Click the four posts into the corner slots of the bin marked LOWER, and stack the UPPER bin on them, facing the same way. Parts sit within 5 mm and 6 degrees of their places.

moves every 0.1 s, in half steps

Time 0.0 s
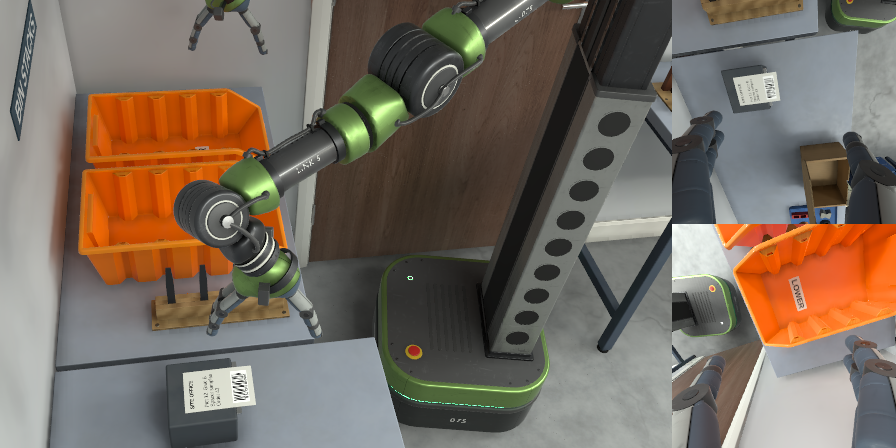C546 R463719592499600500400499503126t500425646i512574647m488574647e526633612 L495719411500600500600500496126t500575645i512426647m488426647e542641465

R510496503 L507496507
B504497500
B513488500
B523478500
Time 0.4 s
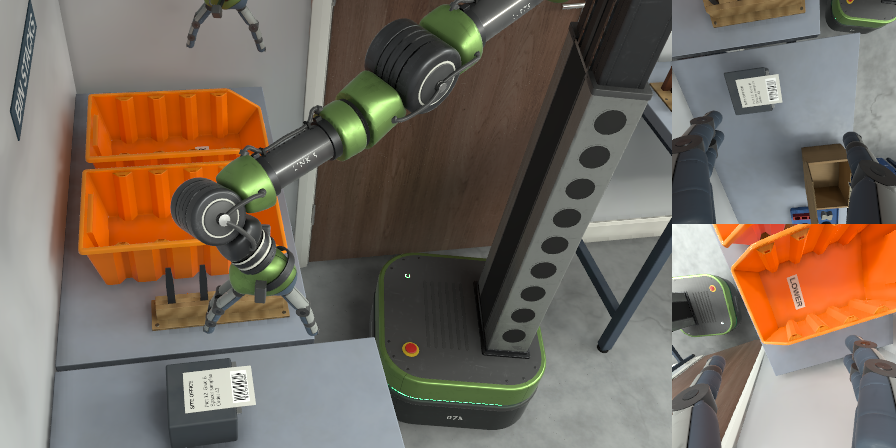C546 R461718594499600501400499503126t500425646i512574647m488574647e524634614 L492720413500600501600500497126t500575645i512426647m488426647e540640467

B531471500
B533469500
B529473500
L512496502 B520482500
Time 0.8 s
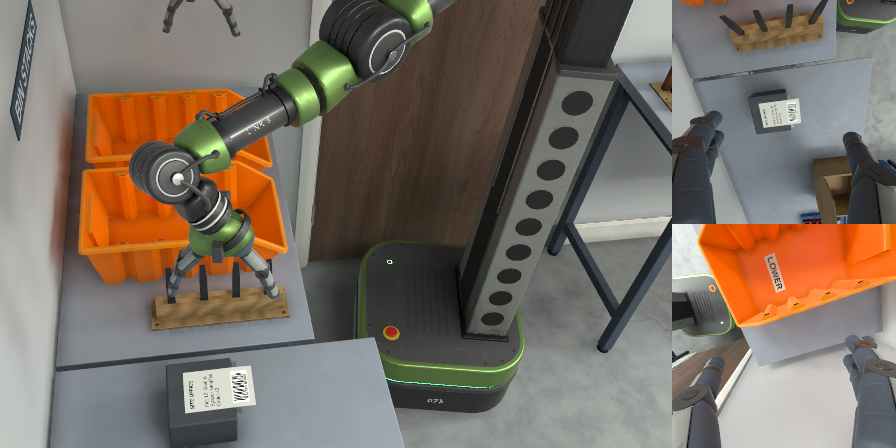C546 R446721610500600499400500504126t500425646i512574647m488574647e511635627 L477719429501600499600499496126t500575645i512426647m488426647e527640480

Le504504501 B508493500
hold
hold
hold
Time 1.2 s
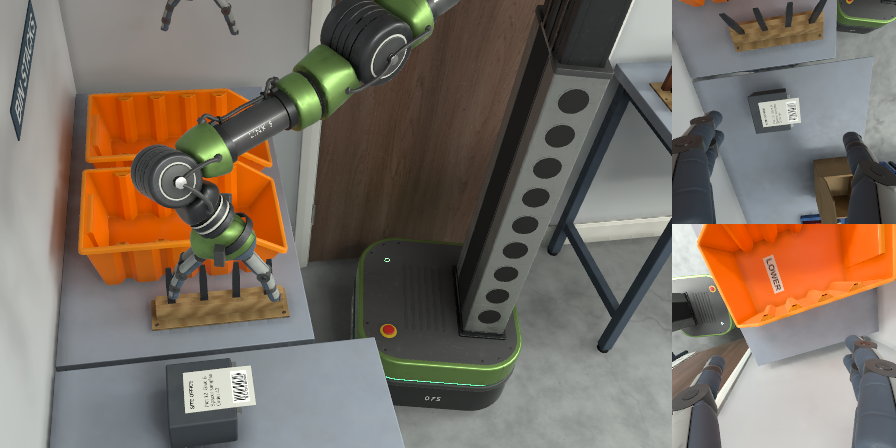C546 R447718607499600501400499503126t500425646i512574647m488574647e509633628 L479720426500600501600500497126t500575645i512426647m488426647e526641482

hold
hold
hold
hold
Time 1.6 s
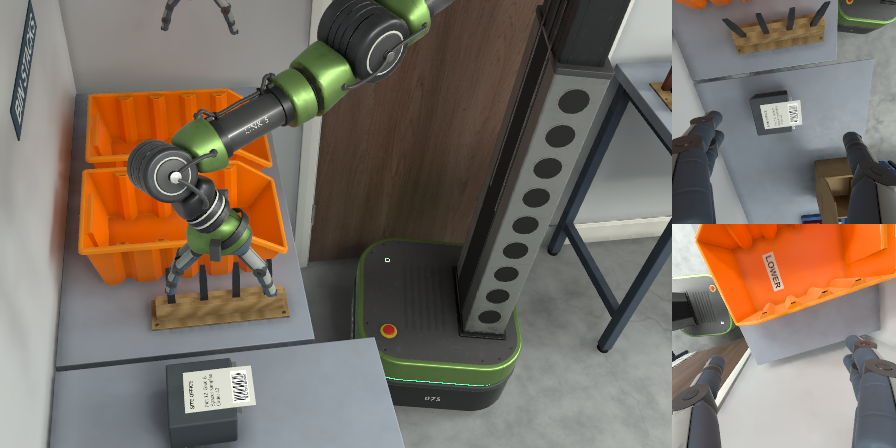C546 R446720610500600500400500503126t500425646i512574647m488574647e509634629 L477719429500600500600500496126t500575645i512426647m488426647e525641482

hold
hold
hold
hold
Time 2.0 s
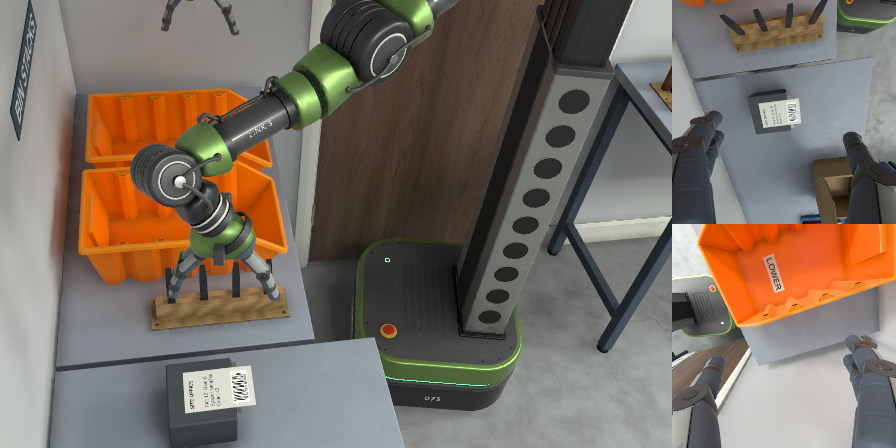C546 R447719608500600500400500503126t500425646i512574647m488574647e509634628 L479720427500600500600500497126t500575645i512426647m488426647e526641482

hold
R501506506499500504500 L505498509502498502500t500495500i500505500m500505500
R494514501498500510500e508534501 L507504507503496507500t500488500i500512500m500512500e505506495
R483530495495502517500e520568503 L509514505508490513500t500488500i500512500m500512500e514514490
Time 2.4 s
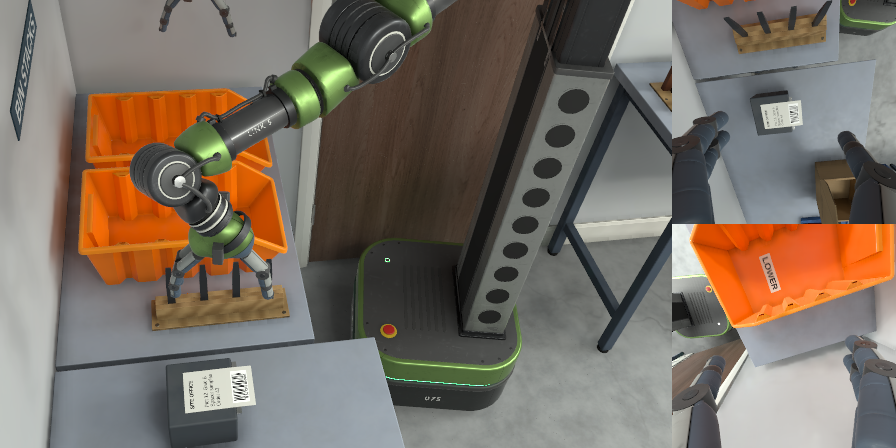C546 R445721608497600500400497503126t500425646i512574647m488574647e509635628 L478720428498600501600502498115t500567646i512435647m488435647e526641482

R473544492494502527500 L509524505513486520500t500489500i500511500m500511500
R467552491493504535500 L505528505516480525500t500489500i500511500m500511500
R464554495492504541500 L501530506516476527500t500489500i500511500m500511500
R472546498489504545500 L497528508516472529500t500489500i500511500m500511500
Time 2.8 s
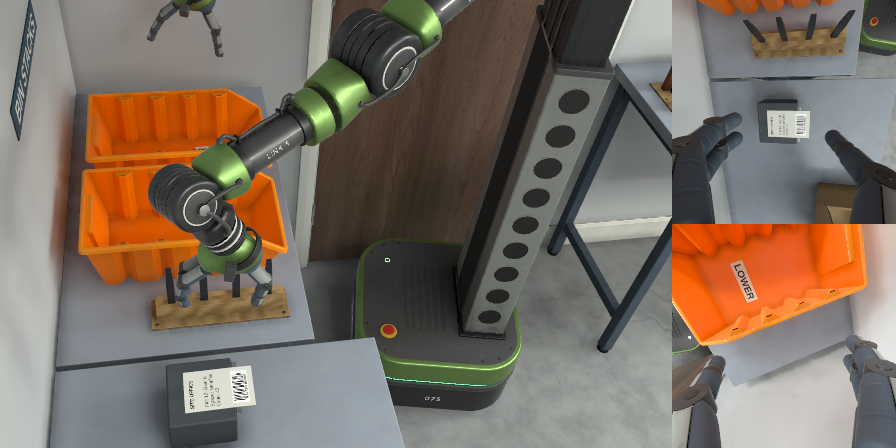C546 R438730606477597496403477506126t500425646i512574647m488574647e516653630 L477726428484598509598515510088t500553646i512448647m488448647e530644479

R482534501489502547500 L499528508517470531500t500489500i500511500m500511500
R505514507488500549500 L499526508517468531500t500489500i500511500m500511500
R527494510488500549500 L499524504517468531500t500489500i500511500m500511500
R558474517489500545500 L497520504518468529500t500489500i500512500m500512500
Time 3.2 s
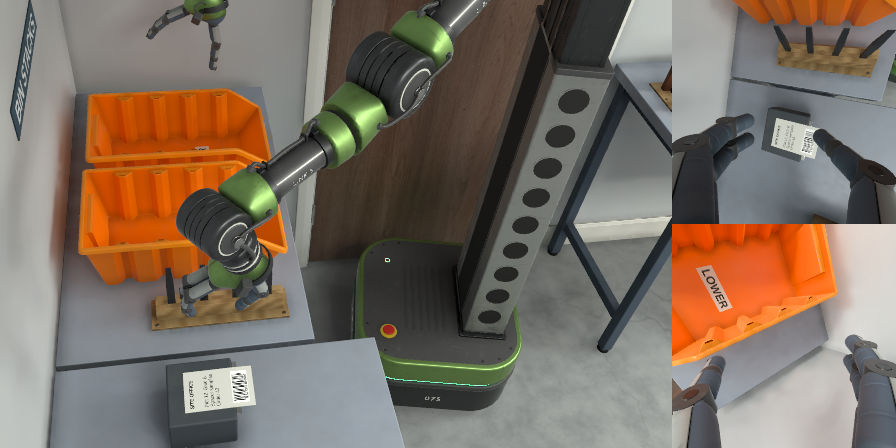C546 R438733607452587490412453509126t500425646i512574647m488574647e532677634 L475731428465593514591530530061t500540646i512461647m488461647e536652477

R583460525489500543500 L498518502518468527500t500488500i500512500m500512500
R606460533490500537500 L497514504518466527500t500488500i500512500m500512500
R623472541493498531500 L499512504518466525500t500487500i500513500m500513500
R633492545495498521500 L501510506518466527500t500495499i500504499m500504499
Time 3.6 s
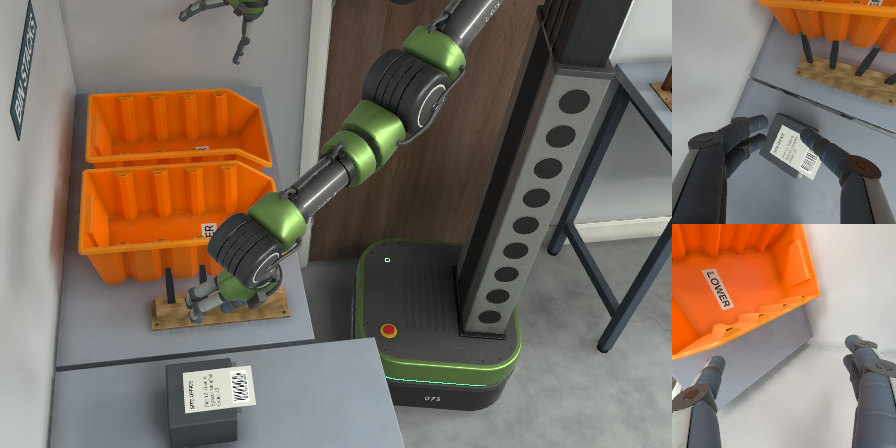C546 R455727612435575486424436511126t500425646i512574647m488574647e556696640 L474734428448584515577538551032t500525646i512476647m488476647e542658476

R634510547498498514500 L503506507520466527500t500482494i500514496m500514496
R633528545 L508504511522466528500t500496499i500503499m500503499
R627544544502500498500 L510500514522466526500t500485495i500512497m500512497
R623558543501500494500 L515496521524468526500t500505503i500498502m500498502
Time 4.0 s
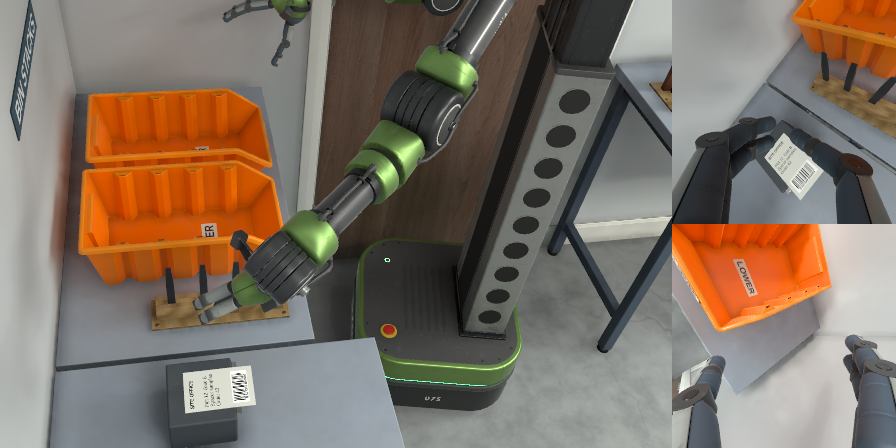C546 R477732619433572485426434511126t500425646i512574647m488574647e581705646 L474734429433573513559541570011t500513642i512485644m488485644e550669478

R617568542502500488500 L520492527524468526500t500493498i500505499m500505499
R613576540502500486500 L527492536526468528500t500508503i500496502m500496502
R610582537504500484500 L536492544526470528500
R610586535505498483500 L542492553526470528500
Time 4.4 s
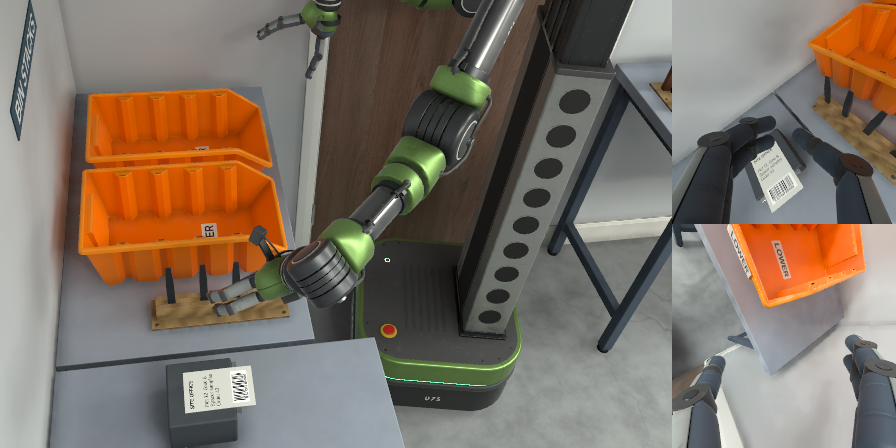C546 R497745626439578486421439510126t500425646i512574647m488574647e599707650 L478733435421560509538537585020t500519645i512482646m488482646e560682486

R608588533503498480500 L547490560526470528500
R604590532503500478500 L554490571526470528500i500499500m500499500
R602594532503500478500 L558488582526470528500
R598598531504500476500 L563484591526470528500
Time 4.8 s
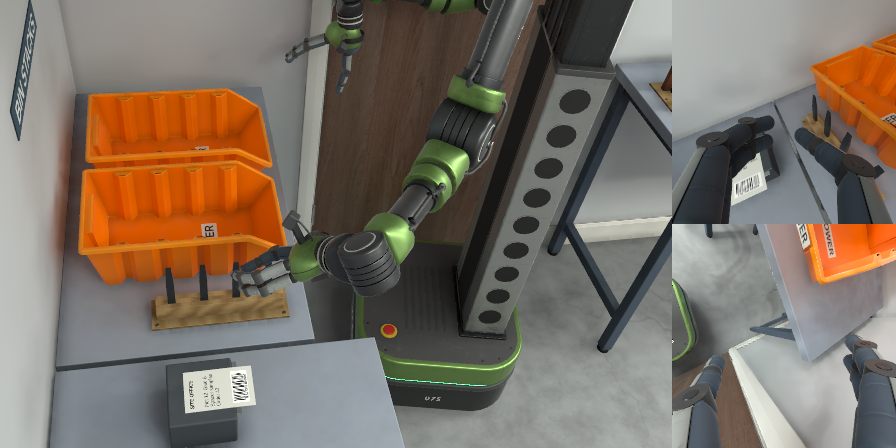C546 R514761631449585488414449508126t500425646i512574647m488574647e612705652 L487731447411546502517528595022t500520645i512481646m488481646e573696502

R596600531504502476500 L568478599526470528500
R594600531506502477500 L571472604526468526500
R594602531506502477500 L572466610527468524500
R592604530506500477500 L570462608527470522500
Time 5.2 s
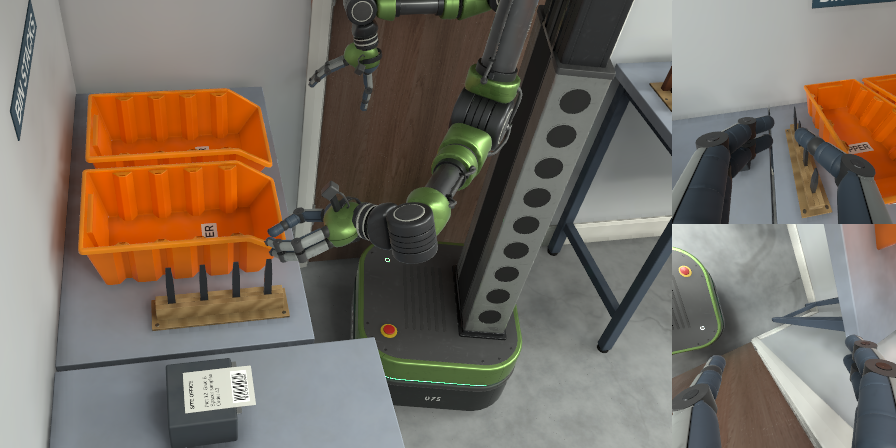C546 R530779636461591491408461508126t500425646i512574647m488574647e620704652 L498726464406534491495514599022t500520645i512481646m488481646e588705526

R590606530506500475500 L564460599523472520500
R588606530506500475500 L553464579520478517500
R588606530506502475500 L536472556514484512500
R591604528506500475500 L521482534509490507500
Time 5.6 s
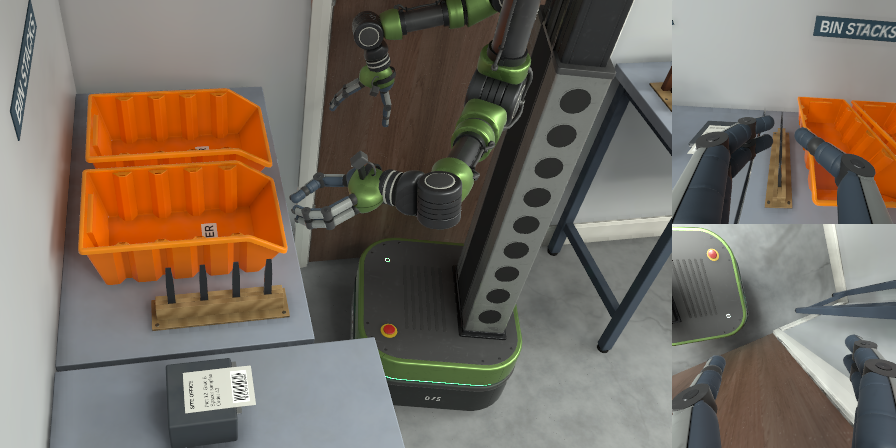C546 R546797641474596494403475507126t500425646i512574647m488574647e621704651 L506720476405527482482502598022t500520645i512481646m488481646e597706546

R593602526506500475500
R593600524506500473500 L505496505
R595598525506500473500
R599596525504498472500
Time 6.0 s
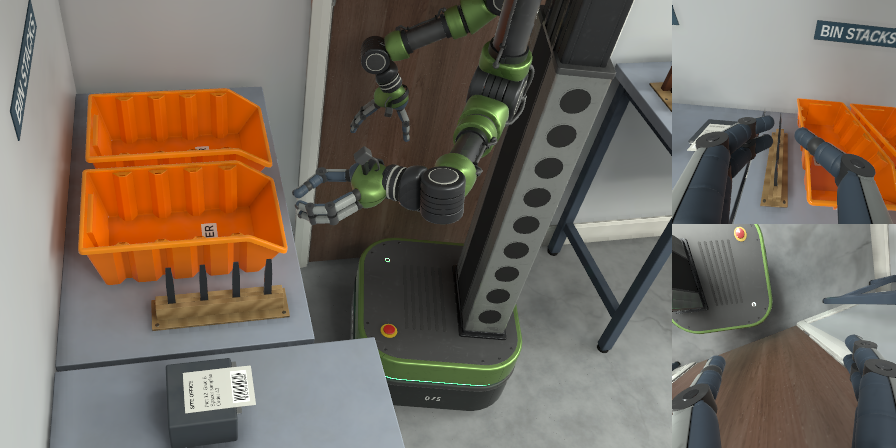C546 R562815646490599497401490506126t500425646i512574647m488574647e619704650 L507720477405526481481500598022t500520645i512481646m488481646e599706549

R604592524504498472500
R602584522504498472500
R596572519504498472500 L502500500
R581554514502496476500
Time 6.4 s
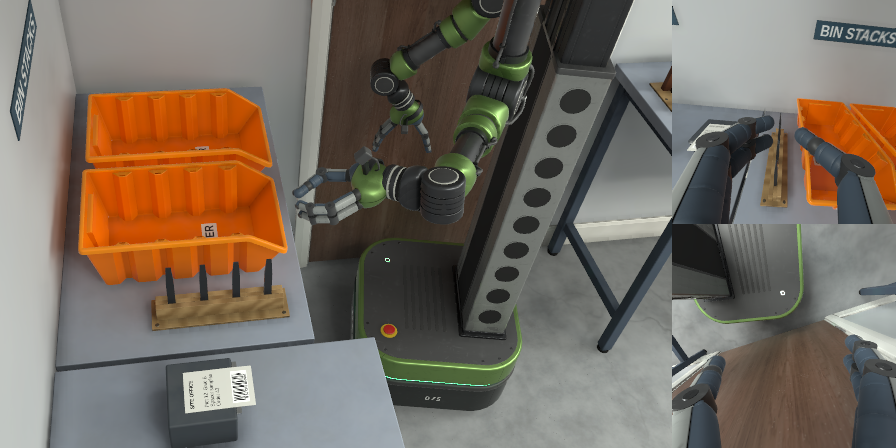C546 R579829649506600499400506505126t500425646i512574647m488574647e611706649 L507720478405526481481500598022t500520645i512481646m488481646e599706549

R561536509501498482500
R538520506
hold
hold
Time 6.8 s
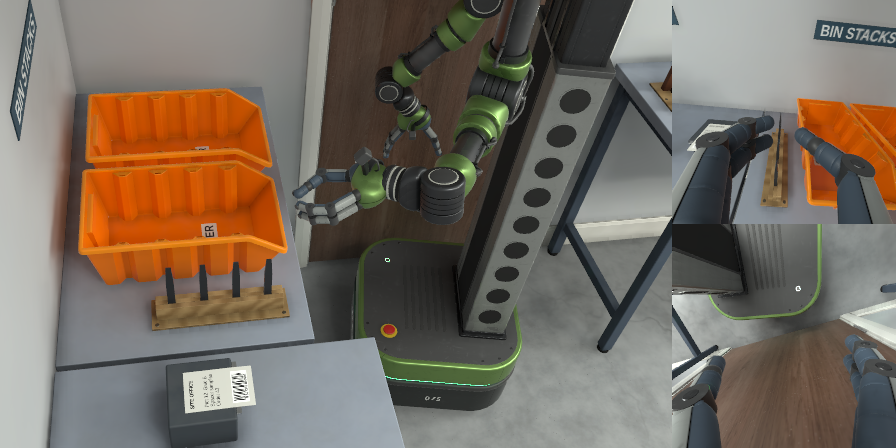C546 R585832650512599499401512504126t500425646i512574647m488574647e607706649 L507720477405526481481500598022t500520645i512481646m488481646e599706549

hold
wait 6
R502502500 L504502501
R502510500e498510500 L502510500e500510500
R500522500e498522500 L502522500e500522500
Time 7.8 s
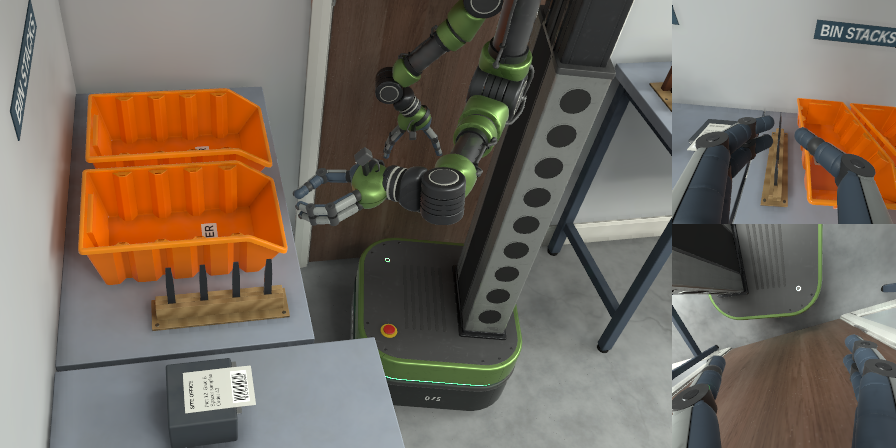C546 R585833650512599499401512504126t500425646i512574647m488574647e607706649 L507720477405526481481500598022t500520645i512481646m488481646e599706549

R500536500e500538500 L502534500e500538500
R500550500e496548501 L502546500e500548500
R502560500e486554500 L502558502e500552500
R502562502e484554502 L502562502e500552500
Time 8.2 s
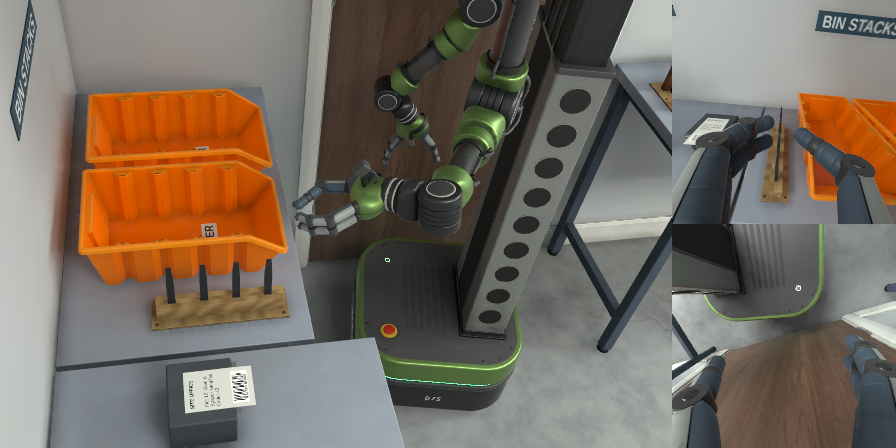C546 R585841650512599499401512504126t500425646i512574647m488574647e606713649 L507728477405526481481500598022t500520645i512481646m488481646e599713549

R500558502e488552500 L502558502e500552500
R500554500e494552501 L502554500e500552500
R500550500e502552500 L502548500e500552500
R502550500e502552500 L502548500e500552500
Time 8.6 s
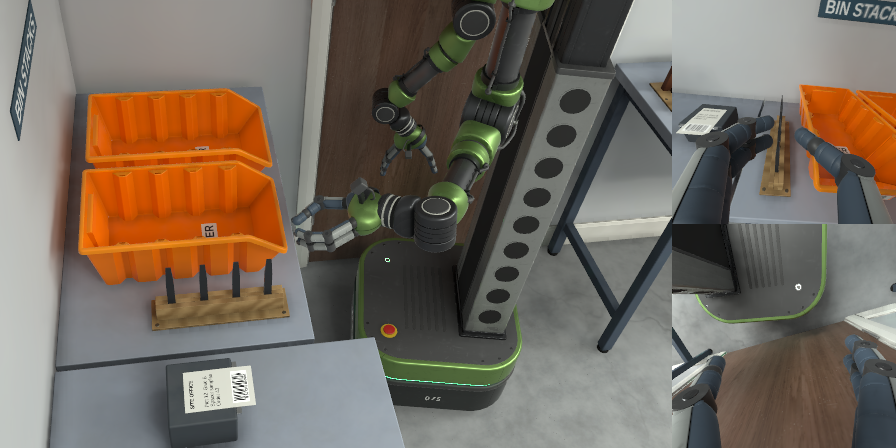C546 R585850650512599499401512504126t500425646i512574647m488574647e604722649 L507738478405526481481500598022t500520645i512481646m488481646e599722549

R502552500e500552500 L500550500e500552500
R502550500e502552500 L500550500e500552500
R500550500e500552500 L500552500e500552500
R500548500e502552500 L502548500e500552500
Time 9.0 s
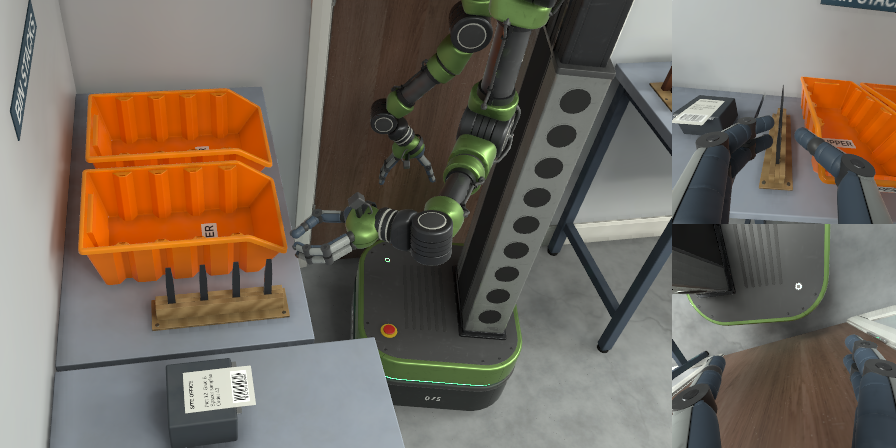C546 R585859650512599499401512504126t500425646i512574647m488574647e604731649 L507746477405526481481500598022t500520645i512481646m488481646e599731549

R500550500e500552500 L502548500e500552500
R500550500e502552500 L502548500e500552500
R502552500e500552500 L502550500e500552500
R502552500e500552500 L502552500e500552500
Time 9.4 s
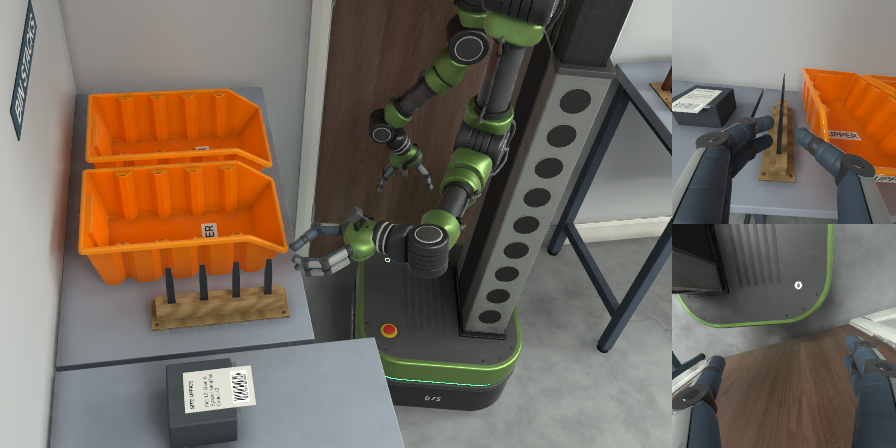C546 R585868650512599499401512504126t500425646i512574647m488574647e604740649 L507755477405526481481500598022t500520645i512481646m488481646e599739549

R502552500e498552500 L502552500e500552500
R500550500e500552500 L502550502e500552500
R500548500e504552501 L502546502e500552500
R500540500e516552498 L502540502e500552500
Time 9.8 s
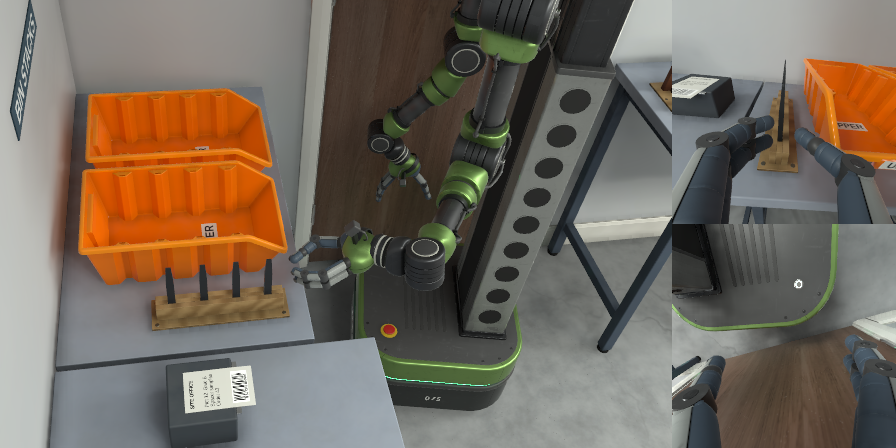C546 R585876650512599499401512504126t500425646i512574647m488574647e604748649 L507764478405526481481500598022t500520645i512481646m488481646e599748549

R500528500e518540499 L500528500e500542500
Re512524500
hold
R502502500
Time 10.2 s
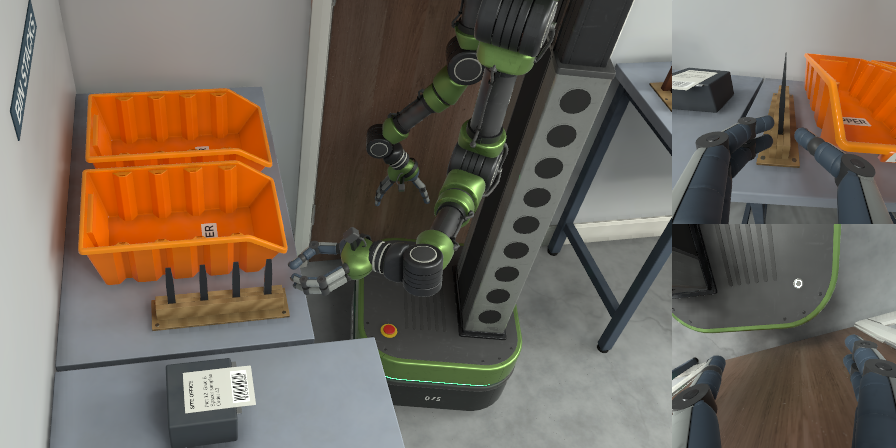C546 R585880650512599499401512504126t500425646i512574647m488574647e607754649 L507767477405526481481500598022t500520645i512481646m488481646e599753549

hold
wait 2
L496504499
L488508496
L473514492
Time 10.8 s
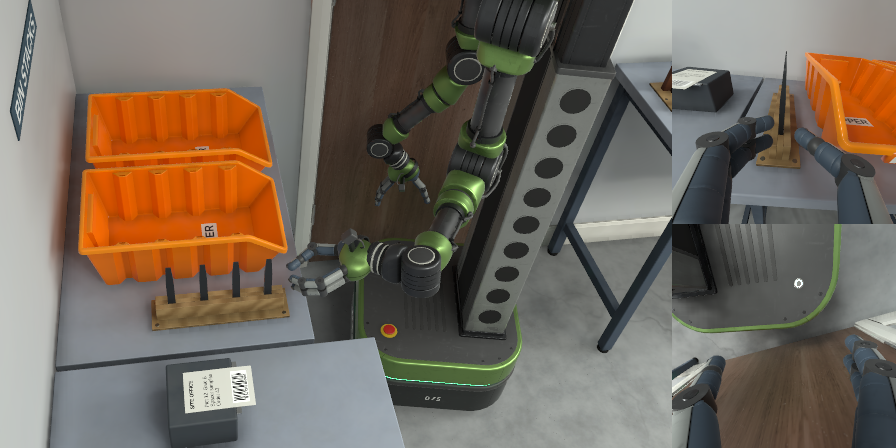C546 R585880650512599499401512504126t500425646i512574647m488574647e607753649 L506768477405526481481500598022t500520645i512481646m488481646e599753549

L459518488
L450518486502502502500
L448512486
L457506489
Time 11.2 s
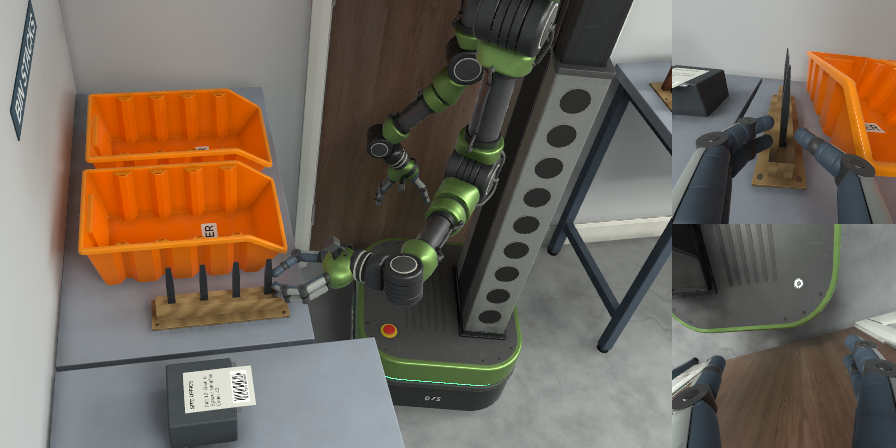C546 R585880650512599499401512504126t500425646i512574647m488574647e607753649 L498771475405525482482500598022t500520645i512481646m488481646e596754543

L469502493500500500500
hold
hold
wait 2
L500496500t500495500i500505500m500505500
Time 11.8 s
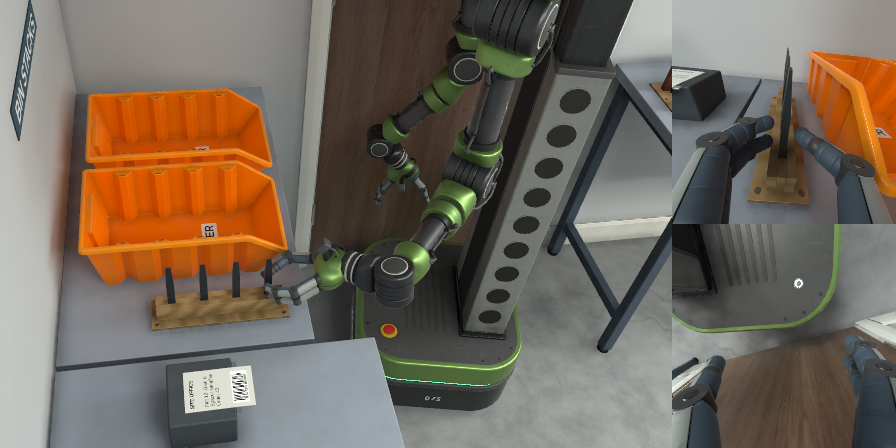C546 R585880650512599499401512504126t500425646i512574647m488574647e607753649 L495771474405525482481500598022t500520645i512481646m488481646e595754541

hold
Lt500495500i500505500m500505500
L502496500t500495500i500505500m500505500
Lt500495500i500505500m500505500
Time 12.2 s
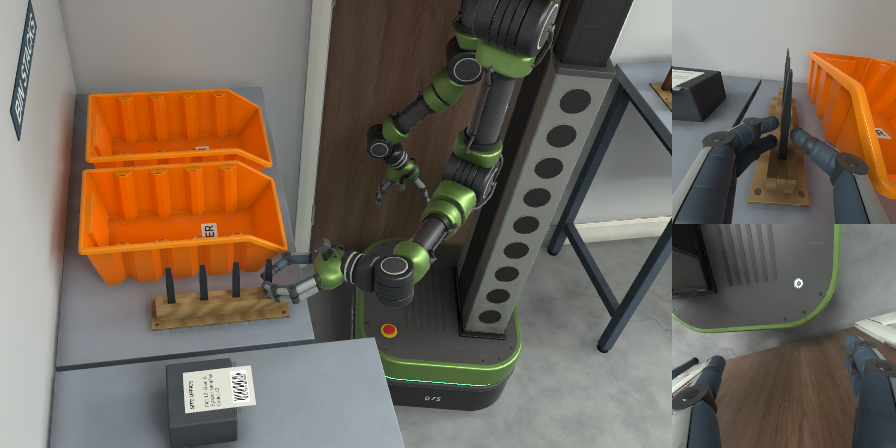C546 R585880650512599499401512504126t500425646i512574647m488574647e607753649 L494771474405526482481500598011t500515646i512487647m488487647e595754540

Lt500495500i500505500m500505500
Lt500495500i500505500m500505500
Lt500499500i500501500m500501500
L502488502t500485493i500511495m500511495
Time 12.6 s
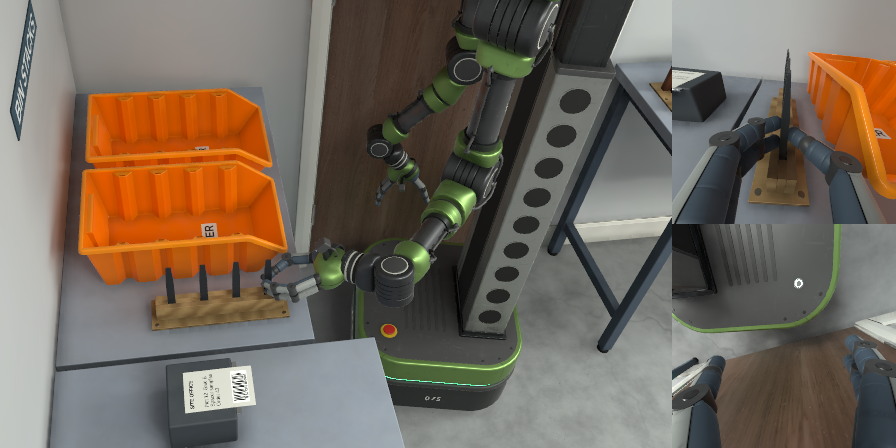C546 R585880650512599499401512504126t500425646i512574647m488574647e607753649 L495771474405526482481500598005t500512646i512489647m488490647e595754540

L502476500t500472482i500522488m500521488
L502450500t500465474i500529483m500529483
L500430502
L490406511t500468477i500529483
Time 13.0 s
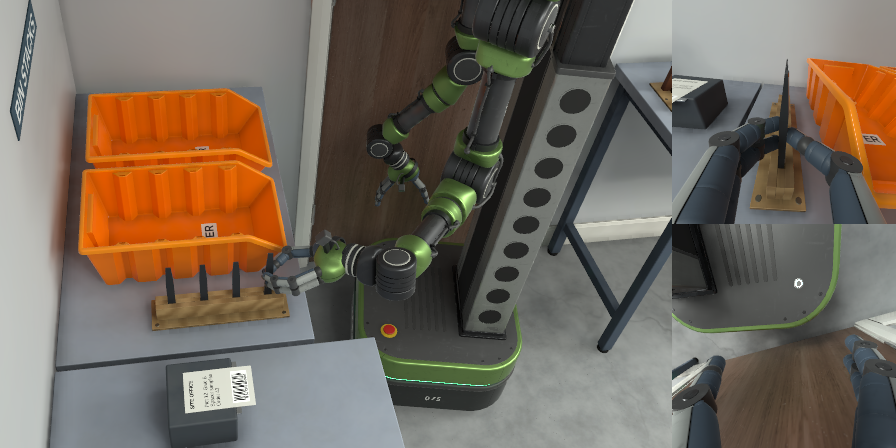C546 R585880650512599499401512504126t500425646i512574647m488574647e607753649 L494764474405526482481500598001t500508644i512490646m488491646e595754541

L476394525498500500500
L459392544498498500500m500529483
L444396562
L432408575498498502500
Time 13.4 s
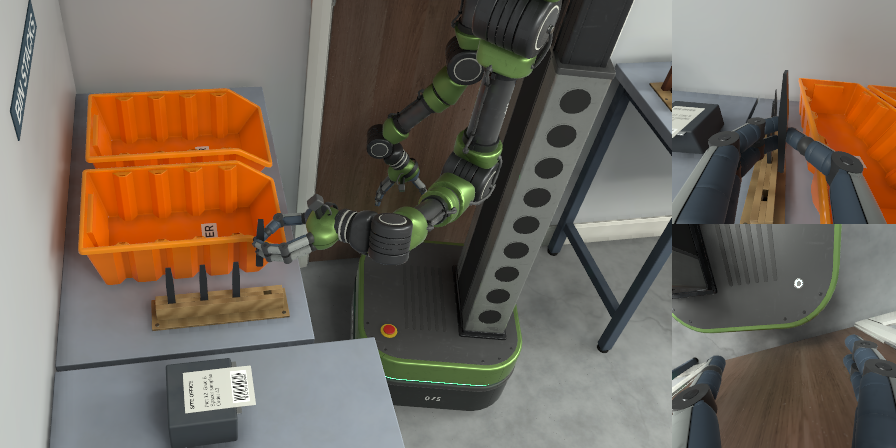C546 R585880650512599499401512504126t500425646i512574647m488574647e607753649 L488747480405526481480501598001t500508644i512490646m488491646e595754540

L426418584498498502500
L423434591498498502500
L422446599498496502500
L421460605
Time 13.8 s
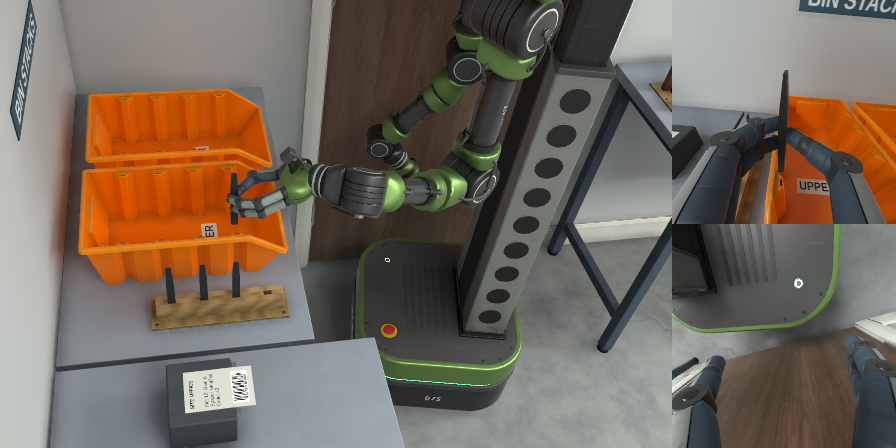C546 R585880650512599499401512504126t500425646i512574647m488574647e607753649 L475735494406526479479502598001t500508644i512490646m488491646e593754539

L420470609498498502500
L420480611
L420488611498498502500t500469479
L420494613
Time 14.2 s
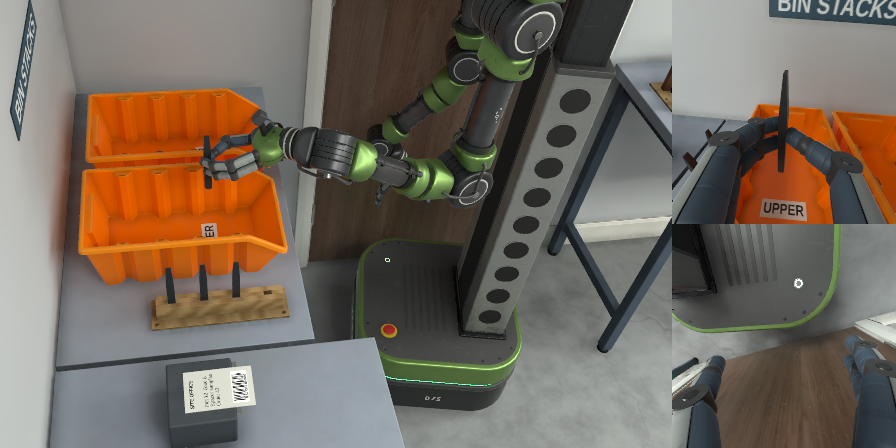C546 R585880650512599499401512504126t500425646i512574647m488574647e607753649 L461731513406525477477503597001t500508644i512490646m488491646e590754537

L420496613
L422498613498498500500
L422500613
L422500615
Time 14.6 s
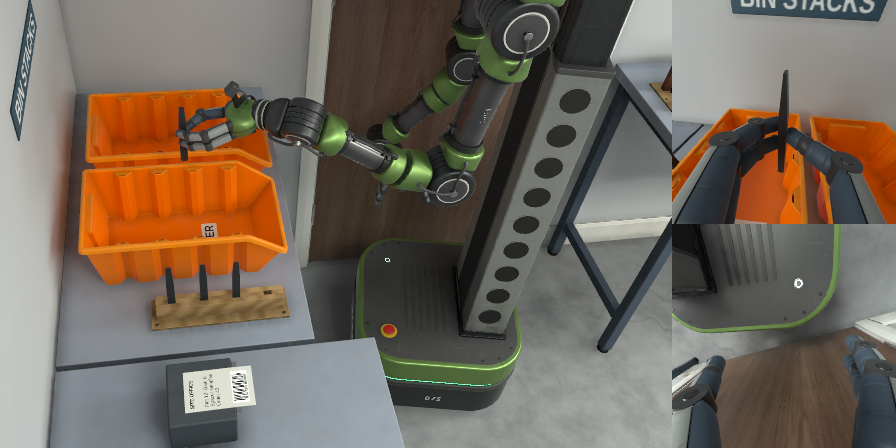C546 R585880650512599499401512504126t500425646i512574647m488574647e607753649 L447731532406525475475504597001t500509644i512490646m488491646e581753538

L422500615500500500500
L422498613498498500500
L424498614
L424498614
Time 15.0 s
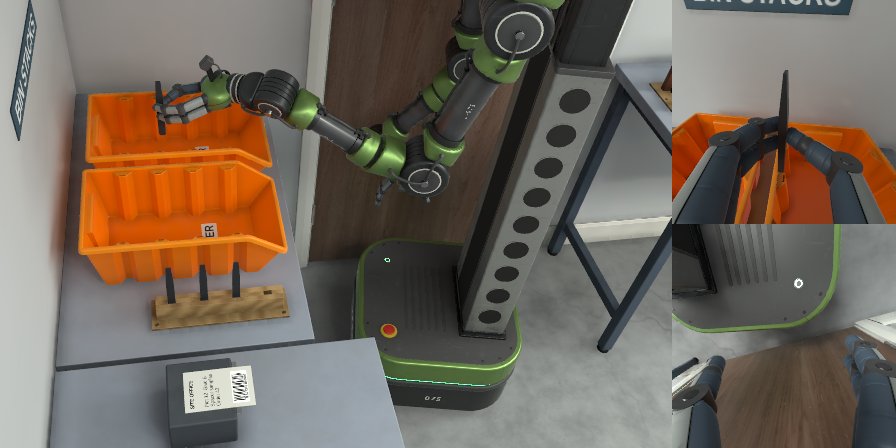C546 R585880650512599499401512504126t500425646i512574647m488574647e607753649 L433731551407525473474505596001t500509644i512490646m488491646e569750542

L422500613
L422500613498498500500
L422502613
L424504612
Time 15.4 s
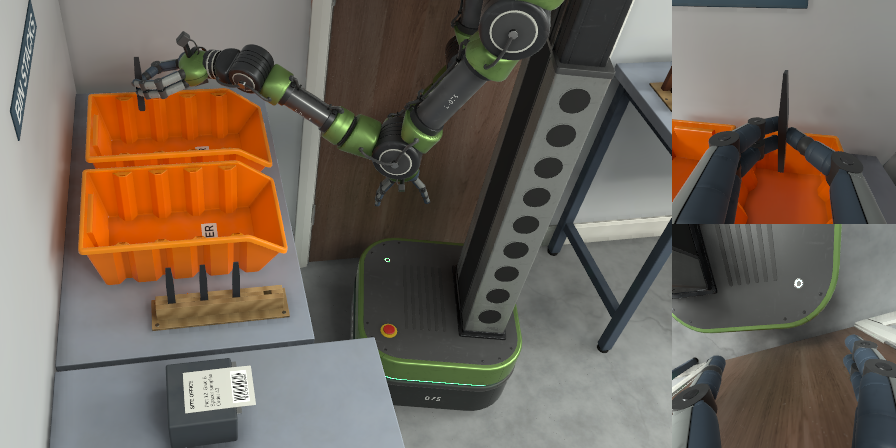C546 R585880650512599499401512504126t500425646i512574647m488574647e607753649 L419731570407525472473506596001t500509644i512490646m488491646e555745549

L424508610
L432518599500498500500t500469480i500530482m500529482
L445526583
L465530553
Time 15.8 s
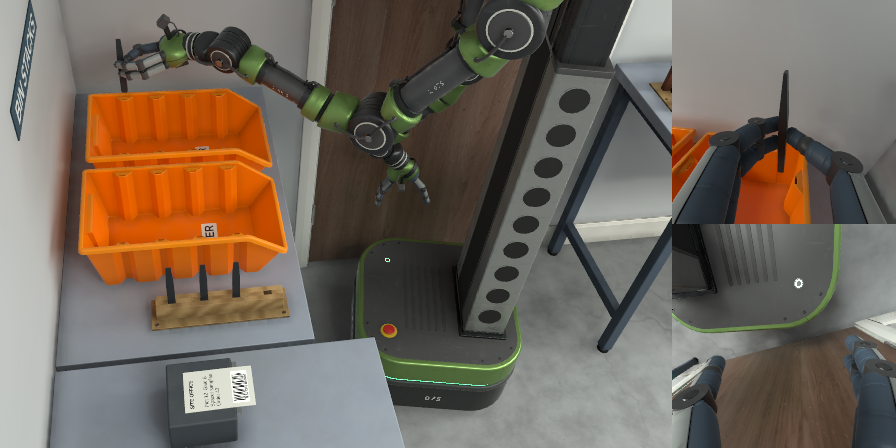C546 R585880650512599499401512504126t500425646i512574647m488574647e607753649 L407734588408525471471506596001t500509644i512490646m488491646e543737558

L484528526
L495520507
hold
hold
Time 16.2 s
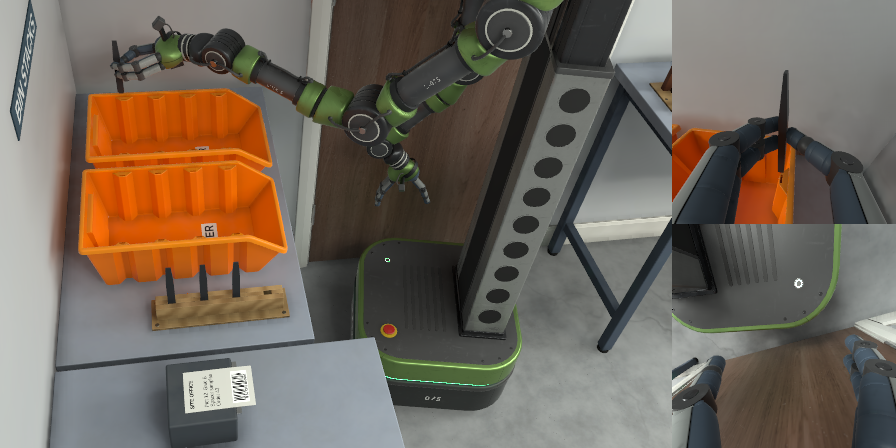C546 R585880650512599499401512504126t500425646i512574647m488574647e607753649 L405738591408525471471506596001t500509644i512490646m488491646e541735560

hold
hold
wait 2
L503496496
hold
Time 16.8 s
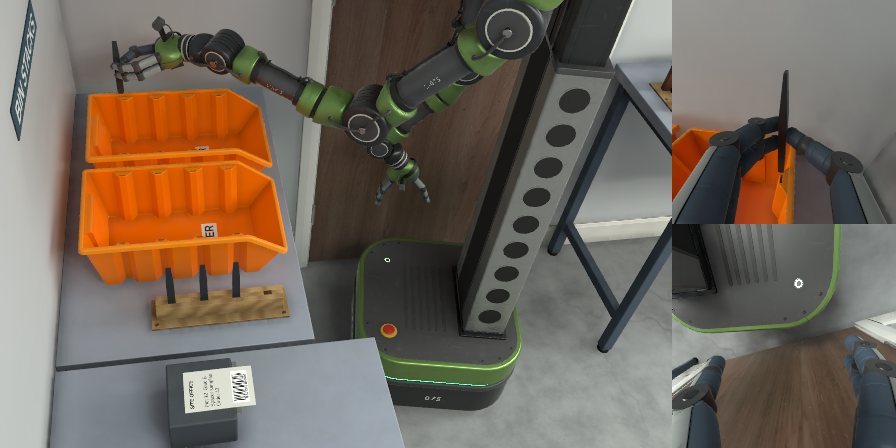C546 R585880650512599499401512504126t500425646i512574647m488574647e607753649 L405738591408525471472506596001t500509644i512490646m488491646e541735560

hold
hold
L504506499500494500500t500470481m500530482
L508512501502490498500
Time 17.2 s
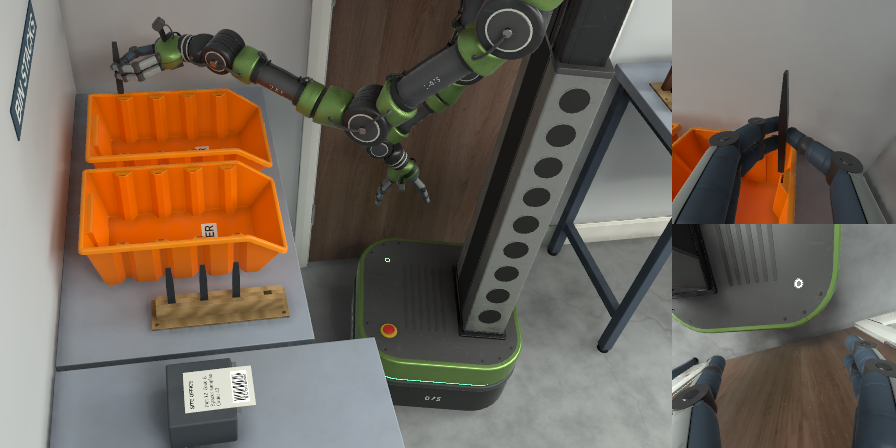C546 R585880650512599499401512504126t500425646i512574647m488574647e607753649 L405739591408525469470506595001t500509644i512491646m488491646e541735560

L508516501
L506512501502494500500
L504512501
L502512498
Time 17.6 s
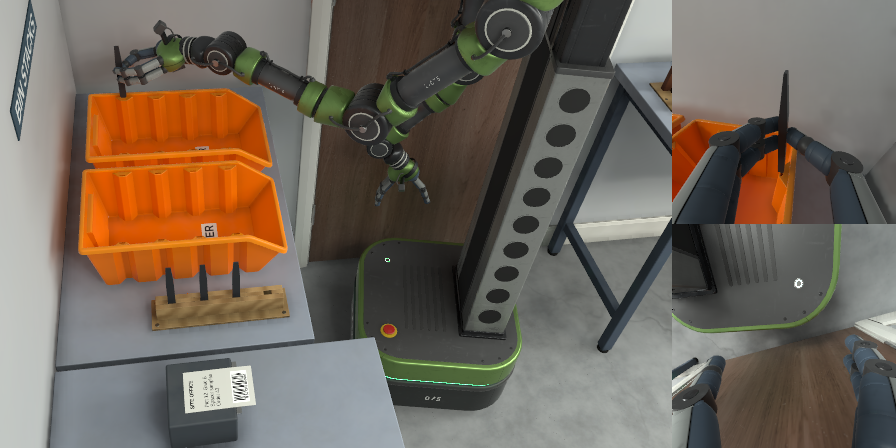C546 R585880650512599499401512504126t500425646i512574647m488574647e607753649 L406741591409526467467505594001t500509644i512491646m488491646e542735561

L502512498
L502510498
hold
hold
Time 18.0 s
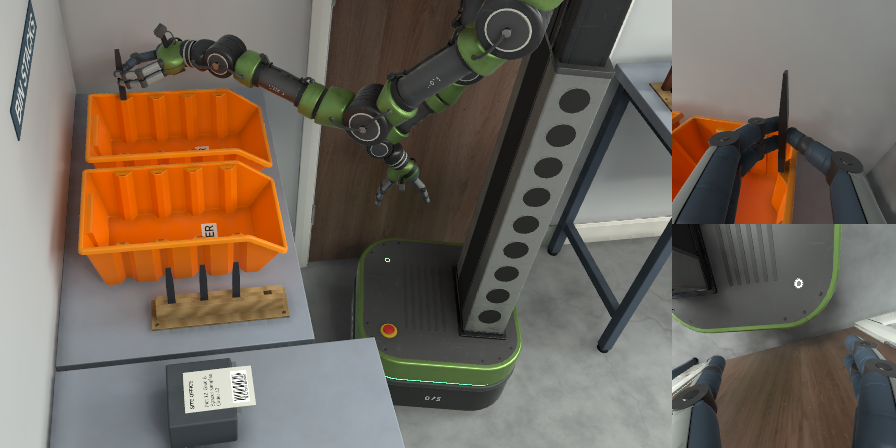C546 R585880650512599499401512504126t500425646i512574647m488574647e607753649 L406743591409526466467505594001t500509644i512490646m488491646e542735561

L502500498
hold
Li500530481m500530481
hold
L502502498
L502510498
L502520498
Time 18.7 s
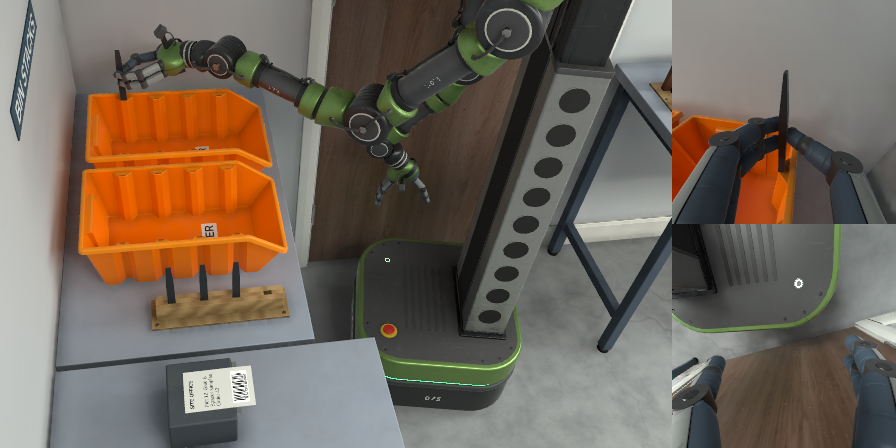C546 R585880650512599499401512504126t500425646i512574647m488574647e607753649 L406744591409526467467505594001t500509644i512491646m488491646e542735561

L502528498
L502532498
L502532498
L500526498t500467477i500528484m500528484
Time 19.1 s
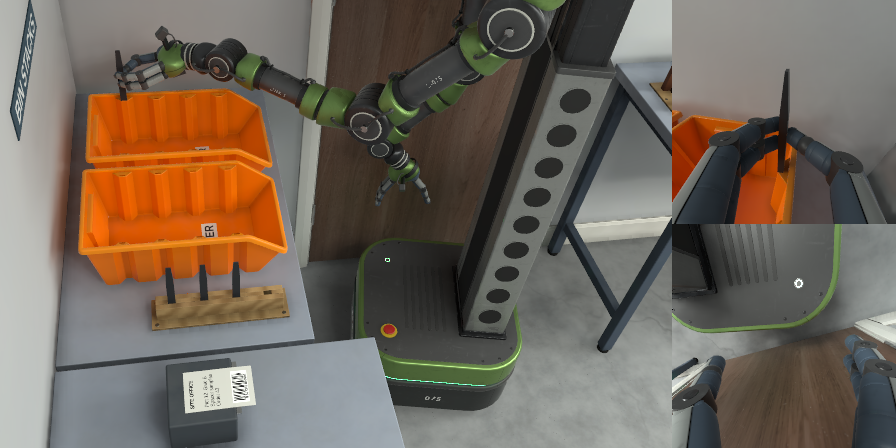C546 R586880650512599499401512504126t500425646i512574647m488574647e607753649 L406744591409524466467505594001t500509644i512491646m488491646e542735561

L500516498
L500506498
L502498498
L502492498
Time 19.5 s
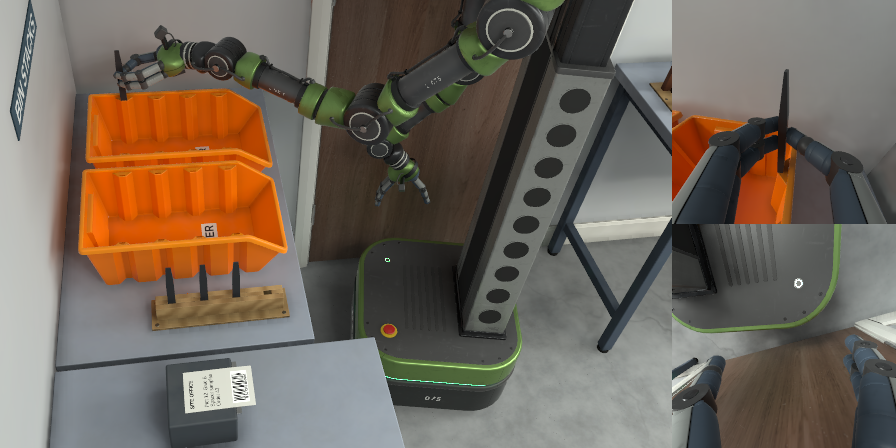C546 R585880650512599499401512504126t500425646i512574647m488574647e607754649 L405744591409525466467505594001t500508644i512490646m488491646e542735561

L502486498
L502484498
hold
hold
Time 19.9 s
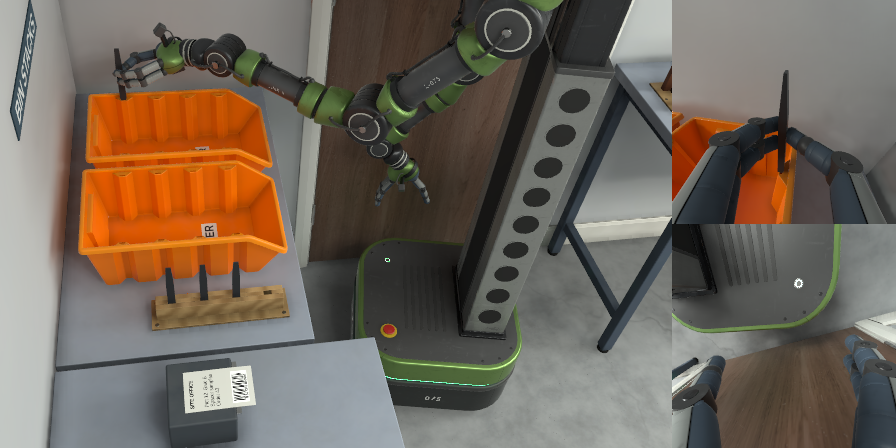C546 R585880650512599499401512504126t500425646i512574647m488574647e607754649 L405742591409526466467505594001t500508644i512490646m488491646e542735561

hold
hold
L502490498
L502484498
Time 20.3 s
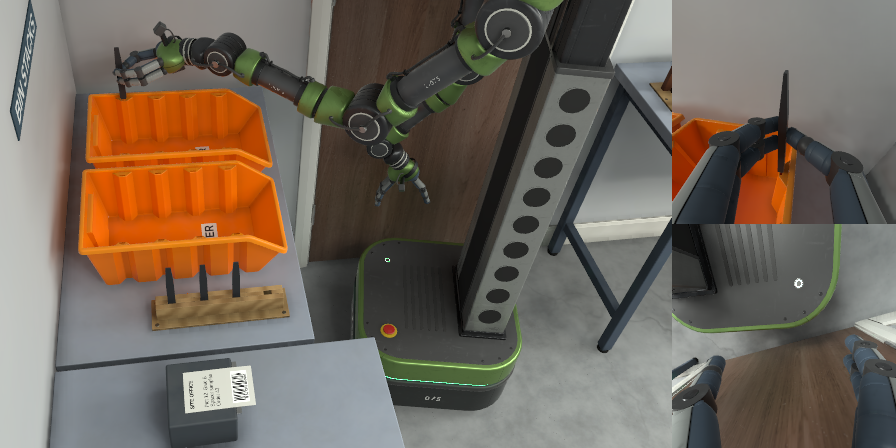C546 R585880650512599499401512504126t500425646i512574647m488574647e607753649 L405741591409526467467505594001t500508644i512490646m488491646e542735561

L498478498
L496478497
L496482497
hold
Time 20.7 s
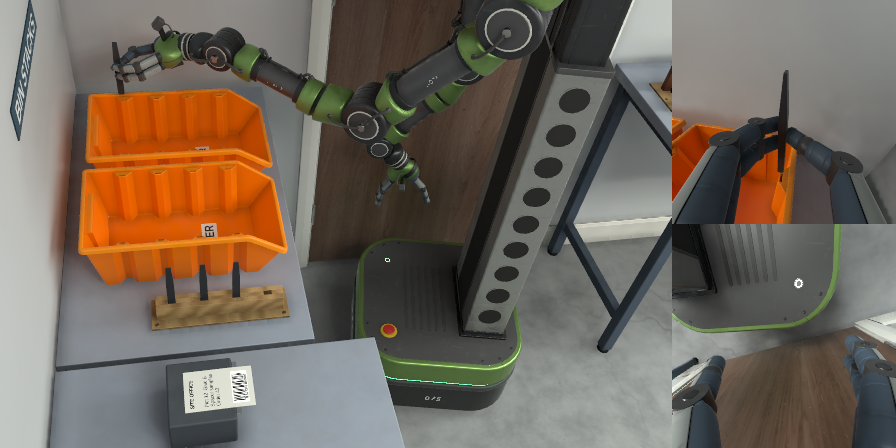C546 R585880650512599499401512504126t500425646i512574647m488574647e607753649 L405738591409526466467505594001t500508644i512490646m488491646e541734561

hold
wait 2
L506504501
L508512501
L508516501
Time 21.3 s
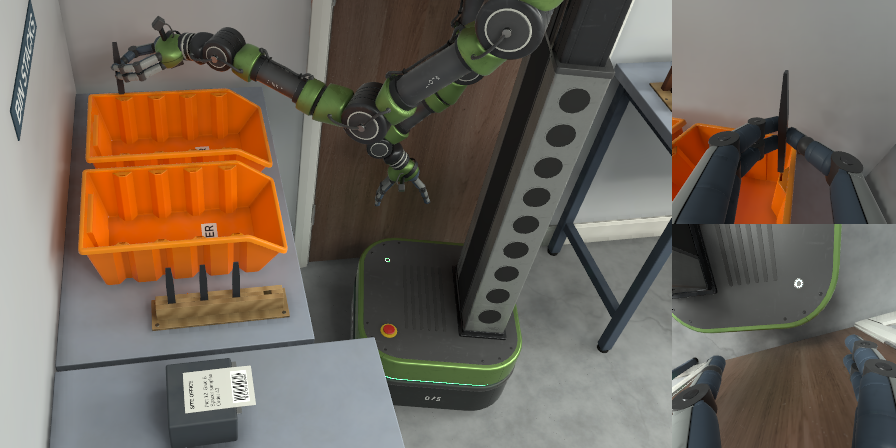C546 R585880650512599499401512504126t500425646i512574647m488574647e607753649 L405739591409526467467505594001t500508644i512490646m488491646e541734561

L506514501
L504512499
L502512498
L502512498
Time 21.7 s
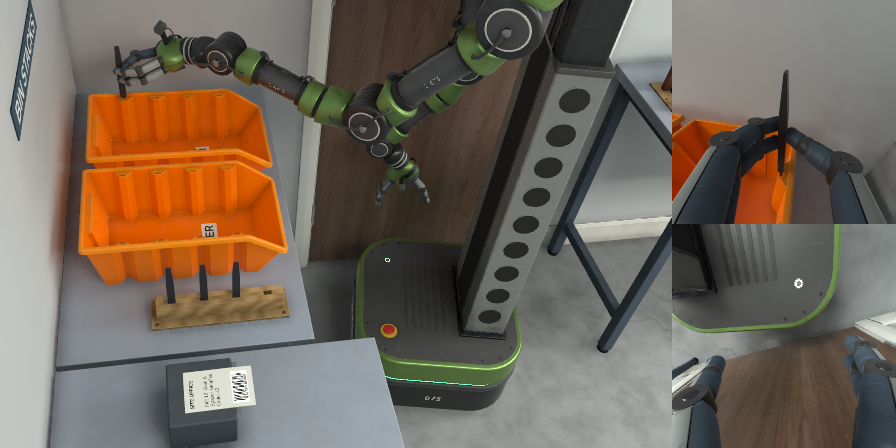C546 R585880650512599499401512504126t500425646i512574647m488574647e607753649 L406742591409526467467505594001t500508644i512490646m488491646e542735561

L502510498
L502506498
hold
hold
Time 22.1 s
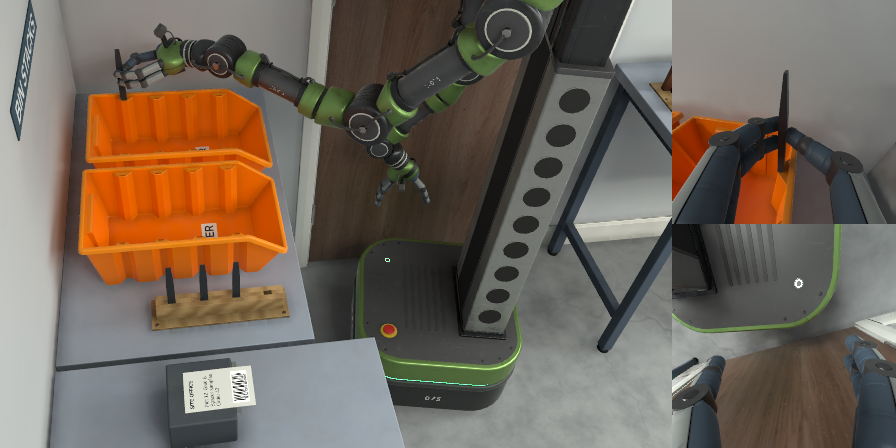C546 R585880650512599499401512504126t500425646i512574647m488574647e607753649 L406743591409526466467505594001t500508644i512490646m488491646e542735561

hold
L502508498
L502516498
L502524498
L502530500
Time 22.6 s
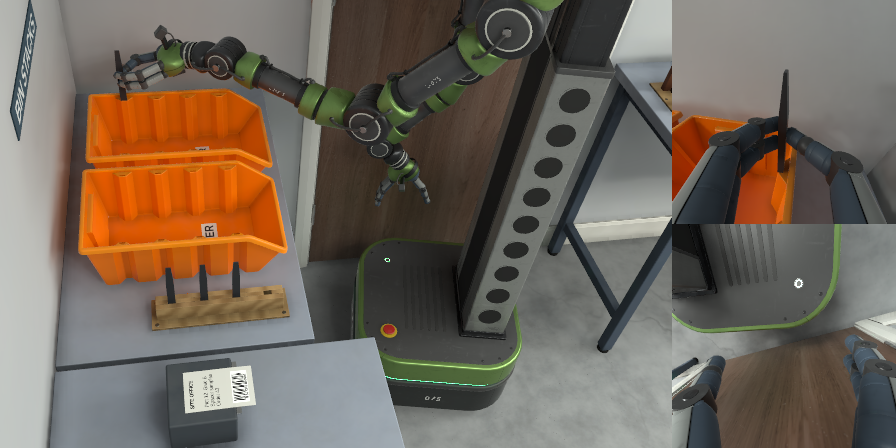C546 R585880650512599499401512504126t500425646i512574647m488574647e607753649 L406744591409525466467505594001t500508644i512490646m488491646e542735561

R500500500 L502532498
hold
L500522498
L500512498
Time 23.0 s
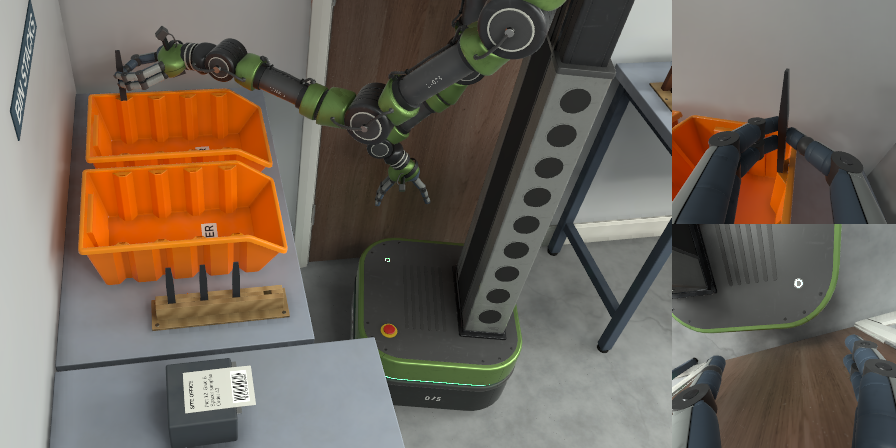C546 R586880650512599499401512504126t500425646i512574647m488574647e606753649 L406744591409524466467505594001t500508644i512490646m488490646e542735561

L500502498
L502494498
L502488498
L502484498
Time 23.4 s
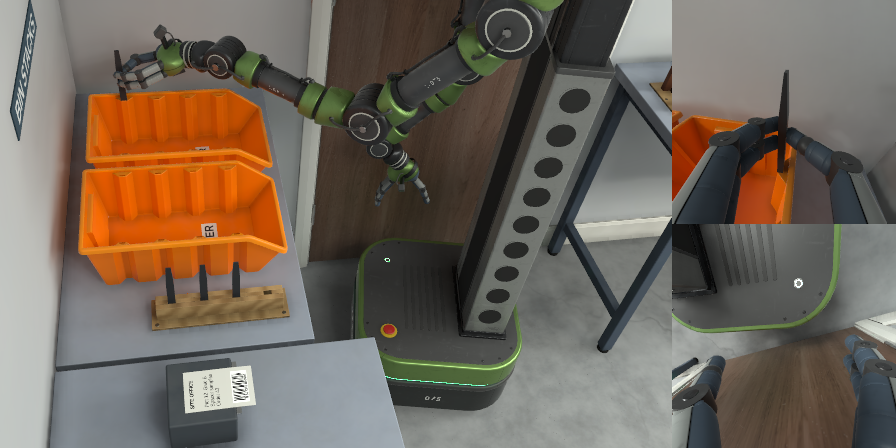C546 R585880650512599499401512504126t500425646i512574647m488574647e607754649 L405744591409526466467505594001t500508644i512490646m488491646e542735561

L502484498
hold
hold
hold
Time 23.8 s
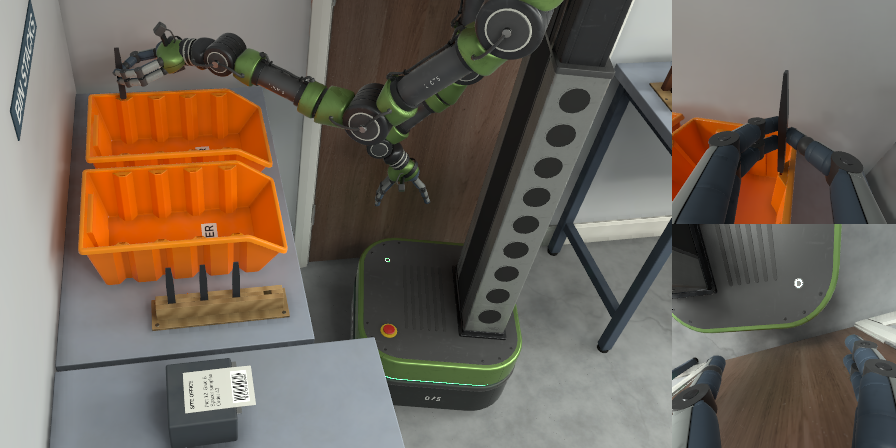C546 R585880650512599499401512504126t500425646i512574647m488574647e607753649 L405742591409526466467505594001t500508644i512490646m488491646e542735561

hold
L502490498
L502484498
L500478498
L496478497
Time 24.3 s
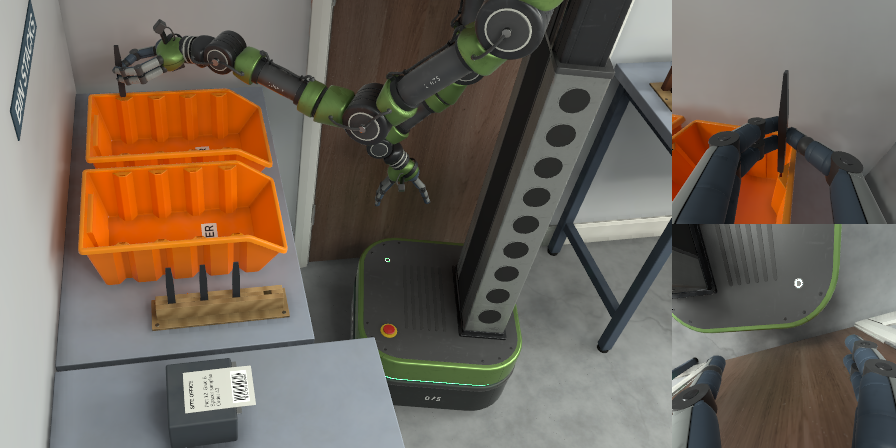C546 R585880650512599499401512504126t500425646i512574647m488574647e607753649 L405740591409526467467505594001t500508644i512490646m488491646e542735561

L496482497
hold
hold
hold
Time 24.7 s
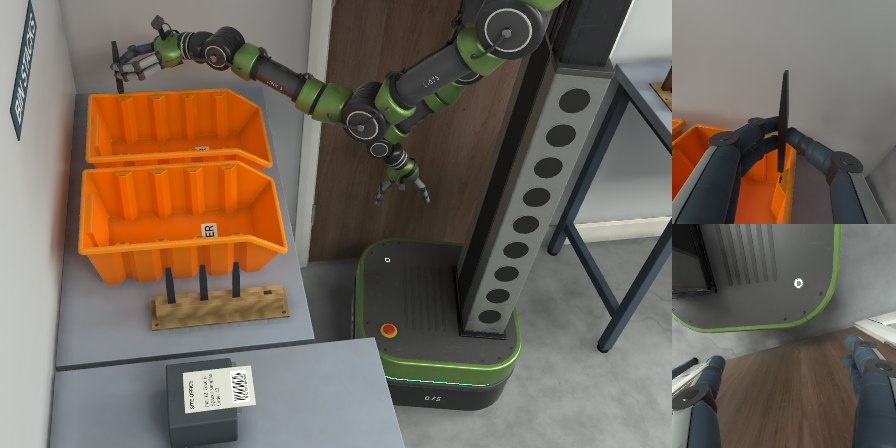C546 R585880650512599499401512504126t500425646i512574647m488574647e607753649 L405738591409526466467505594001t500508644i512490646m488491646e541734561

L504506501502500500500
L508512501
L508518501
L506516499
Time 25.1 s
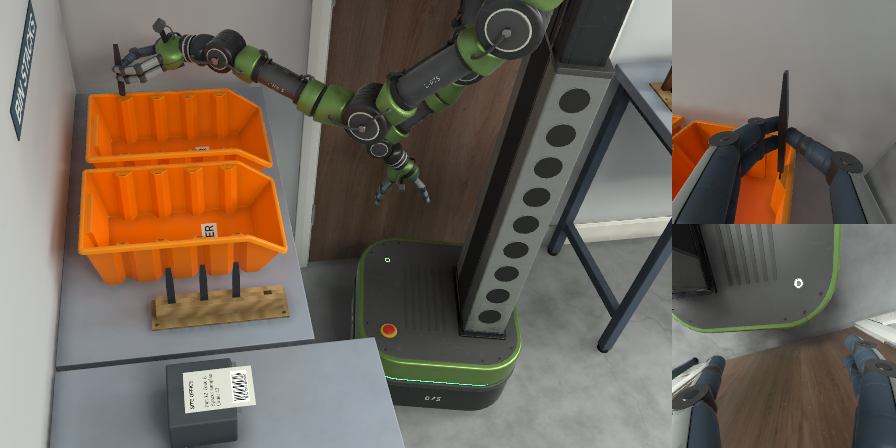C546 R585880650512599499401512504126t500425646i512574647m488574647e607753649 L405740591409526467467505594001t500508644i512490646m488491646e541735561

L504512499
L502510498
L502510498
L502510498
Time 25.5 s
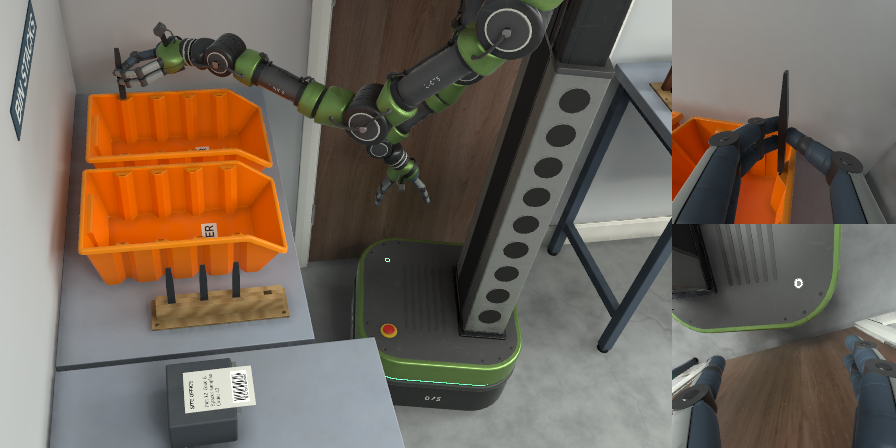C546 R585880650512599499401512504126t500425646i512574647m488574647e607753649 L405742591409526467467505594001t500508644i512490646m488491646e542735561

L502508498
hold
hold
hold
hold
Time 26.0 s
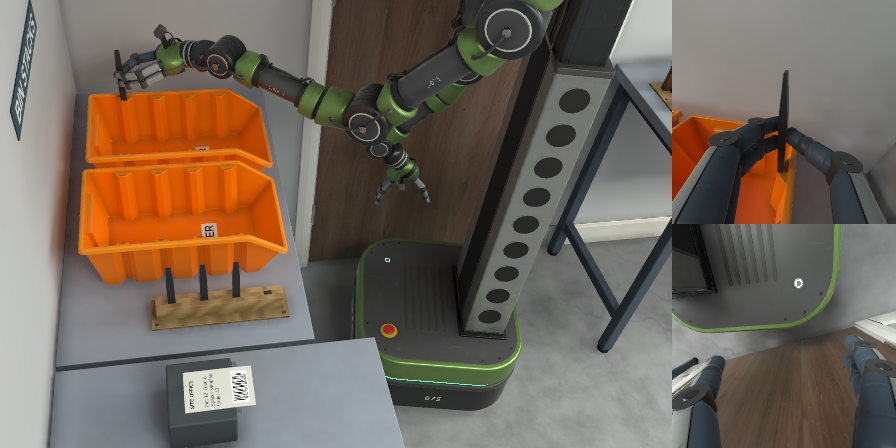C546 R585880650512599499401512504126t500425646i512574647m488574647e607753649 L405743591409526467467505594001t500508644i512490646m488491646e542735561

L502506500
L502514500
L502524500
L502532498
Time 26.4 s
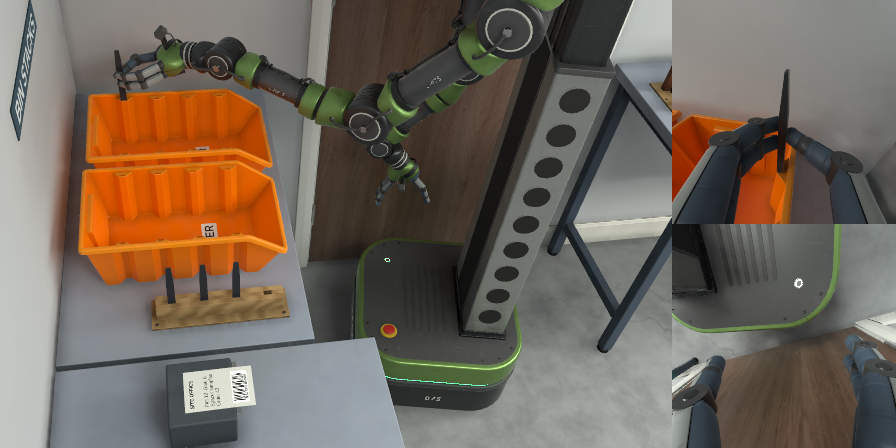C546 R585880650512599499401512504126t500425646i512574647m488574647e607753649 L405744591409525467467504594001t500508644i512490646m488490646e542735561

L502532498
hold
L500522498
L500512498
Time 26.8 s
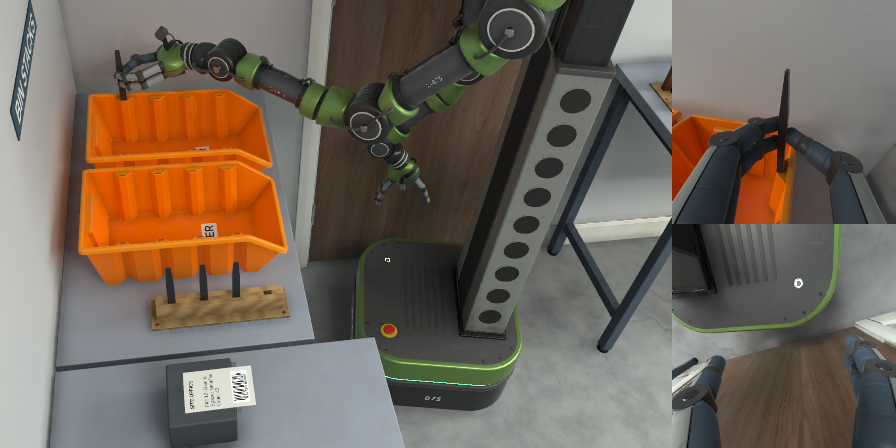C546 R585880650512599499401512504126t500425646i512574647m488574647e606753649 L405744591409524467467504594001t500508644i512490646m488490646e542735561

L502502498
L503496496
L502490498
L502484498
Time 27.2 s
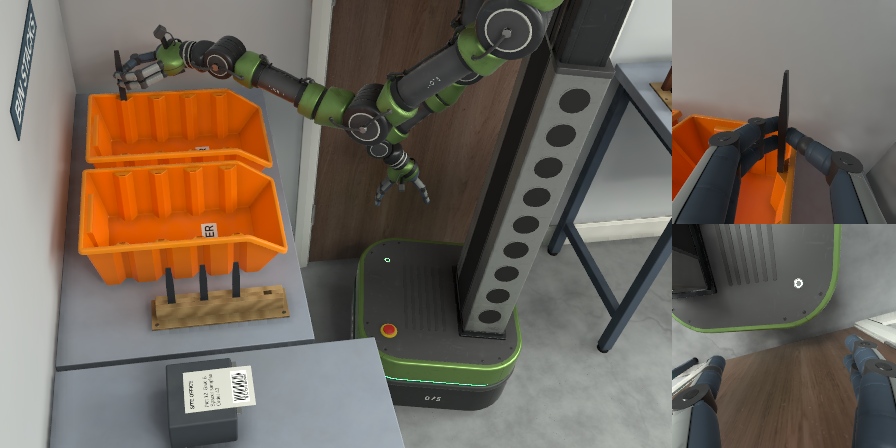C546 R585880650512599499401512504126t500425646i512574647m488574647e607754649 L405744591409526467467505594001t500508644i512490646m488490646e542735561

hold
hold
hold
hold
hold
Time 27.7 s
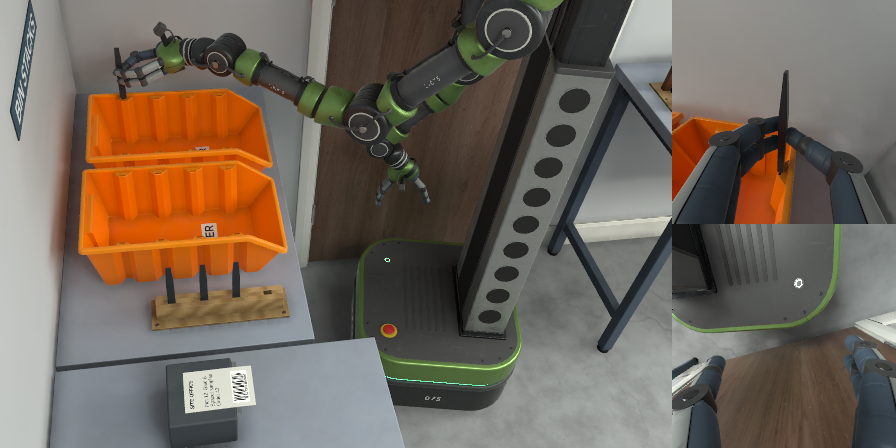C546 R585880650512599499401512504126t500425646i512574647m488574647e607753649 L405742591409526467467505594001t500508644i512490646m488490646e542735561

L502490498
L502484498
L498478498
L494478497
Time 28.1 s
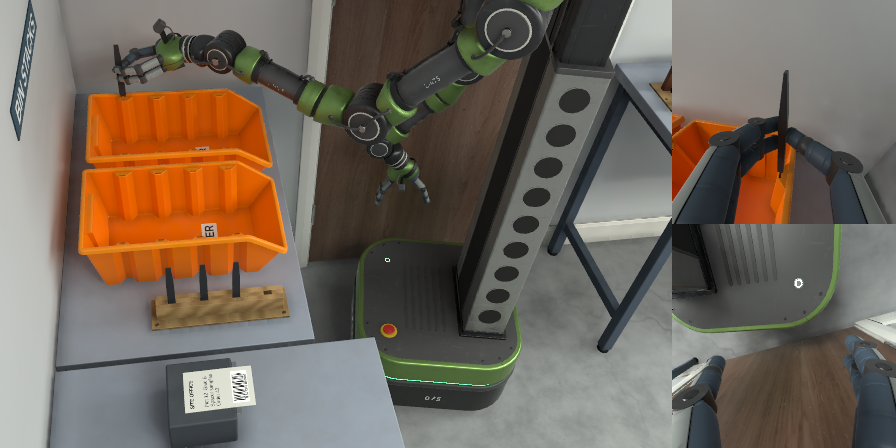C546 R585880650512599499401512504126t500425646i512574647m488574647e607753649 L405740591409526467467505594001t500508644i512490646m488490646e542735561

L494482497
hold
hold
hold
L508506499500498500500
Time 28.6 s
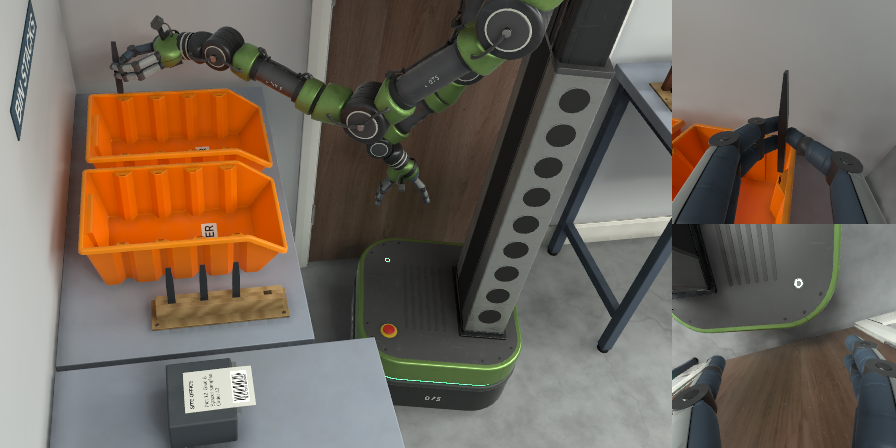C546 R585880650512599499401512504126t500425646i512574647m488574647e607753649 L404738591409526467467505594001t500508644i512490646m488490646e541734561

L510512500
L510516502
L506514501
L504512501
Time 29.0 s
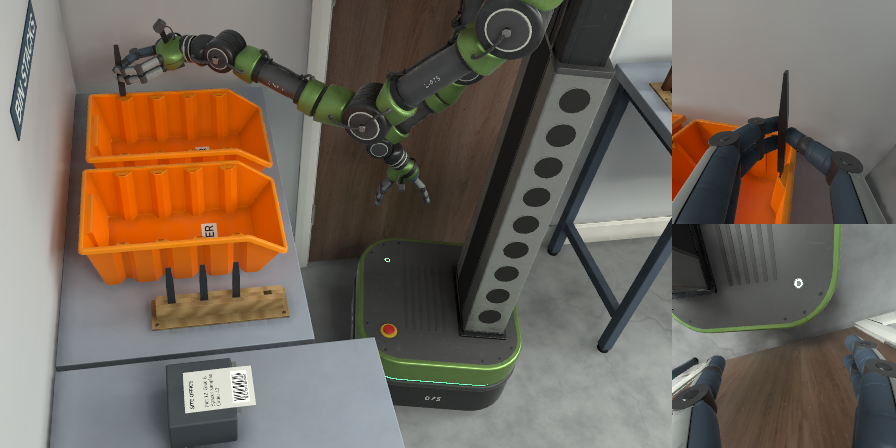C546 R585880650512599499401512504126t500425646i512574647m488574647e607753649 L405741591410526466466505594001t500508644i512490646m488490646e542735561

L502512498
L502510498
L502510498
L502506498
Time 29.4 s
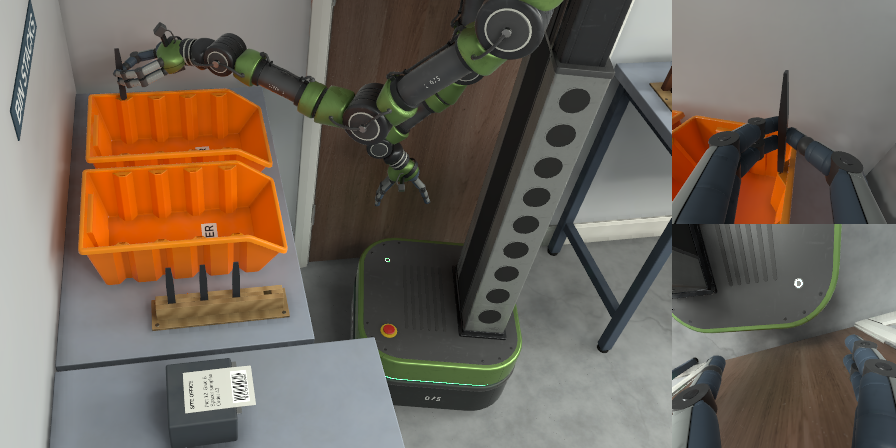C546 R585880650512599499401512504126t500425646i512574647m488574647e607753649 L406743591410526466466505594001t500508644i512490646m488490646e542735561

hold
hold
hold
L502508498
L502516498
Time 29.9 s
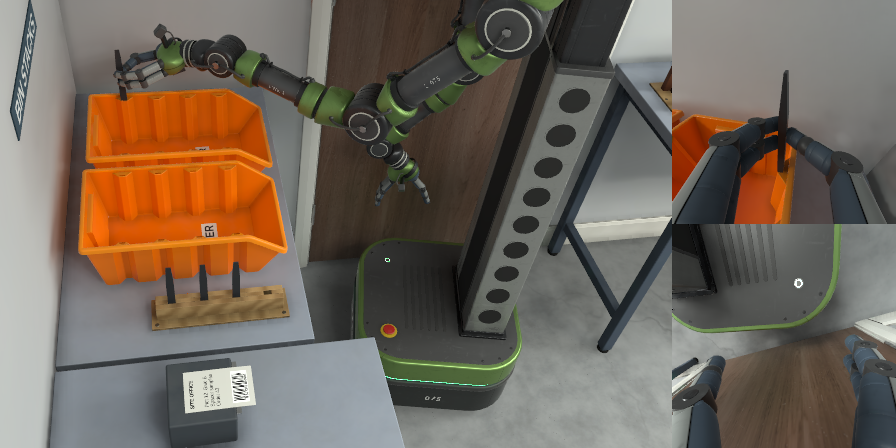C546 R585880650512599499401512504126t500425646i512574647m488574647e607753649 L406744591410526466466505594001t500508644i512490646m488490646e542735561

L502524498
L502530498
L502532498
hold
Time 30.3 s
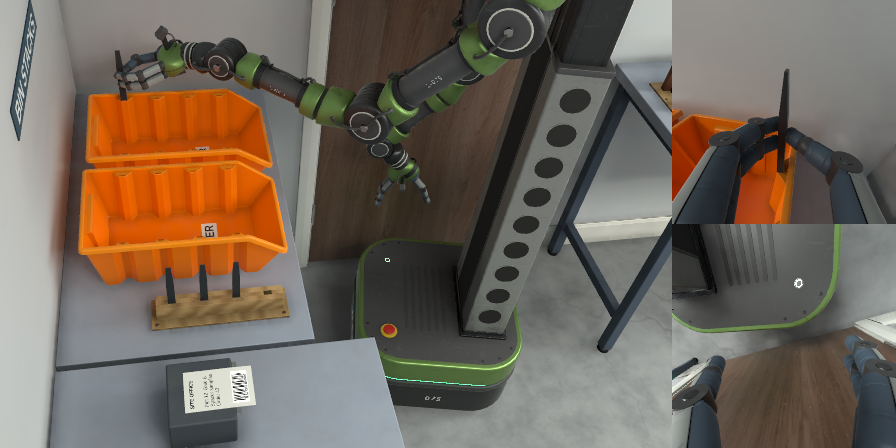C546 R586880650512599499401512504126t500425646i512574647m488574647e606753649 L406744591409524466466504594001t500508644i512490646m488490646e542735561

L500522498
L502512498
L502502498
L502496498
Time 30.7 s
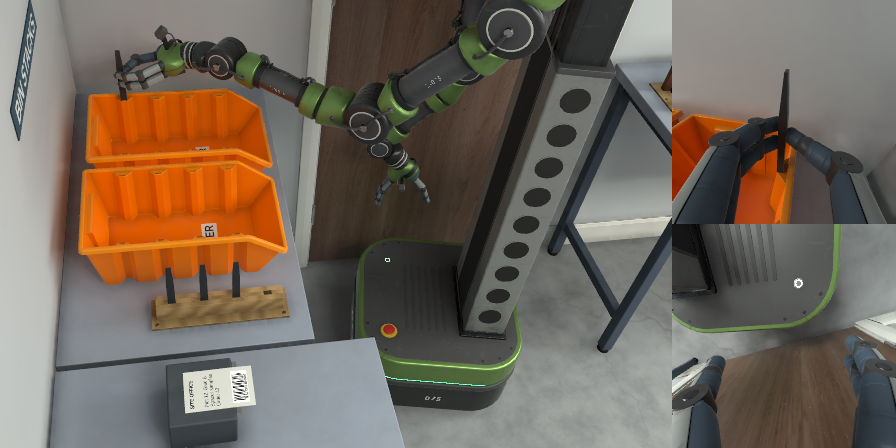C546 R585880650512599499401512504126t500425646i512574647m488574647e606754649 L406744591409525466466504594001t500508644i512490646m488490646e542735561

L502490498
L502484498
hold
hold
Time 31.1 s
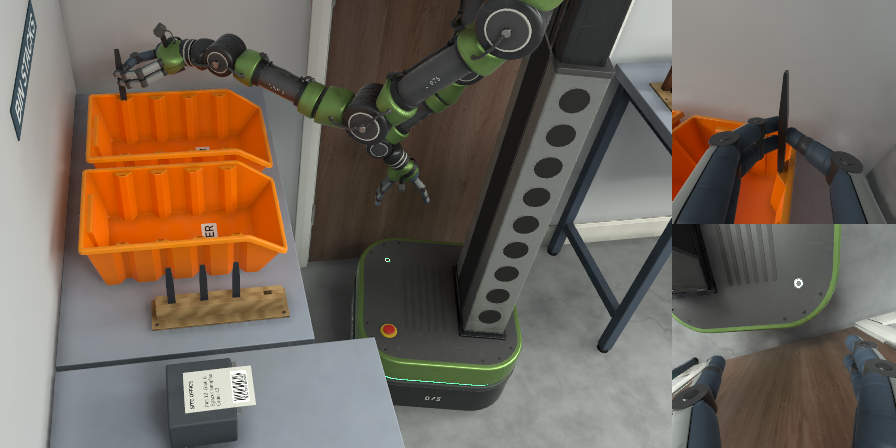C546 R585880650512599499401512504126t500425646i512574647m488574647e607754649 L405743591410526466466505594001t500508644i512490646m488490646e542735561

hold
hold
hold
L502490498
L502484498
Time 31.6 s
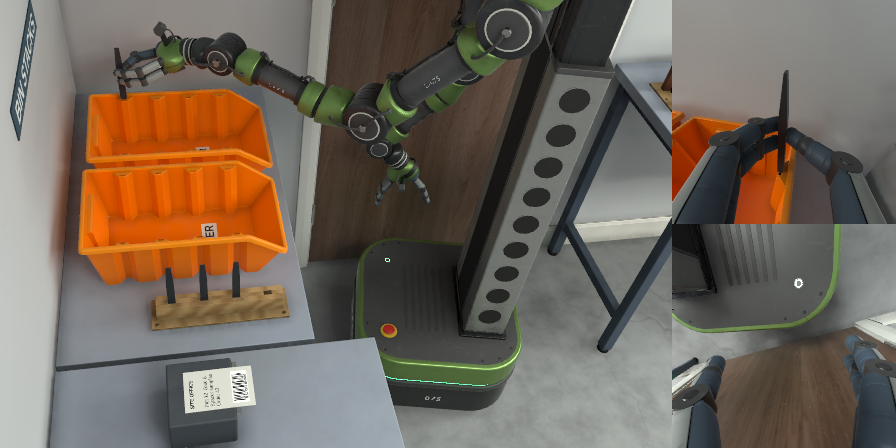C546 R585880650512599499401512504126t500425646i512574647m488574647e607753649 L406742591410526466466505594001t500508644i512490646m488490646e542735561

L498478498
L494478497
L494482497
hold
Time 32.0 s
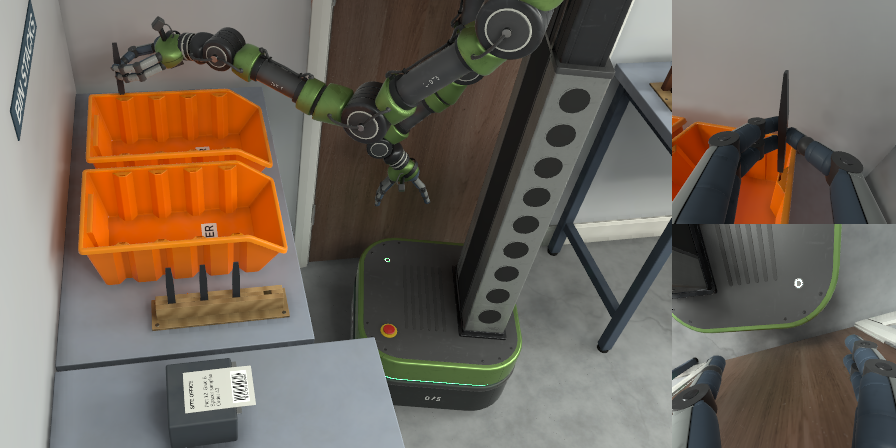C546 R585880650512599499401512504126t500425646i512574647m488574647e607753649 L405739591410526466466505594001t500508644i512490646m488490646e541734561

hold
hold
L508506499
L510512500
L510516500
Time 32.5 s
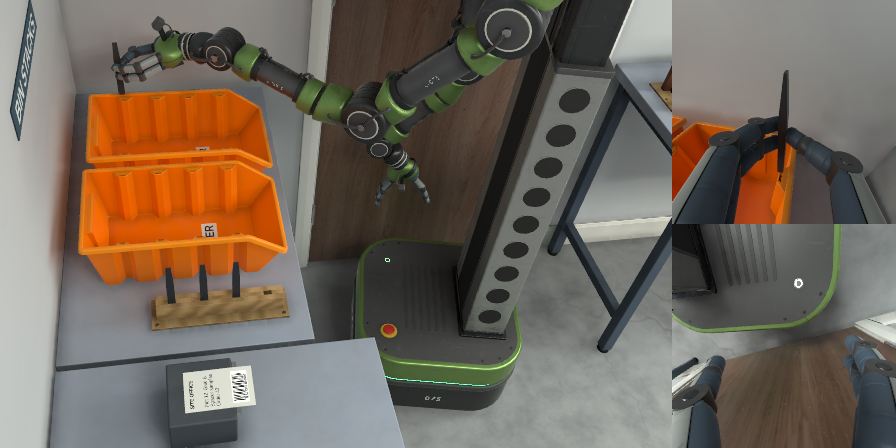C546 R585880650512599499401512504126t500425646i512574647m488574647e607753649 L405739591410526466466505594001t500508644i512490646m488490646e541734561

L506514499
L504514499
L502512500
L502510500
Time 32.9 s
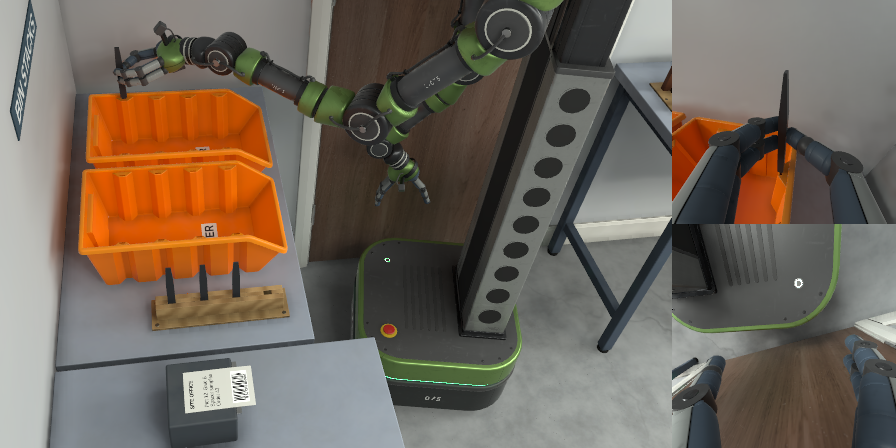C546 R585880650512599499401512504126t500425646i512574647m488574647e607753649 L406742591410526466466505594001t500508644i512490646m488490646e542735561

L502510498
L502506498
hold
hold
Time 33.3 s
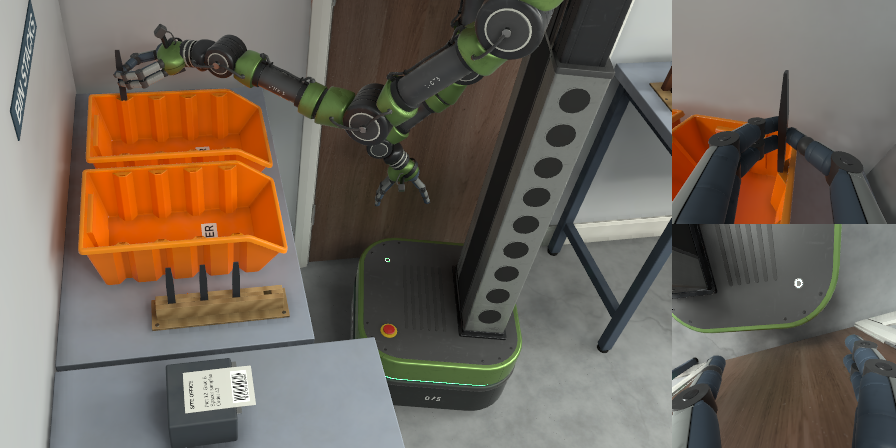C546 R585880650512599499401512504126t500425646i512574647m488574647e607753649 L406743591410526466466505594001t500508644i512490646m488490646e542735561

hold
L502506498
L502516498
L502524498
L502532498
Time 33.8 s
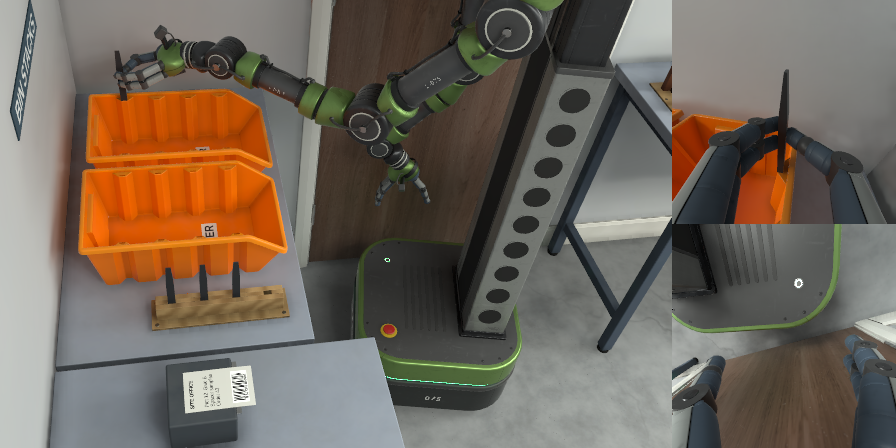C546 R585880650512599499401512504126t500425646i512574647m488574647e607753649 L406744591409525466466504594001t500508644i512490646m488490646e542735561

L502532498
hold
L502522498
L502512498
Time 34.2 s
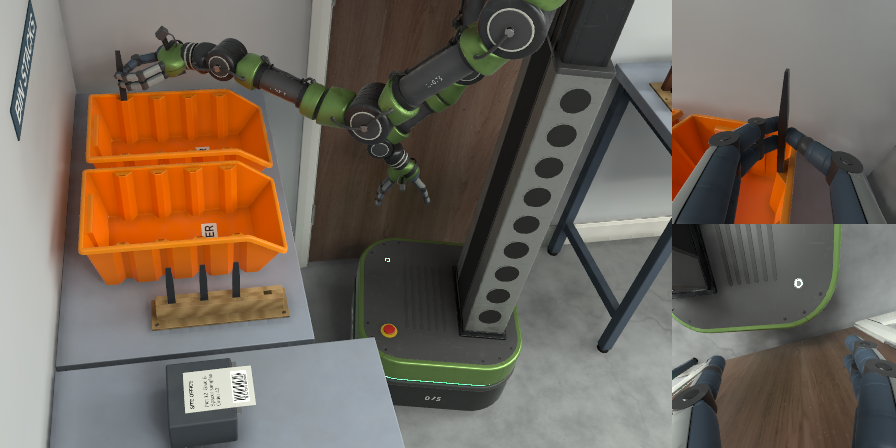C546 R586880650512599499401512504126t500425646i512574647m488574647e606753649 L406744591409524466466504594001t500508644i512490646m488490646e542735561

L502504498
L502496498
L502490498
L502486498
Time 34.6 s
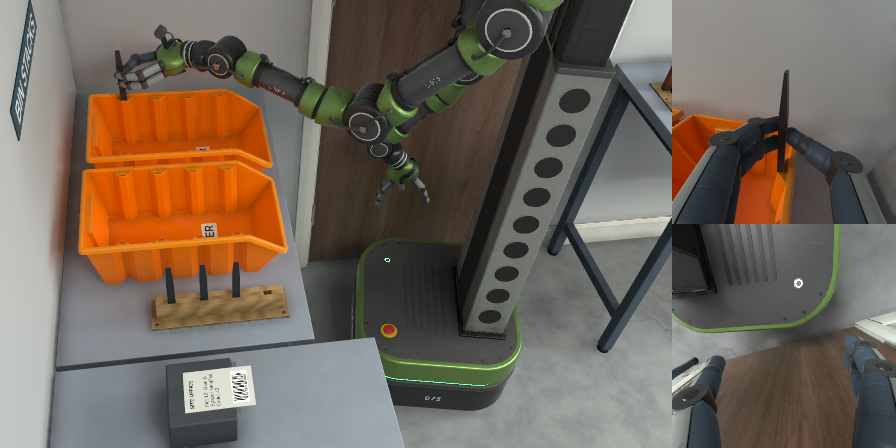C546 R585880650512599499401512504126t500425646i512574647m488574647e607754649 L406744591410526466466505594001t500508644i512490646m488490646e542735561

L502484498
L502488498502500500500
hold
hold
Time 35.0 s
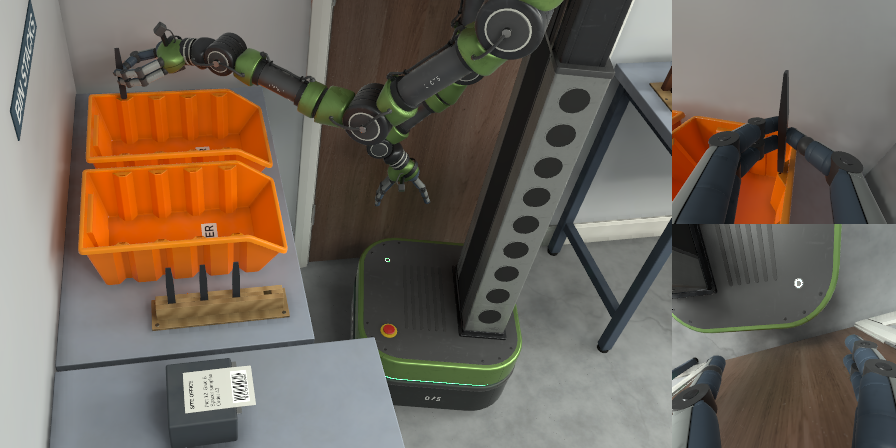C546 R585880650512599499401512504126t500425646i512574647m488574647e607753649 L406742591410526466466504594001t500508644i512490646m488490646e542735561

L502498498
hold
L502494498
L502488498
L500482498
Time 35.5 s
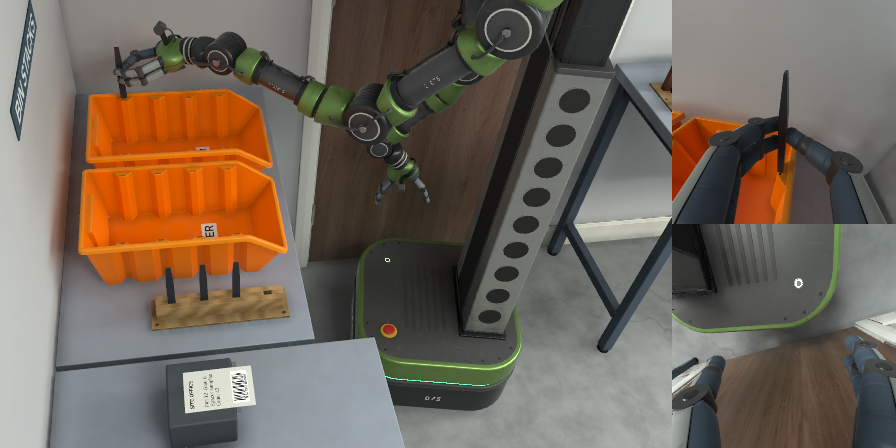C546 R585880650512599499401512504126t500425646i512574647m488574647e607753649 L406741591410526466466504594001t500508644i512490646m488490646e542735561

L496478497
L496480497
hold
L500492500
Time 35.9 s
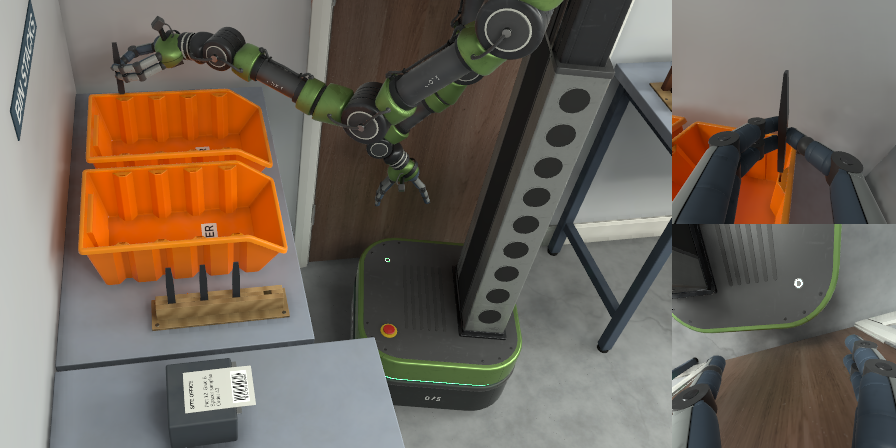C546 R585880650512599499401512504126t500425646i512574647m488574647e607753649 L405738591410527466466504594001t500508644i512490646m488490646e541734561

hold
hold
hold
L506506499
L508512499498500500500
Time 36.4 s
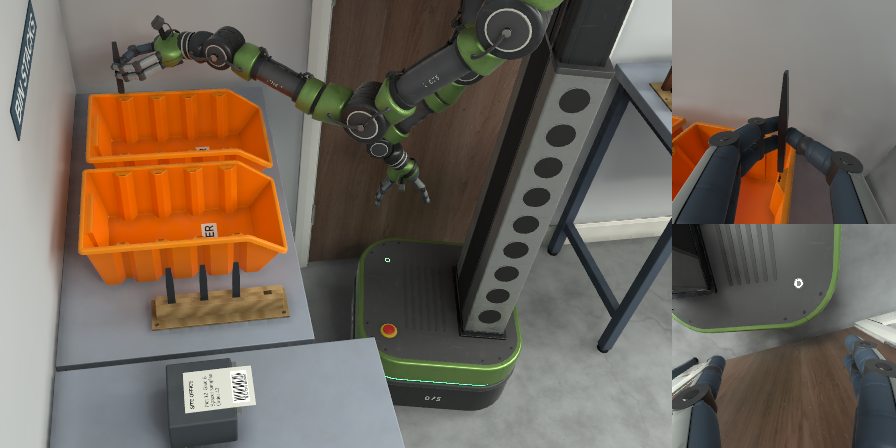C546 R585880650512599499401512504126t500425646i512574647m488574647e607753649 L405738591410527466466504594001t500508644i512490646m488490646e541734561

L508516499
L506514501
L504512501
L502512498
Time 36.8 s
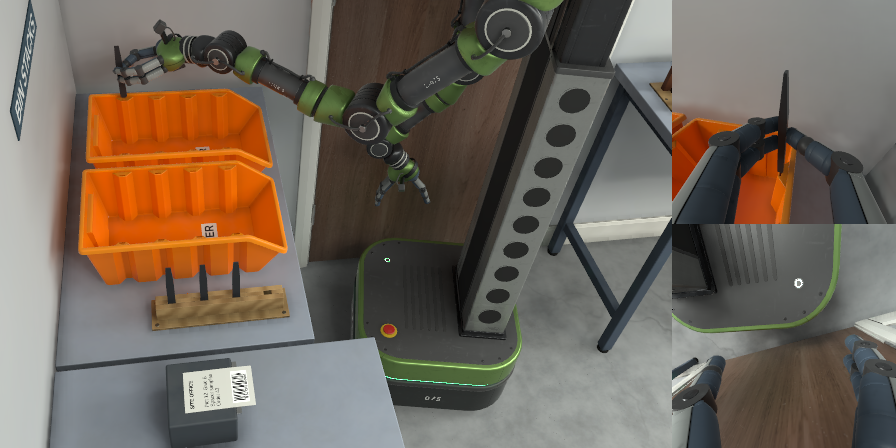C546 R585880650512599499401512504126t500425646i512574647m488574647e607753649 L406741591410526466466505594001t500508644i512490646m488490646e542735561

L502512498
L502510498
L502506498
hold
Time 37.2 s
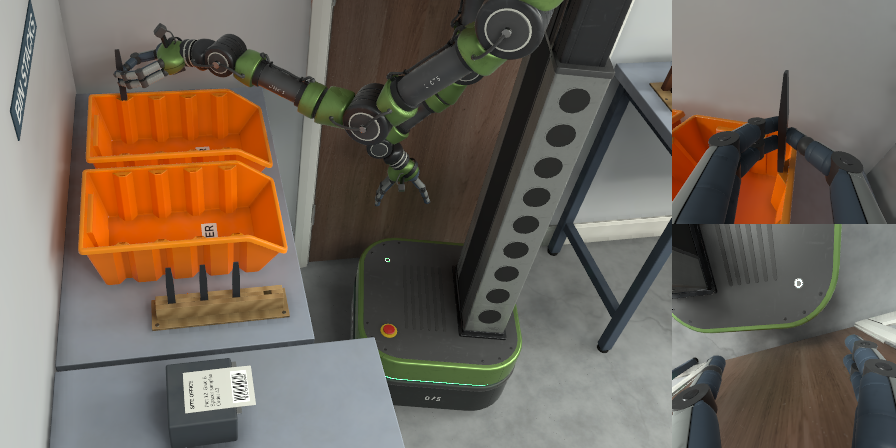C546 R585880650512599499401512504126t500425646i512574647m488574647e607753649 L406743591410526466466505594001t500508644i512490646m488490646e542735561

hold
hold
L502508498
L502516498
L502524498
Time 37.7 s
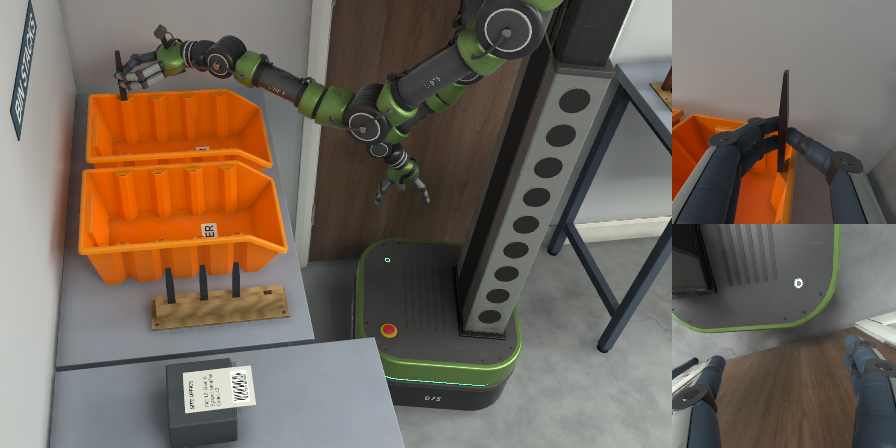C546 R585880650512599499401512504126t500425646i512574647m488574647e607753649 L406744591410526466466505594001t500508644i512490646m488490646e542735561

L502532498
L502534498
L502532498
L500522498
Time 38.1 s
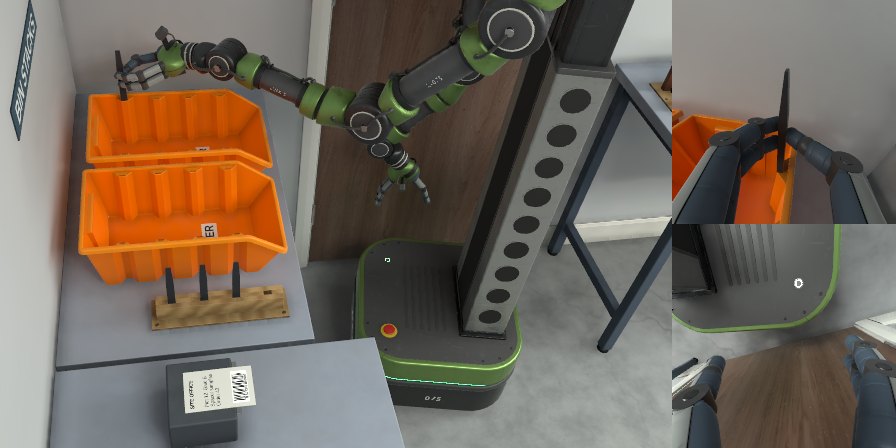C546 R586880650512599499401512504126t500425646i512574647m488574647e606753649 L406744591409524466466504594001t500508644i512490646m488490646e542735561

L500512498
L500504498
L502496498
L502490498
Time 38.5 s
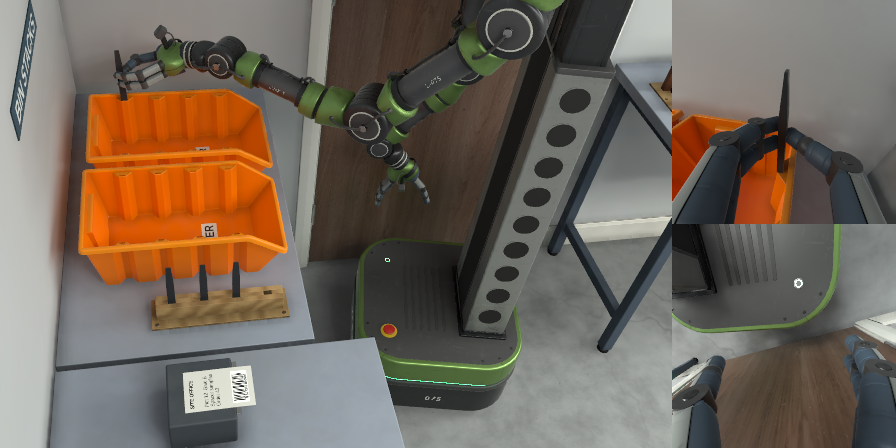C546 R585880650512599499401512504126t500425646i512574647m488574647e607754649 L406744591410526466466505594001t500508644i512490646m488490646e542735561

L502486498
L502484498
L504488499
hold
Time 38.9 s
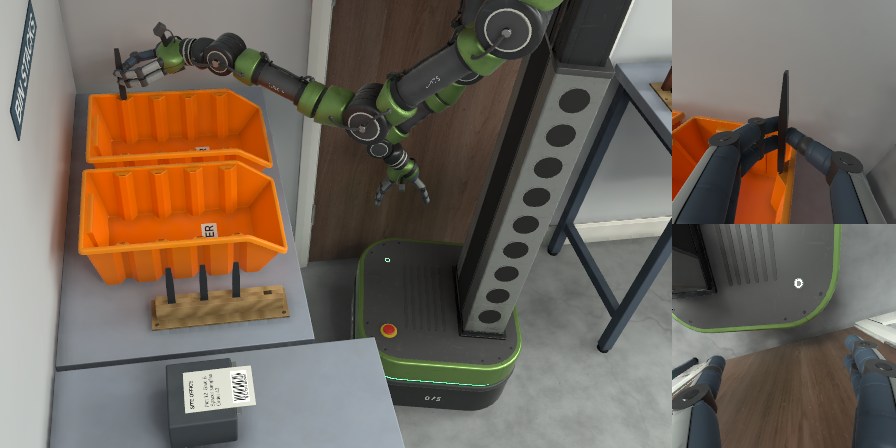C546 R585880650512599499401512504126t500425646i512574647m488574647e607754649 L406742591410526466466505594001t500508644i512490646m488490646e542735561

hold
hold
L502492498
L500484498
L498478498
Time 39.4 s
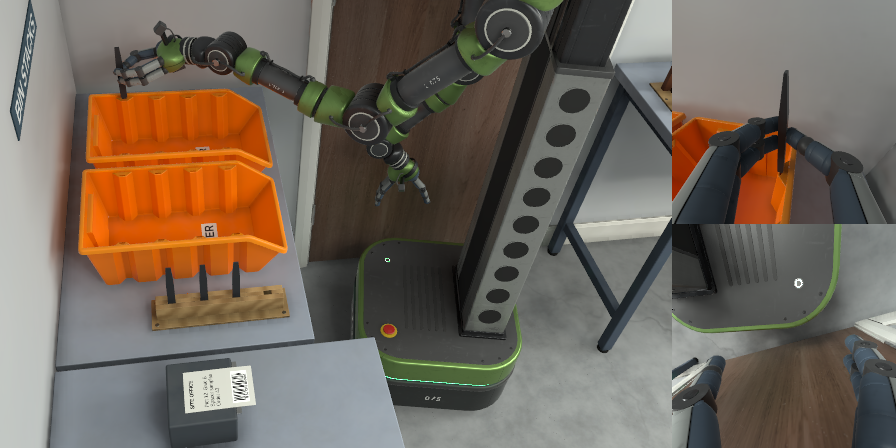C546 R585880650512599499401512504126t500425646i512574647m488574647e607753649 L406741591410526466466505594001t500508644i512490646m488490646e542735561

L494476497
hold
hold
hold
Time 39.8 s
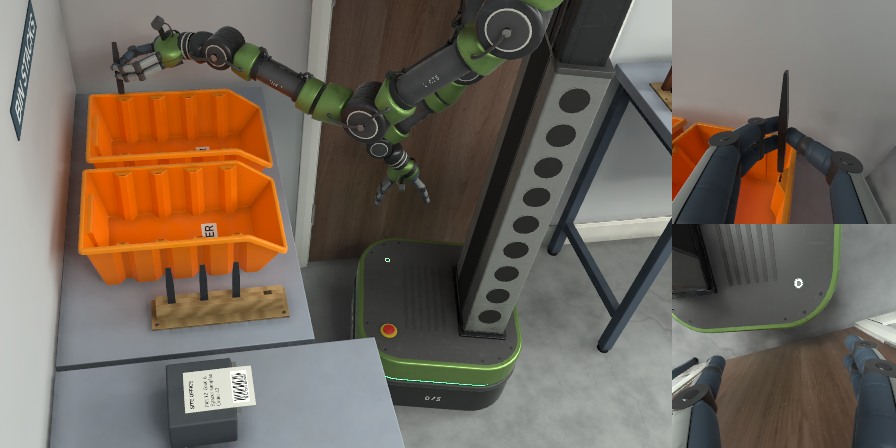C546 R585880650512599499401512504126t500425646i512574647m488574647e607753649 L405738591410526466466505594001t500508644i512490646m488490646e541734561

hold
L506504499
L508510501502500502500
L508514501
L506514501
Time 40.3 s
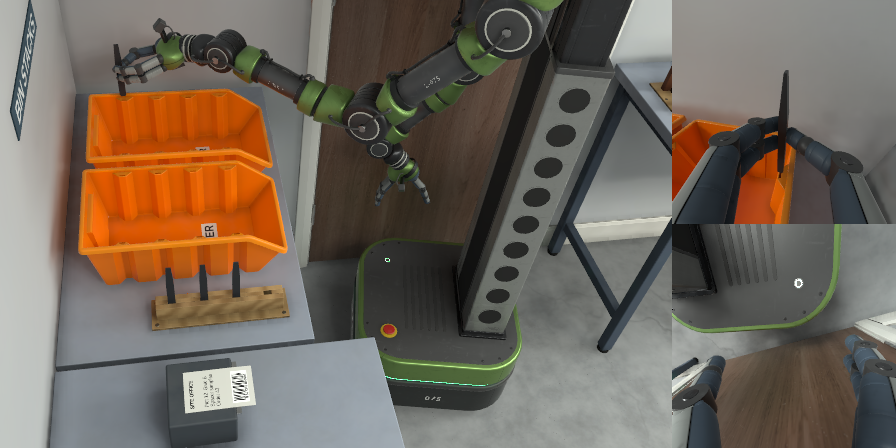C546 R585880650512599499401512504126t500425646i512574647m488574647e607753649 L405740591410526466466504594001t500508644i512490646m488490646e542735561

L504512499
L502510498
L502510498
L502510498
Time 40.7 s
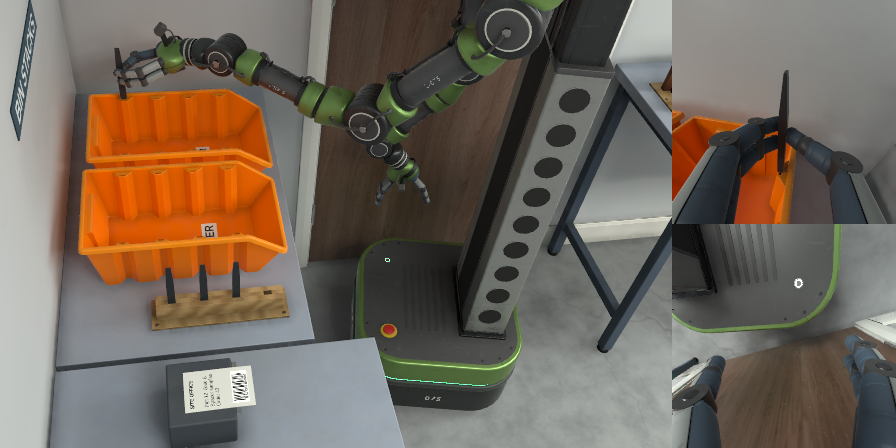C546 R585880650512599499401512504126t500425646i512574647m488574647e607753649 L406742591410526466466504594001t500508644i512490646m488490646e542735561

L502508498
hold
hold
hold
L502506498
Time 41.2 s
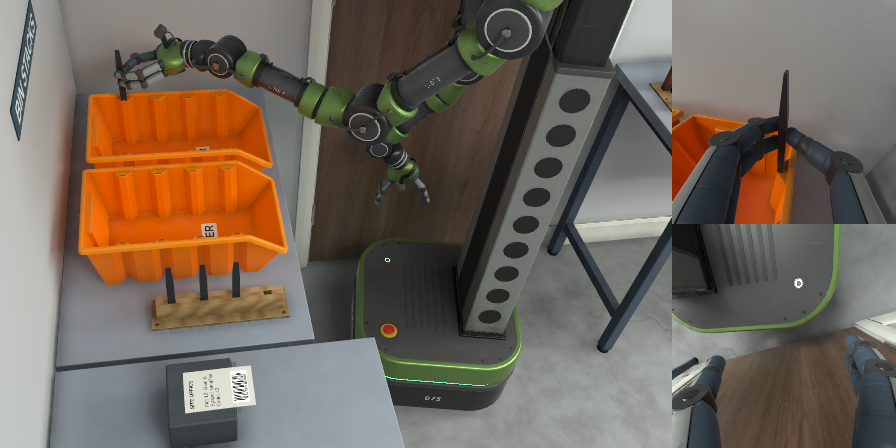C546 R585880650512599499401512504126t500425646i512574647m488574647e607753649 L406743591410526466466504594001t500508644i512490646m488490646e542735561

L502514498
L502524498
L502530498
L502532498
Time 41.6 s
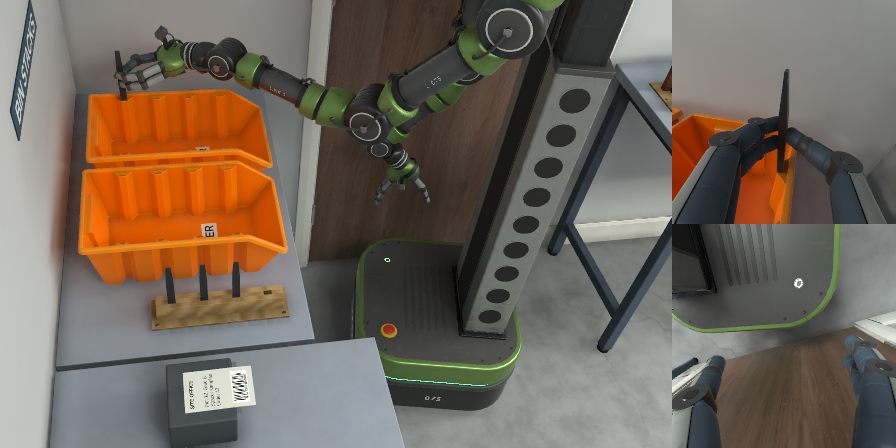C546 R586880650512599499401512504126t500425646i512574647m488574647e607753649 L406744591409524466466504594001t500508644i512490646m488490646e542735561

hold
L500522498
L500512498
L500502498
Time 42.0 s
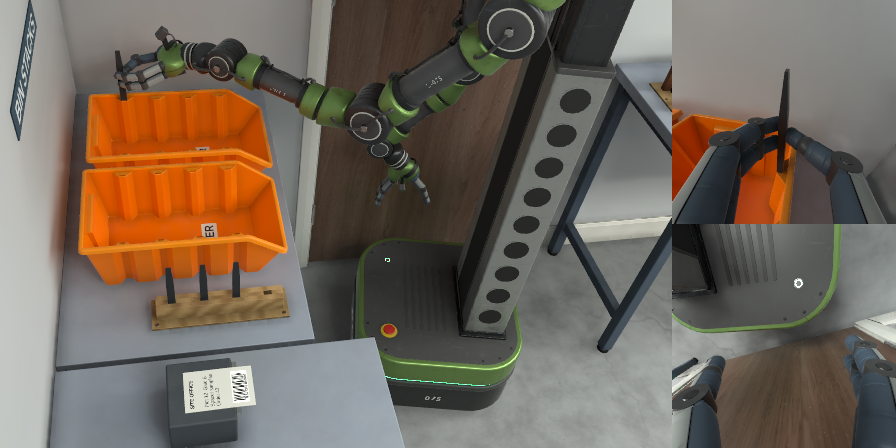C546 R585880650512599499401512504126t500425646i512574647m488574647e606753649 L406744591409524466466504594001t500508644i512490646m488490646e542735561

L502494498
L502488498
L502484498
L502484498
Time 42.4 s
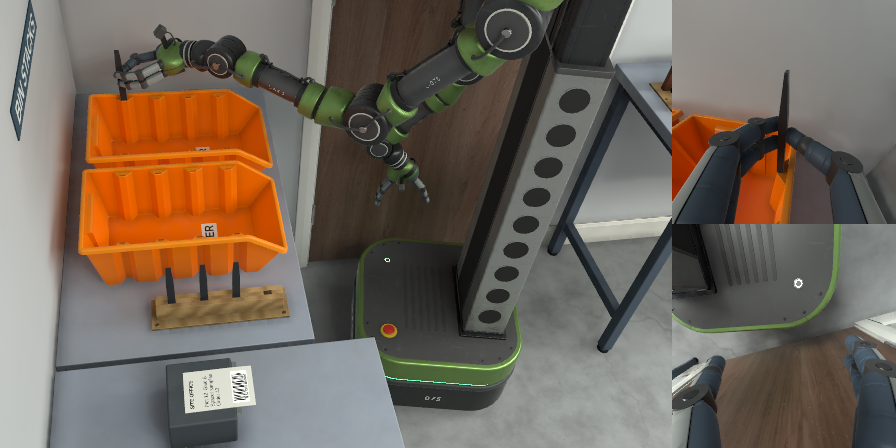C546 R585880650512599499401512504126t500425646i512574647m488574647e607754649 L405743591410526466466504594001t500508644i512490646m488490646e542735561

hold
hold
hold
hold
L502490498
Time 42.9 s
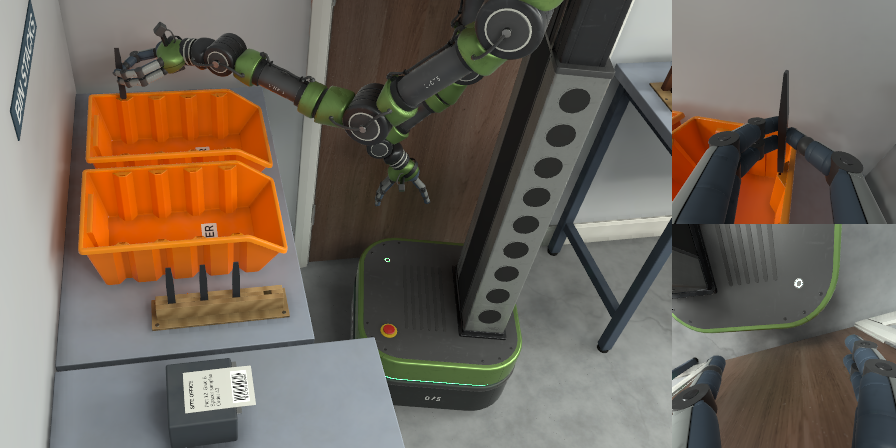C546 R585880650512599499401512504126t500425646i512574647m488574647e607753649 L406742591410526466466504594001t500508644i512490646m488490646e542735561

L502484498
L498478498
L496478497
L496482497
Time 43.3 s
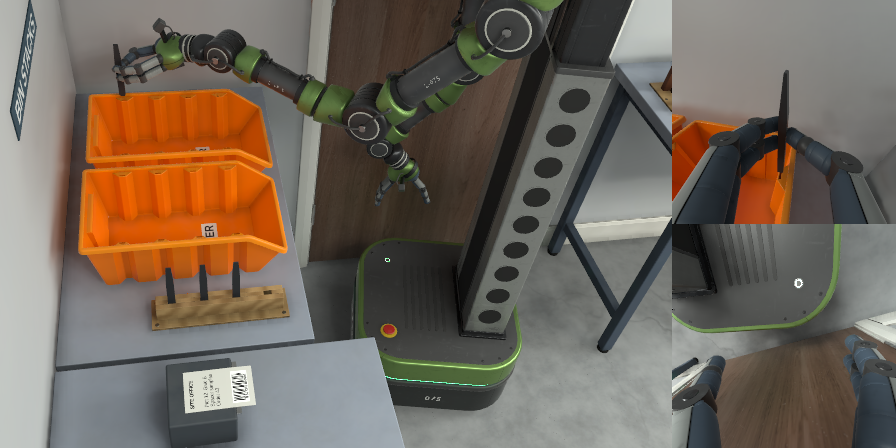C546 R585880650512599499401512504126t500425646i512574647m488574647e607753649 L405739591410526466466504594001t500508644i512490646m488490646e541734561

hold
hold
hold
hold
L506506501
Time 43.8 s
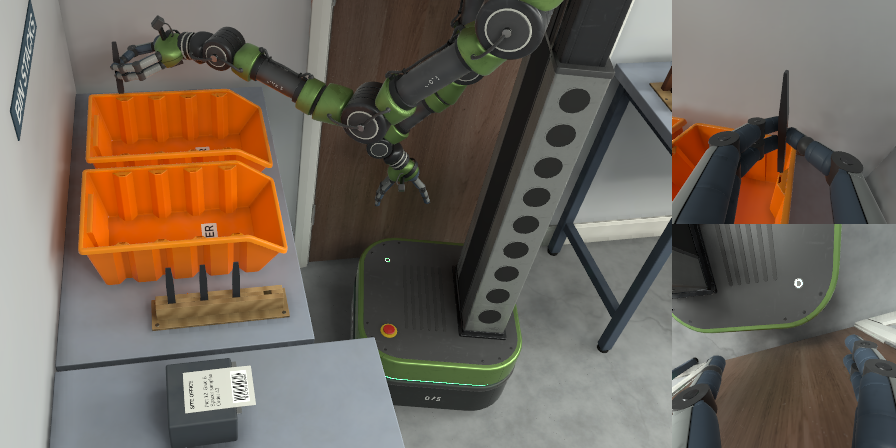C546 R585880650512599499401512504126t500425646i512574647m488574647e607753649 L405738591410526466466504594001t500508644i512490646m488490646e541734561

L508512501
L508516501
L506514499
L504514499
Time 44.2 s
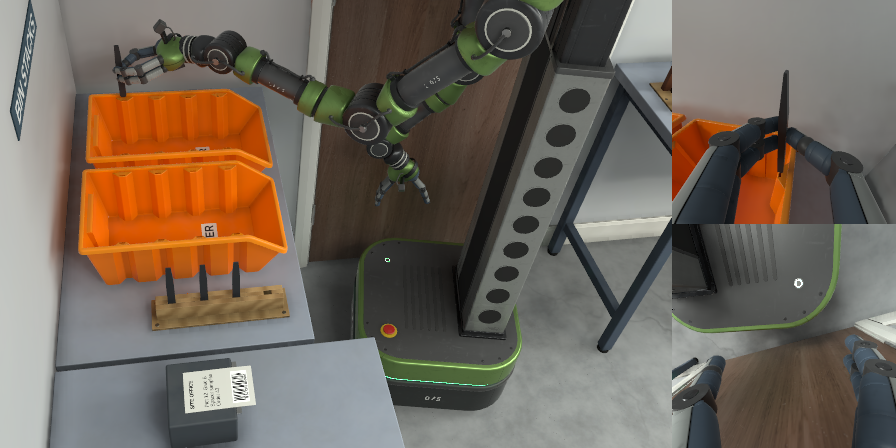C546 R585880650512599499401512504126t500425646i512574647m488574647e607753649 L406741591410526466466504594001t500508644i512490646m488490646e542735561

L502512498
L502512498
L502512498
L502516498500500498500
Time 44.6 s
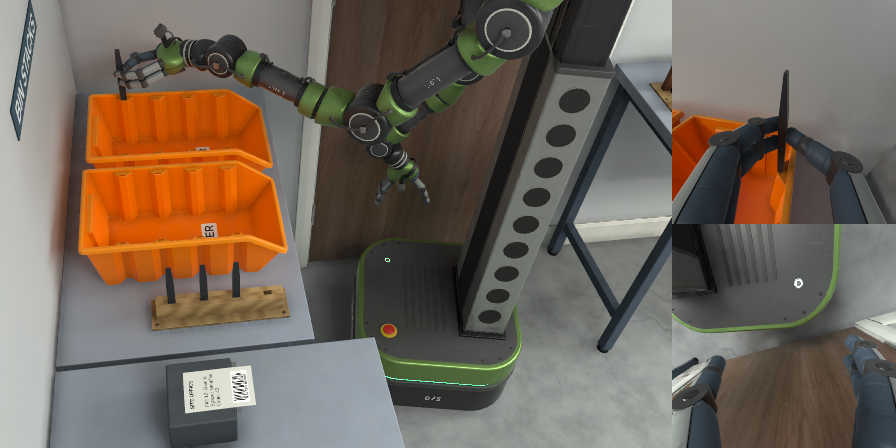C546 R585880650512599499401512504126t500425646i512574647m488574647e607753649 L406743591410526466466504594001t500508644i512490646m488490646e542735561

L502520500
L502524500
L502532498
L502534498
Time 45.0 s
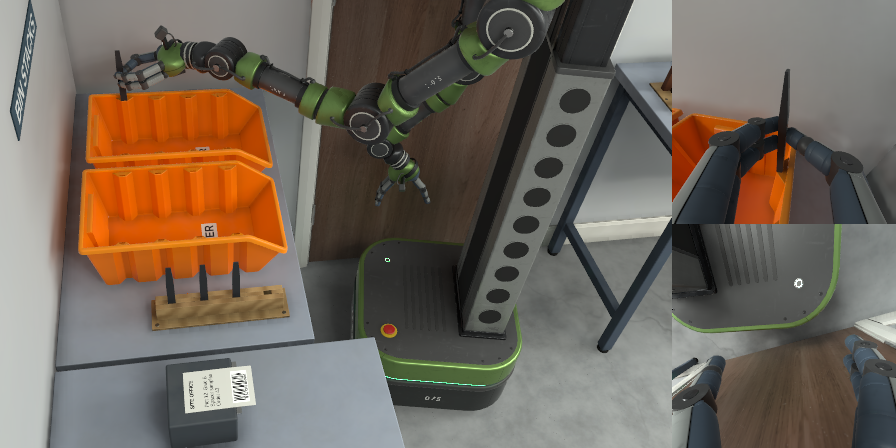C546 R586880650512599499401512504126t500425646i512574647m488574647e607753649 L406744591409525466466504594001t500508644i512490646m488490646e542735561

hold
hold
hold
L502524498
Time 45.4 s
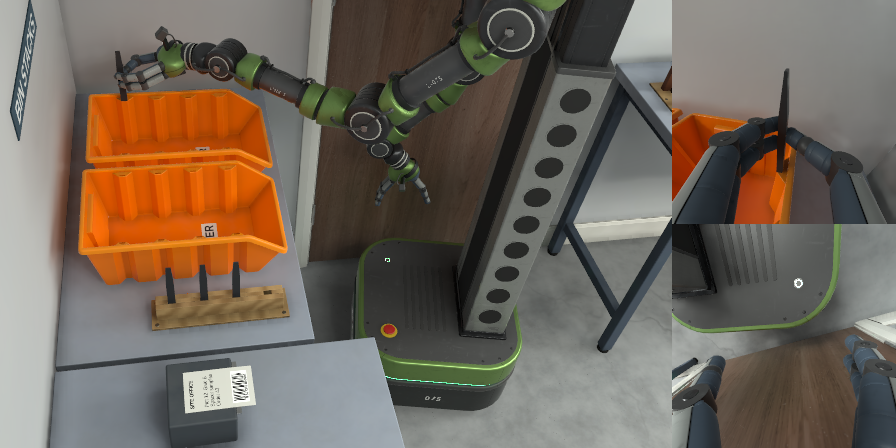C546 R585880650512599499401512504126t500425646i512574647m488574647e606753649 L406744591409524466466504594001t500508643i512490646m488490646e542735561

L502516498
L502510498
L502504498
L502500498
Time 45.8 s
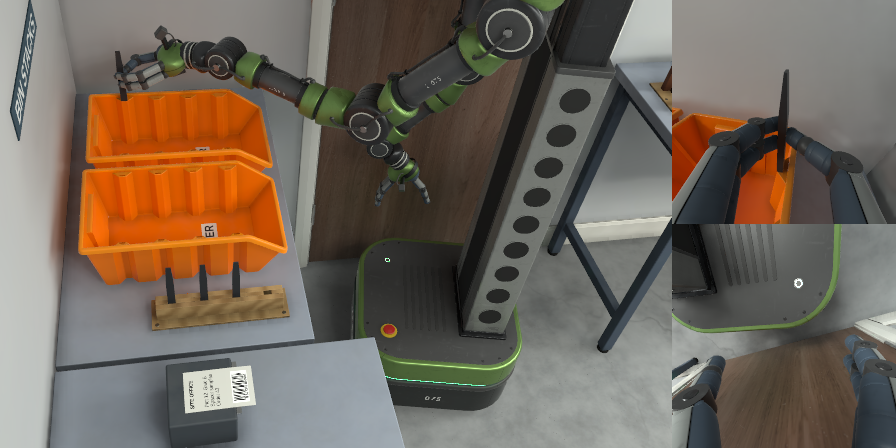C546 R585880650512599499401512504126t500425646i512574647m488574647e607754649 L406744591410526466466504594001t500508643i512490646m488490646e542735561

L502498498
L502496498
L502494498
hold
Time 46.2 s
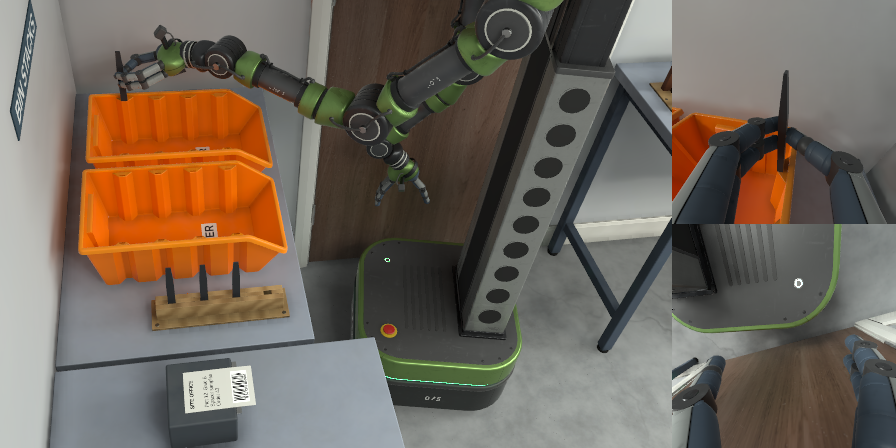C546 R585880651512599499401512504126t500425646i512574647m488574647e607754649 L406744591410527466466504594001t500508643i512490646m488490646e542735561

L502492498
hold
hold
hold
hold
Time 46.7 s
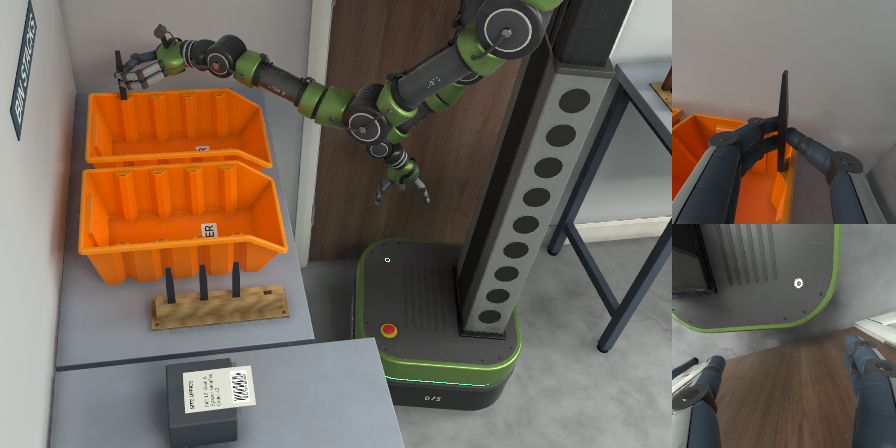C546 R585880650512599499401512504126t500425646i512574647m488574647e607753649 L406743591410527466466504594001t500508643i512490646m488490646e542735561

L502500500t500475485i500522489m500522489
Lt500491496i500508497m500508497
L502502500t500501500i500499500m500499500
Lt500502500i500498500m500498500
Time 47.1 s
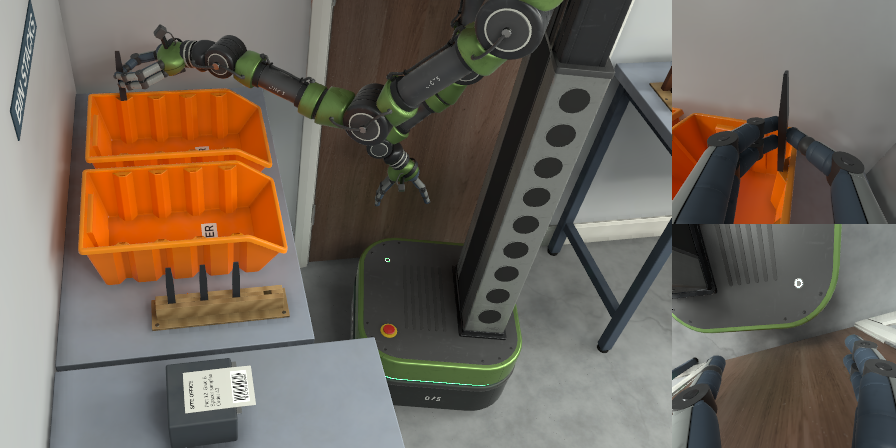C546 R585880650512599499401512504126t500425646i512574647m488574647e607753649 L406744591410527466466504594005t500510644i512488647m488488647e542735561

Lt500503500i500497500m500497500
L504498499t500503500i500497500m500497500
L512496502t500509501i500493500m500493500
L526494504t500507501
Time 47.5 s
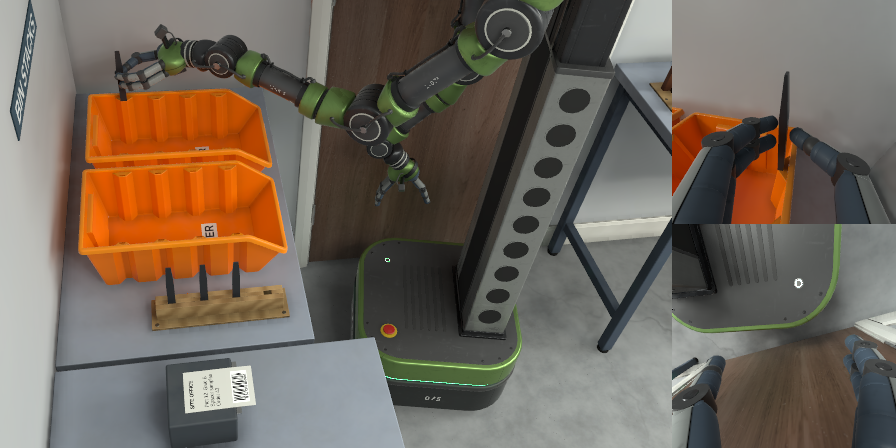C546 R585880650512599499401512504126t500425646i512574647m488574647e607753649 L406744591410527466466504594016t500517645i512483647m488483647e542735561

L549488497t500505501
L572486481500502502500
L587490449
L592496417500504500500t500501500
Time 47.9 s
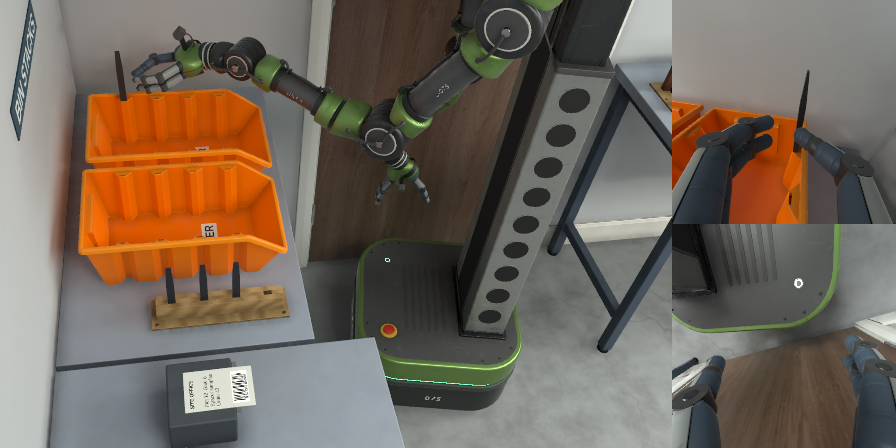C546 R585880651512599499401512504126t500425646i512574647m488574647e607753649 L418742587409526467467504594022t500519645i512480647m488481647e551741557

L587500394502504500500
L583502383
L579504379502504502500
L577506378
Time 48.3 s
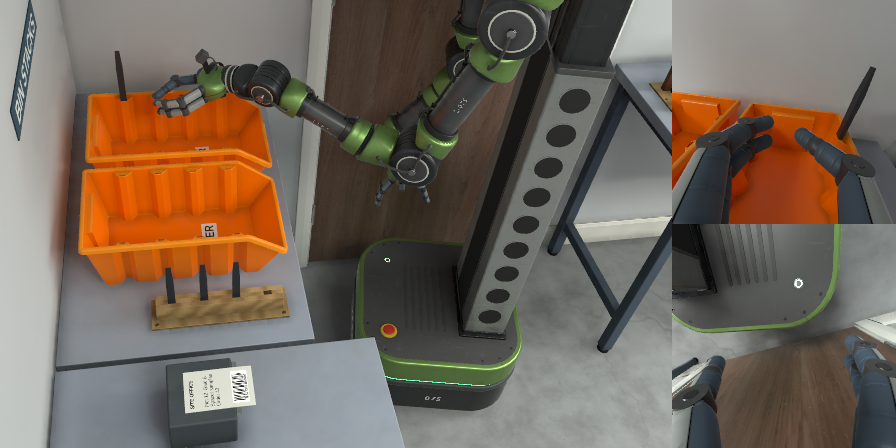C546 R585880650512599499401512504126t500425646i512574647m488574647e607753649 L432743568408527470470503595023t500520645i512480647m488480647e567749547

L576506376500504500500
L574506376
L574508376500502500500
L573508378502502502500
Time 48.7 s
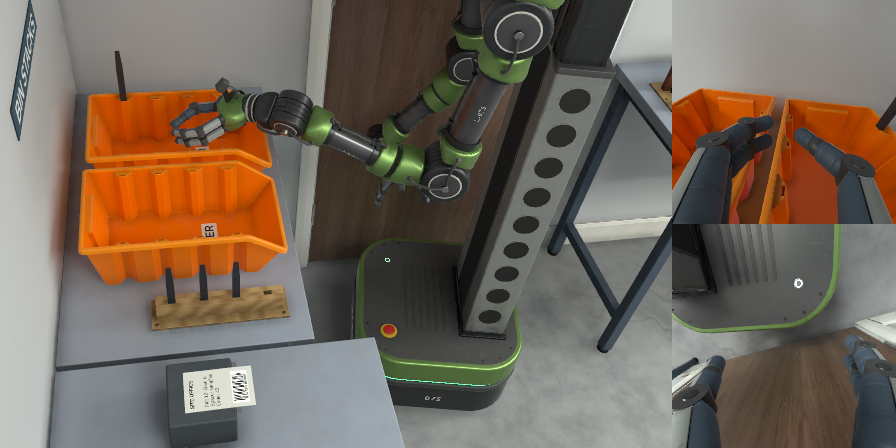C546 R585880650512599499401512504126t500425646i512574647m488574647e607753649 L444744547408527472472503596023t500520645i512480647m488480647e582753541

L575508378502504502500
L576506376
L576506376502504500500
L573506378
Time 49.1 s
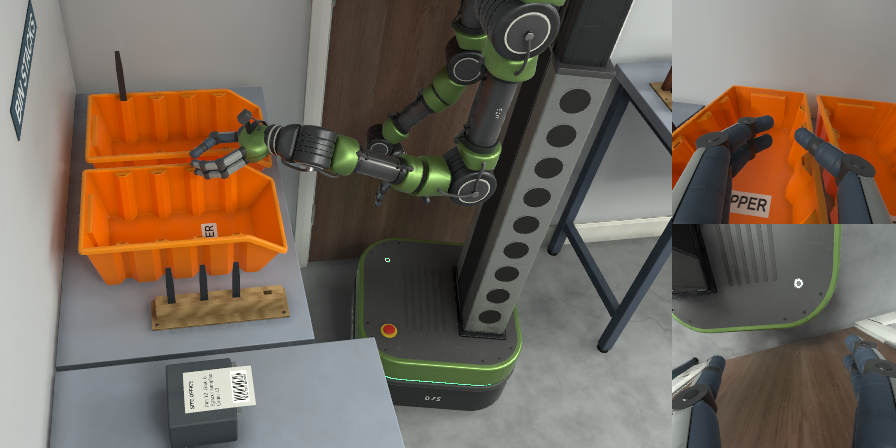C546 R585880650512599499401512504126t500425646i512574647m488574647e607753649 L457746526407527475474502597023t500520645i512480647m488480647e594754539

L573506378500502500500
L573506378500502502500
L575508378500504502500
L575508378502504500500
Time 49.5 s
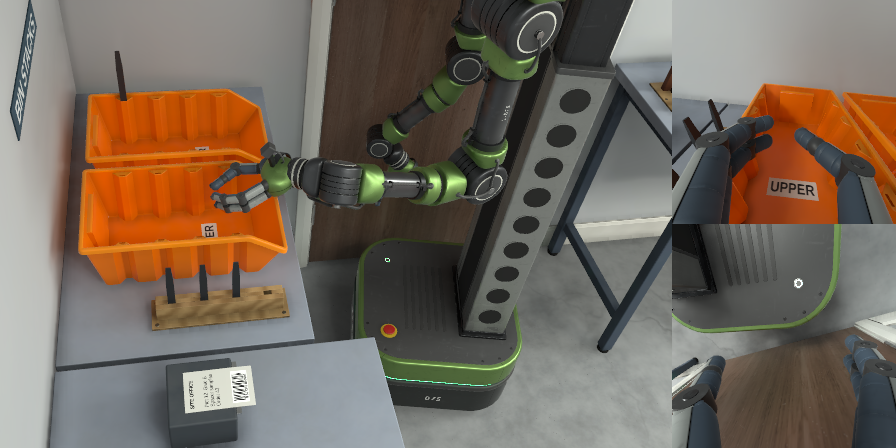C546 R585880650512599499401512504126t500425646i512574647m488574647e607754649 L469747505406526477477501597023t500520645i512480647m488480647e598754541

L575512378
L575516378502502500500
L575524380500502500500
L576534386500504500500
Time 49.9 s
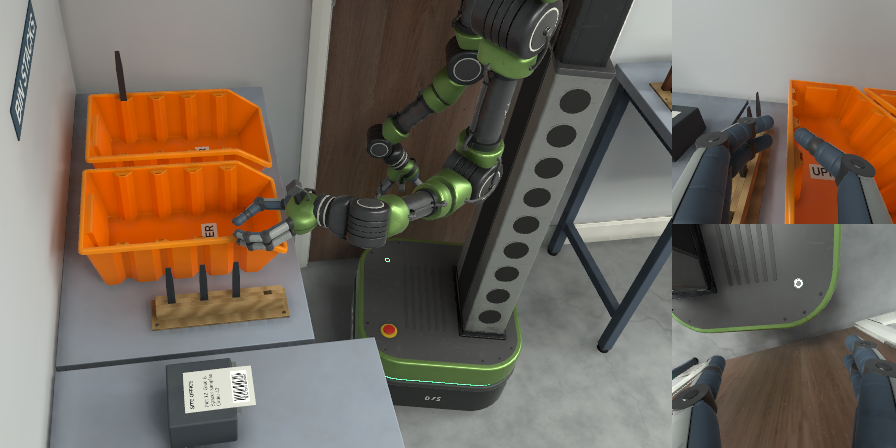C546 R585880650512599499401512504126t500425646i512574647m488574647e607754649 L482750484406526479479500598023t500520645i512480647m488480647e596754541

L573558404500504500500
L564582425
L532598452500502500500
L494596475500502500500
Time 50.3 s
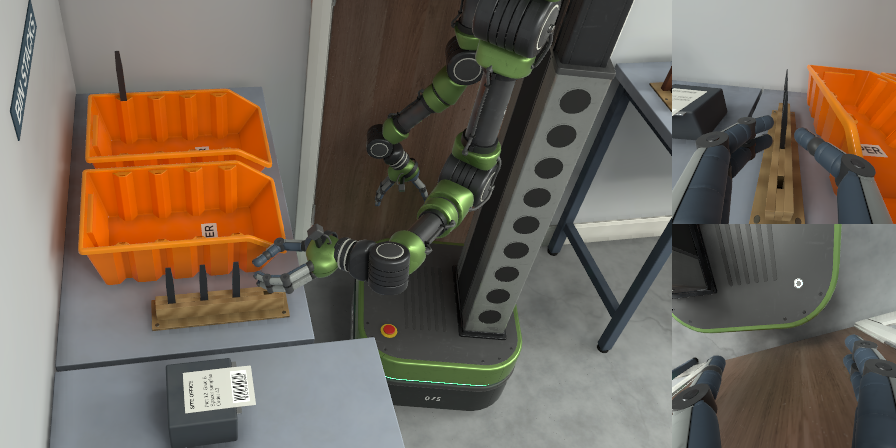C546 R585880650512599499401512504126t500425646i512574647m488574647e607754649 L490764472405525482481500598023t500520645i512480647m488480647e594754538

L461572488
L446540494
L448516496
L458504498
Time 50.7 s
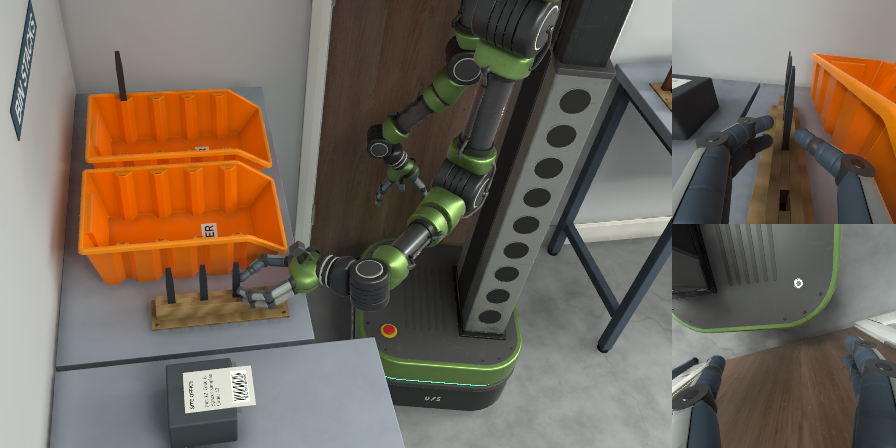C546 R585880650512599499401512504126t500425646i512574647m488574647e607753649 L482771471405526482481500598023t500520645i512480647m488480647e590754533

L476500500
hold
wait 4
L502498502
L501498504
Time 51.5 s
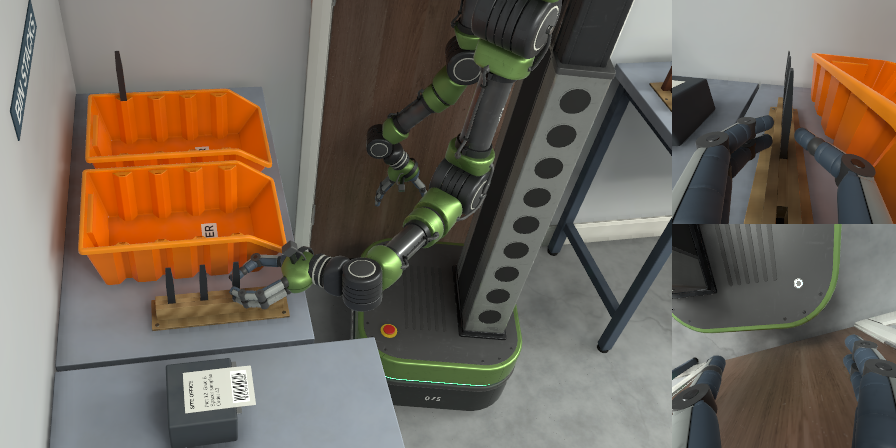C546 R585880650512599499401512504126t500425646i512574647m488574647e607753649 L480771471405526482481500598023t500520645i512480647m488480647e589753532

hold
hold
hold
L502496500t500496500i500505500m500505500
L502494500i500506500m500506500
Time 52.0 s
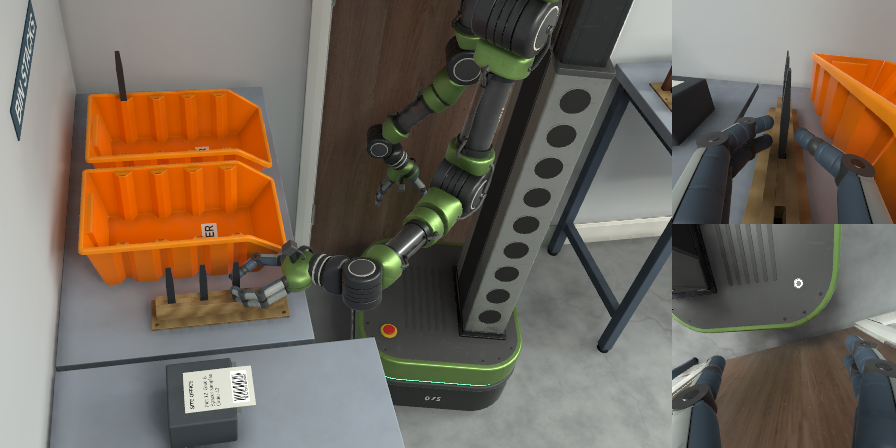C546 R585880650512599499401512504126t500425646i512574647m488574647e607753649 L480771471405526482481500598021t500519645i512481647m488481647e589753532

Lt500496500i500506500m500506500
Lt500496500i500506499m500506499
Lt500496500i500506499m500506499
Lt500496500i500505500m500505500
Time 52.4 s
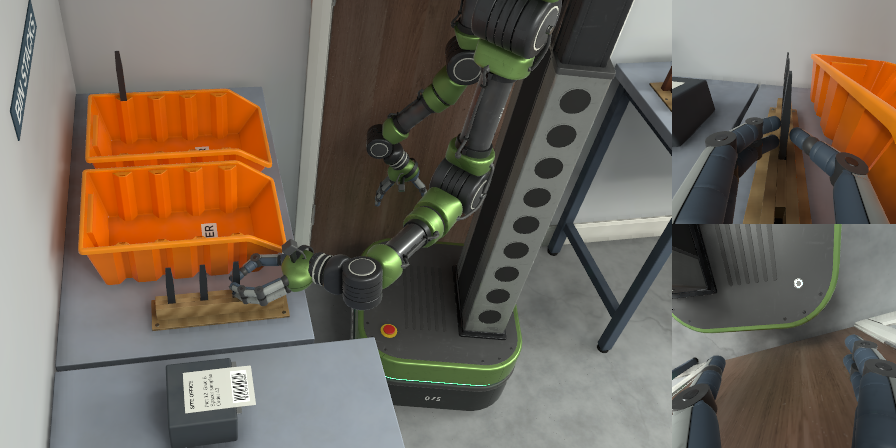C546 R585880650512599499401512504126t500425646i512574647m488574647e607753649 L480771471405526482481500598008t500514645i512489646m488489646e589753532

Lt500495500i500504500m500505500
L502496500t500501500i500502500m500500501
L502488500t500487493i500510495m500510495
L502474500t500473484i500521489m500521488
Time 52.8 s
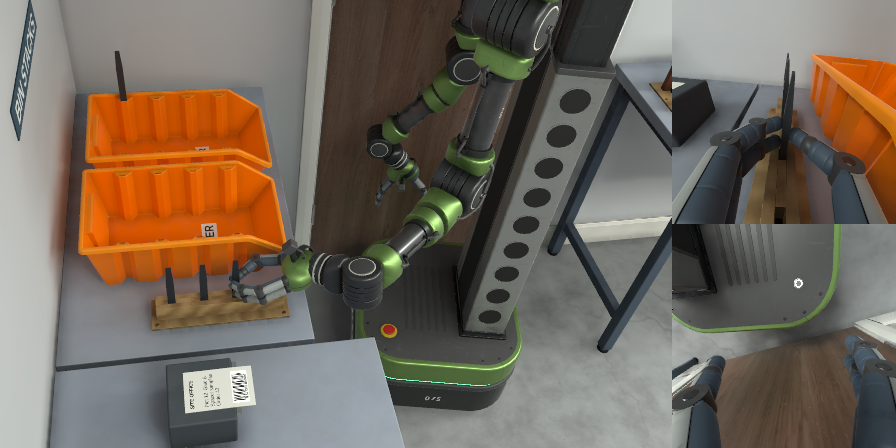C546 R585880650512599499401512504126t500425646i512574647m488574647e607754649 L480770471405526482481500598004t500512645i512491646m488491647e589753532

L502452500t500465476i500528483m500529482
L500430502m500528483
L490408511t500468478
L479392521t500468479
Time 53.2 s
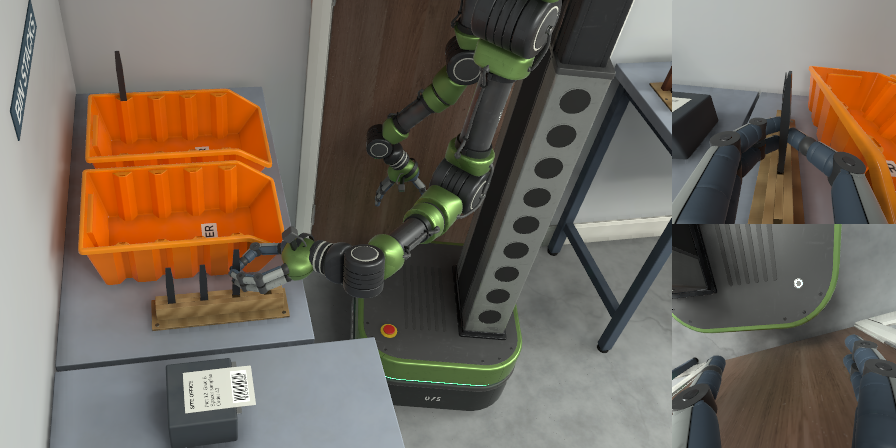C546 R585880650512599499401512504126t500425646i512574647m488574647e607753649 L479760471405526482481500598001t500510643i512492646m488492646e589753532

L459392540498498502500t500469479
L443398556498496502500
L430412572498496502500
L423422581498496500500
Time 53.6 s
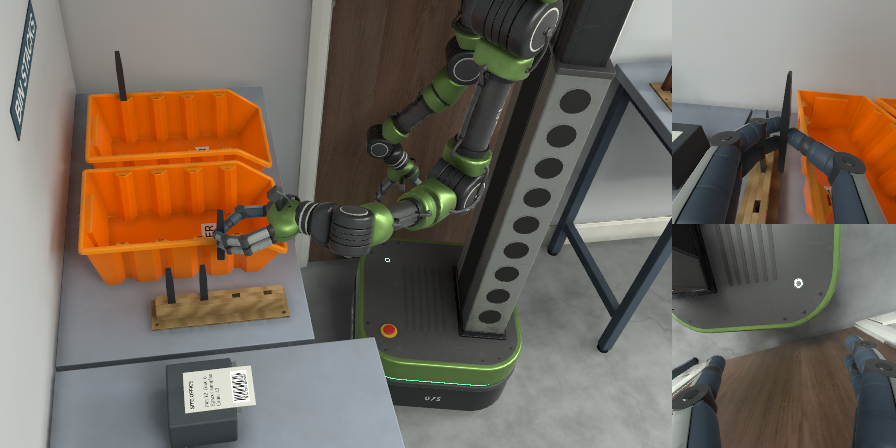C546 R585880650512599499401512504126t500425646i512574647m488574647e607753649 L470743479405526480479501598001t500510643i512492646m488492646e586753531

L418438588496496499500
L417452594
L416466600496496501500
L415478604
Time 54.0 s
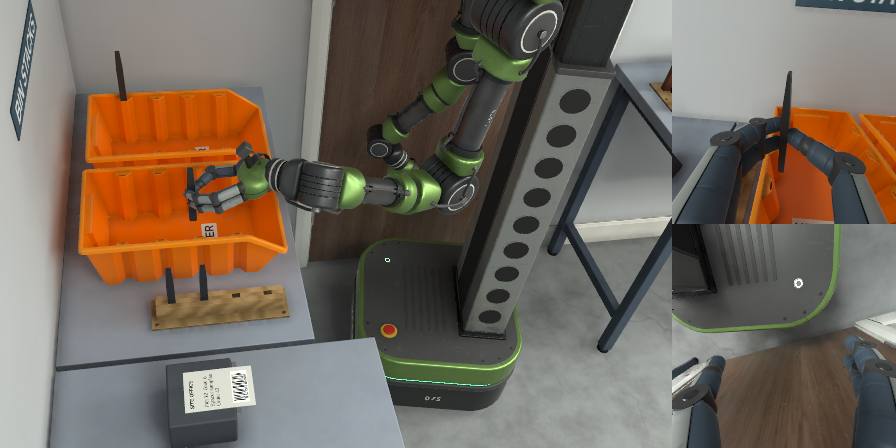C546 R585880650512599499401512504126t500425646i512574647m488574647e607754649 L456734495406526477477503597001t500510643i512492646m488492646e581753531

L415486606498496502500
L415490606
L417490607498498500500
L417492609498498500500
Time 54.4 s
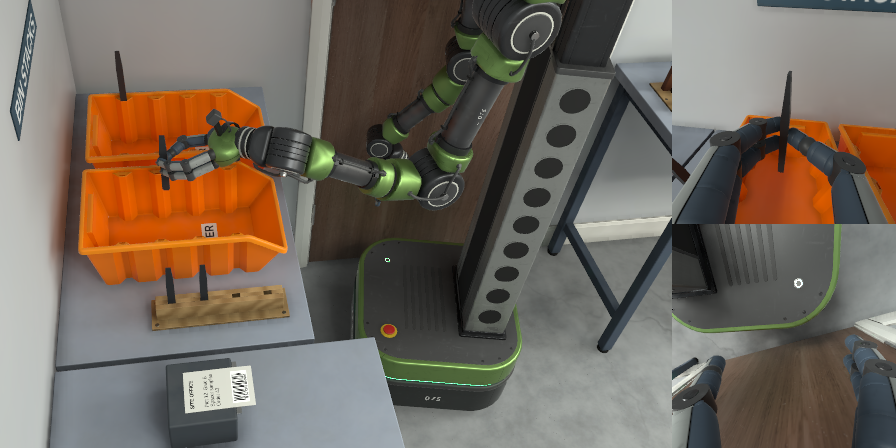C546 R585880650512599499401512504126t500425646i512574647m488574647e607753649 L441733512407525475475504597001t500510643i512492646m488492646e573751533

L417492609496498499500t500469480
L417494609498498502500
L417496607498498502500
L417500605498496500500
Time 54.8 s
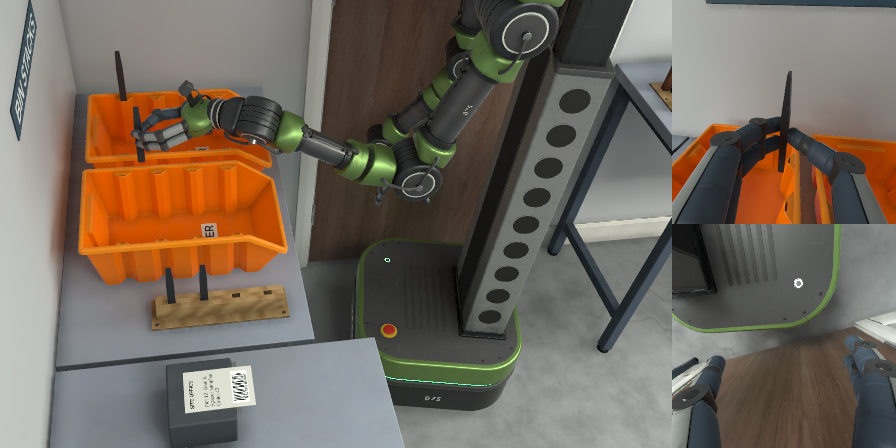C546 R585880650512599499401512504126t500425646i512574647m488574647e607753649 L426732531407525473473506596001t500510643i512492646m488492646e563748536

L427512592
L441522578498498500500
L464530549
L482530526t500470481i500528483m500529482
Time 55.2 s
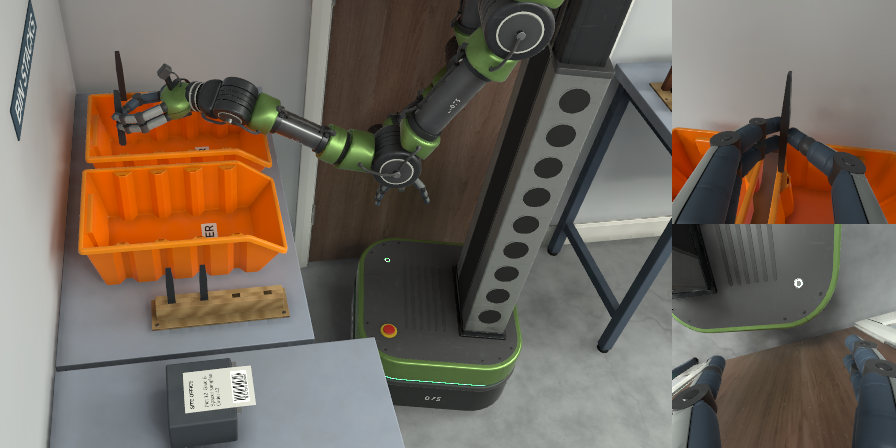C546 R585880650512599499401512504126t500425646i512574647m488574647e607753649 L415735544408525471471507596001t500510643i512492646m488492646e554745541

L495520507
hold
hold
hold
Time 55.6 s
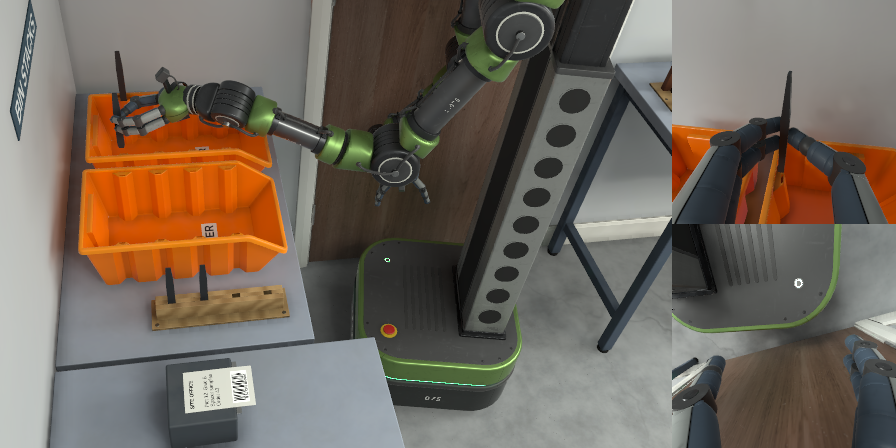C546 R585880650512599499401512504126t500425646i512574647m488574647e607753649 L414738545408525471472507596001t500510643i512492646m488492646e554745541

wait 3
L502498498
hold
hold
L504504499506496499500
L506512499510494500500
L506516501
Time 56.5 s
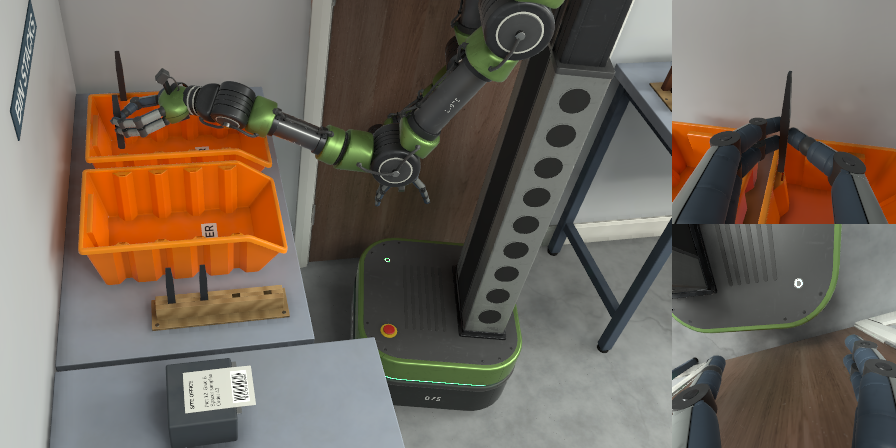C546 R585880650512599499401512504126t500425646i512574647m488574647e607753649 L414739545408526470470505595001t500510643i512492646m488492646e555745541

L504514501
L502512500
L502510500
L502510500
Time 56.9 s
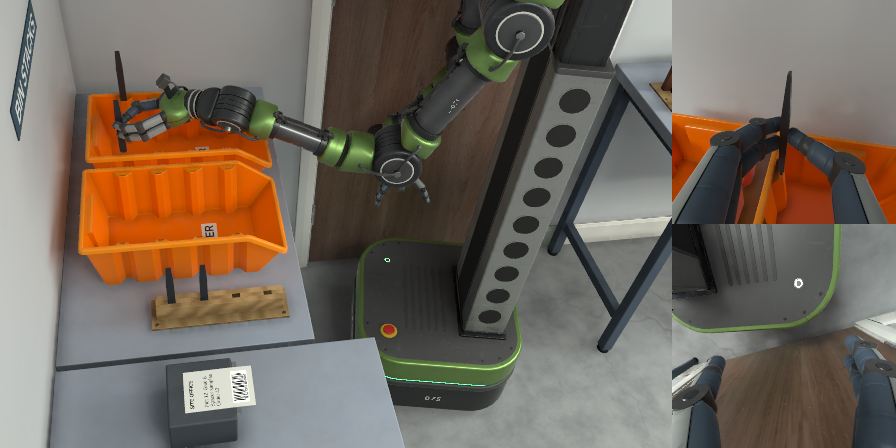C546 R585880650512599499401512504126t500425646i512574647m488574647e607753649 L415742545409527470469503595001t500510643i512492646m488492646e555745541

L502510500
hold
hold
hold
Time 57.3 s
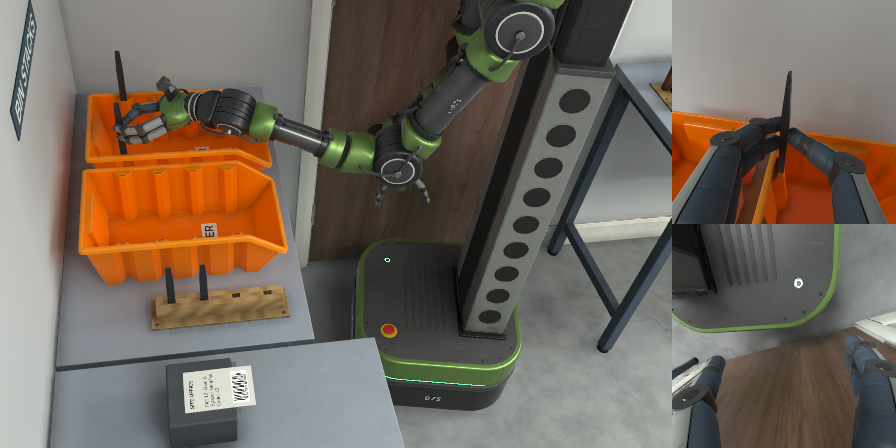C546 R585880650512599499401512504126t500425646i512574647m488574647e607753649 L415743545408527470469503595001t500510643i512492646m488492646e556745541

hold
L502508500t500470482i500529482m500529481
L502516498
L502524498
L504532499
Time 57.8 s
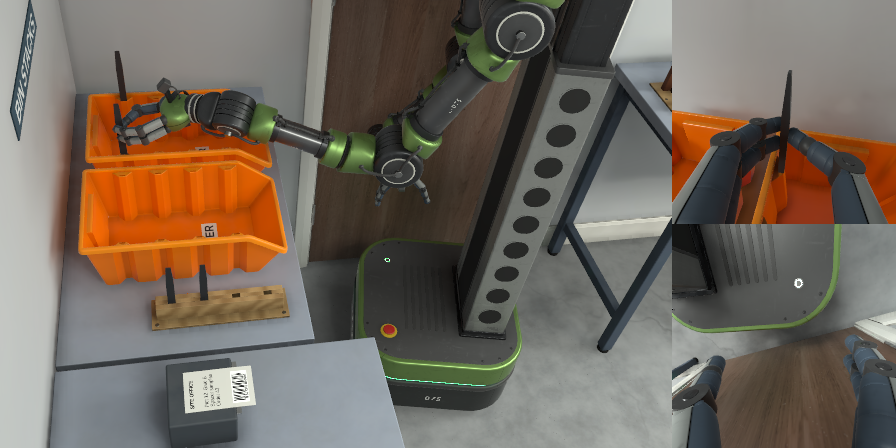C546 R585880650512599499401512504126t500425646i512574647m488574647e607753649 L414744545408526470469503595001t500510643i512492646m488492646e556745541

L504534501
L502532500t500468478i500527484m500527484
L502532500501500494500
hold
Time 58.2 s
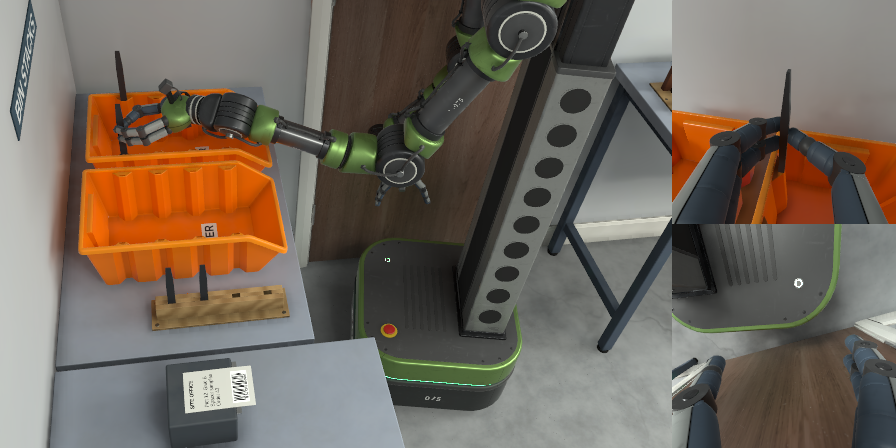C546 R586880651512599499401512504126t500425646i512574647m488574647e606753649 L415744545408524469469503595001t500510643i512492646m488492646e556746541

hold
hold
L500522498
L500516498
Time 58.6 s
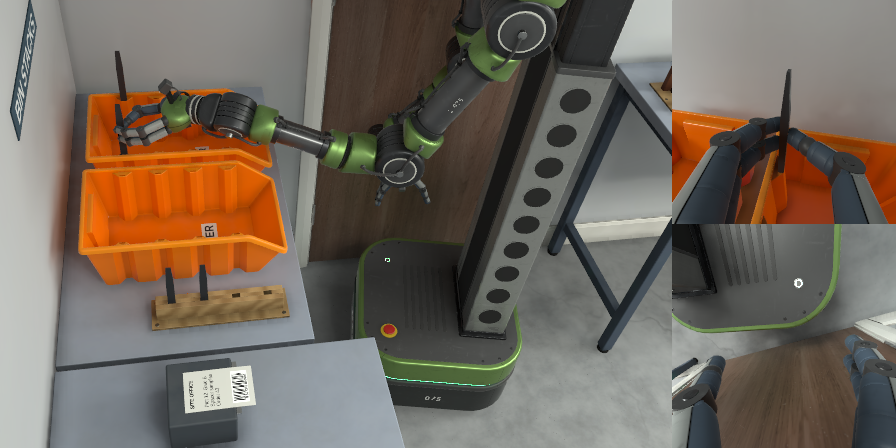C546 R586880651512599499401512504126t500425646i512574647m488574647e606753649 L415744545408525469469503595001t500510643i512492646m488492646e556746541

L500510498
L500504498
L502500498
L502498498
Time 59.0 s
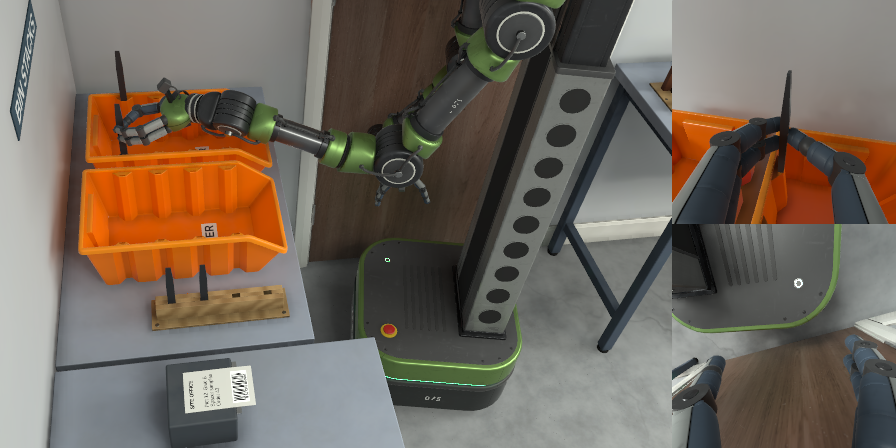C546 R585880651512599499401512504126t500425646i512574647m488574647e607754649 L415744545408526469469503595001t500510643i512492646m488492646e556746541

L502496498
L502494498
hold
L502492498
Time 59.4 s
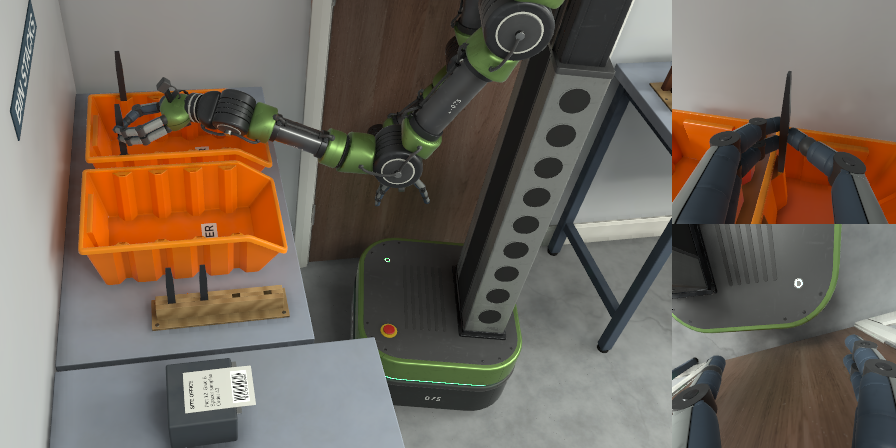C546 R585880650512599499401512504126t500425646i512574647m488574647e607754649 L415744545409527469469503595001t500510643i512492646m488492646e556746541

hold
hold
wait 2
L502498500t500475485i500521489m500522489
L502502500t500491496i500508497m500508497
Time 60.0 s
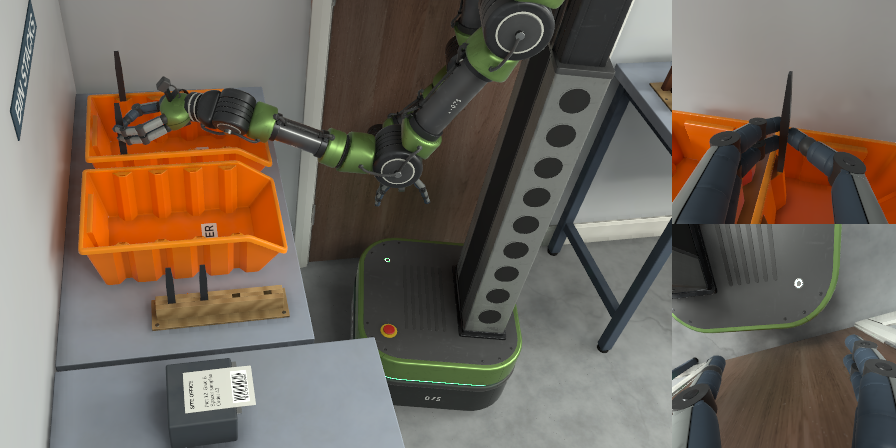C546 R585880650512599499401512504126t500425646i512574647m488574647e607753649 L415743545409527469469503595001t500510643i512492646m488491646e556746541

Lt500501500i500499500m500499500
Lt500502500i500498500m500498500
Lt500503500i500497500m500497500
L504498501t500503500i500497500m500497500
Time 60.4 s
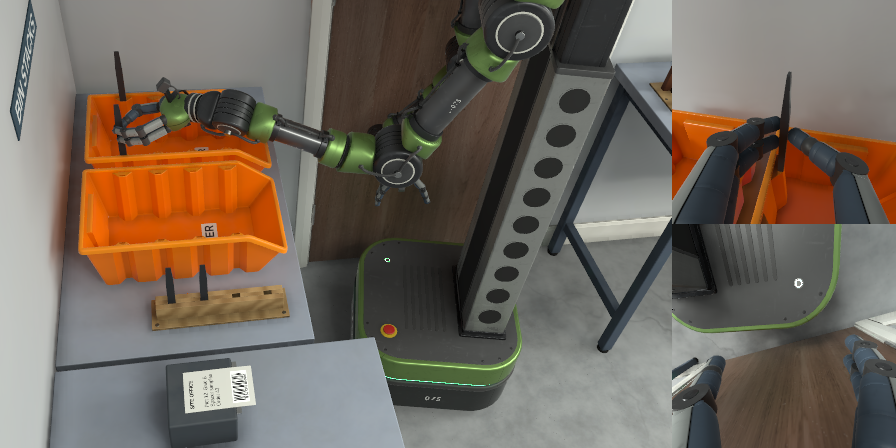C546 R585880650512599499401512504126t500425646i512574647m488574647e607753649 L415744545409527469469503595007t500513644i512489646m488489647e556746541

L514496504t500507501i500492500m500492500
L527492506m500493500
L551490500t500504501
L573488487t500502501
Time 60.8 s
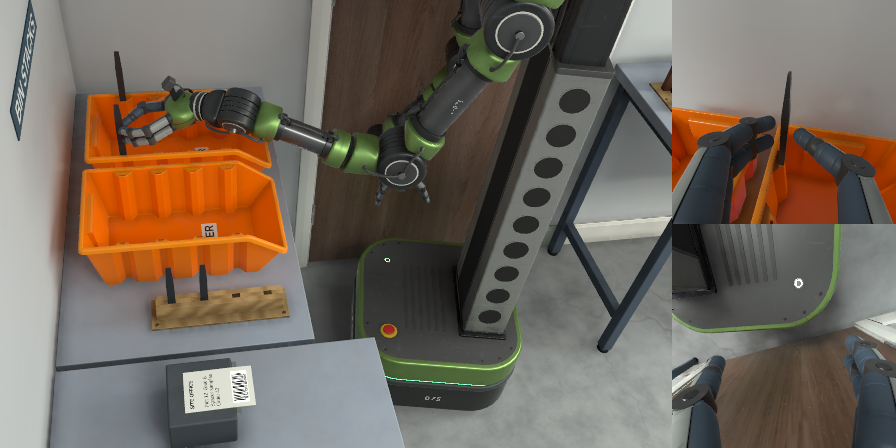C546 R585880650512599499401512504126t500425646i512574647m488574647e607753649 L418743546409527469469503595020t500519644i512482646m488482647e559747541

L588492455502502500500
L593500421502504500500
L589506396
L582510385502504502500
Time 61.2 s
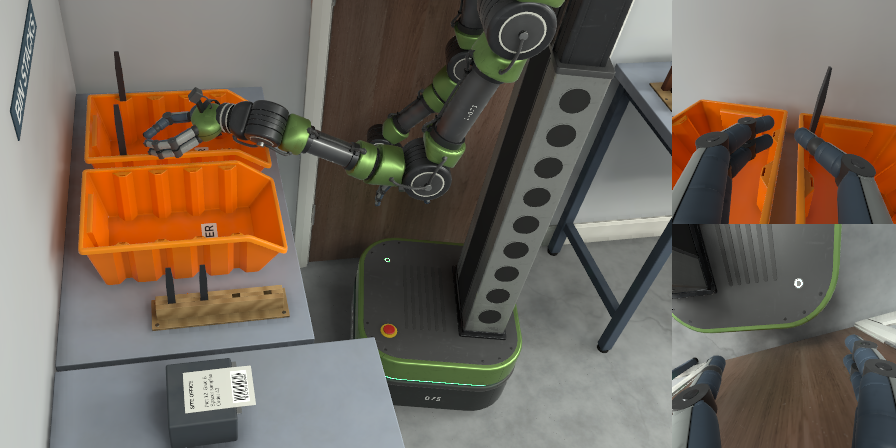C546 R585880650512599499401512504126t500425646i512574647m488574647e607753649 L433743535408527471471502596022t500520645i512481646m488481647e572751538

L579512381502504502500
L577514380500506502500
L577514380
L577514380500504500500
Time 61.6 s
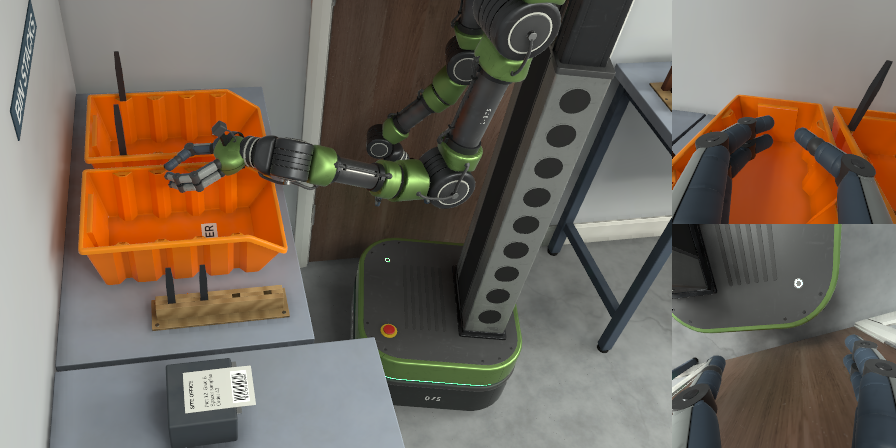C546 R585880650512599499401512504126t500425646i512574647m488574647e607753649 L446745515407527474474502597022t500520645i512481646m488481647e582753536

L577514378502504500500
L577514378502504500500
L577516378502504500500
L579518381502504500500
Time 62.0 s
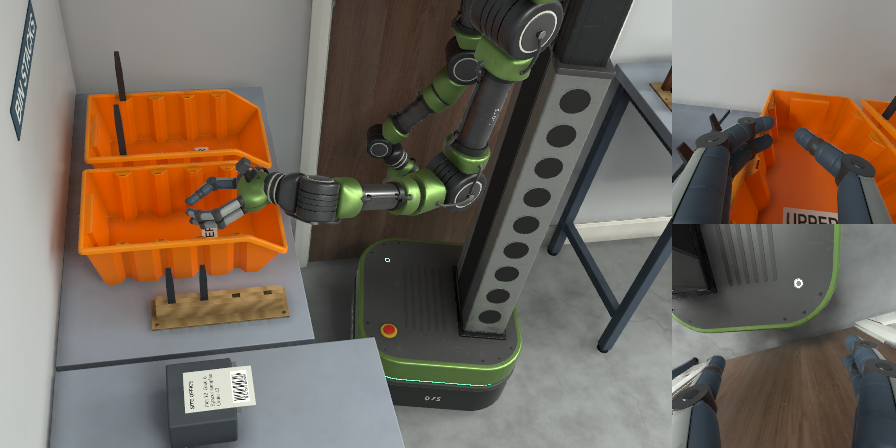C546 R585880650512599499401512504126t500425646i512574647m488574647e607753649 L459748494406527477477500597022t500520645i512481646m488481647e586753534

L579524383500504502500
L578534389500504502500
L575556406500504502500
L566578427500504500500
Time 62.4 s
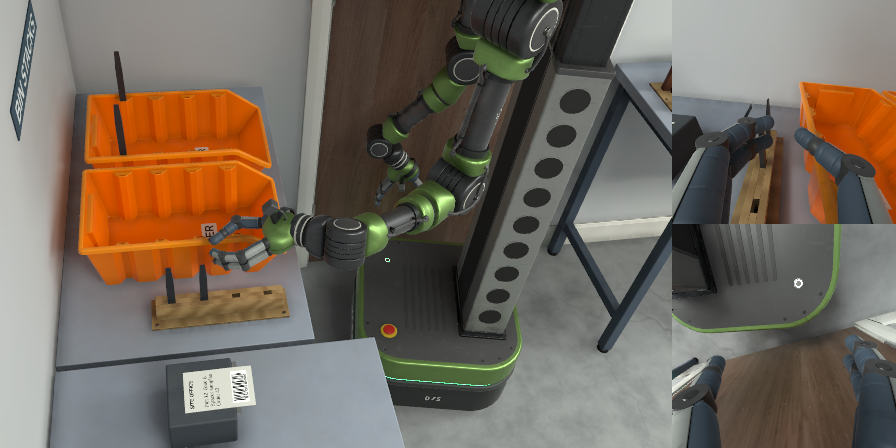C546 R585880650512599499401512504126t500425646i512574647m488574647e607753649 L472754475405526480480500598022t500520645i512481646m488481647e586753531

L531594454
L493594477500502500500
L461570490
L446540496
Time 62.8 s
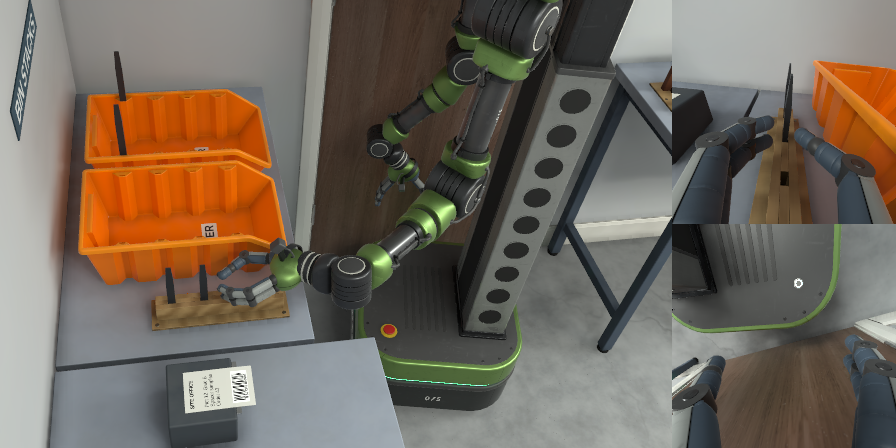C546 R585880650512599499401512504126t500425646i512574647m488574647e607754649 L473769469405526482481500598022t500520645i512481646m488481647e585753528

L448516496
L458504498
L476498500
L490496500
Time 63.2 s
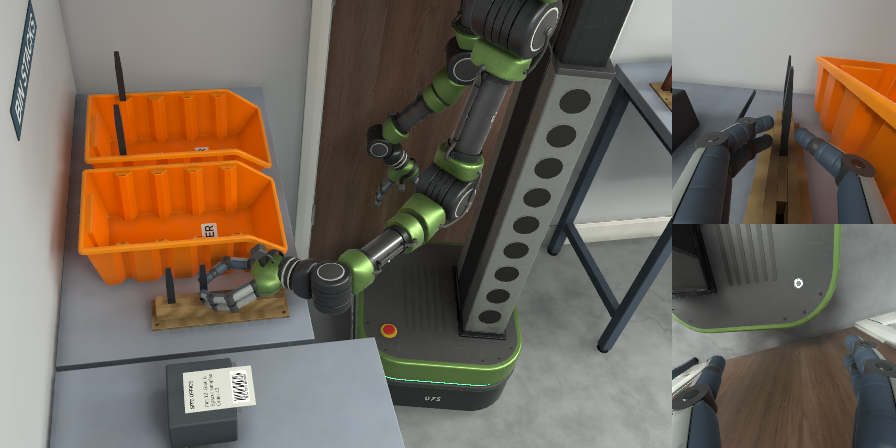C546 R585880650512599499401512504126t500425646i512574647m488574647e607753649 L465771468405526482481500598022t500520645i512481646m488481647e580752524

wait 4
L502498502
hold
hold
L502496502t500496500i500504500m500505500
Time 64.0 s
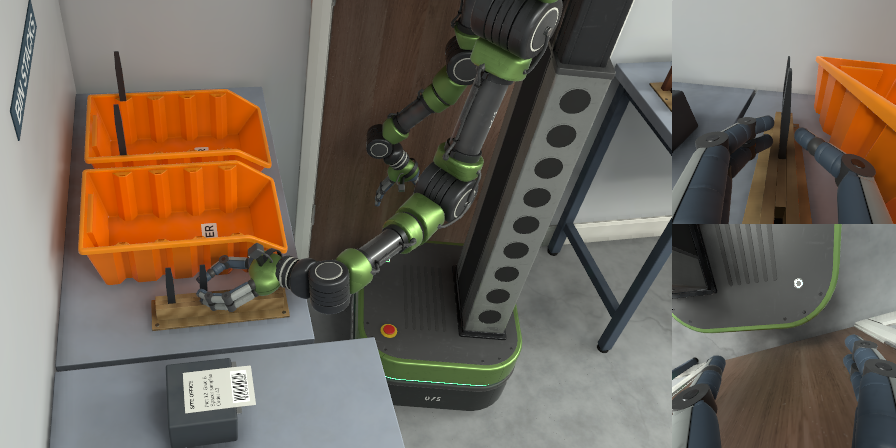C546 R585880650512599499401512504126t500425646i512574647m488574647e607753649 L465771468405526482481500598022t500520645i512481646m488481647e580752524

L502494502
Lt500496500i500504500m500505500
Lt500496500i500505500m500505500
Lt500496500m500505500
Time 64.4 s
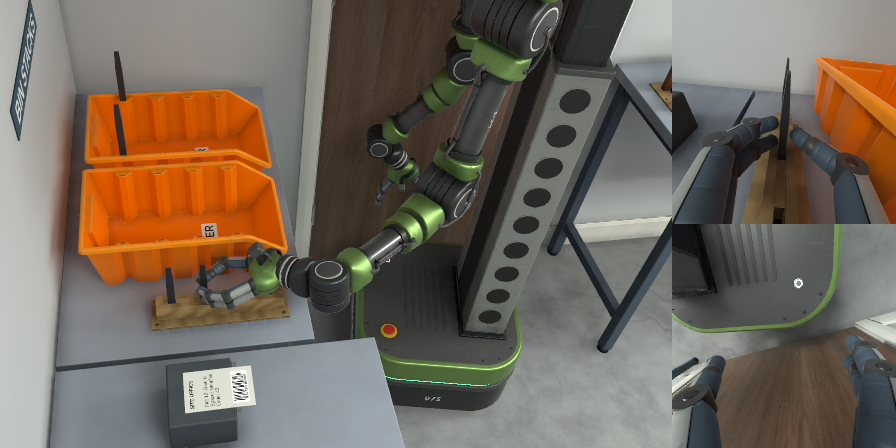C546 R585880650512599499401512504126t500425646i512574647m488574647e607753649 L465771468405526482481500598011t500515645i512486646m488487647e580752524

Lt500496500i500505500m500505500
Lt500496500i500505500m500505500
L504496501t500495500i500505500m500503500
L504486501t500499500i500501500m500501500
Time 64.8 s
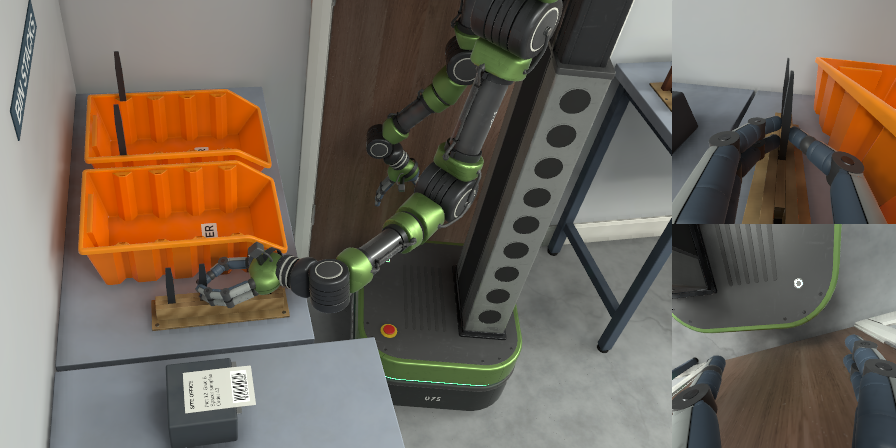C546 R585880650512599499401512504126t500425646i512574647m488574647e607753649 L465771468405526482481500598005t500512646i512490647m488490648e580752524

L502474500t500486493i500510495m500512494
L502452500t500473483i500521488m500523487
L502430502t500465475i500529483m500530482
L502408512t500467477
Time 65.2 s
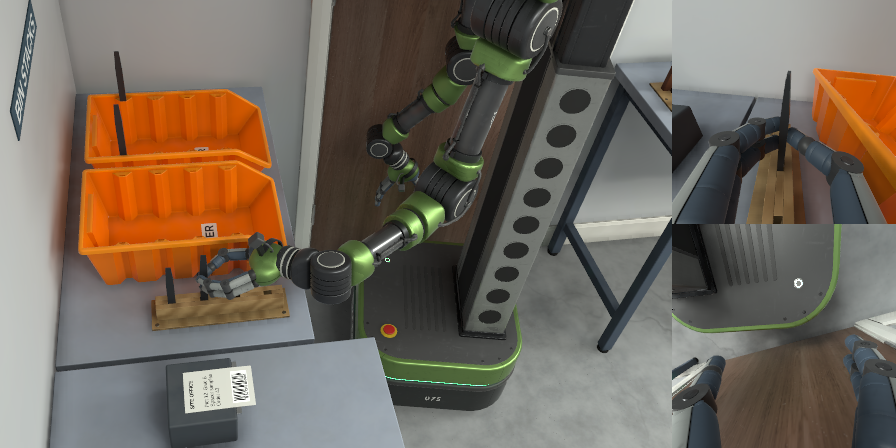C546 R585880650512599499401512504126t500425646i512574647m488574647e607753649 L465762468405526482481500598001t500509644i512491646m488491646e580752524

L501392531m500530482
L502390555498498502500t500469478
L502394577
L501406597496496501500
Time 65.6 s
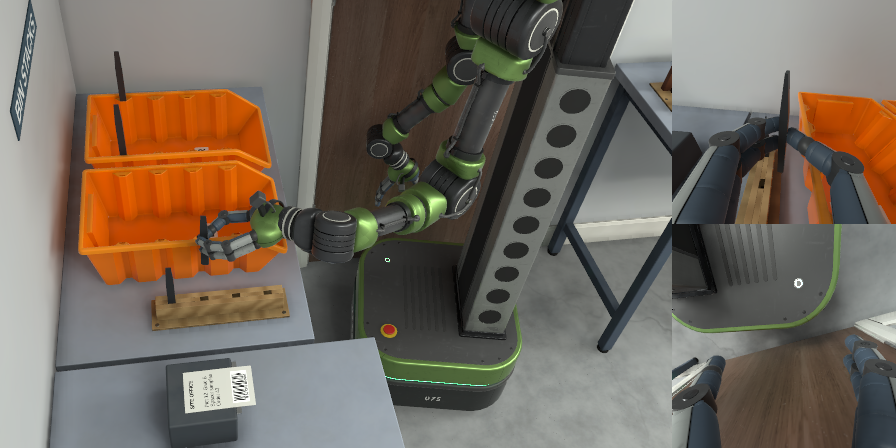C546 R585880650512599499401512504126t500425646i512574647m488574647e607753649 L465745478405526481480501598001t500509643i512491646m488491646e582752527

L499418609
L498436621498496500500
L497450627498496500500
L496464633
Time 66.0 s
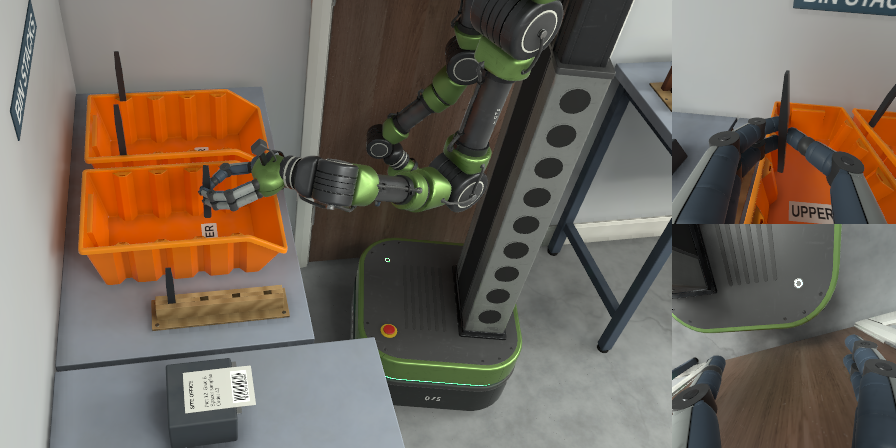C546 R585880650512599499401512504126t500425646i512574647m488574647e607754649 L464734498406526478477502597001t500509643i512491646m488491646e587753534

L495474635498498502500
L493484637
L493490637498498502500
L493494637t500469480i500529483
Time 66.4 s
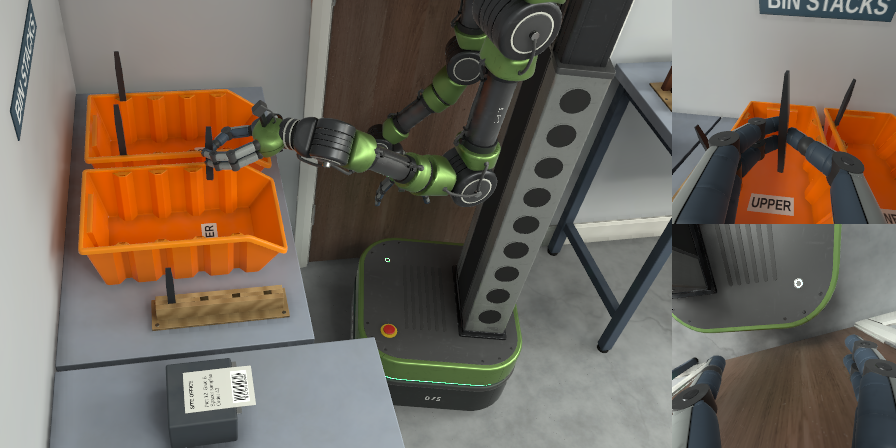C546 R585880650512599499401512504126t500425646i512574647m488574647e607754649 L462732521406526476476504597001t500509643i512491646m488491646e593754539

L493496637
L493498637498500500500
L491496636498498500500
L491496636
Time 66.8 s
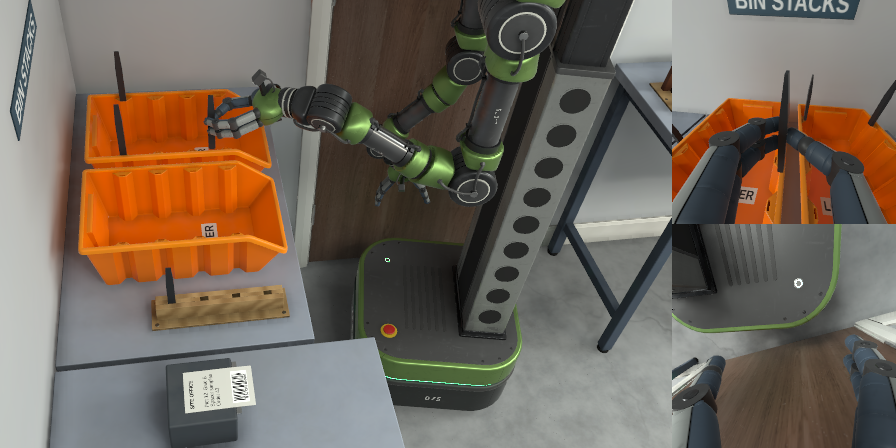C546 R585880650512599499401512504126t500425646i512574647m488574647e607753649 L461732544407526474474505597001t500509643i512491646m488491646e595754539

L491496636
L493498637498500502500
L493498637498498502500
L493498639
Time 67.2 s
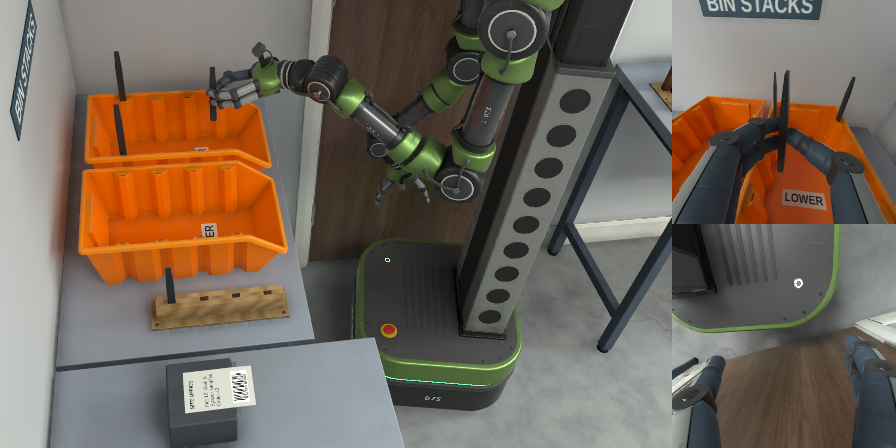C546 R585880650512599499401512504126t500425646i512574647m488574647e607754649 L459731567407525472473506596001t500509643i512491646m488491646e590754541

L493498639
L491502636498498500500
L492506632
L494516618
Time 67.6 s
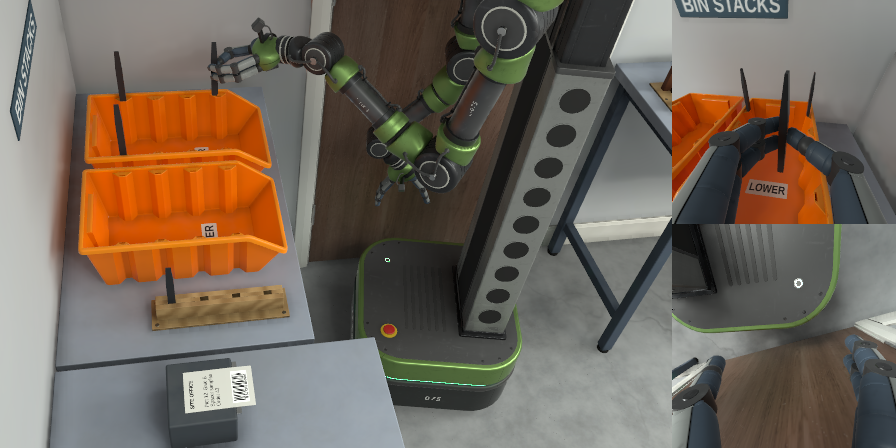C546 R585880650512599499401512504126t500425646i512574647m488574647e607753649 L457732590408525471472507596001t500509643i512491646m488491646e582753547

L497524599500500500500
L498530562t500470480m500531481
L501530533
L500520510
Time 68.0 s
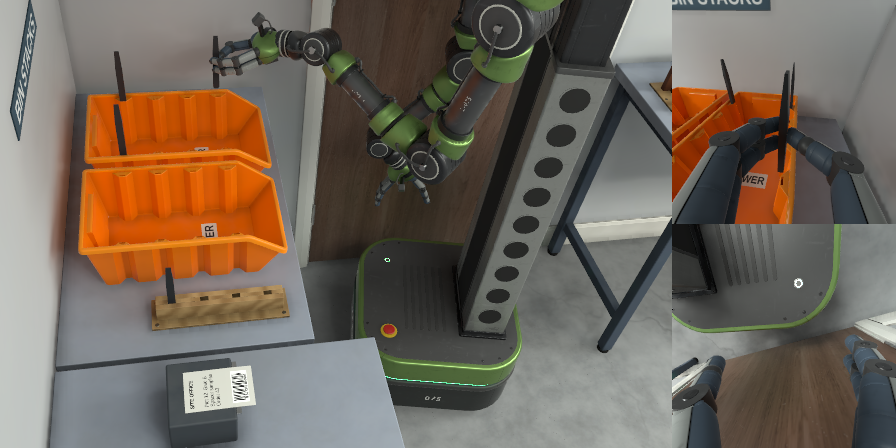C546 R585880651512599499401512504126t500425646i512574647m488574647e607753649 L456737601408525471471507596001t500509643i512491646m488491646e578752552

hold
hold
L502500498
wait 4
L501498496
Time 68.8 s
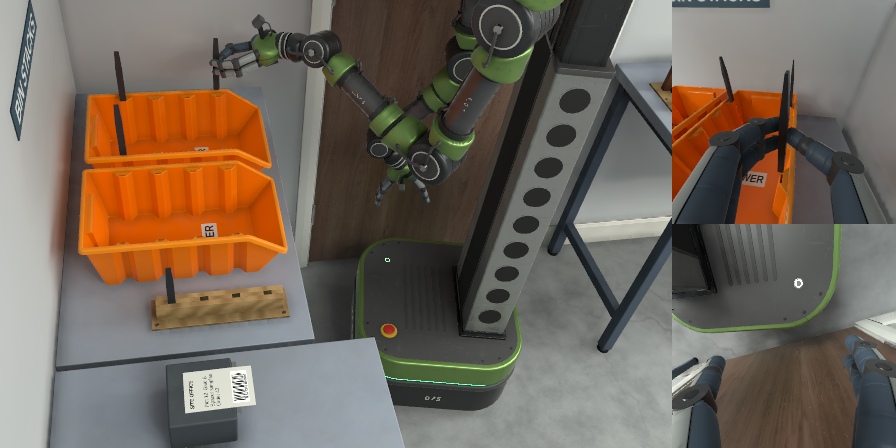C546 R585880650512599499401512504126t500425646i512574647m488574647e607753649 L456738601408525471472507596001t500509643i512491646m488491646e578752551

hold
hold
Lt500470481i500530482
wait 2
L502498498500498500500
L504500501502496498500
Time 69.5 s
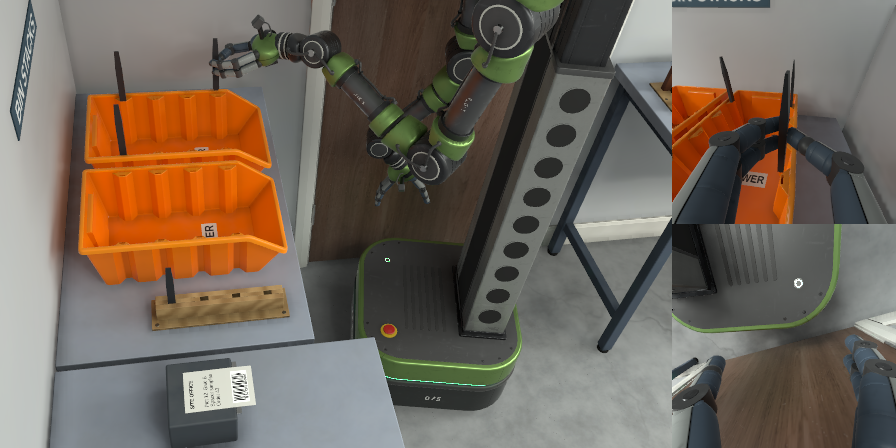C546 R585880650512599499401512504126t500425646i512574647m488574647e607753649 L456738600408525471472507596001t500509644i512491646m488491646e578752551

L506500501504492499500
L506502501504490499500
L506500501504492499500
L504502501504494499500
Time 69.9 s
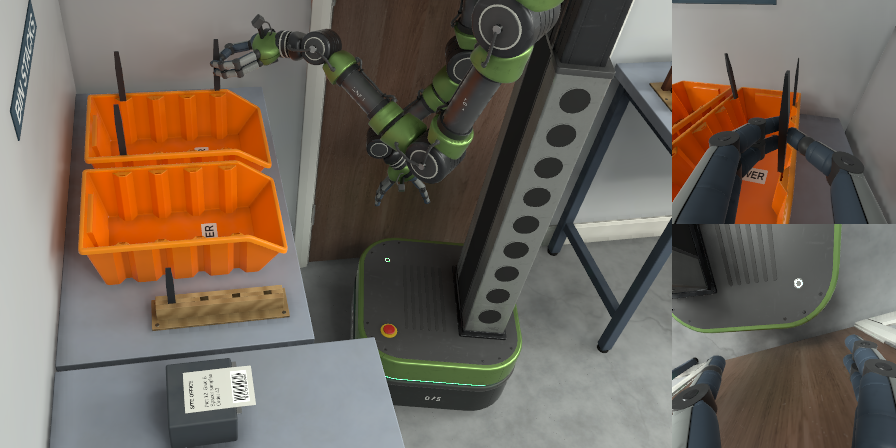C546 R585880650512599499401512504126t500425646i512574647m488574647e607753649 L457739601409526467467505594001t500509644i512491646m488491646e578751552

L504504501
L502510500
L502512498
L502514498
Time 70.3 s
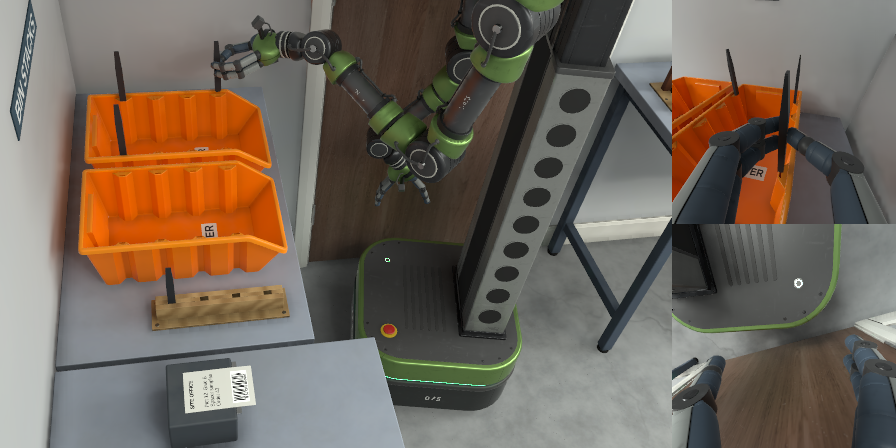C546 R585880650512599499401512504126t500425646i512574647m488574647e607753649 L457740601410527466466504594001t500509644i512491646m488491646e578751553

L502512498
L502510498t500471482m500532480
L502510498
L502510498
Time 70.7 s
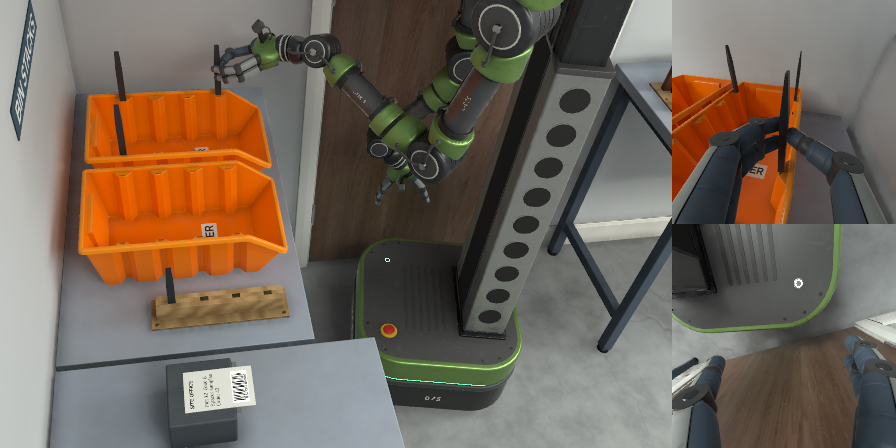C546 R585880650512599499401512504126t500425646i512574647m488574647e607753649 L457742601410527466466504594001t500509644i512491646m488491646e578752552

L502508498
hold
hold
hold
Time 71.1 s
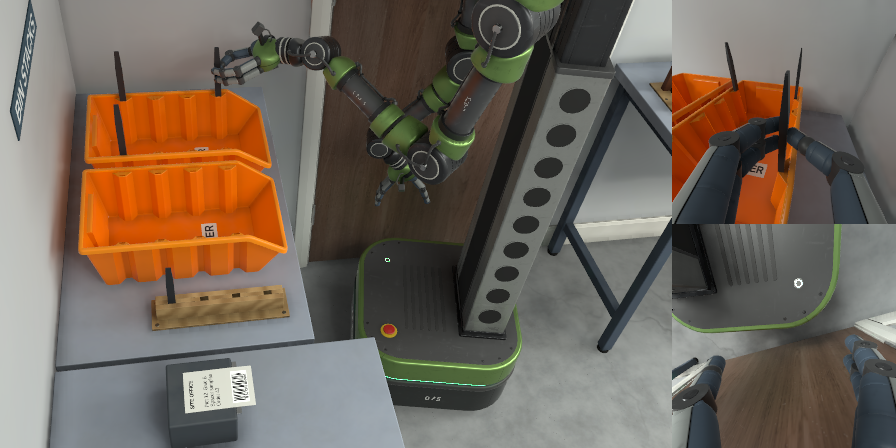C546 R585880650512599499401512504126t500425646i512574647m488574647e607753649 L457743601410527466466504594001t500509644i512491646m488491646e579752552

L502506500
L502516500
L502524500
L502532498
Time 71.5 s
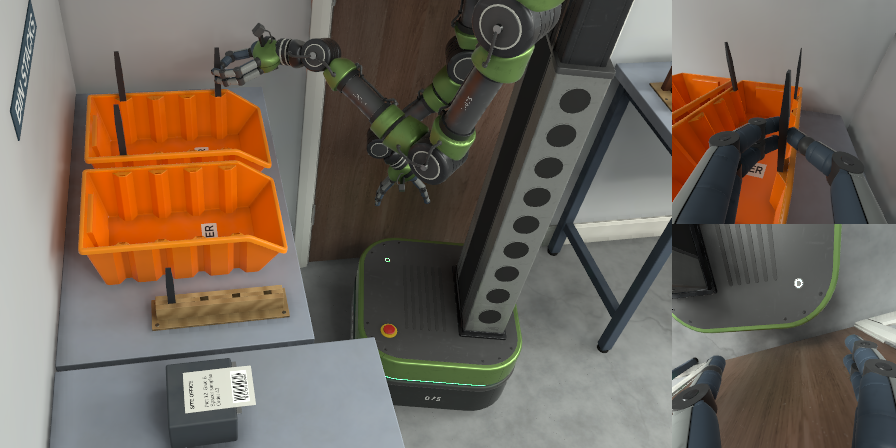C546 R585880650512599499401512504126t500425646i512574647m488574647e607753649 L457744601410526466466504594001t500509644i512491646m488491646e579752552

L502534498
L500532498t500468478i500528484m500529483
hold
hold
L502522498
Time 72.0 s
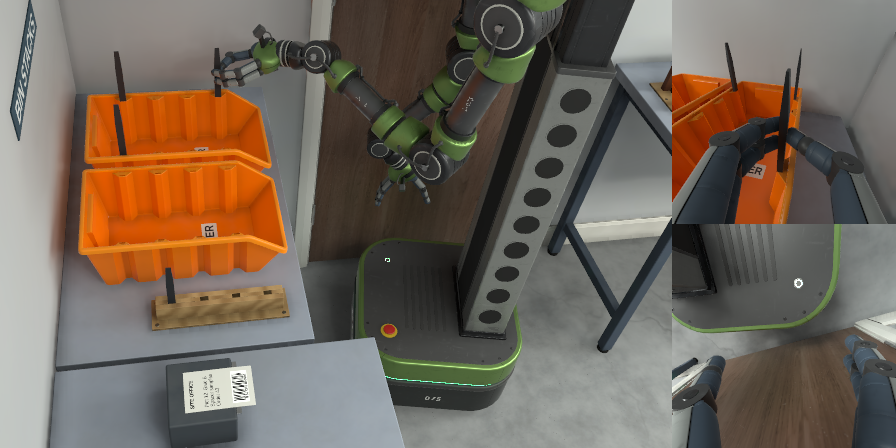C546 R585880650512599499401512504126t500425646i512574647m488574647e606753649 L457744601409525466466503594001t500509643i512491646m488491646e579752552

L502516498
L500510498
L500504498
L502500498
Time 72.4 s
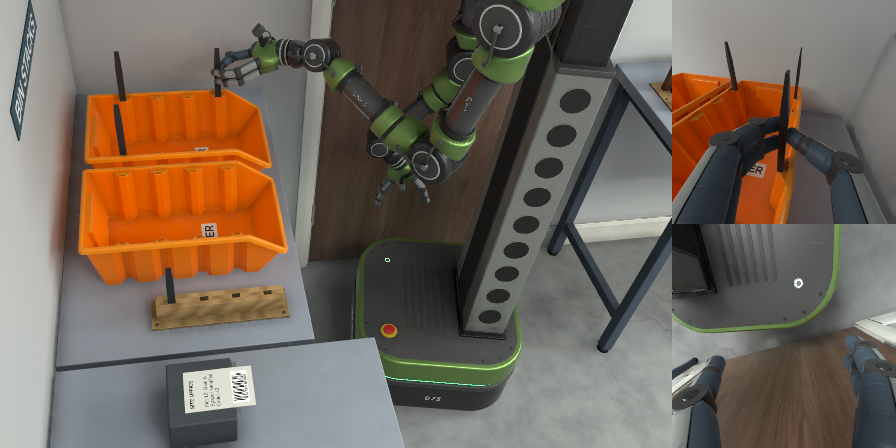C546 R585880650512599499401512504126t500425646i512574647m488574647e607754649 L457744601410526466466504594001t500509643i512491646m488491646e579752552

L502498498
L502496498
L502494500
hold
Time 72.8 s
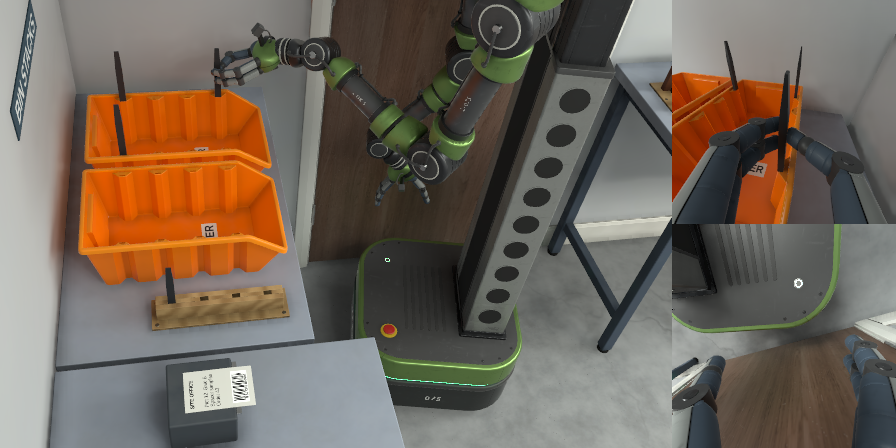C546 R585880651512599499401512504126t500425646i512574647m488574647e607754649 L457744601410527466466504594001t500509643i512491646m488491646e579752552

L502492500
hold
L502494498
hold
hold
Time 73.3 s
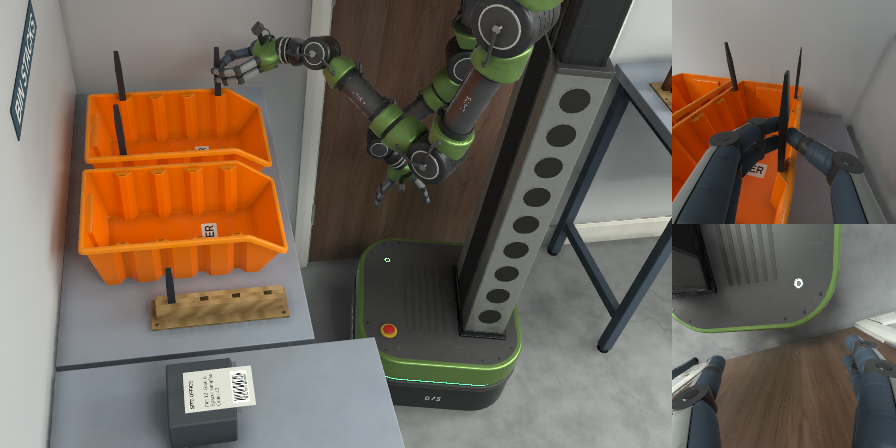C546 R585880650512599499401512504126t500425646i512574647m488574647e607753649 L457743601410527466466504594001t500509643i512491646m488491646e578752552

hold
L502500498t500483491i500515493m500516493
L502502498t500499500i500501500m500501500
Lt500501500i500499500m500499500
L502502498t500502500i500498500m500497500
Lt500503499i500497499m500497499
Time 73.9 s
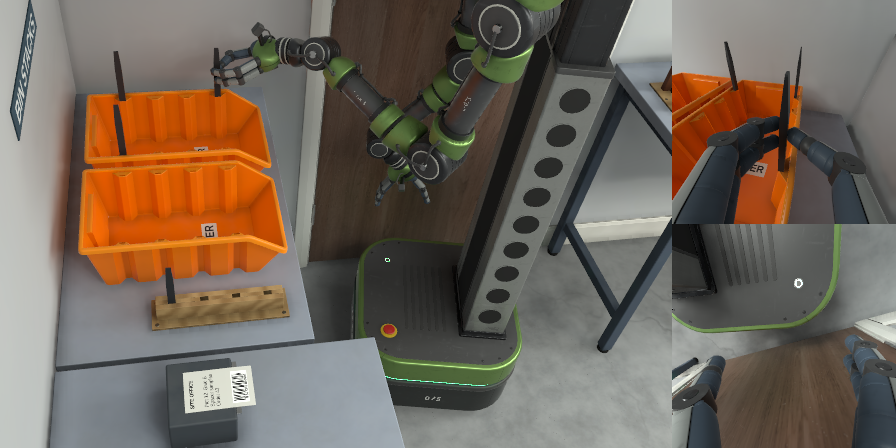C546 R585880651512599499401512504126t500425646i512574647m488574647e607753649 L457744601410527466466504594006t500512644i512489647m488489647e579752552

L504498501t500507500i500492499m500491499
L512496504t500509501i500493500m500492500
L522494503t500505501m500495500
L540490492t500502501
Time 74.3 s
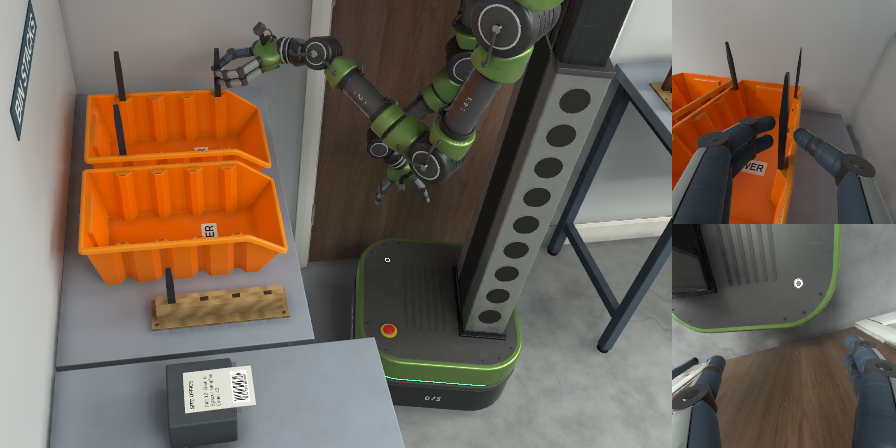C546 R585880650512599499401512504126t500425646i512574647m488574647e607753649 L458743601410527466466504594021t500520645i512482646m488481647e579752552

L553486474t500501501
L550490437
L538496401500502500500
L524502372500502500500
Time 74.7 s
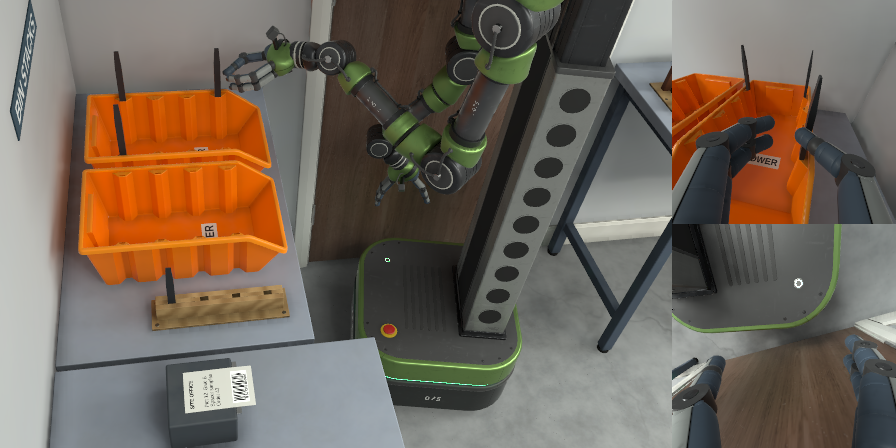C546 R585880651512599499401512504126t500425646i512574647m488574647e607753649 L466742593410527467466504594022t500521646i512481646m488481646e587753545

L513504362502504500500
L509504362
L507506361
L505506361500502502500
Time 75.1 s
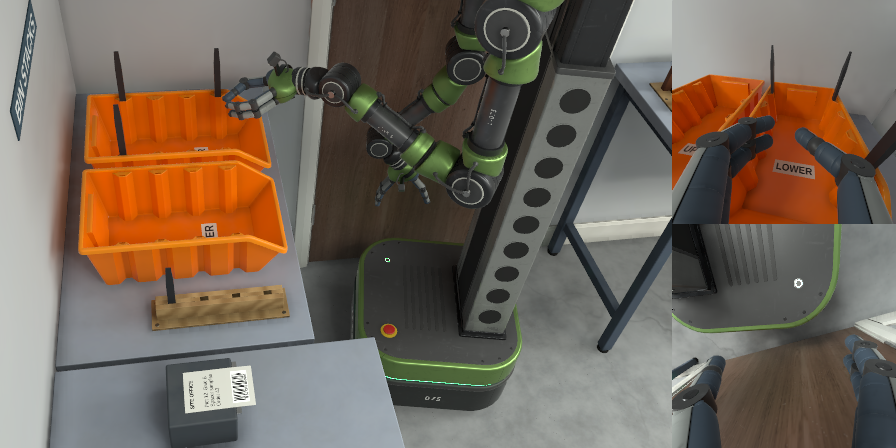C546 R585880650512599499401512504126t500425646i512574647m488574647e607753649 L467743570409528469468503595022t500521646i512481646m488481646e599754537

L503506361500504502500
L503506363
L503506363502502500500
L503508363502502500500
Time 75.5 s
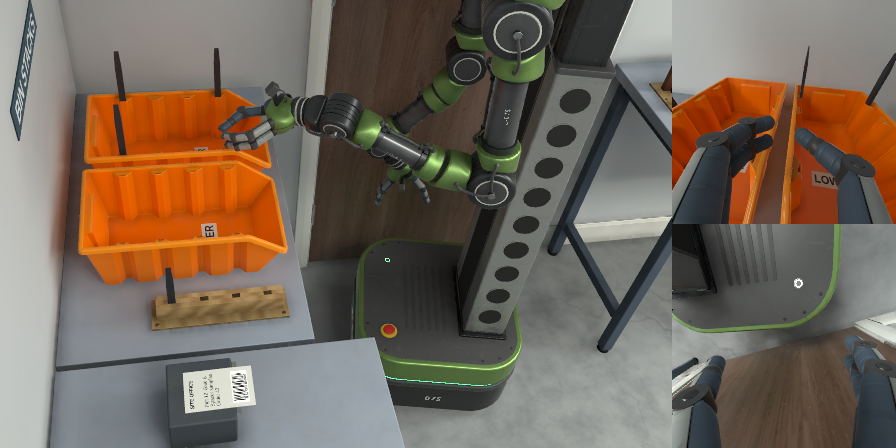C546 R585880650512599499401512504126t500425646i512574647m488574647e607753649 L468745546409528471470503595022t500521646i512481646m488481646e606753538

L503506363502504500500
L503506363
L501504363500504502500
L501506363
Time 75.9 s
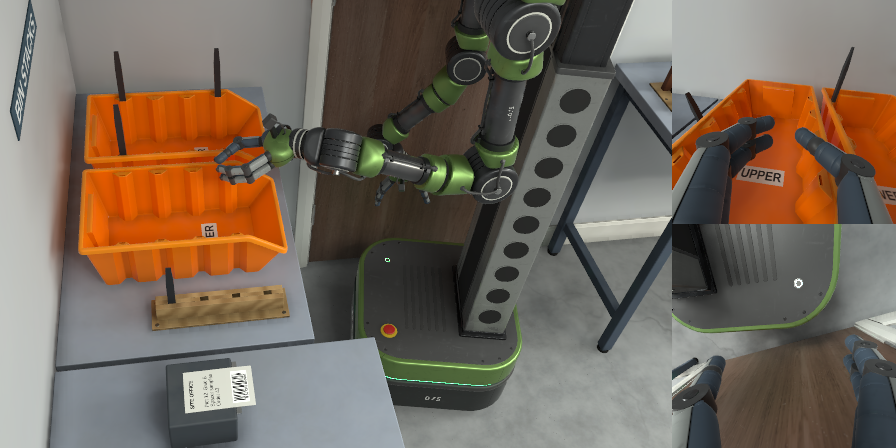C546 R585880650512599499401512504126t500425646i512574647m488574647e607753649 L468746523408528473473502596022t500521646i512481646m488481646e604753542

L501506363502502502500
L501508363502502500500
L501510363502502500500
L501514363500504500500
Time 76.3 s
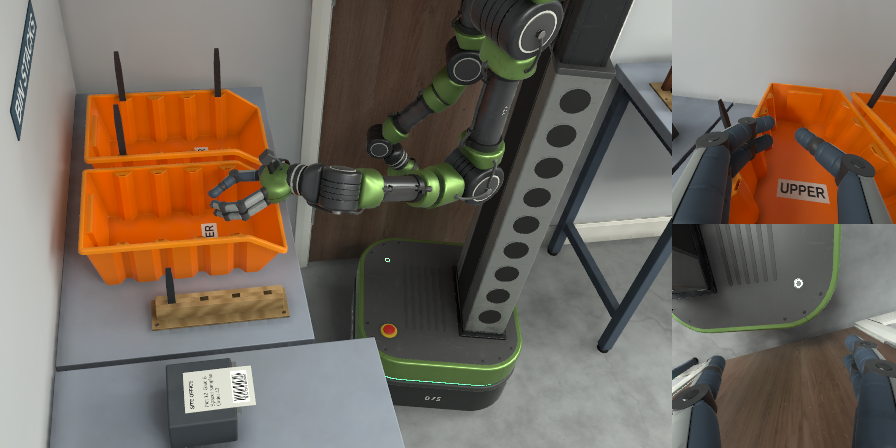C546 R585880650512599499401512504126t500425646i512574647m488574647e607753649 L467747500407527476475501597022t500521646i512481646m488481646e595754540

L501518363500504500500
L500526366500504500500
L497540372502504502500
L492568396502506502500
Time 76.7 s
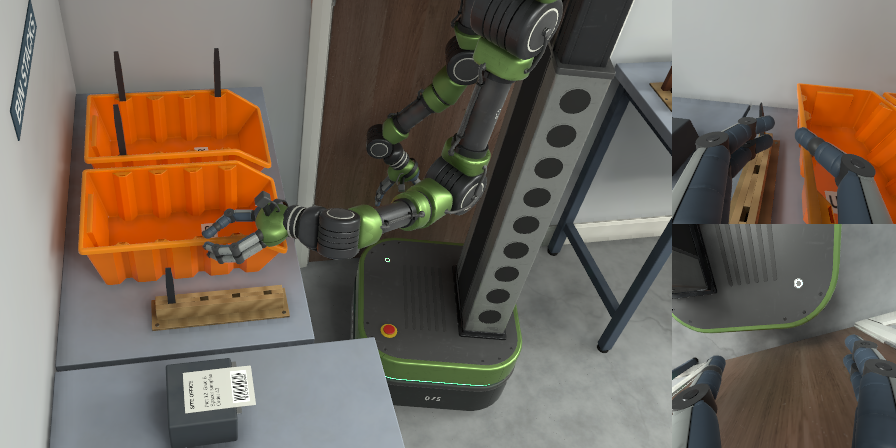C546 R585880650512599499401512504126t500425646i512574647m488574647e607753649 L467752477406527478478501598022t500521646i512481646m488481646e585753530

L483590425502506502500
L464596456500504502500
L445584477500502502500
L435556490
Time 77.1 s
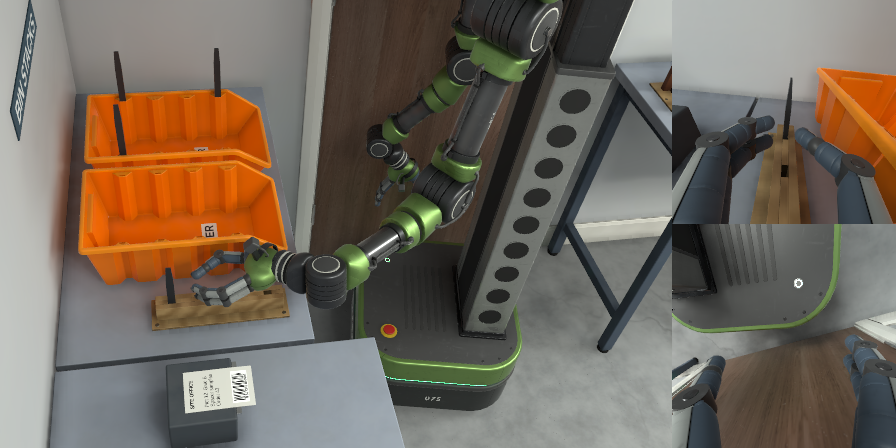C546 R585880650512599499401512504126t500425646i512574647m488574647e607753649 L461767466405525482481500598022t500521646i512481646m488481646e577751522

L436528494
L448508498
L462500498
L478498501
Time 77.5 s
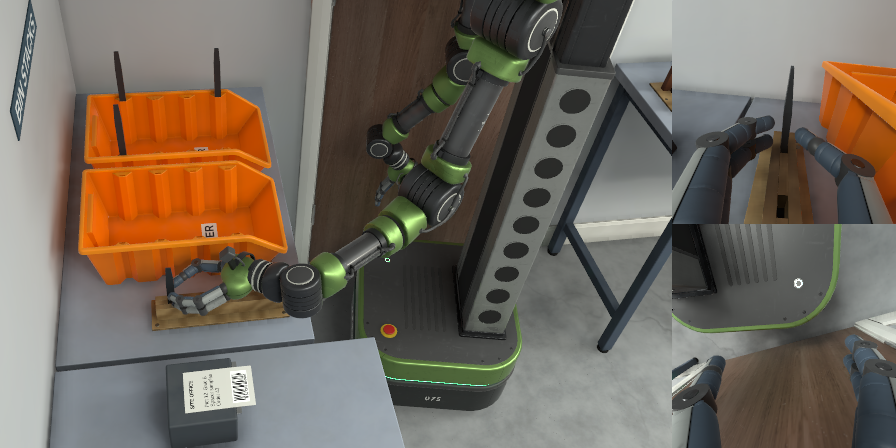C546 R585880650512599499401512504126t500425646i512574647m488574647e607753649 L452771465405525482481500598022t500521646i512481646m488481646e571748517

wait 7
L502498502
hold
hold
L502496502t500495500i500504500m500505500
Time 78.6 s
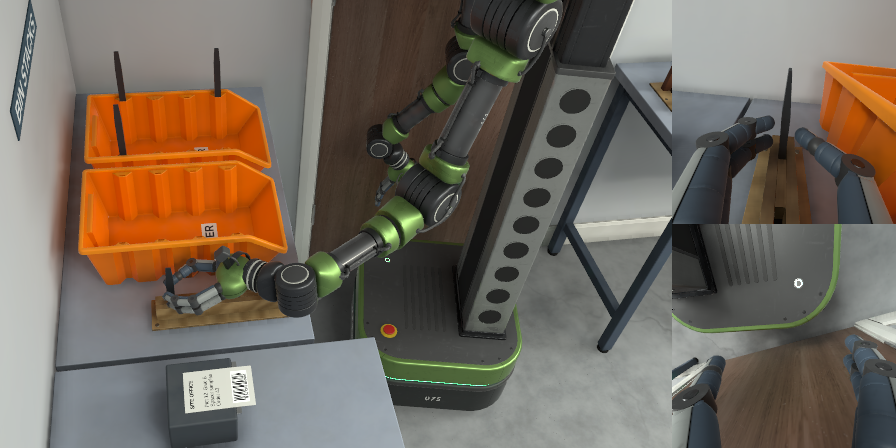C546 R585880650512599499401512504126t500425646i512574647m488574647e607753649 L450771465405525482481500598022t500521646i512481646m488481646e570748517

L504494503
Lt500495500i500504500
Lt500495500i500504500m500505500
L502496500t500495500i500504500m500505500
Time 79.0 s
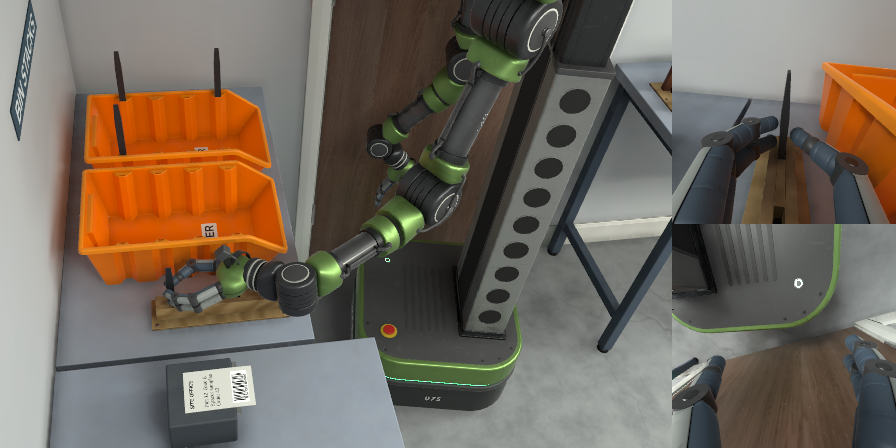C546 R585880650512599499401512504126t500425646i512574647m488574647e607753649 L450771466405526482481500598012t500515646i512486646m488486646e570748517

Lt500495500i500504500m500505500
Lt500495500i500504500m500505500
L502496500t500499500i500505500m500500499
L502486502t500492496i500505498m500506497
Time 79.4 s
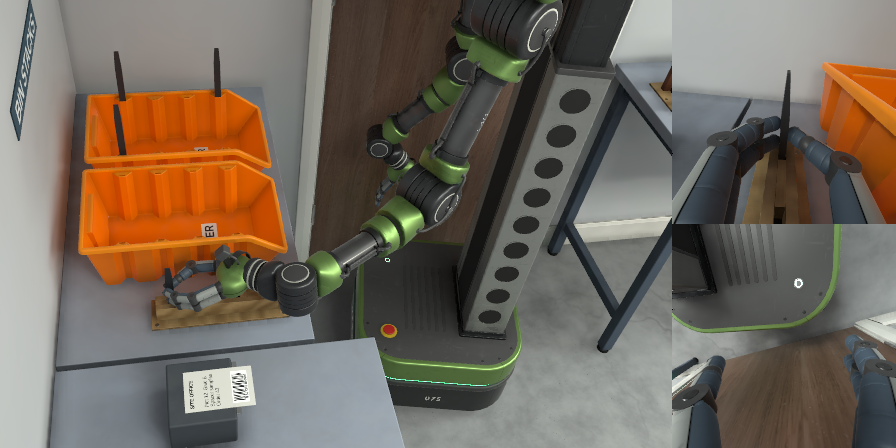C546 R585880650512599499401512504126t500425646i512574647m488574647e607753649 L450771465405526482481500598005t500511646i512489647m488489647e570748517

L502472500t500478487i500516492m500517491
L502448500t500467477i500525485m500527485
L504426503t500466476i500528484m500529484
L506402515m500529484
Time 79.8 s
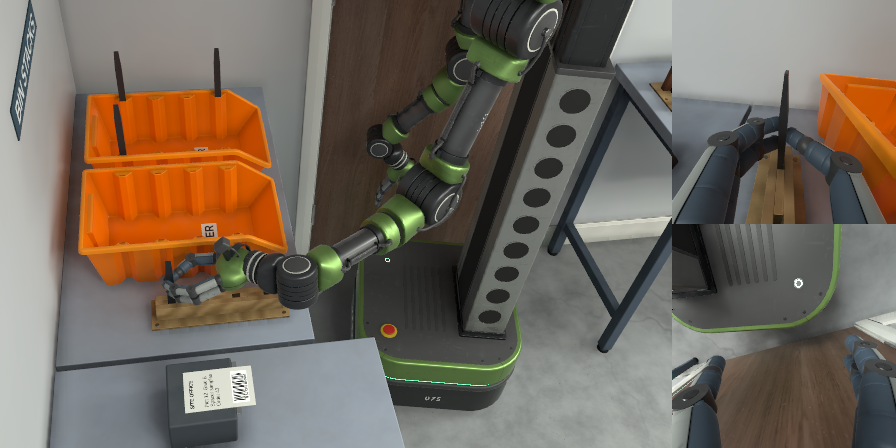C546 R585880650512599499401512504126t500425646i512574647m488574647e607753649 L450764465405526482481500598001t500508644i512490646m488490646e570748517

L511388534498500500500t500468478i500528484
L517388561498498500500
L524394583496496499500
L527410603
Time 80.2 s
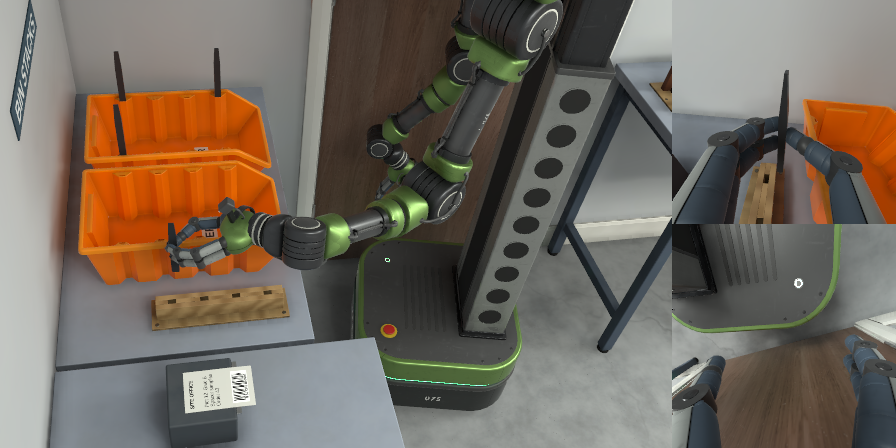C546 R585880650512599499401512504126t500425646i512574647m488574647e607753649 L452746474406526480480501598001t500508644i512490646m488490646e573750522

L529422616496496501500
L527442626498496502500
L526458634498496502500
L523472637498496502500
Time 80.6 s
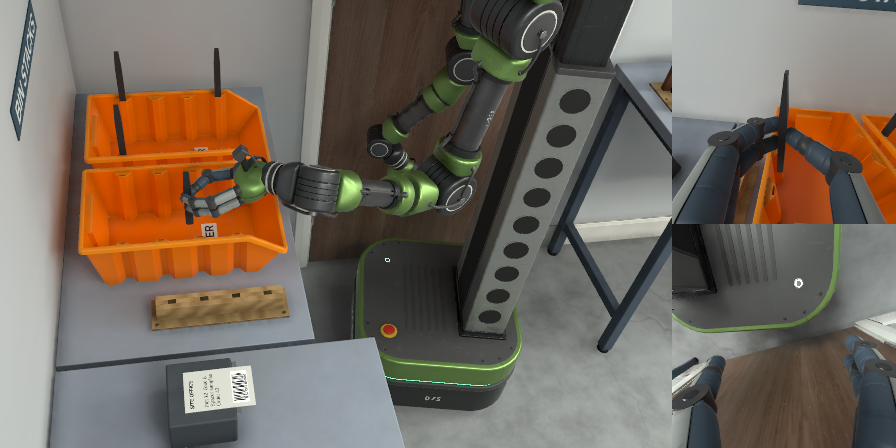C546 R585880650512599499401512504126t500425646i512574647m488574647e607753649 L457735494406526477477503597001t500508644i512490646m488490646e581753531

L523482639496496501500
L523488639
L523492641498498502500
L523492641498498500500
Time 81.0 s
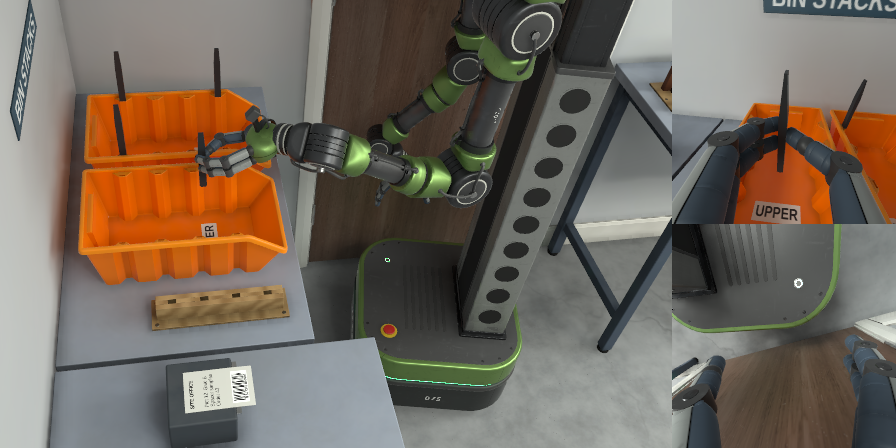C546 R585880650512599499401512504126t500425646i512574647m488574647e607753649 L460733518407525474475504597001t500508644i512490646m488490646e591754538

L521492641498496500500
L521494641
L521498637498498502500
L522512623498498502500
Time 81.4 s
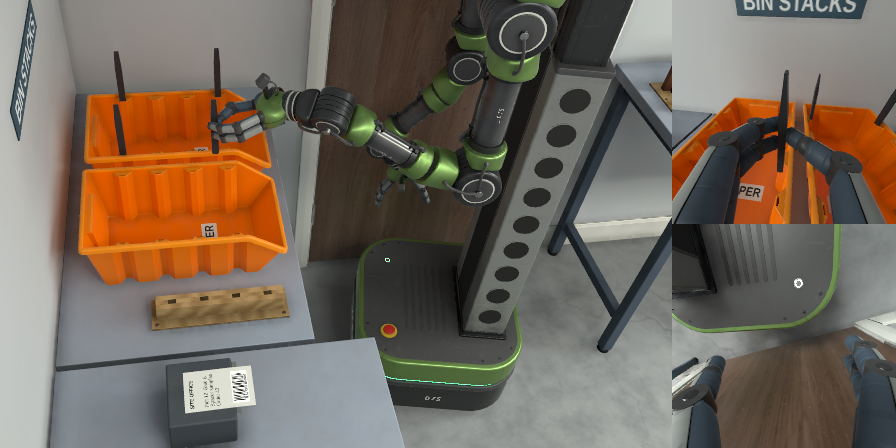C546 R585880650512599499401512504126t500425646i512574647m488574647e607753649 L463732541407525472472506596001t500508644i512490646m488490646e598754539

L517522602
L512530567t500469479i500529483m500529483
L507532535
L504524513500500500500
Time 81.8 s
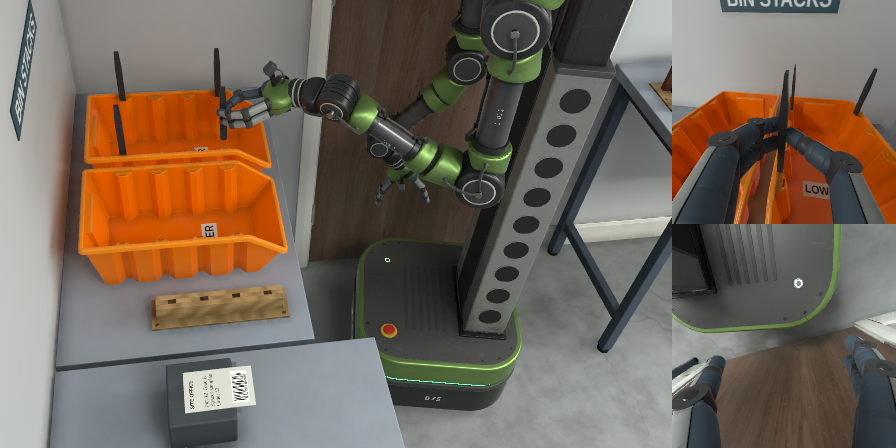C546 R585880650512599499401512504126t500425646i512574647m488574647e607754649 L465737555408525471471506596001t500508644i512490646m488490646e601754538

hold
hold
hold
hold
L504504501504500499500
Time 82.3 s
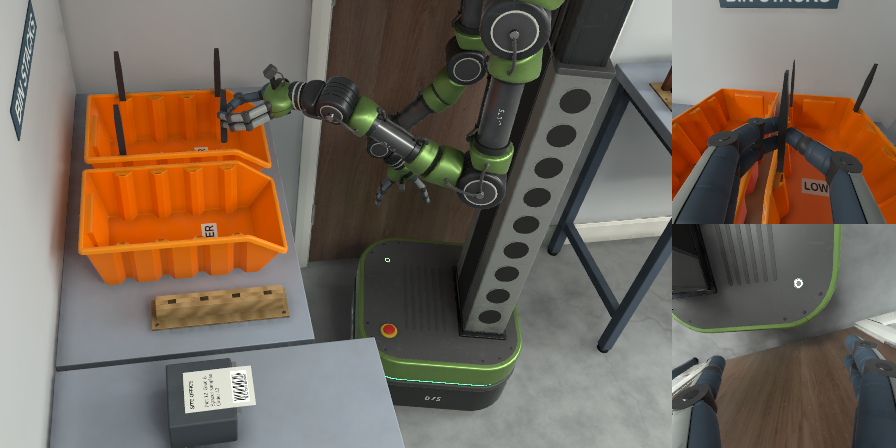C546 R585880650512599499401512504126t500425646i512574647m488574647e607753649 L466738555408525471471506596001t500508644i512490646m488490646e601754538

L506510503506500499500
L506516501506500499500
L504516501
L502514500
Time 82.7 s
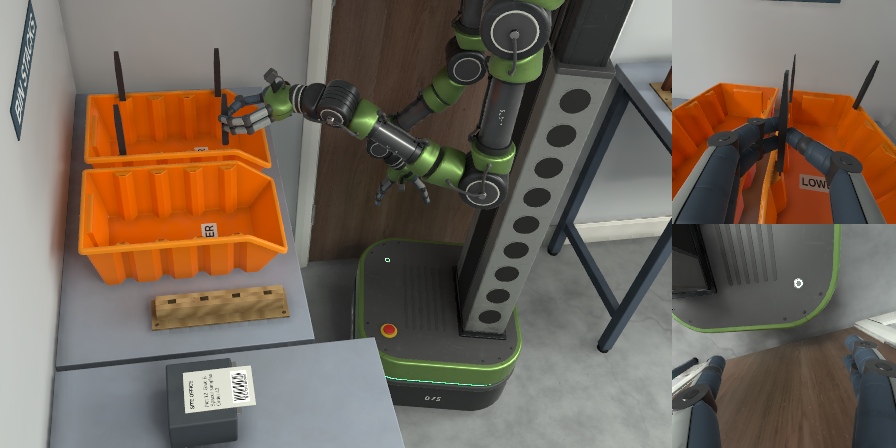C546 R585880650512599499401512504126t500425646i512574647m488574647e607754649 L466741556408526471471504596001t500508644i512490646m488490646e602754538

L502510500
L502510500
L502512500
hold
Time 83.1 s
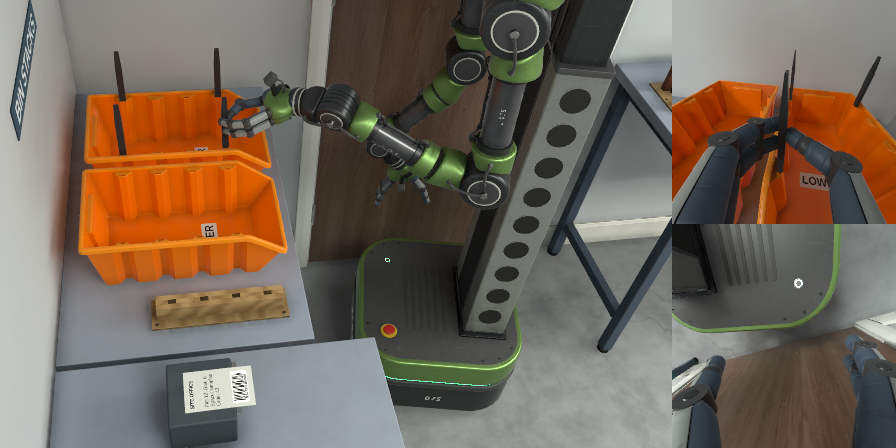C546 R585880650512599499401512504126t500425646i512574647m488574647e607753649 L466743556408526471471504596001t500508644i512490646m488490646e603753538

hold
hold
hold
L502506500
L502516500t500470480i500529482m500530483
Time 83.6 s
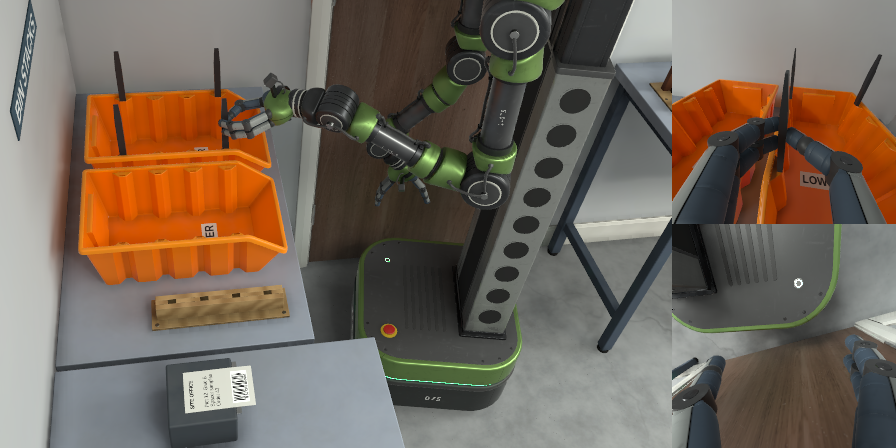C546 R585880650512599499401512504126t500425646i512574647m488574647e607753649 L466744556408526471471504596001t500508644i512490646m488490646e603753537

L502524500
L502532498
L502534498
Lt500467477i500527485m500528484
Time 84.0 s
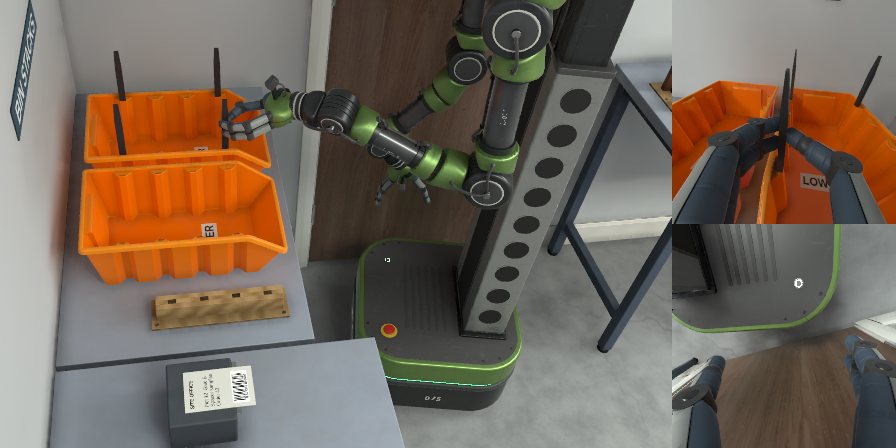C546 R586880651512599499401512504126t500425646i512574647m488574647e606753649 L466744556407524471471503596001t500508644i512490646m488490646e604753537

hold
hold
L502522498
L502516498
L502510500
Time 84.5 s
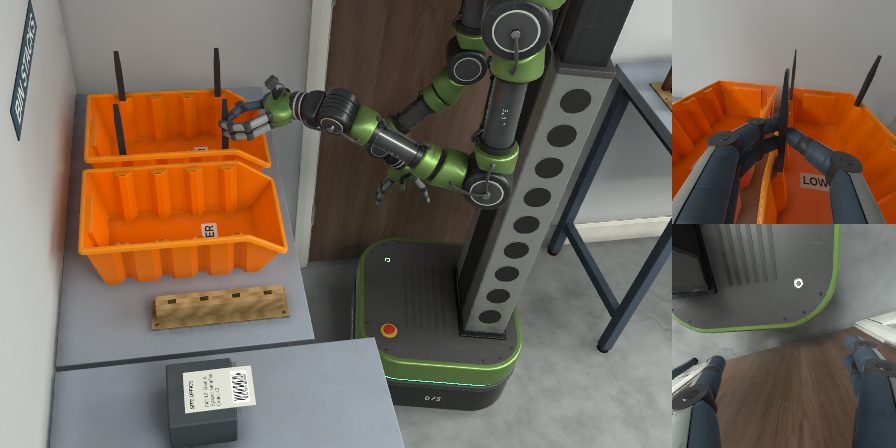C546 R585880651512599499401512504126t500425646i512574647m488574647e606754649 L466744556407524471471503596001t500508644i512490646m488490646e604753537

L502504500
L502500498
L502498498
L502496498
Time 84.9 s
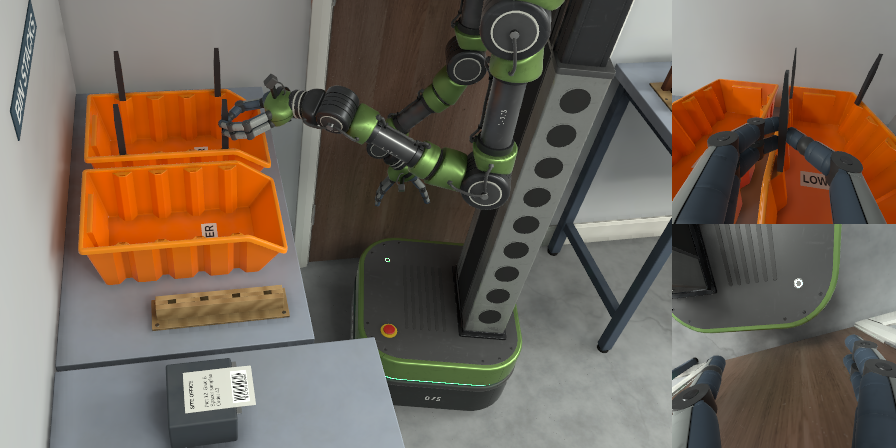C546 R585880650512599499401512504126t500425646i512574647m488574647e607754649 L466744556408526471471504596001t500508644i512490646m488490646e603754537

L502494498
hold
L502492500
hold
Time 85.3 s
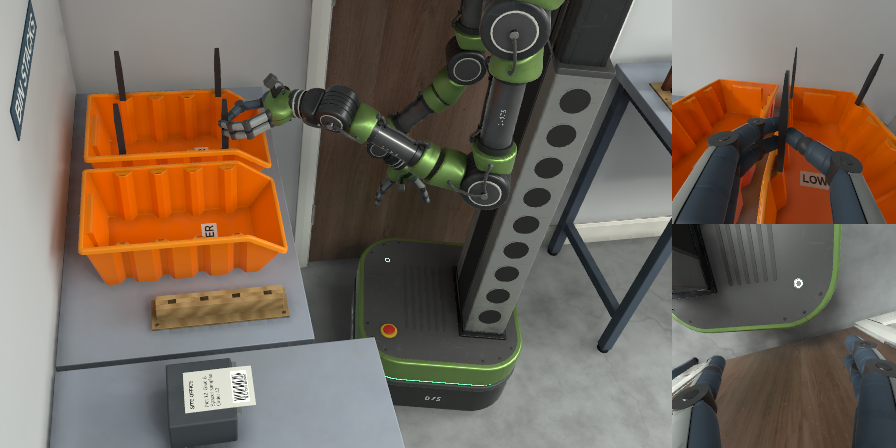C546 R585880650512599499401512504126t500425646i512574647m488574647e607754649 L466744556408526471471504596001t500508644i512490646m488490646e603753537

hold
hold
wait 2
L502500498t500477487i500518491m500520491
L502502498t500494497i500505498m500505498
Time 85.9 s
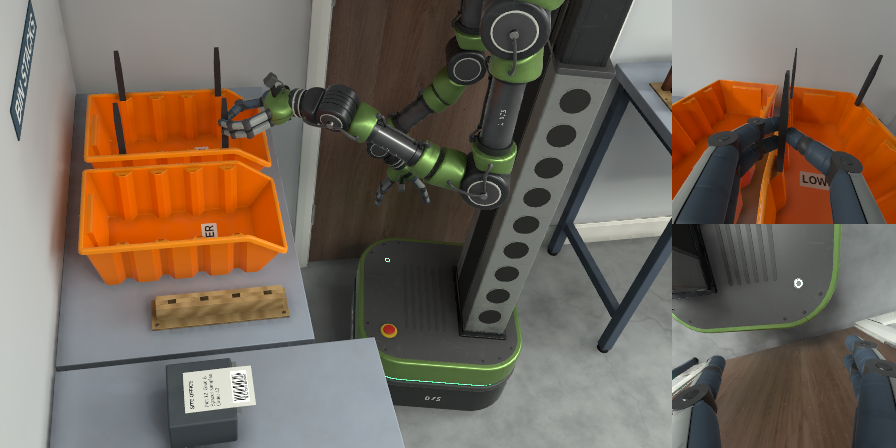C546 R585880650512599499401512504126t500425646i512574647m488574647e607753649 L466743556408526471471504596002t500508644i512490646m488490646e603753537

Lt500501500i500499500m500499500
L502502500t500502500i500498500m500498500
Lt500503500i500497500m500497500
L504498501t500505500i500496500m500496500
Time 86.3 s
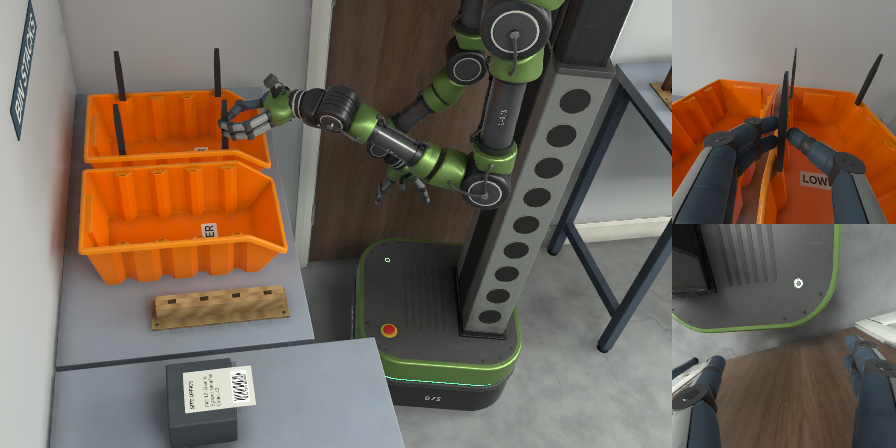C546 R585880650512599499401512504126t500425646i512574647m488574647e607753649 L466744556408526471471504596008t500512644i512486646m488487647e603753537

L508496503t500508501i500494500m500494500
L516496504t500507501
L529492509
L539490510
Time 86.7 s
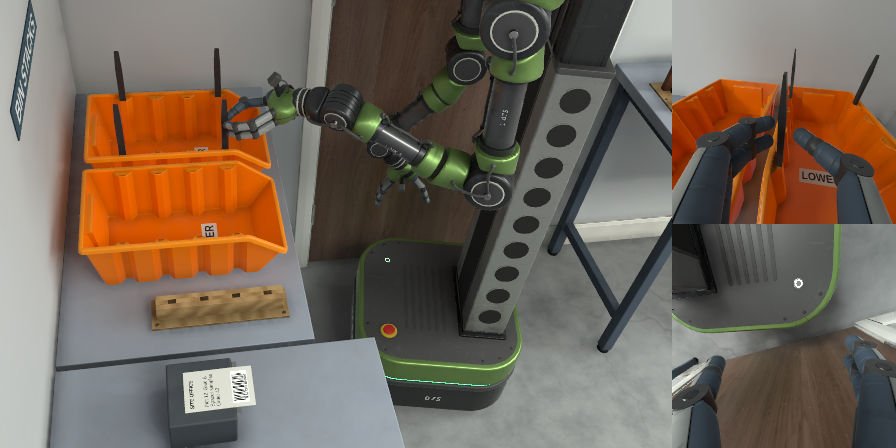C546 R585880650512599499401512504126t500425646i512574647m488574647e607753649 L469743557408526471471504596021t500519645i512481646m488481647e605753537

L539490510t500501500m500499500
L529490509
L517494505t500501500
hold
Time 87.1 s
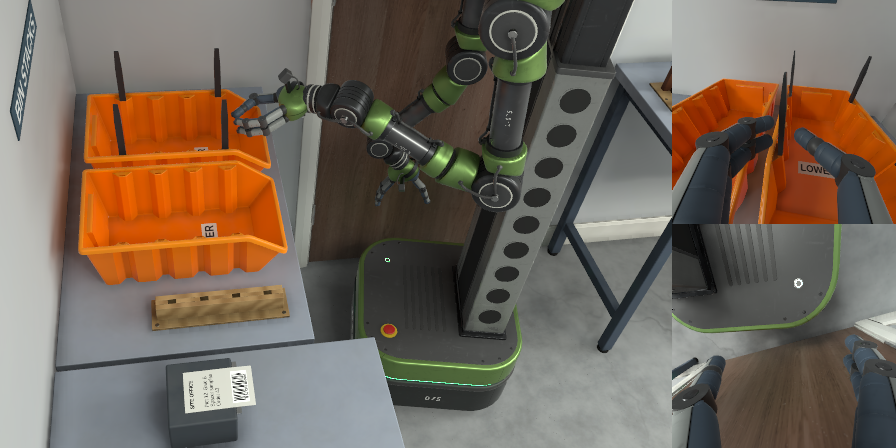C546 R585880650512599499401512504126t500425646i512574647m488574647e607753649 L473742558408526471471503596022t500520645i512481646m488481647e609753535

hold
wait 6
R500496500 L500496500
R500486500e500486500 L502486500e500486500
R502470500e500470500 L502470500e500470500
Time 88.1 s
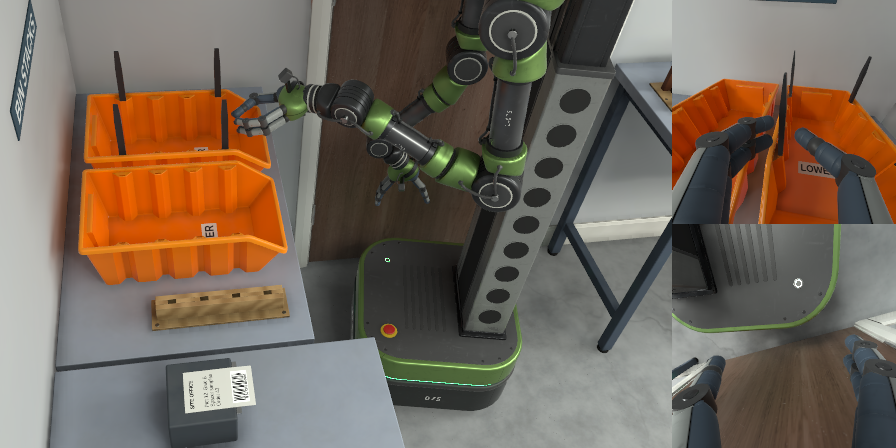C546 R585879650512599499401512504126t500425646i512574647m488574647e607753649 L473741558408526471471504596022t500520645i512481646m488481647e609752535

R502452500e502454500 L502452498e500454500
R502438500e512446500 L502438498e498448502
R500436500e512444500 L502434498e496446501
R500438500e508446499 L502436500e496446501
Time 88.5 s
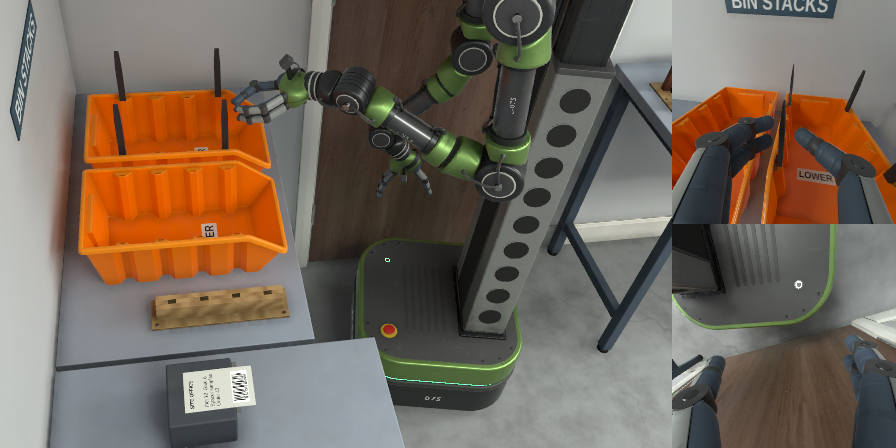C546 R585870651512599499401512504126t500425646i512574647m488574647e609745649 L473732558408526471471504596022t500520645i512481646m488481647e609744535

R500444500e502446500 L502444500e498446500
R500446500e500446500 L502446500e500446500
R502448500e498446500 L502448500e500446500
R502446500e498446500 L502446500e500446500
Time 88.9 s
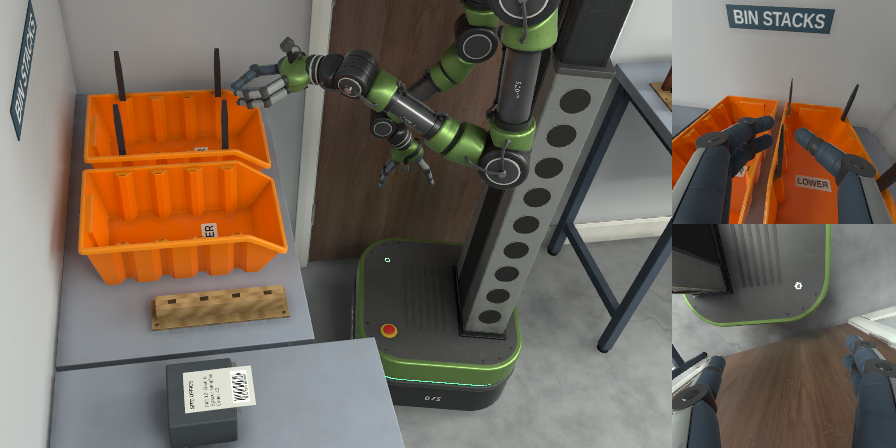C546 R585861651512599499401512504126t500425646i512574647m488574647e609736649 L473722558408526471471504596023t500520645i512481646m488481647e609735535

R502448500e496446501 L502448500e500446500
R500456500e486448502 L502456500e504446501
R500470500e482460501 L502470500e504458499
Re486478502
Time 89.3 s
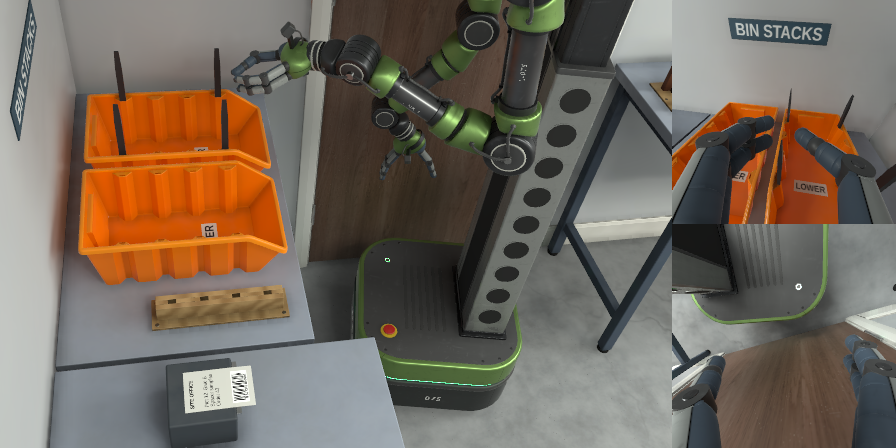C546 R585853651512599499401512504126t500425646i512574647m488574647e607727649 L473715558408526471471504596023t500520645i512481646m488481647e609726535

hold
L500498498
hold
hold
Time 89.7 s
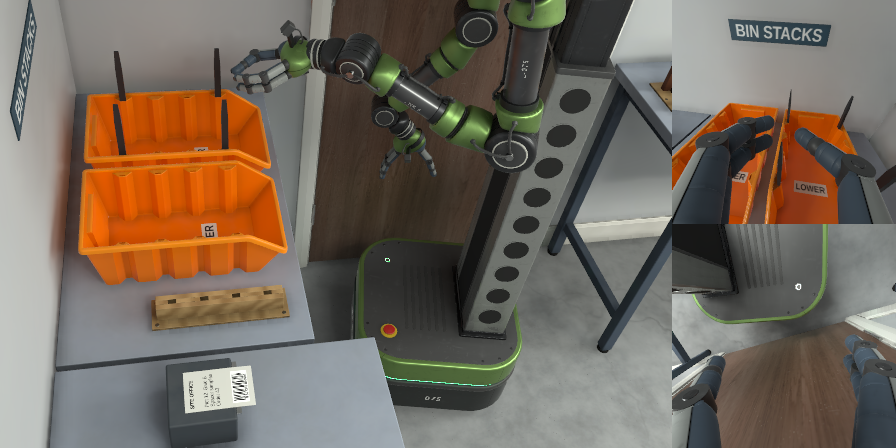C546 R585853651512599499401512504126t500425646i512574647m488574647e607726649 L473714558408526471471504596023t500520645i512481646m488481647e609725535

L502498500
L502498500500502500500t500505500i500494500m500495500
L499498496498504498500t500514500i500486500m500486500
L494500487494508497500t500521500i500479500m500479500
L486500476489514494500t500525500i500475500m500474500
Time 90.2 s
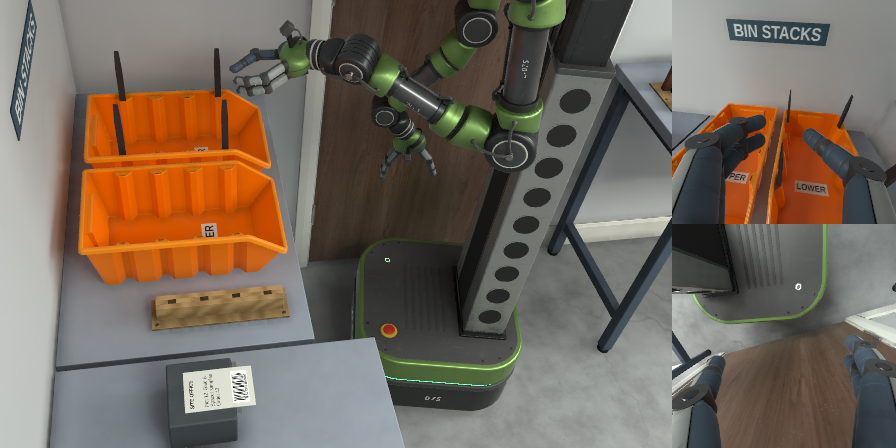C546 R585852651512599499401512504126t500425646i512574647m488574647e607726649 L473714557408527473473505596047t500533645i512469647m488469647e609725536

L477500464483522491500t500520500i500479500m500479500
L471500455477528490500
L465500448473534490500
L462500444473536490500
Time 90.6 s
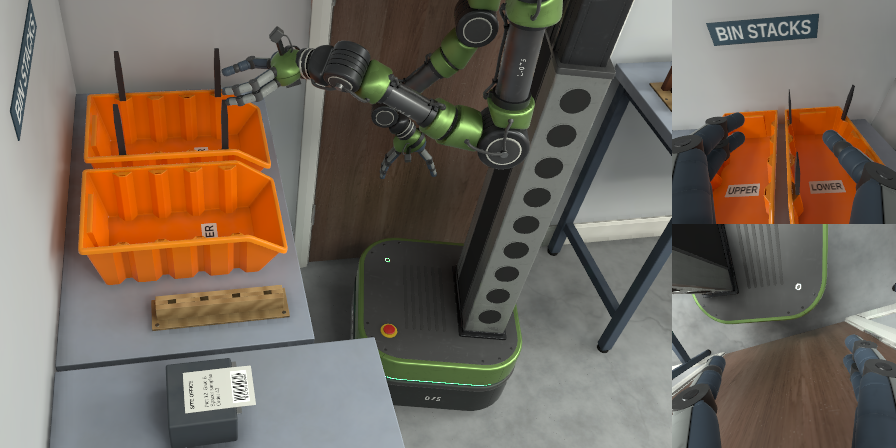C546 R585852651512599499401512504126t500425646i512574647m488574647e607726649 L468715550406529483488518598086t500552645i512449647m488449647e603726539

L462498442471538491500
L462500442471538491500
L464500442469538493500
L465502440469538493500
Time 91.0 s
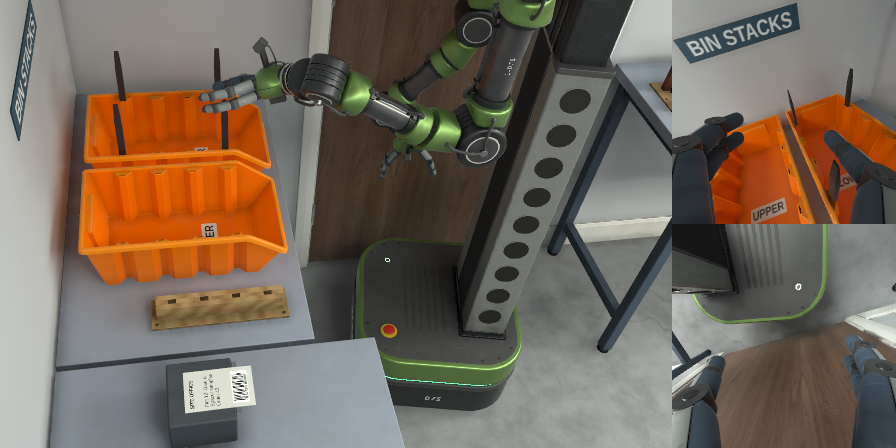C546 R585852651512599499401512504126t500425646i512574647m488574647e607726649 L461715541405532499511534593087t500553645i512448647m488448647e590726539

L465504440470538495500
L465504440470538497500
L464506442470538499500
L464506442470538499500
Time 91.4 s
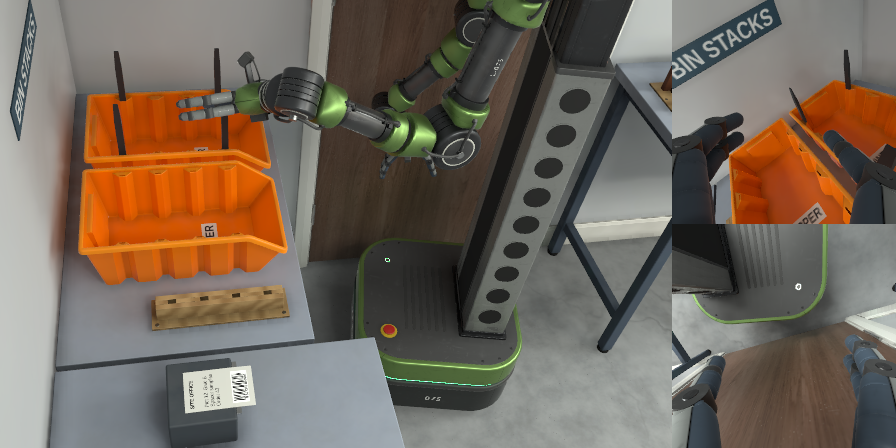C546 R585852651512599499401512504126t500425646i512574647m488574647e607726649 L455716531407535515532550581087t500553645i512448647m488448647e576724533

L466508442470538499500
L467508440469536501500
L467510440469536503500
L468512443469538505500
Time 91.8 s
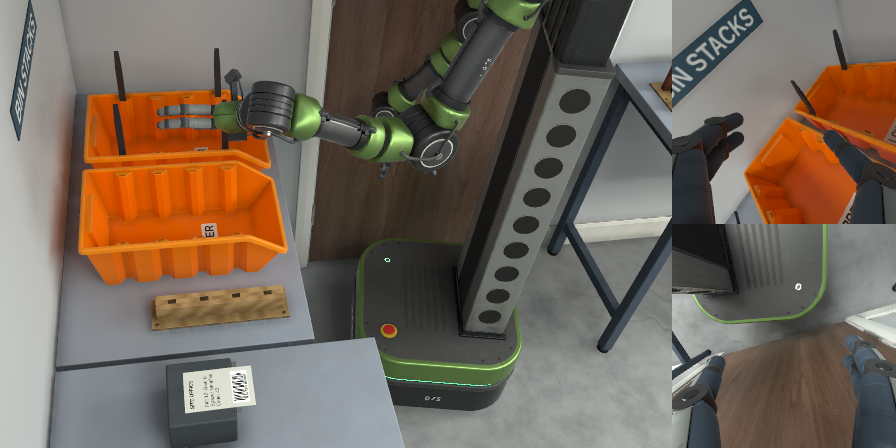C546 R585852651512599499401512504126t500425646i512574647m488574647e607726649 L449718522412538529547563562087t500553645i512448647m488448647e563720526

L470514443469538505500
L472516443471538506500
L474520443471538506500
L478526446471538506500
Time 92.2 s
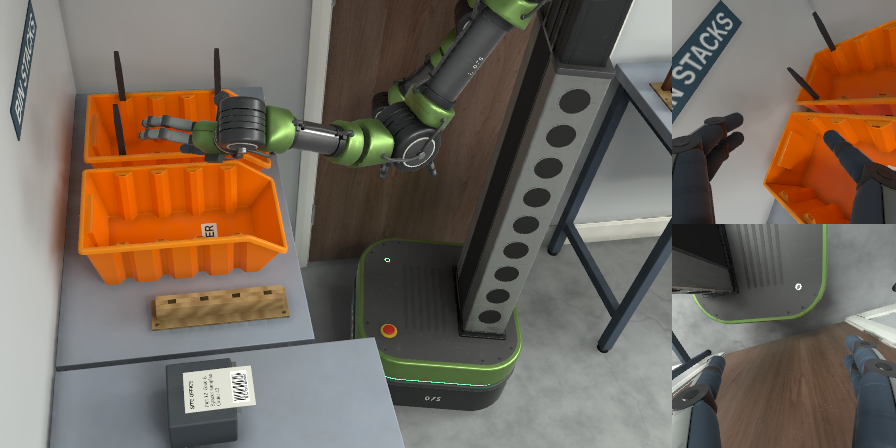C546 R585852650512599499401512504126t500425646i512574647m488574647e607726649 L444722512419541541556574538087t500553645i512448647m488448647e552714519

L482530447469538503500
L488532450469538501500
L491532452470538499500
L497530457472540498500
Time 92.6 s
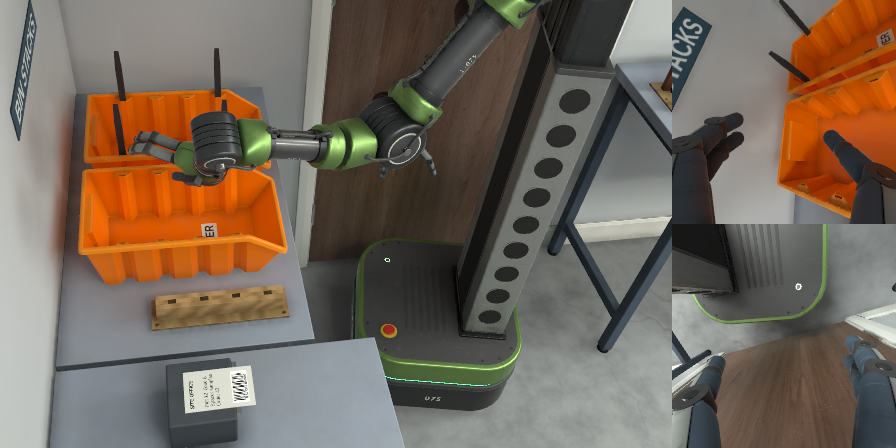C546 R585852650512599499401512504126t500425646i512574647m488574647e607726649 L441727503428548551560579511087t500553645i512448647m488448647e544707512

L500526460474542496500
L504522462475542494500
L507518467475542494500
L509512471475540492500
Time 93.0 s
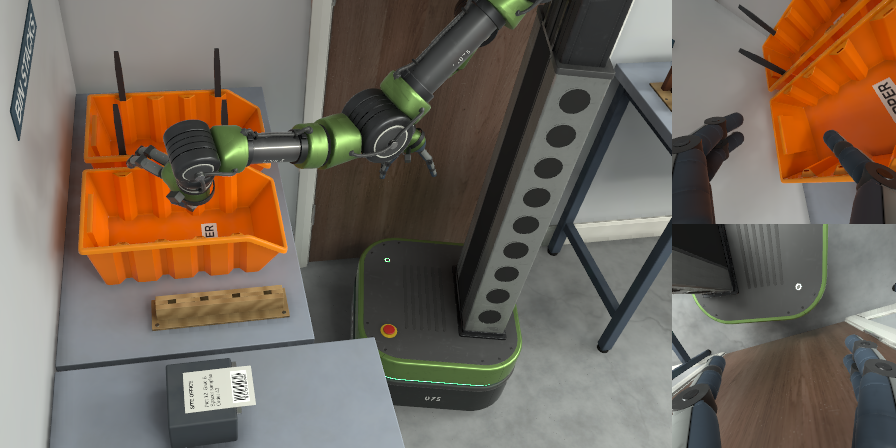C546 R585852650512599499401512504126t500425646i512574647m488574647e607726649 L441732496443557559562577484087t500553645i512448647m488448647e537699507

L512508474475540490500
L514504478475540490500
L515502480473540490500
L515500482471540491500
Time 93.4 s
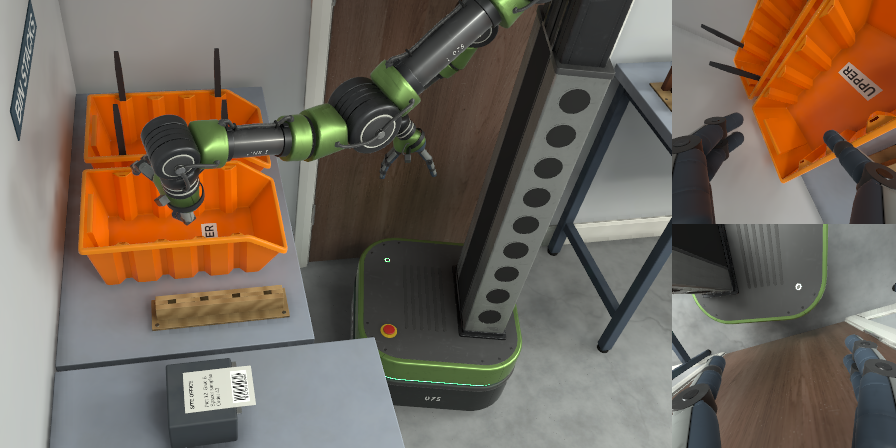C546 R585852650512599499401512504126t500425646i512574647m488574647e607726649 L443734492461569562559570459087t500553645i512448647m488448647e530692505

L517498484471540491500
L518498487471538493500
L518498489470538495500
L518502489470538497500
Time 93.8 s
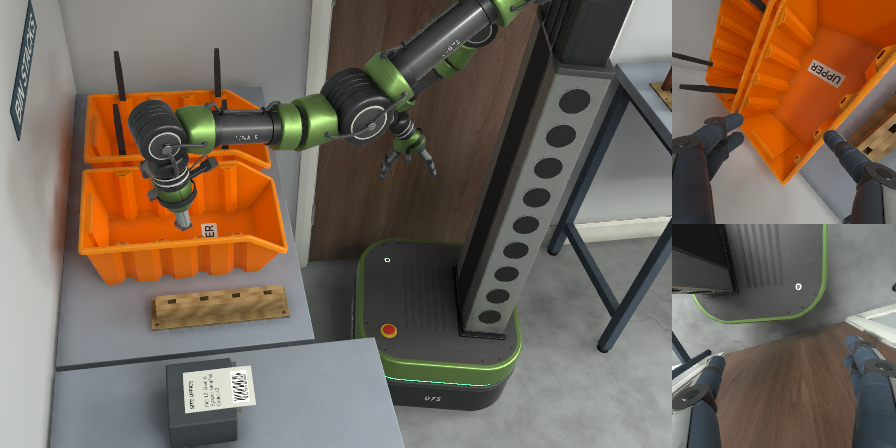C546 R585852650512599499401512504126t500425646i512574647m488574647e607726649 L446735489478580556549559436087t500553645i512448647m488448647e527689507

L518506489470540499500
L518514489469540501500
L518520489471538504500
L518532491475534504500
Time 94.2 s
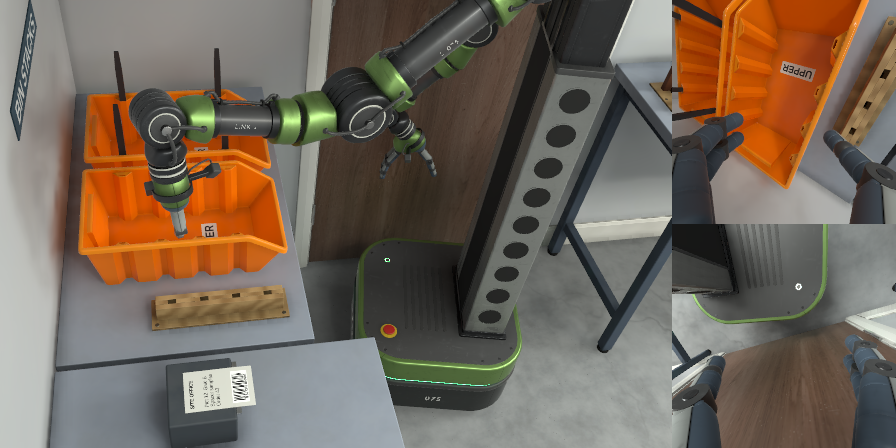C546 R585852650512599499401512504126t500425646i512574647m488574647e607726649 L449737486490589545532546417087t500553645i512448647m488448647e528692510

L515542494479530505500
L511542496485520506500
L509536497491512505500
L506522499
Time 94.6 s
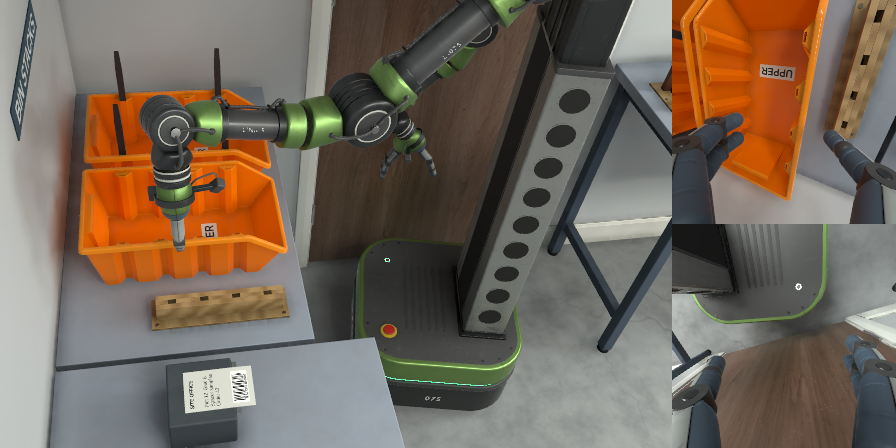C546 R585852650512599499401512504126t500425646i512574647m488574647e607726649 L451744485493593537519538409087t500553645i512448647m488448647e531697513

hold
L502502502
hold
hold
hold
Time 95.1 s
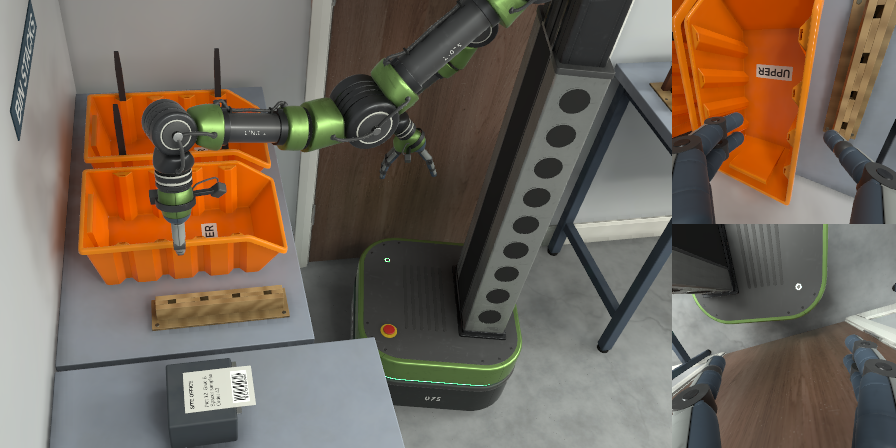C546 R585852650512599499401512504126t500425646i512574647m488574647e607726649 L451746485493593537518538409087t500553645i512448647m488448647e532697513

hold
hold
L502496502
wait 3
L504508501t500495500i500505500m500504500
L504520501
L504546501t500495500i500505500m500504500
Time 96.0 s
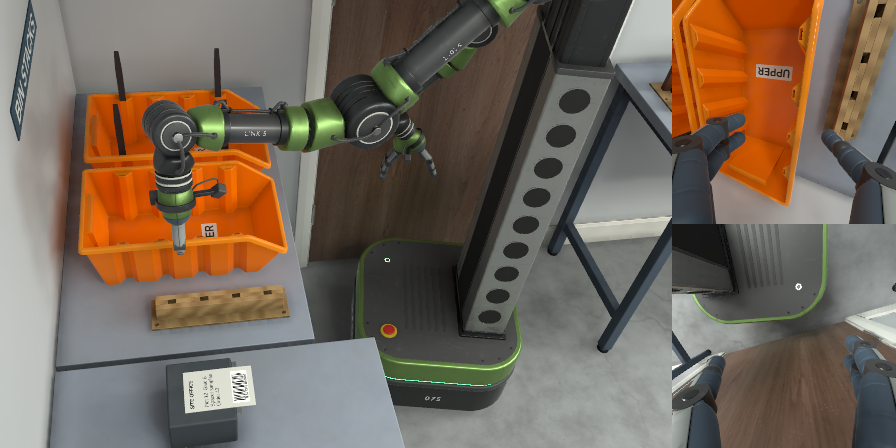C546 R585852650512599499401512504126t500425646i512574647m488574647e607726649 L451747485493593537518538409081t500549645i512451647m488451647e532698513

L504568501t500495500i500505500m500504500
L504588501t500495500i500505500m500504500
L504598501t500495500i500505500m500504500
L504600501t500495500i500505500m500505500
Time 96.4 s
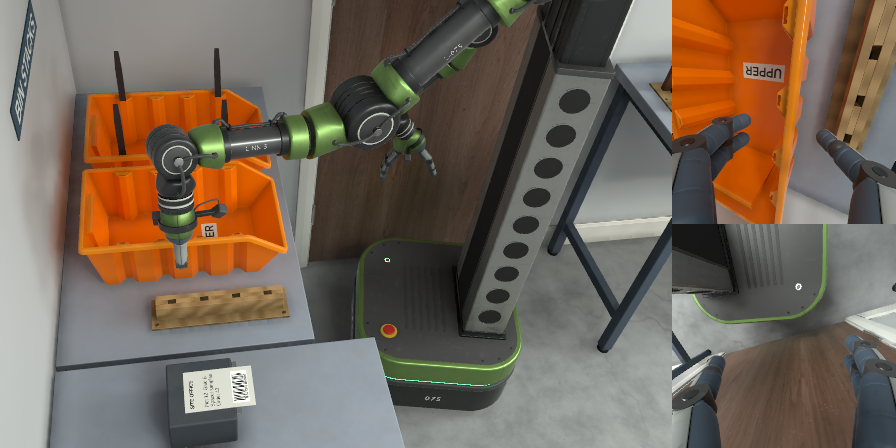C546 R585852650512599499401512504126t500425646i512574647m488574647e607726649 L451760485493593537518538409071t500544645i512457647m488455647e532698513

L504592503t500495500i500505500m500505500
L502570502t500495500i500505500m500505500
L502546502t500495500i500505500m500505500
L502524500t500495500i500505500m500505500
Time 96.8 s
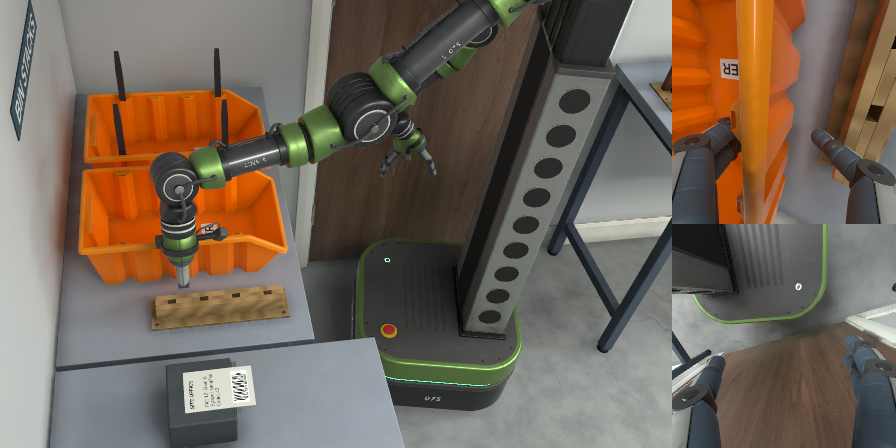C546 R585852650512599499401512504126t500425646i512574647m488574647e607726649 L451774485493593537518538409059t500538645i512462647m488461647e530696513

Lt500495500i500505500m500505500
Lt500495500i500505500m500505500
Lt500495500i500505500m500505500
Lt500495500i500505500m500505500
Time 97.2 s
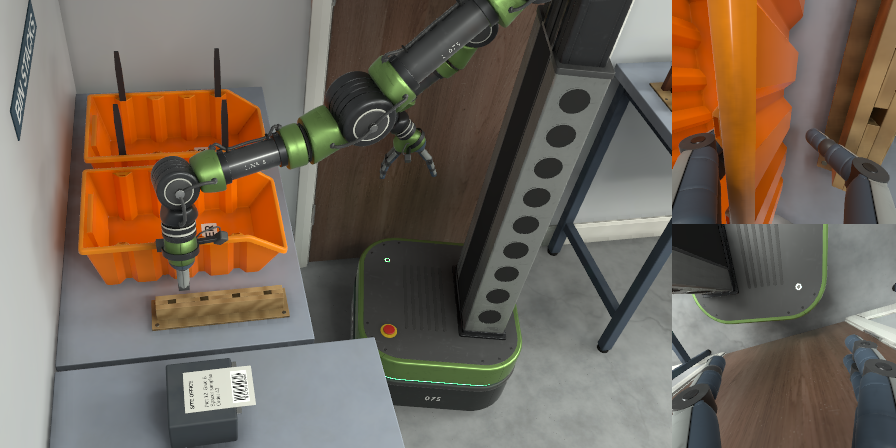C546 R585852650512599499401512504126t500425646i512574647m488574647e607726649 L451775485493593537518538409048t500532645i512468647m488466647e530695513

Lt500495500i500505500m500505500
Lt500495500i500505500m500506500
Lt500495500i500505500m500506500
Lt500495500i500505500m500506500
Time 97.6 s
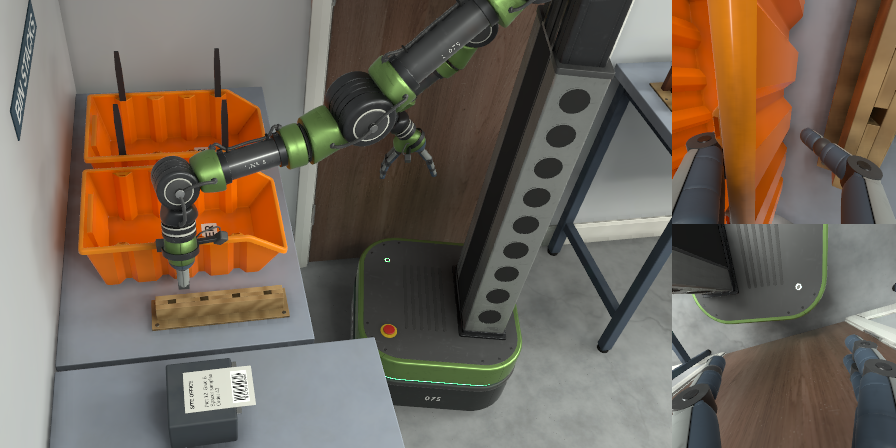C546 R585852650512599499401512504126t500425646i512574647m488574647e607726649 L451775485493593537518538409035t500526645i512474647m488473647e530695513

Lt500495500i500505500m500506500
Lt500495500i500505500m500506500
Lt500495500i500505500m500506500
Lt500495500i500505500m500506500
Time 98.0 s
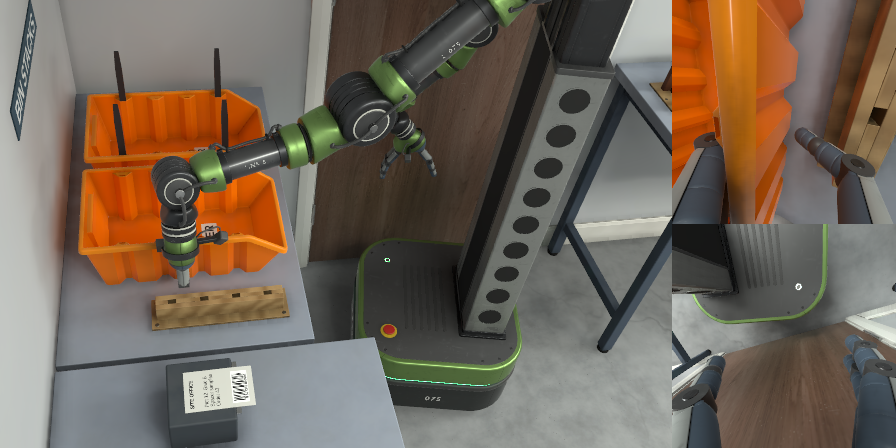C546 R585852650512599499401512504126t500425646i512574647m488574647e607726649 L451775485493593537518538409023t500520645i512480647m488480647e530695513

Lt500495500i500505500m500506500
Lt500495500i500505500m500506500
Lt500495500i500505500m500506500
Lt500495500i500505500m500500499
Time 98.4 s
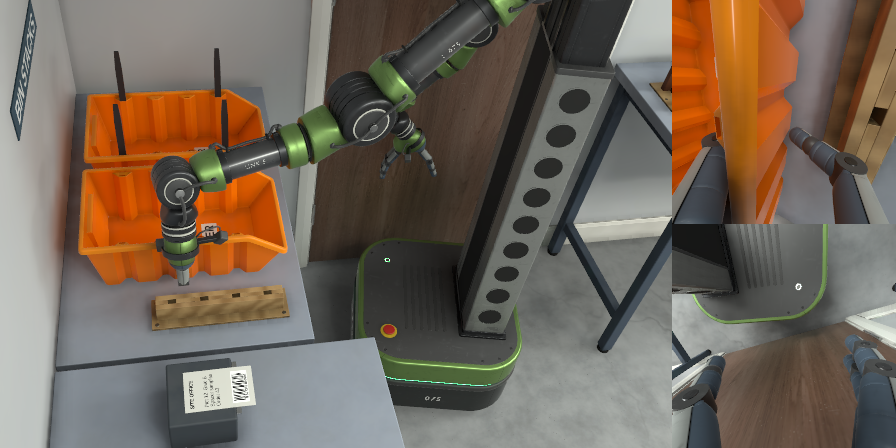C546 R585852650512599499401512504126t500425646i512574647m488574647e607726649 L451775485493593537518538409011t500514646i512485647m488486647e530695513

Lt500495500i500505500
Lt500495500i500506500
Lt500495500i500500499
Lt500497498i500504498m500503499
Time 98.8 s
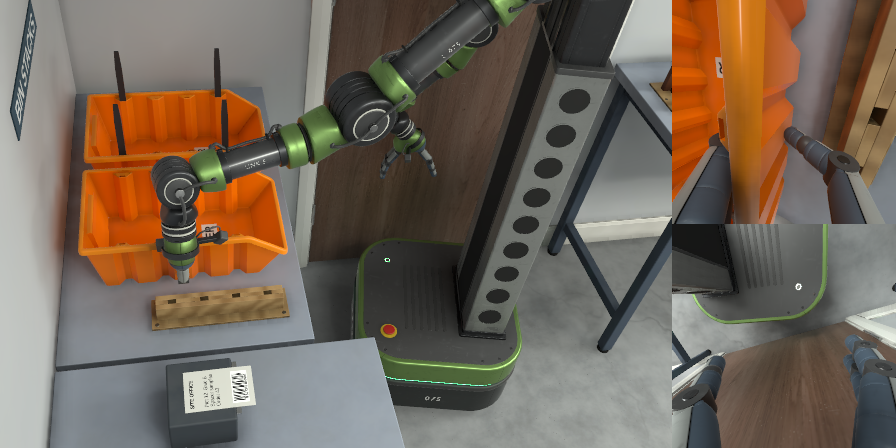C546 R585852650512599499401512504126t500425646i512574647m488574647e607726649 L451775485493593537518538409004t500508646i512489647m488485646e530695513

Lt500486492i500513494m500513496
L502490502t500474482i500524488m500523490
L502482502t500469477i500529483m500525486
R502500500 L502474502t500471478m500523487
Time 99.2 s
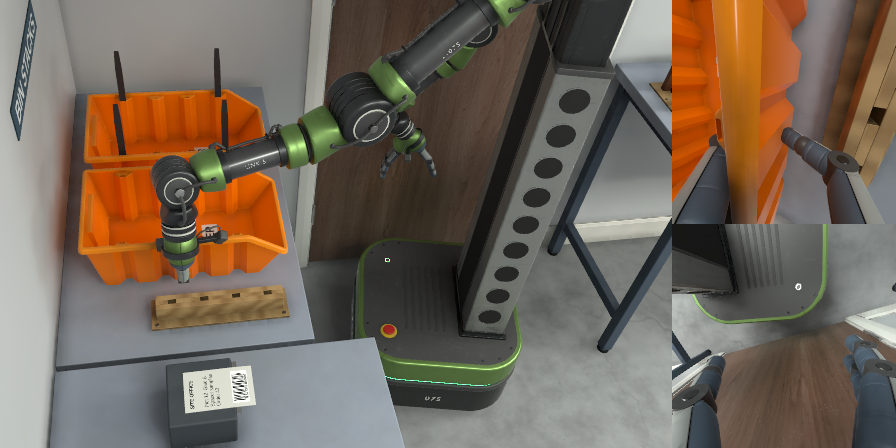C546 R585852650512599499401512504126t500425646i512574647m488574647e607726649 L451775485493593537518537409000t500505643i512491646m488491645e530696513

L504468503t500471478i500528483m500524487
L504468503t500471479i500528484
L502468500
hold
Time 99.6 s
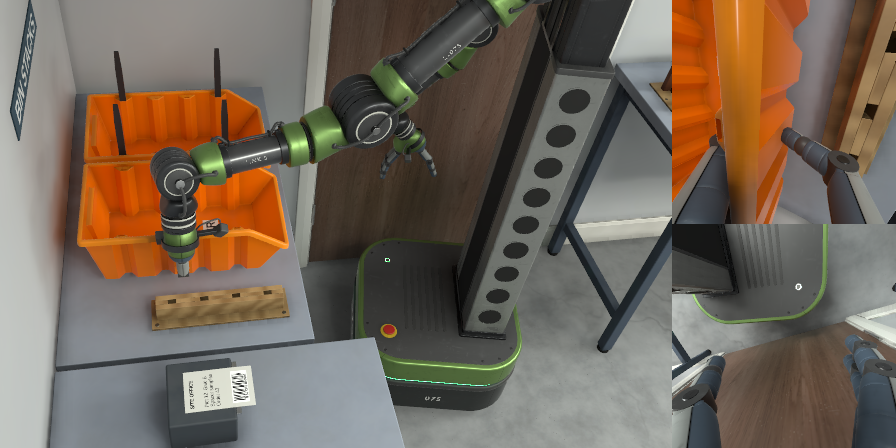C546 R585852650512599499401512504126t500425646i512574647m488574647e607726649 L452770485493593536518537409000t500504643i512492646m488491645e532697514

hold
hold
hold
R500498500 L502492502
R502488500e498490500 L502482502504500501500e496484497
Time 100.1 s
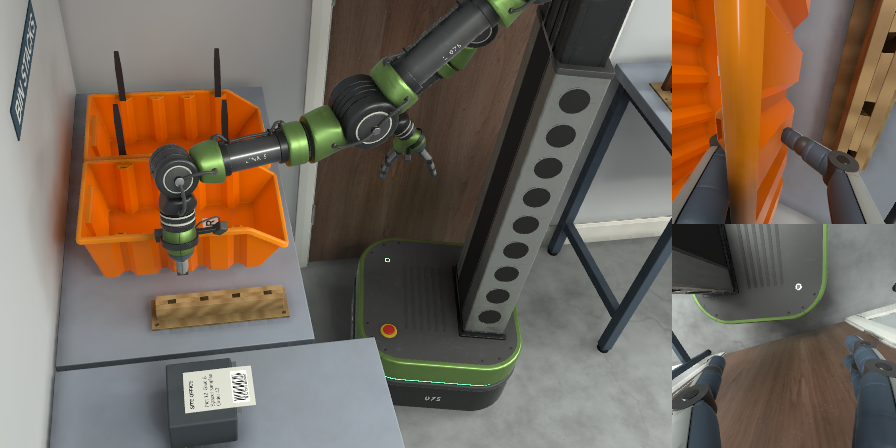C546 R585852650512599499401512504126t500425646i512574647m488574647e607726649 L451769485493593536518537409000t500504643i512492646m488491645e532697514

R502472500e498474500 L502468502e496470497
R502456502e498458500 L502450500e496454497
R502442502e504450501 L504438501e498448498
R502436502e508446499 L504432501e500446500
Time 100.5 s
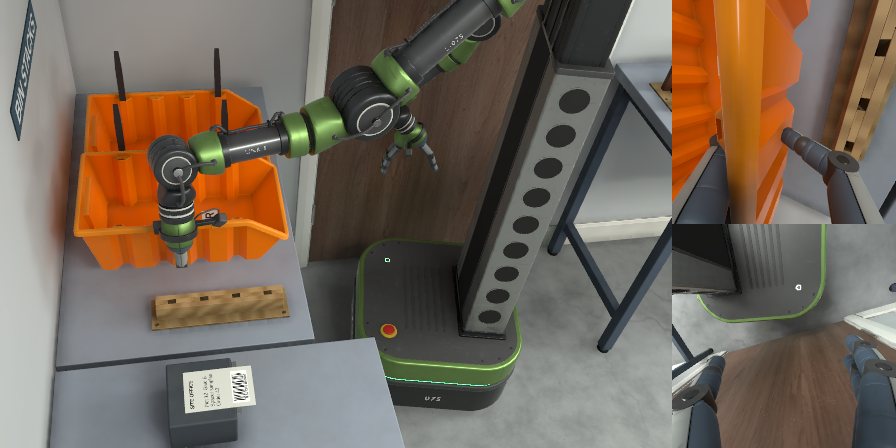C546 R585846650512599499401512504126t500425646i512574647m488574647e608720649 L451763485493593537518537409000t500504643i512492646m488491645e531692513

R502436500e508446499 L504434503e498444500
R502442500e502446500 L504438503t500472480m500525486e498444500
R502446500e496446501 L502442502e496442499
R502448500e494446501 L502442500e496442497
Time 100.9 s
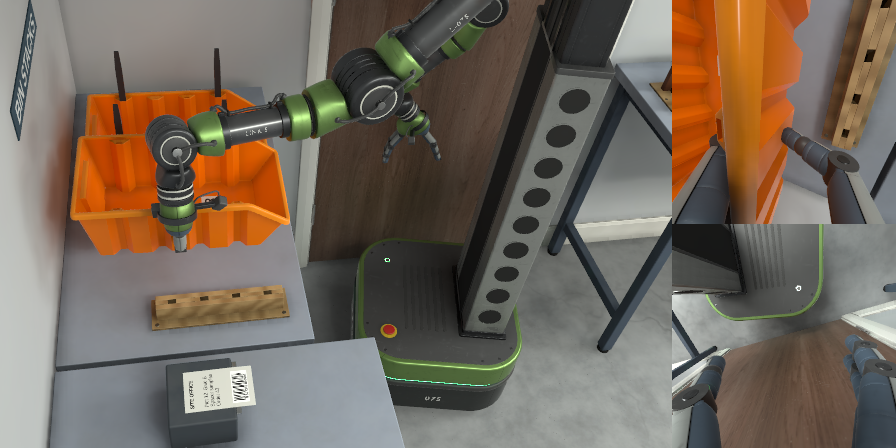C546 R585836650512599499401512504126t500425646i512574647m488574647e609711649 L452752485493593537518537409000t500505643i512492646m488491645e532683513

R502446502e496446501 L502440500e496442497
R502444502e498446500 L504440501e498444500
R502446502e496446501 L504442503e498444500
R502448500e494446501 L504442503e498444500
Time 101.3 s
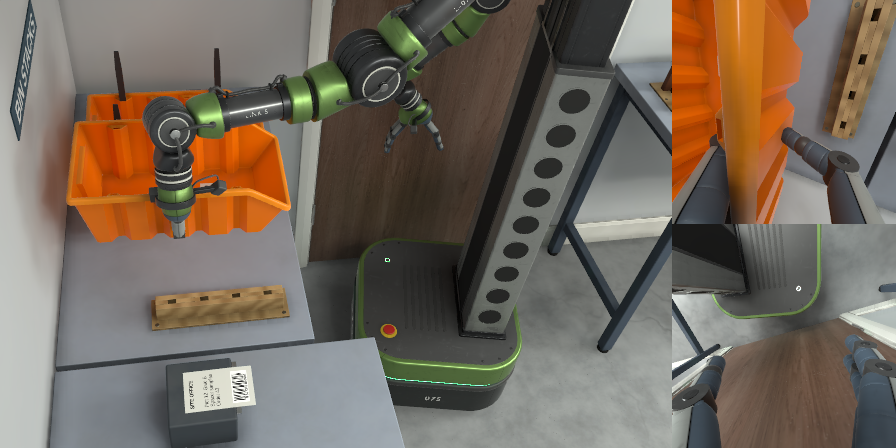C546 R585826650512599499401512504126t500425646i512574647m488574647e610702649 L451743485493593537518537409000t500505643i512492646m488491645e532673513

R502448500e494448501 L502444502e496442499
R500452500e488448502 L502448502e496442497
R500464502e480454501 L502460500e494446497
Re482472501 Le496464497
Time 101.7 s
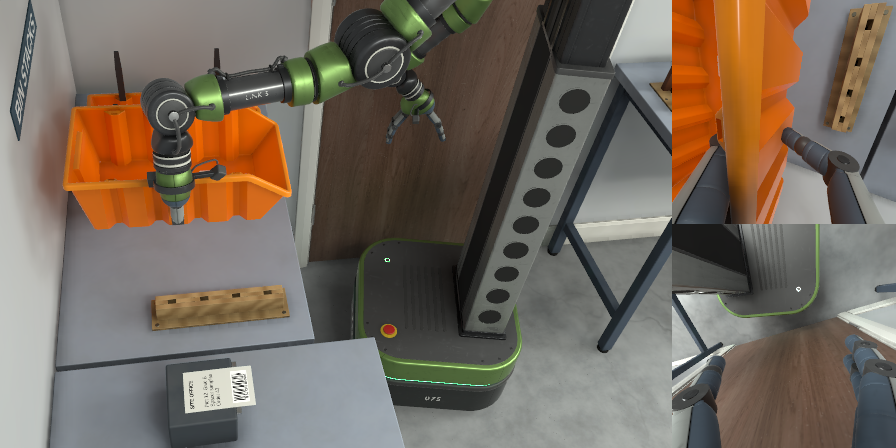C546 R585818650512599499401512504126t500425646i512574647m488574647e608693649 L451735485493593537518537409000t500505643i512492646m488491645e531664513

R502492502
hold
hold
hold
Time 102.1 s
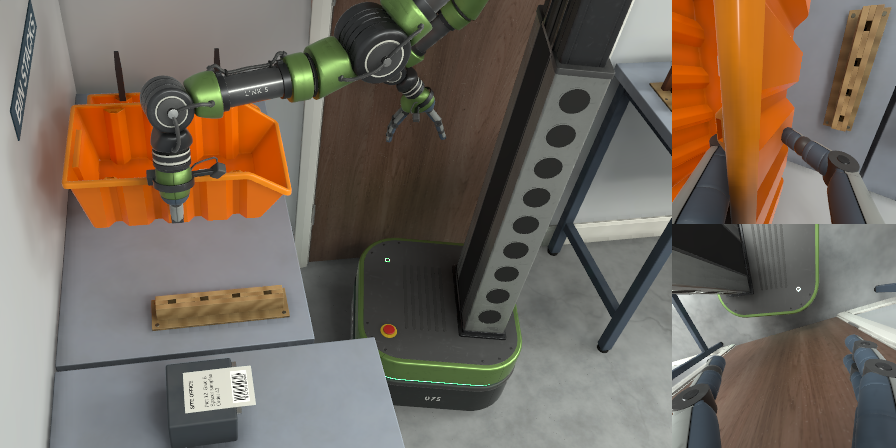C546 R585818650512599499401512504126t500425646i512574647m488574647e607691649 L451734485493593537518537409000t500505643i512492646m488491645e531662513

L504494503t500472481m500525485
hold
L504488503
L504478503
L501458506
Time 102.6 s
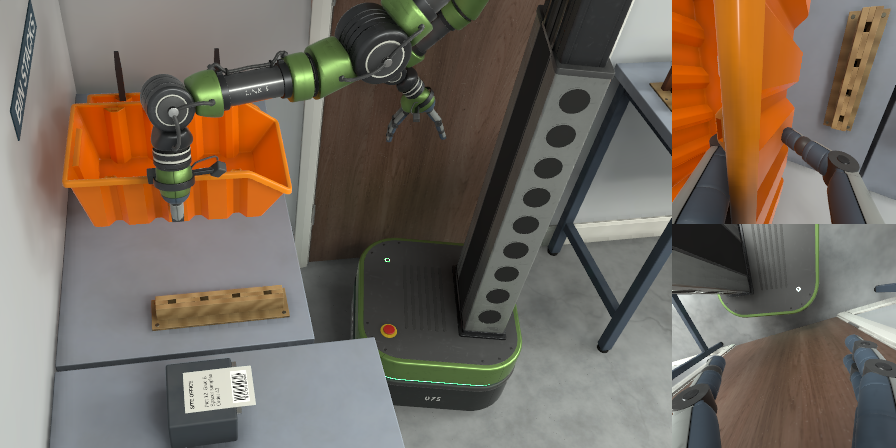C546 R585818650512599499401512504126t500425646i512574647m488574647e607691649 L451733485493593537518537409000t500505643i512492646m488491644e532663513

L500434510504500501500
L500410524
L497394544506498503500
L493394570506498503500
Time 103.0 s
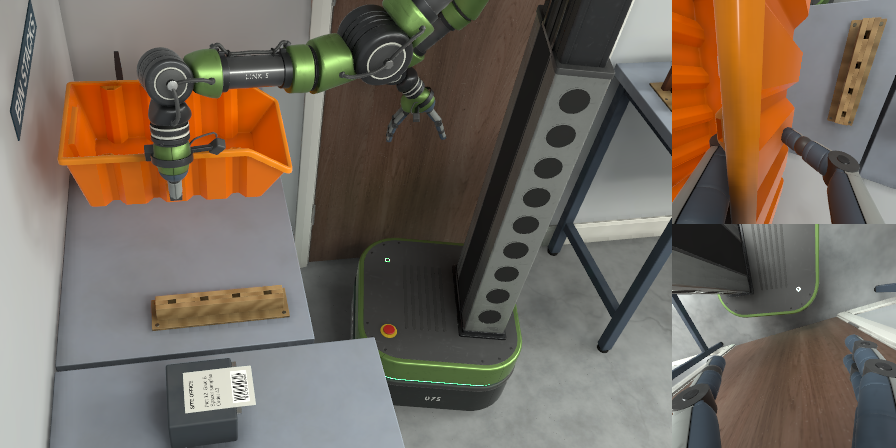C546 R585818650512599499401512504126t500425646i512574647m488574647e607691649 L451721488493593537518538409000t500505643i512492646m488491644e533664515

L488406593
L485430613506498501500
L481458627
L479480634t500473482i500528483m500526484
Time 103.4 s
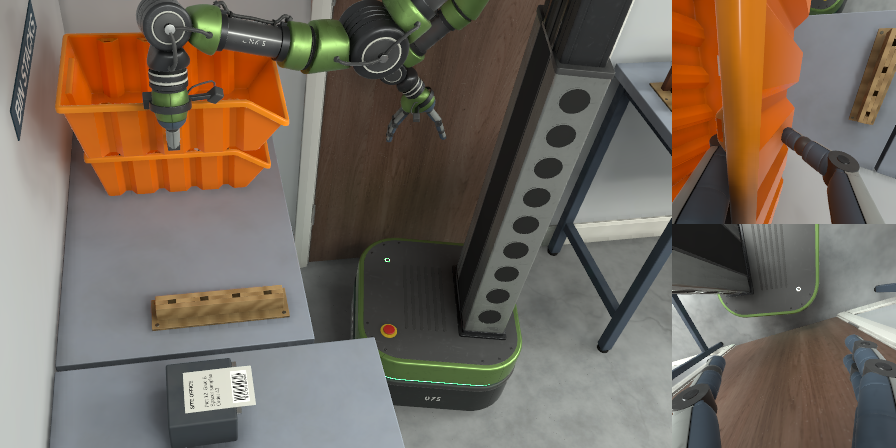C546 R585818650512599499401512504126t500425646i512574647m488574647e607691649 L448708505491592539519539410000t500505643i512492646m488491644e532666522

L477494636
L477502636
L475506634
L479506626502500500500
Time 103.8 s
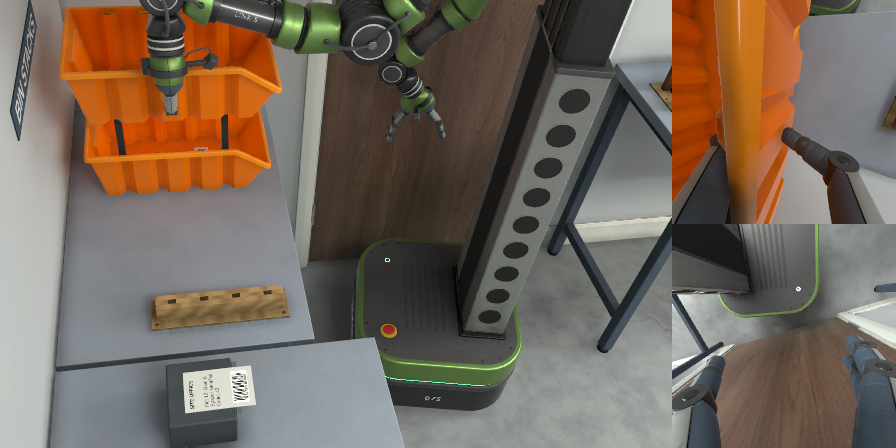C546 R585818651512599499401512504126t500425646i512574647m488574647e607691649 L444709528492592539519540410000t500505643i512492646m488491644e530666532

L480504614
L484502593
L488500565
L494498540
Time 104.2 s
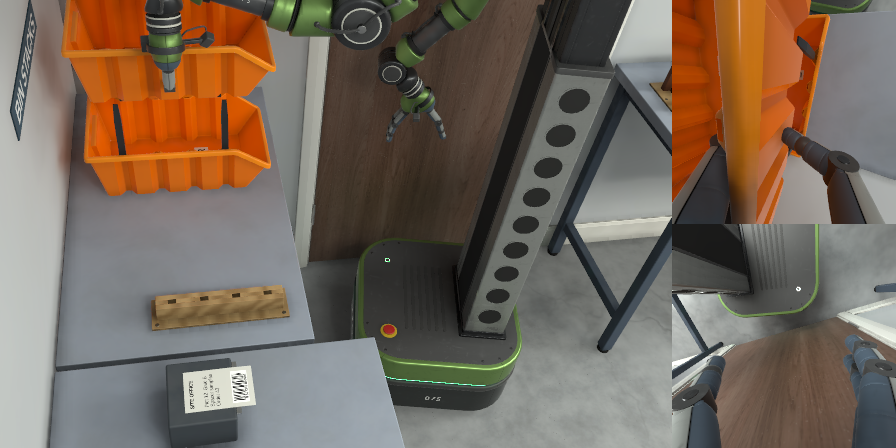C546 R585818651512599499401512504126t500425646i512574647m488574647e607691649 L440710545492592538519539410000t500505643i512492646m488491644e527663539

hold
hold
hold
hold
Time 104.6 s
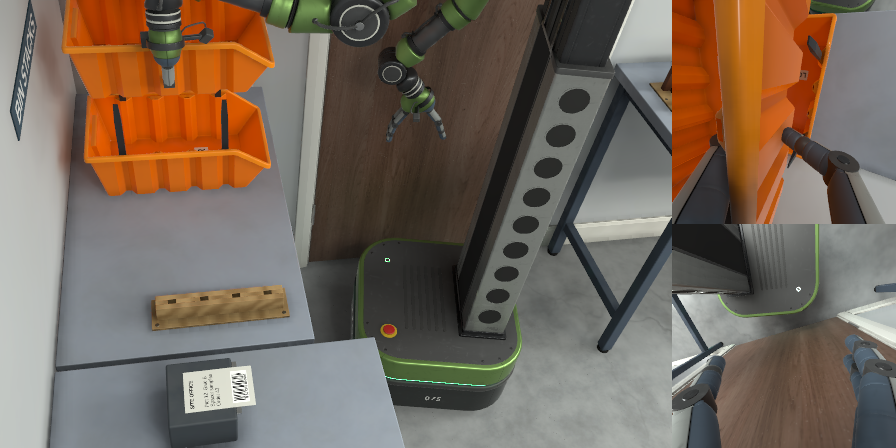C546 R585818651512599499401512504126t500425646i512574647m488574647e607691649 L440710548492592539519539410000t500505643i512492646m488491644e527663541

hold
L504504499
L505516497
L505534497
L502550498
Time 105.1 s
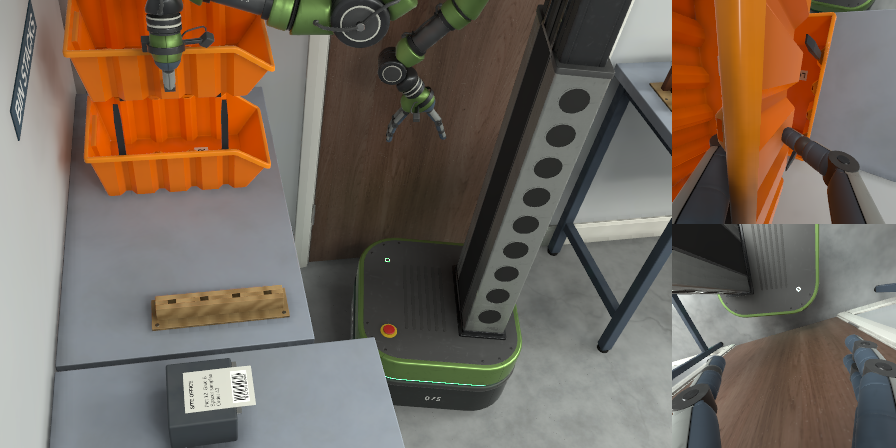C546 R585818651512599499401512504126t500425646i512574647m488574647e607691649 L440713547492592539519539410000t500505643i512492646m488491644e527664540

L502562498
L502568498t500473483m500527483
L502572500
L502572500
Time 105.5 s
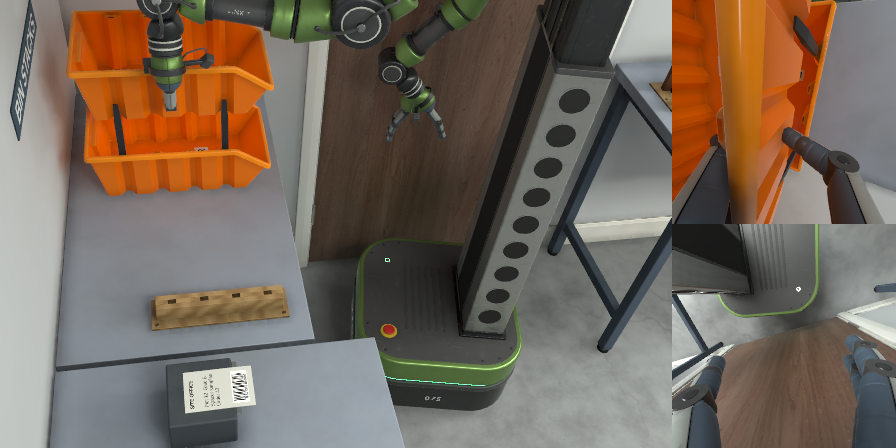C546 R585818651512599499401512504126t500425646i512574647m488574647e607691649 L440725547492592539519539410000t500505643i512492646m488491644e527664540

L504570501
L504564501
L504552501504500503500
L502538500
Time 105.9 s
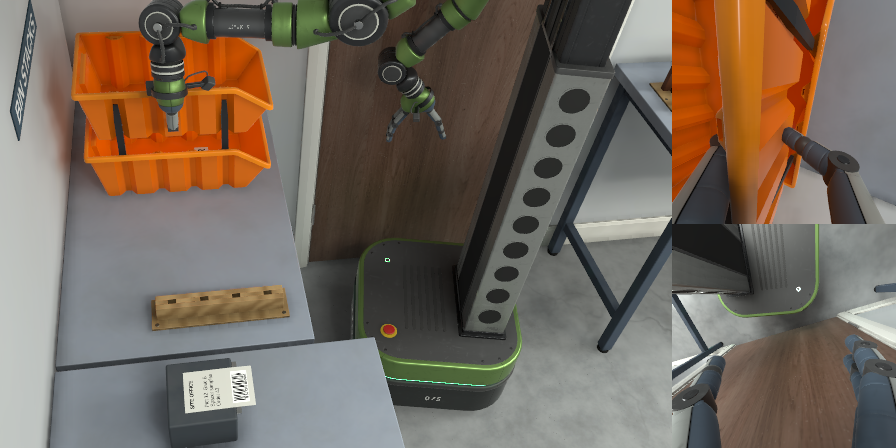C546 R585818651512599499401512504126t500425646i512574647m488574647e607691649 L440737547492592539519540410000t500505643i512492646m488491644e526662540

L502526498
L502518498
L502510498
hold
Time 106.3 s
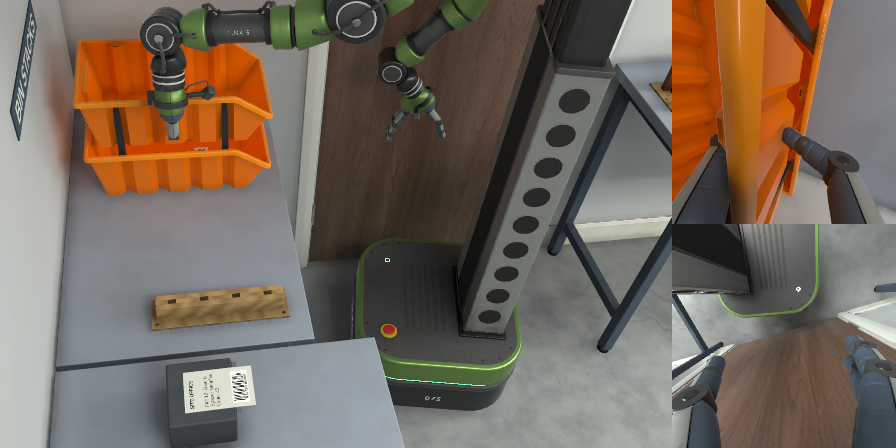C546 R585818651512599499401512504126t500425646i512574647m488574647e607691649 L439741547491592539519540410000t500505643i512492646m488491644e525661540

hold
hold
L504500501500500500500t500479488i500522488m500521487
Lt500493497i500508497m500508497
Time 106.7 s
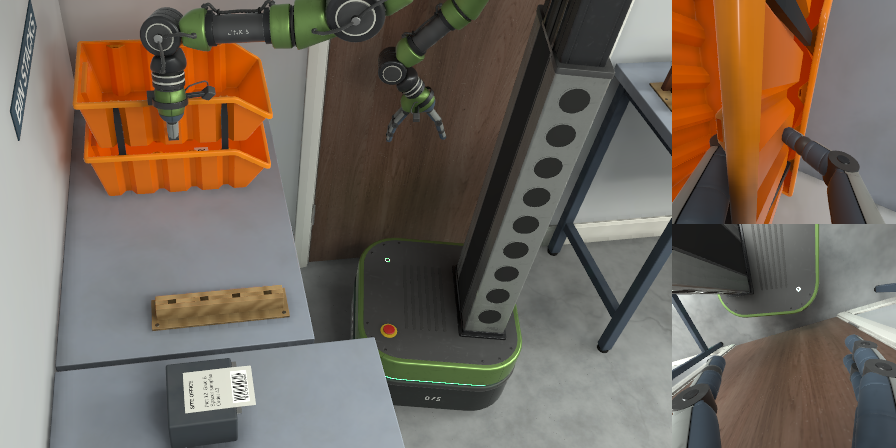C546 R585818651512599499401512504126t500425646i512574647m488574647e607691649 L440741547492592539519539410000t500505643i512492646m488491644e525661540

Lt500501500i500499500m500499500
Lt500502500i500498500m500498500
Lt500503500i500497500m500497500
Lt500504500i500497500m500497500
Lt500516501i500486500m500486501
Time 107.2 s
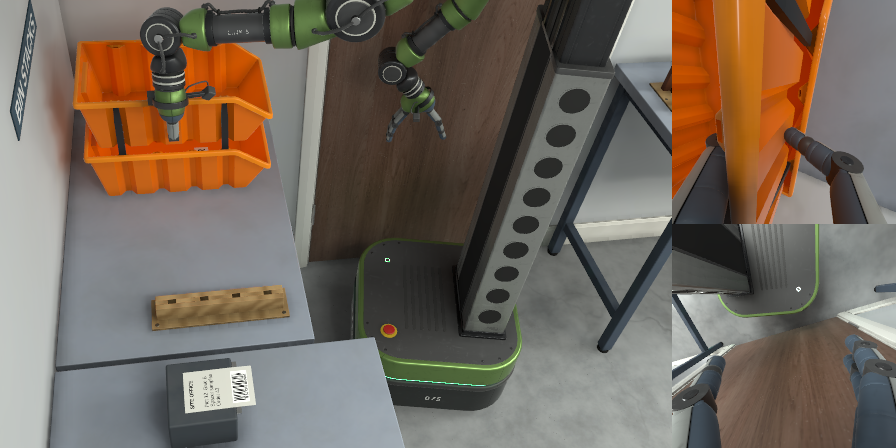C546 R585818651512599499401512504126t500425646i512574647m488574647e607691649 L440741547492592539519540410004t500509644i512488646m488488645e525661540

Lt500521502i500479500m500477501
L502498498t500516501i500480499
Li500491500m500492501
Lt500503500i500499500m500502500
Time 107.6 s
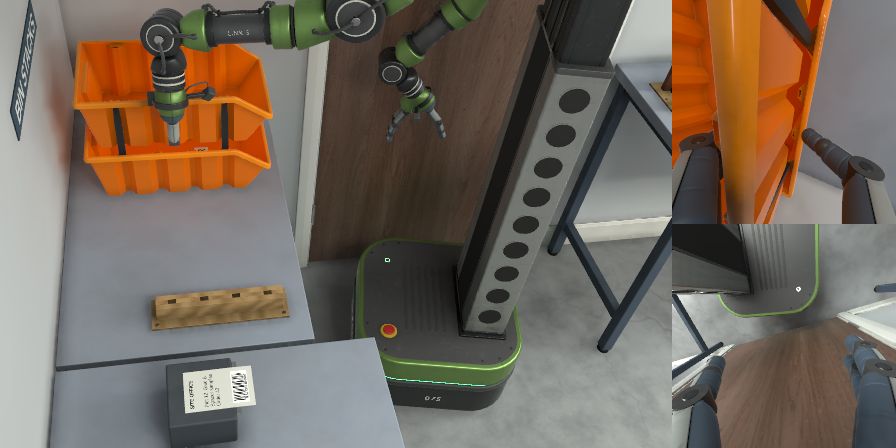C546 R585818651512599499401512504126t500425646i512574647m488574647e607691649 L440741547492592539519540410044t500529645i512468646m488467646e525661540

hold
L502496500i500502500m500503500
L502488500
L502474500
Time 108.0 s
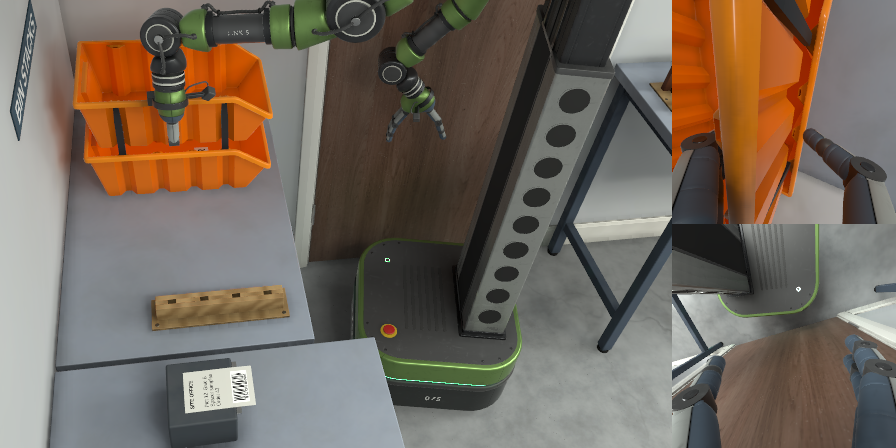C546 R585818651512599499401512504126t500425646i512574647m488574647e607691649 L440741547492592539519540410042t500530645i512470646m488471646e525661540

L504452501
L504428501
L504408501
L502394500
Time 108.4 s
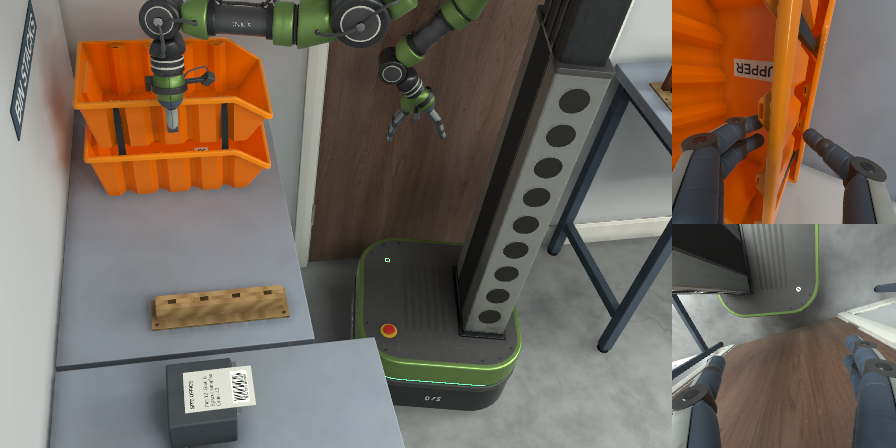C546 R585818651512599499401512504126t500425646i512574647m488574647e607691649 L440731547491592539519540410042t500530645i512470646m488471646e527664540

L504386501
L502380500
L502384500
L502396500
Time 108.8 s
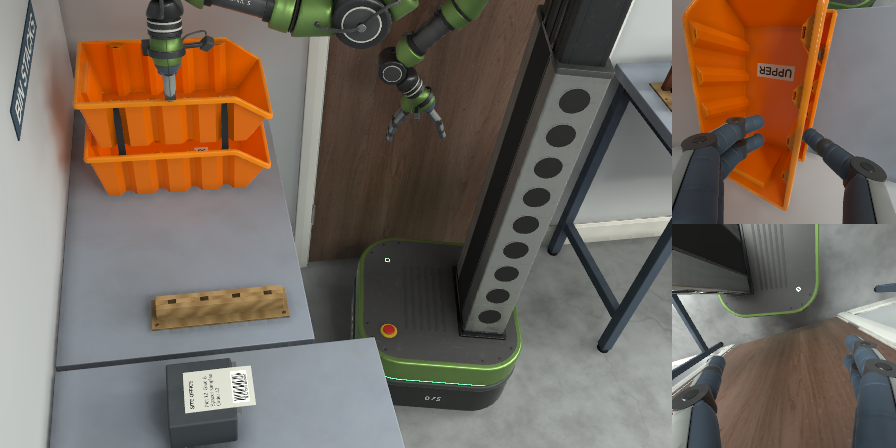C546 R585818651512599499401512504126t500425646i512574647m488574647e607691649 L440711547491592539519540410042t500530645i512470646m488471646e527663540

L504422501
L504446501
L502470500
hold
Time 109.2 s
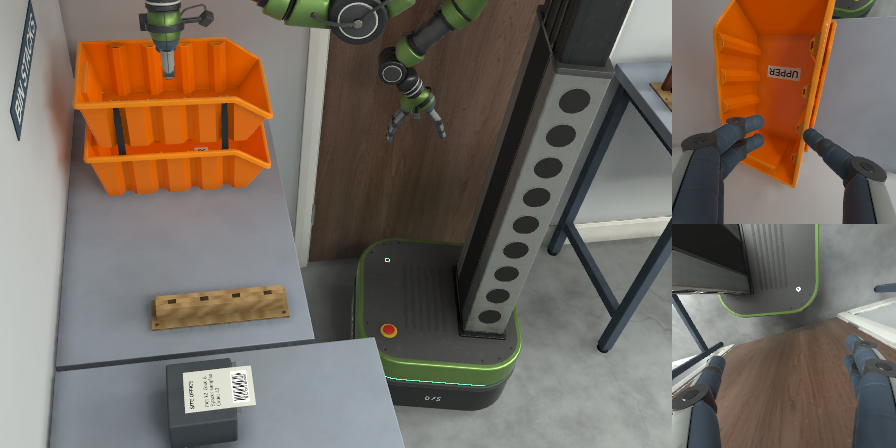C546 R585818651512599499401512504126t500425646i512574647m488574647e607691649 L440701547491592539519540410042t500530645i512470646m488471646e526662540

L502494498
hold
hold
hold
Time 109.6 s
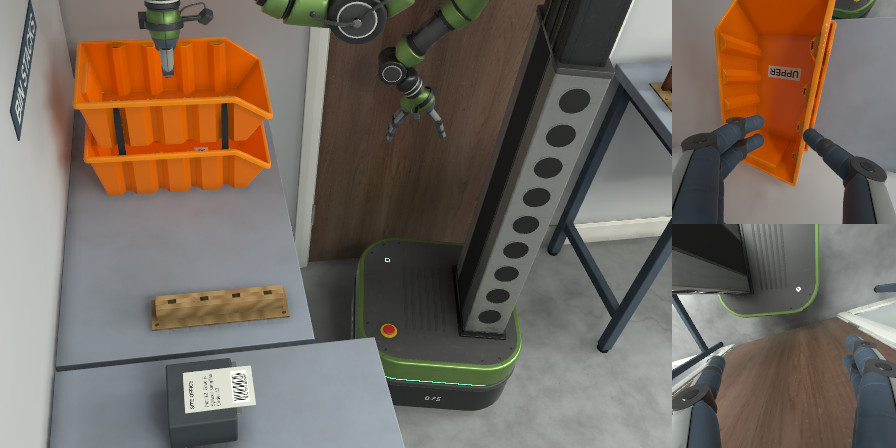C546 R585818651512599499401512504126t500425646i512574647m488574647e607691649 L440700547492592539519540410042t500530645i512470646m488471646e525662540

hold
hold
hold
hold
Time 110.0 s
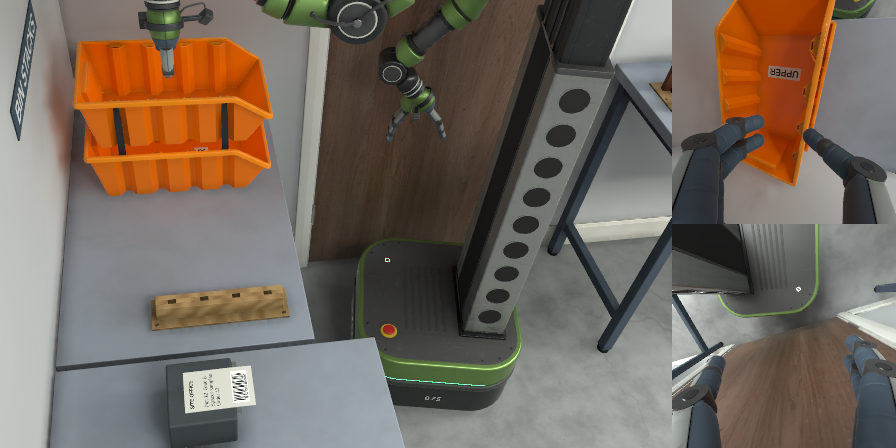C546 R585818651512599499401512504126t500425646i512574647m488574647e607691649 L440700547492592539519540410042t500530645i512470646m488471646e525662540

hold
hold
hold
hold
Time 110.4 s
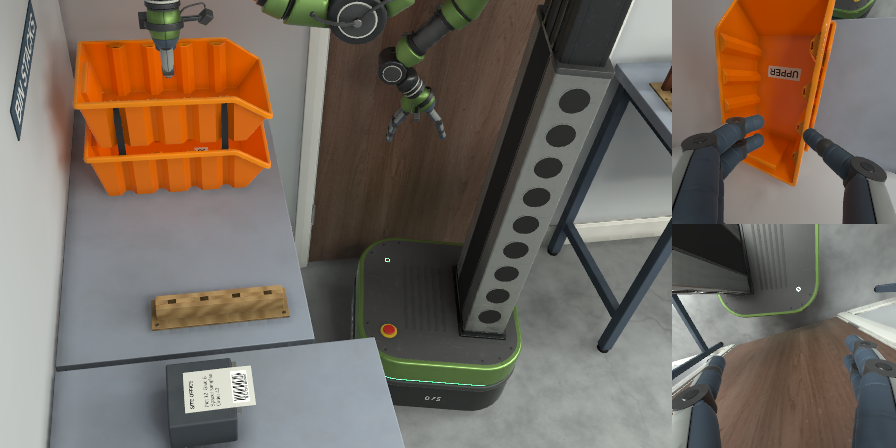C546 R585818651512599499401512504126t500425646i512574647m488574647e607691649 L440700547492592539519540410042t500530645i512470646m488471646e525662540

done
